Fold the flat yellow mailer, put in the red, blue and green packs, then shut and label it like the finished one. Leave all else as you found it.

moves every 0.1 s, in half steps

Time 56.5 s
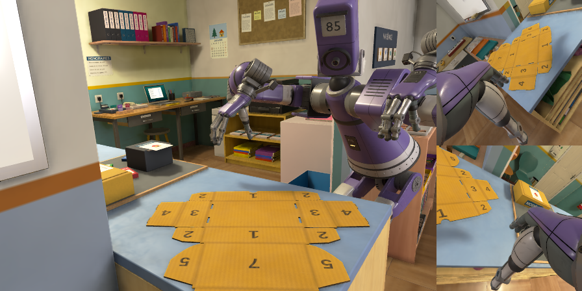C514 R510557489500600500411500455096t515488623i521606624m504606625r487607622e520527573 L604543428501600500589500545096t515512623i521394624m504394625r487393622e682544438

hold
R500496500 L500496500
R500486500e503484501 L500488500e496494498
R502474499e505470502 L501474502e494484497
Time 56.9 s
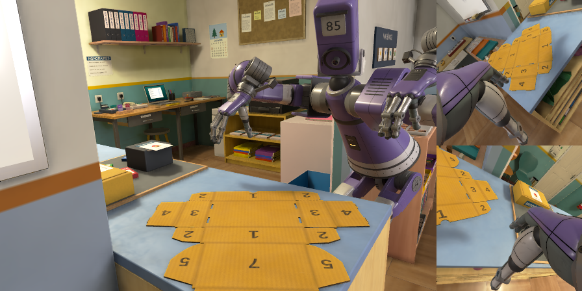C514 R510556489500600500411500455096t515488623i521606624m504606625r487607622e520526573 L604542428501600500589499545096t515512623i521394624m504394625r487393622e681543438

R503460501e506456503 L501462502e494472497
R501452502e509448504 L500452500e494462497
R498446501e508444502 L500446500500500500500e493456495
R499440498e510444501 L500440500e493450495
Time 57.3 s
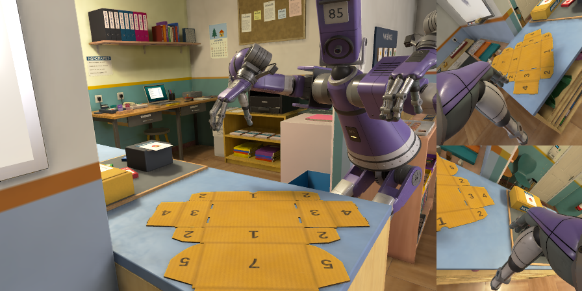C514 R510544489500600500411500455096t515488623i521606624m504606625r487607622e522515574 L604531429500600500589500545096t515512623i521394624m504394625r487393622e679536437

R502446499498500501500e508448502 L500448500e496452498
R500450500e508450502 L500452500e499454498
R498460501e506458503 L500460500e500462500
R500460500e507456501 L500460500e500462500
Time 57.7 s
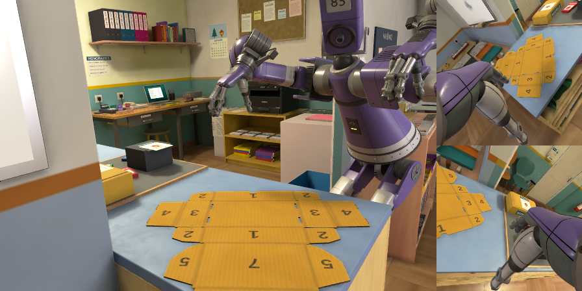C514 R510534489500600499411499455096t515488623i521606624m504606625r487607622e524505574 L604521429500600500589500545096t515512623i521394624m504394625r487393622e679526436

R500458500e507454501 L500458500498500501500e500460500
R500458500e507456501 L500458500e500462500
R500454500e507452501 L500454500e500456500
R500452500e510450501 L500452500e501452502
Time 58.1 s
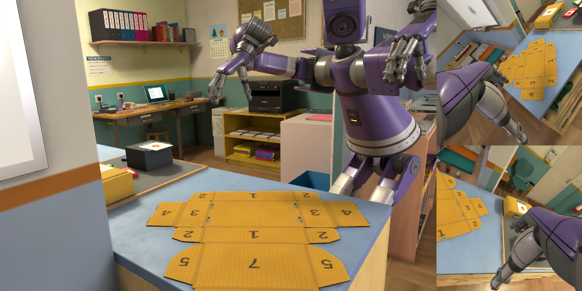C514 R510524489499600499411499455096t515488623i521606624m504606625r487607622e525495574 L604511428500600499589500545096t515512623i521394624m504394625r487393622e679517436

R500454500e510448501 L500454500e501452502
R500452500e510448501 L500452500e503452501
R500458500e510452501 L500458500e501456502
R500462500e510454501 L500460500e504458502
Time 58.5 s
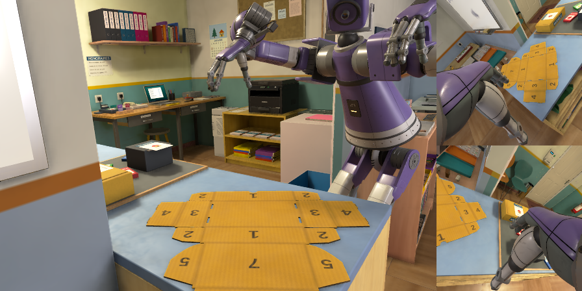C514 R510515489500600499411499455096t515488623i521606624m504606625r487607622e527485575 L604502428500600499589500545096t515512623i521394624m504394625r487393622e679507436

R500466500e511452503 L500464500e507456505
R500478500e511462503 L497476499502500499500e506466503
R498494501502500499500e505482502 L497490499
R497502499 L497498499
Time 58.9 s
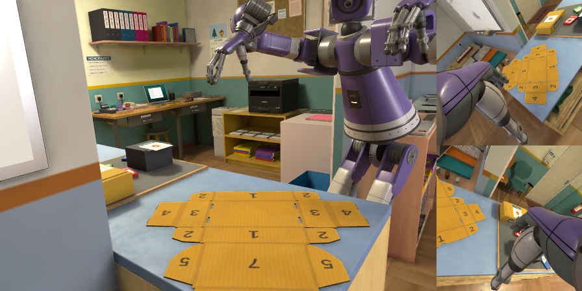C514 R510512489500600500411500455096t515488623i521606624m504606625r487607622e529477575 L604498428501600500589499545096t515512623i521394624m504394625r487393622e680500437

hold
hold
hold
hold
hold
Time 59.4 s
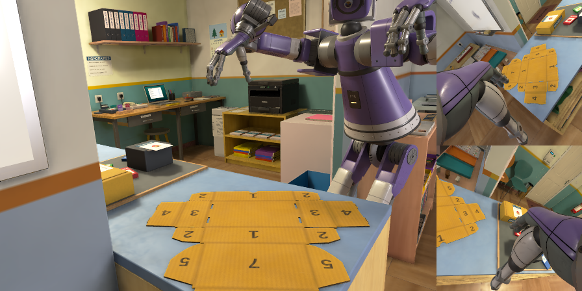C514 R510512489500600500411500455096t515488623i521606624m504606625r487607622e529478575 L604498428500600500589500545096t515512623i521394624m504394625r487393622e680501437

L496500498
L488504495499498503500
L480510493498498505500e492510498
L472516491499498507500e489516497
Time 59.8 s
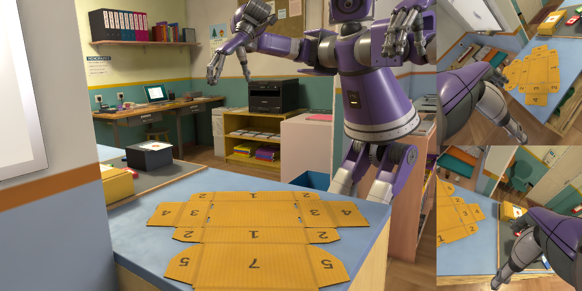C514 R510512489500600500411500455096t515488623i521606624m504606625r487607622e529478575 L602499427499600500589501546096t515512623i521394624m504394625r487393622e679501437

L462520489499498510500e489518497
L455524489498496513500e492518498
L447526491496498514500e486520496
L441528494496500514500e481522495
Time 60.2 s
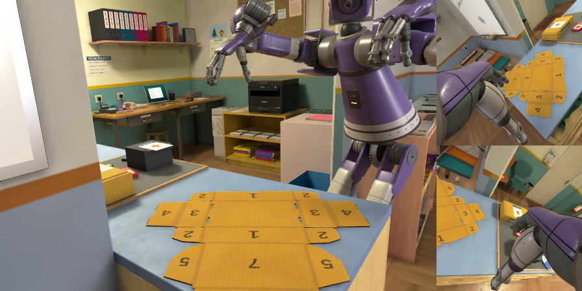C514 R510512489500600500411500455096t515488623i521606624m504606625r487607622e529478575 L592504425491600498588509548096t515512623i521394624m504394625r487393622e677505436

L432530497494502517500e479524496
L428532502495504519500e475526496
L424530511493506520500e472526495
L420530518493508520500e468524495
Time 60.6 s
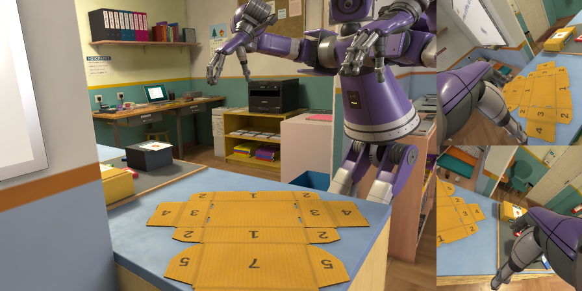C514 R510512489500600500411500455096t515488623i521606624m504606625r487607622e529478575 L577511425479598495587521545096t515512623i521394624m504394625r487393622e672509435

L421528527492510518500
L420524534492514518500e465520495
L424522541490516519500e465518495
L427518546492518518500e469512494
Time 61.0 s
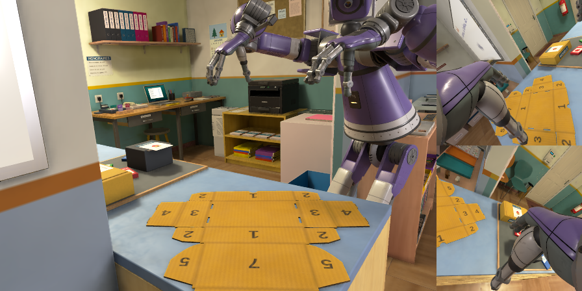C514 R510512489500600500411500455096t515488623i521606624m504606625r487607622e529478575 L561516431467594491587534535096t515512623i521394624m504394625r487393622e665512434

L436516550491518517500e470508496
L445512549493518516500e473504497
L451512548494516513500e475504496
L460510543495516512500e477500497
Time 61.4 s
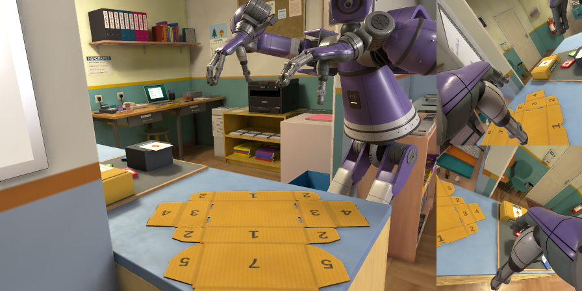C514 R510512489500600500411500455096t515488623i521606624m504606625r487607622e529478575 L548519441456590491587545522096t515512623i521394624m504394625r487393622e658514433

L471506537494514510500e485498497
L480506530495510507500e488500500
L487502521498506504500e490498499
L493502511499504503500
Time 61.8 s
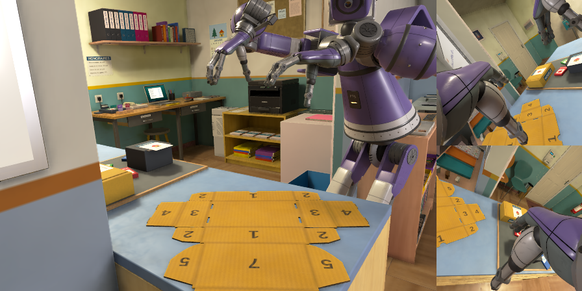C514 R510511489500600500411500455096t515488623i521606624m504606625r487607622e529477575 L543520448451587492586550514096t515512623i521394624m504394625r487393622e655514432

hold
hold
hold
hold
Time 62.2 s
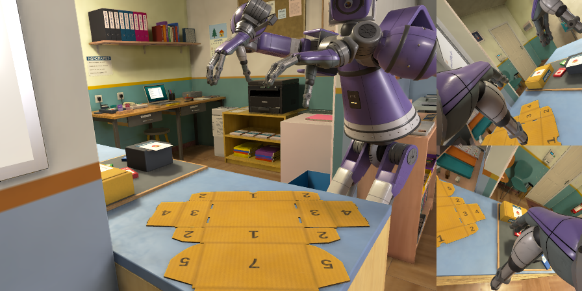C514 R510512489500600500411500455096t515488623i521606624m504606625r487607622e529478575 L543520448450586492585550513096t515512623i521394624m504394625r487393622e656514432

B503500503
B512500514
B525499530
B539499546
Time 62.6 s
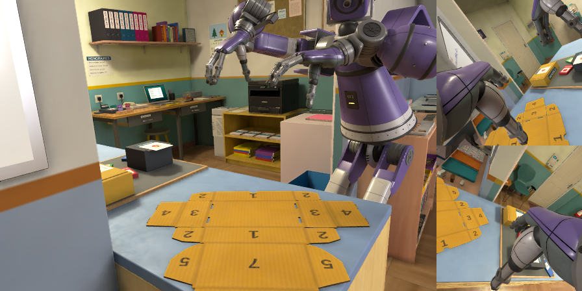C514 R509511483499600500413499451096t515488623i521606624m504606625r487607622e525478569 L544520443450586490585551516096t515512623i521394624m504394625r487393622e656514431

B552500559
B560501568
B561501571
B560501571
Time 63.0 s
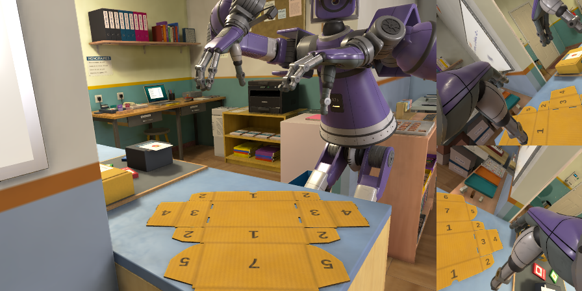C514 R504512448500600500423500436096t515488623i521606624m504606625r487607622e504478536 L545520416453587481580550532096t515512623i521394624m504394625r487393622e659514425

B556501566
B548500557
B538500544
B524500527
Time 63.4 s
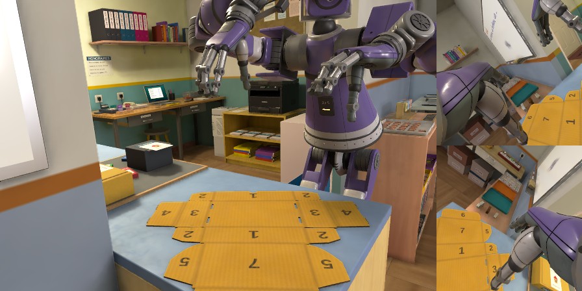C514 R506512415500600500436500423096t515488623i521606624m504606625r487607622e492478504 L552521390458587474573550546096t515512623i521394624m504394625r487393622e663514421

B509500511
hold
hold
L501498502
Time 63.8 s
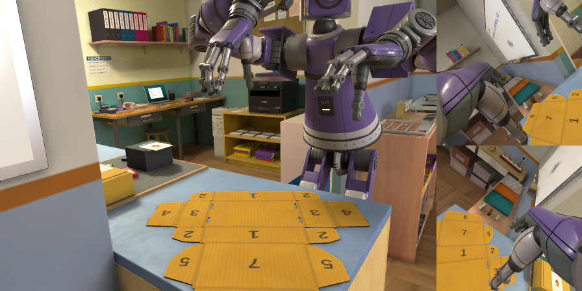C514 R508511414500600500437500423096t515488623i521606624m504606625r487607622e491478500 L554520390458586473573550546096t515512623i521394624m504394625r487393622e664514420

hold
hold
hold
hold
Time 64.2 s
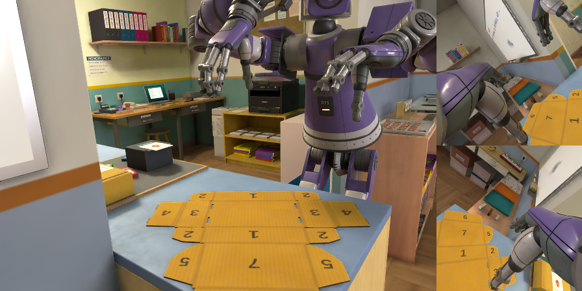C514 R507512414500600500437500423096t515488623i521606624m504606625r487607622e491478500 L554520390458586473573550546096t515512623i521394624m504394625r487393622e663514420

hold
hold
hold
R504502500500500496500
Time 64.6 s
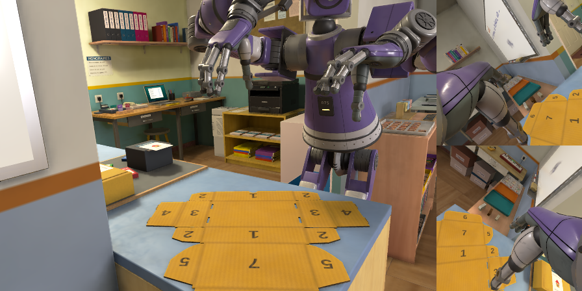C514 R507512414500600500437500423096t515488623i521606624m504606625r487607622e491478500 L554520390458586473573550546096t515512623i521394624m504394625r487393622e663514420

R514506497498502488500
R526514490495504475500e497510502
R540518486492508461500e495514503
R553518484491512448500e492518507
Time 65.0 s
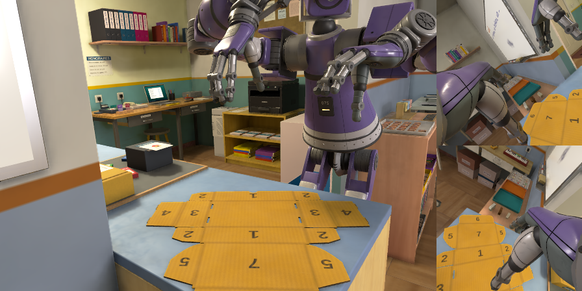C514 R513514412516599497435508424096t515488623i521606624m504606625r487607622e490480500 L554520390458586473573550546096t515512623i521394624m504394625r487393622e663514420

R565514481488516433500e491524505
R575506478489522419500e490530506
R578492476491528406500e490536503
R575476471495536395500e490540506
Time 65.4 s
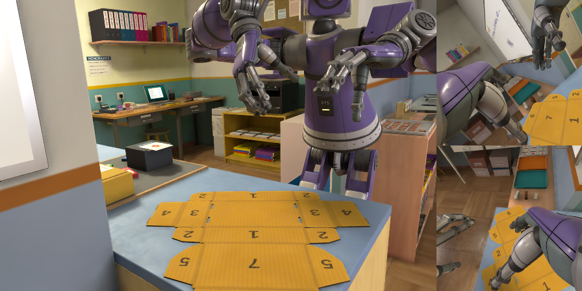C514 R532513406570569481439544434096t515488623i521606624m504606625r487607622e488485501 L554520390458586473573550546096t515512623i521394624m504394625r487393622e663514420

R566452467499542381500e491542508
R547434462507550367500e490546510
R516416456514556359500e491548512
R480414449523560347500e493556511
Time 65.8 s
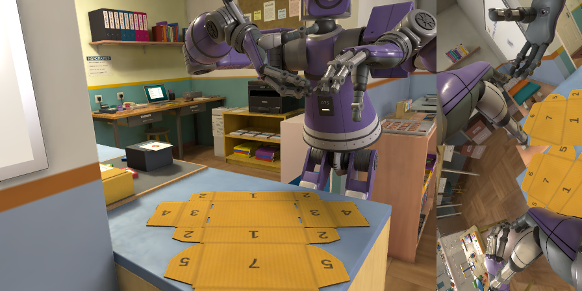C514 R541499398590501456476585453096t515488623i521606624m504606625r487607622e486494503 L554520390458587473573550546096t515512623i521394624m504394625r487393622e663514420

R441416444530560338500e496552509
R402438445535556335500e499554510
R375466449537554334500
R355500456537550334500
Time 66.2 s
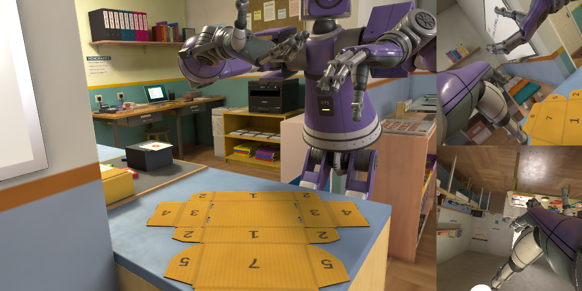C514 R517483384510444418570563466096t515488623i521606624m504606625r487607622e486505505 L554520390458586473573550546096t515512623i521394624m504394625r487393622e663514420

R351534465534546338500
R354566477532544342500
R364590492526542347500
R376612504521544350500e509546508
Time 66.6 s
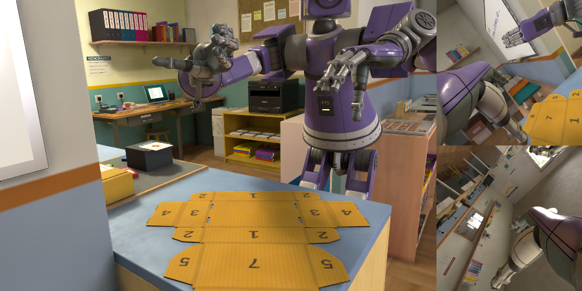C514 R484500380443494418580478445096t515488623i521606624m504606625r487607622e488515506 L554520390458586473573550546096t515512623i521394624m504394625r487393622e663514420

R396626515517544359500e511542507
R416630522514544370500e511538507
R436630529512542383500e511536507
R454626533510542396500e511532507
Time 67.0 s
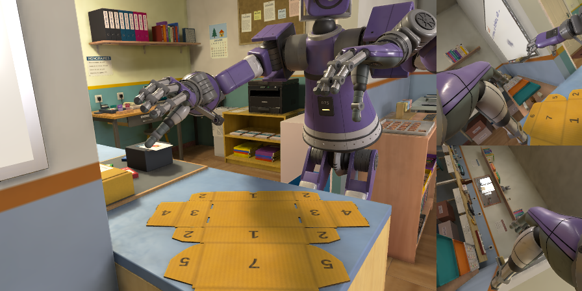C514 R468529386444557440517437425096t515488623i521606624m504606625r487607622e490523508 L554520390458586473573550546096t515512623i521394624m504394625r487393622e663514420

R467608535507540411500e508526507
R480596534506536425500e507522505
R488582532507532439500e506520506
R493560525505526456500e505512504
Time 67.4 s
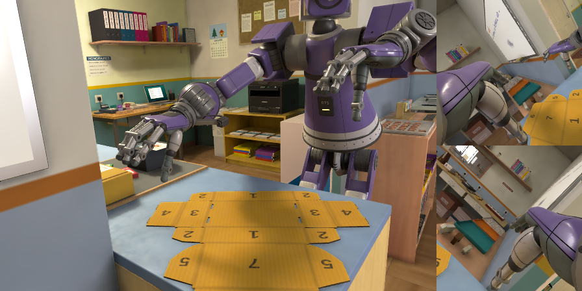C514 R465549393467582454467444424096t515488623i521606624m504606625r487607622e491528509 L554520390458586473573550546096t515512623i521394624m504394625r487393622e663514420

R497546520505518468500
R500524512504510482500
R500508504501504493500
hold
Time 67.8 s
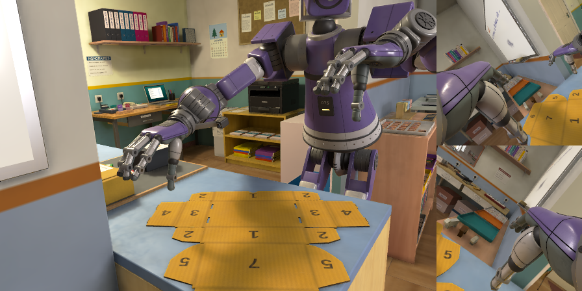C514 R465553396474587457455450426096t515488623i521606624m504606625r487607622e492529510 L554520390458586473573550546096t515512623i521394624m504394625r487393622e663514420

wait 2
Lr500502500
Li501500500m501500500r500520501
Li502500500r501552487
Li502500500m502500500r502561457
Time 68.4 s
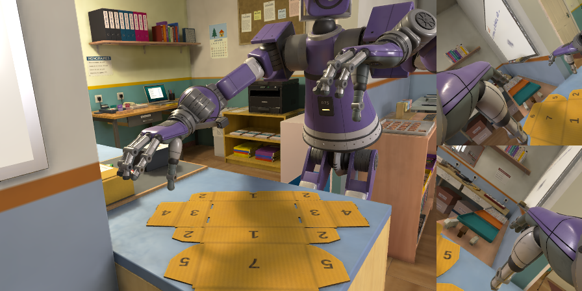C514 R465553395474586457455450426096t515488623i521606624m504606625r487607622e492529510 L554520390458586473573550546096t515512623i522395624m505394625r488420621e663514420

Lr502539448
Lr502512463
Lr501502488
Lr500500495
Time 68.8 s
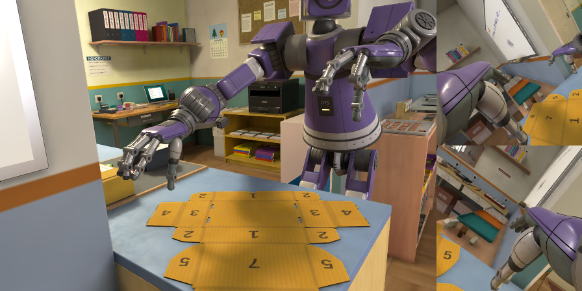C514 R465553395474586457455450426096t515488623i521606624m504606625r487607622e492529510 L554520390458586473573550546096t515512623i523394624m506394625r490460570e663514420

hold
Ri499500500m500493500r500499500
Ri497500500m500467494r500480501
Ri495500500m501445473r501448487
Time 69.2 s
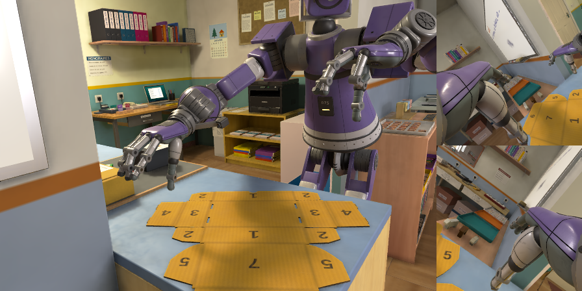C514 R465553395474586457455450426096t515488623i520606624m504593625r487601622e492529510 L554520390458586473573550546096t515512623i523394624m506394625r490460566e663514420

Rm502451457r502438457
Ri497500500m502474462r502461448
Rr502488463
Rm500498493r501499488
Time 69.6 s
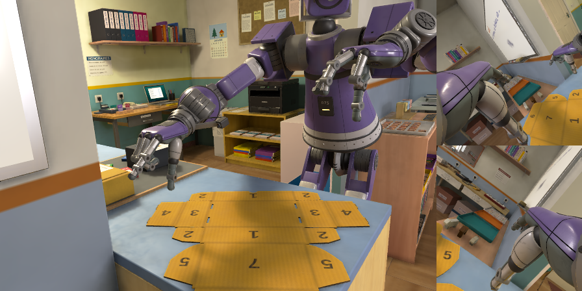C514 R465553395474586457455450426072t515488623i515605624m506544580r490540571e492529510 L554520390458586473573550546096t515512623i523394624m506394625r490460566e663514420

Rm500500495r500500495
R500502500t500502501i500493502m500500496 L500506500t500497501i500506501m500503500
R500514500t500508501i500488501 L502538499500496500500t500492501i500511501m500508500
R500528500t500512501i500485498 L502574499500492500500t500488501i501514501m500512500
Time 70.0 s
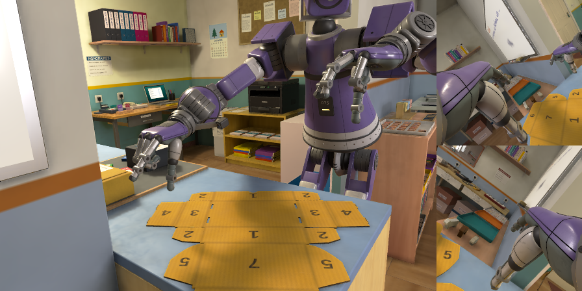C514 R465554395474586457455450426069t515489623i515601625m506544575r490540567e492530510 L554521390458586473573550547096t515511624i523399625m506396625r490460566e664515421

R502534499t500513501i500489494 L502594499500490500500t500488500i501512500m500512500
R501532497i500495496 L502598499500490500500t500489500i500511500m500512500
R500534500i500498496 L502598499500490500500t500488500i500511500m500512500
R500534500t500501497 L502596499500490500500t500493500i500504500m500512500
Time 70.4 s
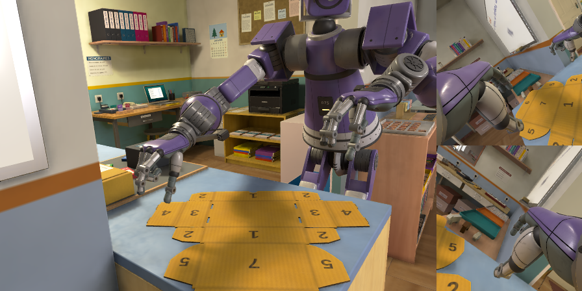C514 R465561395474586457455450426046t515504625i515586620m506543575r490540566e494533509 L554543389460586470569550552063t515493624i524417626m506414625r490460566e665524425

R500534500501500502500t500501497 L500596500500490500500t500495500i500505500m500505500
R500534500t500504494 L500598500500490500500t500496500m500504500e491556528
R500534500t500505499i500496499m500500499r500500499 L500596500500490500500t500496500e489554529
R500530500t500510502i501490499m500500497r500500497 L500590500500490500500t500499500m500501500e487552530
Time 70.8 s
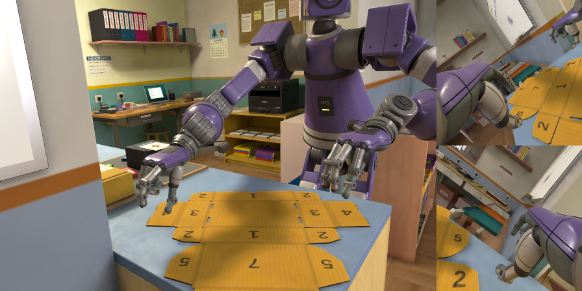C514 R465568395474587457456450426042t516507621i515585618m506543574r490540566e496535509 L555563389462586467565550557051t515487624i524422626m506421625r490460566e663535431

R500520500t500500498i500501500m500501500r501500500 L499558503t500493499i500504499m500504499r500500499e490536522
Rt498498496m500500501r500500501 Lt500498500i500500499m500501500r501500500
R500500500t499496495 L500500500499498498500i500499500
hold
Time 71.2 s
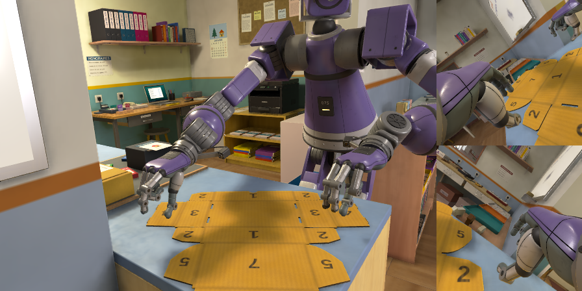C514 R465571395474586457456450426041t514509618i515585618m506544574r490540566e497536509 L555570389463586466563550559046t515484624i524423625m506423625r491460566e662540433

Lm500499500r499500500
R500504500 L500504500r499500500
R499526503 L500526500
R499550503 L499550503
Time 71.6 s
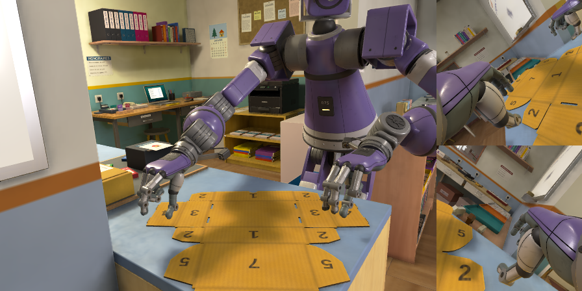C514 R465573395474586457456450426042t515508617i515585618m506544574r490540566e498537509 L555572389464587466563550559048t515484624i524422625m506422625r490460566e662541434

R499552503 L499552503
R500536500 L499538503
R500518500 L500520500
hold
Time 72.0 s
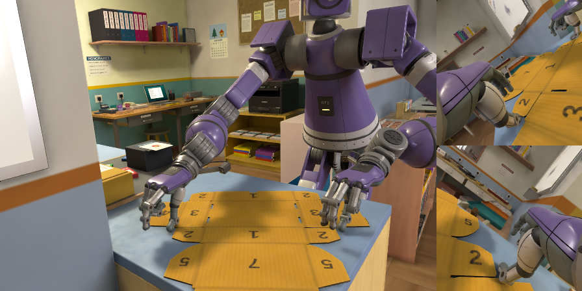C514 R465580396474586457456450426040t514509617i515585618m506544574r490540566e501540508 L554579390463586465563550559046t515483624i524422625m506422625r490460566e661545437

Rt501498501 L499508498t500503500
Rt501497501 Lt500504501
Lt500505501 B499500500
Rt502496501 Lt500506501 B490499500
Rt502495501 B476498501
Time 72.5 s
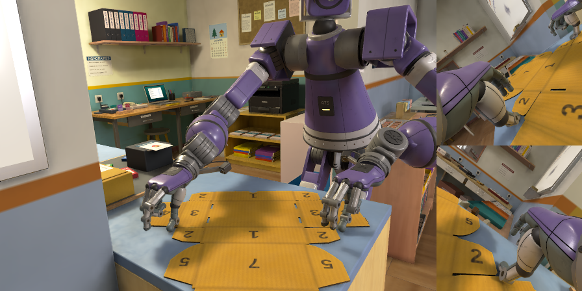C514 R466580396474587457456450426039t514511617i515585618m506544574r490540566e502540509 L555580390464587466564550559044t515481624i524422625m506422625r490460566e661545438

Rt502493501 Lt500509501 B460498501
Rt502489501 Lt500512501 B450497502
Rt501488501 Lt500514501 B449497502
Rt501488501 Lt500514501 B458497501
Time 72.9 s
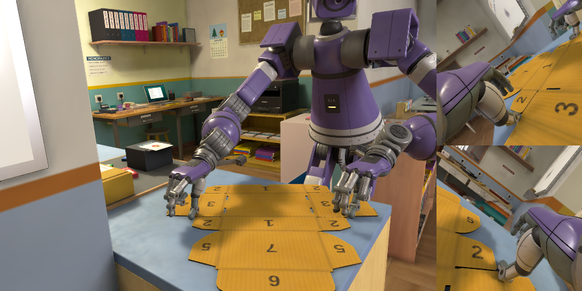C514 R478580411474586457456450426039t516511617i515585618m506544574r490540566e512540523 L567580406464586465563550559044t515481624i524422625m506422625r490460566e672545453

Rt500490500 Lt500513500 B472498500
Rt500490500
Lt501512500
Rt500491500 Lt501512500
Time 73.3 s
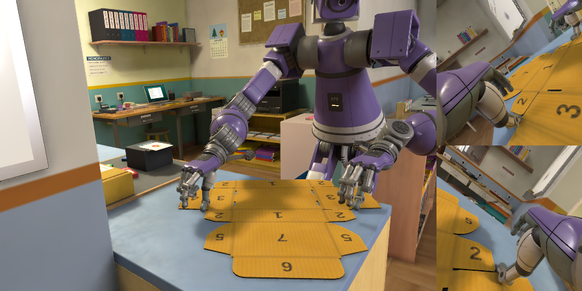C514 R482579417474586457456449426043t515507617i515585618m506544574r490540566e517540529 L571579412463586465563551559048t514485624i524422625m506422625r490460566e677545459

L498512497502500499500
L499514498
Rt501495500 Lt501507500
Rt501496500 Lt501507501
Rt501497500 Lt501506501
hold
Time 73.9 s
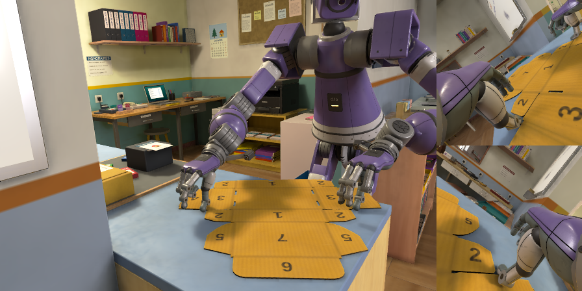C514 R482579417474587457456450425044t515506616i515585618m506544574r490540566e516539529 L571579412464587466563550559049t515486624i524422625m506422625r490460566e677544459

Rt500498500
R498504497500500500500t500499500 L498502497500500500500t501506500
R498506497t500500501 L498506497
R497510499 L496510498
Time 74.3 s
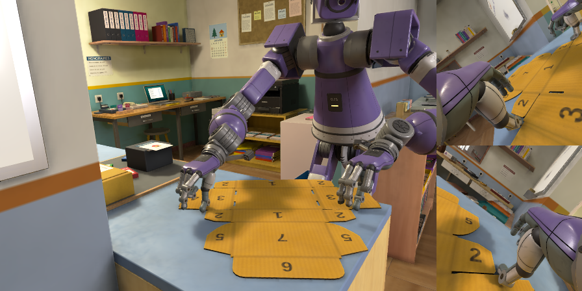C514 R482580416474587458456451425043t515507616i515585618m506544574r490540566e516539529 L570579411464587466564549559051t515488624i524422625m506422625r490460566e677544458

R499512526 L495512496t501503501
R499512558 L489512488t501502501
R498510582t500495500 L482512485
R501510591 L477512483t500501500
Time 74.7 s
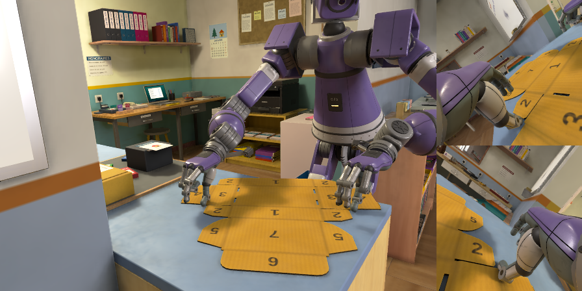C514 R482580428474587457456450425038t516512616i515585618m506544574r490540566e513543539 L568579409464587467564549559050t516487625i524422625m506422625r490460566e675544457

R504510592 L474512487
R508510592t498492500e479510597 L472512488t500501500
R512510590t498491500 L470510492
R517510591t498491499 L467510494
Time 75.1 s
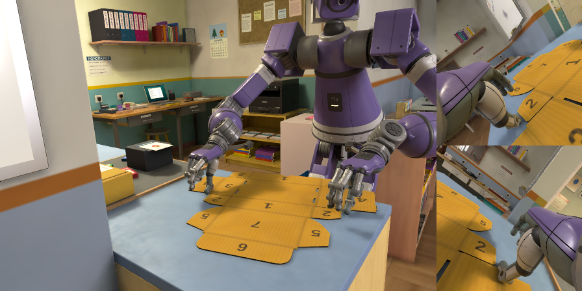C514 R484580446474586457456450426039t516511616i515585618m506544574r490540566e508546558 L563579407464587466564549559048t514485624i524422625m506422625r490460566e669546456

R521510589t498490499 L464510497
R524510590 L463510500
R520510576t498490500 L475510509
R516512553t498490500 L494508522t503503500
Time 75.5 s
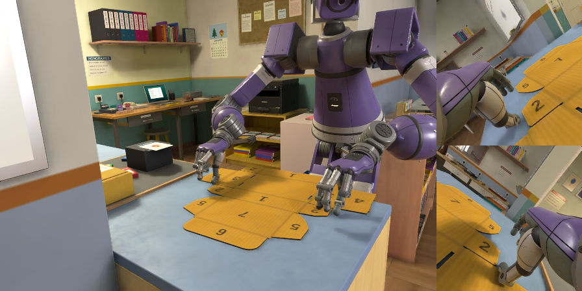C514 R488580462474587457456450426041t515509615i515585618m506544574r490540566e508546575 L558579408464587466564549559046t513483624i524422625m506422625r490460566e664549456

R511512531e498494529 L503508521t504504500
Rt499489500e498496513 L502506512
Lt503507501
hold
Rt500493499i500499498 Lt502508501
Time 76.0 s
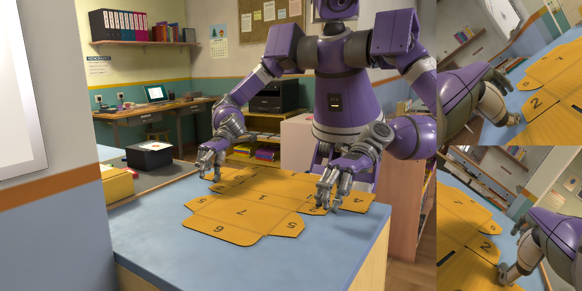C514 R489580464474587457456450425041t514509615i515585618m506544574r490540566e507545579 L558579410464587466563550559045t515482624i524422625m506422625r490460566e665550457

R504512507t501505492i500495493 L498490501
R507510512t502506492i500495493 L498470501t502509500
R508492509i500496492 L492468514501514493500t501505500
R505466504t501504499i501496499m500500499r500500499 L484480537503532485500t499498500
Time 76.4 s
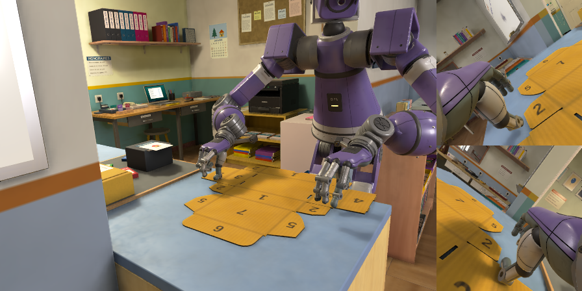C514 R490580466474587458456451425031t516515608i515579610m506544574r490540566e507545580 L557575412464587467566549557053t517490625i524422625m506422625r490460566e665547455

R526466509500498500500t500509498i501491498m500500497r500500497 L481494552504544479500t498495500
R558486525502494499500t500500499i500500499m500500501r500500501 L481498557505548476500
R583502536503492498500m500500501r500500501 L481500557505548476500
R591502538503490498500e512504530 L480498557505550476500
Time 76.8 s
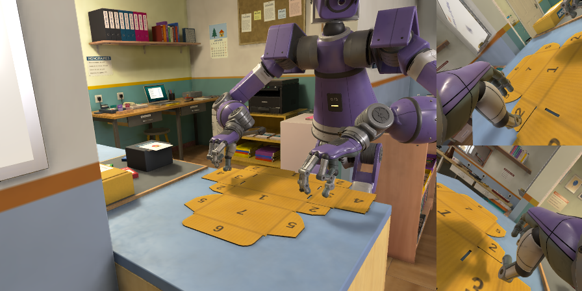C514 R500576470476587458458451423028t516518607i516577608m506543574r490540566e508544584 L553575423470594481588535533049t515485625i524422625m506422625r490460566e664536445

R590504536503490498500e512504525 L480500557505550476500
R587504536503490498500t500499500e514508524 L479498556505548476500
R591506538503492498500e519512521 L476500559505548476500
R588504537503492498500 L476500559505548476500
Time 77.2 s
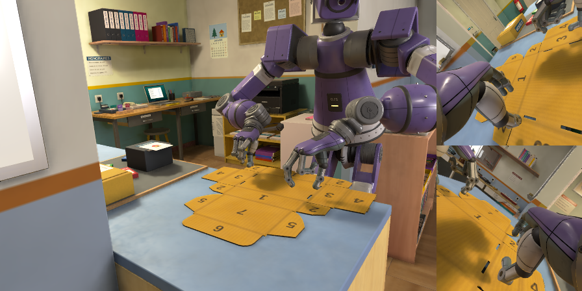C514 R519576478480589458463454420030t516516607i516578608m506544574r490540566e511546589 L549575435482598492598519502048t515485625i524422625m506422625r490460566e656528438

R590504536503490498500 L477504557505550476500
R587504536503490498500 L480514553505548476500
R587508536503492498500 L485528538505542481500
R586514534503492498500 L491540521503532485500
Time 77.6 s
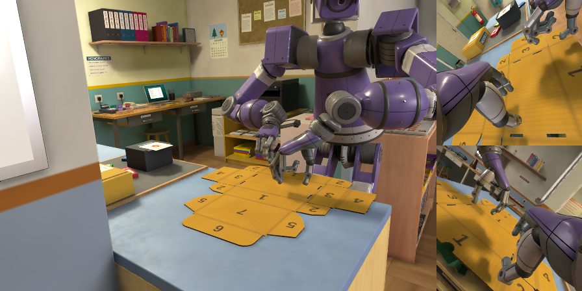C514 R537577486483590459467456417030t516516607i516578608m506544574r490540566e517550593 L546577446496600499595504469048t515485625i524422625m506422625r490460566e643526436

R575538519503490498500e533526506 L497546506501520490500
R554564502503490498500e529524498 L498542501e486510503
R528558493e519516496 L502530499
R511530496e508508498 Lt499499500
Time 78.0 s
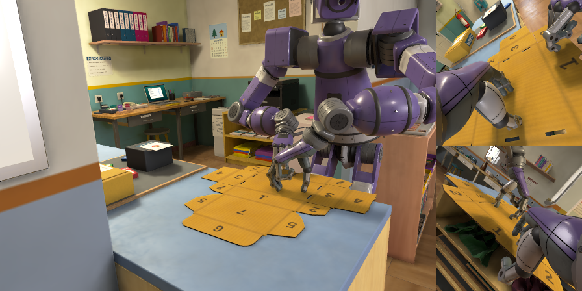C514 R550587488486591460472458414030t516516607i516578608m506544574r490540566e524555593 L545582447500600500592500461050t515487624i524422625m506422625r490460566e639526436

Re500502500 Lt500495500i500502500m500502500r500500499
Lt500489499i500505500m500505499r500500497
Lt500484499i499507500m500506499
R498500497 Lt500485498i499506499r500500497
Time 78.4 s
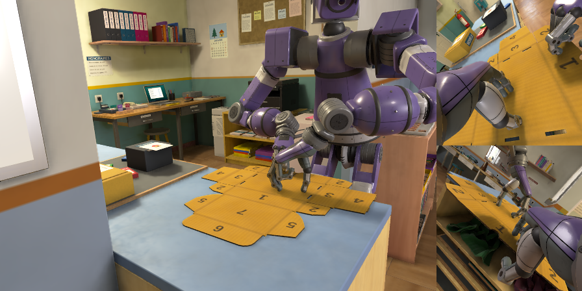C514 R550588488487591460472458414030t516516607i516578608m506544574r490540566e524555593 L545582447500600500592500461048t516487624i524422625m506425624r490460564e639527436

R492500491 Lt500488499i499505500m500501500r500500497
R481500474 Lt500491500i500503500m500498501
R471492461502498499500 L502528499t500494500i500502500m500497501r500500497
R475470468503492498500 Lt500495500i500501500m500497501r500499498
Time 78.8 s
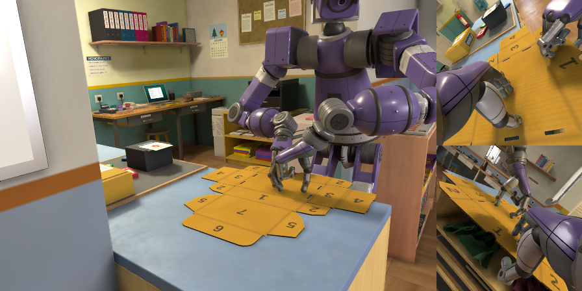C514 R548588485487591460472458414030t516516607i516578608m506544574r490540566e522555590 L545582447500600500592500461046t515486624i523423625m506426625r490460561e639527436

R484452479505488497500 Lm500497500r500499499
R484444479508488498500 Lt499496500r500499501
R476448470508488498500 Li500499500r500500502
R470456459508488498500t499502499 Lr500501503
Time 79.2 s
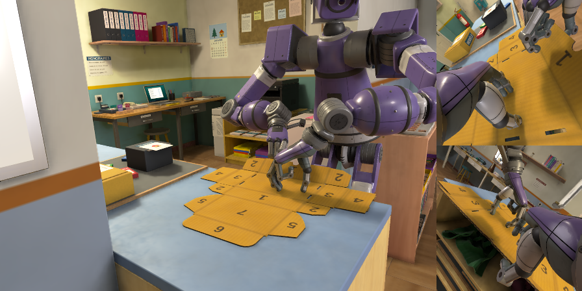C514 R544578480492593464479463410032t517514608i516578608m506544574r490540566e514551584 L545582447500600500592499461048t516486624i523423625m506424625r490459560e639527436

R464468454509488500500 Lt499497500
R460484449511488499500t498503499e461466451 Lt499496500r500500502
R459498448510488497500t498503499e465468455 Lt499495500i501501500
R457516449509488500500 Lm500501500r500499500
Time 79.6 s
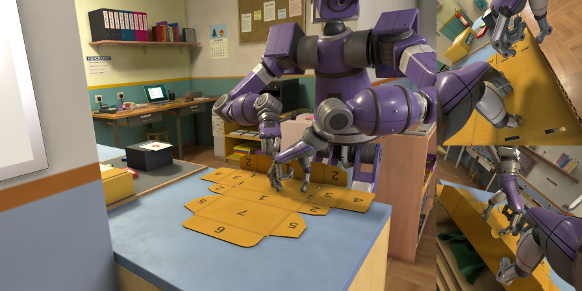C514 R538574472495595469485468406032t517515607i516578608m506544574r490540566e507544575 L545582447500600499592499461048t516485624i523422625m506423625r490459563e639526436

R465526455507488501500t497503499 Lt499495500r500500499
R475518473504494500500
Rt496502499 Lr500500499
Lt499496500
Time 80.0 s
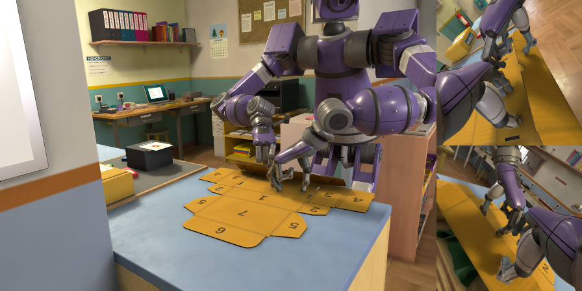C514 R533577466498596473491473404030t517516607i516578608m506544574r490540566e505543571 L545582447500600499592499461047t516485624i523423625m506424625r490459562e639526436

Lt499497500m500499500
R498498504500496500500 Li500500501
R508472535503484501500 Lr500500501
R509448560505474502500t497500500
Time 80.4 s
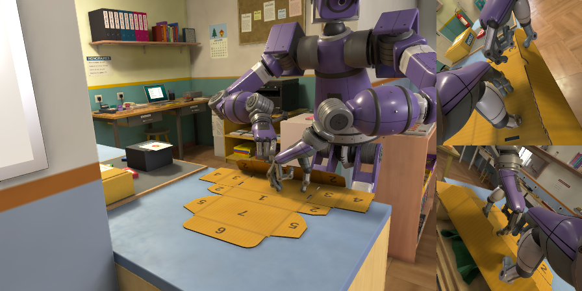C514 R535573470499597474497474404029t514517606i516578608m506544574r490540566e503540572 L545582447500600500592500461047t516485624i523423625m506423625r490459562e639527436

R484440569506470503500
R449454552508468502500t499499500
R419476516507468501500t501499500
R406494480507470501500t503499500 L504522500500492500500
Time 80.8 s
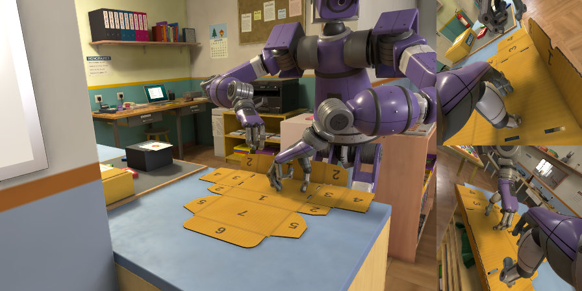C514 R524565478502598479519478404030t514516607i516578608m506544574r490540566e495524582 L545582447500600500592500461047t515485624i523423625m506423625r490459563e639527436

R398502459507470501500 L502508503502472499500
R403506451507470501500 L499494510500454500500
R408510451505470502500 L489490525500444500500t502499500r500501501
R411520452505470502500 L481488536500442500500t501501501m500499501r500501503
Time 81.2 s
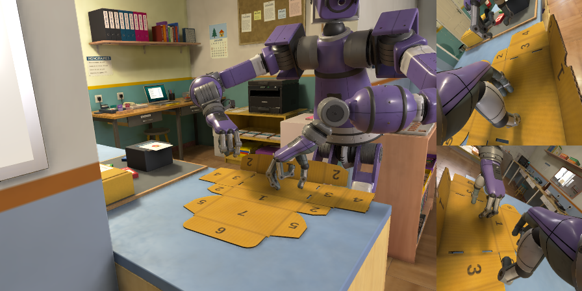C514 R504567468506599484539483409030t516516607i516578608m506544574r490540566e493520572 L544581450501600501600499492045t515483624i523423626m506423625r490460563e641528437

R424544451505470502500 L478494538500448500500i500499500
R438566452505470502500 L482504529499458503500t500501500r500500502
R457580457506472503500 L488522516499476503500
R475578468505478504500 L496532505
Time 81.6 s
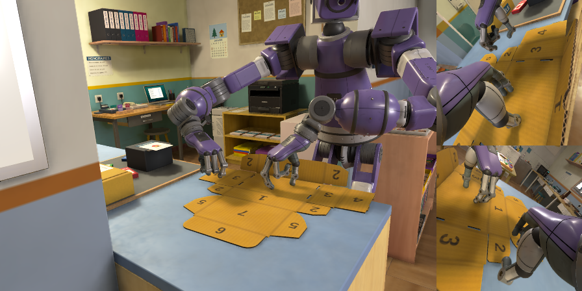C514 R493580459508599489557487419030t516516607i516578608m506544574r490540566e496526552 L540582455499600500599501517049t515486624i523422626m506422625r490460566e637534440

R488562484 L500522500
R495544496 L504522500
R496522500501500502500
R497508499 Lm501499500
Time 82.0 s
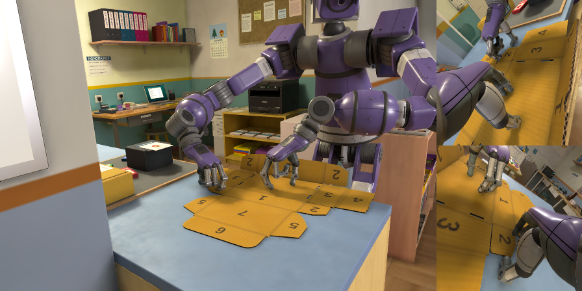C514 R492586458508599490559487420030t516516607i516578608m506544574r490540566e500529546 L540582455500600500599500517049t514486624i523422625m506422625r490460566e637534440

Rt500499500 Lt501497501
L504522500
R499506498
R502506496 Li501500500
R508508493t499499501 L504522500500500500500
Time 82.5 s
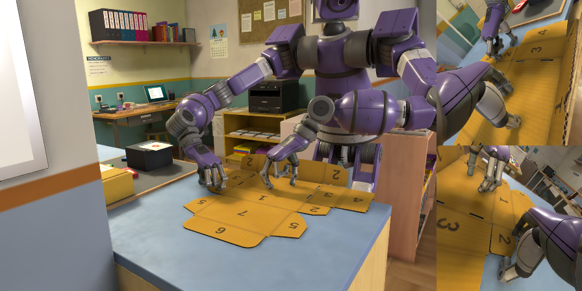C514 R492586458507599491559488420030t516516607i516578608m506544574r490540566e500528545 L540582455500600500599500517049t514485624i523421626m507421625r490460566e636534440

R511508491 Lt501497500
R511508491 Lm499500500
hold
R504506495t501500500 Lt502497501i500501500
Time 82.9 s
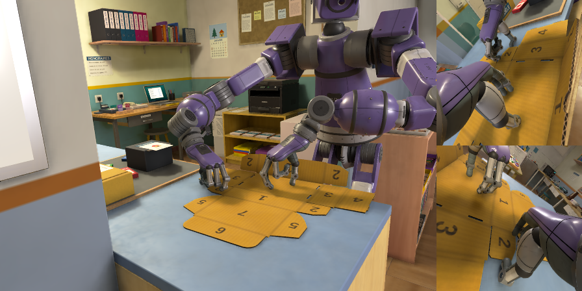C514 R494586457507599491559489420032t515514608i516578608m506544574r490540566e500529545 L540582455500600500599500517049t514485624i524421625m506421625r490460566e637534440

R504502495
R504494495e495492503 Lt502496501
R506482494t501502499
R508470493t502503499
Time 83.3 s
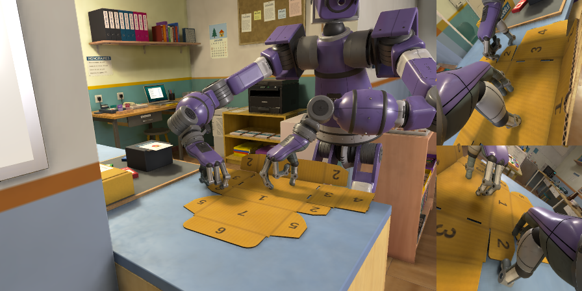C514 R494584456507599491559488420033t515513608i516578608m506544574r490540566e499527545 L540582455501600500599499517049t514485625i524422625m506421625r490460566e636534440

R513466490 Lt503496500
R516466488t502503498
R521470484t502504498 Lt503496499
R524474482
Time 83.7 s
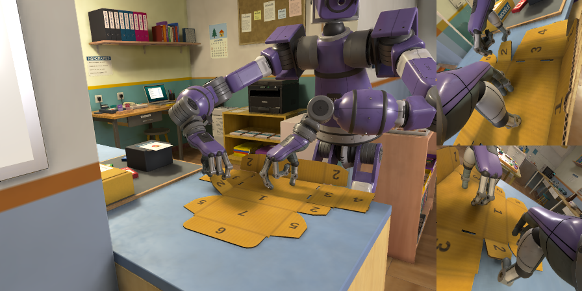C514 R496577455507599490559488420032t515515607i516578608m506544574r490540566e498525546 L540582455501600500599499517049t514485625i524422625m506421625r490460566e636534440

R528478480
R522490485t502503499 Lm501500500
R492514507 Lt503495500
R467540523t501501499
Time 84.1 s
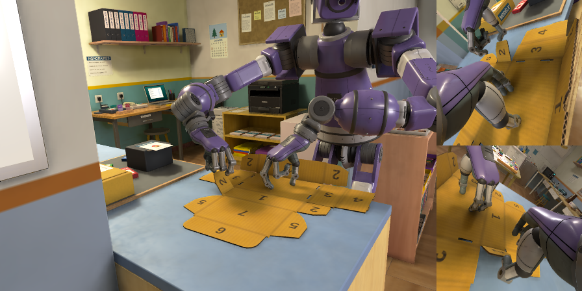C514 R497575454507599491560488421028t516518606i516578608m506544574r490540566e497524545 L540582455500600500599500517049t515485624i524421625m507421625r490460566e637534440

R464568525t501499500 Lm500501501
R478574515 Li499502500
R502550499 Lt503495501
R517516486t500499500
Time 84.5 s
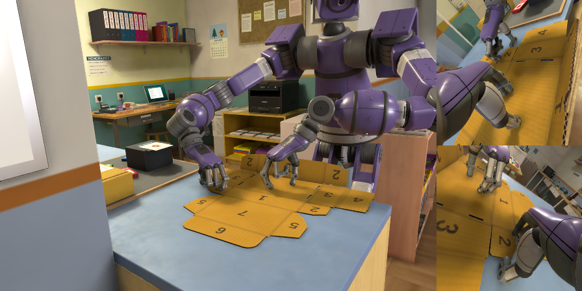C514 R493586457507599490559488420031t516515607i516578608m506544574r490540566e500529545 L540582455500600500599500517048t515486624i523423625m507422625r490460566e637534440

R524490482t500499500e499492494 Lt504494500
R528478480e496488498 Li500499500
R530464480e492486502 Lm500498500
R538460478t503503498e494488501 Lt503491499i501497500
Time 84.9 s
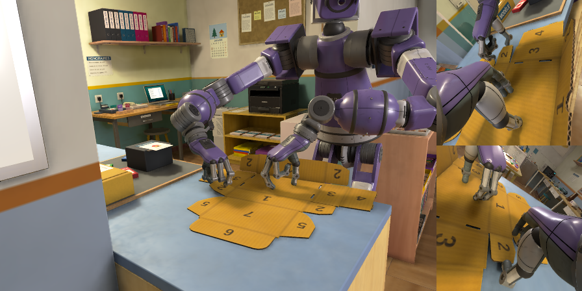C514 R497580454506599490560489420034t512512608i516578608m506544574r490540566e499526545 L540582455501600500599499517049t515489624i523424625m506424625r490460566e637534440

R545462474t505505498e497488495 L501522502t503489500m500496501
R553472468t506505498e501492486 Lt503488500i501496501
R555486464t506504498e505498481 Lt502488500i501496501m500496501
R557504463t507503498e509506476 Lt502488500
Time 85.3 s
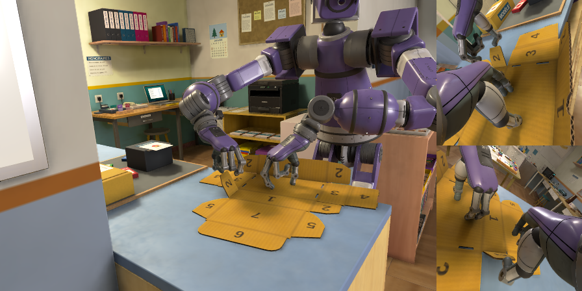C514 R505572449506599490559488420029t516517606i516578608m506544574r490540566e498523543 L540582455501600500599500517048t516485625i524422626m506422625r490460566e637534440

R561526461e516514472 Lt502489499
R540540477502498495500t503499500 Lt502491499
R489524520499488482500t501496501 Lm501499500
R446486558499478473500t500497501 Lt500494500i500499500
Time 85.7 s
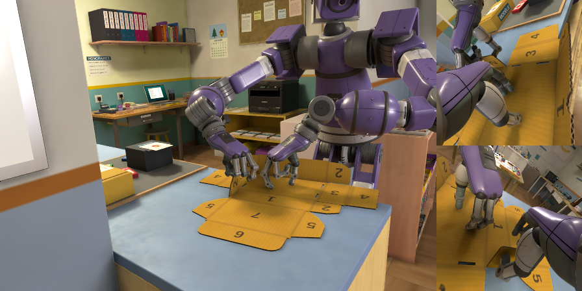C514 R510575448514599492563484424028t519518606i516578608m506544574r490540566e501525539 L540582455500600500599500517046t517482624i525421626m507421625r490460566e637534440

R425476579500472468500t499497501
R436478569499474470500t497498501 Lt499494500
R461488541499484482500 Lt500495500
R486496512501494493500 Lt499495499m500500501
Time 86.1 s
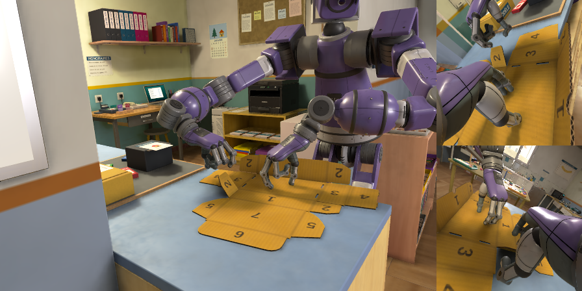C514 R500572460531595494570473434030t517516607i516578608m506544574r490540566e500524539 L540582455500600500599500517047t516483625i524422626m507421625r490460566e637534440

R497500499t499500500 Li499499500m499500501
Lt499495499
R498504497499496498500 Lt499495500
R498508485491490492500 Lt499495500
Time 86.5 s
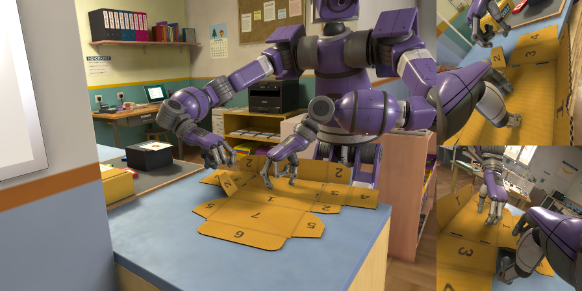C514 R500572460532594494571471436030t516516607i516578608m506544574r490540566e500524538 L540582456500600500599500517047t516484624i523421625m506421625r490460566e637534440

R501512474483484487500
R504510479487488489500 Lt499496500
hold
Lt498496500i501499500
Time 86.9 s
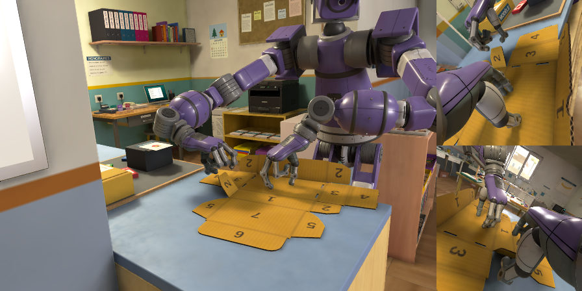C514 R501573456539591489573462443030t516516607i516578608m506544574r490540566e506523528 L540582456500600500599500517048t516484624i523421626m506422625r490460566e637534440

hold
Li501500500
hold
R496504498 Lt498496500i500501500
hold
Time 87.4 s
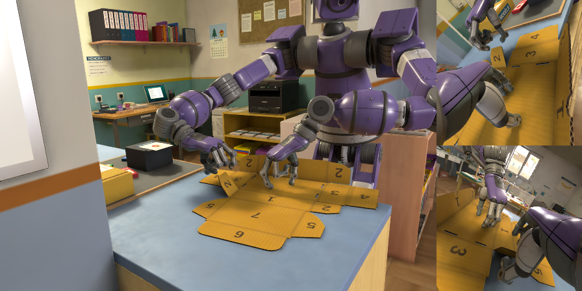C514 R500573456539592489573462443030t516516607i516578608m506544574r490540566e506523527 L540582456500600500599500517048t516484624i524421626m506422625r490460566e637534440

R498504497
Lt498497500m501499500
Lt497497500i499501500
hold
Rt500499501i500501501m500500501
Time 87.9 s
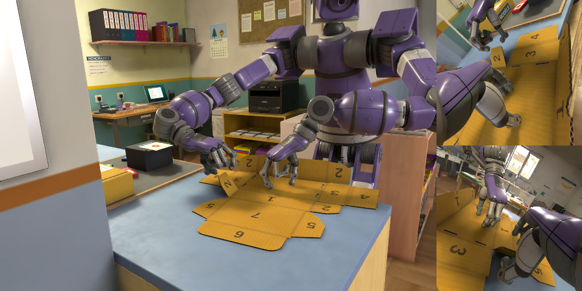C514 R501573456539592489573462443030t516516607i516578608m506544574r490540566e506522526 L540582456500600500599500517048t515484624i524421626m507421625r490460566e636534440

Rt501496507i500506509m500500510
Rt502488514i502516515m499511531 Lm500500501
Rt500479514i504522513m499540546 Li500502500
Rt498478508i505515507m500553538
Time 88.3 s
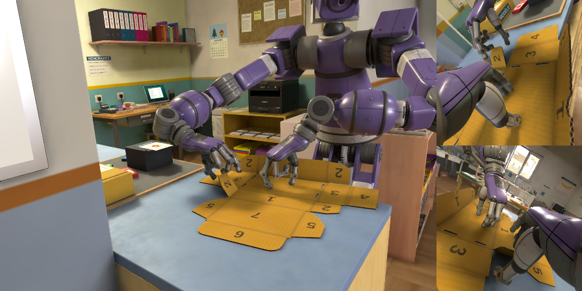C514 R501573456539592489573462443071t517498623i518601624m505568618r490540566e506522526 L540582456500600500599500517047t515484624i524422626m507422625r490460566e636534440

Ri505509501m501544517 Lt497497500
Ri504503499m501527502
Rt500498499m501513499 Lt497498500
hold
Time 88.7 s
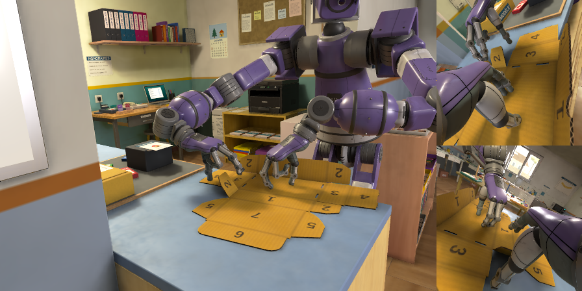C514 R500573456539592489573462443096t515489623i523602625m506605625r490540566e506522526 L540582456500600500599500517047t515484624i524423626m507422625r490460566e636534440

Rt500504501i498503499m498497500 Lm499499500
Rt499520502m498483501 Li500500499
Rt499532503m498483501
Rt498537501m498489503 Li500499500
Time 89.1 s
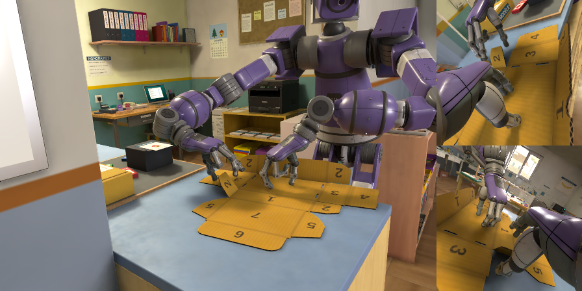C514 R500573456539592489573462443070t514513626i521605624m504590626r490540566e506522526 L540582456500600500599500517047t515484624i524423625m506421625r490460566e636534440

Rt501534497m499483498
Rt503531494m500483497
Rt503521495m501483497 Lm500500501
Rm501485496
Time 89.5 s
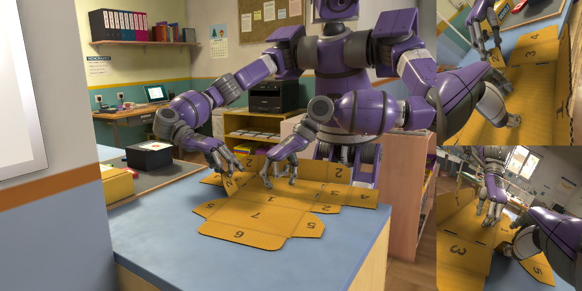C514 R500573456539592489573462443025t517548621i521606624m504570624r490540566e506522526 L540582456500600500599500517047t515484624i524422625m506422625r490460566e636534440

Rm501486496
Rt501503499m500486495 Lt497499500
Rt501505497m500486493
Rt502506496m500486492
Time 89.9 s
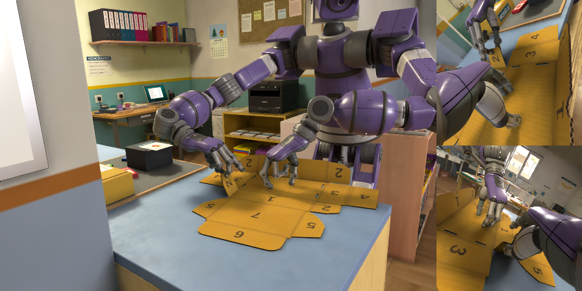C514 R501573456539592489573462443023t516546622i521606624m503562622r490540566e506522526 L540582456500600500599500517048t515484624i524422625m506422625r490460566e636534440

Rt502508496m501486492
R497500499500500500500t503512494
Rt504516492
Rt504519491 Lt497499501m500499501
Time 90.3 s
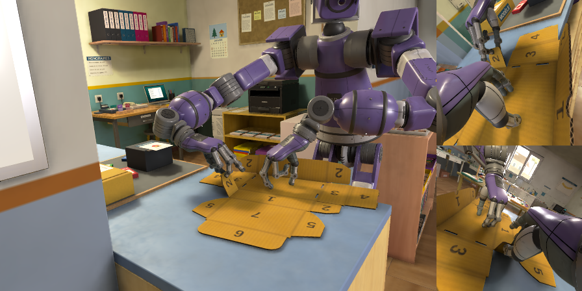C514 R501573456539592489573462443022t517546621i521606624m503562622r490540566e506522526 L540582456500600500599500517048t515484624i524422625m506422625r490460566e636534440

R498506497500500500500
R500512496501498497500e531476446
R503512498502498496500t505518492e537472440
Rt504518491e525484463 Lm501499500
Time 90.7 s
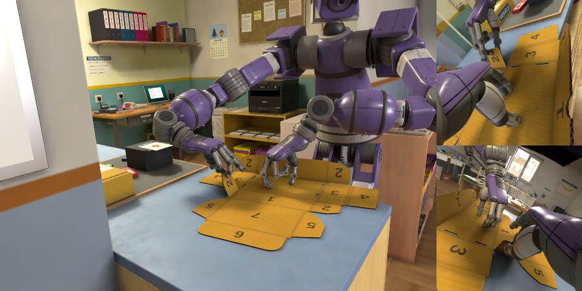C514 R501574456541591489573461444020t517549621i521606624m503564622r490540566e511518519 L540582456500600500599500517047t515484625i524422625m506422626r490460566e636534440

Rt505518491
R502510499503500501500t505517492 Lt496500499
hold
hold
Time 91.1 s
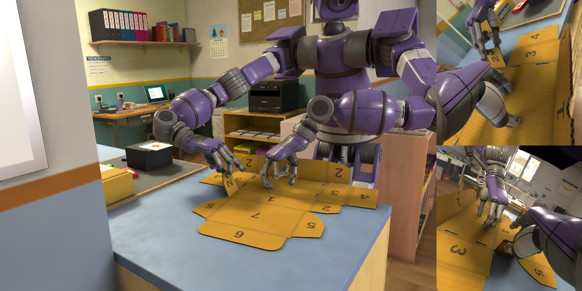C514 R501574456541591490574461445020t517550621i521606624m503564622r490540566e512518518 L540582456500600500599500517048t515485624i524422625m507422625r490460566e636534440

Lm500498501
hold
R498512497502502503500e484518525 L505518497
R501512497500504504500e463538565 L505510497
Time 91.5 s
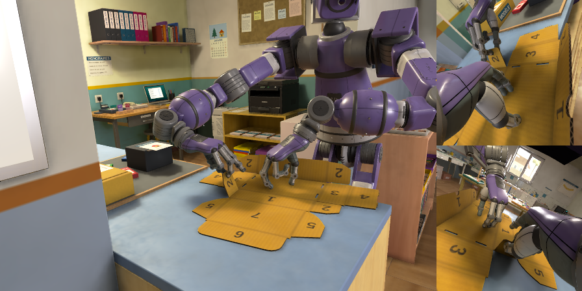C514 R501574456540591490574461445020t517551621i521606624m503564622r490540566e510519519 L540582456500600500599500517048t515484624i524422625m507422625r490460566e636534440

R500510504501508502500e460540576 L502506496500504500500
R500510512503510498500e475528558 L500506496500510500500
R498510517502510496500 L497506495500514500500
R497510520502512496500 L496506498500514500500
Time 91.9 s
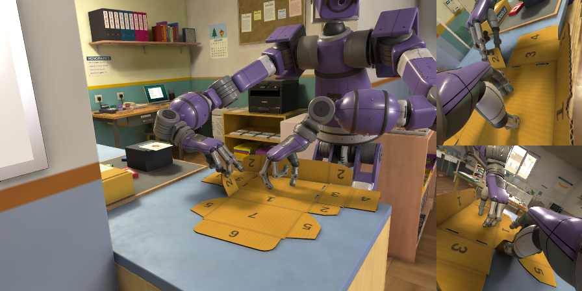C514 R500574458540591487570461441020t517550621i521606624m503565622r490540566e504524531 L540582455500600500599500511048t512485624i524422625m507422625r490460566e637533440

R497508523502516499500 L493506499500514500500t500499501m500498501
R497508523503516501500 L493506499500514500500t501499501
R498508522502516499500 L493506499502516499500t502498500
R499506519502516499500 L496508500502516499500t503497500m499499500
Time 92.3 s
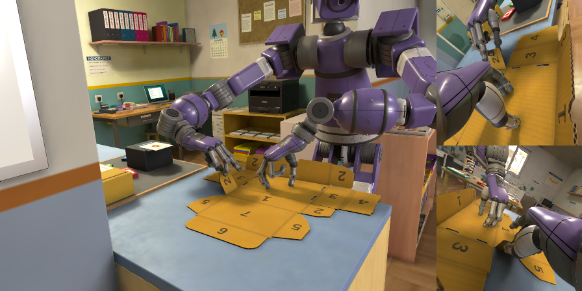C514 R500574462538591484564461433021t517550621i521606624m503565622r490540566e500528543 L538582455500600500600500501049t513486625i524422625m506422626r490460566e635532439

R500506516502512499500 L497512499500512500500
L498520501t503497500
L500522500
L502522499
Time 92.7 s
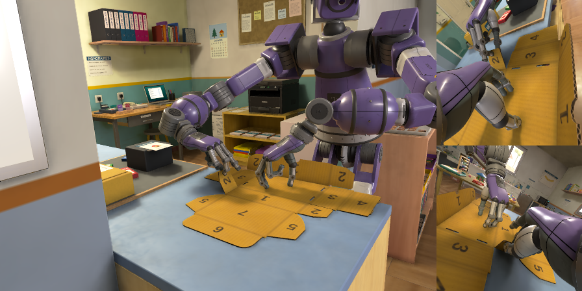C514 R500574463538591482561461431021t517550621i521606624m503565622r490540566e499530548 L537582455500600499600500497051t514487624i524422625m506422625r490460566e634531439

Lt503495500m501499500
Lt503494500
Lt503493500
L503512501
L503498501t503492500
L513492495501490502500m500499501e518494495
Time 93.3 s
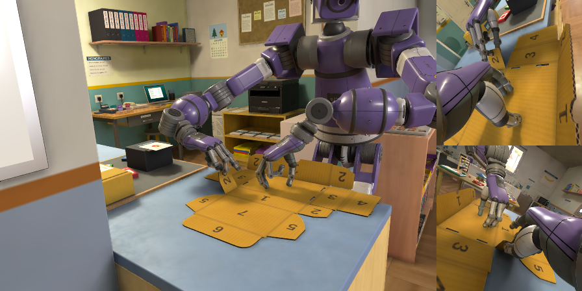C514 R500574463538591482561461431021t517550621i521606624m503565622r490540566e499530548 L538582455501600500600499498046t516482625i524421625m506421625r490460566e634531439

L531492485501476502500
L532502484501476502500t499503500m500501500
L518514492t498504500
L503514498t498504500
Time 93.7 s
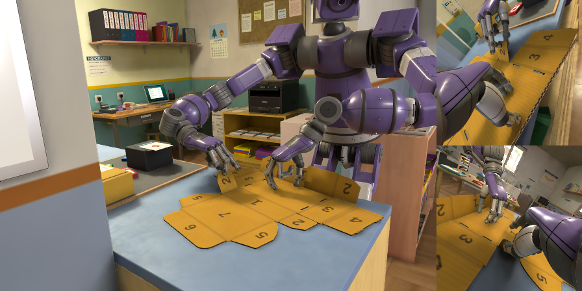C514 R500575463538591482561461431019t519551621i521606624m503563621r490540566e499530549 L543582453499600500599501510046t516483624i524422625m506421625r490460566e640531438

hold
Lt499502500
R499500498500500500500 L500500500500500500500
hold
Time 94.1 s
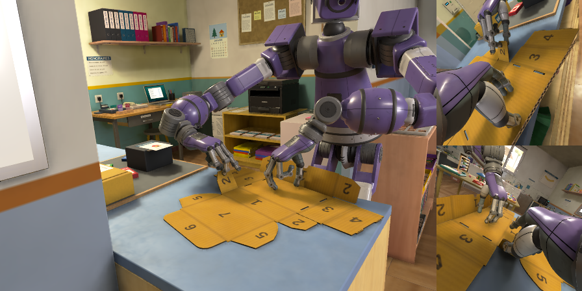C514 R500575463538591482562461432019t519551621i521606624m503563621r490540566e499530549 L543582453500600500599500510048t515484624i524422625m506421625r490460566e640531438

Lt499502500
Lt499500500
hold
R504500500504500502500 L500504500
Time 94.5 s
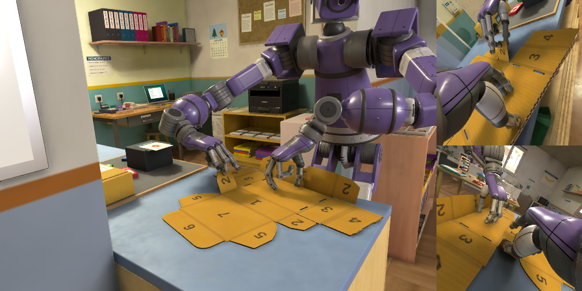C514 R500574463538591482562461432019t519551621i521606624m503563621r490540566e499530549 L543582453499600500599501510048t515485624i524422625m506421625r490460566e640531439

R512498498506500510500 L500510500
R520498495510500517500 L500516500t501500500
R522498494511500519500 L503522501
R529498495510500522500 L503526501
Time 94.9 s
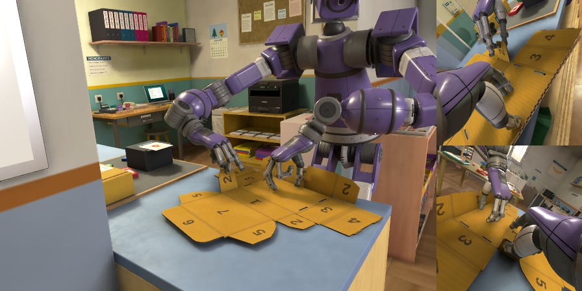C514 R502573463526596487566473430018t518551621i521606624m503562621r490540566e498528551 L542582453499600500599501510050t515487624i524422625m506422625r490460566e640532439

R535498496509500532500 L505526502t501498500
R538498499507498540500 Lt501497500
R541502500506496543500 L505526502500500500500
R540506505502496540500 Lt501496501
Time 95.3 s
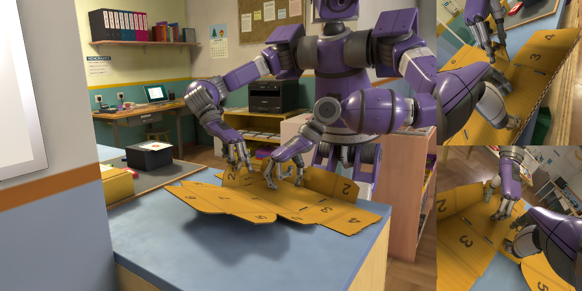C514 R508571462498599490571494430017t518551621i521606624m503562620r490540566e495524554 L542582453500600500599500510050t515487624i524421625m506422625r490460566e640532439

R538508511497496539500
R532514516488494536500 Lt501495501
R528518521480492534500e493498545
R524520526478492531500
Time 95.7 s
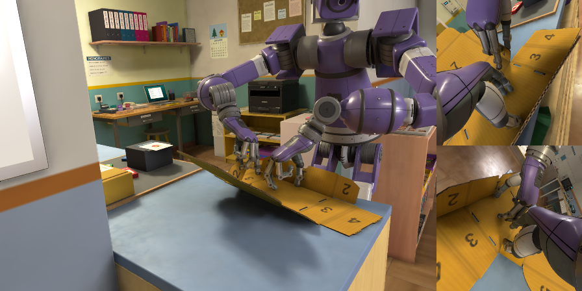C514 R513572465473594478574505432017t518551621i521606624m503561620r490540566e494522560 L542582453500600500599500510050t515486624i524421625m506421625r490460566e639532439

R525524527480492525500
R525526527489494518500 Lt501495500
R524530526499498510500
R520532523506500503500 Lm500501500
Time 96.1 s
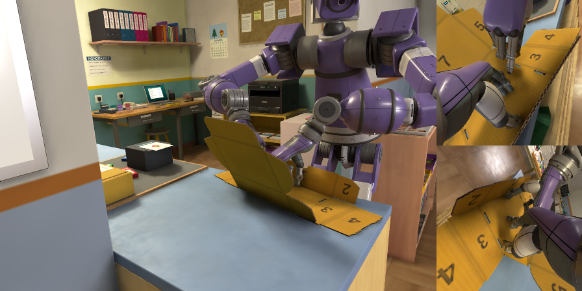C514 R516575469463588470575509434019t518550622i521606624m503561619r490540566e494524567 L542582453500600500599500510050t515486624i524422625m506421625r490460566e639532439

R518538520509500500500 Lt502494500
R512538514508500498500
R508540509 Li500501500
R501534506 Lm500502501
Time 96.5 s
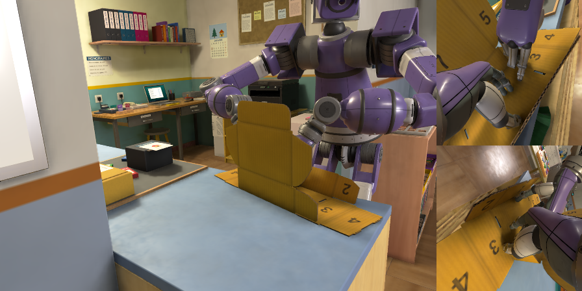C514 R519580471463589472575511435020t517548622i520605624m503560618r490540566e495526568 L543582453500600500599500510049t515485624i524421625m506421625r490460566e639532439

R496524505504502500500
Rt500502497i502500500m501493498 Lt502494501
R496520505t499499498i503500500
Rt499499498i505500500 Lt502493500m500502500
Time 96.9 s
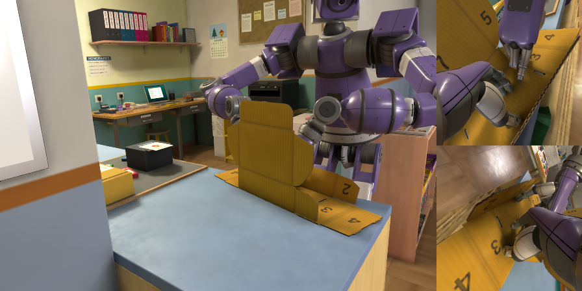C514 R519581471464589472575510435024t516543622i519606624m504557617r490540566e495526568 L542582453500600500599500510048t515485625i524422625m506421626r490460566e639532439

Rt500505497i504499501m500496499
Rt502511496
Ri504498501
hold
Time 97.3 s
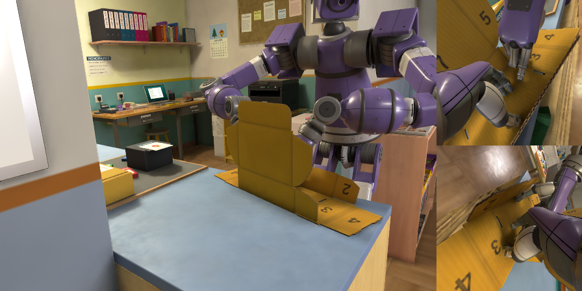C514 R519581471464589472575509434024t515544622i519607624m503558618r490540566e495526568 L543582453500600500599500510048t515485625i524422625m506421625r490460566e639532439

Lt503493500m500503500
hold
R497516502 L503524501
R498510501 L503514501t503493499
R495504503505498502500 L502504503501498502500
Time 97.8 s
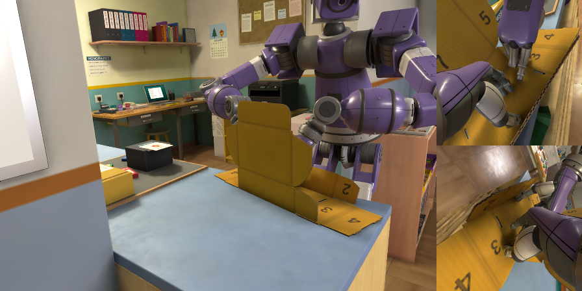C514 R519581471464589472575510434023t515544622i520607624m503558618r490540566e495526568 L543582453500600500599500510045t516482624i524422625m506422625r490460566e639531439

R488504507505490502500t503509497 L501504513501490502500
R482506513504484502500t504508497m501495499 L499502526500482500500t500499500
R481508515503480501500i501498501m501494498 L496502534500478500500t498504501
R481508515503478501500t505508497 L496502534500478500500t498505501m500499500
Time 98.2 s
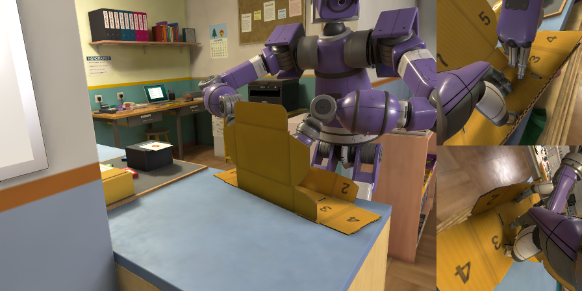C514 R516580473467589469582511444023t516544622i522606624m504558618r490540566e494524570 L542582458500600500597500522042t515480624i524422625m506424625r490460566e638535440

R482508513503478501500 L497502531500480500500t499506500
R482508513503480501500i501499501 L497504531500480500500t500506500m500498500
R482508513503480501500 L496504530500480500500t500506500
R483512510503482501500 L497502527502480499500t500506500
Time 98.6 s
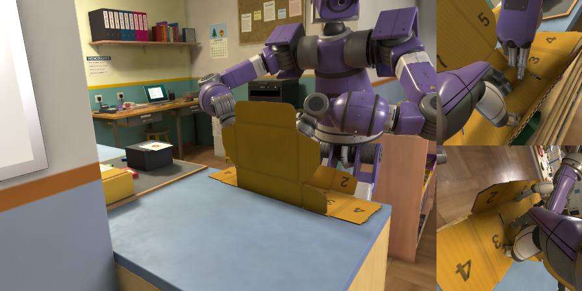C514 R513580475472589464590511457024t516544622i522606624m504559618r490540566e493522571 L542582464500600500593500536045t515482624i524422625m506422625r490460566e635539444

R488518507 L498502517
R493524504503496501500t503509497 L499502507500496500500t500506500
R495524503503500501500i502498501 Lt501506501
Lt502507501
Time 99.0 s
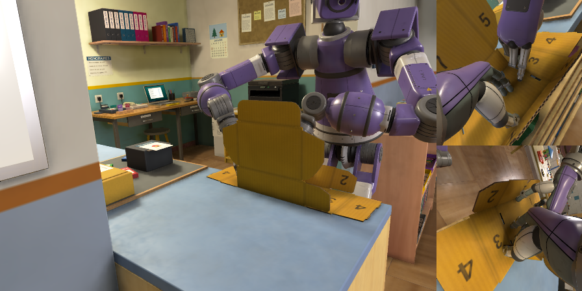C514 R513581475474589462591510460024t516544623i521607624m504559618r490540566e493522572 L542582466500600500592500540045t513483624i524422625m506422625r490460566e633541445

Rt503509496i502499500
Lt503508501
L500504500
hold
Lt503509500
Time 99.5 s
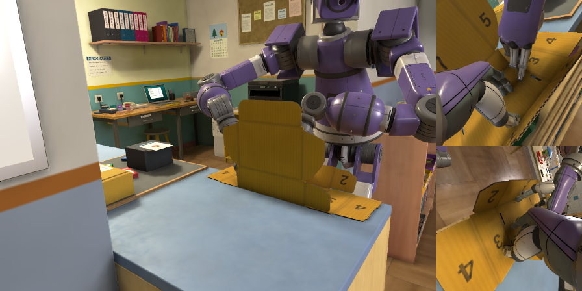C514 R513581475475589462591509460024t516543623i521606624m504559618r490540566e493522572 L541582465500600500592500540046t514483624i524422625m506422625r490460566e633541445

L510502490502502496500t504509500
L527496471505504488500e520472479
L543492455506506483500t502510500
L554494446507508480500t500510500
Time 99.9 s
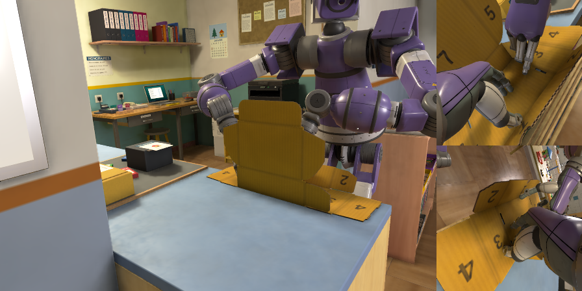C514 R513581475475589462591509460024t516543623i521606624m504559618r490540566e493522572 L546581461506600502592493538048t518485624i524422625m506422625r490460566e636536442

R494514501 L558496444509508479500t499508500
R494506501 L561498445509508479500
R494502501505498504500 L547498466506502483500t498504500
R494504501502494503500i502496501 L531500498504496491500t498501500
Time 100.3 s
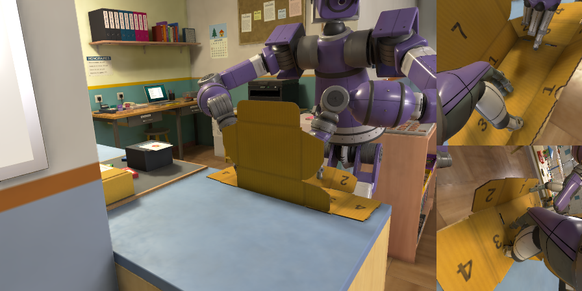C514 R513580475474589463592510461023t516544622i522605624m504559618r490540566e493522571 L559580451520598507592479533053t517490624i524422625m506422625r490460566e645530438

R497506502502492503500i501498501 L518500520501490497500t498500501
R497506502501490502500i500501500 L512502525500488500500t499499501
R497508502503492501500i500502499m500493497 L508510518500492500500t500499500
L501522506500496500500
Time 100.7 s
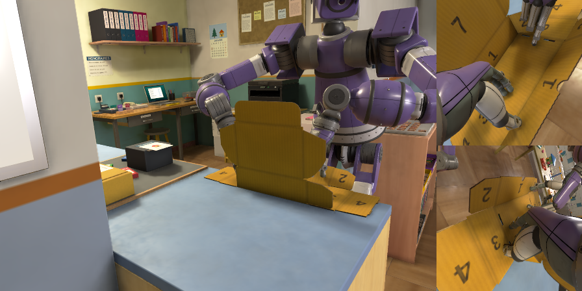C514 R512580475476589461594511467022t516545622i522604625m504558618r490540566e493522571 L562580455520597509589478539051t514488625i524422625m506422625r490460566e646531439

Rm501493498 L498524501t501498500
L500520500i500498500
Lt501497500i500496501m500497501
Li500495501m500496501
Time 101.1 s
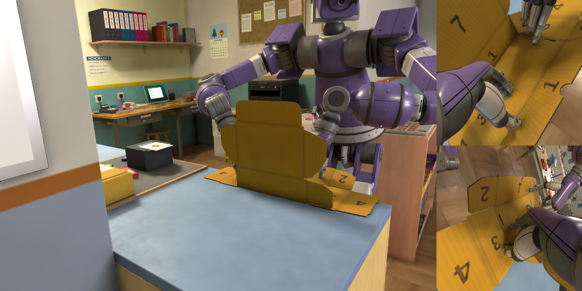C514 R513580475476589461594511467021t517544622i522603625m504558618r490540566e493522570 L561581455519598509589479539047t514487625i523426624m506425624r490460566e646532439

Lt502497500i500494502m501495501
Li501493502m501494501
Li501492502
Li501491501m500495501
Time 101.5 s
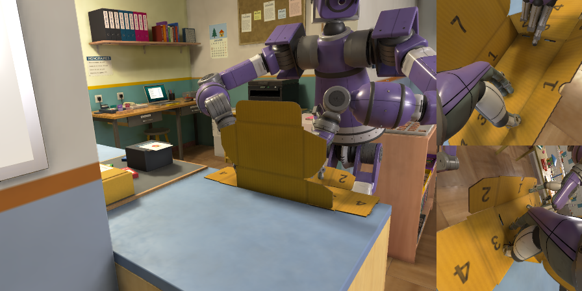C514 R513580475476589461594511467021t517544622i522603625m504558618r490540566e493522570 L561581455518598509590480539045t515484625i523426625m507423625r490460566e646532439

hold
R498506501 Li501490501m500495502
R497502502 Li501489501
R502500499503508501500 Li501488501
R512500493503528501500i500499500
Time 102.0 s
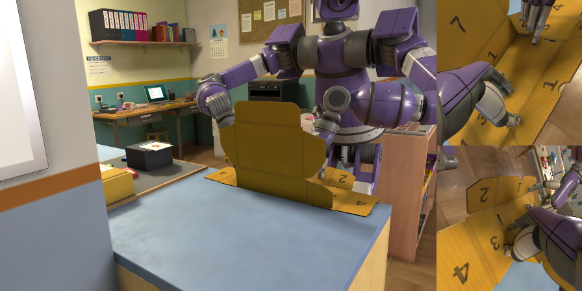C514 R513580475474589463592512464021t517544622i522601626m505558619r490540566e493522570 L561581455519598508590480539045t515484625i523425625m506422625r490460566e646532439

R524504486501546502500 Li501487501m500495502
R529506481500556500500t502508497e503510489 Lt502501499i501486501
R527510482500550500500 Lm500495502
R514520488499528498500 Li502485501m500495502
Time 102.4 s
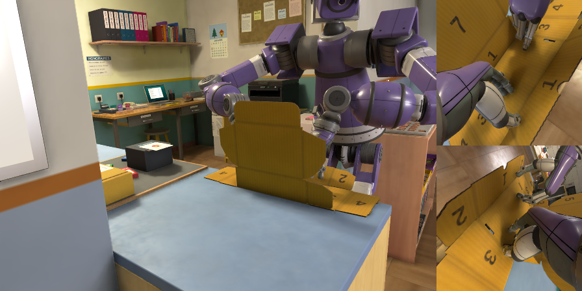C514 R518580472463589473575512435018t517544622i521596627m505557618r490540566e494523569 L561581455518598508590480539045t516483624i523425625m506422625r490460566e646532439

R504528495t501509496i501506498 L501506497501498497500i502485500
R497528499i501503499 L502472492498498505500t501502501i502484500e511482491
L505438488496496514500t500502501
L518416487496496518500i500504500m500502500
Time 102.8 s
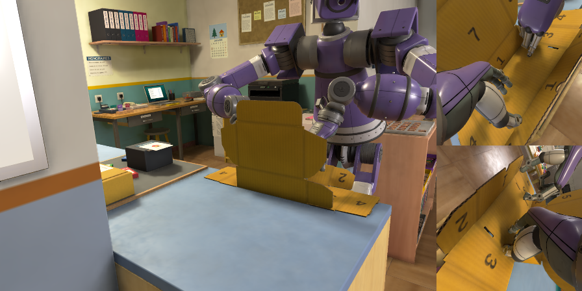C514 R519580472465589471575508434016t517545622i520594627m505557618r490540566e494525569 L562572454512599506590486542057t516485624i525410625m506417627r490460566e649529438

L541426491496496521500t499500500i499511500m500504499
Rm500493498 L565454489496496521500t499499500i499510500
L569482488495496516500i499506500m500502499
L542496490498498508500
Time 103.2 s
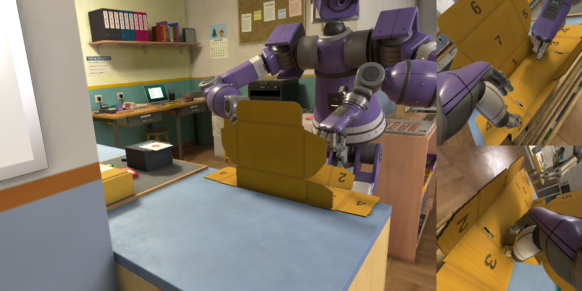C514 R519580472465589471575508434016t516544622i520593628m504557619r490540566e494525569 L574564452499600503590500544048t515485624i524421626m506421626r490460566e667522439

hold
L496502498
hold
L510504497499500503500
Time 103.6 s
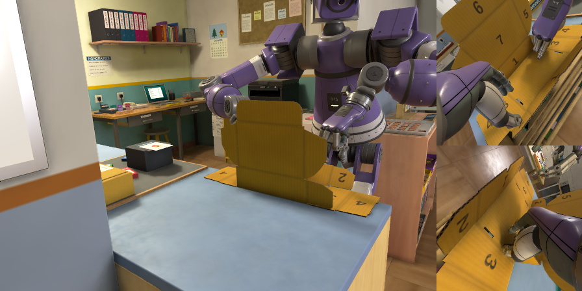C514 R519580472465589471575508434016t516544622i520593627m504557619r490540566e494525569 L574564452498600503590500544048t515485624i524422626m506421626r490460566e670521440

L537512493498498508500
L555526492497496511500
L551542492495496512500
L528558493496498514500
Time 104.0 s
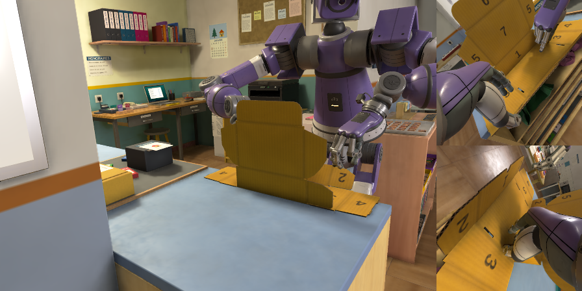C514 R519580472465589471575508434016t516544622i520593627m504557619r490540566e494525569 L584570451490600500588509546048t515485624i524422626m506421626r490460566e682517445

L505568493496498514500
L484556488495498512500
L462514473e473522490
L447476463
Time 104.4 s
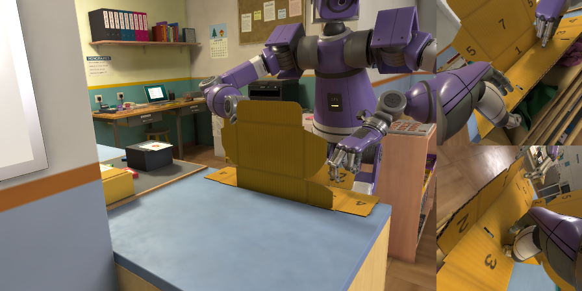C514 R519580472465589471575508434016t516544622i520593627m504557619r490540566e494525569 L579577448484599497587516546048t515485624i524422626m506421626r490460566e683521447

L436458465
L430458482
L426470507
L430484531
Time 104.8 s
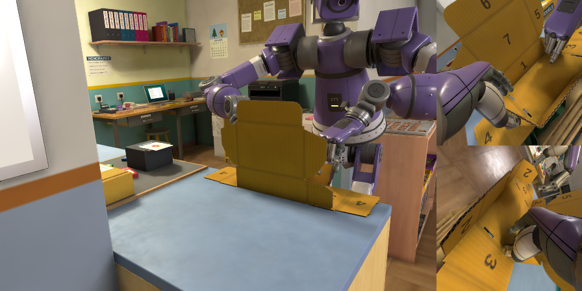C514 R519580472465589471575508434016t516544622i520593627m504557619r490540566e494525569 L566570446484599497587516546049t513486624i524422626m506421626r490460566e671525442

L442502551t502498500
L468514541501500502500
L510518490506502506500t503497500e528490505
L545518438509502511500t503498500e579450506
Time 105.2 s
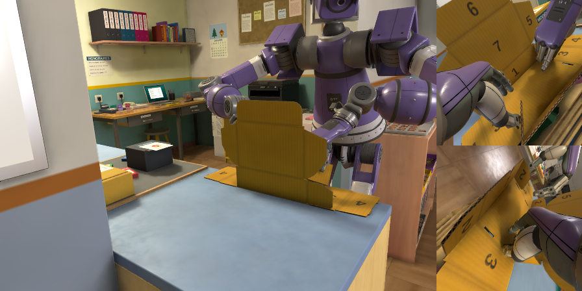C514 R519580472465589471575508434016t516544622i520594627m504557619r490540566e494525569 L562572449481598499587517546047t515484624i524422626m506421626r490460566e664530442

L560518415511502515500t502500500
L563518412512504514500t500501500
L559516414511504512500t499501500
L552514413510502513500
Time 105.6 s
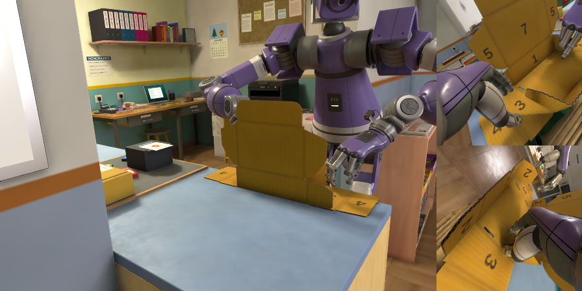C514 R519580472465589471575508434016t516544622i520594627m504557619r490540566e494525569 L574574434473596507587521545047t516484624i524422626m506421626r490460566e681518444

L536514417509502511500
L522512421509502511500
L490510421509502511500
L457510423506502510500
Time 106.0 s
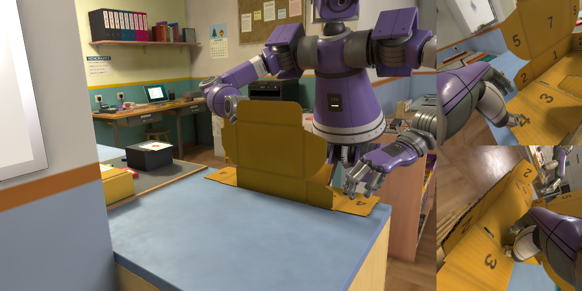C514 R519580472465589471575508434016t516544622i520594627m504557619r490540566e494525569 L577577416464592513585526546047t515484624i524422626m506421626r490460566e682513443

L431510459504502507500
L426510507e445524480
L459506546497500502500
L501500566491500505500
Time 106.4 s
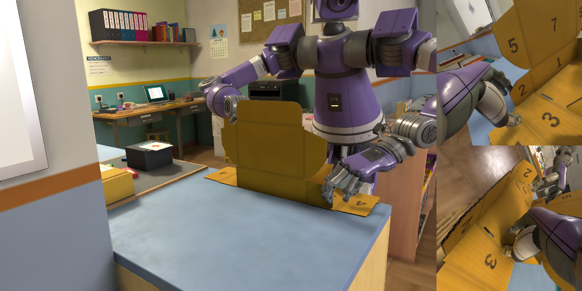C514 R519580472465589471575508434016t516544622i520594627m504557619r490540566e494525569 L566578419462591513585529545047t515484624i524422626m506421626r490460566e672518439

L522500575485500506500
L512498578480500509500
L486496572476500511500
L461496566474500510500
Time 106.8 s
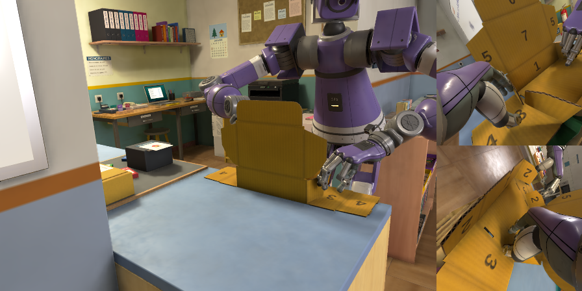C514 R519580472465589471575508434016t516544622i520594627m504557619r490540566e494525569 L566577434456590499582541540047t515484624i523422626m506421626r490460566e681526448

L438496544474500510500
L425500522474500510500
L444502507480500509500i501499500
L481502504
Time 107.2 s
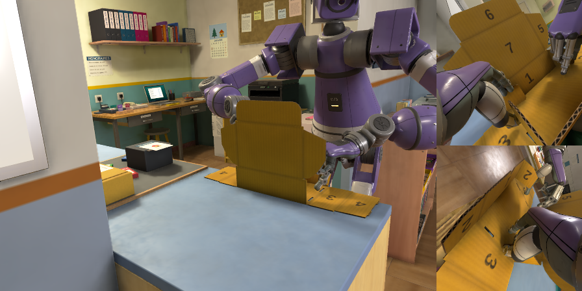C514 R519580472465589471575508434016t516544622i519594627m504557618r490540566e494525569 L555576438450586485579551533047t515484624i524422626m506423625r490460566e673541454

L526500492498490501500
L556496477502476499500
L572496468505462497500e550496531
L572496468504452495500e541504536
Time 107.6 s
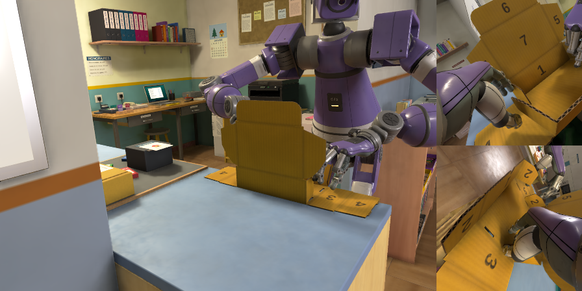C514 R519580472465589471575508434016t516544622i519594627m504557619r490540566e494525569 L566575434454586478572550548048t515484624i524422626m506422625r490460566e680542459

L568498482504448495500
L564498500503446498500
L562498524498454504500
L561496543487464510500e530532582
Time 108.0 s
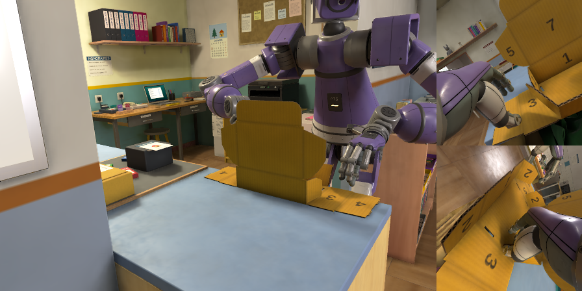C514 R519581472465589471575508434016t516544622i519594627m504557619r490540566e494525569 L581574436463586464551551569048t515484624i524422626m506422625r490460566e685547470

L548508549475478517500e537530606
L536526546467488523500e533532635
L520542535461496524500e515534636
L495550515458500524500e484538597
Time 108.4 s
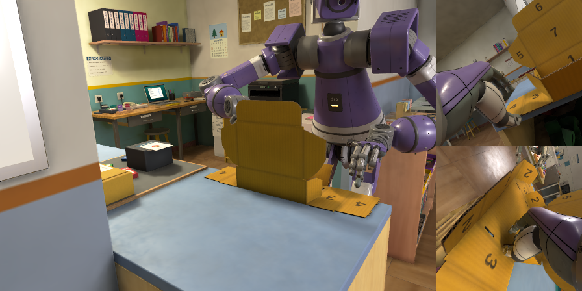C514 R519581472465589471575508434016t516544622i519594627m504557619r490540566e494525569 L587577443456571444537571560048t515484624i524422626m506422625r490460566e692553494

L479546503463502521500e467536551
L481524499482502513500e475520517
Le491506505
hold
hold
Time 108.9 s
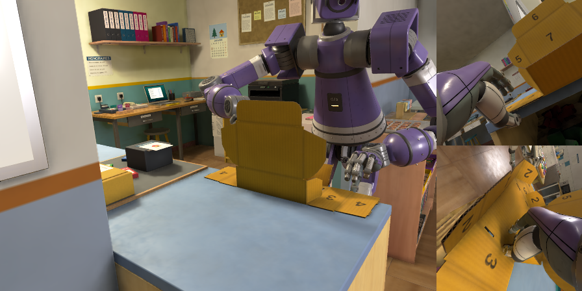C514 R519581472465589471575508434016t516544622i519594627m504557619r490540566e494525569 L584581443449556434530583547048t515484624i524422626m506422625r490460566e687557501

hold
hold
L495504496
hold
hold
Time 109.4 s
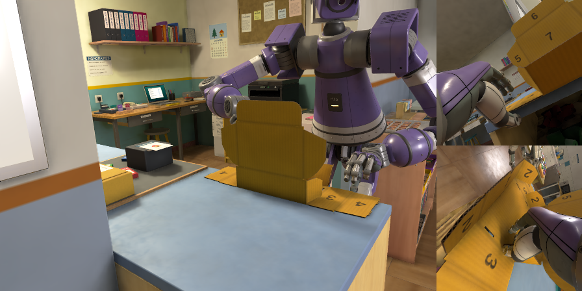C514 R519581472465589471575508434016t516544622i519594627m504557619r490540566e494525569 L584582443449556434530583548048t515484624i524422626m506422625r490460566e687557501

hold
L483502478t500505500i500495500m500495500
L468500460t500510500i500490500m500490500
L470494464
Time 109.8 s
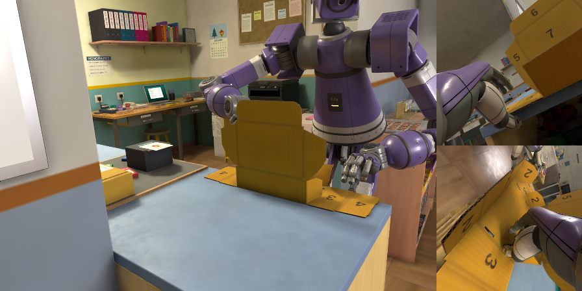C514 R519581472465589471575508434016t516544622i519594627m504557619r490540566e494525569 L581582439449556434530583547057t515489624i524417626m506417626r490460566e684559499

L485486481
L493468492500502500500
L495454498498504501500
L490442503497512506500
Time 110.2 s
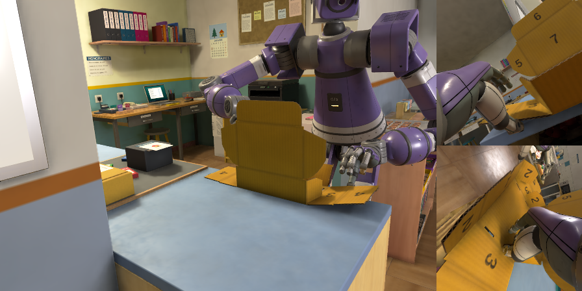C514 R519581472465589471575508434016t516544622i519594627m504557619r490540566e494525569 L579576437449556435531583547069t515496624i524412626m506412625r490460566e683560497

L485436506496520514500
L484430509496518514500t500497500
L481428515497508511500t500496500
L468442529496494509500t500495500e470524517
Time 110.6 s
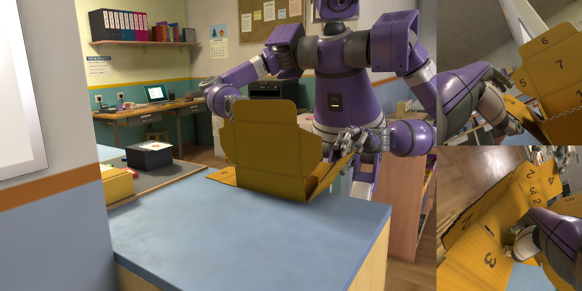C514 R519580472465589471575508434017t516544622i518595627m504557619r490540566e494525569 L575560440438548439527587541071t514498624i524412626m506412625r490460566e685557494

L457466538499484507500t501493501e442542540
L464496518518484495500e444536527
L480522493539492480500t502493501e463518487
L487540477551498473500t504495500e472506451
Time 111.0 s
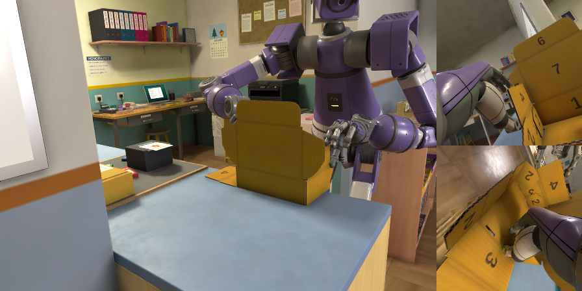C514 R519581472464589471575509434017t517544622i518595627m504557618r490540566e494525569 L569561443447562442528577557064t512491625i524412626m506412625r490460566e676564497

L491546480553498472500e469502442
L510538497548490475500t504502500e475502464
L531526519542482476500t504504500
L541520536535470476500t503507500
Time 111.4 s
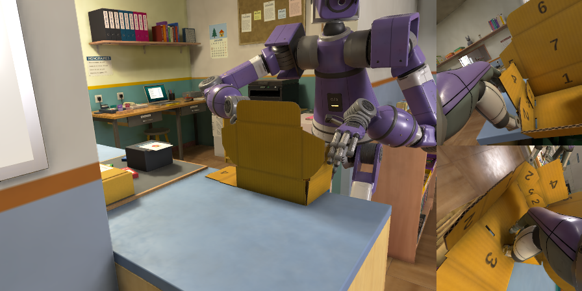C514 R519581472465589471575509434017t517544622i518595627m504557619r490540566e494525569 L573568445463585462533550580063t516489624i524412626m506412625r490460566e671565490

L534514540526464474500t501506500
L510510542527474478500t500506500
L486506540524488486500t500506500
L481506527518498495500t502507500i499501500
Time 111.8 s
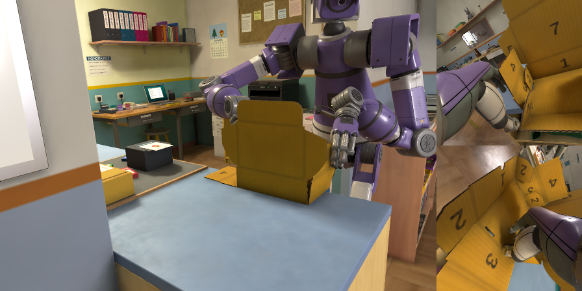C514 R519581472465589471575508434017t516544622i519595627m504557619r490540566e494525569 L575569453479594473526532591065t512492624i524411625m506412625r490460566e657570498

Lt507509500
Lt502503500
L499502498t501500500
Lt499497500m500501500
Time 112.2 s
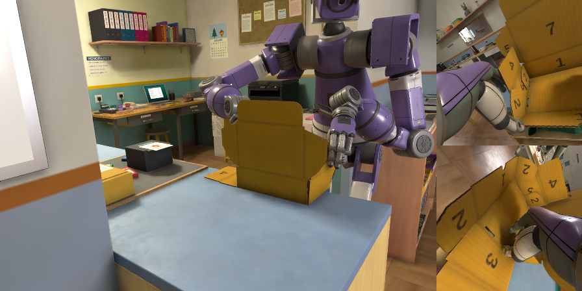C514 R519581472465589471575508434017t516544622i519596627m504557619r490540566e494525569 L575570454479595475525530592070t516496624i523411625m506412625r490460566e655571498

L500506500502498499500t499492500i500504500m500504499r500500499
L506516506507494501500t500487500i500506500m500506499r500500497
L509522508505494504500i500506500m500504500
L505520504487498510500t500495500i500504500m500500501r500500497e545492514
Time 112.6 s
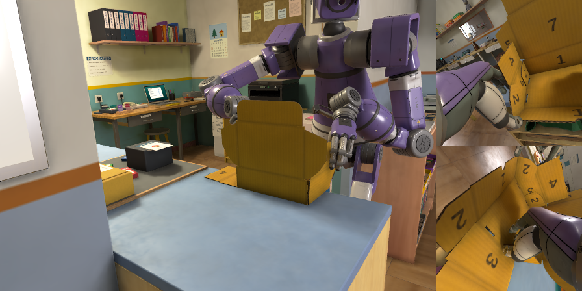C514 R519581472465589471575508434017t516544622i519596627m504557619r490540566e494525569 L576572456478595476522528593058t516488624i523413625m506417625r490460563e656571501

L498512497472502511500t499500500i500502500m500498500r500500497e554488506
L490500487469504511500t500500501i501501500m500498500e537490497
L484490479476502507500t501499500i501500500m500498500r500499498e513496490
L482482476482502505500t502498500m500498500r500499500
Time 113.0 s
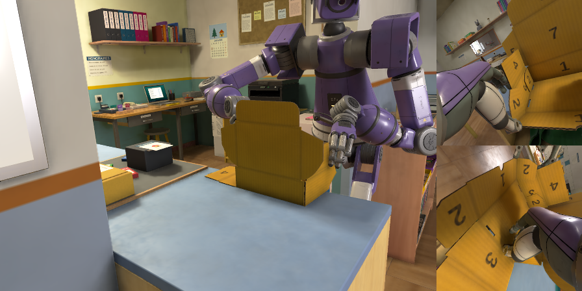C514 R518581472464589471574509434017t516544622i517595627m504556618r490540566e494525569 L575570453473588461522546586065t512494624i523414625m506414625r490459560e663569501

L479478475484500504500t503498500r500500501
L480480477486498503500r500500502
L478482478484496504500i500499500m500499500r500500502
L478486478481494506500t503499500r500500502
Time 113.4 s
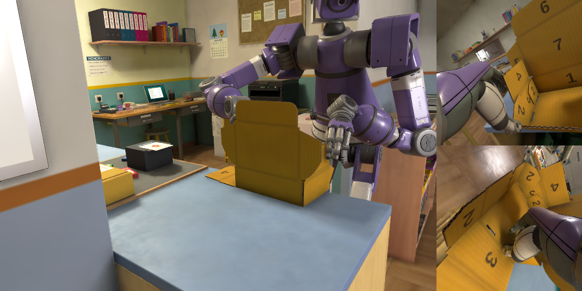C514 R518581472464589472574509433017t517544622i517596627m504556618r490540566e494525569 L571565450471583452519554582066t512494624i523414625m506413625r490459562e659570499

L477492481481502504500i500499500
L479502487488526500500t503500501r500500501
L480508493495546496500t502498501i500503500m500505500r500500501e562470430
L480512497501554493500e565458412
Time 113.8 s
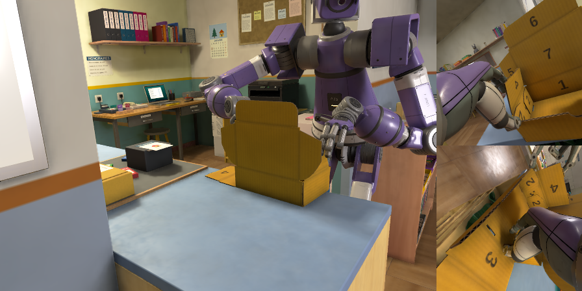C514 R518581472464589472574509433017t517544622i516595627m504556618r490540566e494525569 L567564448462580454535559573057t513487624i523416625m506415625r490459564e664568492

L478514498505554488500e552452406
L477516499511552480500t502507500i501496500m500496500e532446399
R499522503508500502500 L477520499516548472500r500500501e511446397
L477524499518542467500
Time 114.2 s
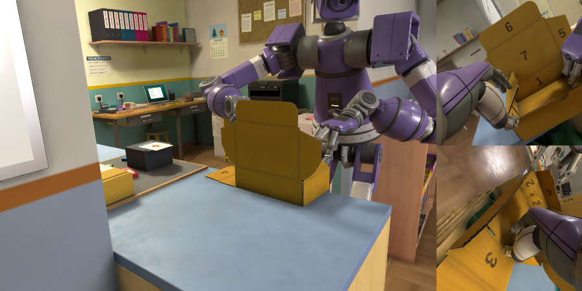C514 R518581472464589472574509433017t517544622i516595627m504556619r490540566e494525569 L564565449460587472563548561056t511485623i523414625m506414625r490459564e670557471

L477530499521536460500
L476536498521528456500
L486532503514526460500t503499501i501507500m500507500
L512516516500532475500t501503500i501500500m500499500r500501501
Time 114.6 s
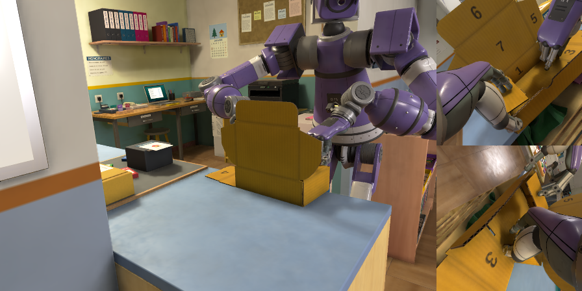C514 R518581472464589472574509433017t517544622i516596627m504556618r490540566e494525569 L561570451485598491586518547061t515491624i524416625m506414625r490459565e661551457

L530510520491538492500t500503500i500498500m500498501
L528506509487542498500
L516504496488544500500
L507504489488546500500m500503500
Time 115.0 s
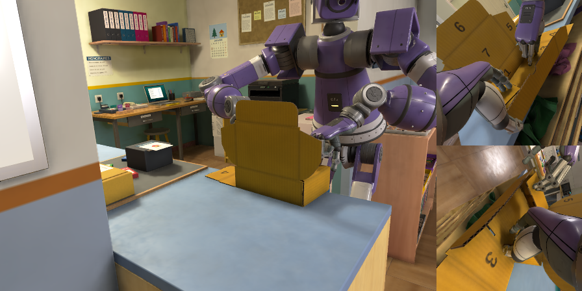C514 R518581472464589472574509433017t517544622i516596627m504556618r490540566e494525569 L566571452483598487597519518069t515494624i524412625m506409625r490460566e670543453

L506502490490538499500
L503500494495522498500m500503500
Lm500503500
Lm500504500
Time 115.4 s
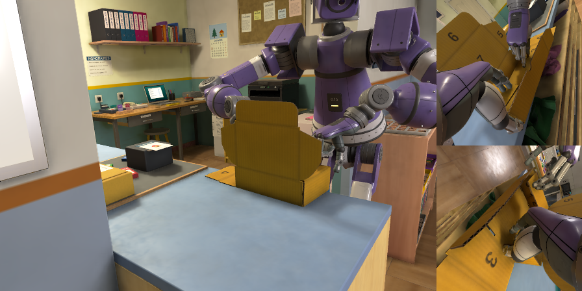C514 R518581472464589472574509433017t517544622i516596627m504556618r490540566e494525569 L567570452481597485598519503068t515495624i524412625m506410625r490460566e673537450

L499504498
L495504491498510497500t500495500i500505500m501505500
L481502474493534492500t500494500i500506500m500505500
L471498461488554491500t500494500i500505500m500505500
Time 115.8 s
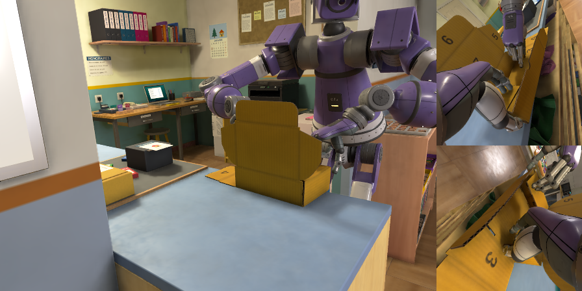C514 R518581472464589472574509433017t517544622i516596627m504556619r490540566e494525569 L565571449482597485598516488059t515490624i524417625m506415625r490460566e671535448

L474496466483556491500t500495500i500505500m500505500
L480498481483550494500t499500500i500505500m500505500
L484502488483546494500t500502500i500505500m500505500
L485506490483546494500i500505500m500505500
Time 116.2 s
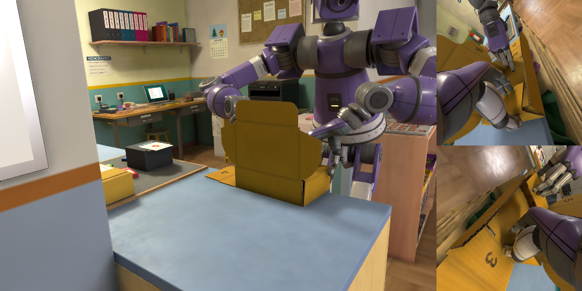C514 R518581472464589472574509433017t517544622i516596627m504556618r490540566e494525569 L561570445480596480587508452053t515489624i524422625m506421625r490460566e664531442

L486510492481548495500i500505500m500505500
L489516493480542497500i500505500m500505500
L496520493481524499500i500505500m500505500
L502524495481506499500i500505500m500505500
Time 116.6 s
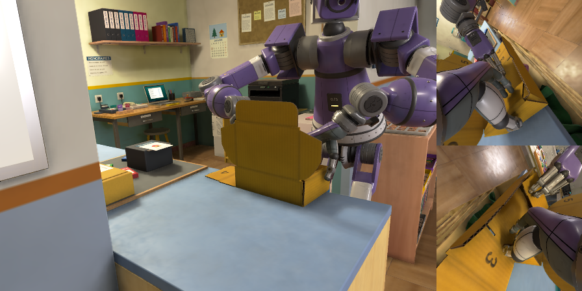C514 R518581472464589472574509433017t517544622i516596627m504556618r490540566e494525569 L559572444477594474574500433049t515490624i524425625m506427625r490460566e659530440

L504526495481500499500i499500500m500505500
L503526498481500499500i500499500m500505500
L503526498482500501500i500498500m500505500
L502526496484500500500t500493500i500502500m500502500
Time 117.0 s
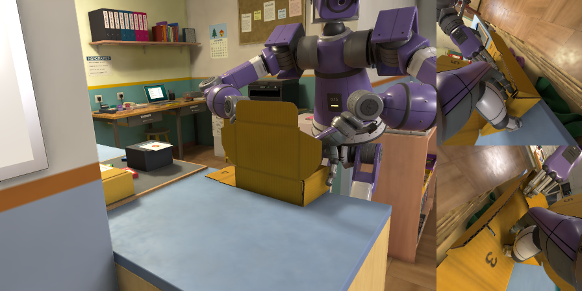C514 R518581472464589472574509433017t517544622i516596627m504556618r490540566e494525569 L560577443476589462574491433046t515490624i524426625m506432625r490460566e660532441

L505522493490500499500t500490500i500504500m500502499r500500499
L507516492r500499498
L507510492
L506506490
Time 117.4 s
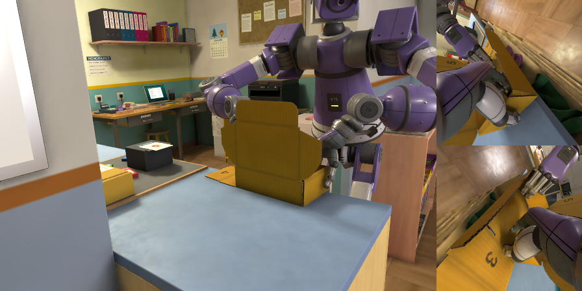C514 R518581472464589472574509433017t517544622i516596627m504556618r490540566e494525569 L560579443476587458573488433036t515481624i524428625m506432625r490459564e661532442

L506506490r500500499
L506504490i500503499
L506504490
L506502490503500501500
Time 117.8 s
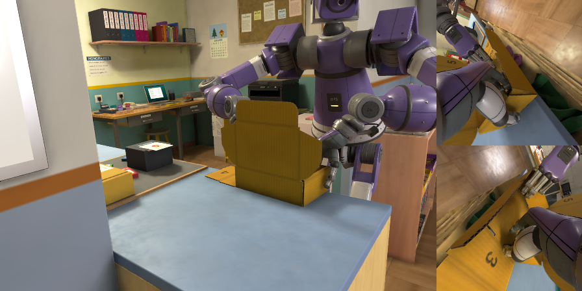C514 R518581472464589472574509433017t517544622i516596627m504556618r490540566e494525569 L561578442475588458573489433037t515480624i524426625m506430625r490459563e662532442

L507500489509500508500
L509500488516498516500
L509498488518498520500
L510496490519500521500
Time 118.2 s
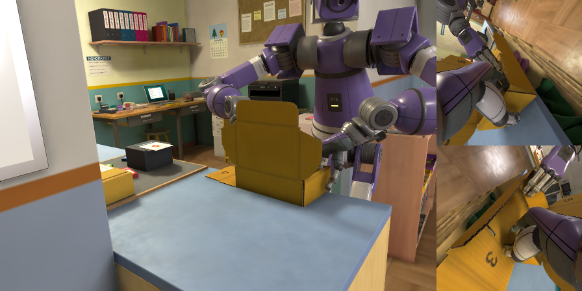C514 R518581472464589472574509433017t517544622i516596627m504556618r490540566e494525569 L562578442465588468574504432038t515480624i524426625m506429626r490459563e666531443

L510496490519500521500
L509496488519498521500
L507494489521498520500t500496499i499509499m500510498
L507494489517500518500t500495499i499509499r500500499
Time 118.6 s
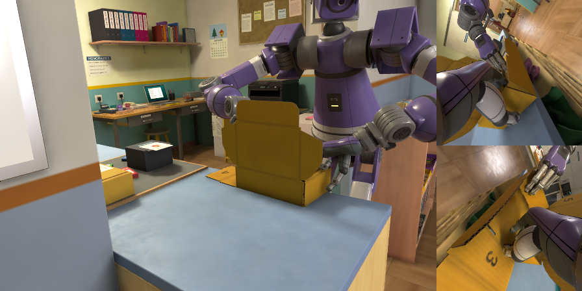C514 R518581472464589472574509433018t517544622i516597626m504556618r490540566e494525569 L563578441453586480572524434034t515478624i524429625m507430626r490459563e672531445

L504494491509500511500t500494499i499509499m499511497
R498520504t502509496 L502496492t501494499i499509499m499511497
L501496493501498502500t501493499i499509498m499512496r500500499
Lt500493499i499509498m500512496
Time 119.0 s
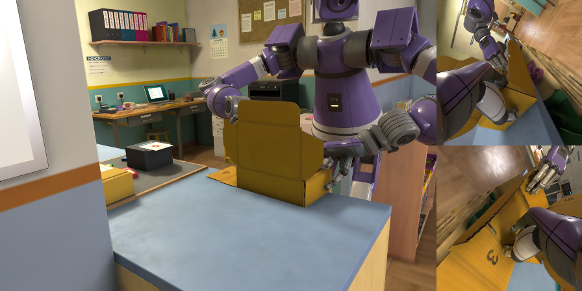C514 R518581471464589472574509433019t517544622i516599626m504556618r490540566e494525569 L563578441451585482571527435023t516472623i524434625m506435626r490459562e673532446

Ri505499501 Lt499499501i499507499m499509497
Rt501510496 Lt500489502i498510499m498514495
Lt503476495
Lt504470490
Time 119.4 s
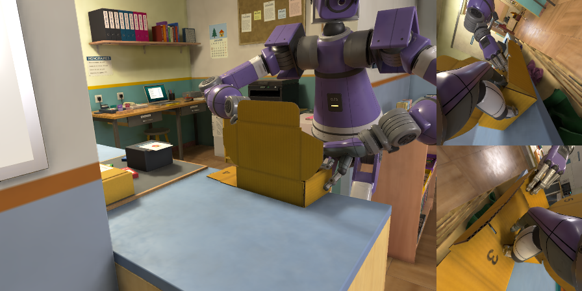C514 R518581471464589472574509433019t517544622i516600626m504557618r490540566e494525569 L563578440451585482571527435018t515469625i523435626m504436627r490459562e673532446

Lt505466486
Li499509497m500514493
Lt505470488i499510497m500515493
Lm501516493
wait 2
Lt501489498i498507499m500507498
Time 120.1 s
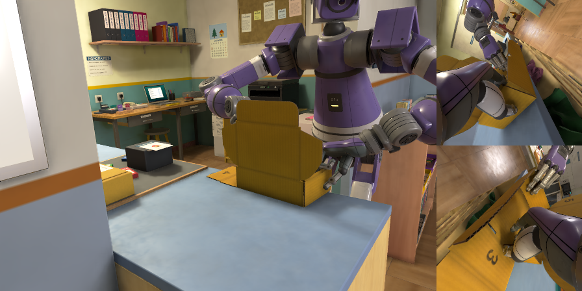C514 R518581471464589472574509433019t517544622i516600626m504557618r490540566e494525569 L563578440451585482571527435016t515466625i523435626m505435627r490459562e673532446

Lt503478492i498514496m500515493
Lm500515493
Lt503477492i499512497m500514494
Lm500513495
hold
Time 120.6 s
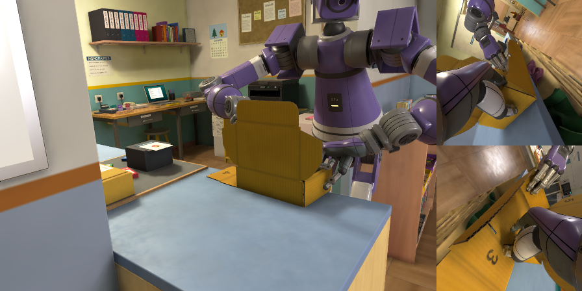C514 R518581471464589472574509433019t517544622i516600626m504557618r490540566e494525569 L563577440451585482571527435016t514467625i522436627m504436627r490459562e673532446

Lt503478493
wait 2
L492502507487500485500t501488497i499505499m500506498
L486506512471500468500t500499500i500499500m500499500
L483508514463500459500t500500499
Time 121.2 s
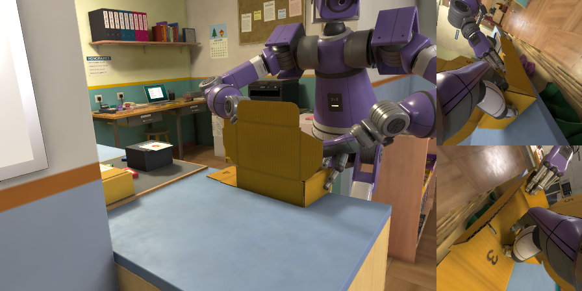C514 R518581471464589472574509433019t517544622i516599626m504557618r490540566e494525569 L562578441463588470573508433020t514471626i522436627m504437627r490459562e670530444

L484512512465500462500t500499499i500498500m500497500
L490510506476500474500t500498499i500497500m500497500
Lt500497499i500496500m500496500
Lt500502498i501491499m500493499r500500502
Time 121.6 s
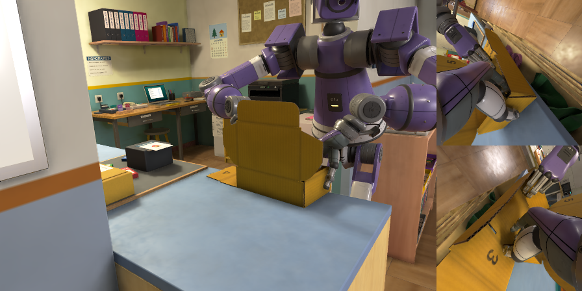C514 R518581471464589472574509433019t517544622i516600626m504557618r490540566e494525569 L562579442476587458573488433027t515475626i522434626m504432627r490459562e662531441

Li502491499m501496499r500500503
Lt500501498i502493499m502499499r500500503
Li502497500r500500502
Lt500497499i501498500m501502499r500500502
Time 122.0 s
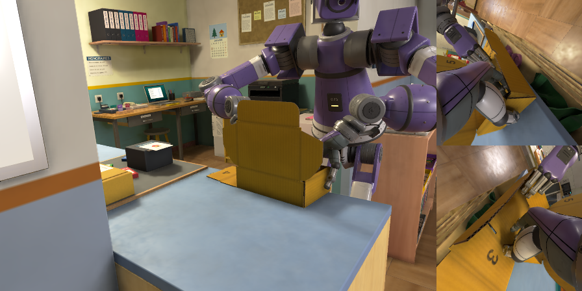C514 R518581471464589472574509433019t517544622i516600626m504557618r490540566e494525569 L561579442476588458573488433035t515478624i524427625m506430626r490459565e662531441

Lt501488498i500505500m500506498r500500499
L500502500t502479495i499510498m500510496r500500497
L501502502t502480495i499510498
Lt502481495m500506498r500500497
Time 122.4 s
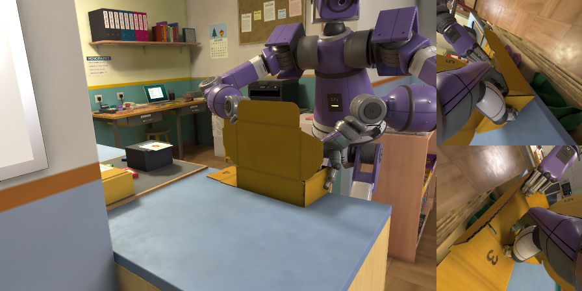C514 R518581471464589472574509433019t517544622i516599626m504557618r490540566e494525569 L562579441476588458573488433023t515472623i523433624m506436623r490459563e662531441

Lr500500497
Lt502486497i500503500m500503500
Lt502489498i500501500m500501500r500499497
Lt503480494i499506499m500505498
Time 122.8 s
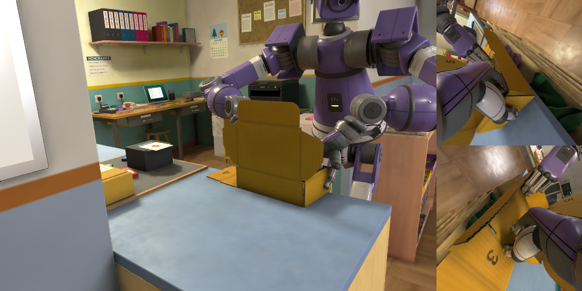C514 R518581471464589472574509433019t517544622i516599626m504557618r490540566e494525569 L562579441476588458573488433022t515472624i523433625m506436624r490459559e662531441

Lt505467487i498513496m499511495r500499498
L497500502t505464484i498515495m499513494r500499498
L497498502t506463483i499515495m499515494
L497496502t506464483i499514495
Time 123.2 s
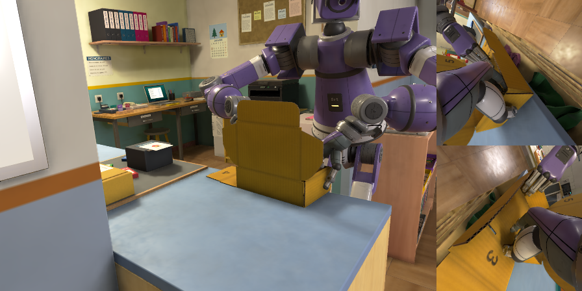C514 R518581471464589472574509434019t517544622i516599626m504557619r490540566e494525569 L563579441476588458573488433014t514468623i523438624m505440623r490457557e663531441

L495496503m500514494r500499499
L495496503505500504500
L497494502511500512500
L499494498518500520500
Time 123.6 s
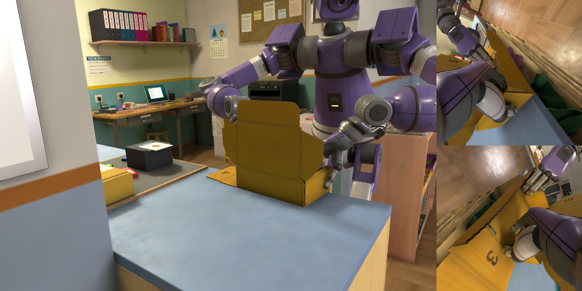C514 R518581471464589472574509434019t516544622i516599626m504557619r490540566e494525569 L563579441474588461574492433013t515467623i523438624m506439624r490457556e665530442

L499494498520500523500t505467484i498514495m499515493
L499492498520500523500
L498490497519500521500e524490505
L498492497519500521500t507469485m500517491
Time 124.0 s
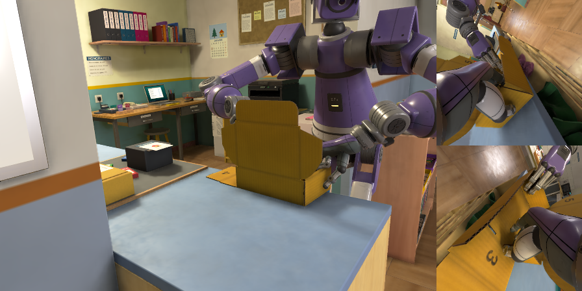C514 R518581471464589472574509434019t516544622i516599626m504557619r490540566e494525569 L564578441461588473573512433012t513464622i523438624m505438625r490457556e670529443

L500492496520500523500
L500492496518498520500
hold
L496494498503500505500t508471486i498514494m500519489
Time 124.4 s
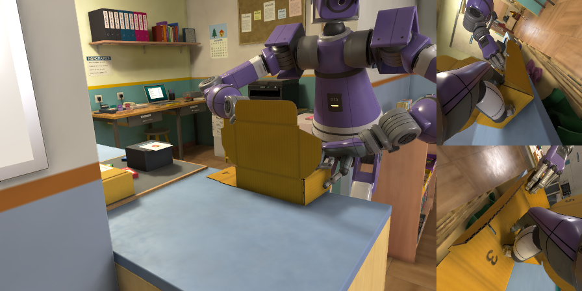C514 R518581471464589472574509434019t516544622i516599626m504557619r490540566e494525569 L564578441451585481571526435011t512464622i523438624m505437626r490456557e673529445

hold
hold
hold
Lt504487499i497515494m501515492
Lt505485498
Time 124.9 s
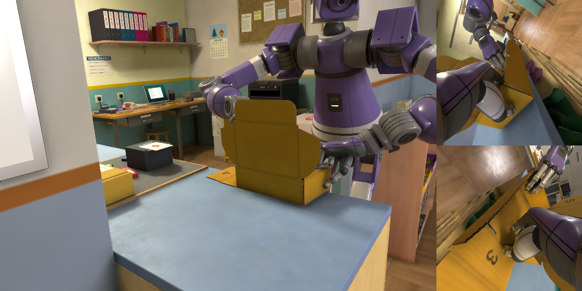C514 R518581471464589472574508433019t517544622i516600626m504557619r490540566e494525569 L563578440451585481571526435012t512465623i522439624m505438626r490456556e673529445

hold
Li499514494
Lt506484497
Lm500515492
hold
hold
L498498501
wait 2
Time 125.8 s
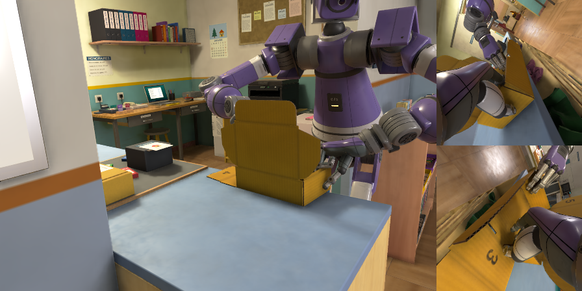C514 R518581471464589472574509433019t517544622i516600626m504556618r490540566e494525569 L563577440451585481571527435012t512466625i523439624m505438626r490456556e673529445

L493502508487502485500t503492498i499507497m500508496
L487506514473502469500t500499500i500499500m500499500
L484506516464500461500t499500500
L485510513465500462500t499498499i500498500m500496501
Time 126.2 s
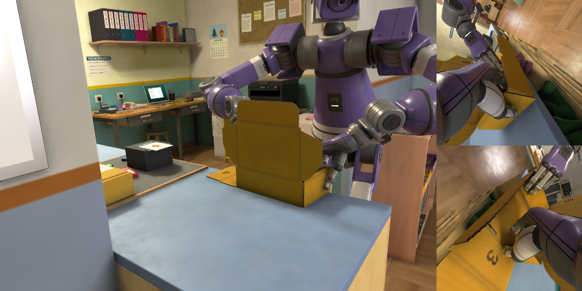C514 R518581471464589472574509433019t516544622i516599626m504556618r490540566e494525569 L562578442466588467574503432019t512472626i523438624m505438626r490456556e667528442

L490510506476498474500t499497499i500498500m500497500
Lt499496498i500496500m500496500
Lt500501498i501490501m500495500r500502504
Lt501500497i501489501m501497499r500503506
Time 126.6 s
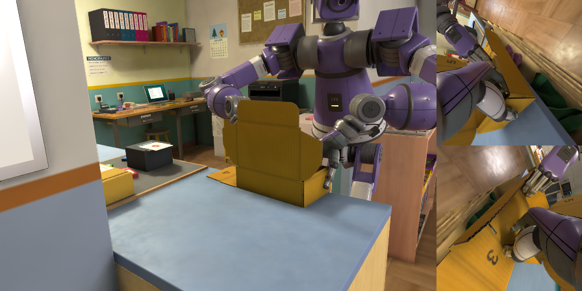C514 R518581471464589472574509433019t516544622i516599626m504556618r490540566e494525569 L562579442476587458574488434027t513475626i523434624m505433626r490457557e662529440

Lt502499497i501490501m501499499r500503507
Lt502497498i501493501m501501500r500501505
L500502500t502490498i500502500m501504499r500500504
Lt503477495i499512498m500510497r500499500
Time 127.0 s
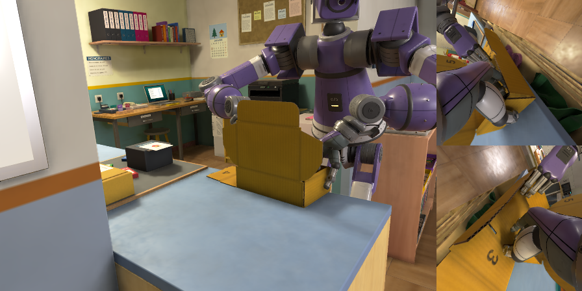C514 R518581471464589472574509433019t516544622i516600626m504556618r490540566e494525569 L561579442476588458574488433034t514477623i524424625m506432625r490460564e662529440

Lt504465488i498519496m499516493r500500497
L498500501t505461484i498518495m499517492r500500497
L498498501t505464484r500500497
Lt504465484i499510497m500513494r500500497
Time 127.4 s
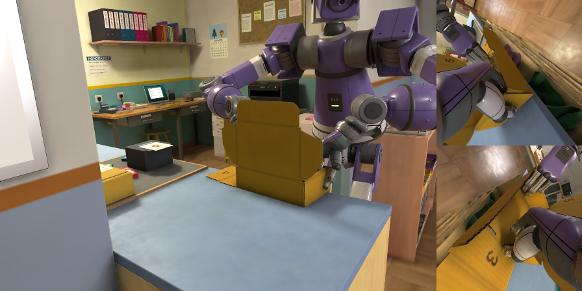C514 R518581471464589472574509434018t516544622i516598626m504556619r490540566e494525569 L563579441477588458574488434012t515466623i523439623m505440623r490459561e663529440

Lt504467484
L494496506504502502500t504468485r500499497
L495496503510502510500i499510496
L498494501517502518500r500499498
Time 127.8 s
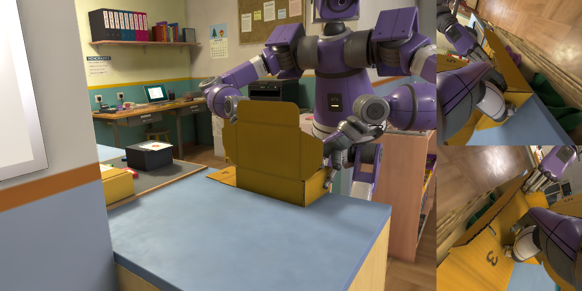C514 R518581471464589472574509434019t516544622i516598626m504556619r490540566e494525569 L563579441476588459574489433010t515465623i523439624m506440623r490459558e664528441

L499492498520500523500m499513493r500499498
L499492498520500523500m499514493
L497492499520500523500t504472486i498510496r500499499
Rt502510496 L497492499520500523500m499515492
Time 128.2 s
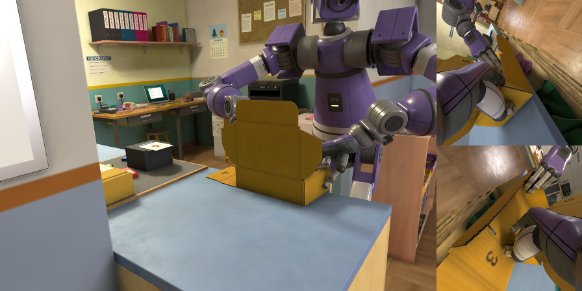C514 R518581471464589472574509434018t516544622i516598626m504556619r490540566e494525569 L564579441461588472573511433008t514462622i523440623m506440624r490457556e670527443

L498492497520500523500
L498492497518500520500
L498494497m499516491
L496494498504500507500t505473487m499517490
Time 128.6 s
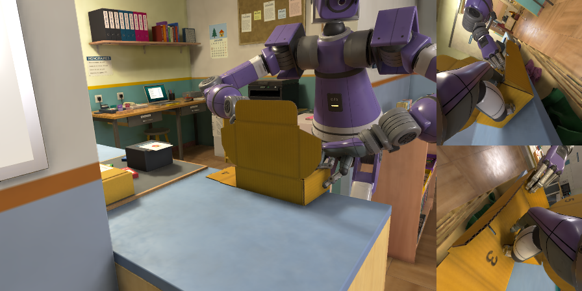C514 R518581472464589471574508434018t517544622i516598626m504557619r490540566e494525569 L564578440452586481571526435007t513462622i523440623m507439625r490456557e673528445

hold
Lt505474487
Lt500493501i497515493m497514493
Lt502485497m496515492
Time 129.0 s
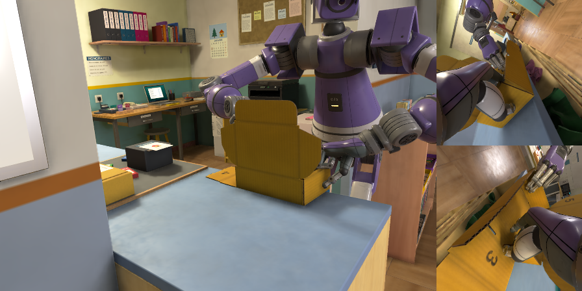C514 R518581472464589471574508434019t517544622i516598626m504557619r490540566e494525569 L564578440451585481571527435007t513462622i522441623m508440625r490457557e673528445

Lm497514492
Lt504483495i500512494m499513492
Lm500514492
hold
Lt504483495
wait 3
Lt504484495i498515493
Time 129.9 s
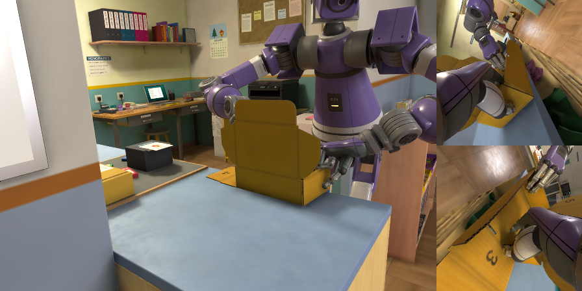C514 R518581471464589472574508433019t517544622i516599626m504556619r490540566e494525569 L564578440451585481571527435006t512463624i522443623m505440625r490457556e673528445

Lt507475490m499515492
hold
Li498514493
hold
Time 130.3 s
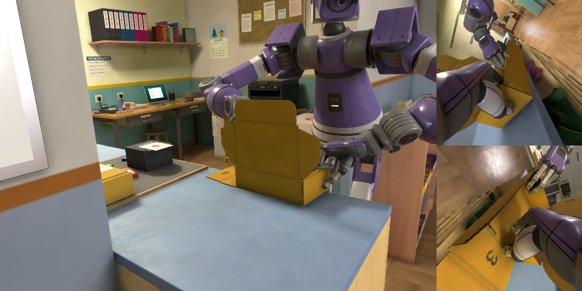C514 R518581471464589472574508433019t517544622i516599626m504556619r490540566e494525569 L564578440451585481571527435005t512462624i522444623m503441625r490457556e673528445

hold
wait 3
L488496502510506473500t504488496i501499501m503506497r500503509
L483498503520510445500t506474488i500505498m503512493r500502506
L481504504513508438500t508462479i498513494m501518489r500500502
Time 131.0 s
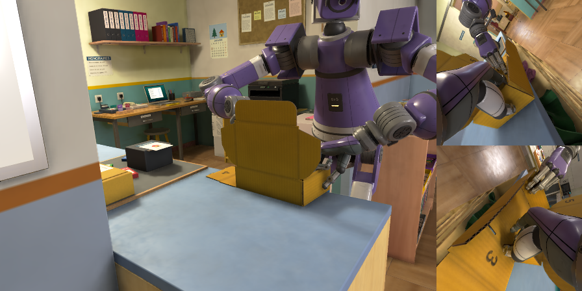C514 R518581471464589472574509433018t517544622i516598626m504556619r490540566e494525569 L563578440466593488573518434006t513463624i523442624m506442625r490459562e666527441

L484512504504504447500m499517491r500499497
L489516504503502464500i498511495r500499498
L493520504505500481500t508461478m502513493r500499500
L494524501507500492500t508461479m504514493r500499501
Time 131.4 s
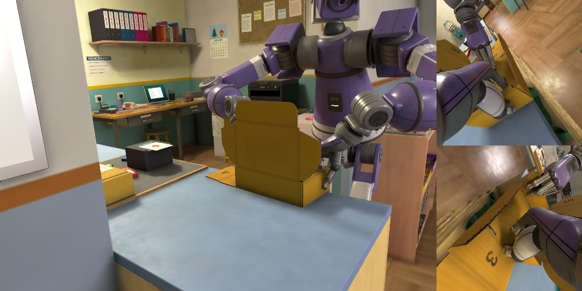C514 R518581471463589472574509433018t517544622i516598626m504556619r490540566e494525569 L563579441490599490574500433003t512463624i521446622m503445623r490457555e655526437

L494528501r500500501
hold
hold
Lt505469486i500507497m499510495r500500501
Lt502489496i500502499m500504498
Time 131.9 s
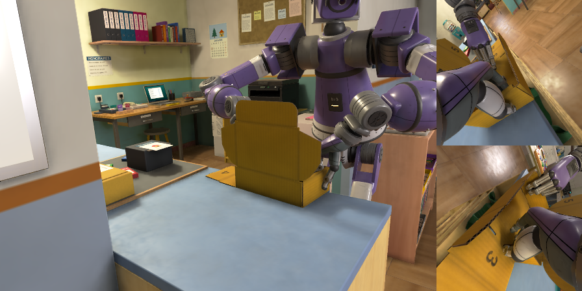C514 R518581471463589472574509433018t516544622i516598626m504556619r490540566e494525569 L562579440491599490574500433003t513464624i522446622m506446623r490456555e654526437

Lt500501500i500499500m500499500
Li499498500r500500501
Lt500500499i500497501m500497501
Lt500499500i500497501m500497501r500500501
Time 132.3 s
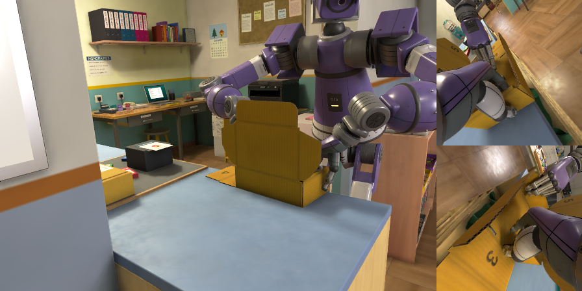C514 R518581472464589472574509433018t516544622i516598626m504556619r490540566e494525569 L562579441491599491574501433011t513469624i522444623m506444623r490457554e654526437

Lt501503499i500493501m500493501r500501502
Lt502510500i501485502m500485502r500501504
Lt502516499i501480502m500477501r500502510
Lt502515500i502483502m500476501r500502511
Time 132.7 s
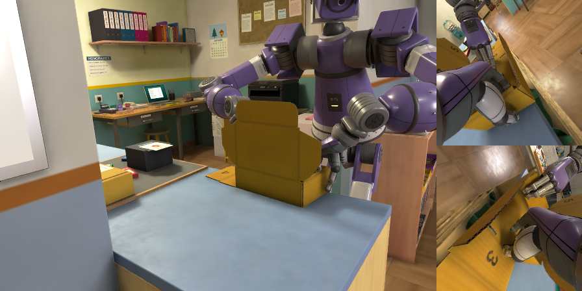C514 R518581472464589472574509433019t516544622i516598626m504556619r490540566e494525569 L561579441491599491574501433042t515482624i523425625m506424625r490458556e653527437

Lt501507500m500488500r500504513
Lt500501500i501496500m500500501r500501515
Lt500498500m500506500r500500515
Lm500505500r500498514
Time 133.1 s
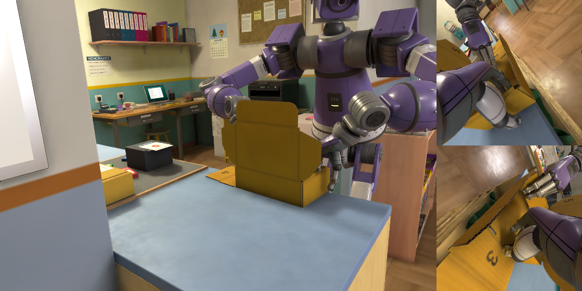C514 R518581472463589472574509433018t516544622i516598626m504556619r490540566e494525569 L561579441490599491574501433051t515485624i524419625m506419625r490461561e654526437

Li500499500r500497514
Li500501500r500497515
Li500502500
Li500503500r499497514
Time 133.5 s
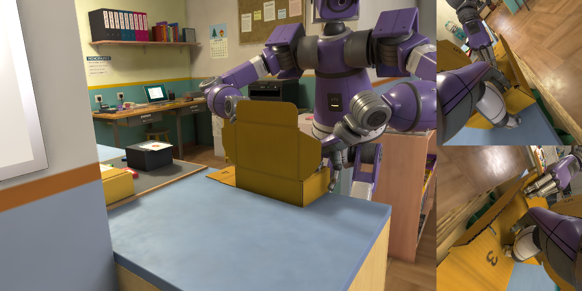C514 R518581472463589472574509433018t516544622i516598626m504556619r490540566e494525569 L562578441489599491574502433049t515485624i524420625m506421625r491461564e654526437

Lr499496514
L500524500497502495500t500496500i500505500m500505500r499499506
L494510501484504500500i500505500r499499503
L491504505473504506500t500496500i500505500m500505500r499499502e508490498
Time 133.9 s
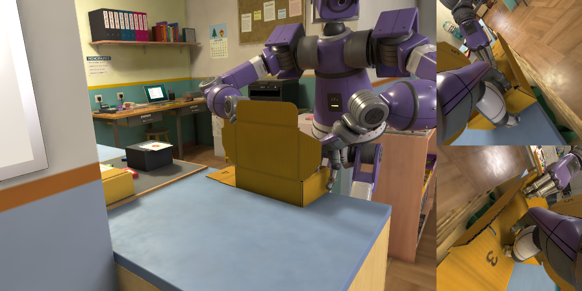C514 R518581471464589472574509433018t517544622i516598626m504556619r490540566e494525569 L561578441487598483573498432041t515481624i524425625m506426625r490460566e655526437

L494500506469502511500t500496500i500501500m500505500
L499500507468502513500i500499500m500504500
L502502508468504516500t500497500m500504500
L501504506473504513500t500497500m500505500
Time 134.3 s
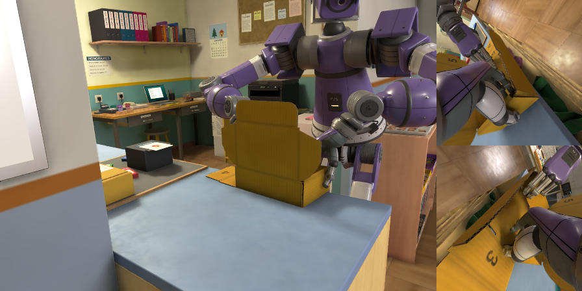C514 R518581471464589472574509433018t517544622i516598626m504556619r490540566e494525569 L560578442477589461572489432036t515478624i524425625m506430625r490460566e659525438

L501506502t500496500
L502508496t500492499i499504500m500502499r500500499
L503508494t502477494i499512498m500508496r500500497
L503508494t504465486i498518495m499515493
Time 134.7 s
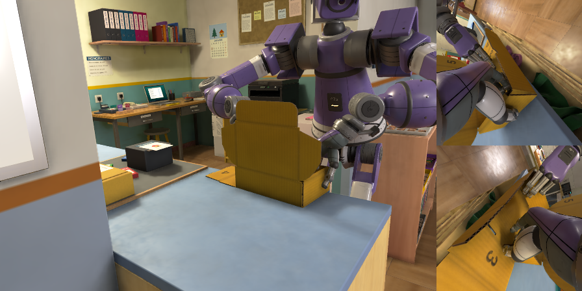C514 R518581471464589472574509433018t517544622i516598626m504556619r490540566e494525569 L561578441476588458572488432022t515471623i523432625m506436623r490460564e661525438

L504508495t505466485i498517495m499516493r500500497
L502506499t505468486i499515496m500516494r500500497
L498502501i499513496m500516494
L498502501t506470487i499514496m499517493r500500497
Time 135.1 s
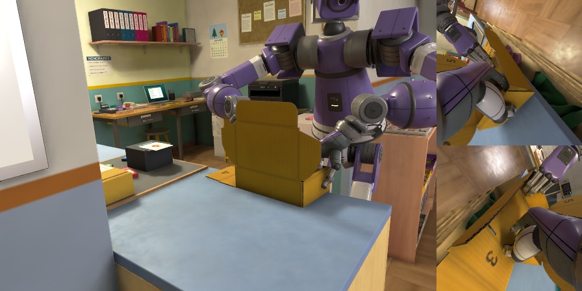C514 R518581471464589472574509433018t517544622i516598626m504556619r490540566e494525569 L562579440475588458572488432013t514466622i523437624m506439624r490460561e662525439

L498502501
L499500498504500502500t506470486r500499497
L501500497509500508500r500499497
L502500496512500514500
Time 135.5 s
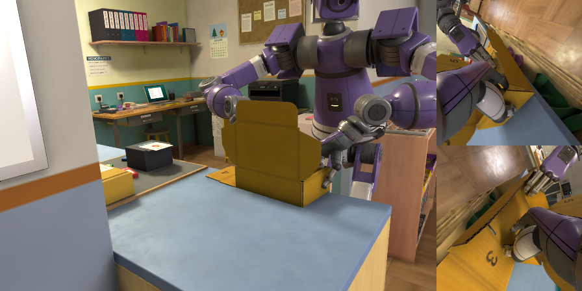C514 R518581471464589472574509433018t517544622i516598626m504556619r490540566e494525569 L562579440472588462573494431012t514465622i524437624m504439624r490459557e663525439

L502498496516500516500
L502498496516500516500t507468485i497517494m501520491r500499499
L502498496516500516500
L502498496516500516500
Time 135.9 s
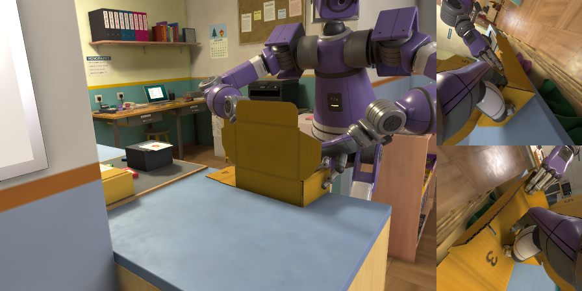C514 R518581471464589472574509433018t517544622i516598626m504556619r490540566e494525569 L562578440462588472572509431010t514463622i523437625m507438625r490458556e668524440

L502498496516500516500t507470486i498518493m498522489r500499500
L502496496512498514500
Lt507472486m497523487
hold
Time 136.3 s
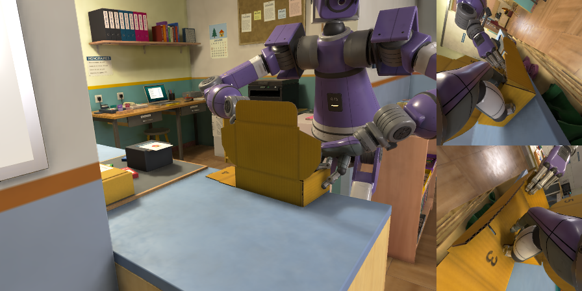C514 R518581471464589472574509433018t517544622i516598626m504556619r490540566e494525569 L563578439456587477572519433009t514462622i525438625m509438626r490457556e671525442

hold
Lt507472487i496518492m495524486
Lt503487498i496515494m495515492
Lt503485497m496515493
hold
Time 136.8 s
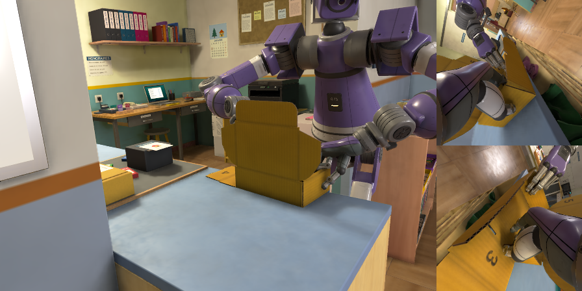C514 R518581471464589472574509433018t517544622i516598626m504556619r490540566e494525569 L563578440456587477572519433011t513463623i523438625m506437626r490457556e671525442

Lt505484496
hold
Lt504485496
Lt504485497
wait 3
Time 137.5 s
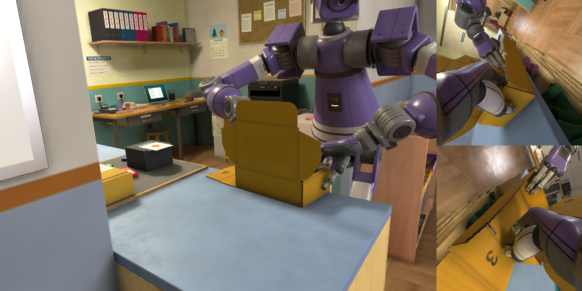C514 R518581471464589472574509433018t517544622i516598626m504556618r490540566e494525569 L563578439456587477572518433011t512463625i522438625m506437627r490457556e671525442

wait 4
L497498499
hold
hold
hold
L493502499505504476500t504482494i500506499m500510496r500503509
L488504500508508454500t506468486i499513496m499517492r500502506
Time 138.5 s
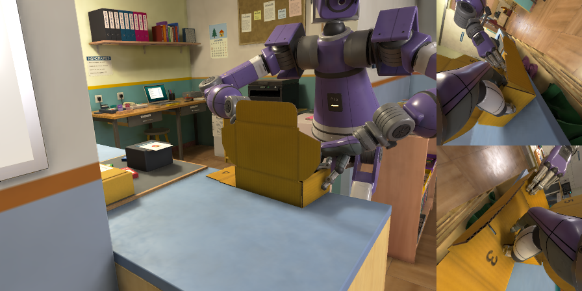C514 R518581471463589472574509433018t517544622i516598626m504556619r490540566e494525569 L563578439461589478572515433011t512463625i523437626m506437627r490458558e669525441

L486510499510506444500t508457476i498520491m499523487r500500502
L487518501507502448500t507458477r500500497
L489522501503500457500i498519492m500521489r500499497
L494524501502500471500i498517493r500499497e450496489
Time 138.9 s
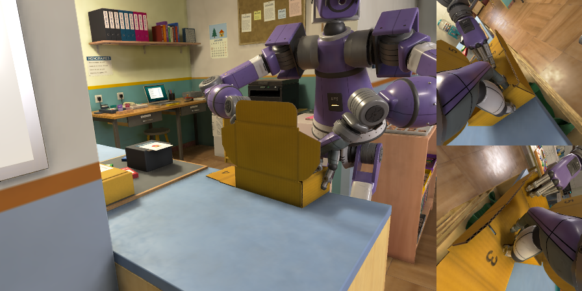C514 R518581471463589472574509433018t517544622i516598626m504556619r490540566e494525569 L562578439490598482573495431007t513462625i523440625m504440624r490459560e653523436

L497526502504500482500r500499497
hold
hold
L504520502508500502500
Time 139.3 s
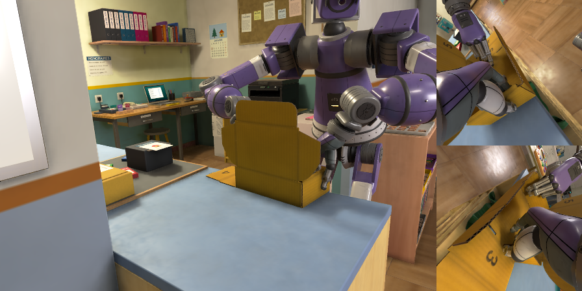C514 R518581471463589472574509433018t517544622i516598626m504556619r490540566e494525569 L562578439498598482572489432005t515462625i524441624m509441624r490458557e650521435

L505518502514500508500
L505516502513500506500
hold
hold
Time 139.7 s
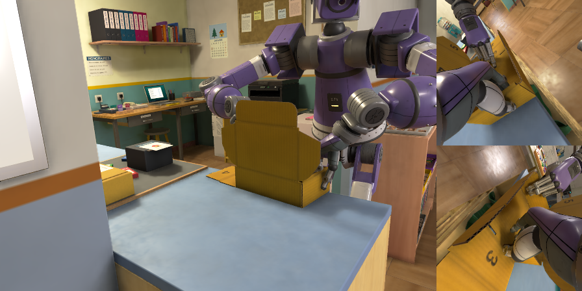C514 R518581471464589472574509433018t517544622i516598626m504556619r490540566e494525569 L562578438493599487573496432005t514460624i524441625m510441624r490458557e653522435

Lt502480491i497509498m496509497r500503504
Lt504477488i497515493m496515492
Li497516493m497515492r500503504
Lr500502505
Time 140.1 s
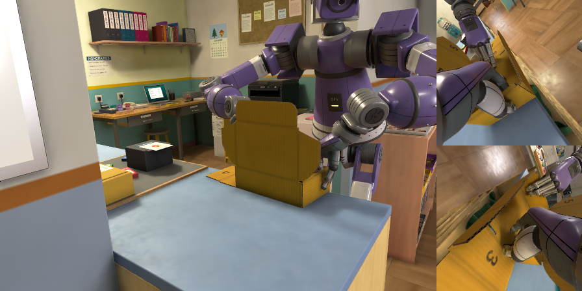C514 R518581471463589472574509433018t517544622i516598626m504556618r490540566e494525569 L562578439493599487573496432006t514462624i522441625m507441624r490461558e653522435

L501516502t504476489i498514494m498513493r500501507
Lt504477489r501500508
Lr501500509
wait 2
L503512498500502504500t502488497i501504499m499504499r499497505
L505508497496502514500t504474489i499511496m499510496r499497503
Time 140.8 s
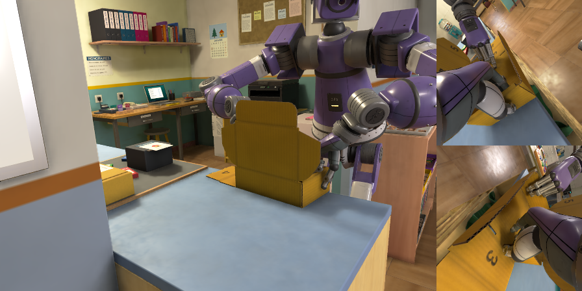C514 R518581471463589472574509433018t517544622i516598626m504556619r490540566e494525569 L562578439492599487573497431006t514462623i522441625m507441624r491463560e654523436

L508508493495502519500t506463480i498518492m499517491r500498500
L508508493494500517500i497519491r500499498
L506508494493500508500i497519491m497519490
L505508497495500498500t505467481r500499497
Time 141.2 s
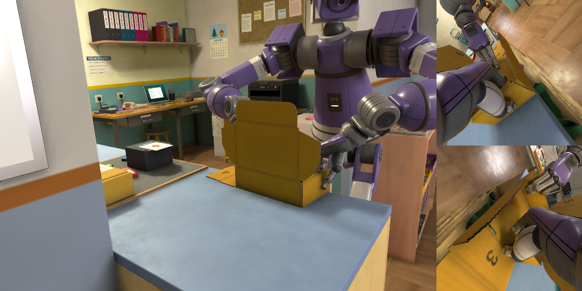C514 R518581471464589472574509433018t517544622i516599626m504556618r490540566e494525569 L562578438479596481572502431003t515459623i525441625m510441624r490460560e660523437

Lt505467482
Lr500499497
hold
hold
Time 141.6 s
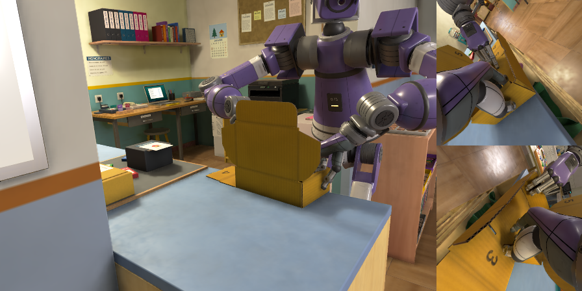C514 R518581471464589472574509433019t517544622i516599626m504556618r490540566e494525569 L562578438480596480572501431003t515459623i527441625m508440625r490458557e660523437

L502512495508500493500i493520491r500499499
L502518495515500487500
L501524493519500485500
L498528492518500487500
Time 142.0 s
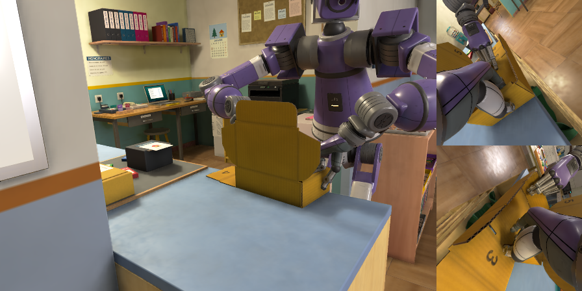C514 R518581472463589472574509433019t517544622i516599626m504556619r490540566e494525569 L563578439485598490572503430003t512460623i518442624m506442624r490457555e656524437

L500530491513500490500t508465480i502518492m499517491r500500501
hold
hold
hold
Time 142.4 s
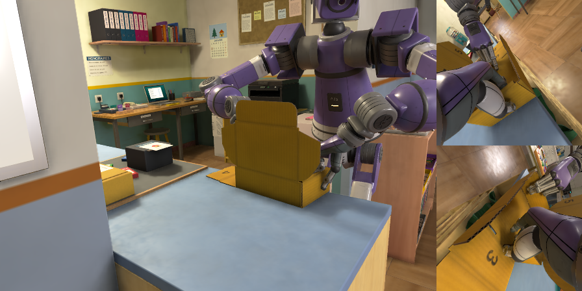C514 R518581472463589472574509433019t516544622i516599626m504556619r490540566e494525569 L562578438486599491571504430003t514460623i522443624m510442624r490456555e655524436

L500530496499498487500
L498530497493498479500
L496530500489498476500
L496530500489498476500
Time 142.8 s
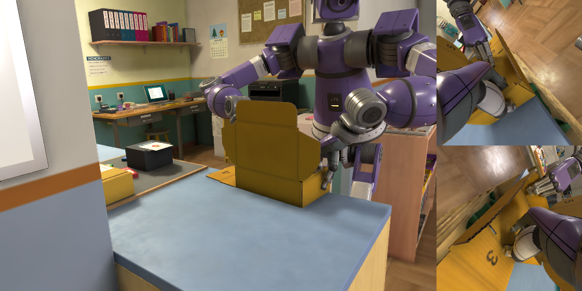C514 R518581472463589472574509433019t517544622i516599626m504556619r490540566e494525569 L562579438496599484572492431003t514461623i522443624m509443623r490457555e652523435

L497530499493500483500
hold
hold
L499528498
L498530501
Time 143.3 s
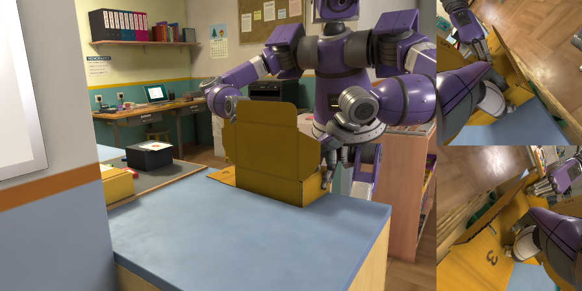C514 R518581472463589472574509433019t517544622i516599626m504556619r490540566e494525569 L562579438500598481572487432003t514462623i521444624m509443623r490457556e649522435

L497530502
hold
L495528503
hold
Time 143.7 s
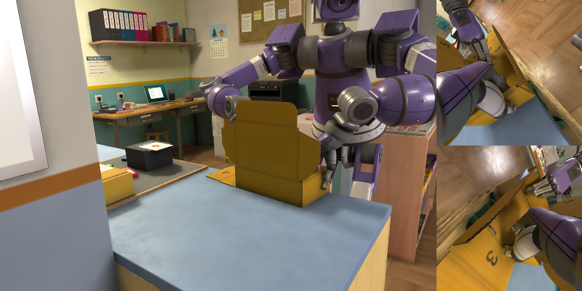C514 R518581471463589472574509433018t517544622i516598626m504556619r490540566e494525569 L561579439500598481572487432003t514463624i521445624m509444623r490457556e649522435

L495528503
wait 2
L497528502t505468485i500511496m497510496
Lt504474489i500507497m497507497
Lt503478491i500505498m497505498
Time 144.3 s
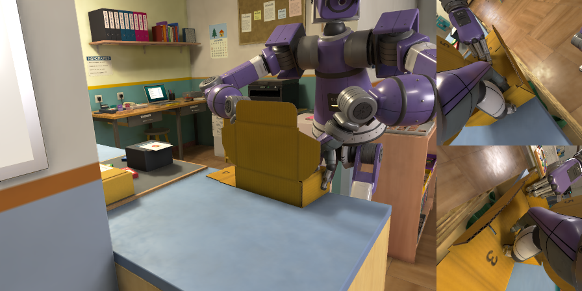C514 R518581472463589472574509433018t517544622i516598626m504556619r490540566e494525569 L561579439500598481572486432004t514464624i523445624m507445622r490457556e648522435

Lt503481493i499504498m498503499
Lt503483495i500503499m499502500
Lt503484496i500502500
Lt502485496i500501500m500501501
Lt502486496
Lt502489497
Lt501496499i500501500
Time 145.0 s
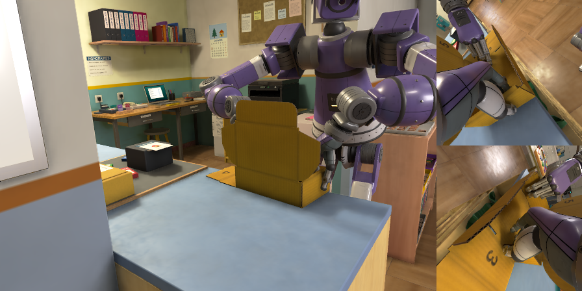C514 R518581472463589472574509433018t517544622i516598626m504556619r490540566e494525569 L561579439501598481572486432005t514465624i523445624m506445623r490457556e648522435

Lt500501500i500499500m500499500
L498526501i500498500m500498500
Lt500501500i500497500m500497500
Li500497500m500496500
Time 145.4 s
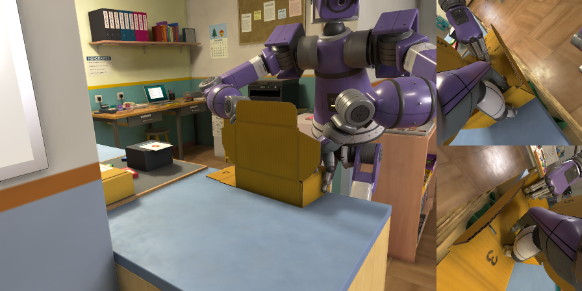C514 R518581472464589472574509433019t517544622i516599626m504556619r490540566e494525569 L560580439501598481571486431011t514470625i523443623m506444622r490456555e648523435

Lt500500499i500496501m500496501
Lm500496501
Li500497500m500498500
Li501498500r500500502
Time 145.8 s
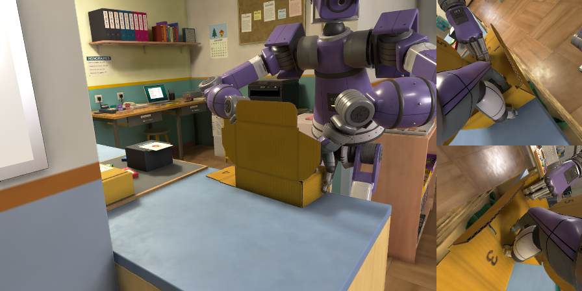C514 R518581472464589472574509433019t517544622i516599626m504556619r490540566e494525569 L560581439501598481571486431016t514471624i523440624m506440623r490457554e648523435

L503514498m500501500
Lt501498500i501494502m500496503r500503512
Lt502493499i500498501m500498502r500503511
Lt502487497i499502500m500502500r500502507
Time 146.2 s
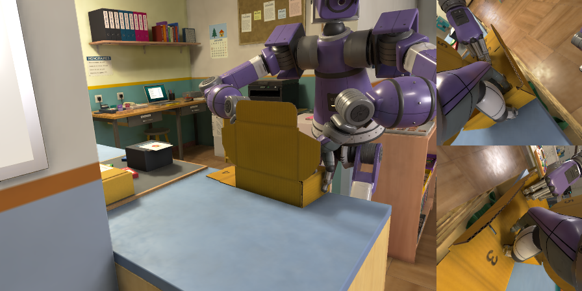C514 R518581472463589472574509433019t517544622i516599626m504556619r490540566e494525569 L560580439500598481571486431019t514470624i524436625m506437625r490459559e648523435

Lt502486496i499505498r500499501
Lt501490497i500502499m500502499r500499499
Lt501492498i500499500m500500499r500499499
Lt501494499i500498501m500498501
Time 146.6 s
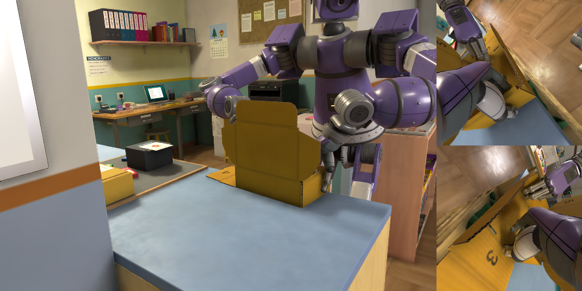C514 R518581472464589472574509433019t517544622i516599626m504556619r490540566e494525569 L560580439501598480571486431017t515470624i523438624m506439624r490456557e647523435

Lt501493499m500499501r500501500
Lt501491498i500501500
Lt501492498r500501500
L505510497506500503500t502483495i499505498m500504498r500502501
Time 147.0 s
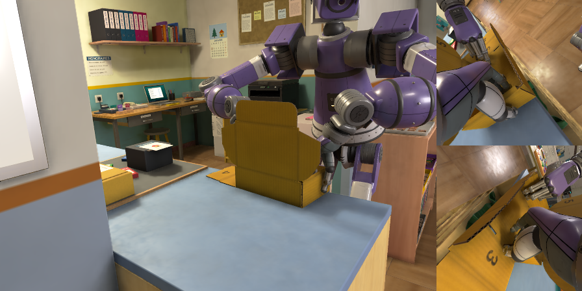C514 R518581472464589472574509433019t517544622i516599626m504556619r490540566e494525569 L560580439501598481571486431016t514469624i523438625m506438624r490456556e647523435

L507502496516500512500t504471488i499511496m500510495e523500503
L508500493522498518500t505462481i498515494m499514493r500501501
L508502491522498518500t506461481r500501500
L508506493518498515500t506459479i499510496m500510496
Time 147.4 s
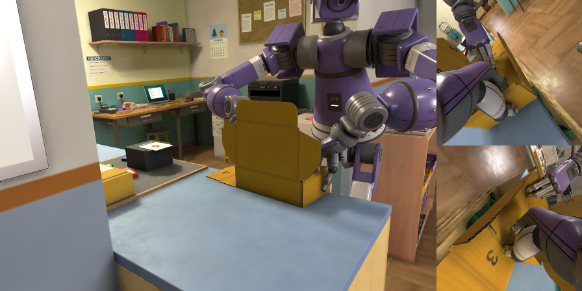C514 R518581472464589472574509433019t517544622i516599626m504556619r490540566e494525569 L561579439491599490571499430006t515467624i522446622m505446621r489456557e651523436

L506510494i499506498m500506498r500501499
Lt504461479
hold
Lm500506496
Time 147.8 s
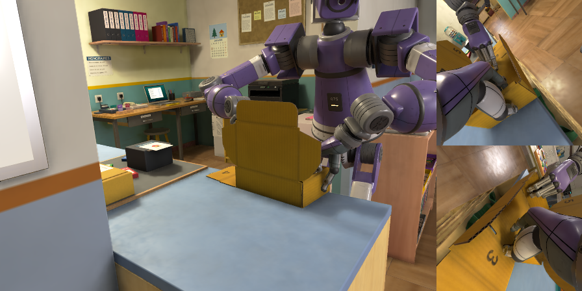C514 R518581471464589472574509433019t516544622i516600626m504556619r490540566e494525569 L561579439487599492571503430004t516466624i522447622m505446622r489456555e653524436

hold
Lt503462479
hold
hold
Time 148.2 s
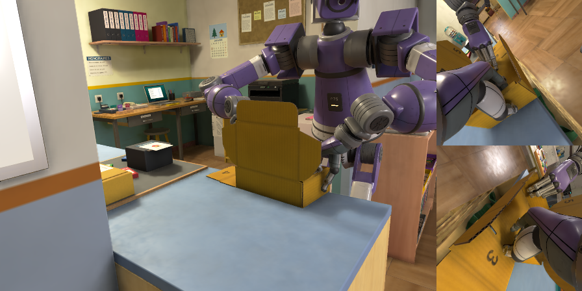C514 R518581471464589472574509433019t516544622i516600626m504556619r490540566e494525569 L561579439487599492571503430004t516466624i522447622m506447622r489456555e653524436

hold
Lt503461479m500506497
hold
hold
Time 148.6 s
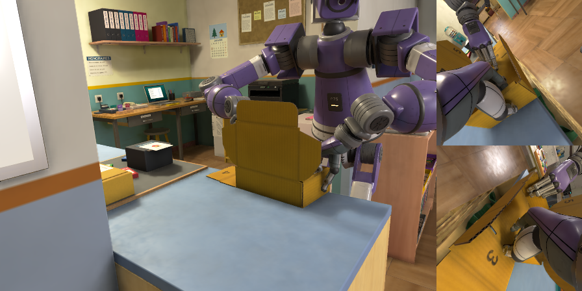C514 R518581471464589472574509433019t516544622i516600626m504556619r490540566e494525569 L561579439487599492571503430004t516466624i522447622m506446622r489456555e653524436

hold
hold
Lt502461479i500505498
hold
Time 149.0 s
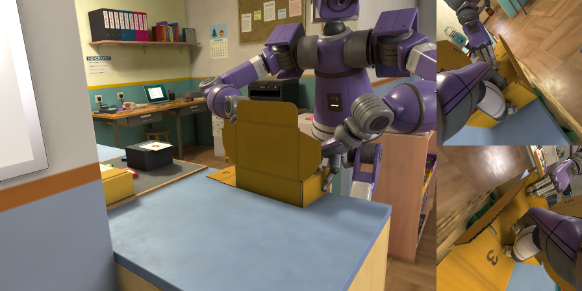C514 R518581471464589472574509433019t516544622i516600626m504556619r490540566e494525569 L561579439487599492571503430004t515466624i522447622m507446622r489456555e653524436

hold
hold
hold
Lm499506497
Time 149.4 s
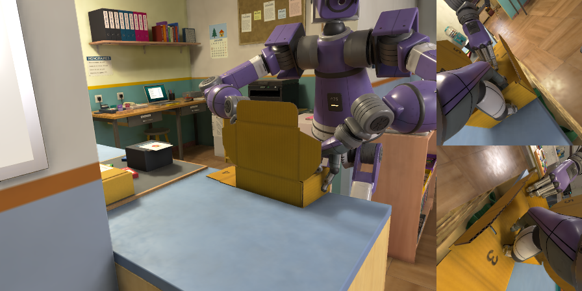C514 R518581471464589472574509433019t516544622i516600626m504556619r490540566e494525569 L561579439487599492571504430004t515466624i523447622m507446622r489456555e653524436

Lt502461478
hold
L503516501i499505498
L503522501505496497500
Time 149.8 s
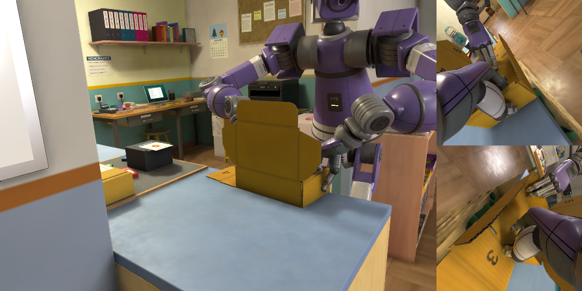C514 R518581471464589472574509433020t516544622i516600626m504556619r490540566e494525569 L561579438487599492571504430004t515466624i523446623m506446623r489456555e653524436

L503524501
L504524502i499504498
Lt505463481i498509496m499509494
L504524502507498496500
hold
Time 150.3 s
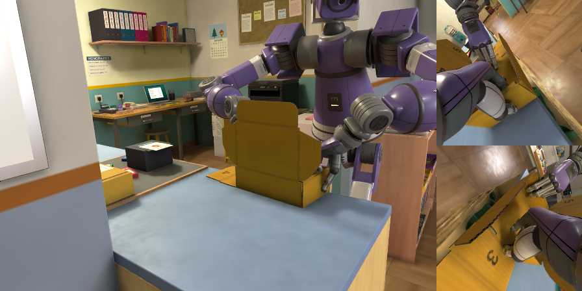C514 R518581471464589472574509433020t516544622i516601626m504556619r490540566e494525569 L561579439488599491572503430004t515466624i522447622m506447622r489456555e653524436

Lm500508495
hold
Lt503473488i499506497m500506496
Lt501492498i500502499m499502499
Lt500501500i500499500m499499500
Li500498500m500498500
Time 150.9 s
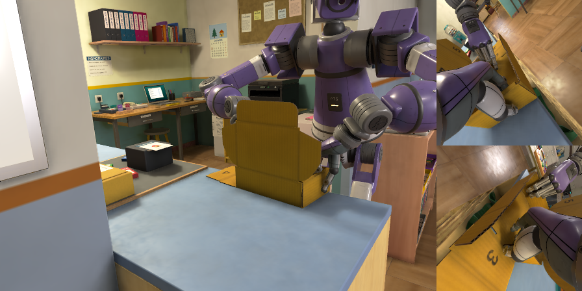C514 R518581471464589472574509433020t516544622i516601626m504556619r490540566e494525569 L561579439488599491572503430007t515469625i522447622m505446622r489457554e653524436

Lt500500499i500497500m500497500r500500501
Lt500500499i500497500m500497500
L506522499t500505499i500492501m500493501r500500503
Lt500511500i501485503m500486503r500501505
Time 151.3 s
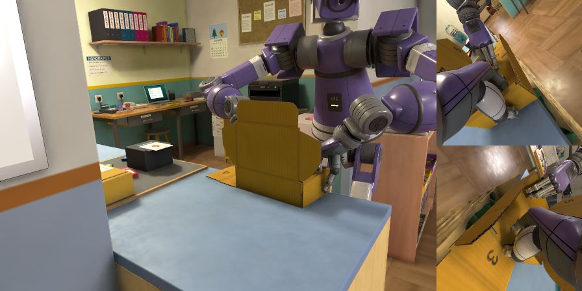C514 R518581472464589472574509433020t516544622i516601625m504556619r490540566e494525569 L561579439488599492572504431014t515472624i522442622m505442622r489457554e653524436

Lt500515500i501479503m501481503r501503511
Lt500511501
Lt500505500i501493500r501501515
Lm500497500r500500514
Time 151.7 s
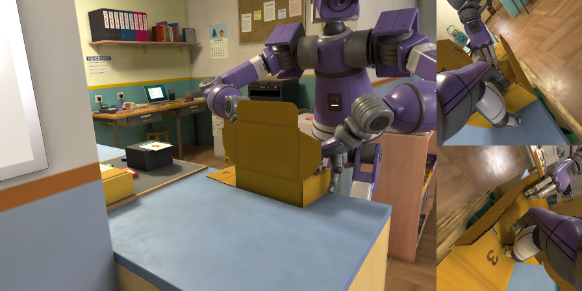C514 R518581472464589472574509433020t516544622i516601626m504556619r490540566e494525569 L561579439487599492572504431048t515485624i523422625m506423625r491460559e654524436

Lt500499500r499499513
Lr499498513
Li500499500r499498512
hold
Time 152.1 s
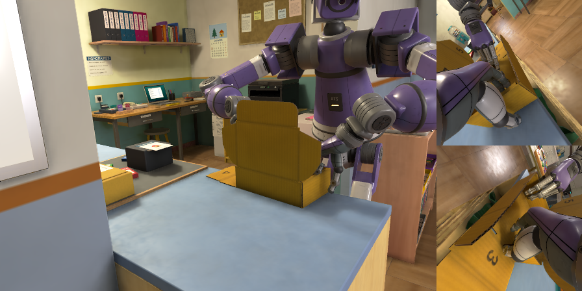C514 R518581471464589472574509433019t516544622i516600626m504556619r490540566e494525569 L561578438486599492573505431047t515485624i524422625m506422625r490461564e654524436

Lr500497512
hold
Lr500496512
L501528502503502489500
L502528503504502486500r499495511
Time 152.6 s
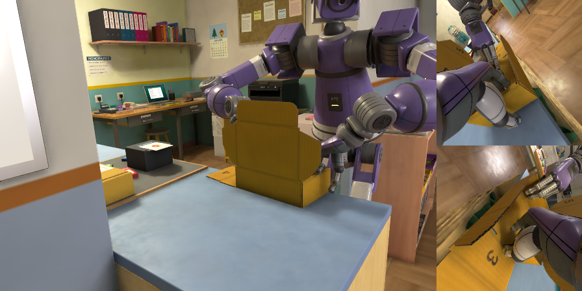C514 R518581471464589472574509433019t516544622i516600626m504556619r490540566e494525569 L561578438487599492573504431048t515485624i524422625m506422625r491461566e654524436

hold
L500528504
hold
Lr498496510
R498516504505502502500t501507497i502499500m500495498
R497498502500508496500t500502499i501500500m500499499 L500524504r499497509
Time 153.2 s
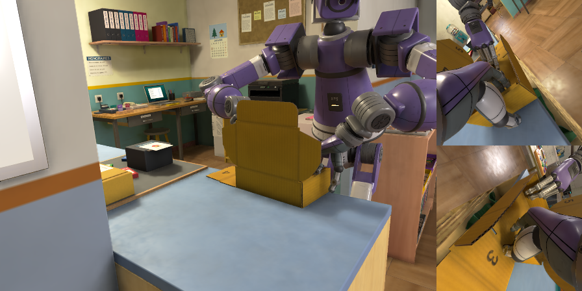C514 R518581472464589472574509433020t516544622i516601625m504557619r490540566e494525569 L561578438488599492573504431048t515485624i524422625m506422625r489460566e654523436

R494484501496512489500t500499500i500501500m500501500 L500522504
R495482498495510491500t501499500m500501500
R503488489498506497500t500499500i499501500m500501500 L502522503
R524492457496506498500t500499500m500502500 Lr500498508
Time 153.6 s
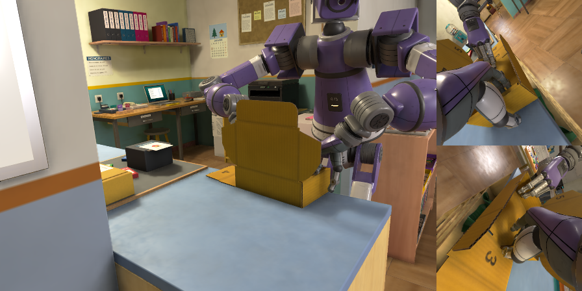C514 R518578471467590472569503428024t517541623i516601625m504558619r490540566e494525571 L561578439489599493573503431048t515485624i524422625m506422625r490459567e653523436

R540490424495504496500t499493500i501502499m500508502 L504522502
R542496407498486497500t498482501i504503500m501514505
R529498413499472498500t498473500i506503499m502514504
R515494450500478500500t498475499i505502500m502510503
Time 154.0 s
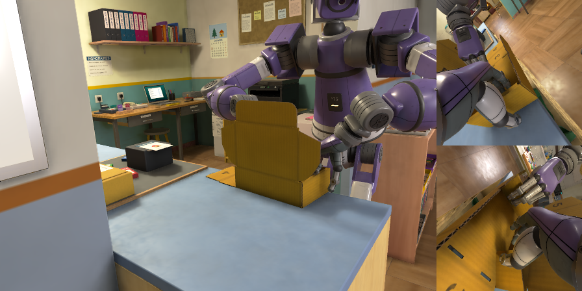C514 R526577455471590468575500434051t516522624i520604624m505572623r490540566e497528555 L561578439489599493572503431048t515485624i524422625m506422625r490459567e653523436

R506486490499496498500t498481499i503500501m501506502 Lr500499507
R500470516499520489500t498489499i502498501
R497454527496538481500t498495500i501496501 Lr500499506
R497448531496548477500t499501500i500496500
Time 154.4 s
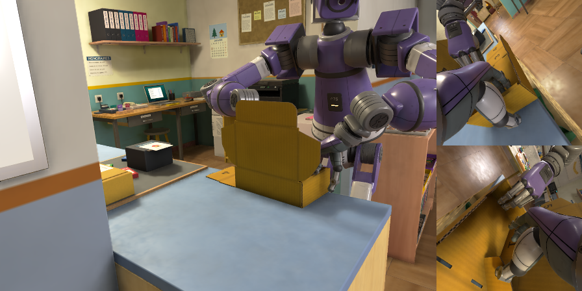C514 R527571456474592469568495427072t515504623i524603625m506578625r490540566e496527556 L561578439489599493572503431048t515485624i524422625m506422625r490459567e653523436

R497454539498550476500t500506501i500496500 Lr500500506
R496466546498550476500t501509501i500497500 Lr500500505
R497476552499550478500t501509501i500496500e497504552
R499488556499548478500i500496500 Lr500500505
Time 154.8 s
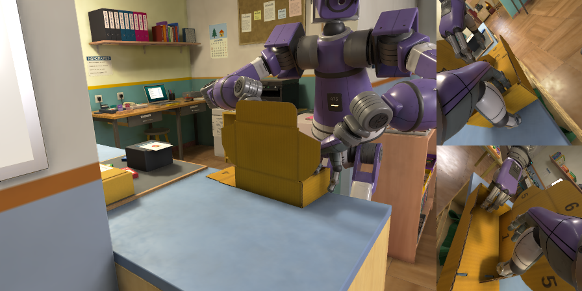C514 R526563466479595476536484408060t515512624i523597625m506578625r490540566e496528566 L561578439489599493572503431048t515485624i524422625m506422625r490460567e653523436

R499496558498548476500i500496500 Lr500500505
R498500561498550476500i500496500 Lr500501504
R498502561498548476500i500496500
R499502563498548476500i500496500
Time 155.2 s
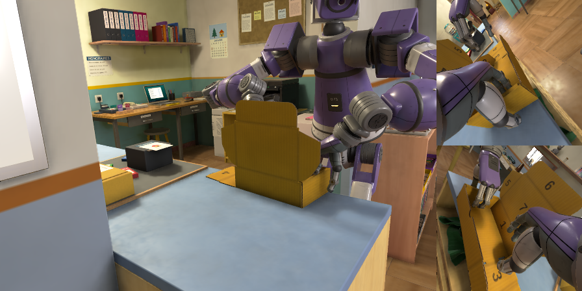C514 R526562478488597479500479402055t515515624i523592625m506578625r490540566e498530578 L561578439489599493572503431048t515485624i524422625m506422625r490460566e653523436

R498504565500548475500i500496500
R495510565507546471500i500495500
R493524557507542468500i500495500
R491552528501538481500i500496500
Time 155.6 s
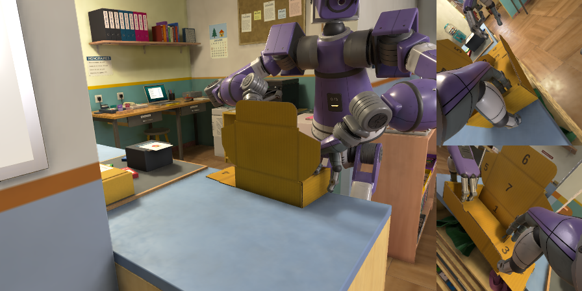C514 R526564492502599483464485408052t515515624i523586625m506578625r490540566e500529590 L561578439489599493572503431048t515485624i524422625m506422625r490461566e653523436

R486566499494534497500i500496500
R474552474490534506500i500496500e525552483 Lr500499504
R462524457489532509500i500495500
R459506445492522507500
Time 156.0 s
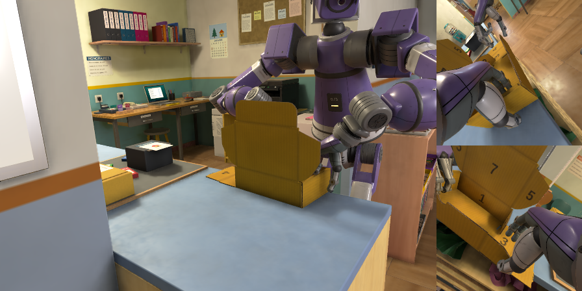C514 R521574488497597477443479420049t515515624i523580625m506578625r490540566e504538588 L561578439490599493572503431048t515485624i524422625m506422625r490460566e653524436

R468500440496514505500
R490500439
R518502442t501502500
R538504446
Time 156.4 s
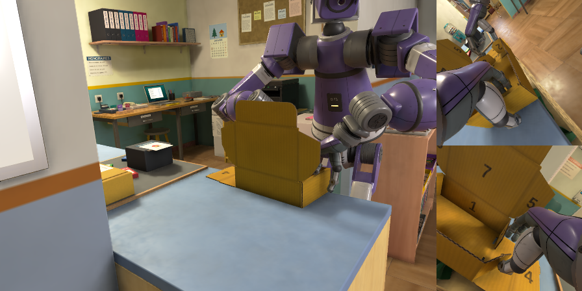C514 R518574476493597476439477424047t513516624i523578625m506578625r490540566e507545576 L561578439490599493572502431048t515485624i524422625m506422625r490460566e653523436

R551504448e524532433
R556504450i501500500e525528435
R545502461498500501500t503499500e523522448 L507512501
R504502502496506505500e506506503 L507478501504494495500r499500504
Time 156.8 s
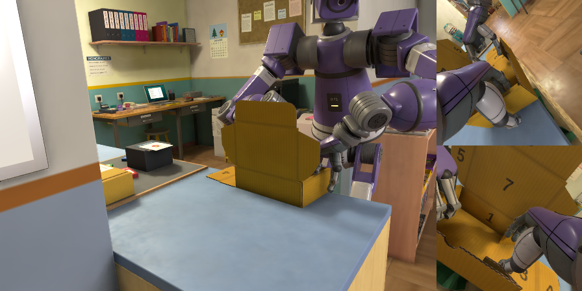C514 R527574467493597475439476424046t514517624i524578625m506578625r490540566e512551563 L561578439490599493572502431048t515485624i524422625m506422625r490460566e653523436

R459502546493512508500t502499500m501501500 L504438502505488493500
R437498571489518513500t501498500 L493408504506484494500r500500499
R437500579487522517500 L483412510506484494500r500500497
R455500583486524520500t499499500e501486582 L455440518504484495500e461476488
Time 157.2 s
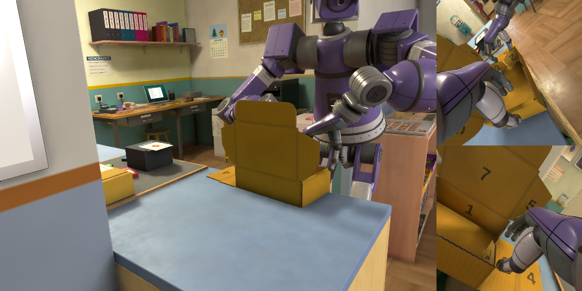C514 R517574478481594470433465434048t517515624i524578625m507578625r490540566e510548577 L560563440494600496579502439048t515485624i524422625m506422625r490460568e652518434

R479504585485524522500e509490577 L431470528504486495500e437488490
R515504583483518526500t499500500 L422506533504486495500
R541506573478512531500 L430536531503484498500
R554522554472506536500 L455570518503484498500
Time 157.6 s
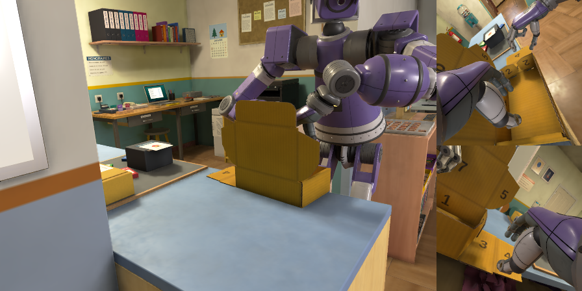C514 R517574495461584462433446449048t516515624i524578625m507578625r490540566e515548592 L545562446498600498585501448048t515485624i524422625m506422625r489460566e639518433

R546542532470502540500 L482588505503484498500
R524548502470500540500e542532501 L497590499503488498500
R507544484472498539500e528530480 L500582500503490498500
R499524482482498524500 L499562498
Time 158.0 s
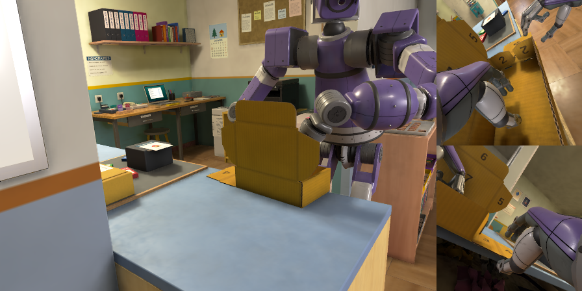C514 R522581497440560446452420464048t516515624i524578625m507578625r490540566e524555595 L543579446500600500590501456048t515485624i524422625m506422625r489460566e637526436

L500544500
L500522500
hold
L504520500500500500500
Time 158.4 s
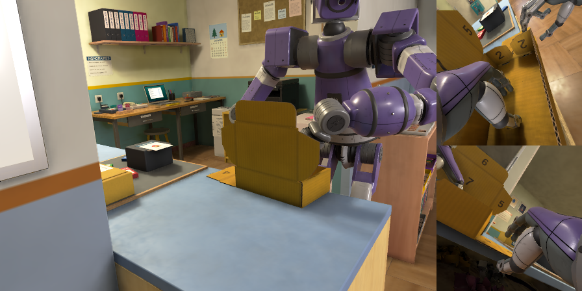C514 R522582496439556444455417466048t516515624i524578625m507578625r490540566e525556594 L543582446500600500590500457049t515486624i524422625m506422625r489460566e636527437

L504520500t499498500
hold
Lt499497501i500500501
Lm500499501
hold
R497498499 Lt499497500
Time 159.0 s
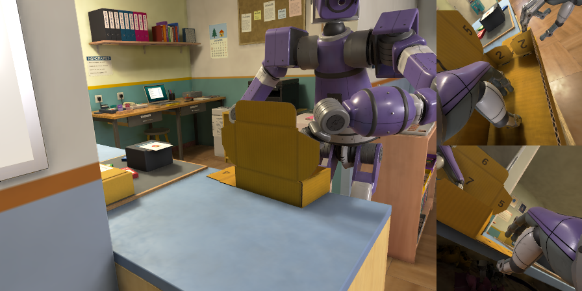C514 R522582496439556445455417466048t516515624i524578625m507578625r490540566e525556594 L543582446500600500590500457049t515486625i524422626m506421625r490460566e636527437

hold
Lt499496500m500501500
hold
Ri500501500
R490502487t499494500i500507500m500506500
R476502470t499491500i500510500m500510500
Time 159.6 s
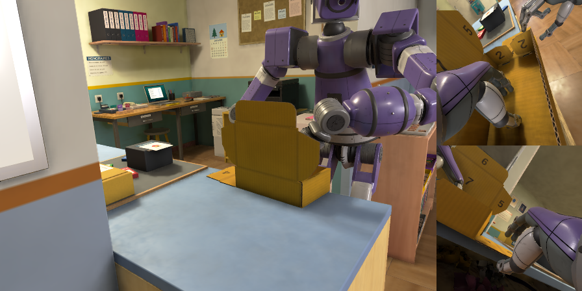C514 R522582496439556445455417466051t515514624i524580625m507580625r490540566e524556593 L543582446500600500590500457049t515486625i524422626m506422625r489460566e636527437

R472496467
R481490479 Lt499495499i500500499
R492476491 Lt498495499
R497458495
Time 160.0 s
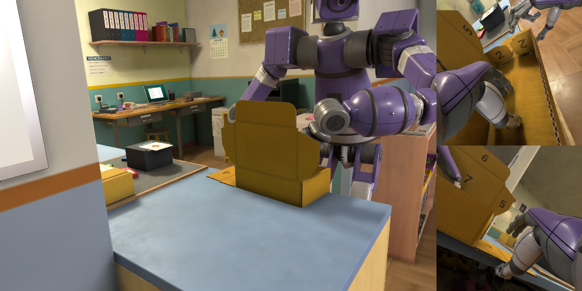C514 R518579491439556445455417466067t514506624i524588625m507588625r490540566e523555591 L543582446500600500590500457049t515486624i524422625m506422625r490460566e636527437

R502444492497494502500
R506436487489484504500t501500500 Lt498494500
R509430483484482504500t501502500e472476504 Li500500501
R513426483488490502500e480486493 Lm501500500
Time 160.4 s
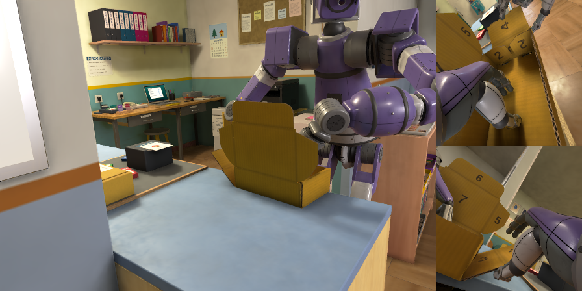C514 R519567489442551436460414468072t516501624i524588625m507588625r490540566e519552592 L543582446500600499590500457049t515485624i524422625m506422625r489460566e636527437

R525436475490502503500t500506501 Lt498494500
R540458461492514502500t500507501
R531488462501516490500t501508501 Lt498494500
R503516473517510470500 Lm499500500
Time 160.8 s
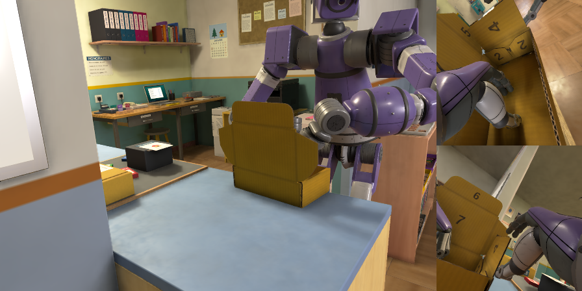C514 R525557483439549438457414474069t514504624i524588625m507588625r490540566e525559583 L543582446500600500590500457048t515485624i524421626m507422625r489460566e636527437

R482534485527504455500t502506500e498504480 Lt498494500
R478544490530502448500e490498483
R484536488528490461500t502500500e476486495
R495518487522470483500t502497500e456466516
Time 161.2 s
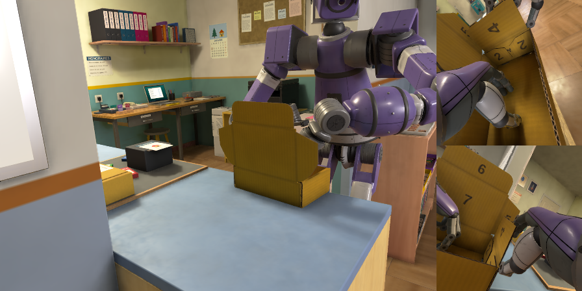C514 R523565481458576451434437459062t514512624i524588625m507588625r490540566e523558580 L543582446500600500590500457048t515485624i524421626m506422625r490460566e636527437

R502506487517456497500t502496500e441448529 Li500501499
R505504488514450501500t502495500
R508504486516450500500t502494500
R511504487519450501500t502494500
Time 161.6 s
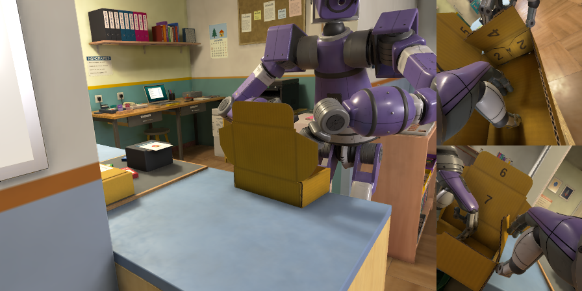C514 R524566478475583449452444433066t516508624i523590625m507588625r490540566e511547586 L543582446500600499590499457047t515485624i523423625m506422625r489460566e636527436

R514502488523452501500t501495500 Li500499501
R515504489529456502500t501495500
R516506491534460504500i502498501
R515508494536460507500i501497501
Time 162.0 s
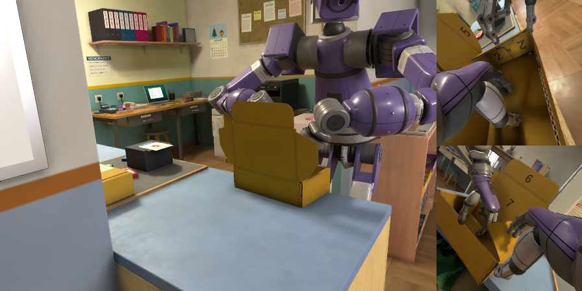C514 R528567477488591460477458412070t516504625i523590625m507588625r490540566e502536584 L543582446500600500590500457047t515484624i523422625m506422625r490460566e636527436

R514508497535458510500t500501500m500499500e463450463
R514510501533460509500t499510500i500495500m499496500r500500499e470454464
R513506502525470507500t500519500i499491500m499491499r500500497
Rt500524498i499488499m500489498
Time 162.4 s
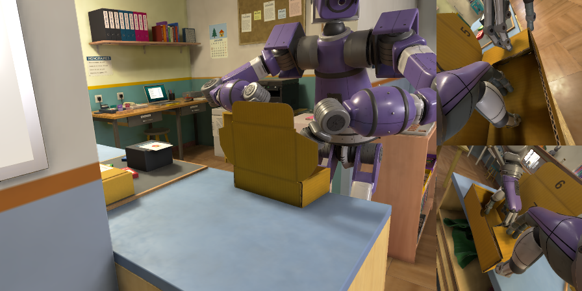C514 R531568478489597476503477403062t516509625i524587626m506586625r490540565e496527577 L543582446500600500590500457047t515484624i523422625m506422625r489460566e636527437

R500504500503496501500t500493499i500503499m500504500r500500502
Rt500488499r500500503 Lt498495499i501499500
Rt501486499i501509500m500508501
Rt500495500i501505500 Li501498500
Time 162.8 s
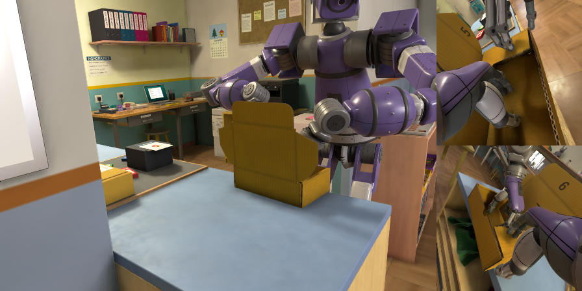C514 R531568478489597478507479402068t515505624i523589625m506587625r490540566e496527577 L543582446500600500590500457047t515484624i524422625m506422625r489460566e636527437

R499502498503500501500t500504500i501499500m500498500 Lt498495500
R498506497506488506500t500507500i500495500m500495500
R498510497511474515500t500506500i500494500
R494510494513462518500t500506500i500494500m500495500
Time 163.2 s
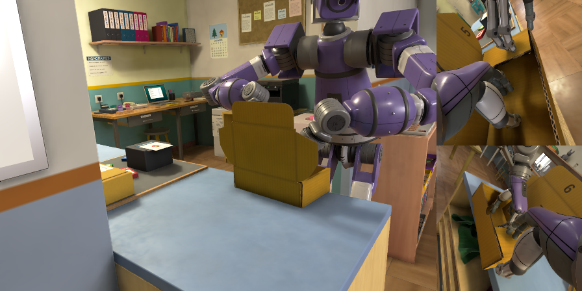C514 R531569478486597481516483403061t515509624i524586625m506585625r490540566e495526575 L543582446500600500590500457048t515484624i524422625m506422625r489460566e636527437

R491506489512456516500t500505500i500494500m500495500
R489504485509452516500t500505500i500494500m500495500
R490504483505452518500t500504500i500494500m500495500 Lt498496500
R491508484504452519500t500504500i500495500m500495500
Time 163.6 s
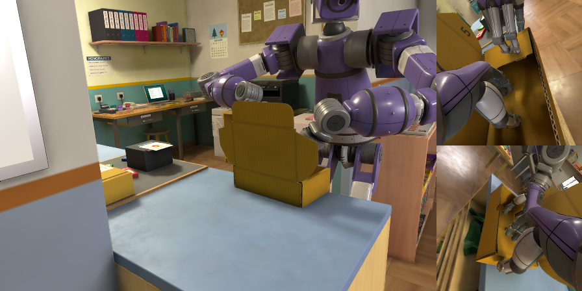C514 R529570475480596481548493412049t515515624i524580625m506578625r490540566e492520571 L543582446500600500590500457048t515484624i524422625m506422625r490460566e636527437

R492512486504452519500t500503500i500495500m500495500 Lm501500501
R493518492502466520500t500504500i500495500m500496500
R495522498502486520500t500499500m500496500
R495526503502498520500i500495500m500496500 Li500498501
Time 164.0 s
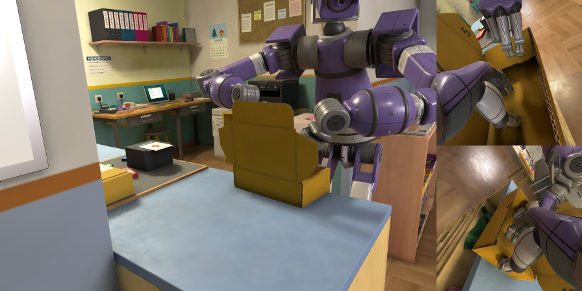C514 R528572474472593477568502426042t516517624i524575625m506572625r490540566e492518567 L543582446500600500590500457048t515485624i524422625m507422625r489460566e636527437

R498526504501500518500i500501500m500496500e502508492
R498528504499500519500i500502500m500496500
R498526504499498519500m500496500 Li499499500
R496522505501500513500t500508500i499496500m500498500r500500499
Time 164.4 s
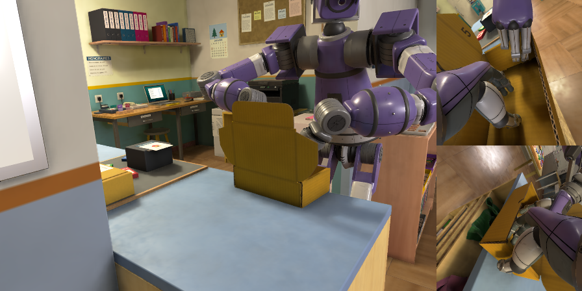C514 R528577475460589476567511427041t515516624i524576625m506568625r490540566e493520566 L543582446499600500590501457048t515485624i524422626m507422626r490460566e637527437

R493516504r500500498 Lt498496501m500499500
R493512504501500502500m500499499r500500498
R491508505r500500498
R491506505
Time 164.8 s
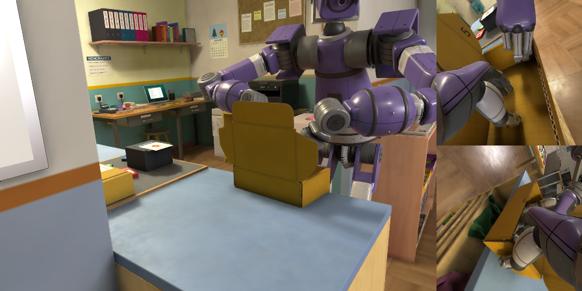C514 R527578475458588476567512427032t515523624i523573625m506568625r490540564e493521566 L543582446500600500590500457048t515484625i523421626m507422626r490460566e636527436

R491504505 Lt498497500m499500500
R491504505 Li500501500
hold
R491502505494500497500 Lt498497499i501501499
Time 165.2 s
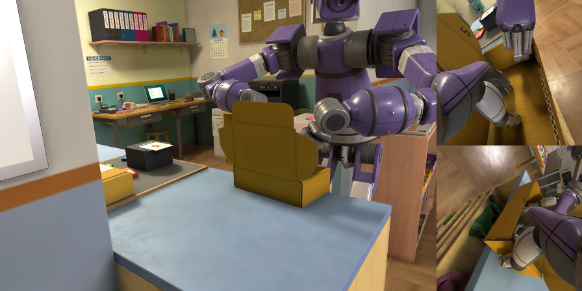C514 R527578476458588477567512426033t515524624i523573625m506569625r490540563e493521567 L543582446500600500590499457047t515484625i523421626m506422625r489460566e636527436

R490502506487500489500
R489500509482500485500 Lt498498499
R491498508481498483500t500503499i500494499m500494499
R491496505481498483500 Li500500501
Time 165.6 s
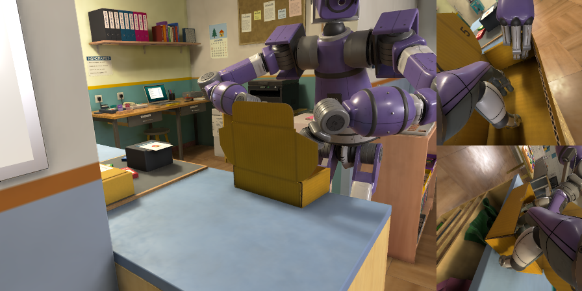C514 R526578477465589469567501426033t515524624i523573625m506570625r490540563e493521574 L543582446500600499590500457048t515485624i524422625m506422625r489460566e636527437

R491496505481500483500t500504499i500494499
R491496505479500484500t500504499i500494499m500492498r500500499 Lm501500500
R490496506479500484500t500505499i500494499 Li499499500
R491496505486500487500t500505499i500494499m500491497 Lm501499500
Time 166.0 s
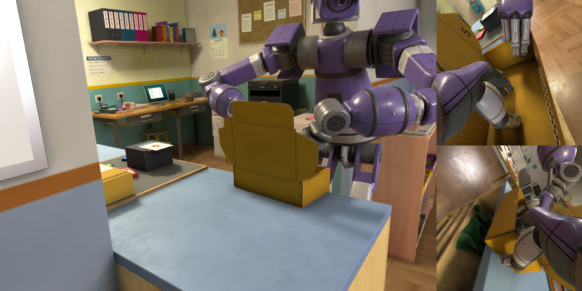C514 R525578477477587456566481428025t516529622i524570625m506569626r490540563e494520581 L543582446500600500590500457048t515485624i524422625m507422625r489460566e636527437

Rt500505500i499493499m500490497r500501499 Lt498497500
Rt500505499i499492498m499489496
Rt500506499i499491498m499488496 Lm499500500
Rt499498502i497495500m498496498r500500499 Lt498498501
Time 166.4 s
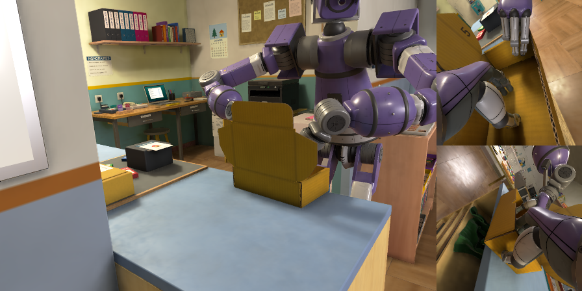C514 R525578477479586454566478428018t516534622i524568625m506567626r490541562e494520582 L543582447500600500590500457047t515484624i524421625m507422625r489460566e636527437

Rt501513499i498493500m498485494 Li500501500
Rm498484493 Lt498499501
Rt502512498 Li500502500
R495496498498502501500t502511498i499492499
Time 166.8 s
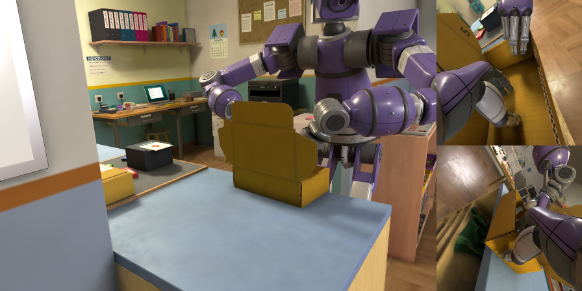C514 R525578478479587454566478428017t515535624i522568627m503567626r490541561e494520583 L543582447500600500590500457047t515483624i524421625m506422625r490460566e636527437

Lt498500500
hold
Rt502512497m501485494
R493498499
hold
Lt498500500
Li500501501
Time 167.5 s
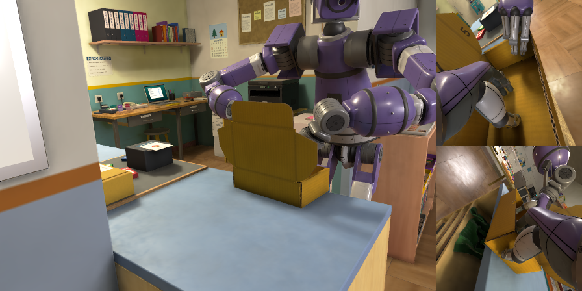C514 R526578478479586454566478428017t515535625i522567627m504567627r490541561e494520583 L543582447500600500590500457047t515484624i524422625m506422625r489460566e636527437

Lt498501501
Rt500506498i499499498m500497498
Rt505526488i499488498m501487496
Rt505526489
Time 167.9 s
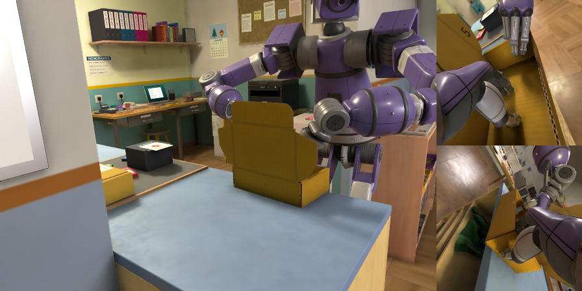C514 R525578478478586454566478428016t515538624i522569627m504569628r490541561e494520583 L543582447500600500590500457047t515484625i524423626m506422625r489460566e636527437

Rt505523490 Li500500499
Rt504522491m500484495
Lt499501500
Li500499500
hold
Lt499502500
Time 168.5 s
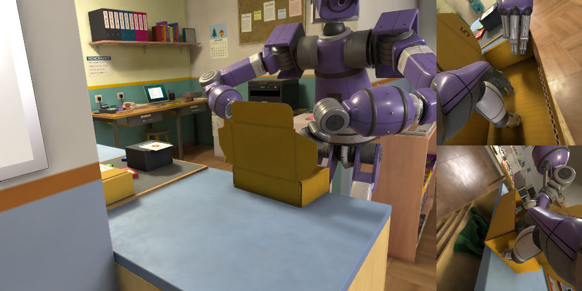C514 R525578478479586454566478428016t515537624i522568628m504568628r490541561e494520583 L543582447500600499590500457047t515484624i524423625m506422625r490460566e636527437

hold
hold
R493498499503500498500t500507498i501486497m502490496r500499505 Li500499500
R491498500510500497500t502522491i500478493m502482492r500499503 Li500498500
R488500500521498497500t504535482i498472490m500476488r500500499 Lt499502500
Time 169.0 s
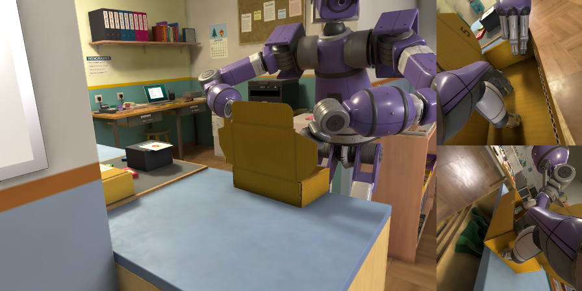C514 R525577478481588457566480428015t516537625i525567628m507567628r490540564e493519582 L543582446500600500590500457047t515484624i524422625m506422625r489460566e636527437

R488502502530498499500t505539478i495470488m499474487
R489506501537498500500r500500497 Lt498503501i500499501
R493508504539498501500t503539478m497476488r500500497e489476449 Lt498504501m501500501
R495512507529498502500m493477489e493482463 Lt497505501
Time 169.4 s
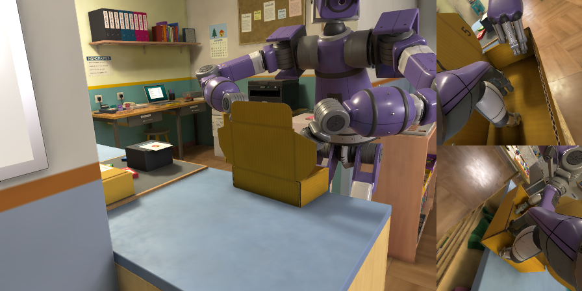C514 R524577477481595477567495426013t521536625i530564627m512564625r490541560e491514573 L543582447500600500590500457046t516482624i524421626m506422625r489460566e636527437

Rt501541477i490474489m493479490r500501497
Lt497506501
Ri491480491m497485494r500501498
Lt497507501i500500499m500499500
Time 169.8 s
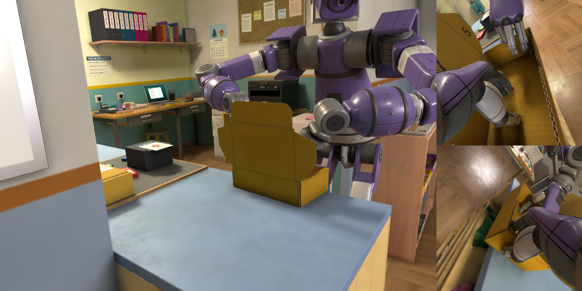C514 R524578478481596479567498426003t517541623i524559625m505559624r490542557e490513571 L543582447500600500590500457046t516483624i524422626m507422626r490460566e636527437

R497508502505500497500 Lt496507500
R495514496511500487500r500501499
R496520493514500480500 Lt497508500
R498526492515502482500 Lm500499500
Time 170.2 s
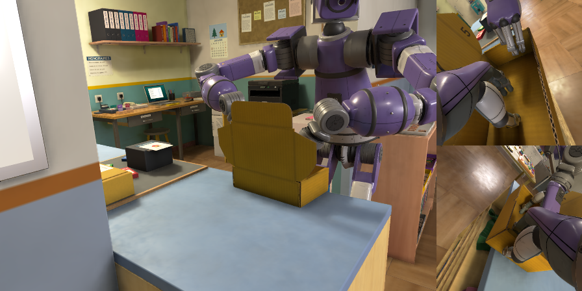C514 R524578478489598484568496427003t515540623i521558625m504558623r490543555e490512570 L543582447500600499590500457047t515483624i524422625m506422625r489460566e636527437

R498532492514502488500t505535480i499480491m501484492
Lt498508500
R498532497508502493500
hold
hold
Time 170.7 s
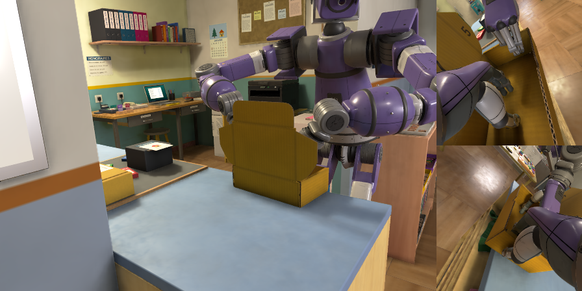C514 R525578478491599487567497426003t515538624i520556624m508556622r490543554e490512568 L543582447500600499590500457047t514484624i524422625m506422625r489460566e636527437

R498530497t503524490i500488496m498492497r500500501 Lt499509501i500500501
R498528497t500504499i500498500m500498500
Rt500499500i500501500m501501500 Lt500509501
Rt500499500i499502500m501502500
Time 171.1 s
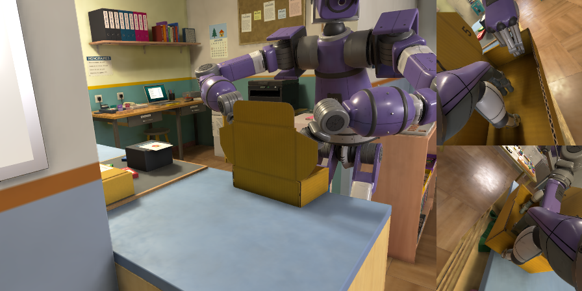C514 R525579477491599487567497426007t515535624i520557625m508557623r490543553e490512567 L543582447499600500590500457047t514484624i524422626m506421625r490460566e636527437

Rt500499500i499503500m500503500r500500501
Rt500499500i499503500m500503500r500500501
Rt500492499i500508500m500508501r500500504 Lt500510501
R497524502t500485499i502514500m500514502r500498509
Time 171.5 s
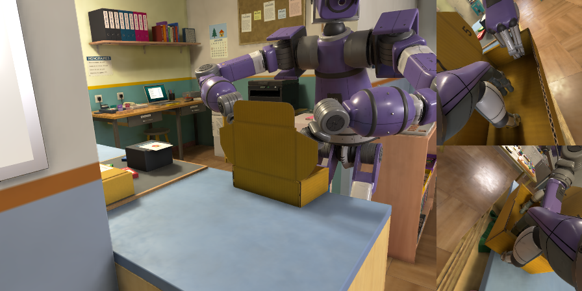C514 R525579477492599487567496426019t515530624i520563625m507564623r490543553e490513567 L542582447499600500590501457047t515484624i524422626m506421625r489460566e636527437

Rt500480499i502517500m500518502r500498510
Rt500488500i502513500r500498515
Rt500495501i502506501m499505501r500499515 Lt499511501
Rt500500501r500500514 Li499499499
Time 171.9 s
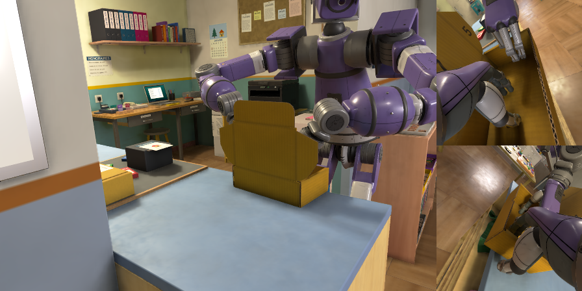C514 R525578477491599487567496426049t515514624i523578626m507579625r490539561e490513568 L542582447500600500590500457047t515484625i524422626m506421625r490460566e636527437

R494516497506500499500i501500500r500502513 L503508494497502502500
R487496489504500502500r500503513 L500490488490504506500t500511500
R476490474497502511500 L493480483480506514500i501500500m500501500e514484492
R463494459489504518500r499502507 L484480479468510521500t500498499
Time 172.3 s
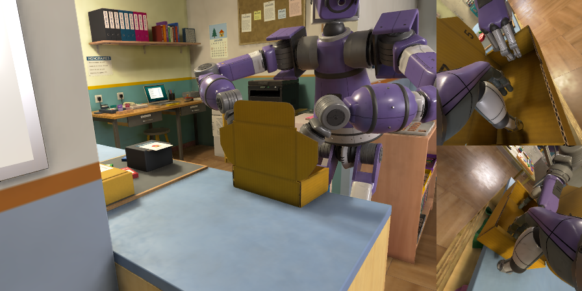C514 R521576474486598484567498425048t515515624i523578625m506578625r490541574e490512567 L541580444494599489589500454058t515494625i524421625m506422625r489460566e637526436

R456498451484504525500r499502504 L481494483460512523500t500492499
R451498450480504530500r500499496 L480500481458512524500t500492499
R458500450485502522500r500499494 L479502475469506518500
R465500451492498509500r500499494e503496464 L478502464484498509500
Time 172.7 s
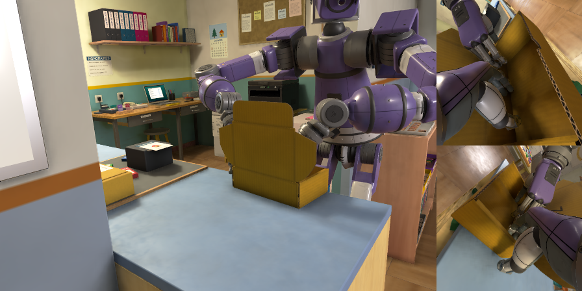C514 R511576463470592474565500424048t515515624i523578625m506578625r490541570e490513563 L536579439479592465586500448049t515486624i524421625m506422625r489460566e639526436

R470500451497494502500r500499495 L476502458497494502500t500499500r501500500
R470502451500492500500 L478502457500492500500
R471504450500492500500 L476502458500492500500
R471502450500492500500 L476500458500492500500
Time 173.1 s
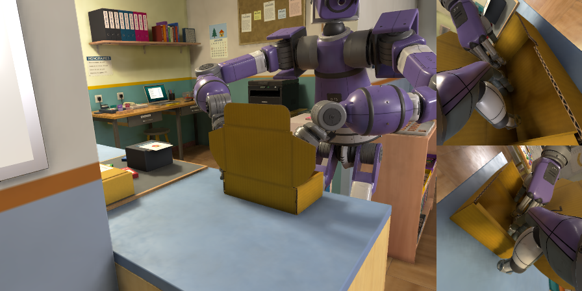C514 R506576454471592472569500427048t515515624i523578625m506578625r490540567e492512554 L532579431481591464588500452048t515485624i524421625m506422625r490460566e635526436

R471502452500492500500 L476500458500494500500
R471502452500492500500 L478502457500492500500
R478502464 L483502470
R490502483 L492502486
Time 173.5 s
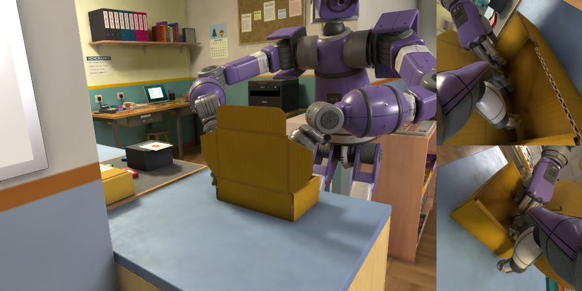C514 R500576444472592471572500431048t515515624i523578625m506578625r490540566e494514545 L528579422483591464590500457048t515485624i524421625m506422625r490460566e630525436

L498500497
hold
hold
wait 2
R501502502 L501504502
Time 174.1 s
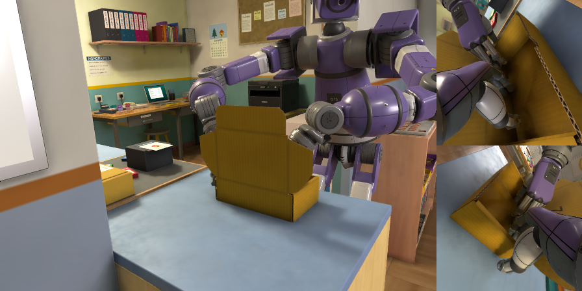C514 R500576444472592471572500431048t515515624i523578625m506578625r490540566e495514544 L528579422482591463590500457048t515485624i524421625m506422625r490460566e629525436

hold
R501502502
hold
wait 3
B501498500
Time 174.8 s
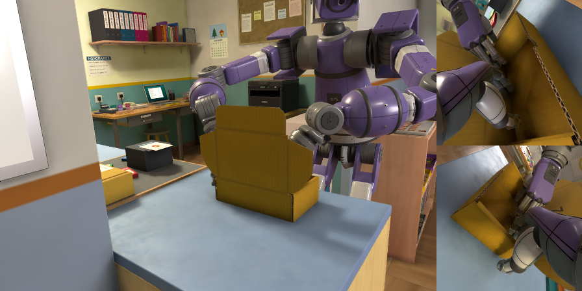C514 R500576444472592471572500431048t515515624i523578625m506578625r490540566e494514545 L528579422483591463590500457048t515485624i524421625m506422625r490460566e629525437

B502496500
B503495500
B504494500
B505493500
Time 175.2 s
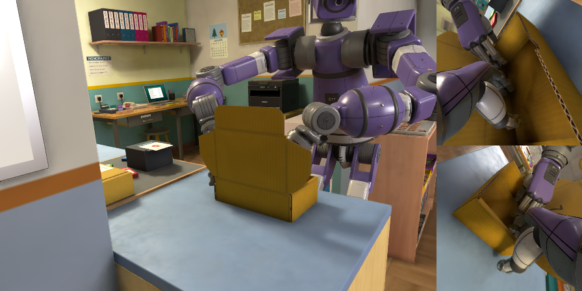C514 R498576445472592471572500431048t515515624i523578625m506578625r490540566e492514545 L526579423482591463590500457048t515485624i524421625m506422625r490460566e627525437

B505492500
Lr499499500 B505492500
L500500500 B506491500
B506491500
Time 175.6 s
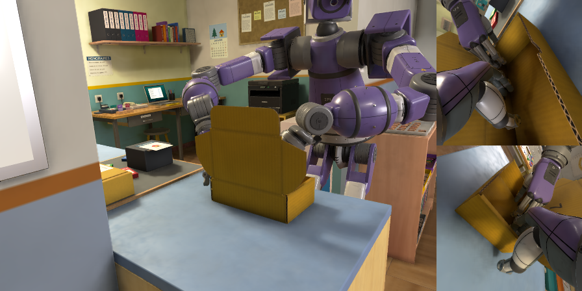C514 R494576445472592471572500431048t515515624i523578625m506578625r490540566e488514545 L522579423482591463590500457048t515485624i524421625m506422625r490459566e623525437

B506491500
Lr501500500 B506491500
B505492500
B505493500
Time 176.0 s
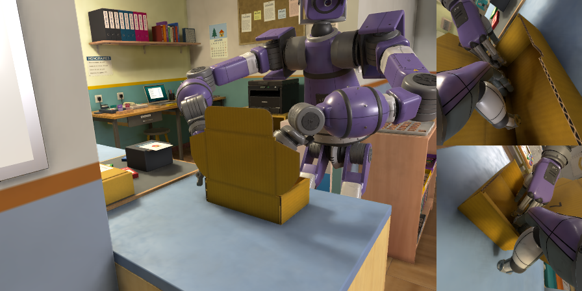C514 R489576446472592471572500431048t515515624i523578625m506578625r490540566e484514546 L517579423483591463590500457048t515485624i524421625m506422625r490459566e619525438

B504493500
B504494500
B503495500
B502497500
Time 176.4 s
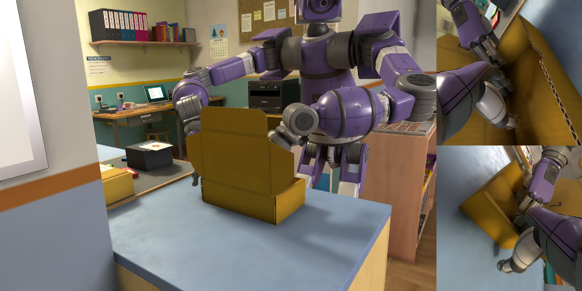C514 R487576446472592471572500431048t515515624i523578625m506578625r490540566e481514546 L515579424483591463590500457048t515485624i524421625m506422625r490459566e616525438

B501498500
hold
B501499500
B502498500
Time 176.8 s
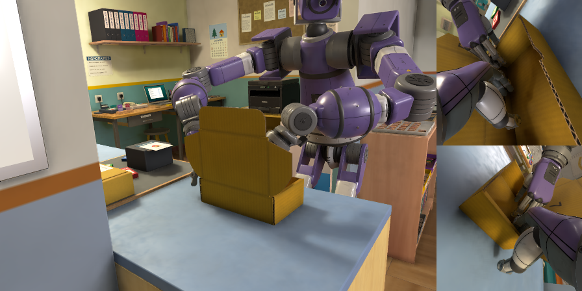C514 R486576446472592471572500431048t515515624i523578625m506578625r490540566e480514546 L514579424482591463590500457048t515485624i524421625m506422625r490459566e615525438

B503496500
B503495500
B504494500
B504493500
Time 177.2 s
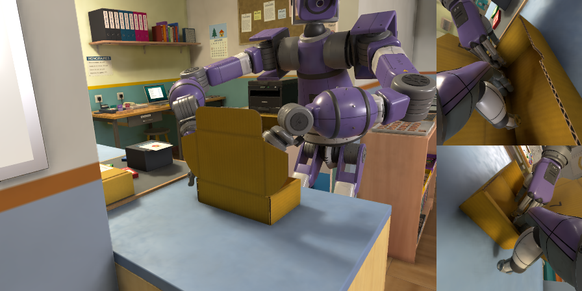C514 R484576446472592471572500431048t515515624i523578625m506578625r490540566e478514546 L512579424482591463590500457048t515485624i524421625m506422625r490459566e613525438

B505492500
B505491500
B506491500
B506491500
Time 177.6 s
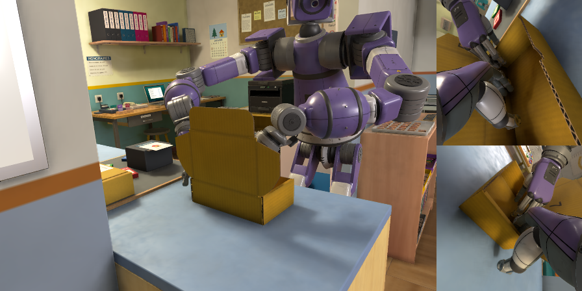C514 R480576447472592471572500431048t515515624i523578625m506578625r490540566e474514547 L507579425483591463590500457048t515485624i524421625m506422625r490459566e609525439

B506491500
B505491500
L500500500 B505492500
B505493500
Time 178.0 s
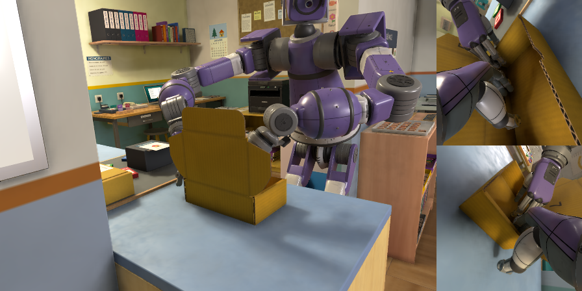C514 R475576447472592471572500431048t515515624i523578625m506578625r490540566e470514548 L503579425483591463590500457048t515485624i524421625m506422625r490459566e605525439

B504495500
B503496500
B502497500
Lr499501500 B501498500
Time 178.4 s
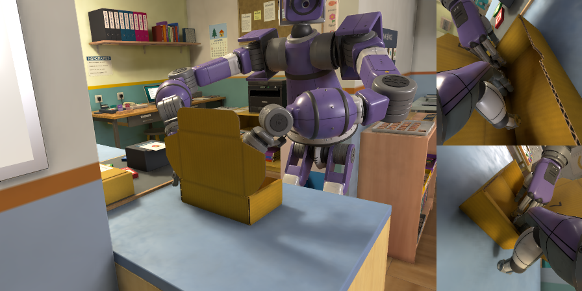C514 R473576447472592471572500431048t515515624i523578625m506578625r490540566e467514548 L501579425482591463590500457048t515485624i524421625m506422625r490459566e602525440

hold
B501498500
B502497500
B503496500
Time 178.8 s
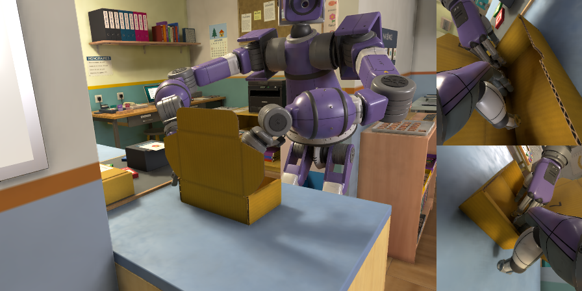C514 R472576448472592471572500431048t515515624i523578625m506578625r490540566e466514548 L500579425482591463590500457048t515485624i524421625m506422625r490460566e601525440

B503495500
B504494500
B504493500
B505492500
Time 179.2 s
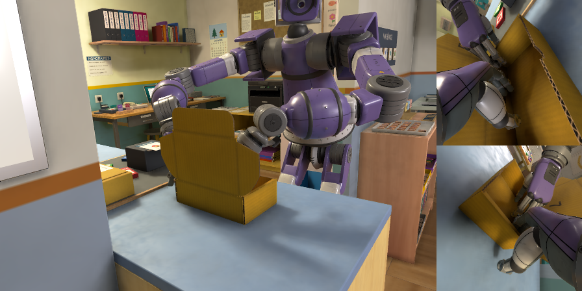C514 R469576448472592471572500431048t515515624i523578625m506578625r490540566e464514548 L497579426482591463590500457048t515485624i524421625m506422625r490460566e599525440

B506491500
B506491500
B506491500
B506491500
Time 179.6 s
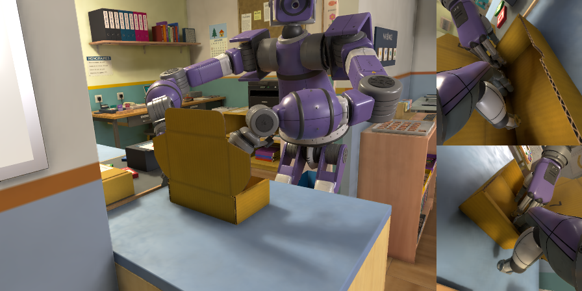C514 R465576448472592471572500431048t515515624i523578625m506578625r490540566e459514549 L493579426483591463590500457048t515485624i524421625m506422625r490460566e594525440

B505491500
B505492500
B505493500
B504494500
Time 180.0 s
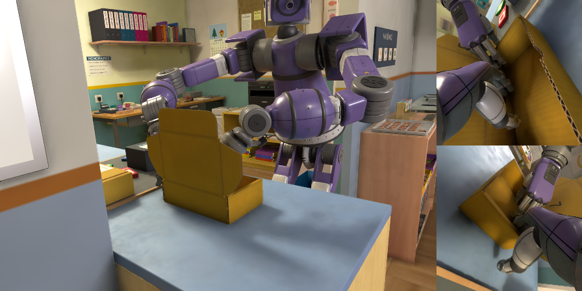C514 R461576449472592471572500431048t515515624i523578625m506578625r490540566e455514549 L489579427483591463590500457048t515485624i524421625m506422625r490460566e590525441

B503495500
B502496500
hold
B501499500
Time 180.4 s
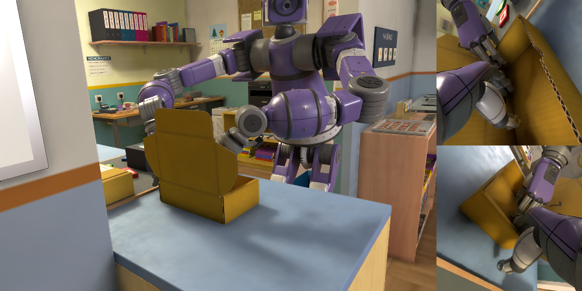C514 R459576449472592471572500431048t515515624i523578625m506578625r490540566e453514549 L487579427483591463590500457048t515485624i524421625m506422625r490460566e588525441

B502498501
B503496501
B504494500
B504494499
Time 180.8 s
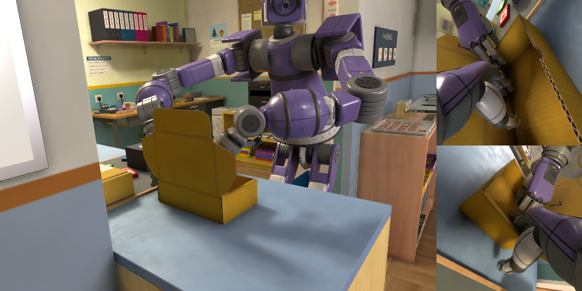C514 R458576449472592471572500431048t515515624i523578625m506578625r490540566e452514549 L486579427483591463590500457048t515485624i524421625m506422625r489460566e587525441

B503495500
hold
hold
hold
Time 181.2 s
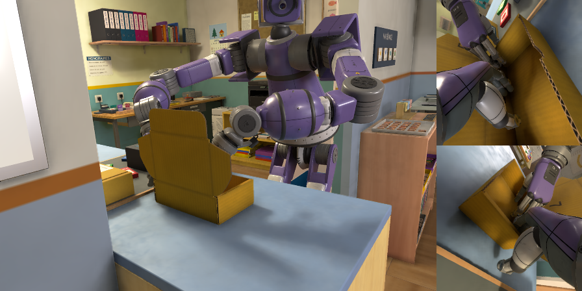C514 R456576449472592471572500431048t515515624i523578625m506578625r490540566e450514549 L484579427483591463590500457048t515485624i524421625m506422625r490460566e585525441

R512474514t500497500i500504500m500503500 L511464512
R523448528t500491500i500509500m500509500 L520428523
R530432536t500486500i500514500m500514500 L521406520503494501500
R533438539t500484500i500516500m500516500 L518416511507486501500
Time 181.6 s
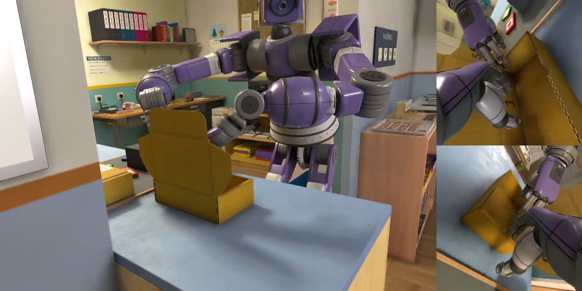C514 R460568454472591471572500431066t515507625i523587625m506587626r490540566e448510555 L487568430483591463591500458048t515485624i524421625m506422625r490460566e590521439

R536442539502500496500t500483499i500516500m500517500 L518434499515472505500
R533452541506502494500t501487499m500513500 L526462492522460506500
R502472545508504491500i500506499e492478534 L532482487525454507500
R464488546511506487500t500497499e493484536 L535490485525452507500
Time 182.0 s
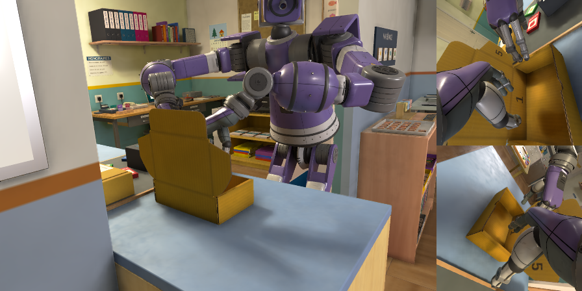C514 R465558463474593474571500430096t515489623i524603625m507605626r490540566e445504562 L492558429487595472598508483048t515485624i524421625m506422625r490460566e595519438

R438498544513506486500 L537498484526450509500
R429500540513506486500 L536500482526450509500
R428500539513506486500 L538500481525452507500e536504503
R427500537513508486500 L538500483525452507500e534502504
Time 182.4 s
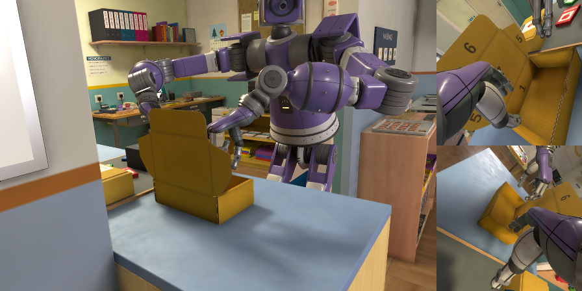C514 R451558472483597483568499427096t515488623i524605624m507605626r490540566e444504569 L500558426489598485597514520048t515485624i524421625m506422625r490460566e603521439

R429500538511506487500 L537500484525452507500e533504506
R428500539512506489500 L538500483526452509500
R429502540514506488500 L539502484526452509500
R429500540514506488500 L541502483525452507500
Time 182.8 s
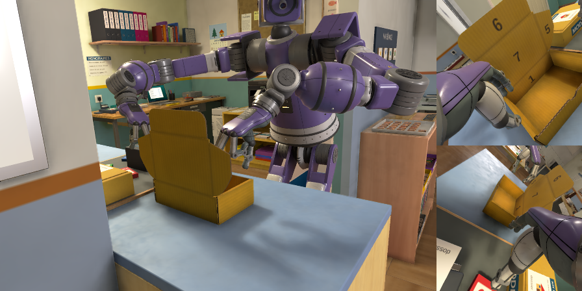C514 R437558480492599492565499424096t515488623i524605624m507605626r490540566e445504570 L508558424486599498584512553048t515485624i524421625m506422625r490460566e610522441

R430500542511508487500 L538500483525452507500
R433506540510506490500 L538500483525452507500
R442524535508504493500 L539502484526450509500
R457536525 L539502484523454508500
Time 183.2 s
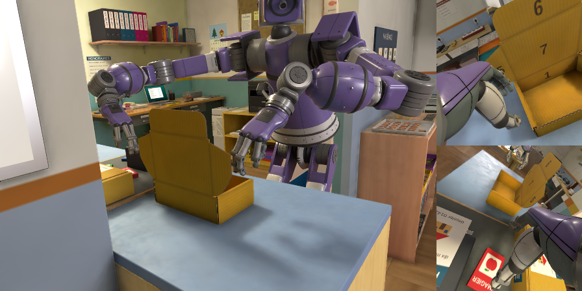C514 R425559488499600499562499421096t515488623i524605624m507606626r490540566e445505567 L515558421481598509563506577048t515485624i524421625m506422625r490460566e615523442

R477530516 L525500491515472505500
L509500495505490502500
R500502500 L500500500
hold
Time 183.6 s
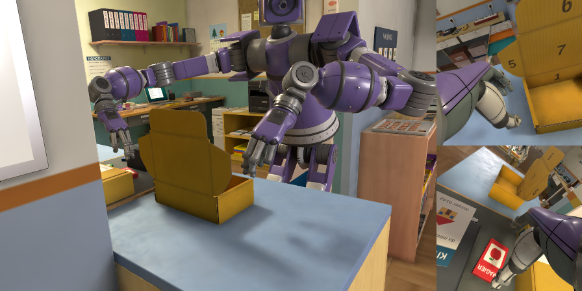C514 R421564490500600499561500421096t515488623i524605624m507606626r490540566e445507567 L519558420475596513549500587048t515485624i524421625m506422625r490460566e617523443

hold
hold
R500498500 L498498501
R499498498
hold
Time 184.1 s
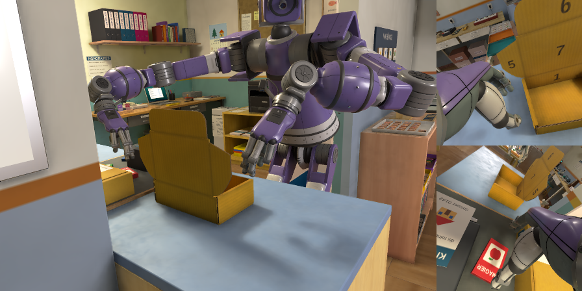C514 R421563490500600499561500421096t515488623i524605624m507606626r490540566e445507567 L518557420476596513549500587048t515485624i524421625m506422625r490460566e617523443

hold
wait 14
R500542504e501510497
R498582508502502499500
R498588508
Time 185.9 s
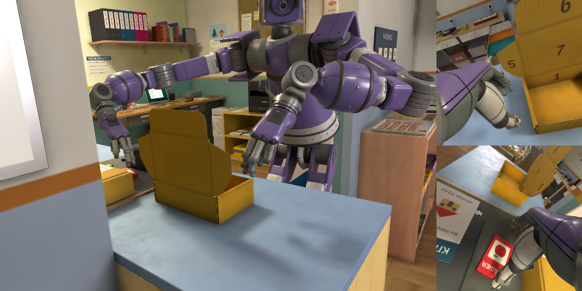C514 R421572491500600500561500421096t515488623i524605624m507606626r490540566e446509565 L519558420476596513549500587048t515485624i524421625m506422625r490460566e617524443

R499562503
R502534499
hold
R500500500
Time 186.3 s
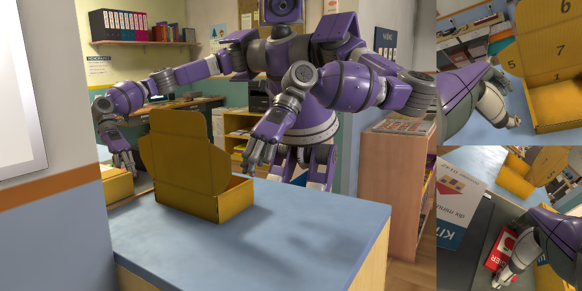C514 R421580491500600500561500420096t515488623i524605624m507606626r490540566e447514564 L518557420476596513549500587048t515485624i524421625m506422625r490460566e617524443

hold
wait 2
Rt500504502i500497501
Rt500510502i500493501m500496500
Rt500509501
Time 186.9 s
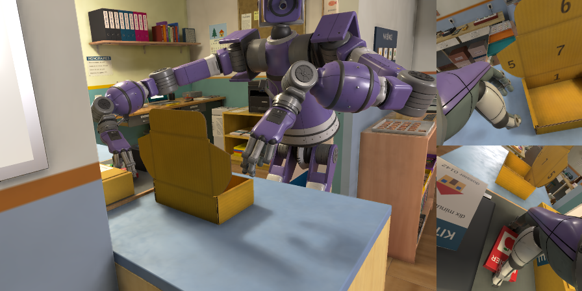C514 R421580491500600500561500420094t515493624i523599626m506603626r490540566e447514564 L518557420476596513549500587048t515485624i524421625m506422625r490460566e617524443

Rt500505501i500496500m500496500
Rt500498500i500501500m500496500
Rm500496499
Rm500496500
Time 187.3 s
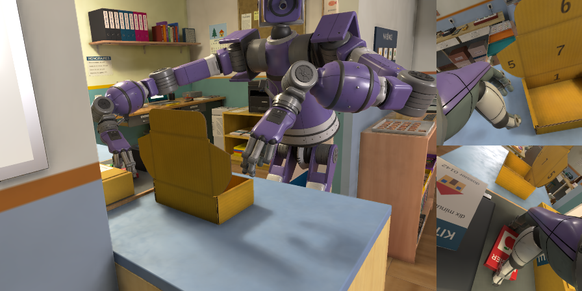C514 R421580491500600500561500420091t515493624i524600626m506599625r490540566e447513564 L518557420476596513549500587048t515485624i524421625m506422625r490460566e617524443

Rm500495500
Rm500495500
Rm500495500
Rt500504501i500499500m500499500
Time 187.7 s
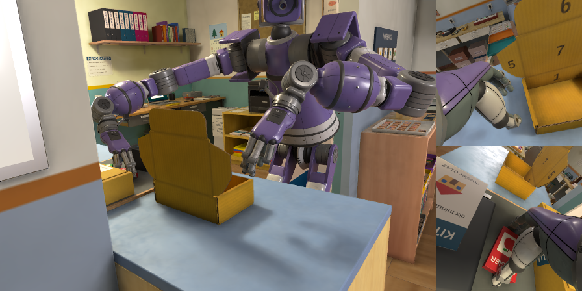C514 R421580491500600500561500420091t515491624i524600626m506594625r490540566e447514564 L518557420476596513549500587048t515485624i524421625m506422625r490460566e617524443

Rt500510502i500497501m500498500r500500498
Rt500516503i500494501m500496500r500500497
Rm500493500
Rt500511502i500496501m500491500r500500497
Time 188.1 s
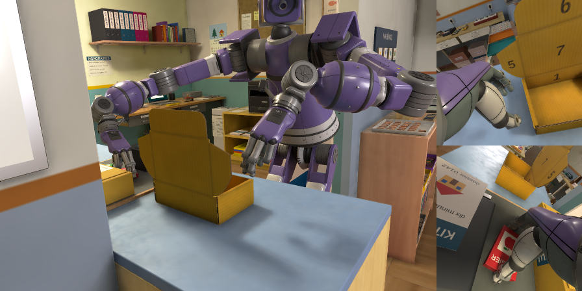C514 R421580491500600500561500420086t515496625i524597626m506596625r490540564e447514564 L518557420476596513549500587048t515485624i524421625m506422625r490460566e617524443

Rr500500497
hold
Rr500501497
hold
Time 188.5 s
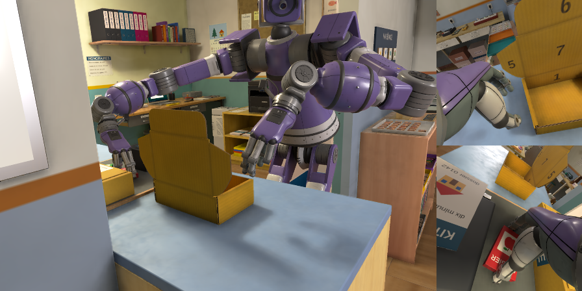C514 R421580491500600500561500420086t515495625i524597627m506595625r490541560e447513564 L518557420476596513549500587048t515485624i524421625m506422625r490460566e617524443

hold
R498478501r500501497
R500448500
R499416498
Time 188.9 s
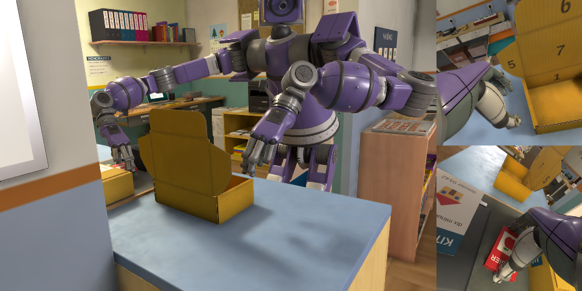C514 R421573491500600500561500420086t515495625i524597627m506595625r490542557e446512565 L518557420476596513549500587048t515485624i524421625m506422625r490460566e617524443

R503400498e490452519
R526414481500498500500e493458511
R557444458500494500500e496474498 Le501494497
R580478443500492500500e500492484
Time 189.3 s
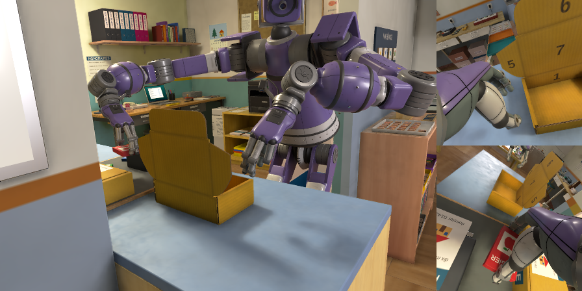C514 R428558486499600500563500422086t515495625i524597627m506595625r490542556e445504567 L518557420476596513549500587048t515485624i524421625m506422625r490460566e617523442

R588490436499490498500e502496471
R592500436499490498500
R592500439500490500500
R595498441500490500500
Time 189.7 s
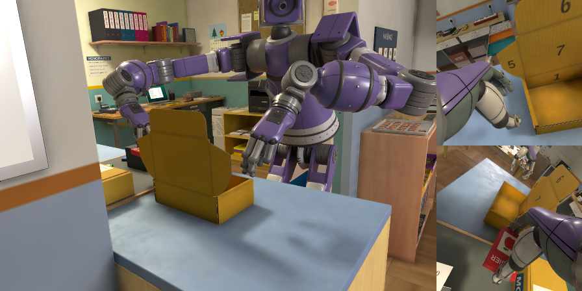C514 R447558473500600500568501427086t515495625i524597627m506595625r490542556e445504560 L518557420476596513549500587048t515485624i524421625m506422625r490460566e617523442

R597500445500488500500
R595500444499488498500e513498454
R594500442499490498500e516496443
R589498434500490500500e523496432
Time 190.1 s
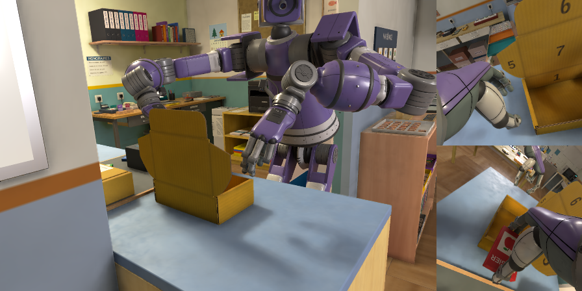C514 R467558461500600500573500432086t515495625i524597627m506595625r490542556e448504550 L518557420476596513549500587048t515485624i524421625m506422625r490460566e617523442

R582502426500490500500e531502420
R575500418498492501500t499511501r500501499e539502416
R573500415e546502414
R562518423e549510424
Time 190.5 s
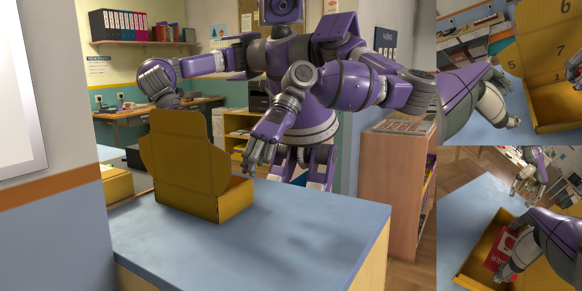C514 R483558444500600500576500436085t515496625i524597627m506595625r490543555e456504533 L518557420476596513549500587048t515485624i524421625m506422625r490460566e617523442

R545550438e549528436
R524580457e545542454
R505598476e537552472
R495590491e528548484
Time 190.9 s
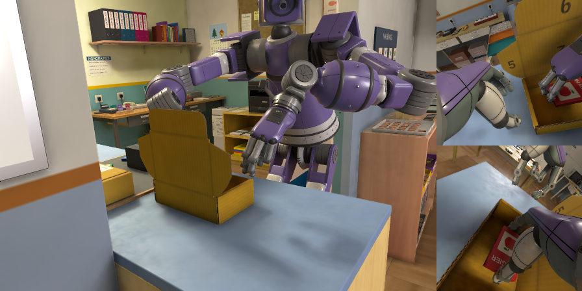C514 R487572437500600500576500436085t514496625i524597627m506595625r490543555e466512522 L518557420476596513549500587048t515485624i524421625m506422625r490460566e617523442

R496566498
R497534499
hold
hold
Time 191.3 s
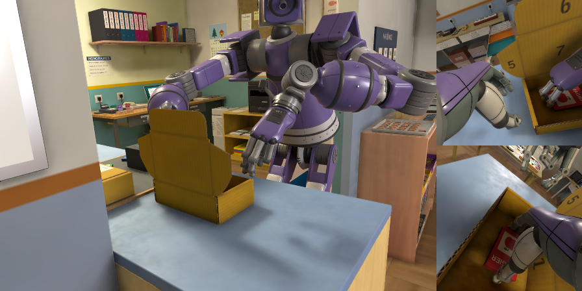C514 R487581436500600500576500436085t514496625i524597627m506595625r490543555e468517521 L518557420476596513549500587048t515485624i524421625m506422625r490460566e617523442

hold
R500500500t500509502m500493500
Rt500504501i500499500m500497500
Rt500500499i500501500m500501500
Rt500499500
Rt500499500i500502500m500502500
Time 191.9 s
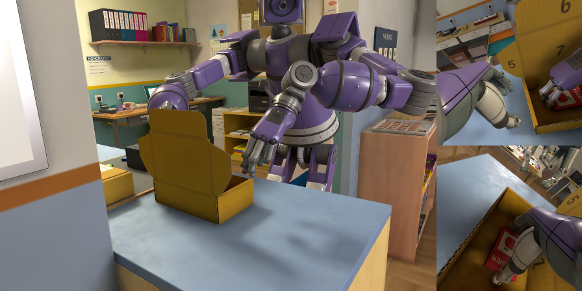C514 R487581436500600500576500435089t514494624i524598626m506597625r490543555e468517521 L518557420476596513549500587048t515485624i524421625m506422625r490460566e617523442

Rt500498500i500502500m500502500
Rt500497499i500503499m500504500
Rt500495499i500504499m500509500r500498504
Rt501496499i500505498r501497506
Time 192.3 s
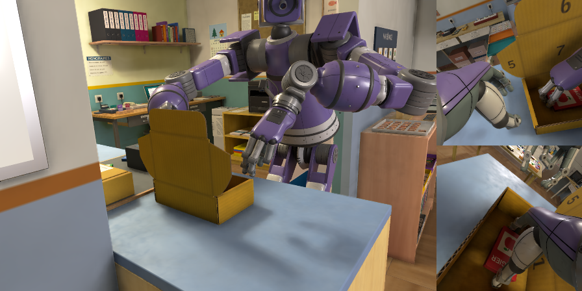C514 R487581436500600500576500435096t514489623i524601626m507604626r490542558e468517521 L518557420476596513549500587048t515485624i524421625m506422625r490460566e617523442

Ri500506498r500498508
Rm500501500
Rr500500504
hold
hold
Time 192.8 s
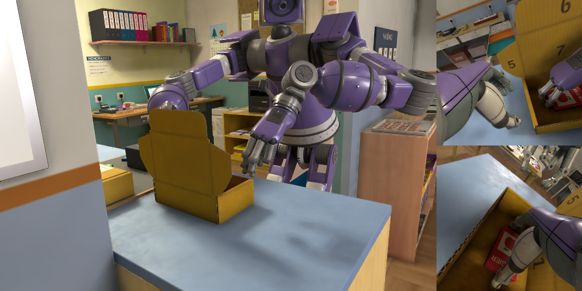C514 R487581436499600500576500435096t515488623i524604625m507606625r490540565e468517521 L518557420476596513549500587048t515485624i524421625m506422625r490460566e617523442

Rr500500501
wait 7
R502458503t500508502i500496501m500496500
R504414507t500514502i500491501m500490500
R502388512t500515501i500490500m500488500e463438521
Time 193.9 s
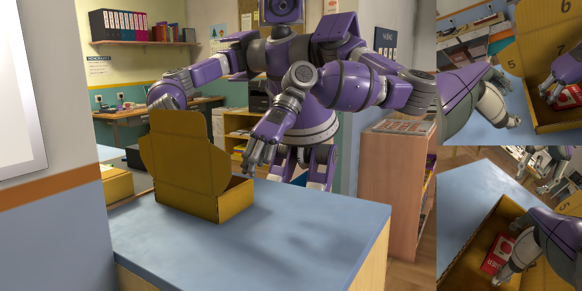C514 R487573437499600499576500435089t515495625i523597627m506602625r490540566e465513523 L518557420476596513549500587048t515485624i524421625m506422625r490460566e617523442

R497400523t500510500m500488500e465442524
R477428545t499507499i500498498m500489500e457460545
R458458568i500495499m500495500e449480568
R443480585501496497500t500502500i500497500m500496500e450492581
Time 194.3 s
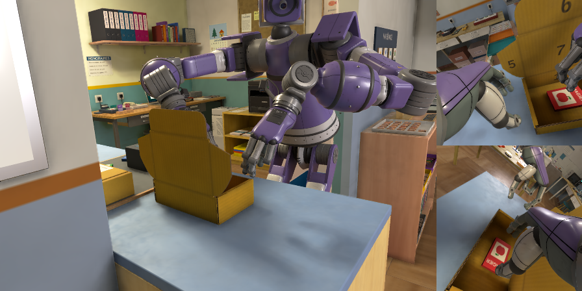C514 R483558445499600500576500435067t515507624i523590626m506588625r490540566e456504532 L519558420476596513549500587048t515485624i524421625m506422625r490460566e617523442

R438492590501492497500i500497500e457500582
R440500589502488499500t500503500i500501500e466502577
R438504590502484499500t500508500i500498500m500497500r500500498e470502577
R437500588500482500500t500499500i500501500m500499500r500500499
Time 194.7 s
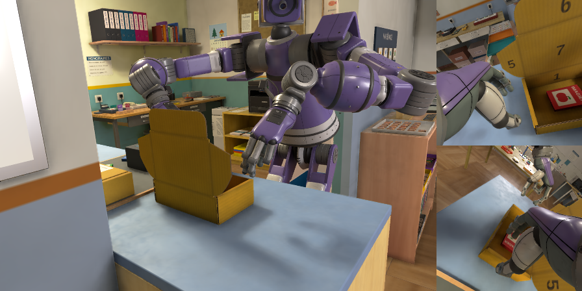C514 R472556462500600500580500440063t515509624i523588626m506586625r490540566e448504549 L518558420476596513549500587048t515485624i524421625m506422625r490460566e617523442

R440502589502482499500t500497500i500498500m500501500r500500501
R440500589503484501500m500501500r500500501
R439502587503484501500
R437500588500482500500e492492562
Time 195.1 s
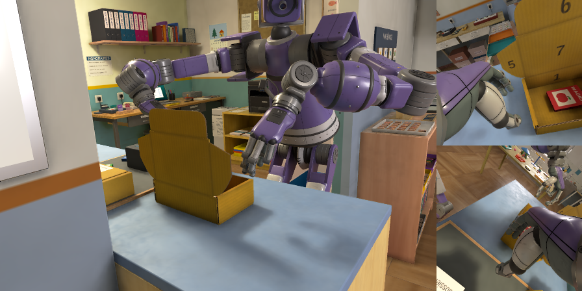C514 R458556482500600500588500452063t515508624i523586626m506586625r490540566e445504563 L518557420476596513549500587048t515485624i524421625m506422625r490460566e617523442

R440502589500482500500e495490560
R441500586502484499500e497492552
R439500587502484499500e500494548
R438500590502482499500
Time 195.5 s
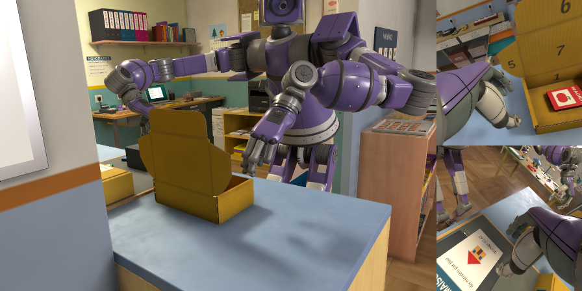C514 R445557501500600499593499463063t515508624i523586626m506586625r490540566e444503575 L518557420476596513549500587048t515485624i524421625m506422625r490460566e617523442

R440500589501482502500
R438502590501482502500
R439500587503484501500
R439500587503484501500
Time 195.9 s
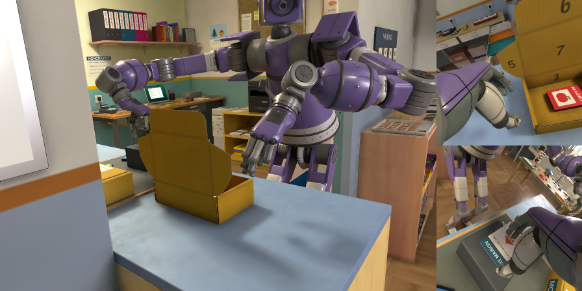C514 R432556519500600499597500475063t515508624i523586626m506586625r490540566e445502583 L518557420476596513549500587048t515485624i524421625m506422625r490460566e617523442

R440500589502484499500
R440500589500484500500e502490520
R441504586501488502500e503490517
R445522577501494502500e500500509
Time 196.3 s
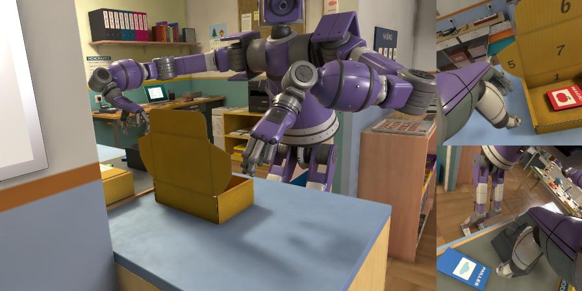C514 R420557537500600499599500485063t515508624i523586626m506586625r490540566e446501588 L518557420476596513549500587048t515485624i524421625m506422625r490460566e617523442

R457538561
R475532537
hold
hold
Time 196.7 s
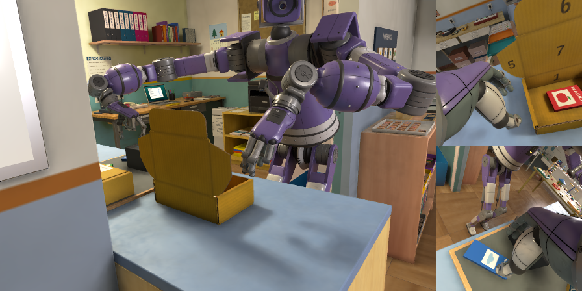C514 R414562546500600499599500486063t515508624i523586626m506586625r490540566e446502588 L518557420476596513549500587048t515485624i524421625m506422625r490460566e617523442

hold
R498530504
R493560508500498500500
R494576510
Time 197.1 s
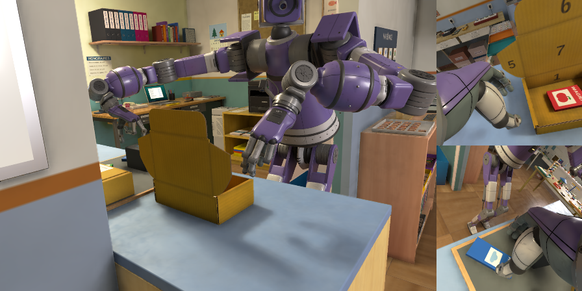C514 R414566547500600500599500486063t515508624i523586626m506586625r490540566e446505587 L519557420476596513549500587048t515485624i524421625m506422625r490460566e617523442

R497570506
R499552503
R500536500
R499516498
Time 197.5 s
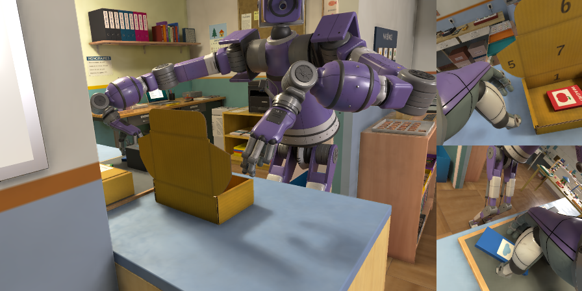C514 R413579548500600500599500487063t515508624i523586626m506586625r490540566e446510584 L518557420476596513549500587048t515485624i524421625m506422625r489460566e617523442

R500506500
hold
hold
Rt500505500i500496500m500495500
hold
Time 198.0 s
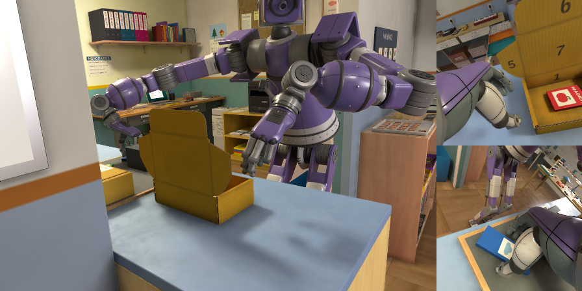C514 R413580548500600500599500487058t515510625i523584626m506584625r490540566e446510583 L518557420476596513549500587048t515485624i524421625m506422625r490460566e617523442

Ri500496500m500495500
Rt500504500i500496500m500495500
Rt500504500i500496500m500495500
Rt500504500i500495500m500495500
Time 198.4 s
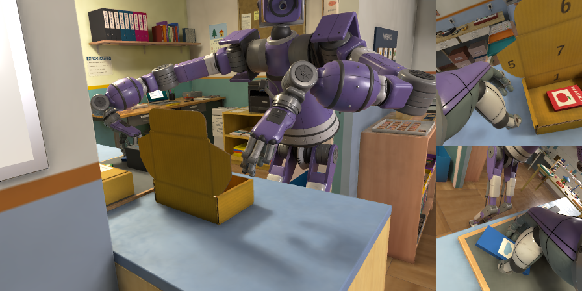C514 R413580548500600500599500487048t515515625i523579626m506577625r490540566e446510583 L518557420476596513549500587048t515485624i524421625m506422625r490460566e617523442

Rt500504500i500495500m500495500
Rt500504500i500494500m500495500
Rt500499500i500494500m500499500
Ri500497500
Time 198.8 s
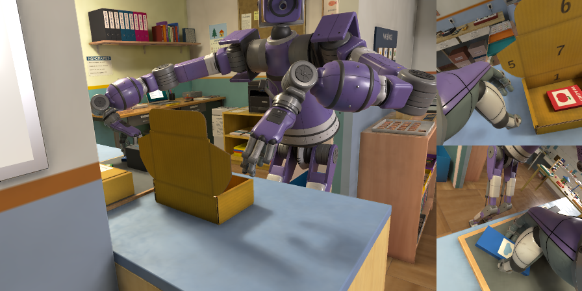C514 R413580548500600500599500487044t515516625i523574626m506574626r490540566e446510583 L518557420476596513549500587048t515485624i524421625m506422625r490460566e617523442

Rt500506499i500498499m500497499
Rt501513498i500496499m500494498r500500497
Rt501516498i500494499m500493498
Rt501514498r500500497
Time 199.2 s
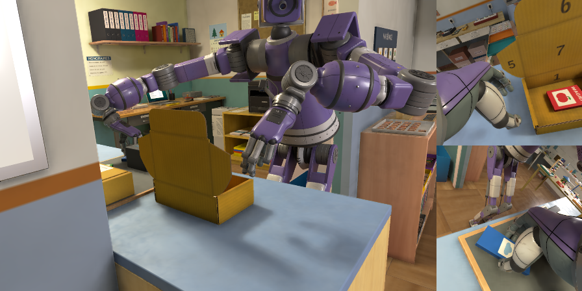C514 R413580548500600500599500487041t515518624i524574626m506574625r490540564e446510583 L518557420476596513549500587048t515485624i524421625m506422625r490460566e617523442

Ri499493499m500493498r500500497
hold
Rr500500497
hold
Rr500501497
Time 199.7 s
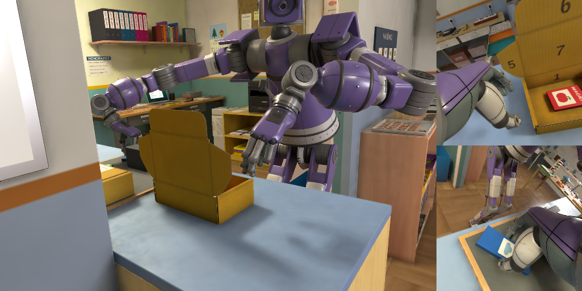C514 R413580548500600500599500487040t515518624i524574626m507573625r490540559e446510583 L518557420476596513549500587048t515485624i524421625m506422625r490460566e617523442

hold
hold
R500468500r500501498
R500436500
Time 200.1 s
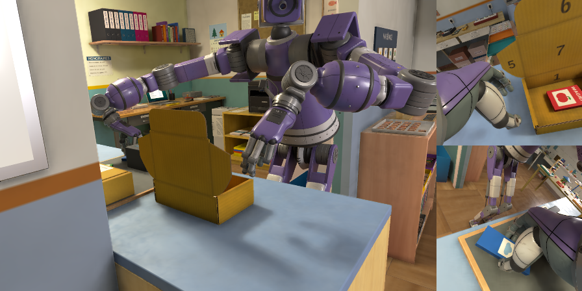C514 R413578548500600500599500487040t515518624i523574626m507573625r490542557e446509584 L518557420476596513549500587048t515485624i524421625m506422625r490460566e617523442

R500406500e498456524
R504402495
R521420468500504500500
R540448441502512499500
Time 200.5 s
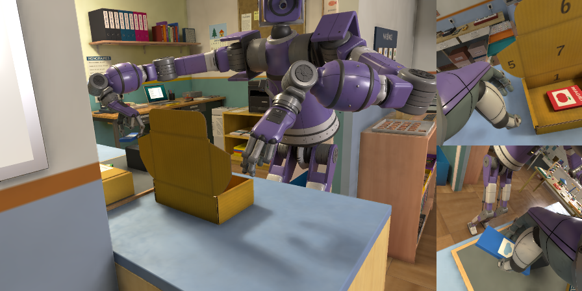C514 R415560545500600500599500486040t515518624i523574626m507573625r490542556e446502589 L518557420476596513549500587048t515485624i524421625m506422625r490460566e617523442

R553474419502528499500
R558492412500544500500
R562500407497552499500
R561500408497552499500e501496511
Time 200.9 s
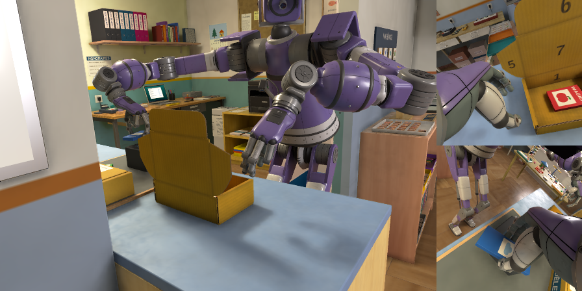C514 R426556528499600501592501460040t515518624i523574626m507573625r490542556e446501591 L518557420476596513549500587048t515485624i524421625m506422625r490460566e617523442

R562500407499552498500
R562500407499552498500
R562502407497552499500
R561502408497552499500
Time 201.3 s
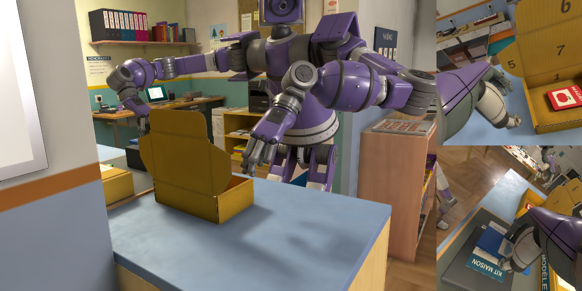C514 R439556509500600501572501430040t515518624i523574626m507573625r490542556e446501591 L518557420476596513549500587048t515485624i524421625m506422625r490460566e617523442

R561502405497552499500e494498473
R562502403497552499500e493496463
R560500406498550501500e492494454
R561500408498552501500
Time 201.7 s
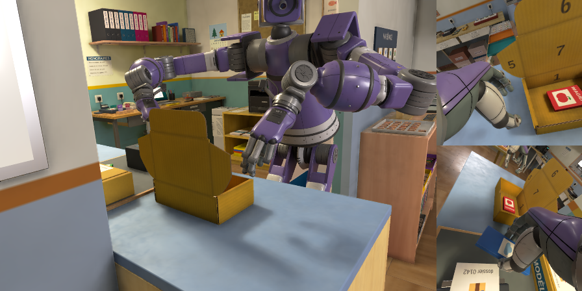C514 R452557490500600501542501409040t515518624i523574626m507573625r490542556e445501583 L518557420476596513549500587048t515485624i524421625m506422625r490460566e617523442

R561500408498552501500
R563502404497552499500
R561500405498546501500
R561500405498542501500
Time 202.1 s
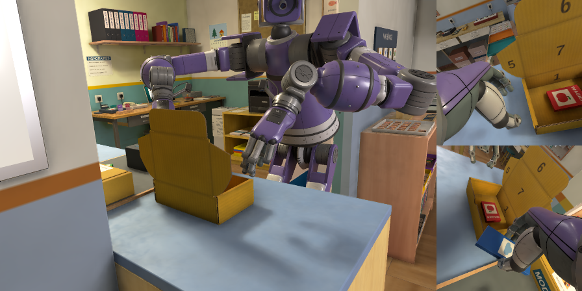C514 R465557471500600501508501400040t515518624i523574626m507573625r490542556e444501567 L518557420476596513549500587048t515485624i524421625m506422625r489460566e617523442

R561500405498526501500e518504393
R561502408e524500397
R562500407
R561504408
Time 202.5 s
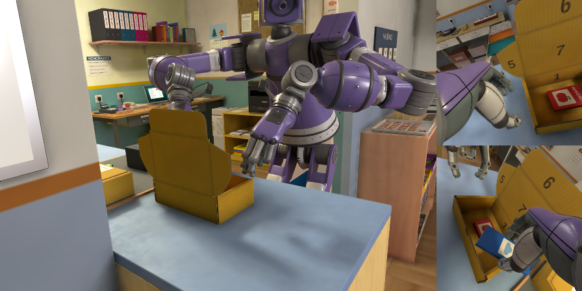C514 R477556452500600500496500400040t515518624i523574626m507573625r490542556e449501545 L518557420476596513549500587048t515485624i524421625m506422625r490460566e617523442

R555520414
R545542426
R528572452e535536452
R507592480e523544480
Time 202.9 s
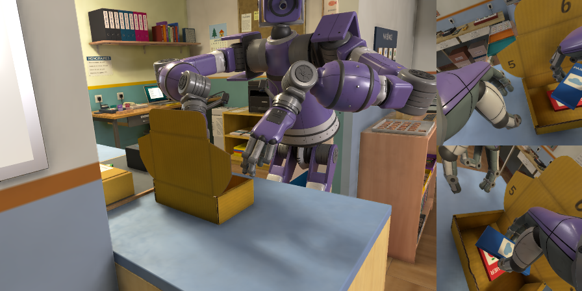C514 R487562437500600500496500400040t515518624i523574626m507573625r490542556e458506530 L519557420476596513549500587048t515485624i524421625m506422625r490460566e617523442

R498584497e513542495
R498558501
R498530501
hold
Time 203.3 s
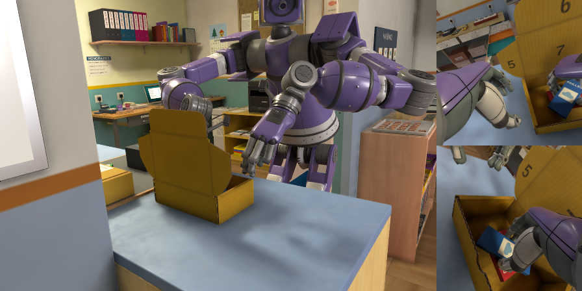C514 R487577436500600500496500400040t515518624i523574626m507573625r490542556e460513529 L518557420476596513549500587048t515485624i524421625m506422625r490460566e617523442

hold
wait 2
Rt501510498i500495499m499495499r500501500
Rt500503500i500498500m500498500
Rt500499500i500501500m500501500r500499500
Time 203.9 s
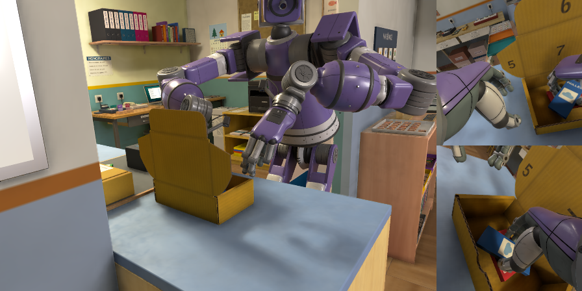C514 R487578436500600500496500400041t515518624i524574626m506574625r490543556e460513529 L518557420476596513549500587048t515485624i524421625m506422625r490460566e617523442

Rt500499500m500501500r500499500
Rt500499500i500502500m500502500
Rt500498500i500503500m500502500
Rt500495500i500506500m500506500r500500502
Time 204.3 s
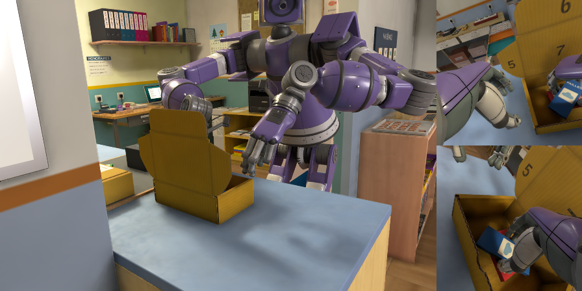C514 R487578436500600500496500400046t515515624i524576626m507576625r490542556e460513529 L518557420476596513549500587048t515485624i524421625m506422625r490460566e617523442

Ri500506500m500506500r500499505
Rr500498506
Rt500499500r500499506
Rr500500505
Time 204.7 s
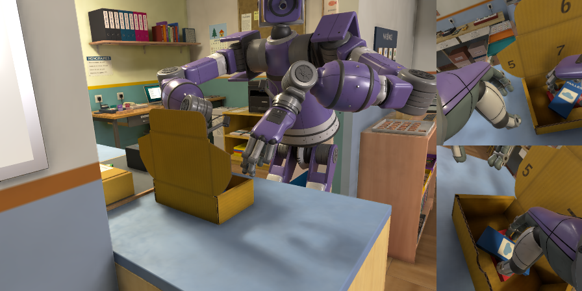C514 R487578436500600500496500400056t515511624i524582626m507582625r490540562e460513529 L518557420476596513549500587048t515485624i524421625m506422625r489460566e617523442

hold
Rr500500502
hold
hold
R504456502t500495500i500506500m500506500
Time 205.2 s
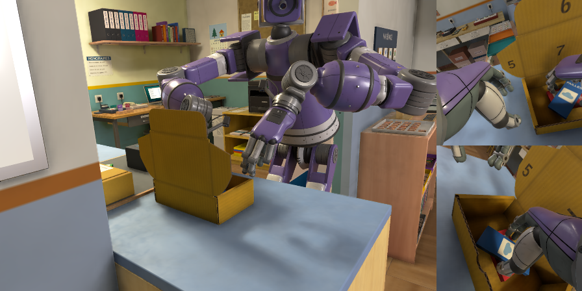C514 R487577436500600500496500400057t515511624i524582626m507582625r490540566e460513529 L518557420476596513549500587048t515485624i524421625m506422625r490460566e617523442

R504414511t500493500i500508500m500508500
R487400530e468444529
R468428553e461454552
R447458569e456472573
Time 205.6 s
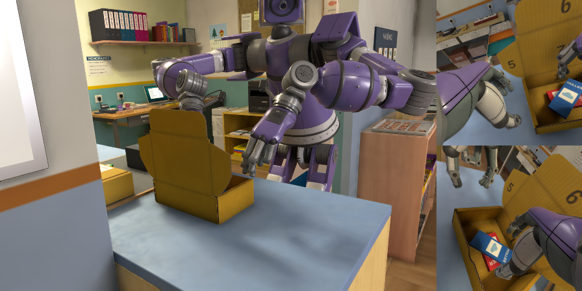C514 R484561442500600500496500400070t515504624i524590626m507590625r490540566e454504535 L519557420476596513549500587048t515485624i524421625m506422625r490460566e617523442

R434482581e458486588
R427500583502498499500e465494591
R421500579502494499500e470492593
R419504571502492499500e478494586
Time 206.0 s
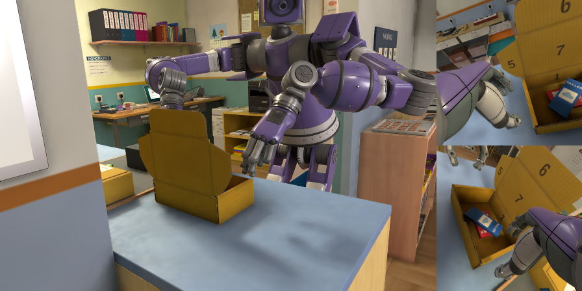C514 R468559460500600500499500400071t515504624i524590626m507590625r490540566e447502554 L518558420476596513549500587048t515485624i524421625m506422625r490460566e617523442

R411500562500494500500e484492578
R405500559500494500500e490494572
R405500556500494500500e495496560
R405500556500492500500
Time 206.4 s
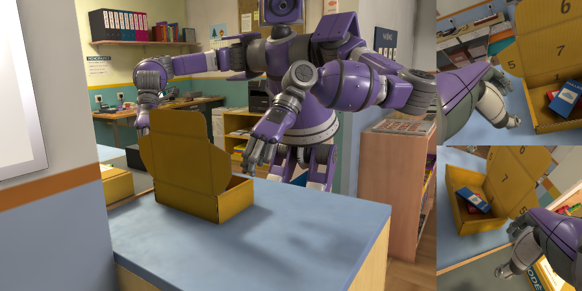C514 R448559472500600499503499400071t515504624i524590626m507590625r490540566e444501569 L518557420476596513549500587048t515485624i524421625m506422625r490460566e617523442

R405502559502492499500
R408500561501492502500
R408500564501494502500
R412500564500494500500
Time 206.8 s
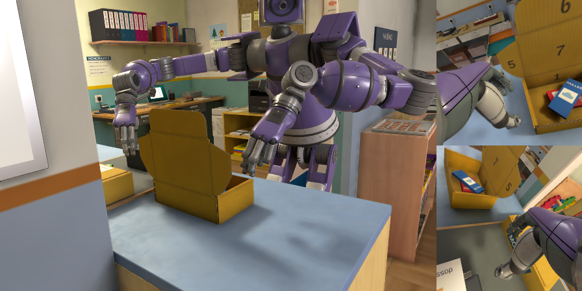C514 R431559484500600500508500400071t515504624i524590626m507590625r490540566e444502579 L518557420476596513549500587048t515485624i524421625m506422625r490460566e617523442

R413500565500492500500e501498527
R411500566501492502500
R410500565501492502500
R412500564500494500500
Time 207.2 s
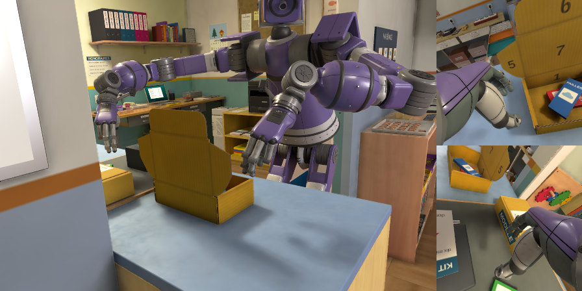C514 R411559499500600499514499401071t515504624i524590626m507590625r490540566e445502583 L518557420476596513549500587048t515485624i524421625m506422625r490460566e617523442

R414506563500494500500
R422522558
R441538545
R463532528
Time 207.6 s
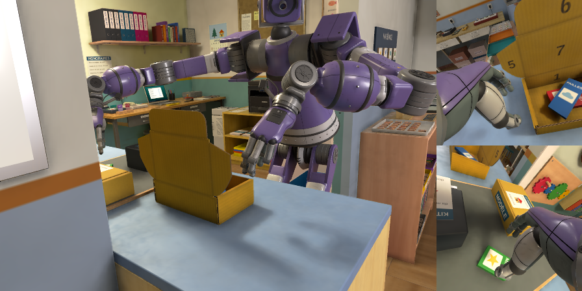C514 R396564510501600499516499401071t515504624i524590626m507590625r490540566e445505580 L518557420476596513549500587048t515485624i524421625m506422625r490460566e617523442

R486512508
hold
hold
R496540498
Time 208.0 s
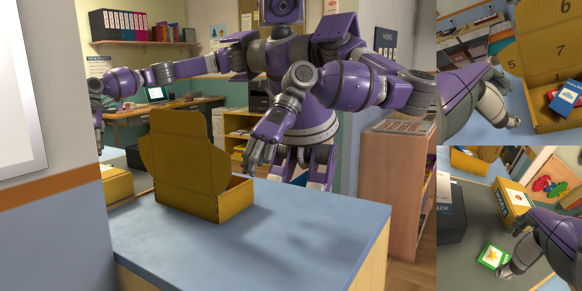C514 R395565510500600499516499401071t515504624i524590626m507590625r490540566e445506579 L519557420476596513549500587048t515485624i524421625m506422625r490460566e617523442

R492578498501498502500e502530462
R495584498
R496558498500498500500
R500530500
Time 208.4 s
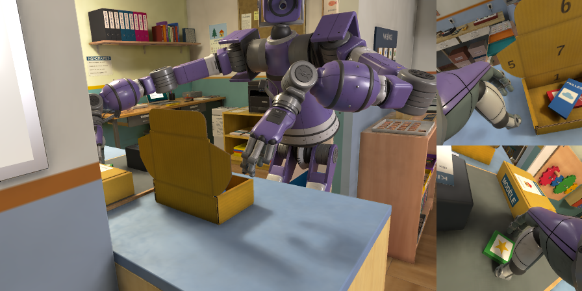C514 R394579510500600500517500401071t515504624i524590626m507590625r490540566e446512572 L518557420476596513549500587048t515485624i524421625m506422625r490460566e617523442

hold
hold
hold
R500500500t500505500i500496500m500495500
hold
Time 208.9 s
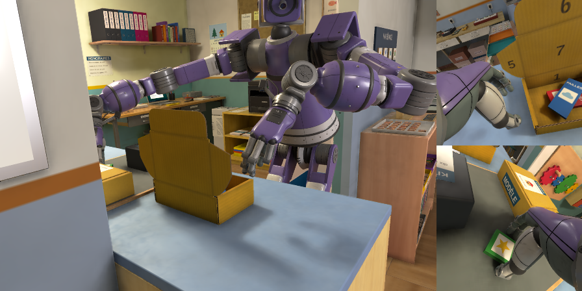C514 R394580510500600500517500401066t515507624i524588626m507587625r490540566e446513571 L518557420476596513549500587048t515485624i524421625m506422625r490460566e617523442

Rt500505500m500495500
Rt500504500i500496500m500495500
Rt500504500i500496500m500495500
Rt500504500i500496500m500495500
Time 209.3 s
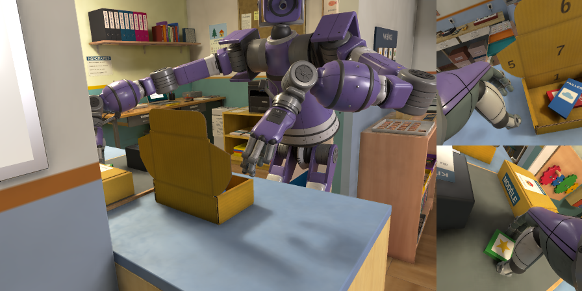C514 R394580510500600500517500401055t515512624i524583626m507581626r490540566e446513571 L518557420476596513549500587048t515485624i524421625m506422625r490460566e617523442

Rt500504500i500495500m500495500
Rt500504500m500495500
Rt500499500i500495500m500498500
Ri500495500m500500499
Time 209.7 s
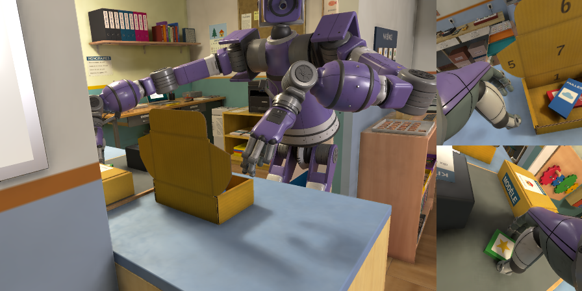C514 R394580510500600500517500401050t515512625i524578626m506577626r490540566e446513571 L518557420476596513549500587048t515485624i524421625m506422625r490460566e617523442

Ri500498500
Rt500507499m500497499
Rt501513499i500497499m500494499r500500497
Rt501515498i499494499m500493499
Rr500500497
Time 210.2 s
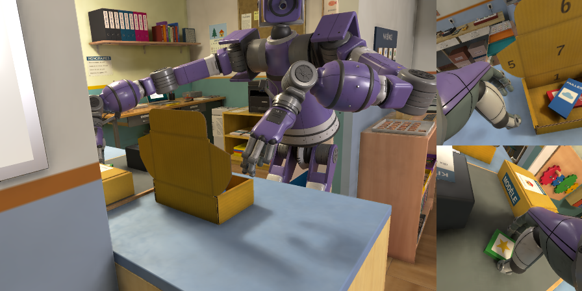C514 R394580510500600500517500401048t515514624i524577625m507576625r490540564e446513571 L518557420476596513549500587048t515485624i524421625m506422625r490460566e617523442

Ri499493499m499492499r500500497
hold
Rr500500497
hold
Rr500501497
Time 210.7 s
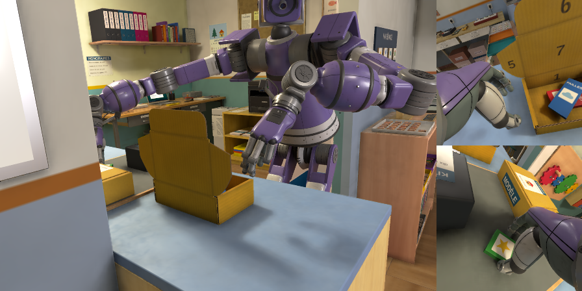C514 R394580510500600500517500402047t515514624i523577625m506576625r490540559e446513571 L518557420476596513549500587048t515485624i524421625m506422625r490460566e617523442

hold
R500482500
R500452500m500493498r500501498
R502422499
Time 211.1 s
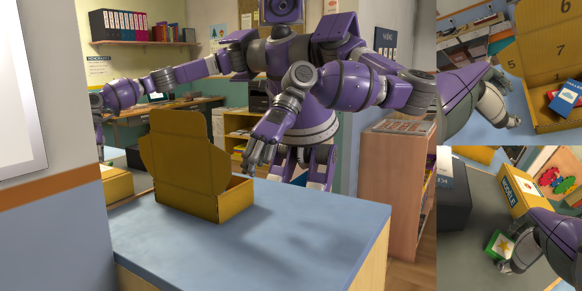C514 R394576510500600500517500402047t515514624i523577625m506576625r490542557e446511573 L518557420476596513549500587048t515485624i524421625m506422625r490460566e617523442

R505404497
R525414483500496500500
R555444459500490500500e497470523
R580478443500482500500e499484510
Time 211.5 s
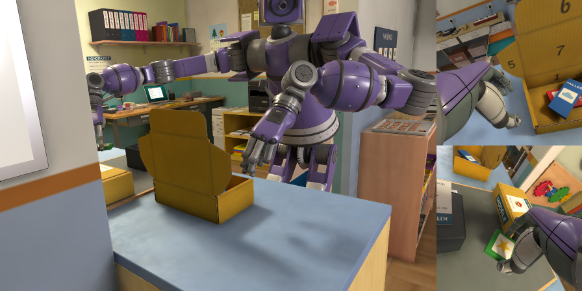C514 R400560506500600500520500402047t515514624i523576625m506576625r490542556e445504579 L518557420476596513549500587048t515485624i524421625m506422625r490460566e617523442

R589494438500476500500e499494494
R591498434500474500500e499500482
R593502433501472497500e500506472
R592500436499472498500t500514498r500501500e498504469
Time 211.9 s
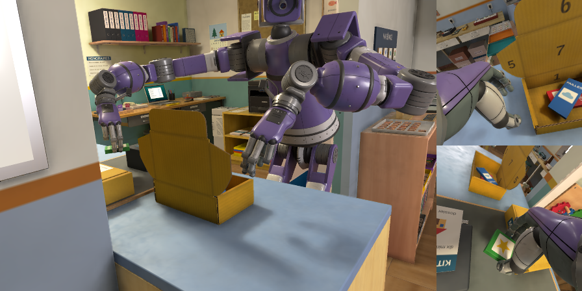C514 R416559494499600500535500406047t515514624i523576625m506576625r490542556e444503576 L518557420476596513549500587048t515485624i524421625m506422625r490460566e617523442

R589500438500472500500e500502463
R589498438500472500500e502502455
R592498436499472498500e504504450
R593500438499474498500e504504447
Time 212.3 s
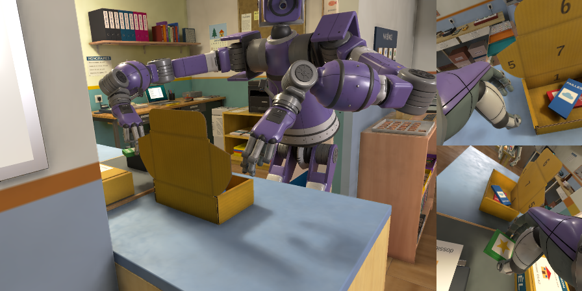C514 R437559480500600500555500417047t515514624i523576625m506576625r490543556e445504567 L518557420476596513549500587048t515485624i524421625m506422625r490460566e617522442

R596502438500472500500
R592498443500474500500
R596498446499472498500
R595500444500476500500e516502436
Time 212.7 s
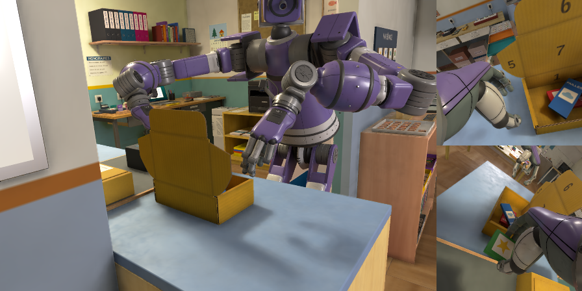C514 R457559468500600500570500429047t515514624i523577625m506576625r490543556e447505555 L518557420476596513549500587048t515485624i524421625m506422625r490460566e617523442

R591500437500484500500e521498431
R584500429500492500500e527498427
R577500424499496498500e533500421
R574502419
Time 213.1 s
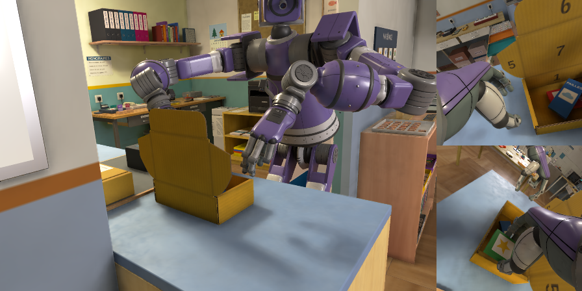C514 R473559456500600500576500435047t515514624i523577625m506576625r490543556e452505540 L518557420476596513549500587048t515485624i524421625m506422625r490460566e617522442

R571506414
R554526425
R533560445
R512576468
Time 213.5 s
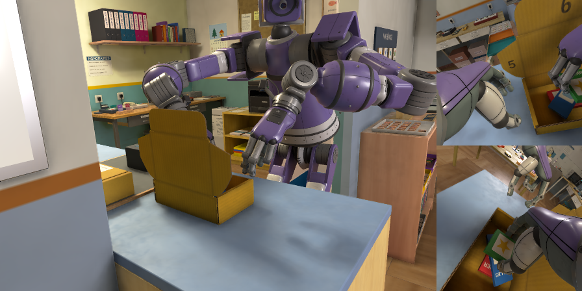C514 R487565438501600500576500435047t515514624i523577625m506576625r490543556e463509524 L519557420476596513549500587048t515485624i524421625m506422625r490460566e617523442

R501568486t499513499
R497540495
R497518499
hold
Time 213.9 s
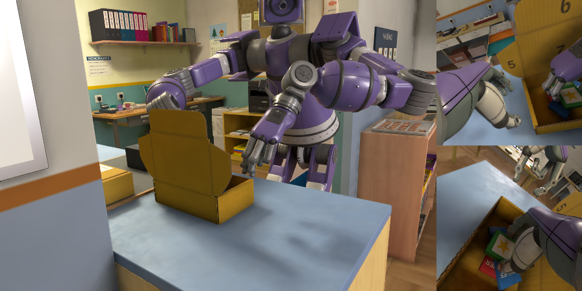C514 R487575436501600500576500435047t514514624i523576625m506576625r490543556e467514522 L518557420476596513549500587048t515485624i524421625m506422625r490460566e617523442

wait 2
Rt501514498
R500500500t501511499i500496500m500494499
Rt500504500i500499500m500498500
Rt500499500i500501500m500501500
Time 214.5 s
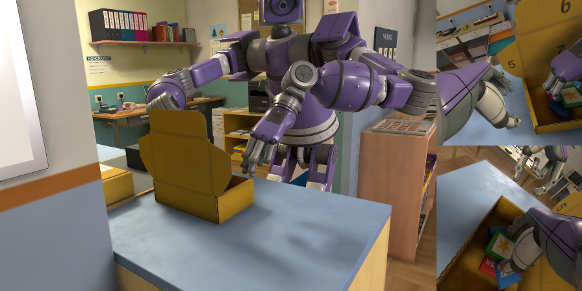C514 R487575436500600500576500435048t514514624i524577626m506576625r490543556e467514522 L518557420476596513549500587048t515485624i524421625m506422625r490460566e617523442

Rt500499500i500501500m500501500
Rt500498500i500502500m500502500
Rt500498500i500502500m500502500
Rt500495500i500506500m500506500r500499502
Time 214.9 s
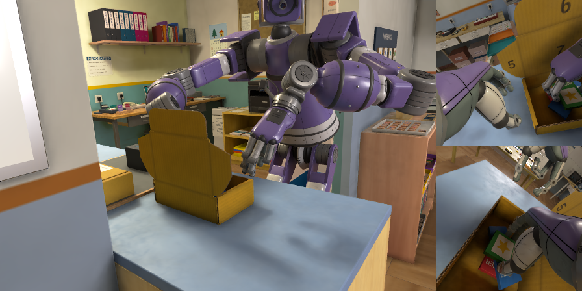C514 R487575436500600500576500435053t514511625i524579626m506579625r490543556e467514522 L518557420476596513549500587048t515485624i524421625m506422625r490460566e617523442

Rt501496500i500506500m500506500r500499505
R500500500501500502500t501498500m500505500r500497506
Rt501500500r500498506
Rr500499505
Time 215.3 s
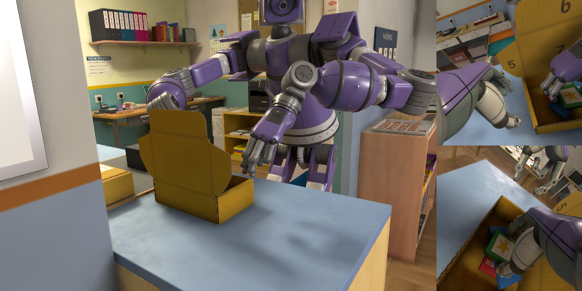C514 R487575436500600500576500435062t515508625i524585626m506585625r490540562e467514522 L518557420476596513549500587048t515485624i524421625m506422625r490460566e617523442

hold
Rr500500502
hold
hold
R506458506e482470508 L481520515t500495500i500505500m500505500
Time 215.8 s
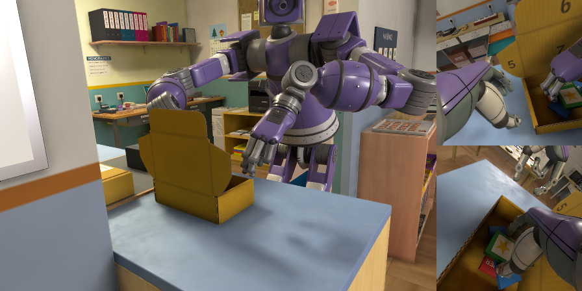C514 R487575436500600500576500435062t515508625i524585626m506585625r490540566e467514522 L518557420476596513549500587048t515485624i524421625m506422625r490460566e617523442

R509416511497502499500e466450521 L464542530t500489500i500511500m500511500
R508402514490508499500e455450539 L466550529t501495500i499502500m500502500
R507422517481514495500e454468553 L482542513t501483497i499507499m500507498r501499498
R509440516471522493500 L496536505t500499500i500503500m500504500r501500500
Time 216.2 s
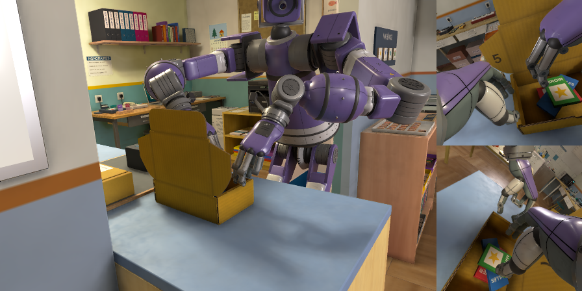C514 R488558439501600493573495431062t515508625i524585626m506585625r490540566e458505529 L513566424476596513549500587031t515475624i523428625m506429625r490460566e612528443

R506448515461532492500 L500528500t500499501
R505460513456534491500 L501524502i500499500m500499500r500500501
R504462507455534489500 Lt500487497i499507498m500506497r500499498
R509464504459530489500e481524557 Lt502474490i498514496m499513494r500500497
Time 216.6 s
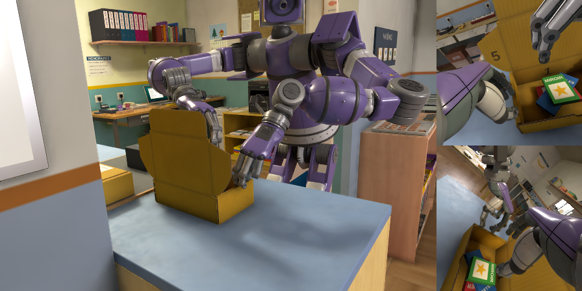C514 R490549440501595468557473423062t515508625i524585626m506585625r490540566e450503545 L513567424475596513549501587023t516470623i524432625m506433625r490460566e612529444

R513464502459528489500e495570551 Lt502471488i498515496m499514494r500500497
R508466498460530490500e513610543 Lt498512504i501494502m500493503r499500500
R505462497456534491500 Li502489504m501489505r500500503
R503460494454536492500 Li502486505r500500503
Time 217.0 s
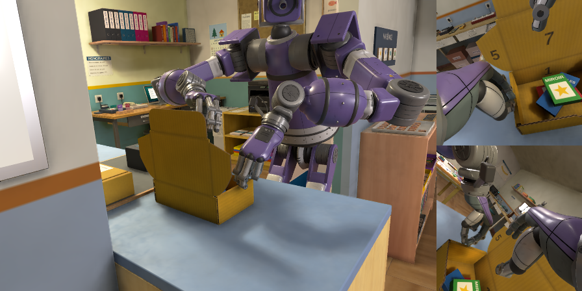C514 R492539440497579438535443426062t515508625i524585626m506585625r490540566e451522554 L512568424475596513549501587004t517458620i523441622m506436624r490460564e612529444

R503462489454536492500 Lt498518505i502487504m500497501
R497466479456536491500 L499518503502500496500t498520505i502487504m500499501
R493470467455538489500 Lt497521505i502487504
R489476456455538489500 Lt497522504i502489502
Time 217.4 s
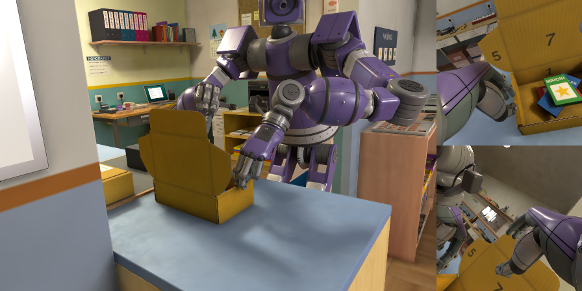C514 R492530436484556419513420442062t515508625i524585626m506585625r490540566e468548554 L513567423475596512548501587016t517464622i524433626m506433625r490460566e612529444

R486484451456538491500e655602458 Lt497522503
R485494453461534492500e652574455 Lt497523503
R486500460469526494500 L500522509t497523503i499502499
R486500464475522496500e641530457 Lt497523503i499507499
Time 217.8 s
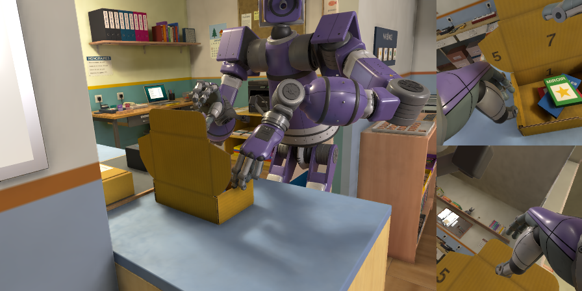C514 R489527427469535412499407463062t515508625i524585626m506585625r490540566e497563546 L512567423475596513548501587025t516469623i525425627m506433625r490460566e612529444

R487502468476520495500e654512452 Lt497522503i499507499
R486508471482516496500e631498455 Lt497522503i499505499
R488516475e577488465 Lt498521502
R487516473497504499500e502490478
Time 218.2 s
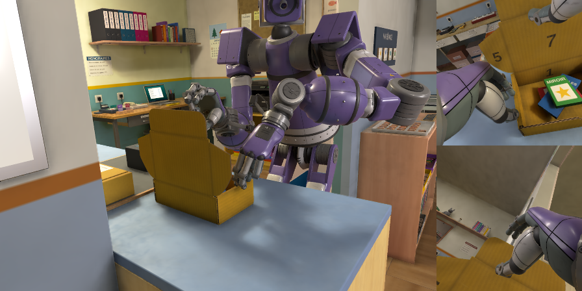C514 R486528421460524411493403478062t515508625i524585626m506585625r490540566e521564538 L513567423475596513549501587027t514475625i524433625m506433625r490460566e612528444

R483512475496504498500e441492490
R480512477495506498500e426490491 Lt499516501
R482514480496506500500e438486492 Lt500513501
R491522489e452490500 Lt501510501
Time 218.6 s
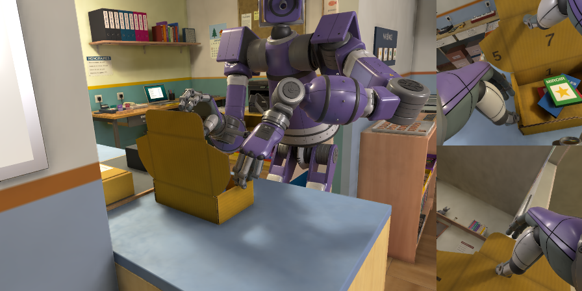C514 R483530416457521412491402481062t515508625i524585626m506585625r490540566e509562535 L513566423476596514549500587033t513481625i523433625m506433625r490460566e612528443

R500528500e462496510 Lt501507501
R508528514e474504519 Lt502504501
R516526521e485510527 Lt502501501
R521526525i500495500m500492499 Lt503498500
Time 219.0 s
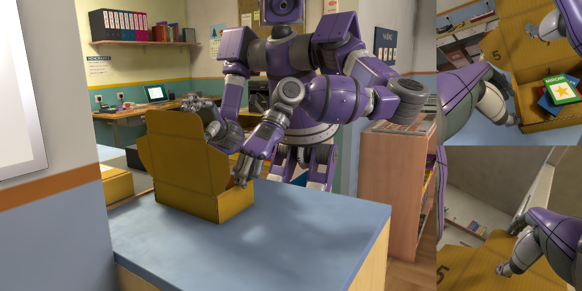C514 R485534419457520412491402482068t515508625i524587625m506595626r490540566e503562539 L513566424476596514549499587036t513484626i523433625m506433625r490460566e612528443

R521528525i500497500m500488499 Lt503497500
R519532521i500499500m500483499 Lt503495500
R515538519i500501500m500480499 Lt504493500
R513544515m500474498 Lt504492500
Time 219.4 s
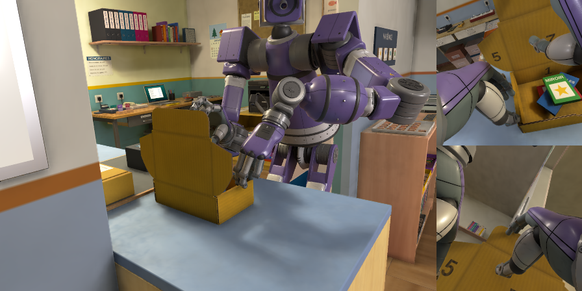C514 R490537424456519412492402483071t515508625i524584625m506603625r490540566e504565544 L513566424476596515549499587034t513482626i523433625m506433625r490460566e612528443

R513548515507500496500m500469498 Lt504491499
R511552515521500488500m499462497e520516528 Lt504489499
R507552512536500482500m499455496e522516527 Lt505488499
R502556503541498479500m498447495e510510517 Lt505488498
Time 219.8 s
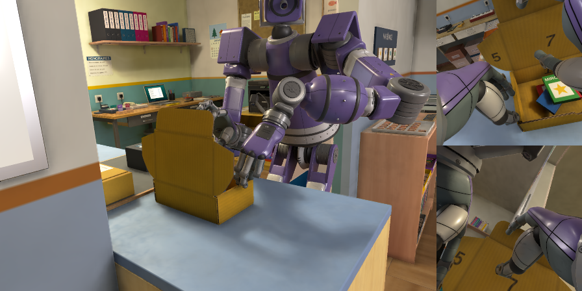C514 R493541428457528414488404475079t515508625i524585625m508618621r490540566e507567548 L514567425476596515549499587031t513479625i523433625m506433625r490460566e612528444

R494560494543498478500m498442496e487500505 Lt505487498
R487560485543498478500e465488490 Lt505487498
R488522484531498482500m500498501e460480479 Lt506485498
R493514492519500489500m501519506 Lt506483497
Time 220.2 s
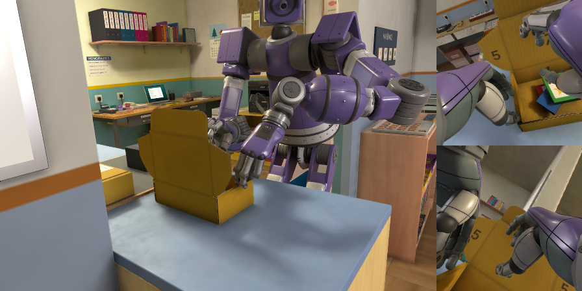C514 R492551428463554424476416452052t515508625i524585625m506564620r490540566e502566548 L513567424477596515550498587033t513481625i523433625m506433625r490460566e612528443

R497506495509500495500m501520506 Lt507481497
Rm500512502 Lt507480497
Lt507479496
Lt506481496
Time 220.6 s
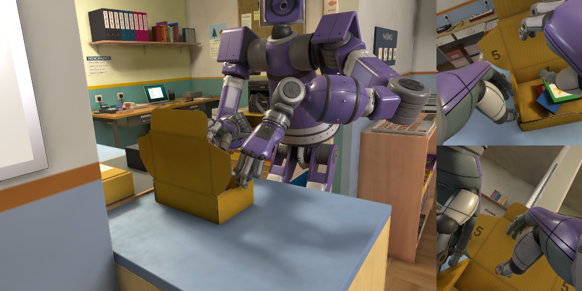C514 R492552427464557426475418449062t515508625i524585625m506584625r490540566e501565547 L513567424477596515549499587025t516473624i523433625m506433625r490460566e612528444

hold
R496504498 Lt503489498
R494506497 Lt501496500
R496504498 Lt499502501
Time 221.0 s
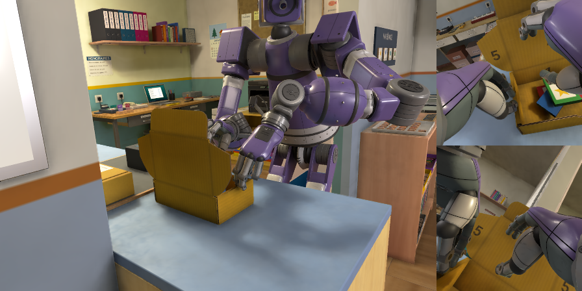C514 R491552427464557426475418449062t515508625i524585625m506585625r490540566e501565547 L513568424475596513549501587009t520459621i523436624m506433625r490460566e612529444

Lt498506502i501496502
R499502498 Lt497509502i501496502
Lt496512503i501495502
R504488507t500505500i500495500m500495500 Lt495517503i501490502m500497500
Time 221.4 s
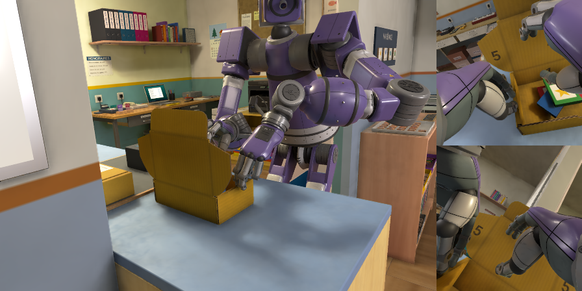C514 R491552427464557426475418449062t515508625i524585625m506585625r490540566e501565547 L513567424475596512548501587010t519461622i523437625m506433625r490460566e612529444

R514456524t500511500i500489500m500489500 Lt495519503i501488502
R524440546t500512500i500488500m500488500 Lt494522503i502487502
R529456564t500511500i500493500m500494500e492510534 Lt495523503i502489501
R513478575t500503499 L501508506t495523503i501492501
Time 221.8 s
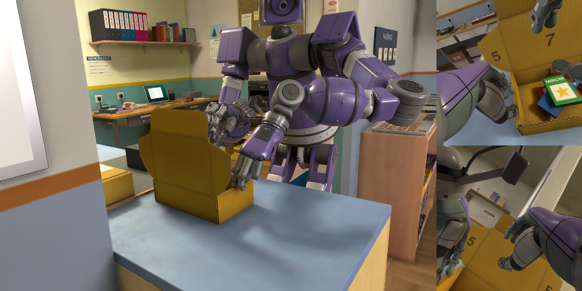C514 R496542438464557426475418449037t515522625i524573625m506573625r490540566e500566550 L512567424475596513548501587025t517468622i525425626m506430625r490460566e612529444

R474490579t500499500i500498500m500499500 L501482506t495524503
R440498576501498490500t500499500i500499500m500499500 L508460498t495523503i499503500
R427500569503494469500t500505499i500497499m500498499r500500499e433482573 L523450480501500502500t499506501i499506499
R424500561505492451500t500502500i500498500m500499500r500500501e422470565 L539456464505502509500t502491500i499506499
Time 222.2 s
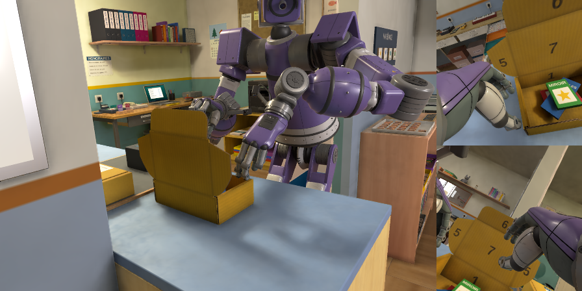C514 R486542451471561426468421447035t515522624i524571625m506572625r490540566e490565565 L515561423476596514549500587047t512490625i524427626m506430625r490460566e613526443

R427502550507490448500t500502500m500499500r500500501 L544466459514504520500t503487499
R423504546508490445500t500505500i500497500m500497500r500500499 L544470459519506529500t502490499
R423502543508490445500t499500500i500499500m500500501r500500499 L537472460520506530500
R420504545508490445500t500499500m500499500r500501500 L528472456521506532500
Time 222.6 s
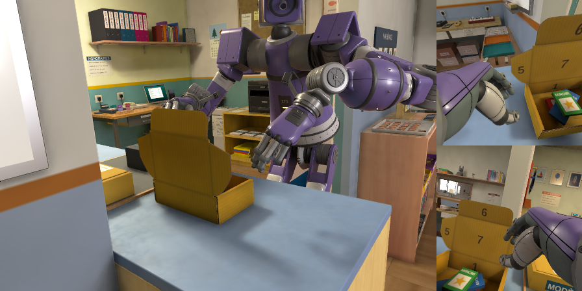C514 R470542463506570429443444440030t515525624i524569625m506570625r490540565e474556578 L523553414458587527552499585032t515477624i524430626m506430625r490460566e627520445

R422506544506490446500i500501500r500500501 L513472454521506532500t500499500
R420508534508490445500i500501500 L496476452521504532500
R418508517507490443500 L476482454521504532500
R421506490507490443500 L465488458521506532500e459524493
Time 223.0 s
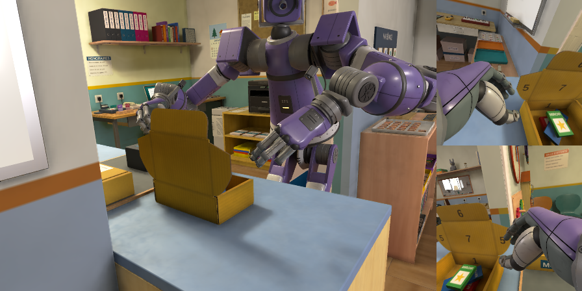C514 R454543468538565434431473433031t515524624i524570625m506570625r490540566e461542588 L520547405441570540556499583032t515477624i524430626m506430625r490460566e627521445

R431508459506492446500 L459490461521506532500
R443504436505492451500 L458488462519504529500
R453506421503492461500 L456490463516504523500
R462502429503496473500 L461488467512502516500
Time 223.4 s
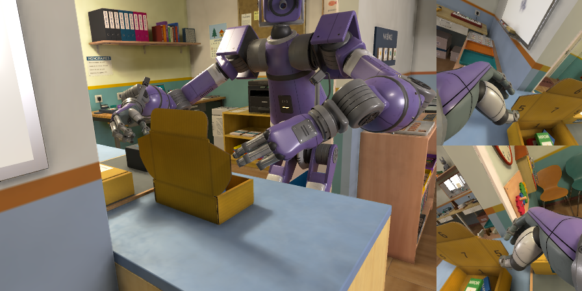C514 R443543455561551439430497428031t515524624i524570625m506570625r490540566e456537573 L511544397431552550559500581032t515477624i524430626m506430625r490460566e615527444

R483504462 L477494483
R497502490501500497500
hold
hold
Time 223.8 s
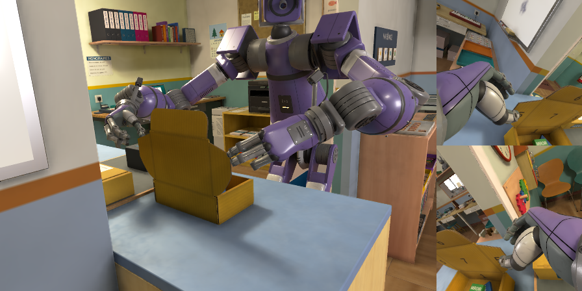C514 R442543452562550440431500428031t515524624i524570625m506570625r490540566e457537567 L510543396430550551559500581032t515477624i524430626m506430625r490460566e610528443

hold
hold
hold
R502500503
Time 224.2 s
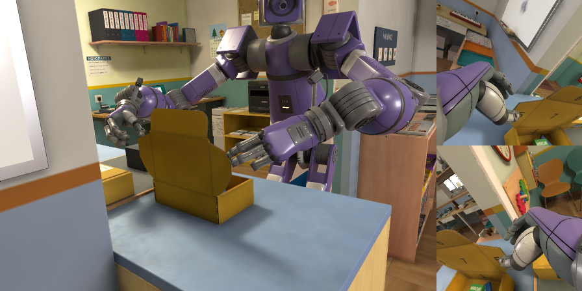C514 R442544452562550440431500428031t515524624i524570625m506570625r490540566e457537567 L510543396430550551559500581032t515477624i524430626m506430625r490460566e610528443

R504500502
hold
hold
hold
R521492537t500495500i500505500m500505500 L531512522491498489500t500496500i500504500m500503500
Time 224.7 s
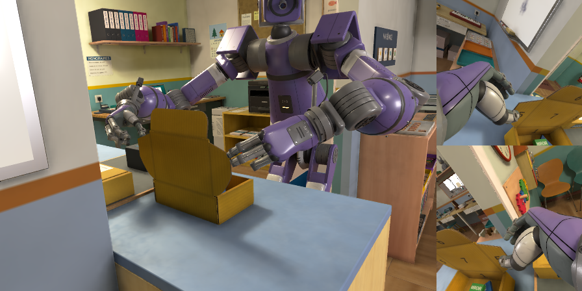C514 R443544452562550440430500428031t515524624i524570625m506570625r490540566e457537567 L510543396430550551559500581032t515477624i524430626m506430625r490460566e610528443

R540486571500502504500t500490500i500511500m500511500 L561522546484496477500t501491498i500505499m500505499r500500499
R551484586497506520500t500485500i500515500m500515500 L575524563478494464500t500498500i500502500m500502500r500500501
R557488580493508536500t500488500m500512500 L563524566473494456500t501493499i500504499m500504499r500500499
R563492563491508544500i500506500m500506500 L526534566471494452500t500502501i500499500m500499500r500500501
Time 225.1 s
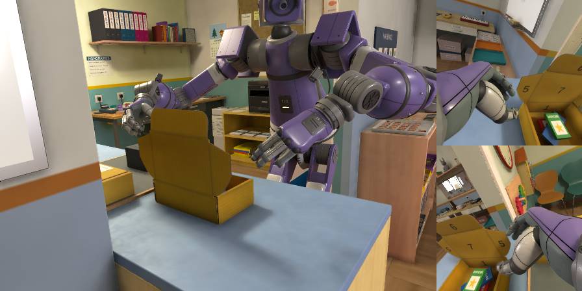C514 R452541468552556436428489431060t515510624i524584625m506585625r490540566e457535587 L523549406442572539555499583022t515471624i524434625m506434625r490460566e629520446

R574492541489510550500 L490542568470494451500i500499500
R578488504487510551500 L460546564471492452500
R580486471488512553500 L445546561470492455500
R576488452488512553500 L443550553478494469500
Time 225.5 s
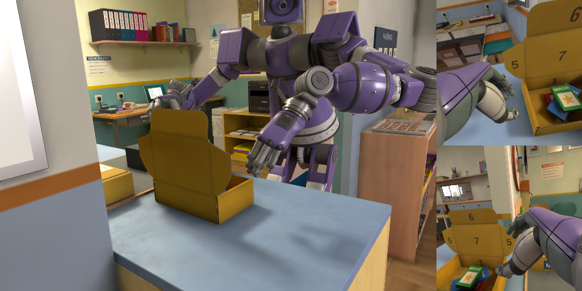C514 R466539470525565428433458439064t515507624i524586625m506586625r490540566e466546590 L518559419469593519550499586024t515472624i524433625m506433625r490460567e620523443

R573488447488512553500e565578420 L455552542488496484500
R572488445488512553500e567566420 L475550525e470524503
R570486444488514553500e572556420 L492540509499500498500
R562482439488514553500 L500528500
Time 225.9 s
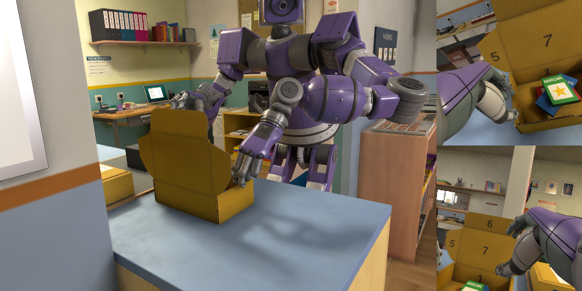C514 R478537460498563423446434447064t515507624i524586625m506586625r490540566e480560574 L512566425475596513549500587025t515473624i524433625m506433625r490460567e612527443

R551482432489514554500
R536476422489514554500 Lt499501500
R523472418489512550500
R503474413492508534500e515488420 Lt499501501
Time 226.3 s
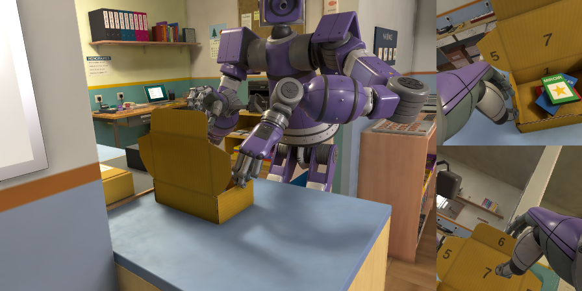C514 R488531444465548420474413459064t515507624i524586625m506586625r490540566e492565557 L512567425476596514549500587025t516473623i524433625m506433625r490460567e612527443

R483478409496504518500 L500526500t498501501
R460488410
R448502417499500503500 Lt498501501
R455526445e493484472
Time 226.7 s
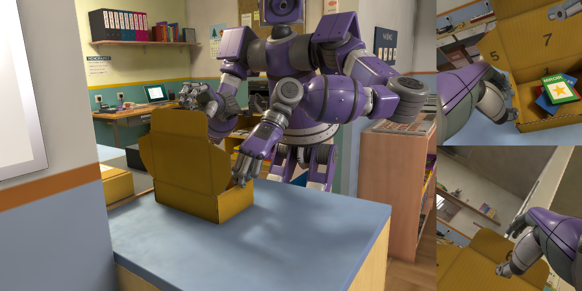C514 R482528426460544420481410461064t515507624i524586625m506586625r490540566e492560542 L512567425476596514549500587025t516473624i524433625m506433625r490460567e612527443

R476544474e495496498
R493544499496500500500e497506515 Lt498501501
R506534510492500502500e508514523 Lt498501502
R512530516489500504500e509516525
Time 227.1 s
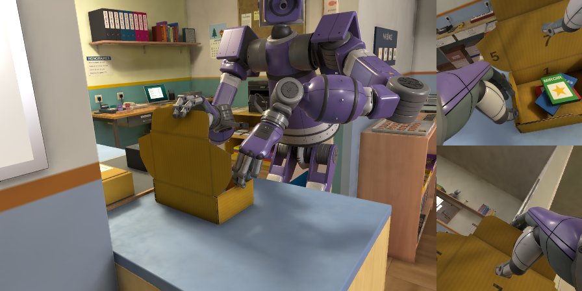C514 R481535424459540418482408464067t515507624i524591625m506586625r490540566e492560544 L512567425476596514549500587024t516472624i524433625m506433625r490460567e612527443

R513530515488500507500i499494500e505514525
R512532516486500508500i499491501e508514526 Lt497502501
R512532516483500507500i499489501e513514523
R511534515483500507500i499487501 Lt497503500
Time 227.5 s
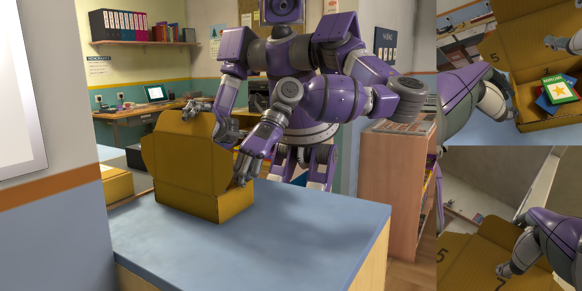C514 R484538428458528414488404475069t515507624i524595624m506586625r490540566e494563548 L512566425476596514549500587024t515472625i524433625m506433625r490460567e612527443

R510538513488500507500i499485502
R509538511497500502500i499484502
R507536512507502496500i499485501 Lt497504501
R503532510521502488500e514512520
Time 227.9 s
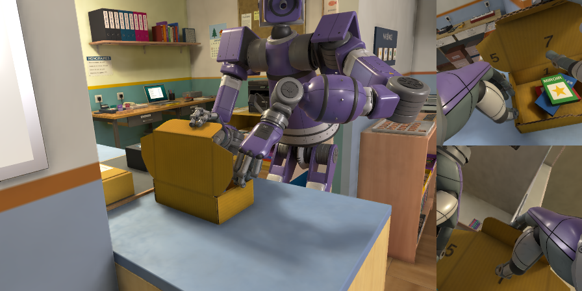C514 R487543432457523413490403479066t515507624i524588626m506588625r490540566e495565552 L512566425476596514549500587025t515473624i524433625m506433625r490460567e612527443

R499532507532500484500i499488500e499504514
R496532500534500483500e488498507
R491532496532500484500m500497500
R488530491531500485500
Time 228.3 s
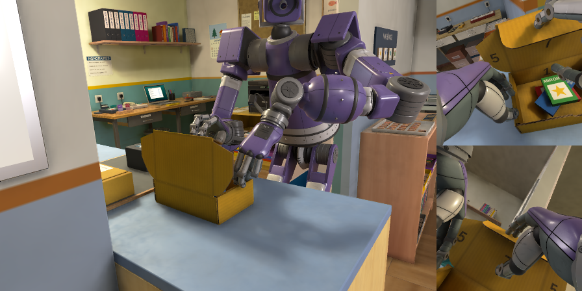C514 R488548433460544419480410461065t515507624i524584626m506590625r490540566e494565553 L512566425476596514549500587024t515472624i524433625m506433625r490460567e612527443

R487530489531500485500i498492499m500494500
R490522490522500490500i499496499
Ri499500500m500493500 Lt497504500
Ri501508500m500493500
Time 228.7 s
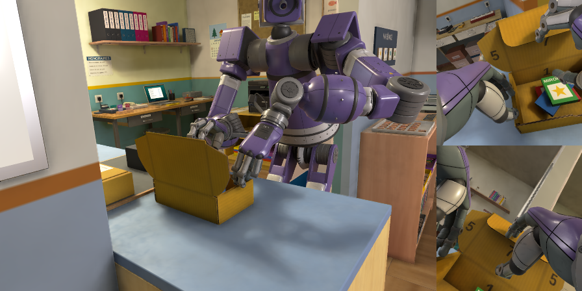C514 R487552432463556426475417449061t515507624i523577625m506589625r490540566e492563551 L512566425476596514549500587025t515473625i524433625m506433625r490460567e612527443

Ri501509500m500493500
R496500500t500503500i501496500m500495500 Lt497508501i500497500m500497500
R505474513t500509500i501488500m500492500
R518446531t500513500i500488500m500488500 Lt497509501
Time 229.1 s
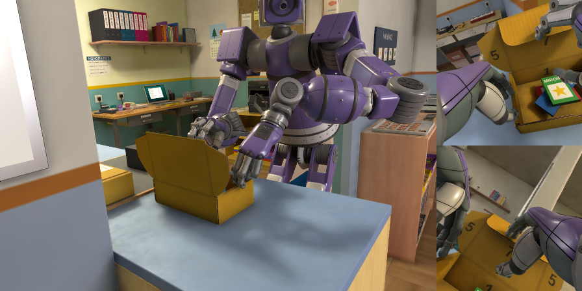C514 R487550433464557426475418449055t515510624i524577625m507583625r490540566e491563551 L512567425476596514549500587028t515474624i524431625m506431625r490460567e612527443

R530446552t500512500i500495500m499488500e490502522
R529468567t500499500i500499500m499501500e493508541 L501522502
R496486574t500500499i500499500m500502500r500500499e479504560 L501498502t497508502
R456492576502500495500t500507499i499494499m500497499r500500497e458492577 L504472500t496509502
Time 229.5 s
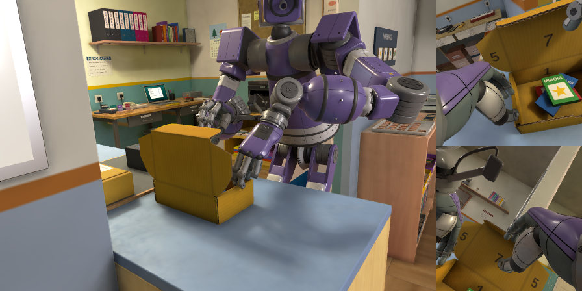C514 R491542446464557427475418448042t515517624i524572625m506577625r490540566e488564559 L512567425476596514549499587031t514476624i524430625m506430625r490460567e611527443

R432496566502496476500t501510499m500494499e441478575 L518454483499500503500
R429496557504492459500t500502501i501500500m500496500r500500501e436464569 L534452467501500506500t501497500
R433500547507490448500t500498501i501502501m500500501e433456564 L542466460509504516500t503494499
R430502542508490445500t500503500i500499500m500498500r500500501e433446564 L544470459517506525500
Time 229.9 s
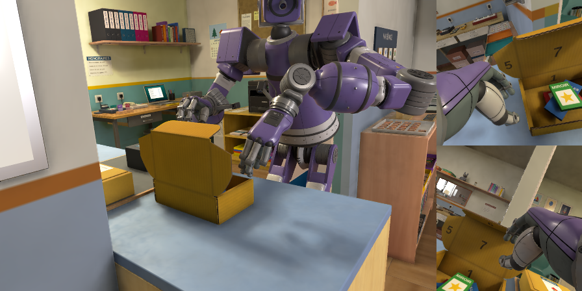C514 R478541458483566427458428445033t515523624i524569625m506572625r490540565e475557574 L518558420472595516550500587034t513479625i524430625m506430625r490460567e618522442

R425506542508488445500t500501500i500501500m500499500r500500501e433438568 L541472458521506529500
R426506540506488446500m500498500e438428570 L534470458521504532500
R423508539508490445500 L517472453521504534500
R426508533508490445500 L500474452521506532500
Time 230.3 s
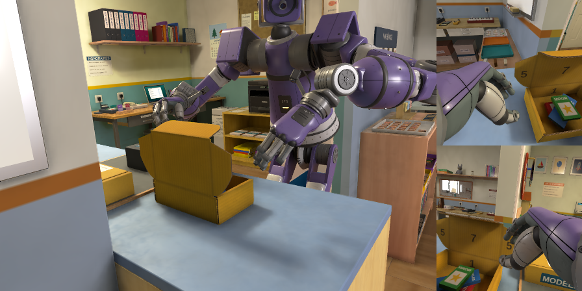C514 R464542467516570431439452437031t515524624i524569625m506571625r490540566e462543588 L524551411452582531553499585032t515477624i524430625m506430625r490460567e629517445

R425508513508490445500 L482480453521506532500
R424508488508490445500 L470484455521504532500
R432506461506490446500 L461490460521504532500
R444506442507490448500 L458490462520506530500
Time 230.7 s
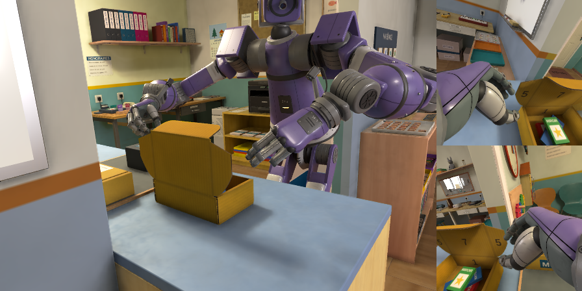C514 R451543467543564436431477431031t515524624i524570625m506570625r490540566e453529587 L519547403439567542556499583032t515477624i524430625m506430625r490460567e623522444

R451504426505492456500 L455488461518504527500
R458504425505494468500 L457488465514502520500
R474504450501496481500 L471492477
R489502481501500493500 L488498491502500503500
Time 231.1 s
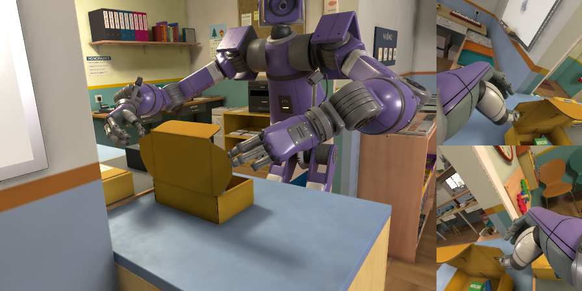C514 R442543452563550441432499426031t515524624i524570625m506570625r490540566e453530569 L509544396430550551559499581032t515477624i524430625m506430625r490460567e611527443

hold
hold
hold
hold
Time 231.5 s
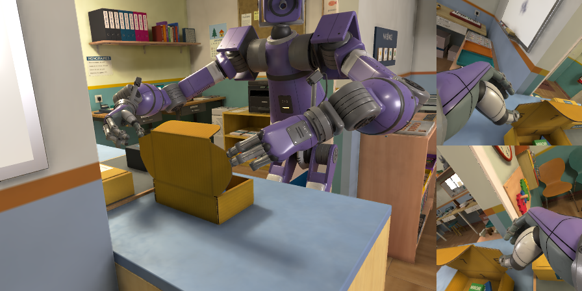C514 R442543452563550441432500427031t515524624i524570625m506570625r490540566e453530569 L509543396430550551558500581032t515477624i524430625m506430625r490460567e610527443

R500502500 L500502500
R500502500 L502502499
hold
hold
hold
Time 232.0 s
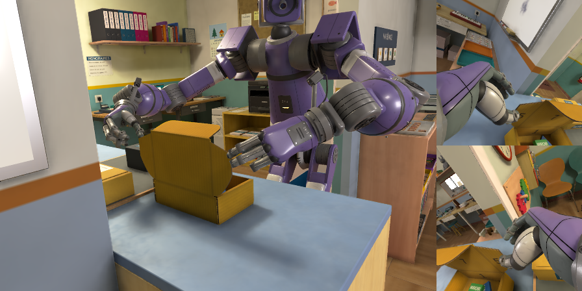C514 R442544452563550441432500427031t515524624i524570625m506570625r490540566e453531569 L509544396430550551558500581032t515477624i524430625m506430625r490460567e610527443

R516512488500498500500t500504500i500495500m500495500 L484512512500502500500t500495500i500504500m500504500
R530522476 L470522524
R538530469t500504500i500495500m500495500 L464528530500502500500i500504500m500504500
R536526470500498500500t500504500i500495500m500495500 L467526528500502500500t500496500i500504500m500505500
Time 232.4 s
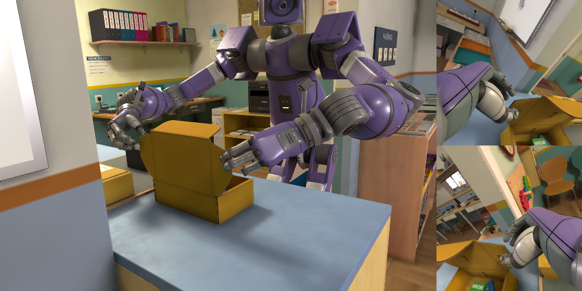C514 R445546449564550441432500427023t515528624i524565625m506566625r490540566e454533566 L505547399430550552559500581024t515473624i524434625m506433625r490460567e608530443

R524518482t500504500i500495500m500495500 L479518519500502500500t500496500i500504500
Rt500504500i500495500m500495500 Lt500496500i500504500m500505500
Rt499504500i500495500m500495500 L500500500t500496500i500504500m500505500
Rt499504500i500495500m500495500 Lt500496500i500504500m500505500
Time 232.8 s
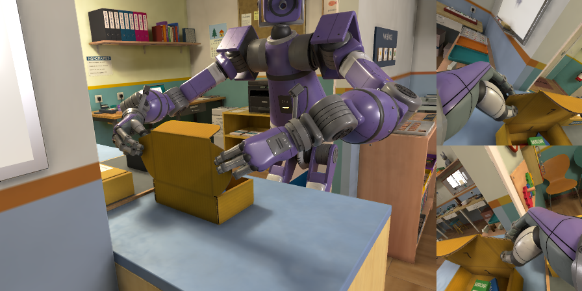C514 R449549446564550442433500426011t515533624i524559625m506559625r490540566e455534564 L502549402431550552560500580013t515468624i524439625m506440625r490460567e607531444

Rt500504500i500495500m500495500 Lt500496500i500504500m500505500
Rt500504500i500495500m500495500 Lt500496500i500505500m500505500
Rt500505500i500495500m500495500 Lt500496500i500505500m500505500
Rt500505500 Lt500495500i500505500m500505500
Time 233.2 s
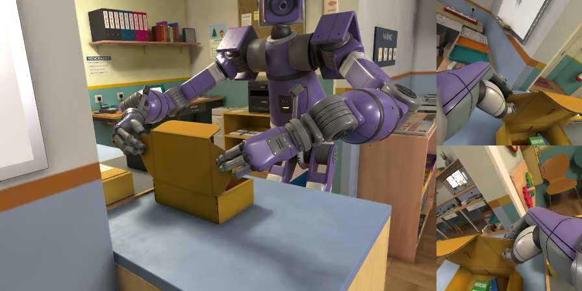C514 R449549446564550442433500426001t515537625i524553626m506553626r490540566e455534564 L502549402431550552560500580003t515463625i524445625m506446625r490460567e607531444

Rt500503499i499498499m500498499 Lt500498500m500502500
Rt501509497i498495498m500496497r500500498 Lt500494498i499502499m500503498r500500499
Rt502515494i498493497m499493496r500500497 Lt501488495i499504497m499505496r500500497
R501498502t502516494m499493496r500500497 L499500503t502484493i498505497m499507495
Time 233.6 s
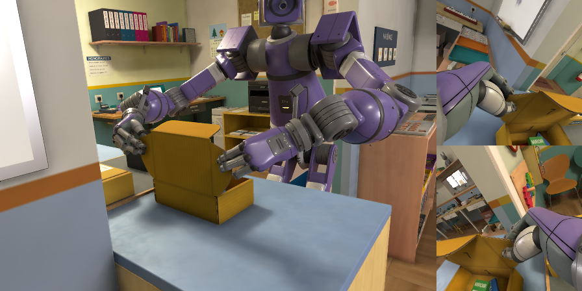C514 R449549446564550442433500426000t515539624i524552626m506552625r490540564e455534564 L502549402431550552560500580000t515461624i523447625m507447625r490460565e607531444

Ri498491497m499492496r500500497 Lt502486494m499507496r500500497
Rr500500497 Li499506498m499508497r500500497
Rr500500497 Lr500500497
Rr500500497 Lr500500497
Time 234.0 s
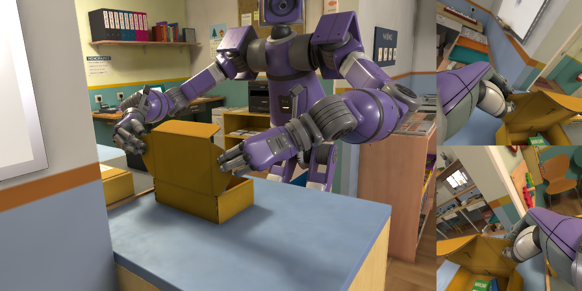C514 R450549446564550442433500426000t515539624i525551626m506552625r490540561e455534564 L502549402431550552560500580000t515461624i524447625m506447625r490460561e607531444

R500500500500502500500
R505502504500516500500t502516494r500501497 L504500502500484500500t501486495r500499497e530490499
R510502510499534498500e505514534 L509502508500466500500
R517500513499542498500 L513502515501458502500
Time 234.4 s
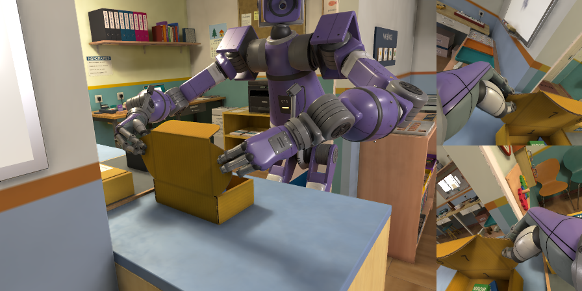C514 R450549447557550435425500434000t515539624i525551626m506552625r490541557e455535568 L502549402425550544551500586000t515461624i524448624m506447625r490459558e612529444

R516500512496540498500r500501499 L511502519502460503500r500499498
R511500507496538498500 L505502518503464505500e524530523
R515502505496540498500 L502502520503462505500t502486495i499504498m500509495r500499499e506572543
R523502508495548498500r500501499 L503502526504454507500e483608567
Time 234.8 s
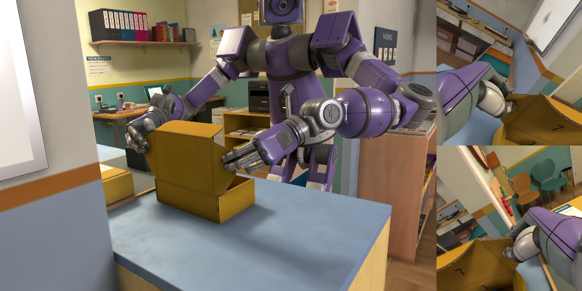C514 R452549449537548420409500458000t514539624i524551626m506554626r490542556e463546570 L504549405415548522525501597000t514460623i524448624m506446626r490458556e619534449

R530502508492554498500 L503502530502446508500e464620583
R533502506492556498500t503514495m499489495 L502502531500442509500
R538502502492554498500e603564446 L496502534501444511500
R544502496490546499500e596548450 L494502538501454511500
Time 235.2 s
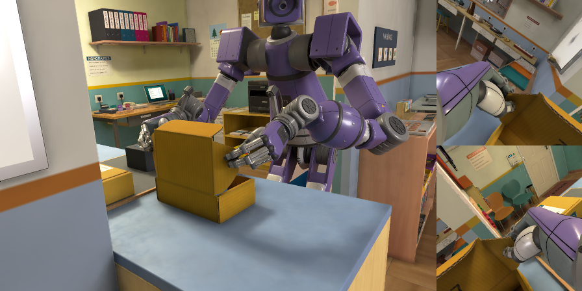C514 R456549451504543410400499495000t514540624i525551626m505554626r490543555e482561564 L505549410411543488487501599000t514459623i524447625m506446625r490457556e611555465

R546506492488536500500e580532459 L489504541500466512500t503488496i498507498m499511495
R547508489488524500500e553518472 L486508540498476513500
R547512489491516500500e528508484 L485514543499484510500t501486495m499508496
R544516493493508499500i496490495m501493496e515506494 L487520542501492506500
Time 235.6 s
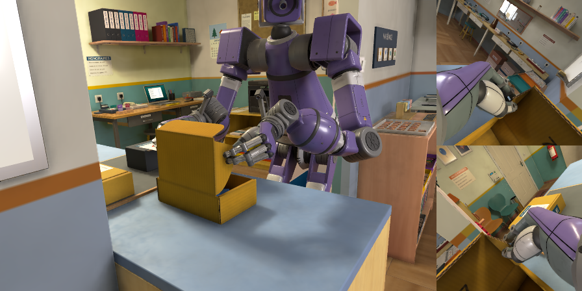C514 R463550450485536408401499516000t515538624i525553626m505551625r490543555e493566558 L504550416412536470468501595001t516462624i524445626m506447625r490457556e602565478

R545522498496504500500e517508502 L491522542500496504500
R542530501 L497530539
R539536503t501516494i498488496m499490496 L499538535
R531544506 L501544530
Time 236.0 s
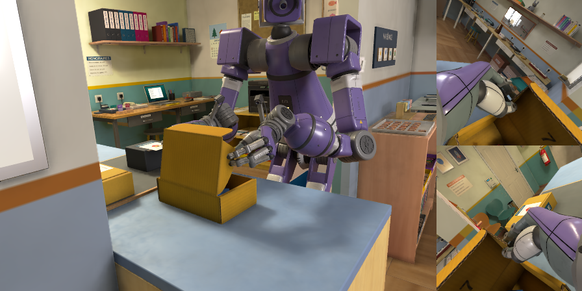C514 R468553453479532408402498521002t515539624i525557627m507556626r490543555e497567561 L506553422412533465463502593004t516462624i525442626m506444626r490457556e603568486

R527548508 L501548527
R521552509e517510530 L504550519507508496500e528500512
R515550505e515508526 L502550515e527498503
R509540500509492495500 L496538509e515498498
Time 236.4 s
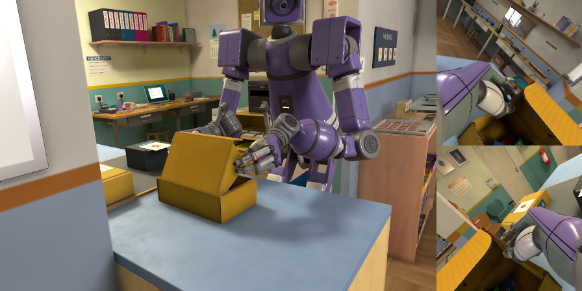C514 R471558457480530407402498521002t513540624i528557627m507556627r490543555e500569567 L509559425412531465464502593003t512461624i525443626m506444626r490457556e608568490

R507530492
hold
hold
R513512483509496492500 L489510501
R521502476509498492500e499498470 L488500500508508493500
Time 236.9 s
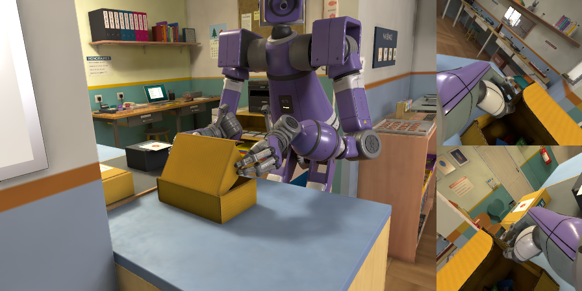C514 R471559457480530407402498520002t513539624i528557627m507556627r490543555e501570567 L510559425411531466464502593003t512461624i526443626m506444626r490457556e609569490

R524498473e496496468 L487496501507508496500
R525504475e495496475 L487502505
R524516482 L492514509t502485494m500510496
R523526487 L494526513
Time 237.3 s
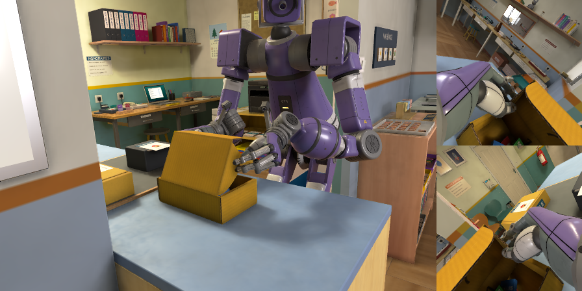C514 R472557456478531408403499523005t515539624i528560628m507558628r490543555e501569563 L509557425411532467465501594004t514462624i525442626m506444626r490457556e609568489

R520536495 L498534513
R517538497 L500536509
R513534495
L495520503
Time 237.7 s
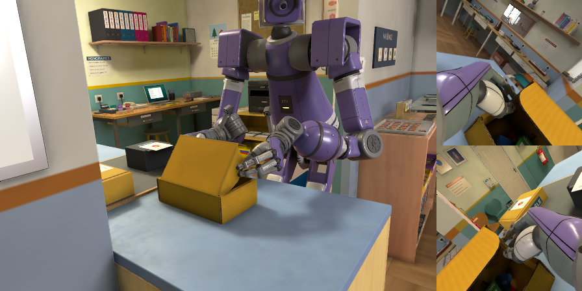C514 R474561457479531407402499522004t513540624i529560628m507557628r490543555e502570567 L511561426411532467466501594003t512461624i525442627m507444627r490457556e611569491

hold
Lm499512494
R507514489
hold
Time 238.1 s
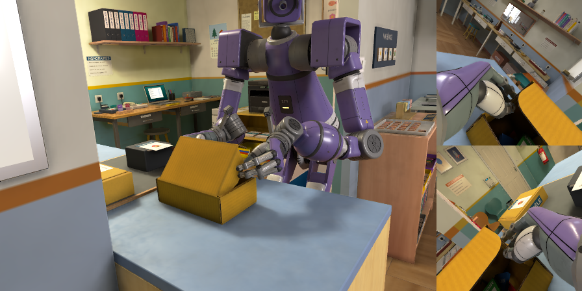C514 R474561457479531407402499521004t513539624i529561628m507557628r490543555e501570567 L511561426411532468466501594004t513461624i525441627m507443627r490457556e611569491

R505510493t502509497i495489497m499492497 L491512500503500498500
R497504502t500502500i499498500m500499500 L491512500502490499500
R491498508t500499500i500501500m500501500 L490512503501482502500t502486495m499513493e463512532
Rt500499500i500501500m500501500 L491514505502478503500e460510532
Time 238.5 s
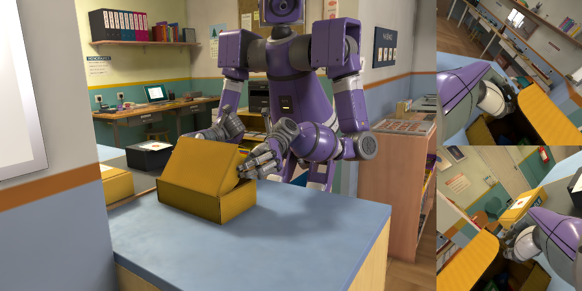C514 R473561458481533407402500520007t512539624i529562628m507558628r490543555e500570568 L510561426413531461459501591002t513460623i525442627m507444627r490457556e607570495

Rt500498500i500503500m500501499 L493514504502476503500e463508521
Rt501497500i501507500m500502499 L496514500502476503500e468504509
Rt501492500i500509498m500507498r500499503 L496512500501480502500e474502499
Rt502487500i497513496m500510498r500499505 L496510500500488500500e485500497
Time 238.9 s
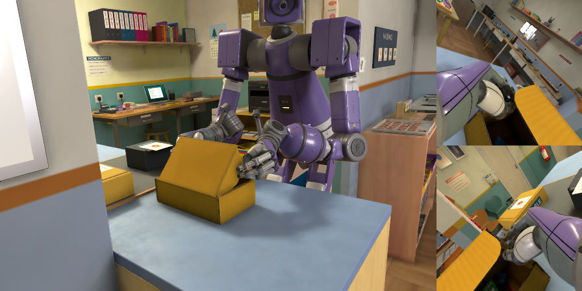C514 R473560459482534408402500519011t513536624i528563629m507560627r490543555e500569568 L510562426419527449447500585000t513460623i525444626m507446626r490457556e601571498

R505506509t501483500i497510494m500513498r500499506 L497510499502496499500
R520510530t501487500i497509498m500510499r500499506e508502530
R530512552503498501500t501494500i499504501r500499505e506502552
R529500567509492504500i499501502r500499504e492496567 L497510499
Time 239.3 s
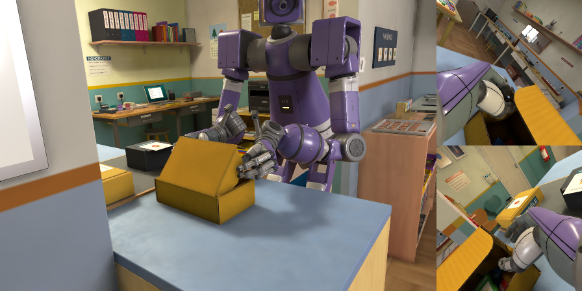C514 R477562464483534408402500518042t515518624i524576625m507575625r490541564e501570574 L510562426420526446444500583000t513460623i524445626m507446626r490457556e601571497

R520484567518484508500e472488564
R515468551530476513500e450478542 Li498508497
R515456526537470516500e435474507 Lt502488496
R517444502539466517500
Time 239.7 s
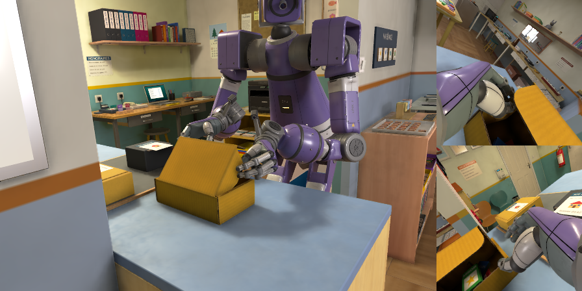C514 R481557475493550414401490502042t515518624i524576626m507575625r490540566e492566583 L510562426420526446444501583000t513460623i525444626m507446626r490457556e601571497

R520440486541464516500
R518436476542464517500
R520438470542464517500e439460397
R520442463541464516500
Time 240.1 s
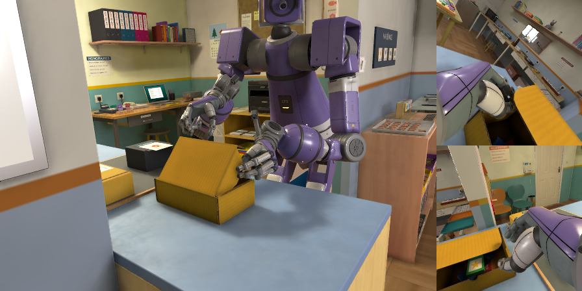C514 R486545472505573432406481473042t515518624i524575626m507575625r490540566e479560566 L510562426420526446444500583000t513460623i525445626m507446626r490457556e601571497

R523450455539464517500
R526460444539464517500
R525474435541464516500
R524488429541464516500
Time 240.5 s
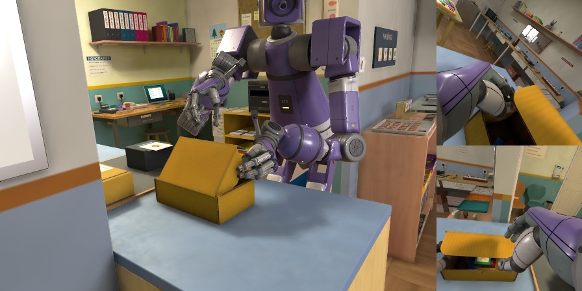C514 R491537462509590458418483445042t515518624i524575626m507575625r490540566e474548543 L510562426420526446444500583000t513460623i525445626m507446626r490457556e601571497

R520498426539464517500e493432414
R520504426539466517500e485418426
R521506424537466516500e486406427
R525508419534468515500e497404430
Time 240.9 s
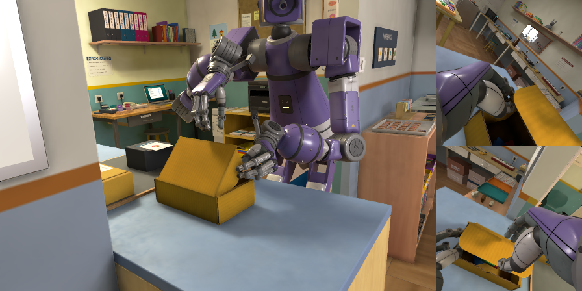C514 R495537450505599484434491425042t515518624i524575626m507575625r490540566e472532526 L510562426420526446444500583000t512460623i525445626m507446626r490457556e601571497

R522508430528476512500e508420440
R511502459e509454467 Lt501489496i498507497
R501504486503496501500e502486492
R497502499
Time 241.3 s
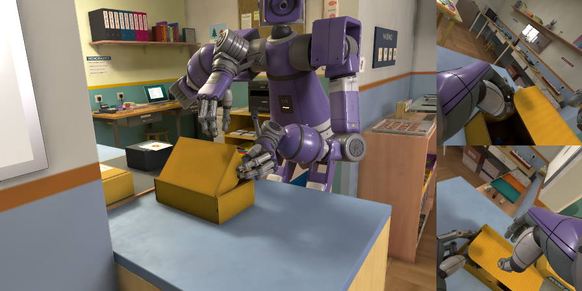C514 R498538439499600500446500416042t515518624i524575626m507575625r490540566e473521518 L510562426420526446444500583000t512460623i525445626m507446626r490457556e601571497

hold
hold
R499518498e492500507 Lt502490497i498506498
R496536498498502501500e486500512 Lt501496499i499503499m499505498
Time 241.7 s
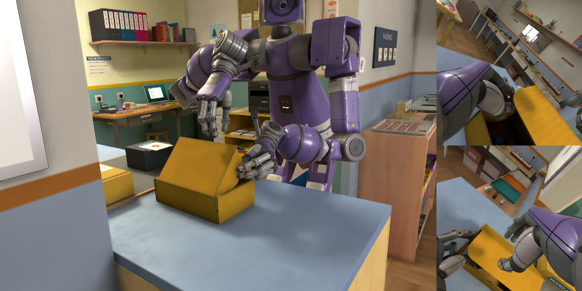C514 R498539439500600500446500416042t515518624i524575626m507575625r490540566e473521518 L510562426420526446444500583000t512460623i525445626m507446626r490457556e601571497

R495544498497502502500e487508514 Lt500501500i500499500m500499500
R495540498 Li500499500
R497526499 Lt500502500i500498500m500499500
Lt500502500i500498500m500498500
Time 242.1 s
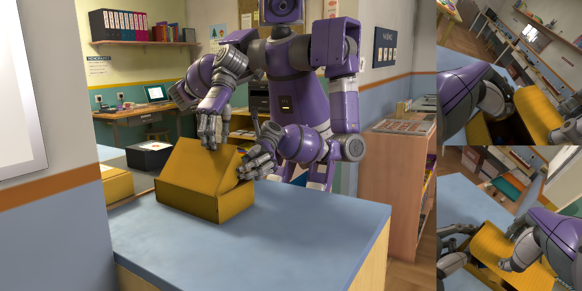C514 R497547439499600498445498416042t515518624i524575626m507575625r490540566e471523521 L510562426420527446444500583003t512461623i525443626m507444626r490457556e601571497

Lt500504500i500496500m500496500
L503502501t501510501i500491500m500488499r500501504
L522500518t502509501i499492500m500490499r500501505
L541500532501502497500m500494499r500501505
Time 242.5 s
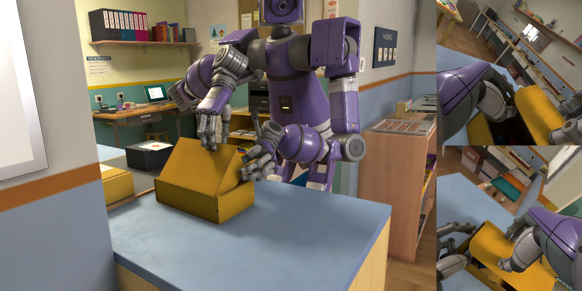C514 R497547439499600498445498416042t515518624i524575625m507575625r490540566e471523521 L511563427420527446444500583021t513470624i524435626m507434625r490458559e602571498

L540500526500514484500t501503500m500499500r500501505
Rt500501500i500501500 L527500508501528469500t501502500m500501500r500501505e569478452
L517500493501538461500
L515500489501540461500
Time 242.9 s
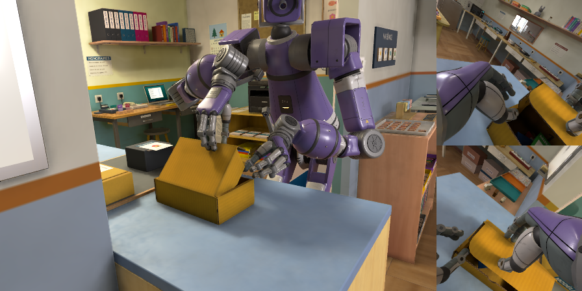C514 R497547439499600498445498416042t515518624i524575625m507575625r490540566e471523521 L517563431419542460459508591025t515473624i524433626m507433625r490460565e615568492

L514500488502538460500
R500502500 L511496487502538460500
L502496483502538460500
L494496481502538462500e517434408
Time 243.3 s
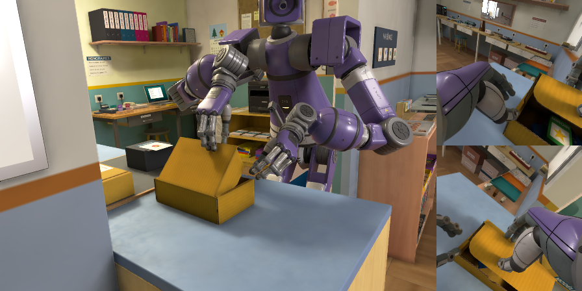C514 R497547439499600498445498416042t515518624i524575625m507575625r490540566e471523521 L520564429425563479485514598025t515473624i524433626m507433625r490460566e624557474

L488496479501538461500
L486494480502538460500
L482494485502538460500
L480494489502538460500
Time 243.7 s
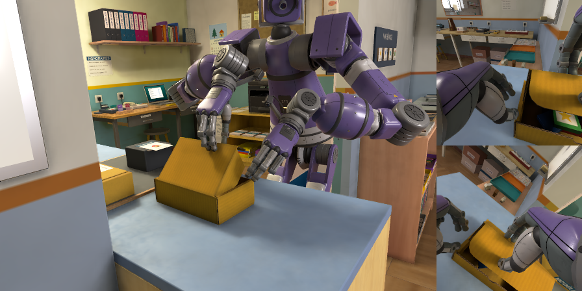C514 R497547439499600498445498416042t515518624i524575625m507575625r490540566e471523521 L518563425445584500520513597025t515473624i524433626m507433625r490460566e622545458

L478496490502538460500
L476498491502538462500
L476510495501532469500
L482522501502522478500
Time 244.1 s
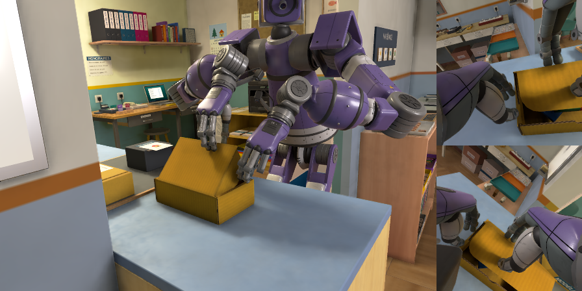C514 R497547439499600498445498416042t515518624i524575625m507575625r490540566e471523521 L515564424468594511543504590025t515473624i524433626m507433625r490460566e613538449

L491530500500512488500
R500504500498500501500 L496532500500504496500
R502514503487500510500 L500526500
R503524505477500516500
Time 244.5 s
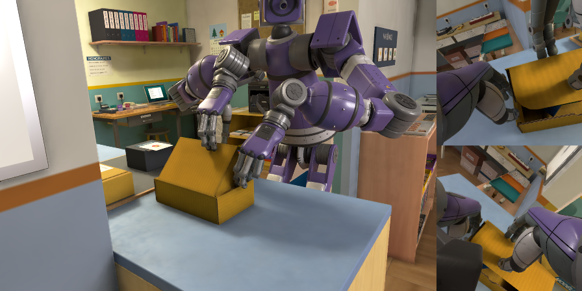C514 R498548439496600494445493416042t515519624i524575625m507575625r490540566e471524522 L513567424476596514550500586025t516473624i524433626m507433625r490460566e610538449

R502530503473500518500 L500526500
R499534498477500516500e500538528
R495536496482500513500e502536524 Lt498500501
R494536494486500508500 Lt497500501
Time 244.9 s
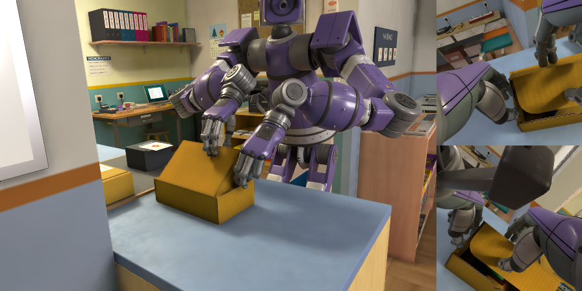C514 R498553439485596478448473419042t515518624i524574625m507575625r490540566e470531527 L513567424476596514551500586025t517473624i524433626m507433625r490460566e610537449

R492536493488500507500
R492536493489500509500i500502500
R497536499482500513500 Lt496500501
R505536509473500518500
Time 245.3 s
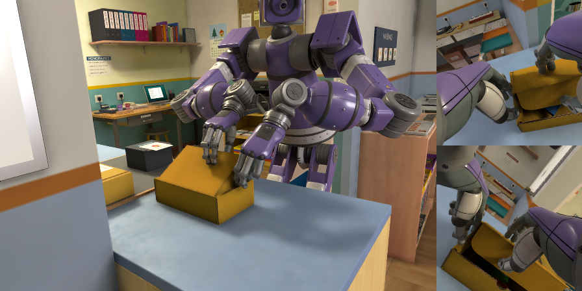C514 R497559439479593468450462422042t515518624i524576625m507575625r490540566e471536531 L513567424476596514551500586025t516473624i524433626m507433625r490460566e610537449

R512532516468500521500 L498526501
R514528517466500521500i500499500e507534528 Lt496500500
R510518510478500515500 Lt496500500
Lt496500500
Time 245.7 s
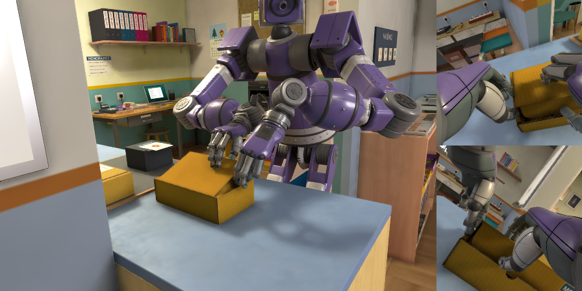C514 R499563442468581450456441432040t515522624i524577625m507577625r490540566e472542536 L513567424476596515551500586025t516473625i524433626m507433625r490460566e610538448

Rt500496501i500497500
Rm500498500 Lt495500500
R497506499502500499500t500495501i500496500
R497502502516498491500t500494501m499497500
R494498506530496480500t499493501
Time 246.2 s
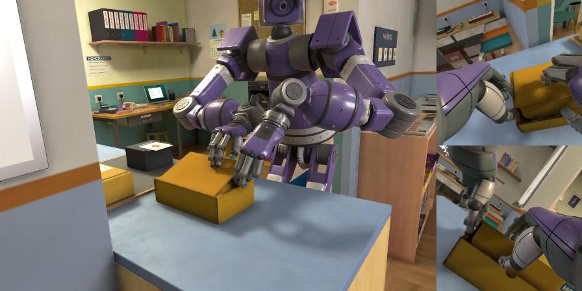C514 R499563442470583453455444430040t516522624i524577626m507577626r490540566e471541536 L513567424476596515551500586025t515473624i524433626m507433625r490460566e610538448

R492496507539494476500t499493501i500495499 Lt495500500
R491498508542492476500m500496499e481466488
R493498504542488476500t500501499i499495499m500495498e484462484
R495502503542486476500t500503499e487464482 L500524500
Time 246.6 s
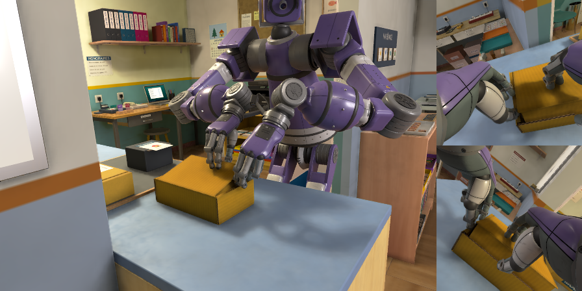C514 R499562444486596476453472416045t515516625i524576625m506576625r490540566e468535534 L513567424476596515551500586025t515473624i524433626m507433625r490460566e610538448

R497508502541486479500i499496500m500495499 L499508498
R497514502538484483500 L500488496
R498516501535484485500i499495500m500499500 L508474486
R499518503527488487500m500502501 L520466479t501500500
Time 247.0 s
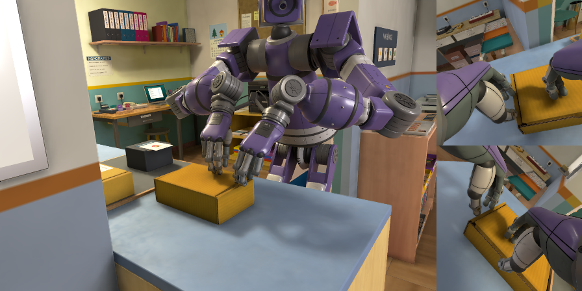C514 R498565446500600503461502408040t515518624i524574625m506572624r490540566e467530530 L513564423477596514550499586025t511473624i524433626m507433625r490460566e610536448

R501518502516494491500m500503501 L528470477t503500500
R500518500i500499500 L528472477t504500500
R500514500m500502500 L518482483
Ri500502500
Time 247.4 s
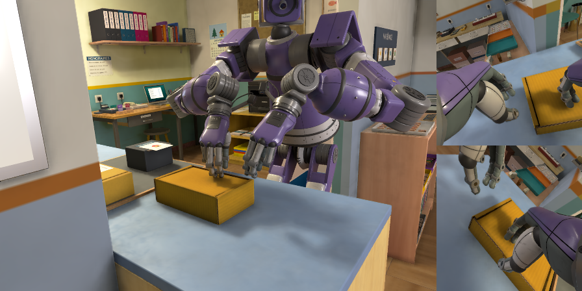C514 R499566446504600509464510407039t515518624i523571625m506573625r490540566e468530529 L519558419476596514550500587025t515473624i524433626m507433625r490460566e614533447

Rm500503501
Ri501503500
R499512503503500501500i501504500m501504501
Ri501504501
R498492501t500506500i501498501m500496501 L498482508t500501500m500499500
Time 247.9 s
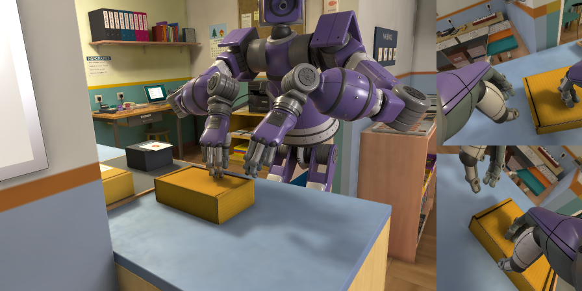C514 R499567446503600509464510407040t515518624i523572624m506574624r490540566e468530529 L519559419476596514550500587025t515473624i524433626m507433625r490460566e614533447

R496458500t500511500i501493501m500491501 L495448524498502501500e493480488
R483434498501490502500t500504500i500499500m500499500 L489438550493512508500
R463436500500476504500t501509498i499496499m500496499r500500498 L485458580484526521500
R444458502499464507500t500501500i500497500m500497500r499500500 L480488599479536528500
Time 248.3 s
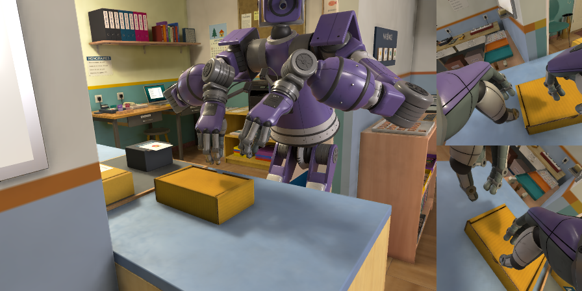C514 R495557446501599510471510405028t515527624i524569625m506570625r490540565e465525529 L516549428471595511557508582026t515474625i524433626m507432625r490460566e616531446

R429474501499458507500i500499500m500499500r500500501 L476498603477540532500
R423486502500454509500t500505499i500497499m500497499r500500499 L468504601475542533500
R420492502499454510500t500500501i500498500m500498500r500500501 L459506597475544533500
R423494502499454510500t500501500i500499500m500499500r500500501 L448506591475544533500
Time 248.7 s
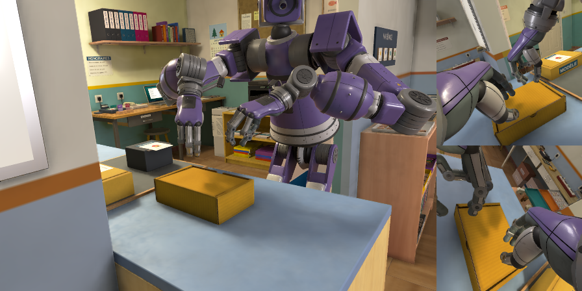C514 R482553446493599509497509400020t515530623i524565624m506566624r490540565e459520535 L510548446455589505571533562026t515474625i524433626m507432625r490460566e622537452

R423494502500454509500t500506499i499497500m500497500r500500498 L443506585475542533500e488538523
R420494502500454509500t500501500i500501500m500500501r501500500 L435508580476542534500e476536518
R423494502500454509500t500505499i500498500m500498500r500500499 L432510575478542533500
R423494502499454510500t500496501i501501501m500501500r500500501 L430510572477542532500
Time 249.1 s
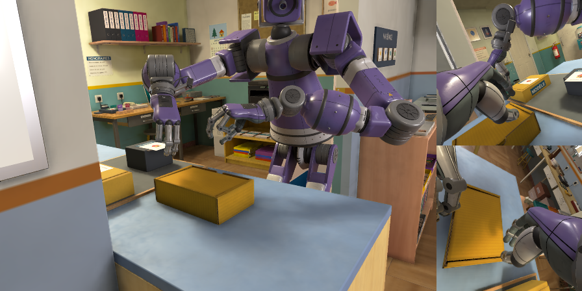C514 R464551447484599505532510406016t515533624i523564625m506564625r490540565e456516538 L496549465435576508575561527026t515474625i524433626m507432625r490460566e617545456

R421494503499454510500 L429508573475542533500
R421494503499454510500r500500501 L429508573473542534500
R423494502500454509500 L429508570475540533500
R441496501500464509500 L428508568477540532500
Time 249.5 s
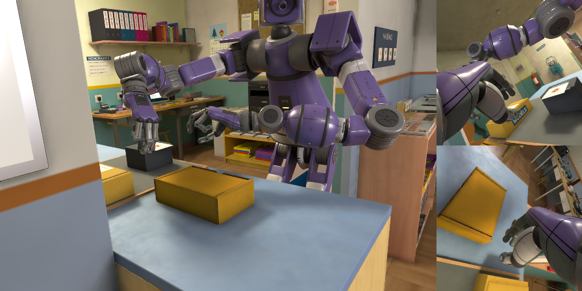C514 R447550447477597498560512421020t515530624i524565626m506565625r490540566e456512535 L480550481423561516561579493026t515474625i524433626m507432625r490460566e604547455

R469498502 L428508568477542532500
L429508570475542533500
L428508571475542533500
R500500500500500500500 L442506556480534525500
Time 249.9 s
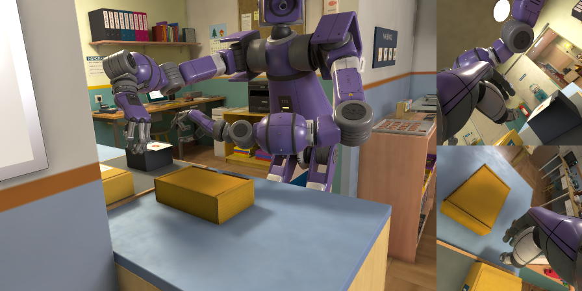C514 R443549447475597496566514426020t515529624i524565626m506565625r490540566e456510534 L465552496417546530534586463026t515474625i524433626m507432625r490460566e582541451

L472502527
hold
L502500499500500500500
hold
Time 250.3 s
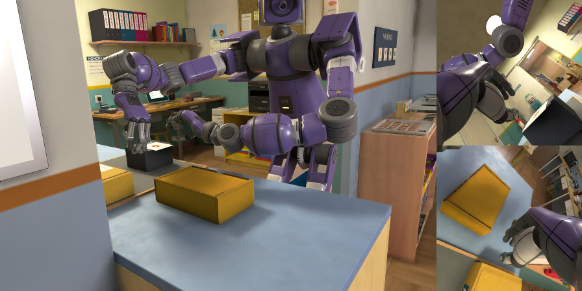C514 R443549447475597496566514426020t515529624i524565626m506565625r490540566e456510534 L461552500417543534527586457026t515474625i524433626m507432625r490460566e576540452

R500502500
hold
L501504502
L498526504
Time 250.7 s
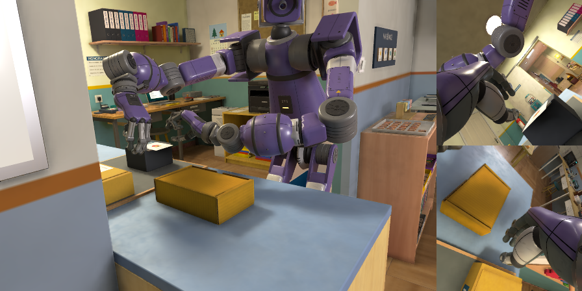C514 R443549447475597496566514426020t515529624i524565626m506565625r490540566e456510534 L461552499417543534527586457026t515474625i524433626m507432625r490460566e576540452

L494550506500498500500
L489560509
L485554511500496500500
L489534509
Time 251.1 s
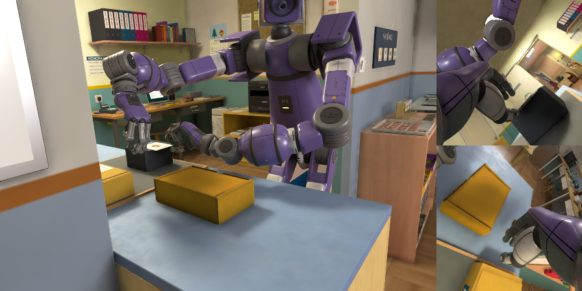C514 R443549447475597496566514426020t515529624i524565626m506565625r490540566e456511534 L459563501416543533527586457026t515474625i524433626m507432625r490460566e574545457

L495514503
L499502498500500500500
R500500500
hold
L498500501t500496500i500504500m500503500
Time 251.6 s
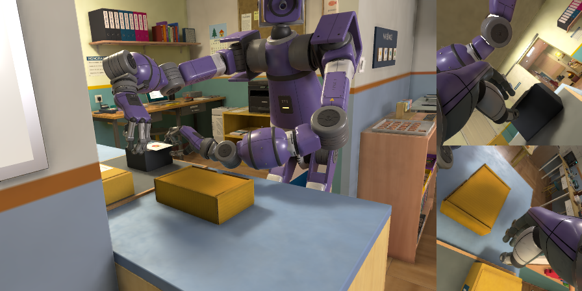C514 R443549447475597496566514426020t515529624i524565626m506565625r490540566e456510534 L458564501416543533528586458026t515474625i524433626m507432625r490460566e573546458

L490500506t500494500i500507500m500505500
L480500514m500505500
L476500518t500495500i500507500m500505500
L477500516t500495500i500507500m500505500
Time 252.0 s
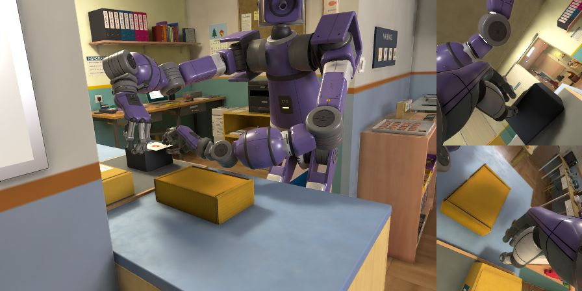C514 R443549447475597496566514426020t515529624i524565626m506565625r490540566e456511534 L455565504416543533528586458014t515468625i524440626m507438625r490460566e570546460

L486500508t500495500i500507499m500505500
L495500503t500495500i500507499m500505500
Lt500495500i500502500m500505500
Lt500499500m500505500
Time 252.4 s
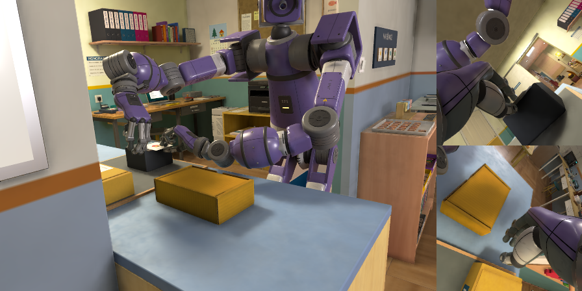C514 R443549447475597496566514426020t515529624i524565626m506565625r490540566e456510534 L453564505416543533528586458004t515464625i524446626m507445626r490460566e568546461

Lt500497499i499503499m500501500
Lt501490497i498507498m499502498r500500499
Lt502482493i498510496m499505496r500500497
Lt502477491i497512495m499507496
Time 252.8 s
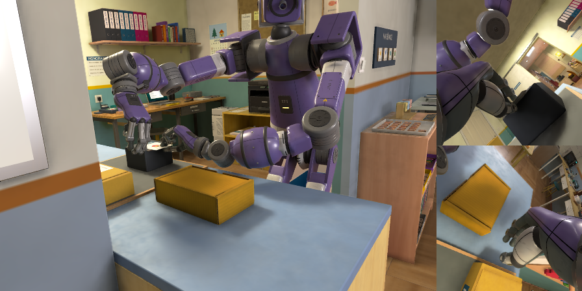C514 R443549447475597496566514426020t515529624i524565626m506565625r490540566e456510534 L453564505416543533528586458000t515462625i524446626m506449623r490460564e568546461

Lt502480492i497513494r500500497
Lm500505498r500500497
Lt502482493i497514495
Lr500500497
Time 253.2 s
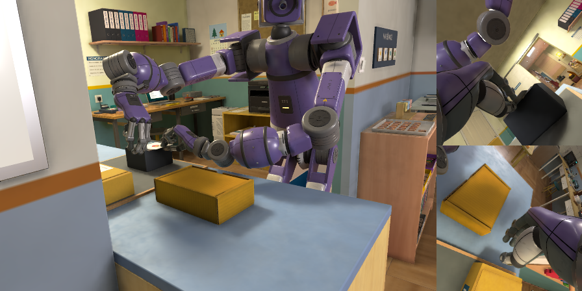C514 R443549447475597496566514426020t515529624i524565626m506565625r490540566e456511534 L453564505416543533527587458000t515460624i525446626m506450623r490460561e568546461

hold
L500500500r500499497
L500492500
L500484500
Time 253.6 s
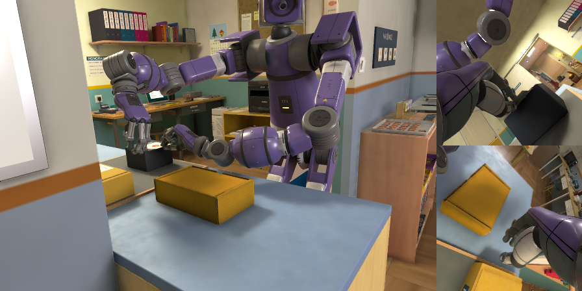C514 R443549447475597496566514426020t515529624i524565626m506565625r490540566e456511534 L453563505416543533527587458000t516460624i525447626m506451623r490459557e568546461

L500480500r500499499
L500472500
L501460497
L502452496
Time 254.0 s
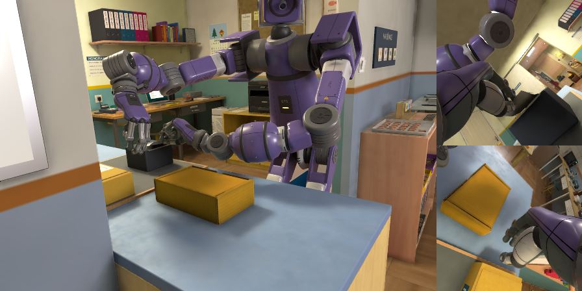C514 R443549447475597496566514426020t515529624i524565626m506565625r490540566e456511534 L453558505416543533528586458000t515459624i525449626m506449624r490458556e569544459

L502450499t501489496i497507497m499505497r500499499
L501460502t501490497i497506497
L498478501
hold
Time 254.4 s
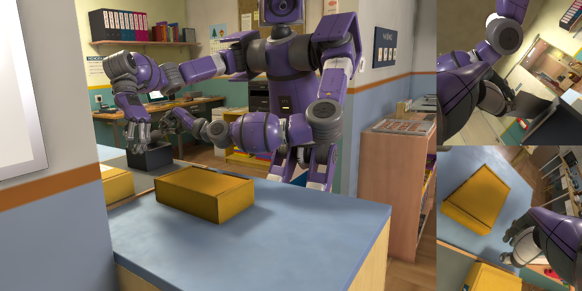C514 R443549447475597496566514426020t515529624i524565626m506565625r490540566e456510534 L453549505416543533528586458000t514460624i524449625m505449624r490457556e569541456

hold
hold
hold
Le506514510
Le508524518
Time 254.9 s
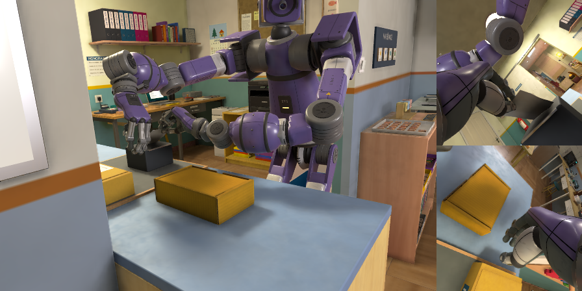C514 R443549447475597496566514426020t515529624i524565626m506565625r490540566e456510534 L453550505416543533528586458000t514460624i523449625m505449624r490457556e569542457

Le508526518
Le506524519
Lm500506496e506524519
L500498500e506522522
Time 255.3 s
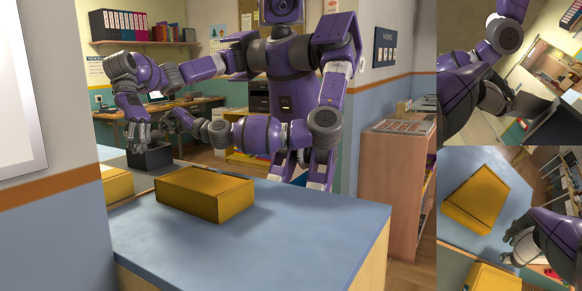C514 R443549447475597496566514426020t515529624i524565626m506565625r490540566e456510534 L453549505416543533528586458000t514460624i523448625m505449623r490457556e570547461

Le506524522
L501496497e506520522
L505478493e507504501
L512454484
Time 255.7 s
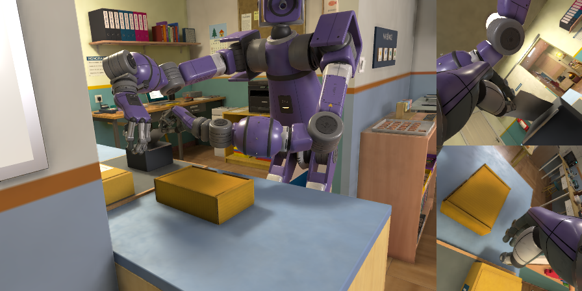C514 R443549447475597496566514426020t515529624i524565626m506565625r490540566e456510534 L454548504416543533528586458000t514460624i524448625m505449623r490457556e571550464

L524460466
L537478447
L542496440500490500500
L543498441500478500500
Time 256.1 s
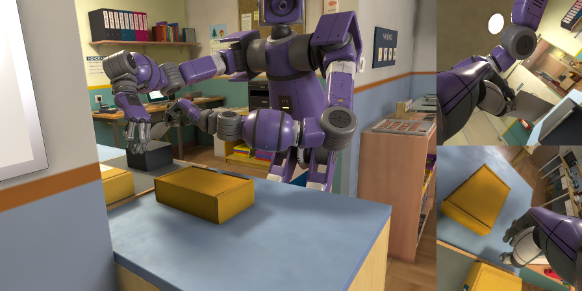C514 R443549447475597496566514426020t515529624i524565626m506565625r490540566e456510534 L459542496416543532528586458000t514460624i524448625m505449623r490457556e579546457

L544500443500462500500
L544500448500450500500
L544500448501444502500m500507496
L543500446501444502500t502488495i498508497m500508495
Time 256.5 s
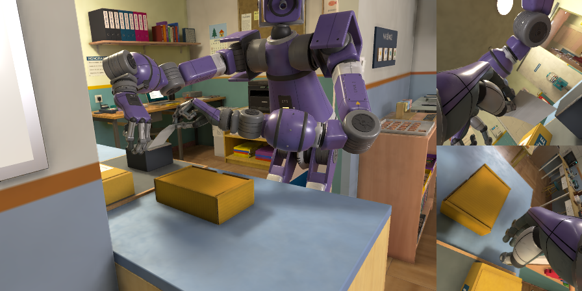C514 R443549447476597496566514426020t515529624i524565626m506565625r490540566e456510534 L469542483410543503541586470000t515460624i524448625m506449623r490457556e594550458

L542502444500444500500t502486494i498509496m500509494
L540500445500442500500t502485494e537530537
L539500448500444500500
L537500447500444500500
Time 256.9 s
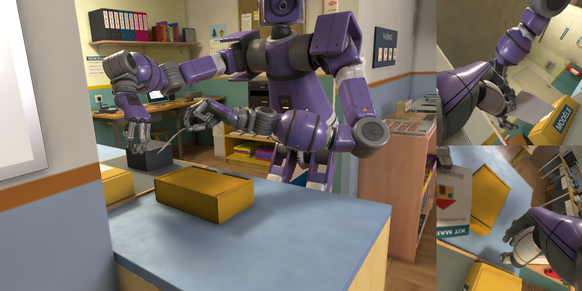C514 R443549447476597496566514426020t515529624i524565626m506565625r490540566e456510534 L478542470416543468549586488000t515460624i524449625m508450622r490457556e602556465

L537500444500442500500
L536500445498442501500
L536500445498442501500e482532554
L535500444500442500500e471528551
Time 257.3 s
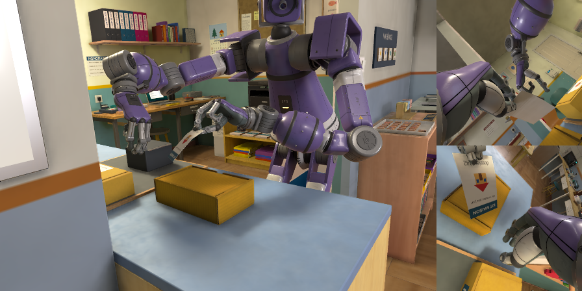C514 R443549447475597496566514426020t515529624i524565626m506565625r490540566e456510534 L487542457435543437550586508000t515460624i524449625m508450622r490457556e601564476

L532500443500442500500e463524549
L531502446500444500500m497509495e458516535
L520500466500464500500e469506515
L505500485500484500500e484502504
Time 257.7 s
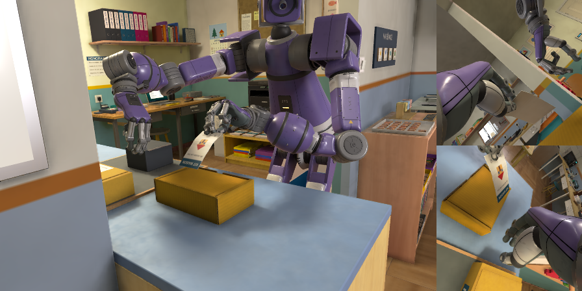C514 R443549447475597496566514426020t515529624i524565626m506565625r490540566e456510534 L494542447460543419544586524000t515460624i524449625m506450622r490457556e595567483

Lt503487496i498507498m500508496
L498500501t503491497i498505498m500506497
Lt502491497
hold
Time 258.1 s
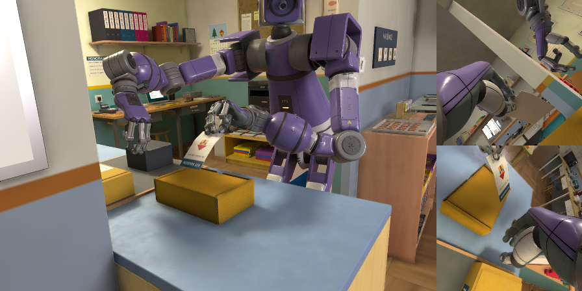C514 R443549447475597496566514426020t515529624i524565626m506565625r490540566e456510534 L494542446463543418543586526000t515460624i524448625m505450623r490457556e594567483

L498500501
hold
L498500501
hold
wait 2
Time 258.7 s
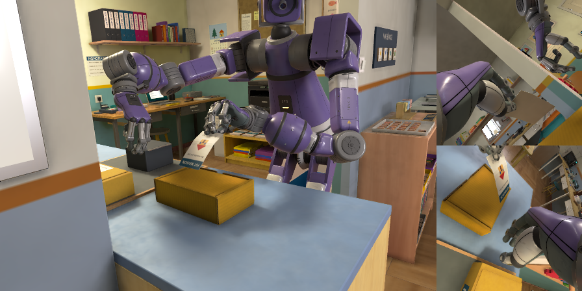C514 R443549447475597496566514426020t515529624i524565626m506565625r490540566e456510534 L494542446463543418543586526000t515460624i523448625m505450623r490457556e594567483

R529506486 L494518497500498500500
R558512469e511504482 L487534494501494502500
R574518460 L484544493502490503500
R574516460 L486544492504490502500
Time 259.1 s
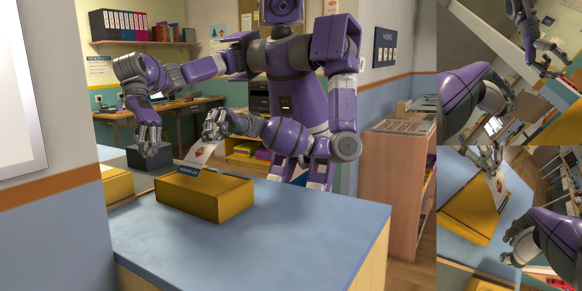C514 R452551442475597496566514426020t515529624i524565626m506565625r490540566e458511531 L492548445465543417541587528000t515460624i523448625m505450623r490457556e592568485

R573516463 L496544500
R572516464 L507542508
R573518463 L511540512
R569524463 L509534511e515500503
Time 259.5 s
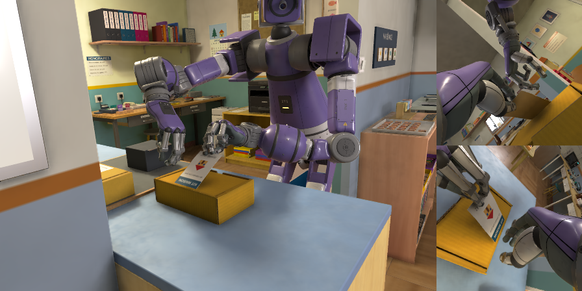C514 R467555435475597496566514426020t515529624i524565626m506565625r490540566e464514525 L493556446467544416540587530000t515460624i523448625m505450623r490457556e593569488

R551542473 L509534511
R532558484 L508532509
R513548495 L506522506
R505522497
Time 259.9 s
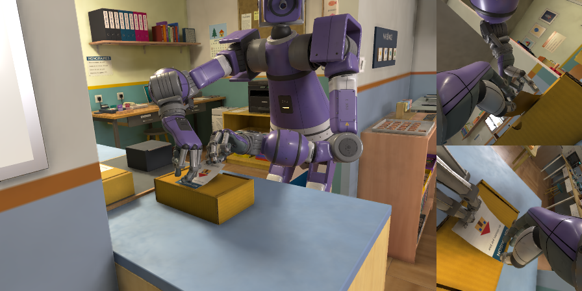C514 R475564431475597496566514426020t515529624i524565626m506565625r490540566e468518521 L494562448467544416540587530000t515460624i523448625m505450623r490457556e595569489

R500510500
R498510501
R498512501i500501500
R497514502
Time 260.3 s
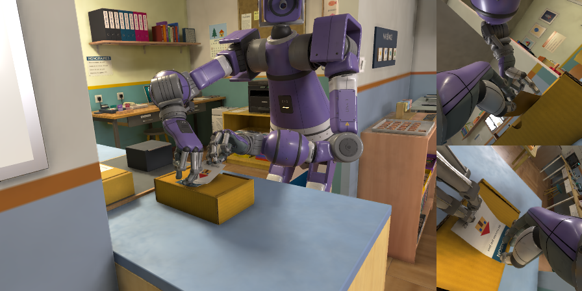C514 R476565430476597496566513426020t515529624i524563625m506565625r490540566e469519521 L494562448467544416540587530000t515460624i523448625m505450623r490457556e595569489

R497514502
Ri500504501
hold
Ri501505502
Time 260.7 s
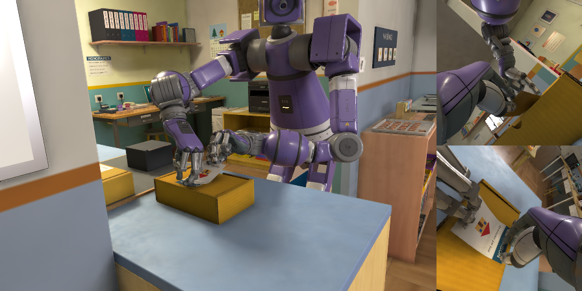C514 R476565430476597495566513426019t515529624i523562624m506565625r490540566e469519521 L494562448467544416540587530000t515460624i523448625m505450623r490457556e595569489

Ri501506502 Lt500493498i499505499m500505498
Ri501507502 Lt500498499i500502499m500502499
Lt500501500i500499500m500499500
Ri501508502 Lt500501500i500498500m500498500
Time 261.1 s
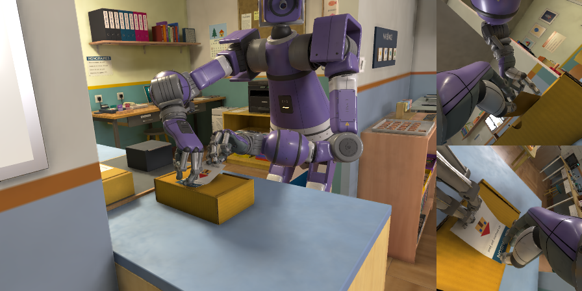C514 R476565430476597495566513426019t515529624i523562624m506565625r490540566e469519521 L494562448467544416540587530000t515461624i524448626m505450623r490457556e595569489

Lt500502500i500498500m500498500
Ri501509502 Lt500503500i500497500m500497500
Lt500506500i500493500m500494501r500501502
Ri502509502 Lt500509500i500491500m500491502r500501505
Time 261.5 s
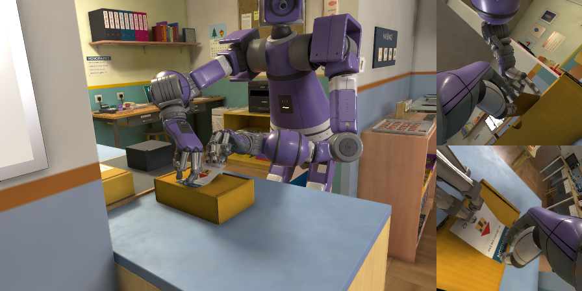C514 R476565430476597495566513426020t515529624i523562624m506565625r490540566e469519521 L494562448467544416540587530003t515464624i524445626m505447623r490457556e595569489

Ri502510503 Lt500509500m501492502r500501505
Lt500507500m501495501r500501505
Lt499504500r500501505
Ri502511502 Lm500499501r500501504
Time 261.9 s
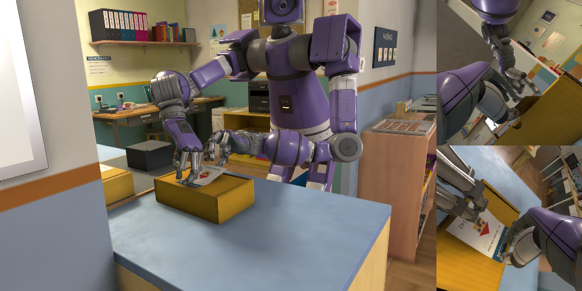C514 R476565430476597495566513426020t515529624i524563625m506565625r490540566e469519521 L494562448467544416540587530022t516474624i524437626m506437625r490459563e595569489

Lt498500500r500501503
Ri502512502 Lt498499500m500499500
Lt498498500
hold
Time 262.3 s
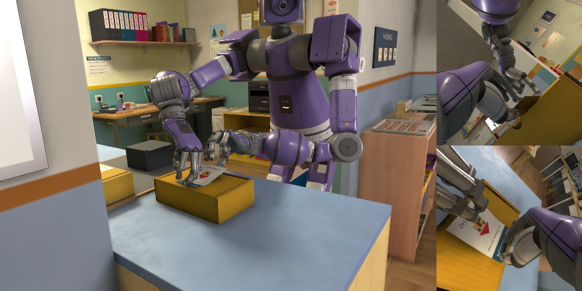C514 R476565430476597495566513426020t515529624i524563625m506565625r490540566e469519522 L494562448467544416540587530022t515473624i524437626m506436625r490460566e595569489

Lt499498500
Ri501512503
hold
Ri502513503 L501502497
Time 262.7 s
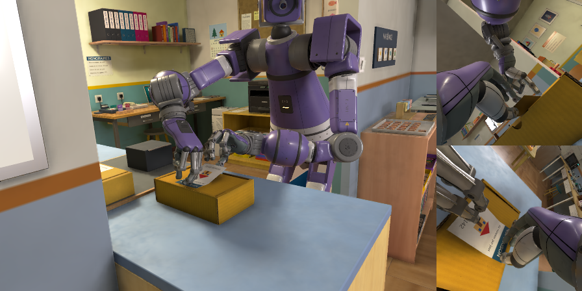C514 R476565430476597495566513426020t515529624i523563625m506565625r490540566e469519522 L494562448467544416540587530020t515471624i524437626m506436625r490460566e595569489

L500502496t499499500
hold
Ri502514502
hold
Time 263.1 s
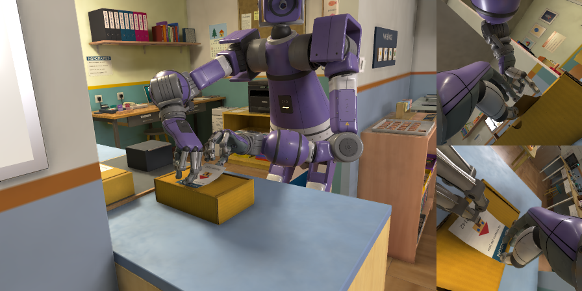C514 R476565431476597495566513426020t515529624i524563626m506565625r490540566e469519522 L494562448467544416540587530019t515470624i524437626m506436625r490460566e596569489

Lt498501500
L505500504
Ri502514502 L514498517
Ri502515502 L531498506t500499500
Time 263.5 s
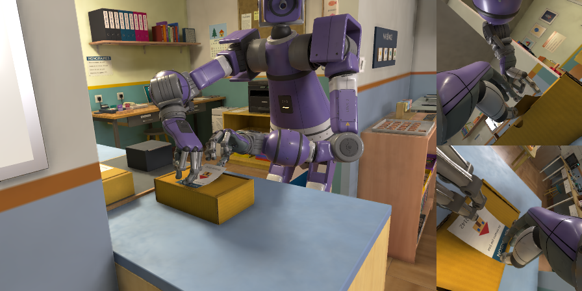C514 R476565431476597495566513426020t515529624i524564625m506565625r490540566e469519522 L495562449467544416540587530019t514471624i524437626m506436625r490460566e597569490

L549500465t501499500
L563502432e566482458
L569500419t501500500e571474451
L552506438e554478465
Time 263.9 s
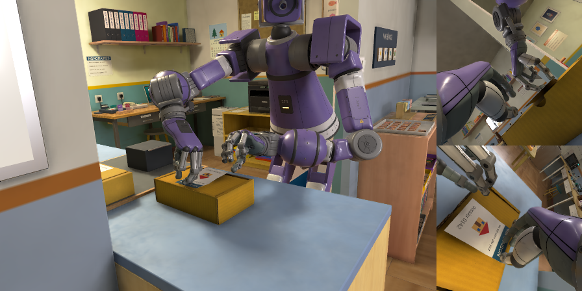C514 R476565431476597495566513426020t515529624i524564625m506565625r490540566e468519522 L506562441467544417540586530018t515470624i524437626m506436625r490460566e609566483

L527518466
Ri502515502 L504522491
L499514498
Ri502515502
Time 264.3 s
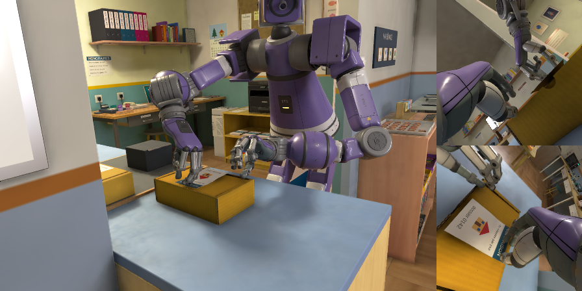C514 R475565431476597495566513426021t515529624i524565625m506565625r490540566e468519522 L511565435467544416540587530017t515469624i524437626m506436625r490460566e613565482

hold
Lt500503501
R504514507 L499504498
R515516519 L499506498t501504501
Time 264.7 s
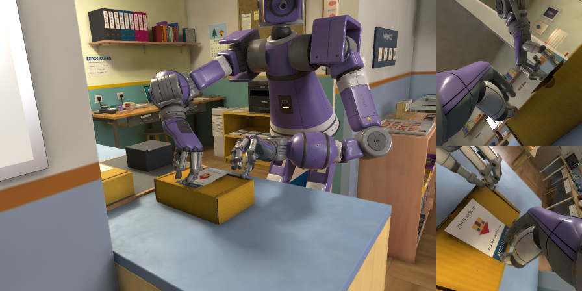C514 R476565431476597495566513426021t515529624i523566625m506565625r490540566e468519522 L511565435467544416540587530016t514468624i524437626m506436625r490460566e613565482

R526516529e481512527 L499508498
R531518535e480512530 Lt501505501
R531518538i503509502 Lt501506501
R529520539i503507502 Lt501507501
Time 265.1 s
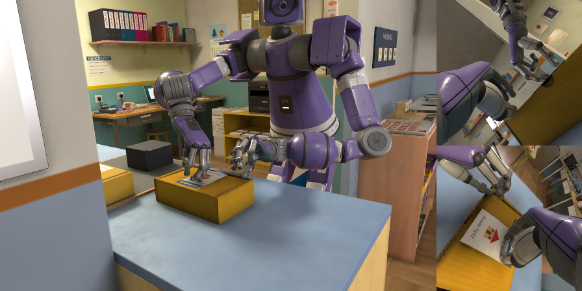C514 R481565436476597494566512425024t515529624i523571626m506565625r490540566e464521528 L511565435467544416540587530015t514467624i524437626m506436625r490460566e613565482

R530520541i503505502 Lt502508501
R531522542i503503501 Lt502509502
R530522541i503502501
R529522539i503501500 Lt502510502
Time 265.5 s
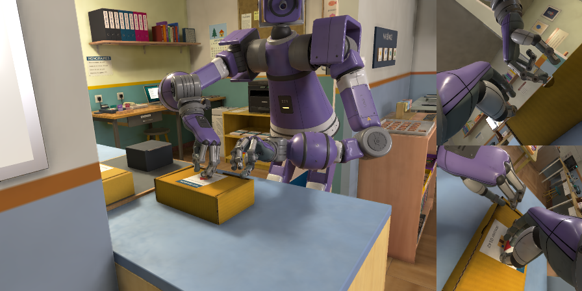C514 R487565444476597494566511425024t515529624i523570627m506565625r490540566e461523533 L511565435467544416540587530015t514467624i524437626m506436625r490460566e613565482

R524520535i503500500 Lt502511502
R521520529i503500500
R515520522 Lt503512502
R505518513i502502500
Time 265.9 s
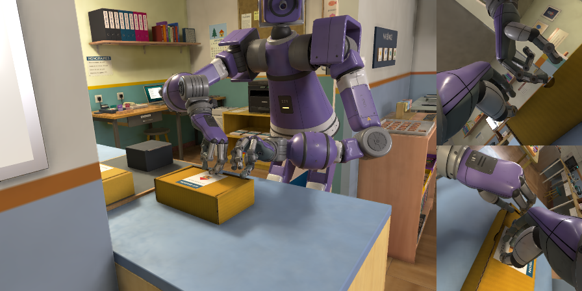C514 R491566448476597494566512426021t515529624i524565626m506565625r490540566e460525536 L511565435467544416540587530016t515467624i524437626m506436625r490460566e613565482

Ri502503501 L498506497500500500500t503512502
Lt502513502
Ri501503501 Lt502513502
Rt500498500i501506501m500502500 Lt502514502i500498500m500499500
R498504504t500492500i502512501m500507500 L499498498t503521501i500493500m500493500
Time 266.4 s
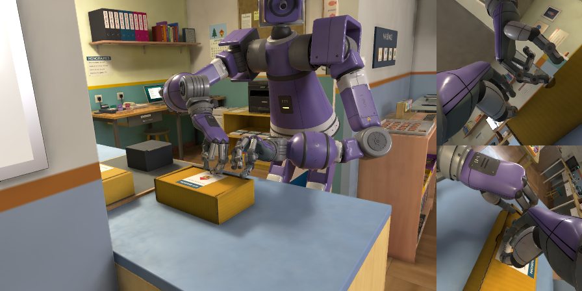C514 R492566449476597495566512426021t515529624i524564625m506565625r490540566e460525536 L511565435467544416540587529018t515469624i524436626m506436625r490460566e613565482

R498490504t500487500i502520500m500512500 L499484498t503529500i500488500m500488500
R494462510t500484500i501527499m500515500 L502464499t503535498i500484500m500484500
R490432522i499520498 L507450501t502533496i500487500m500488500
R480430546t500494500i498502500m500506500 L521446500t502525496m500493500
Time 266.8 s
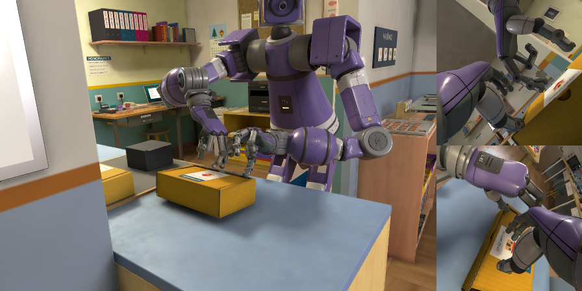C514 R490559451476597496566513426058t515513625i526591625m506581625r490540566e458522537 L511558435467544417540586530064t518499624i524419626m506420625r490460566e613565481

R470448568i498493501 L537452500t500512497e531482485
R463466581i499492501 L548462500t498489502
R459470585 L556466498t497481503
R461474584e469478582 L556474498t498483503
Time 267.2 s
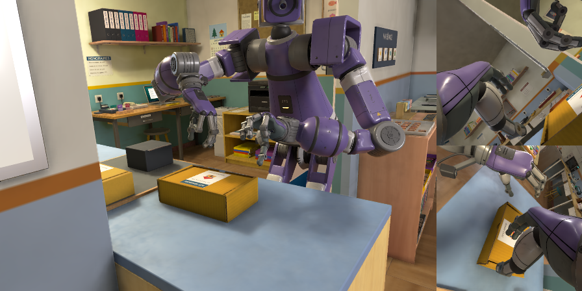C514 R484550465475597495566513426058t515511625i524584625m506583625r490540566e451518551 L519550435467544417540587530071t517503623i524417626m506417625r490460566e622560478

R462472583 L556476498t499491501
R474480559 L540484498
L518492499
hold
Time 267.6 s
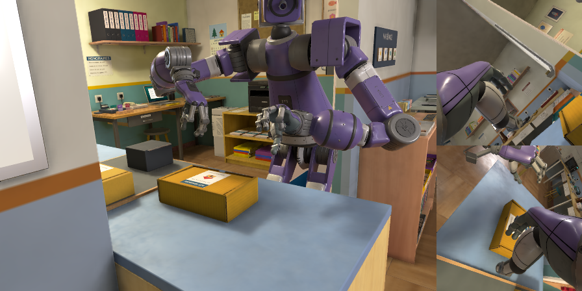C514 R478545479475597495566513426058t515511625i524583625m506583625r490540566e447515563 L529546435467544417540587530058t515490625i524417626m506417625r490460566e630556477

hold
hold
hold
hold
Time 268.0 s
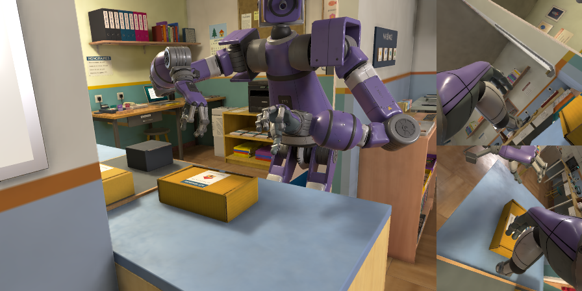C514 R478545479475597496566514426058t515511625i524583625m506583625r490540566e447515563 L529546435467544416540587530058t515490625i524417626m506417625r490460566e630556477

L501502502
hold
hold
L500500500
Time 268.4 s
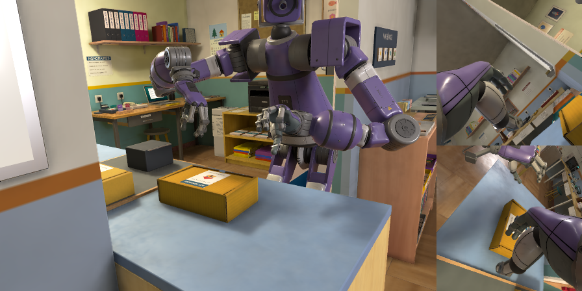C514 R478545478475597496566514426058t515511625i524583625m506583625r490540566e447515563 L529546435467544416540587530058t515490625i524417626m506417625r490460566e630556478

hold
hold
hold
hold
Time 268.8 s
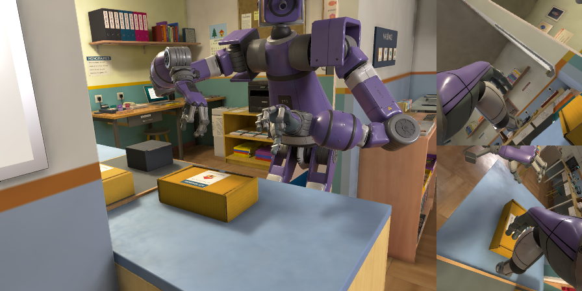C514 R478546478475597496566514426058t515511625i524583625m506583625r490540566e447515563 L529546435467544416540587530058t515490625i524417626m506417625r490460566e630556478

hold
hold
hold
hold
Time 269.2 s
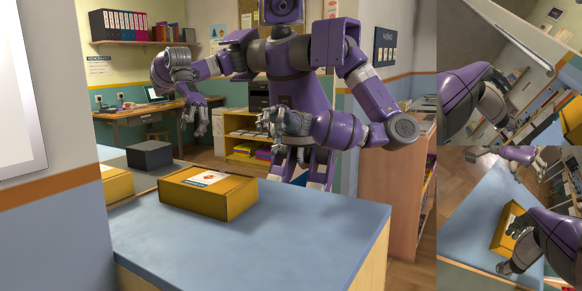C514 R478546478475597496566514426058t515511625i524583625m506583625r490540566e447515563 L529546435467544416540587530058t515490625i524417626m506417625r490460566e630556478

done
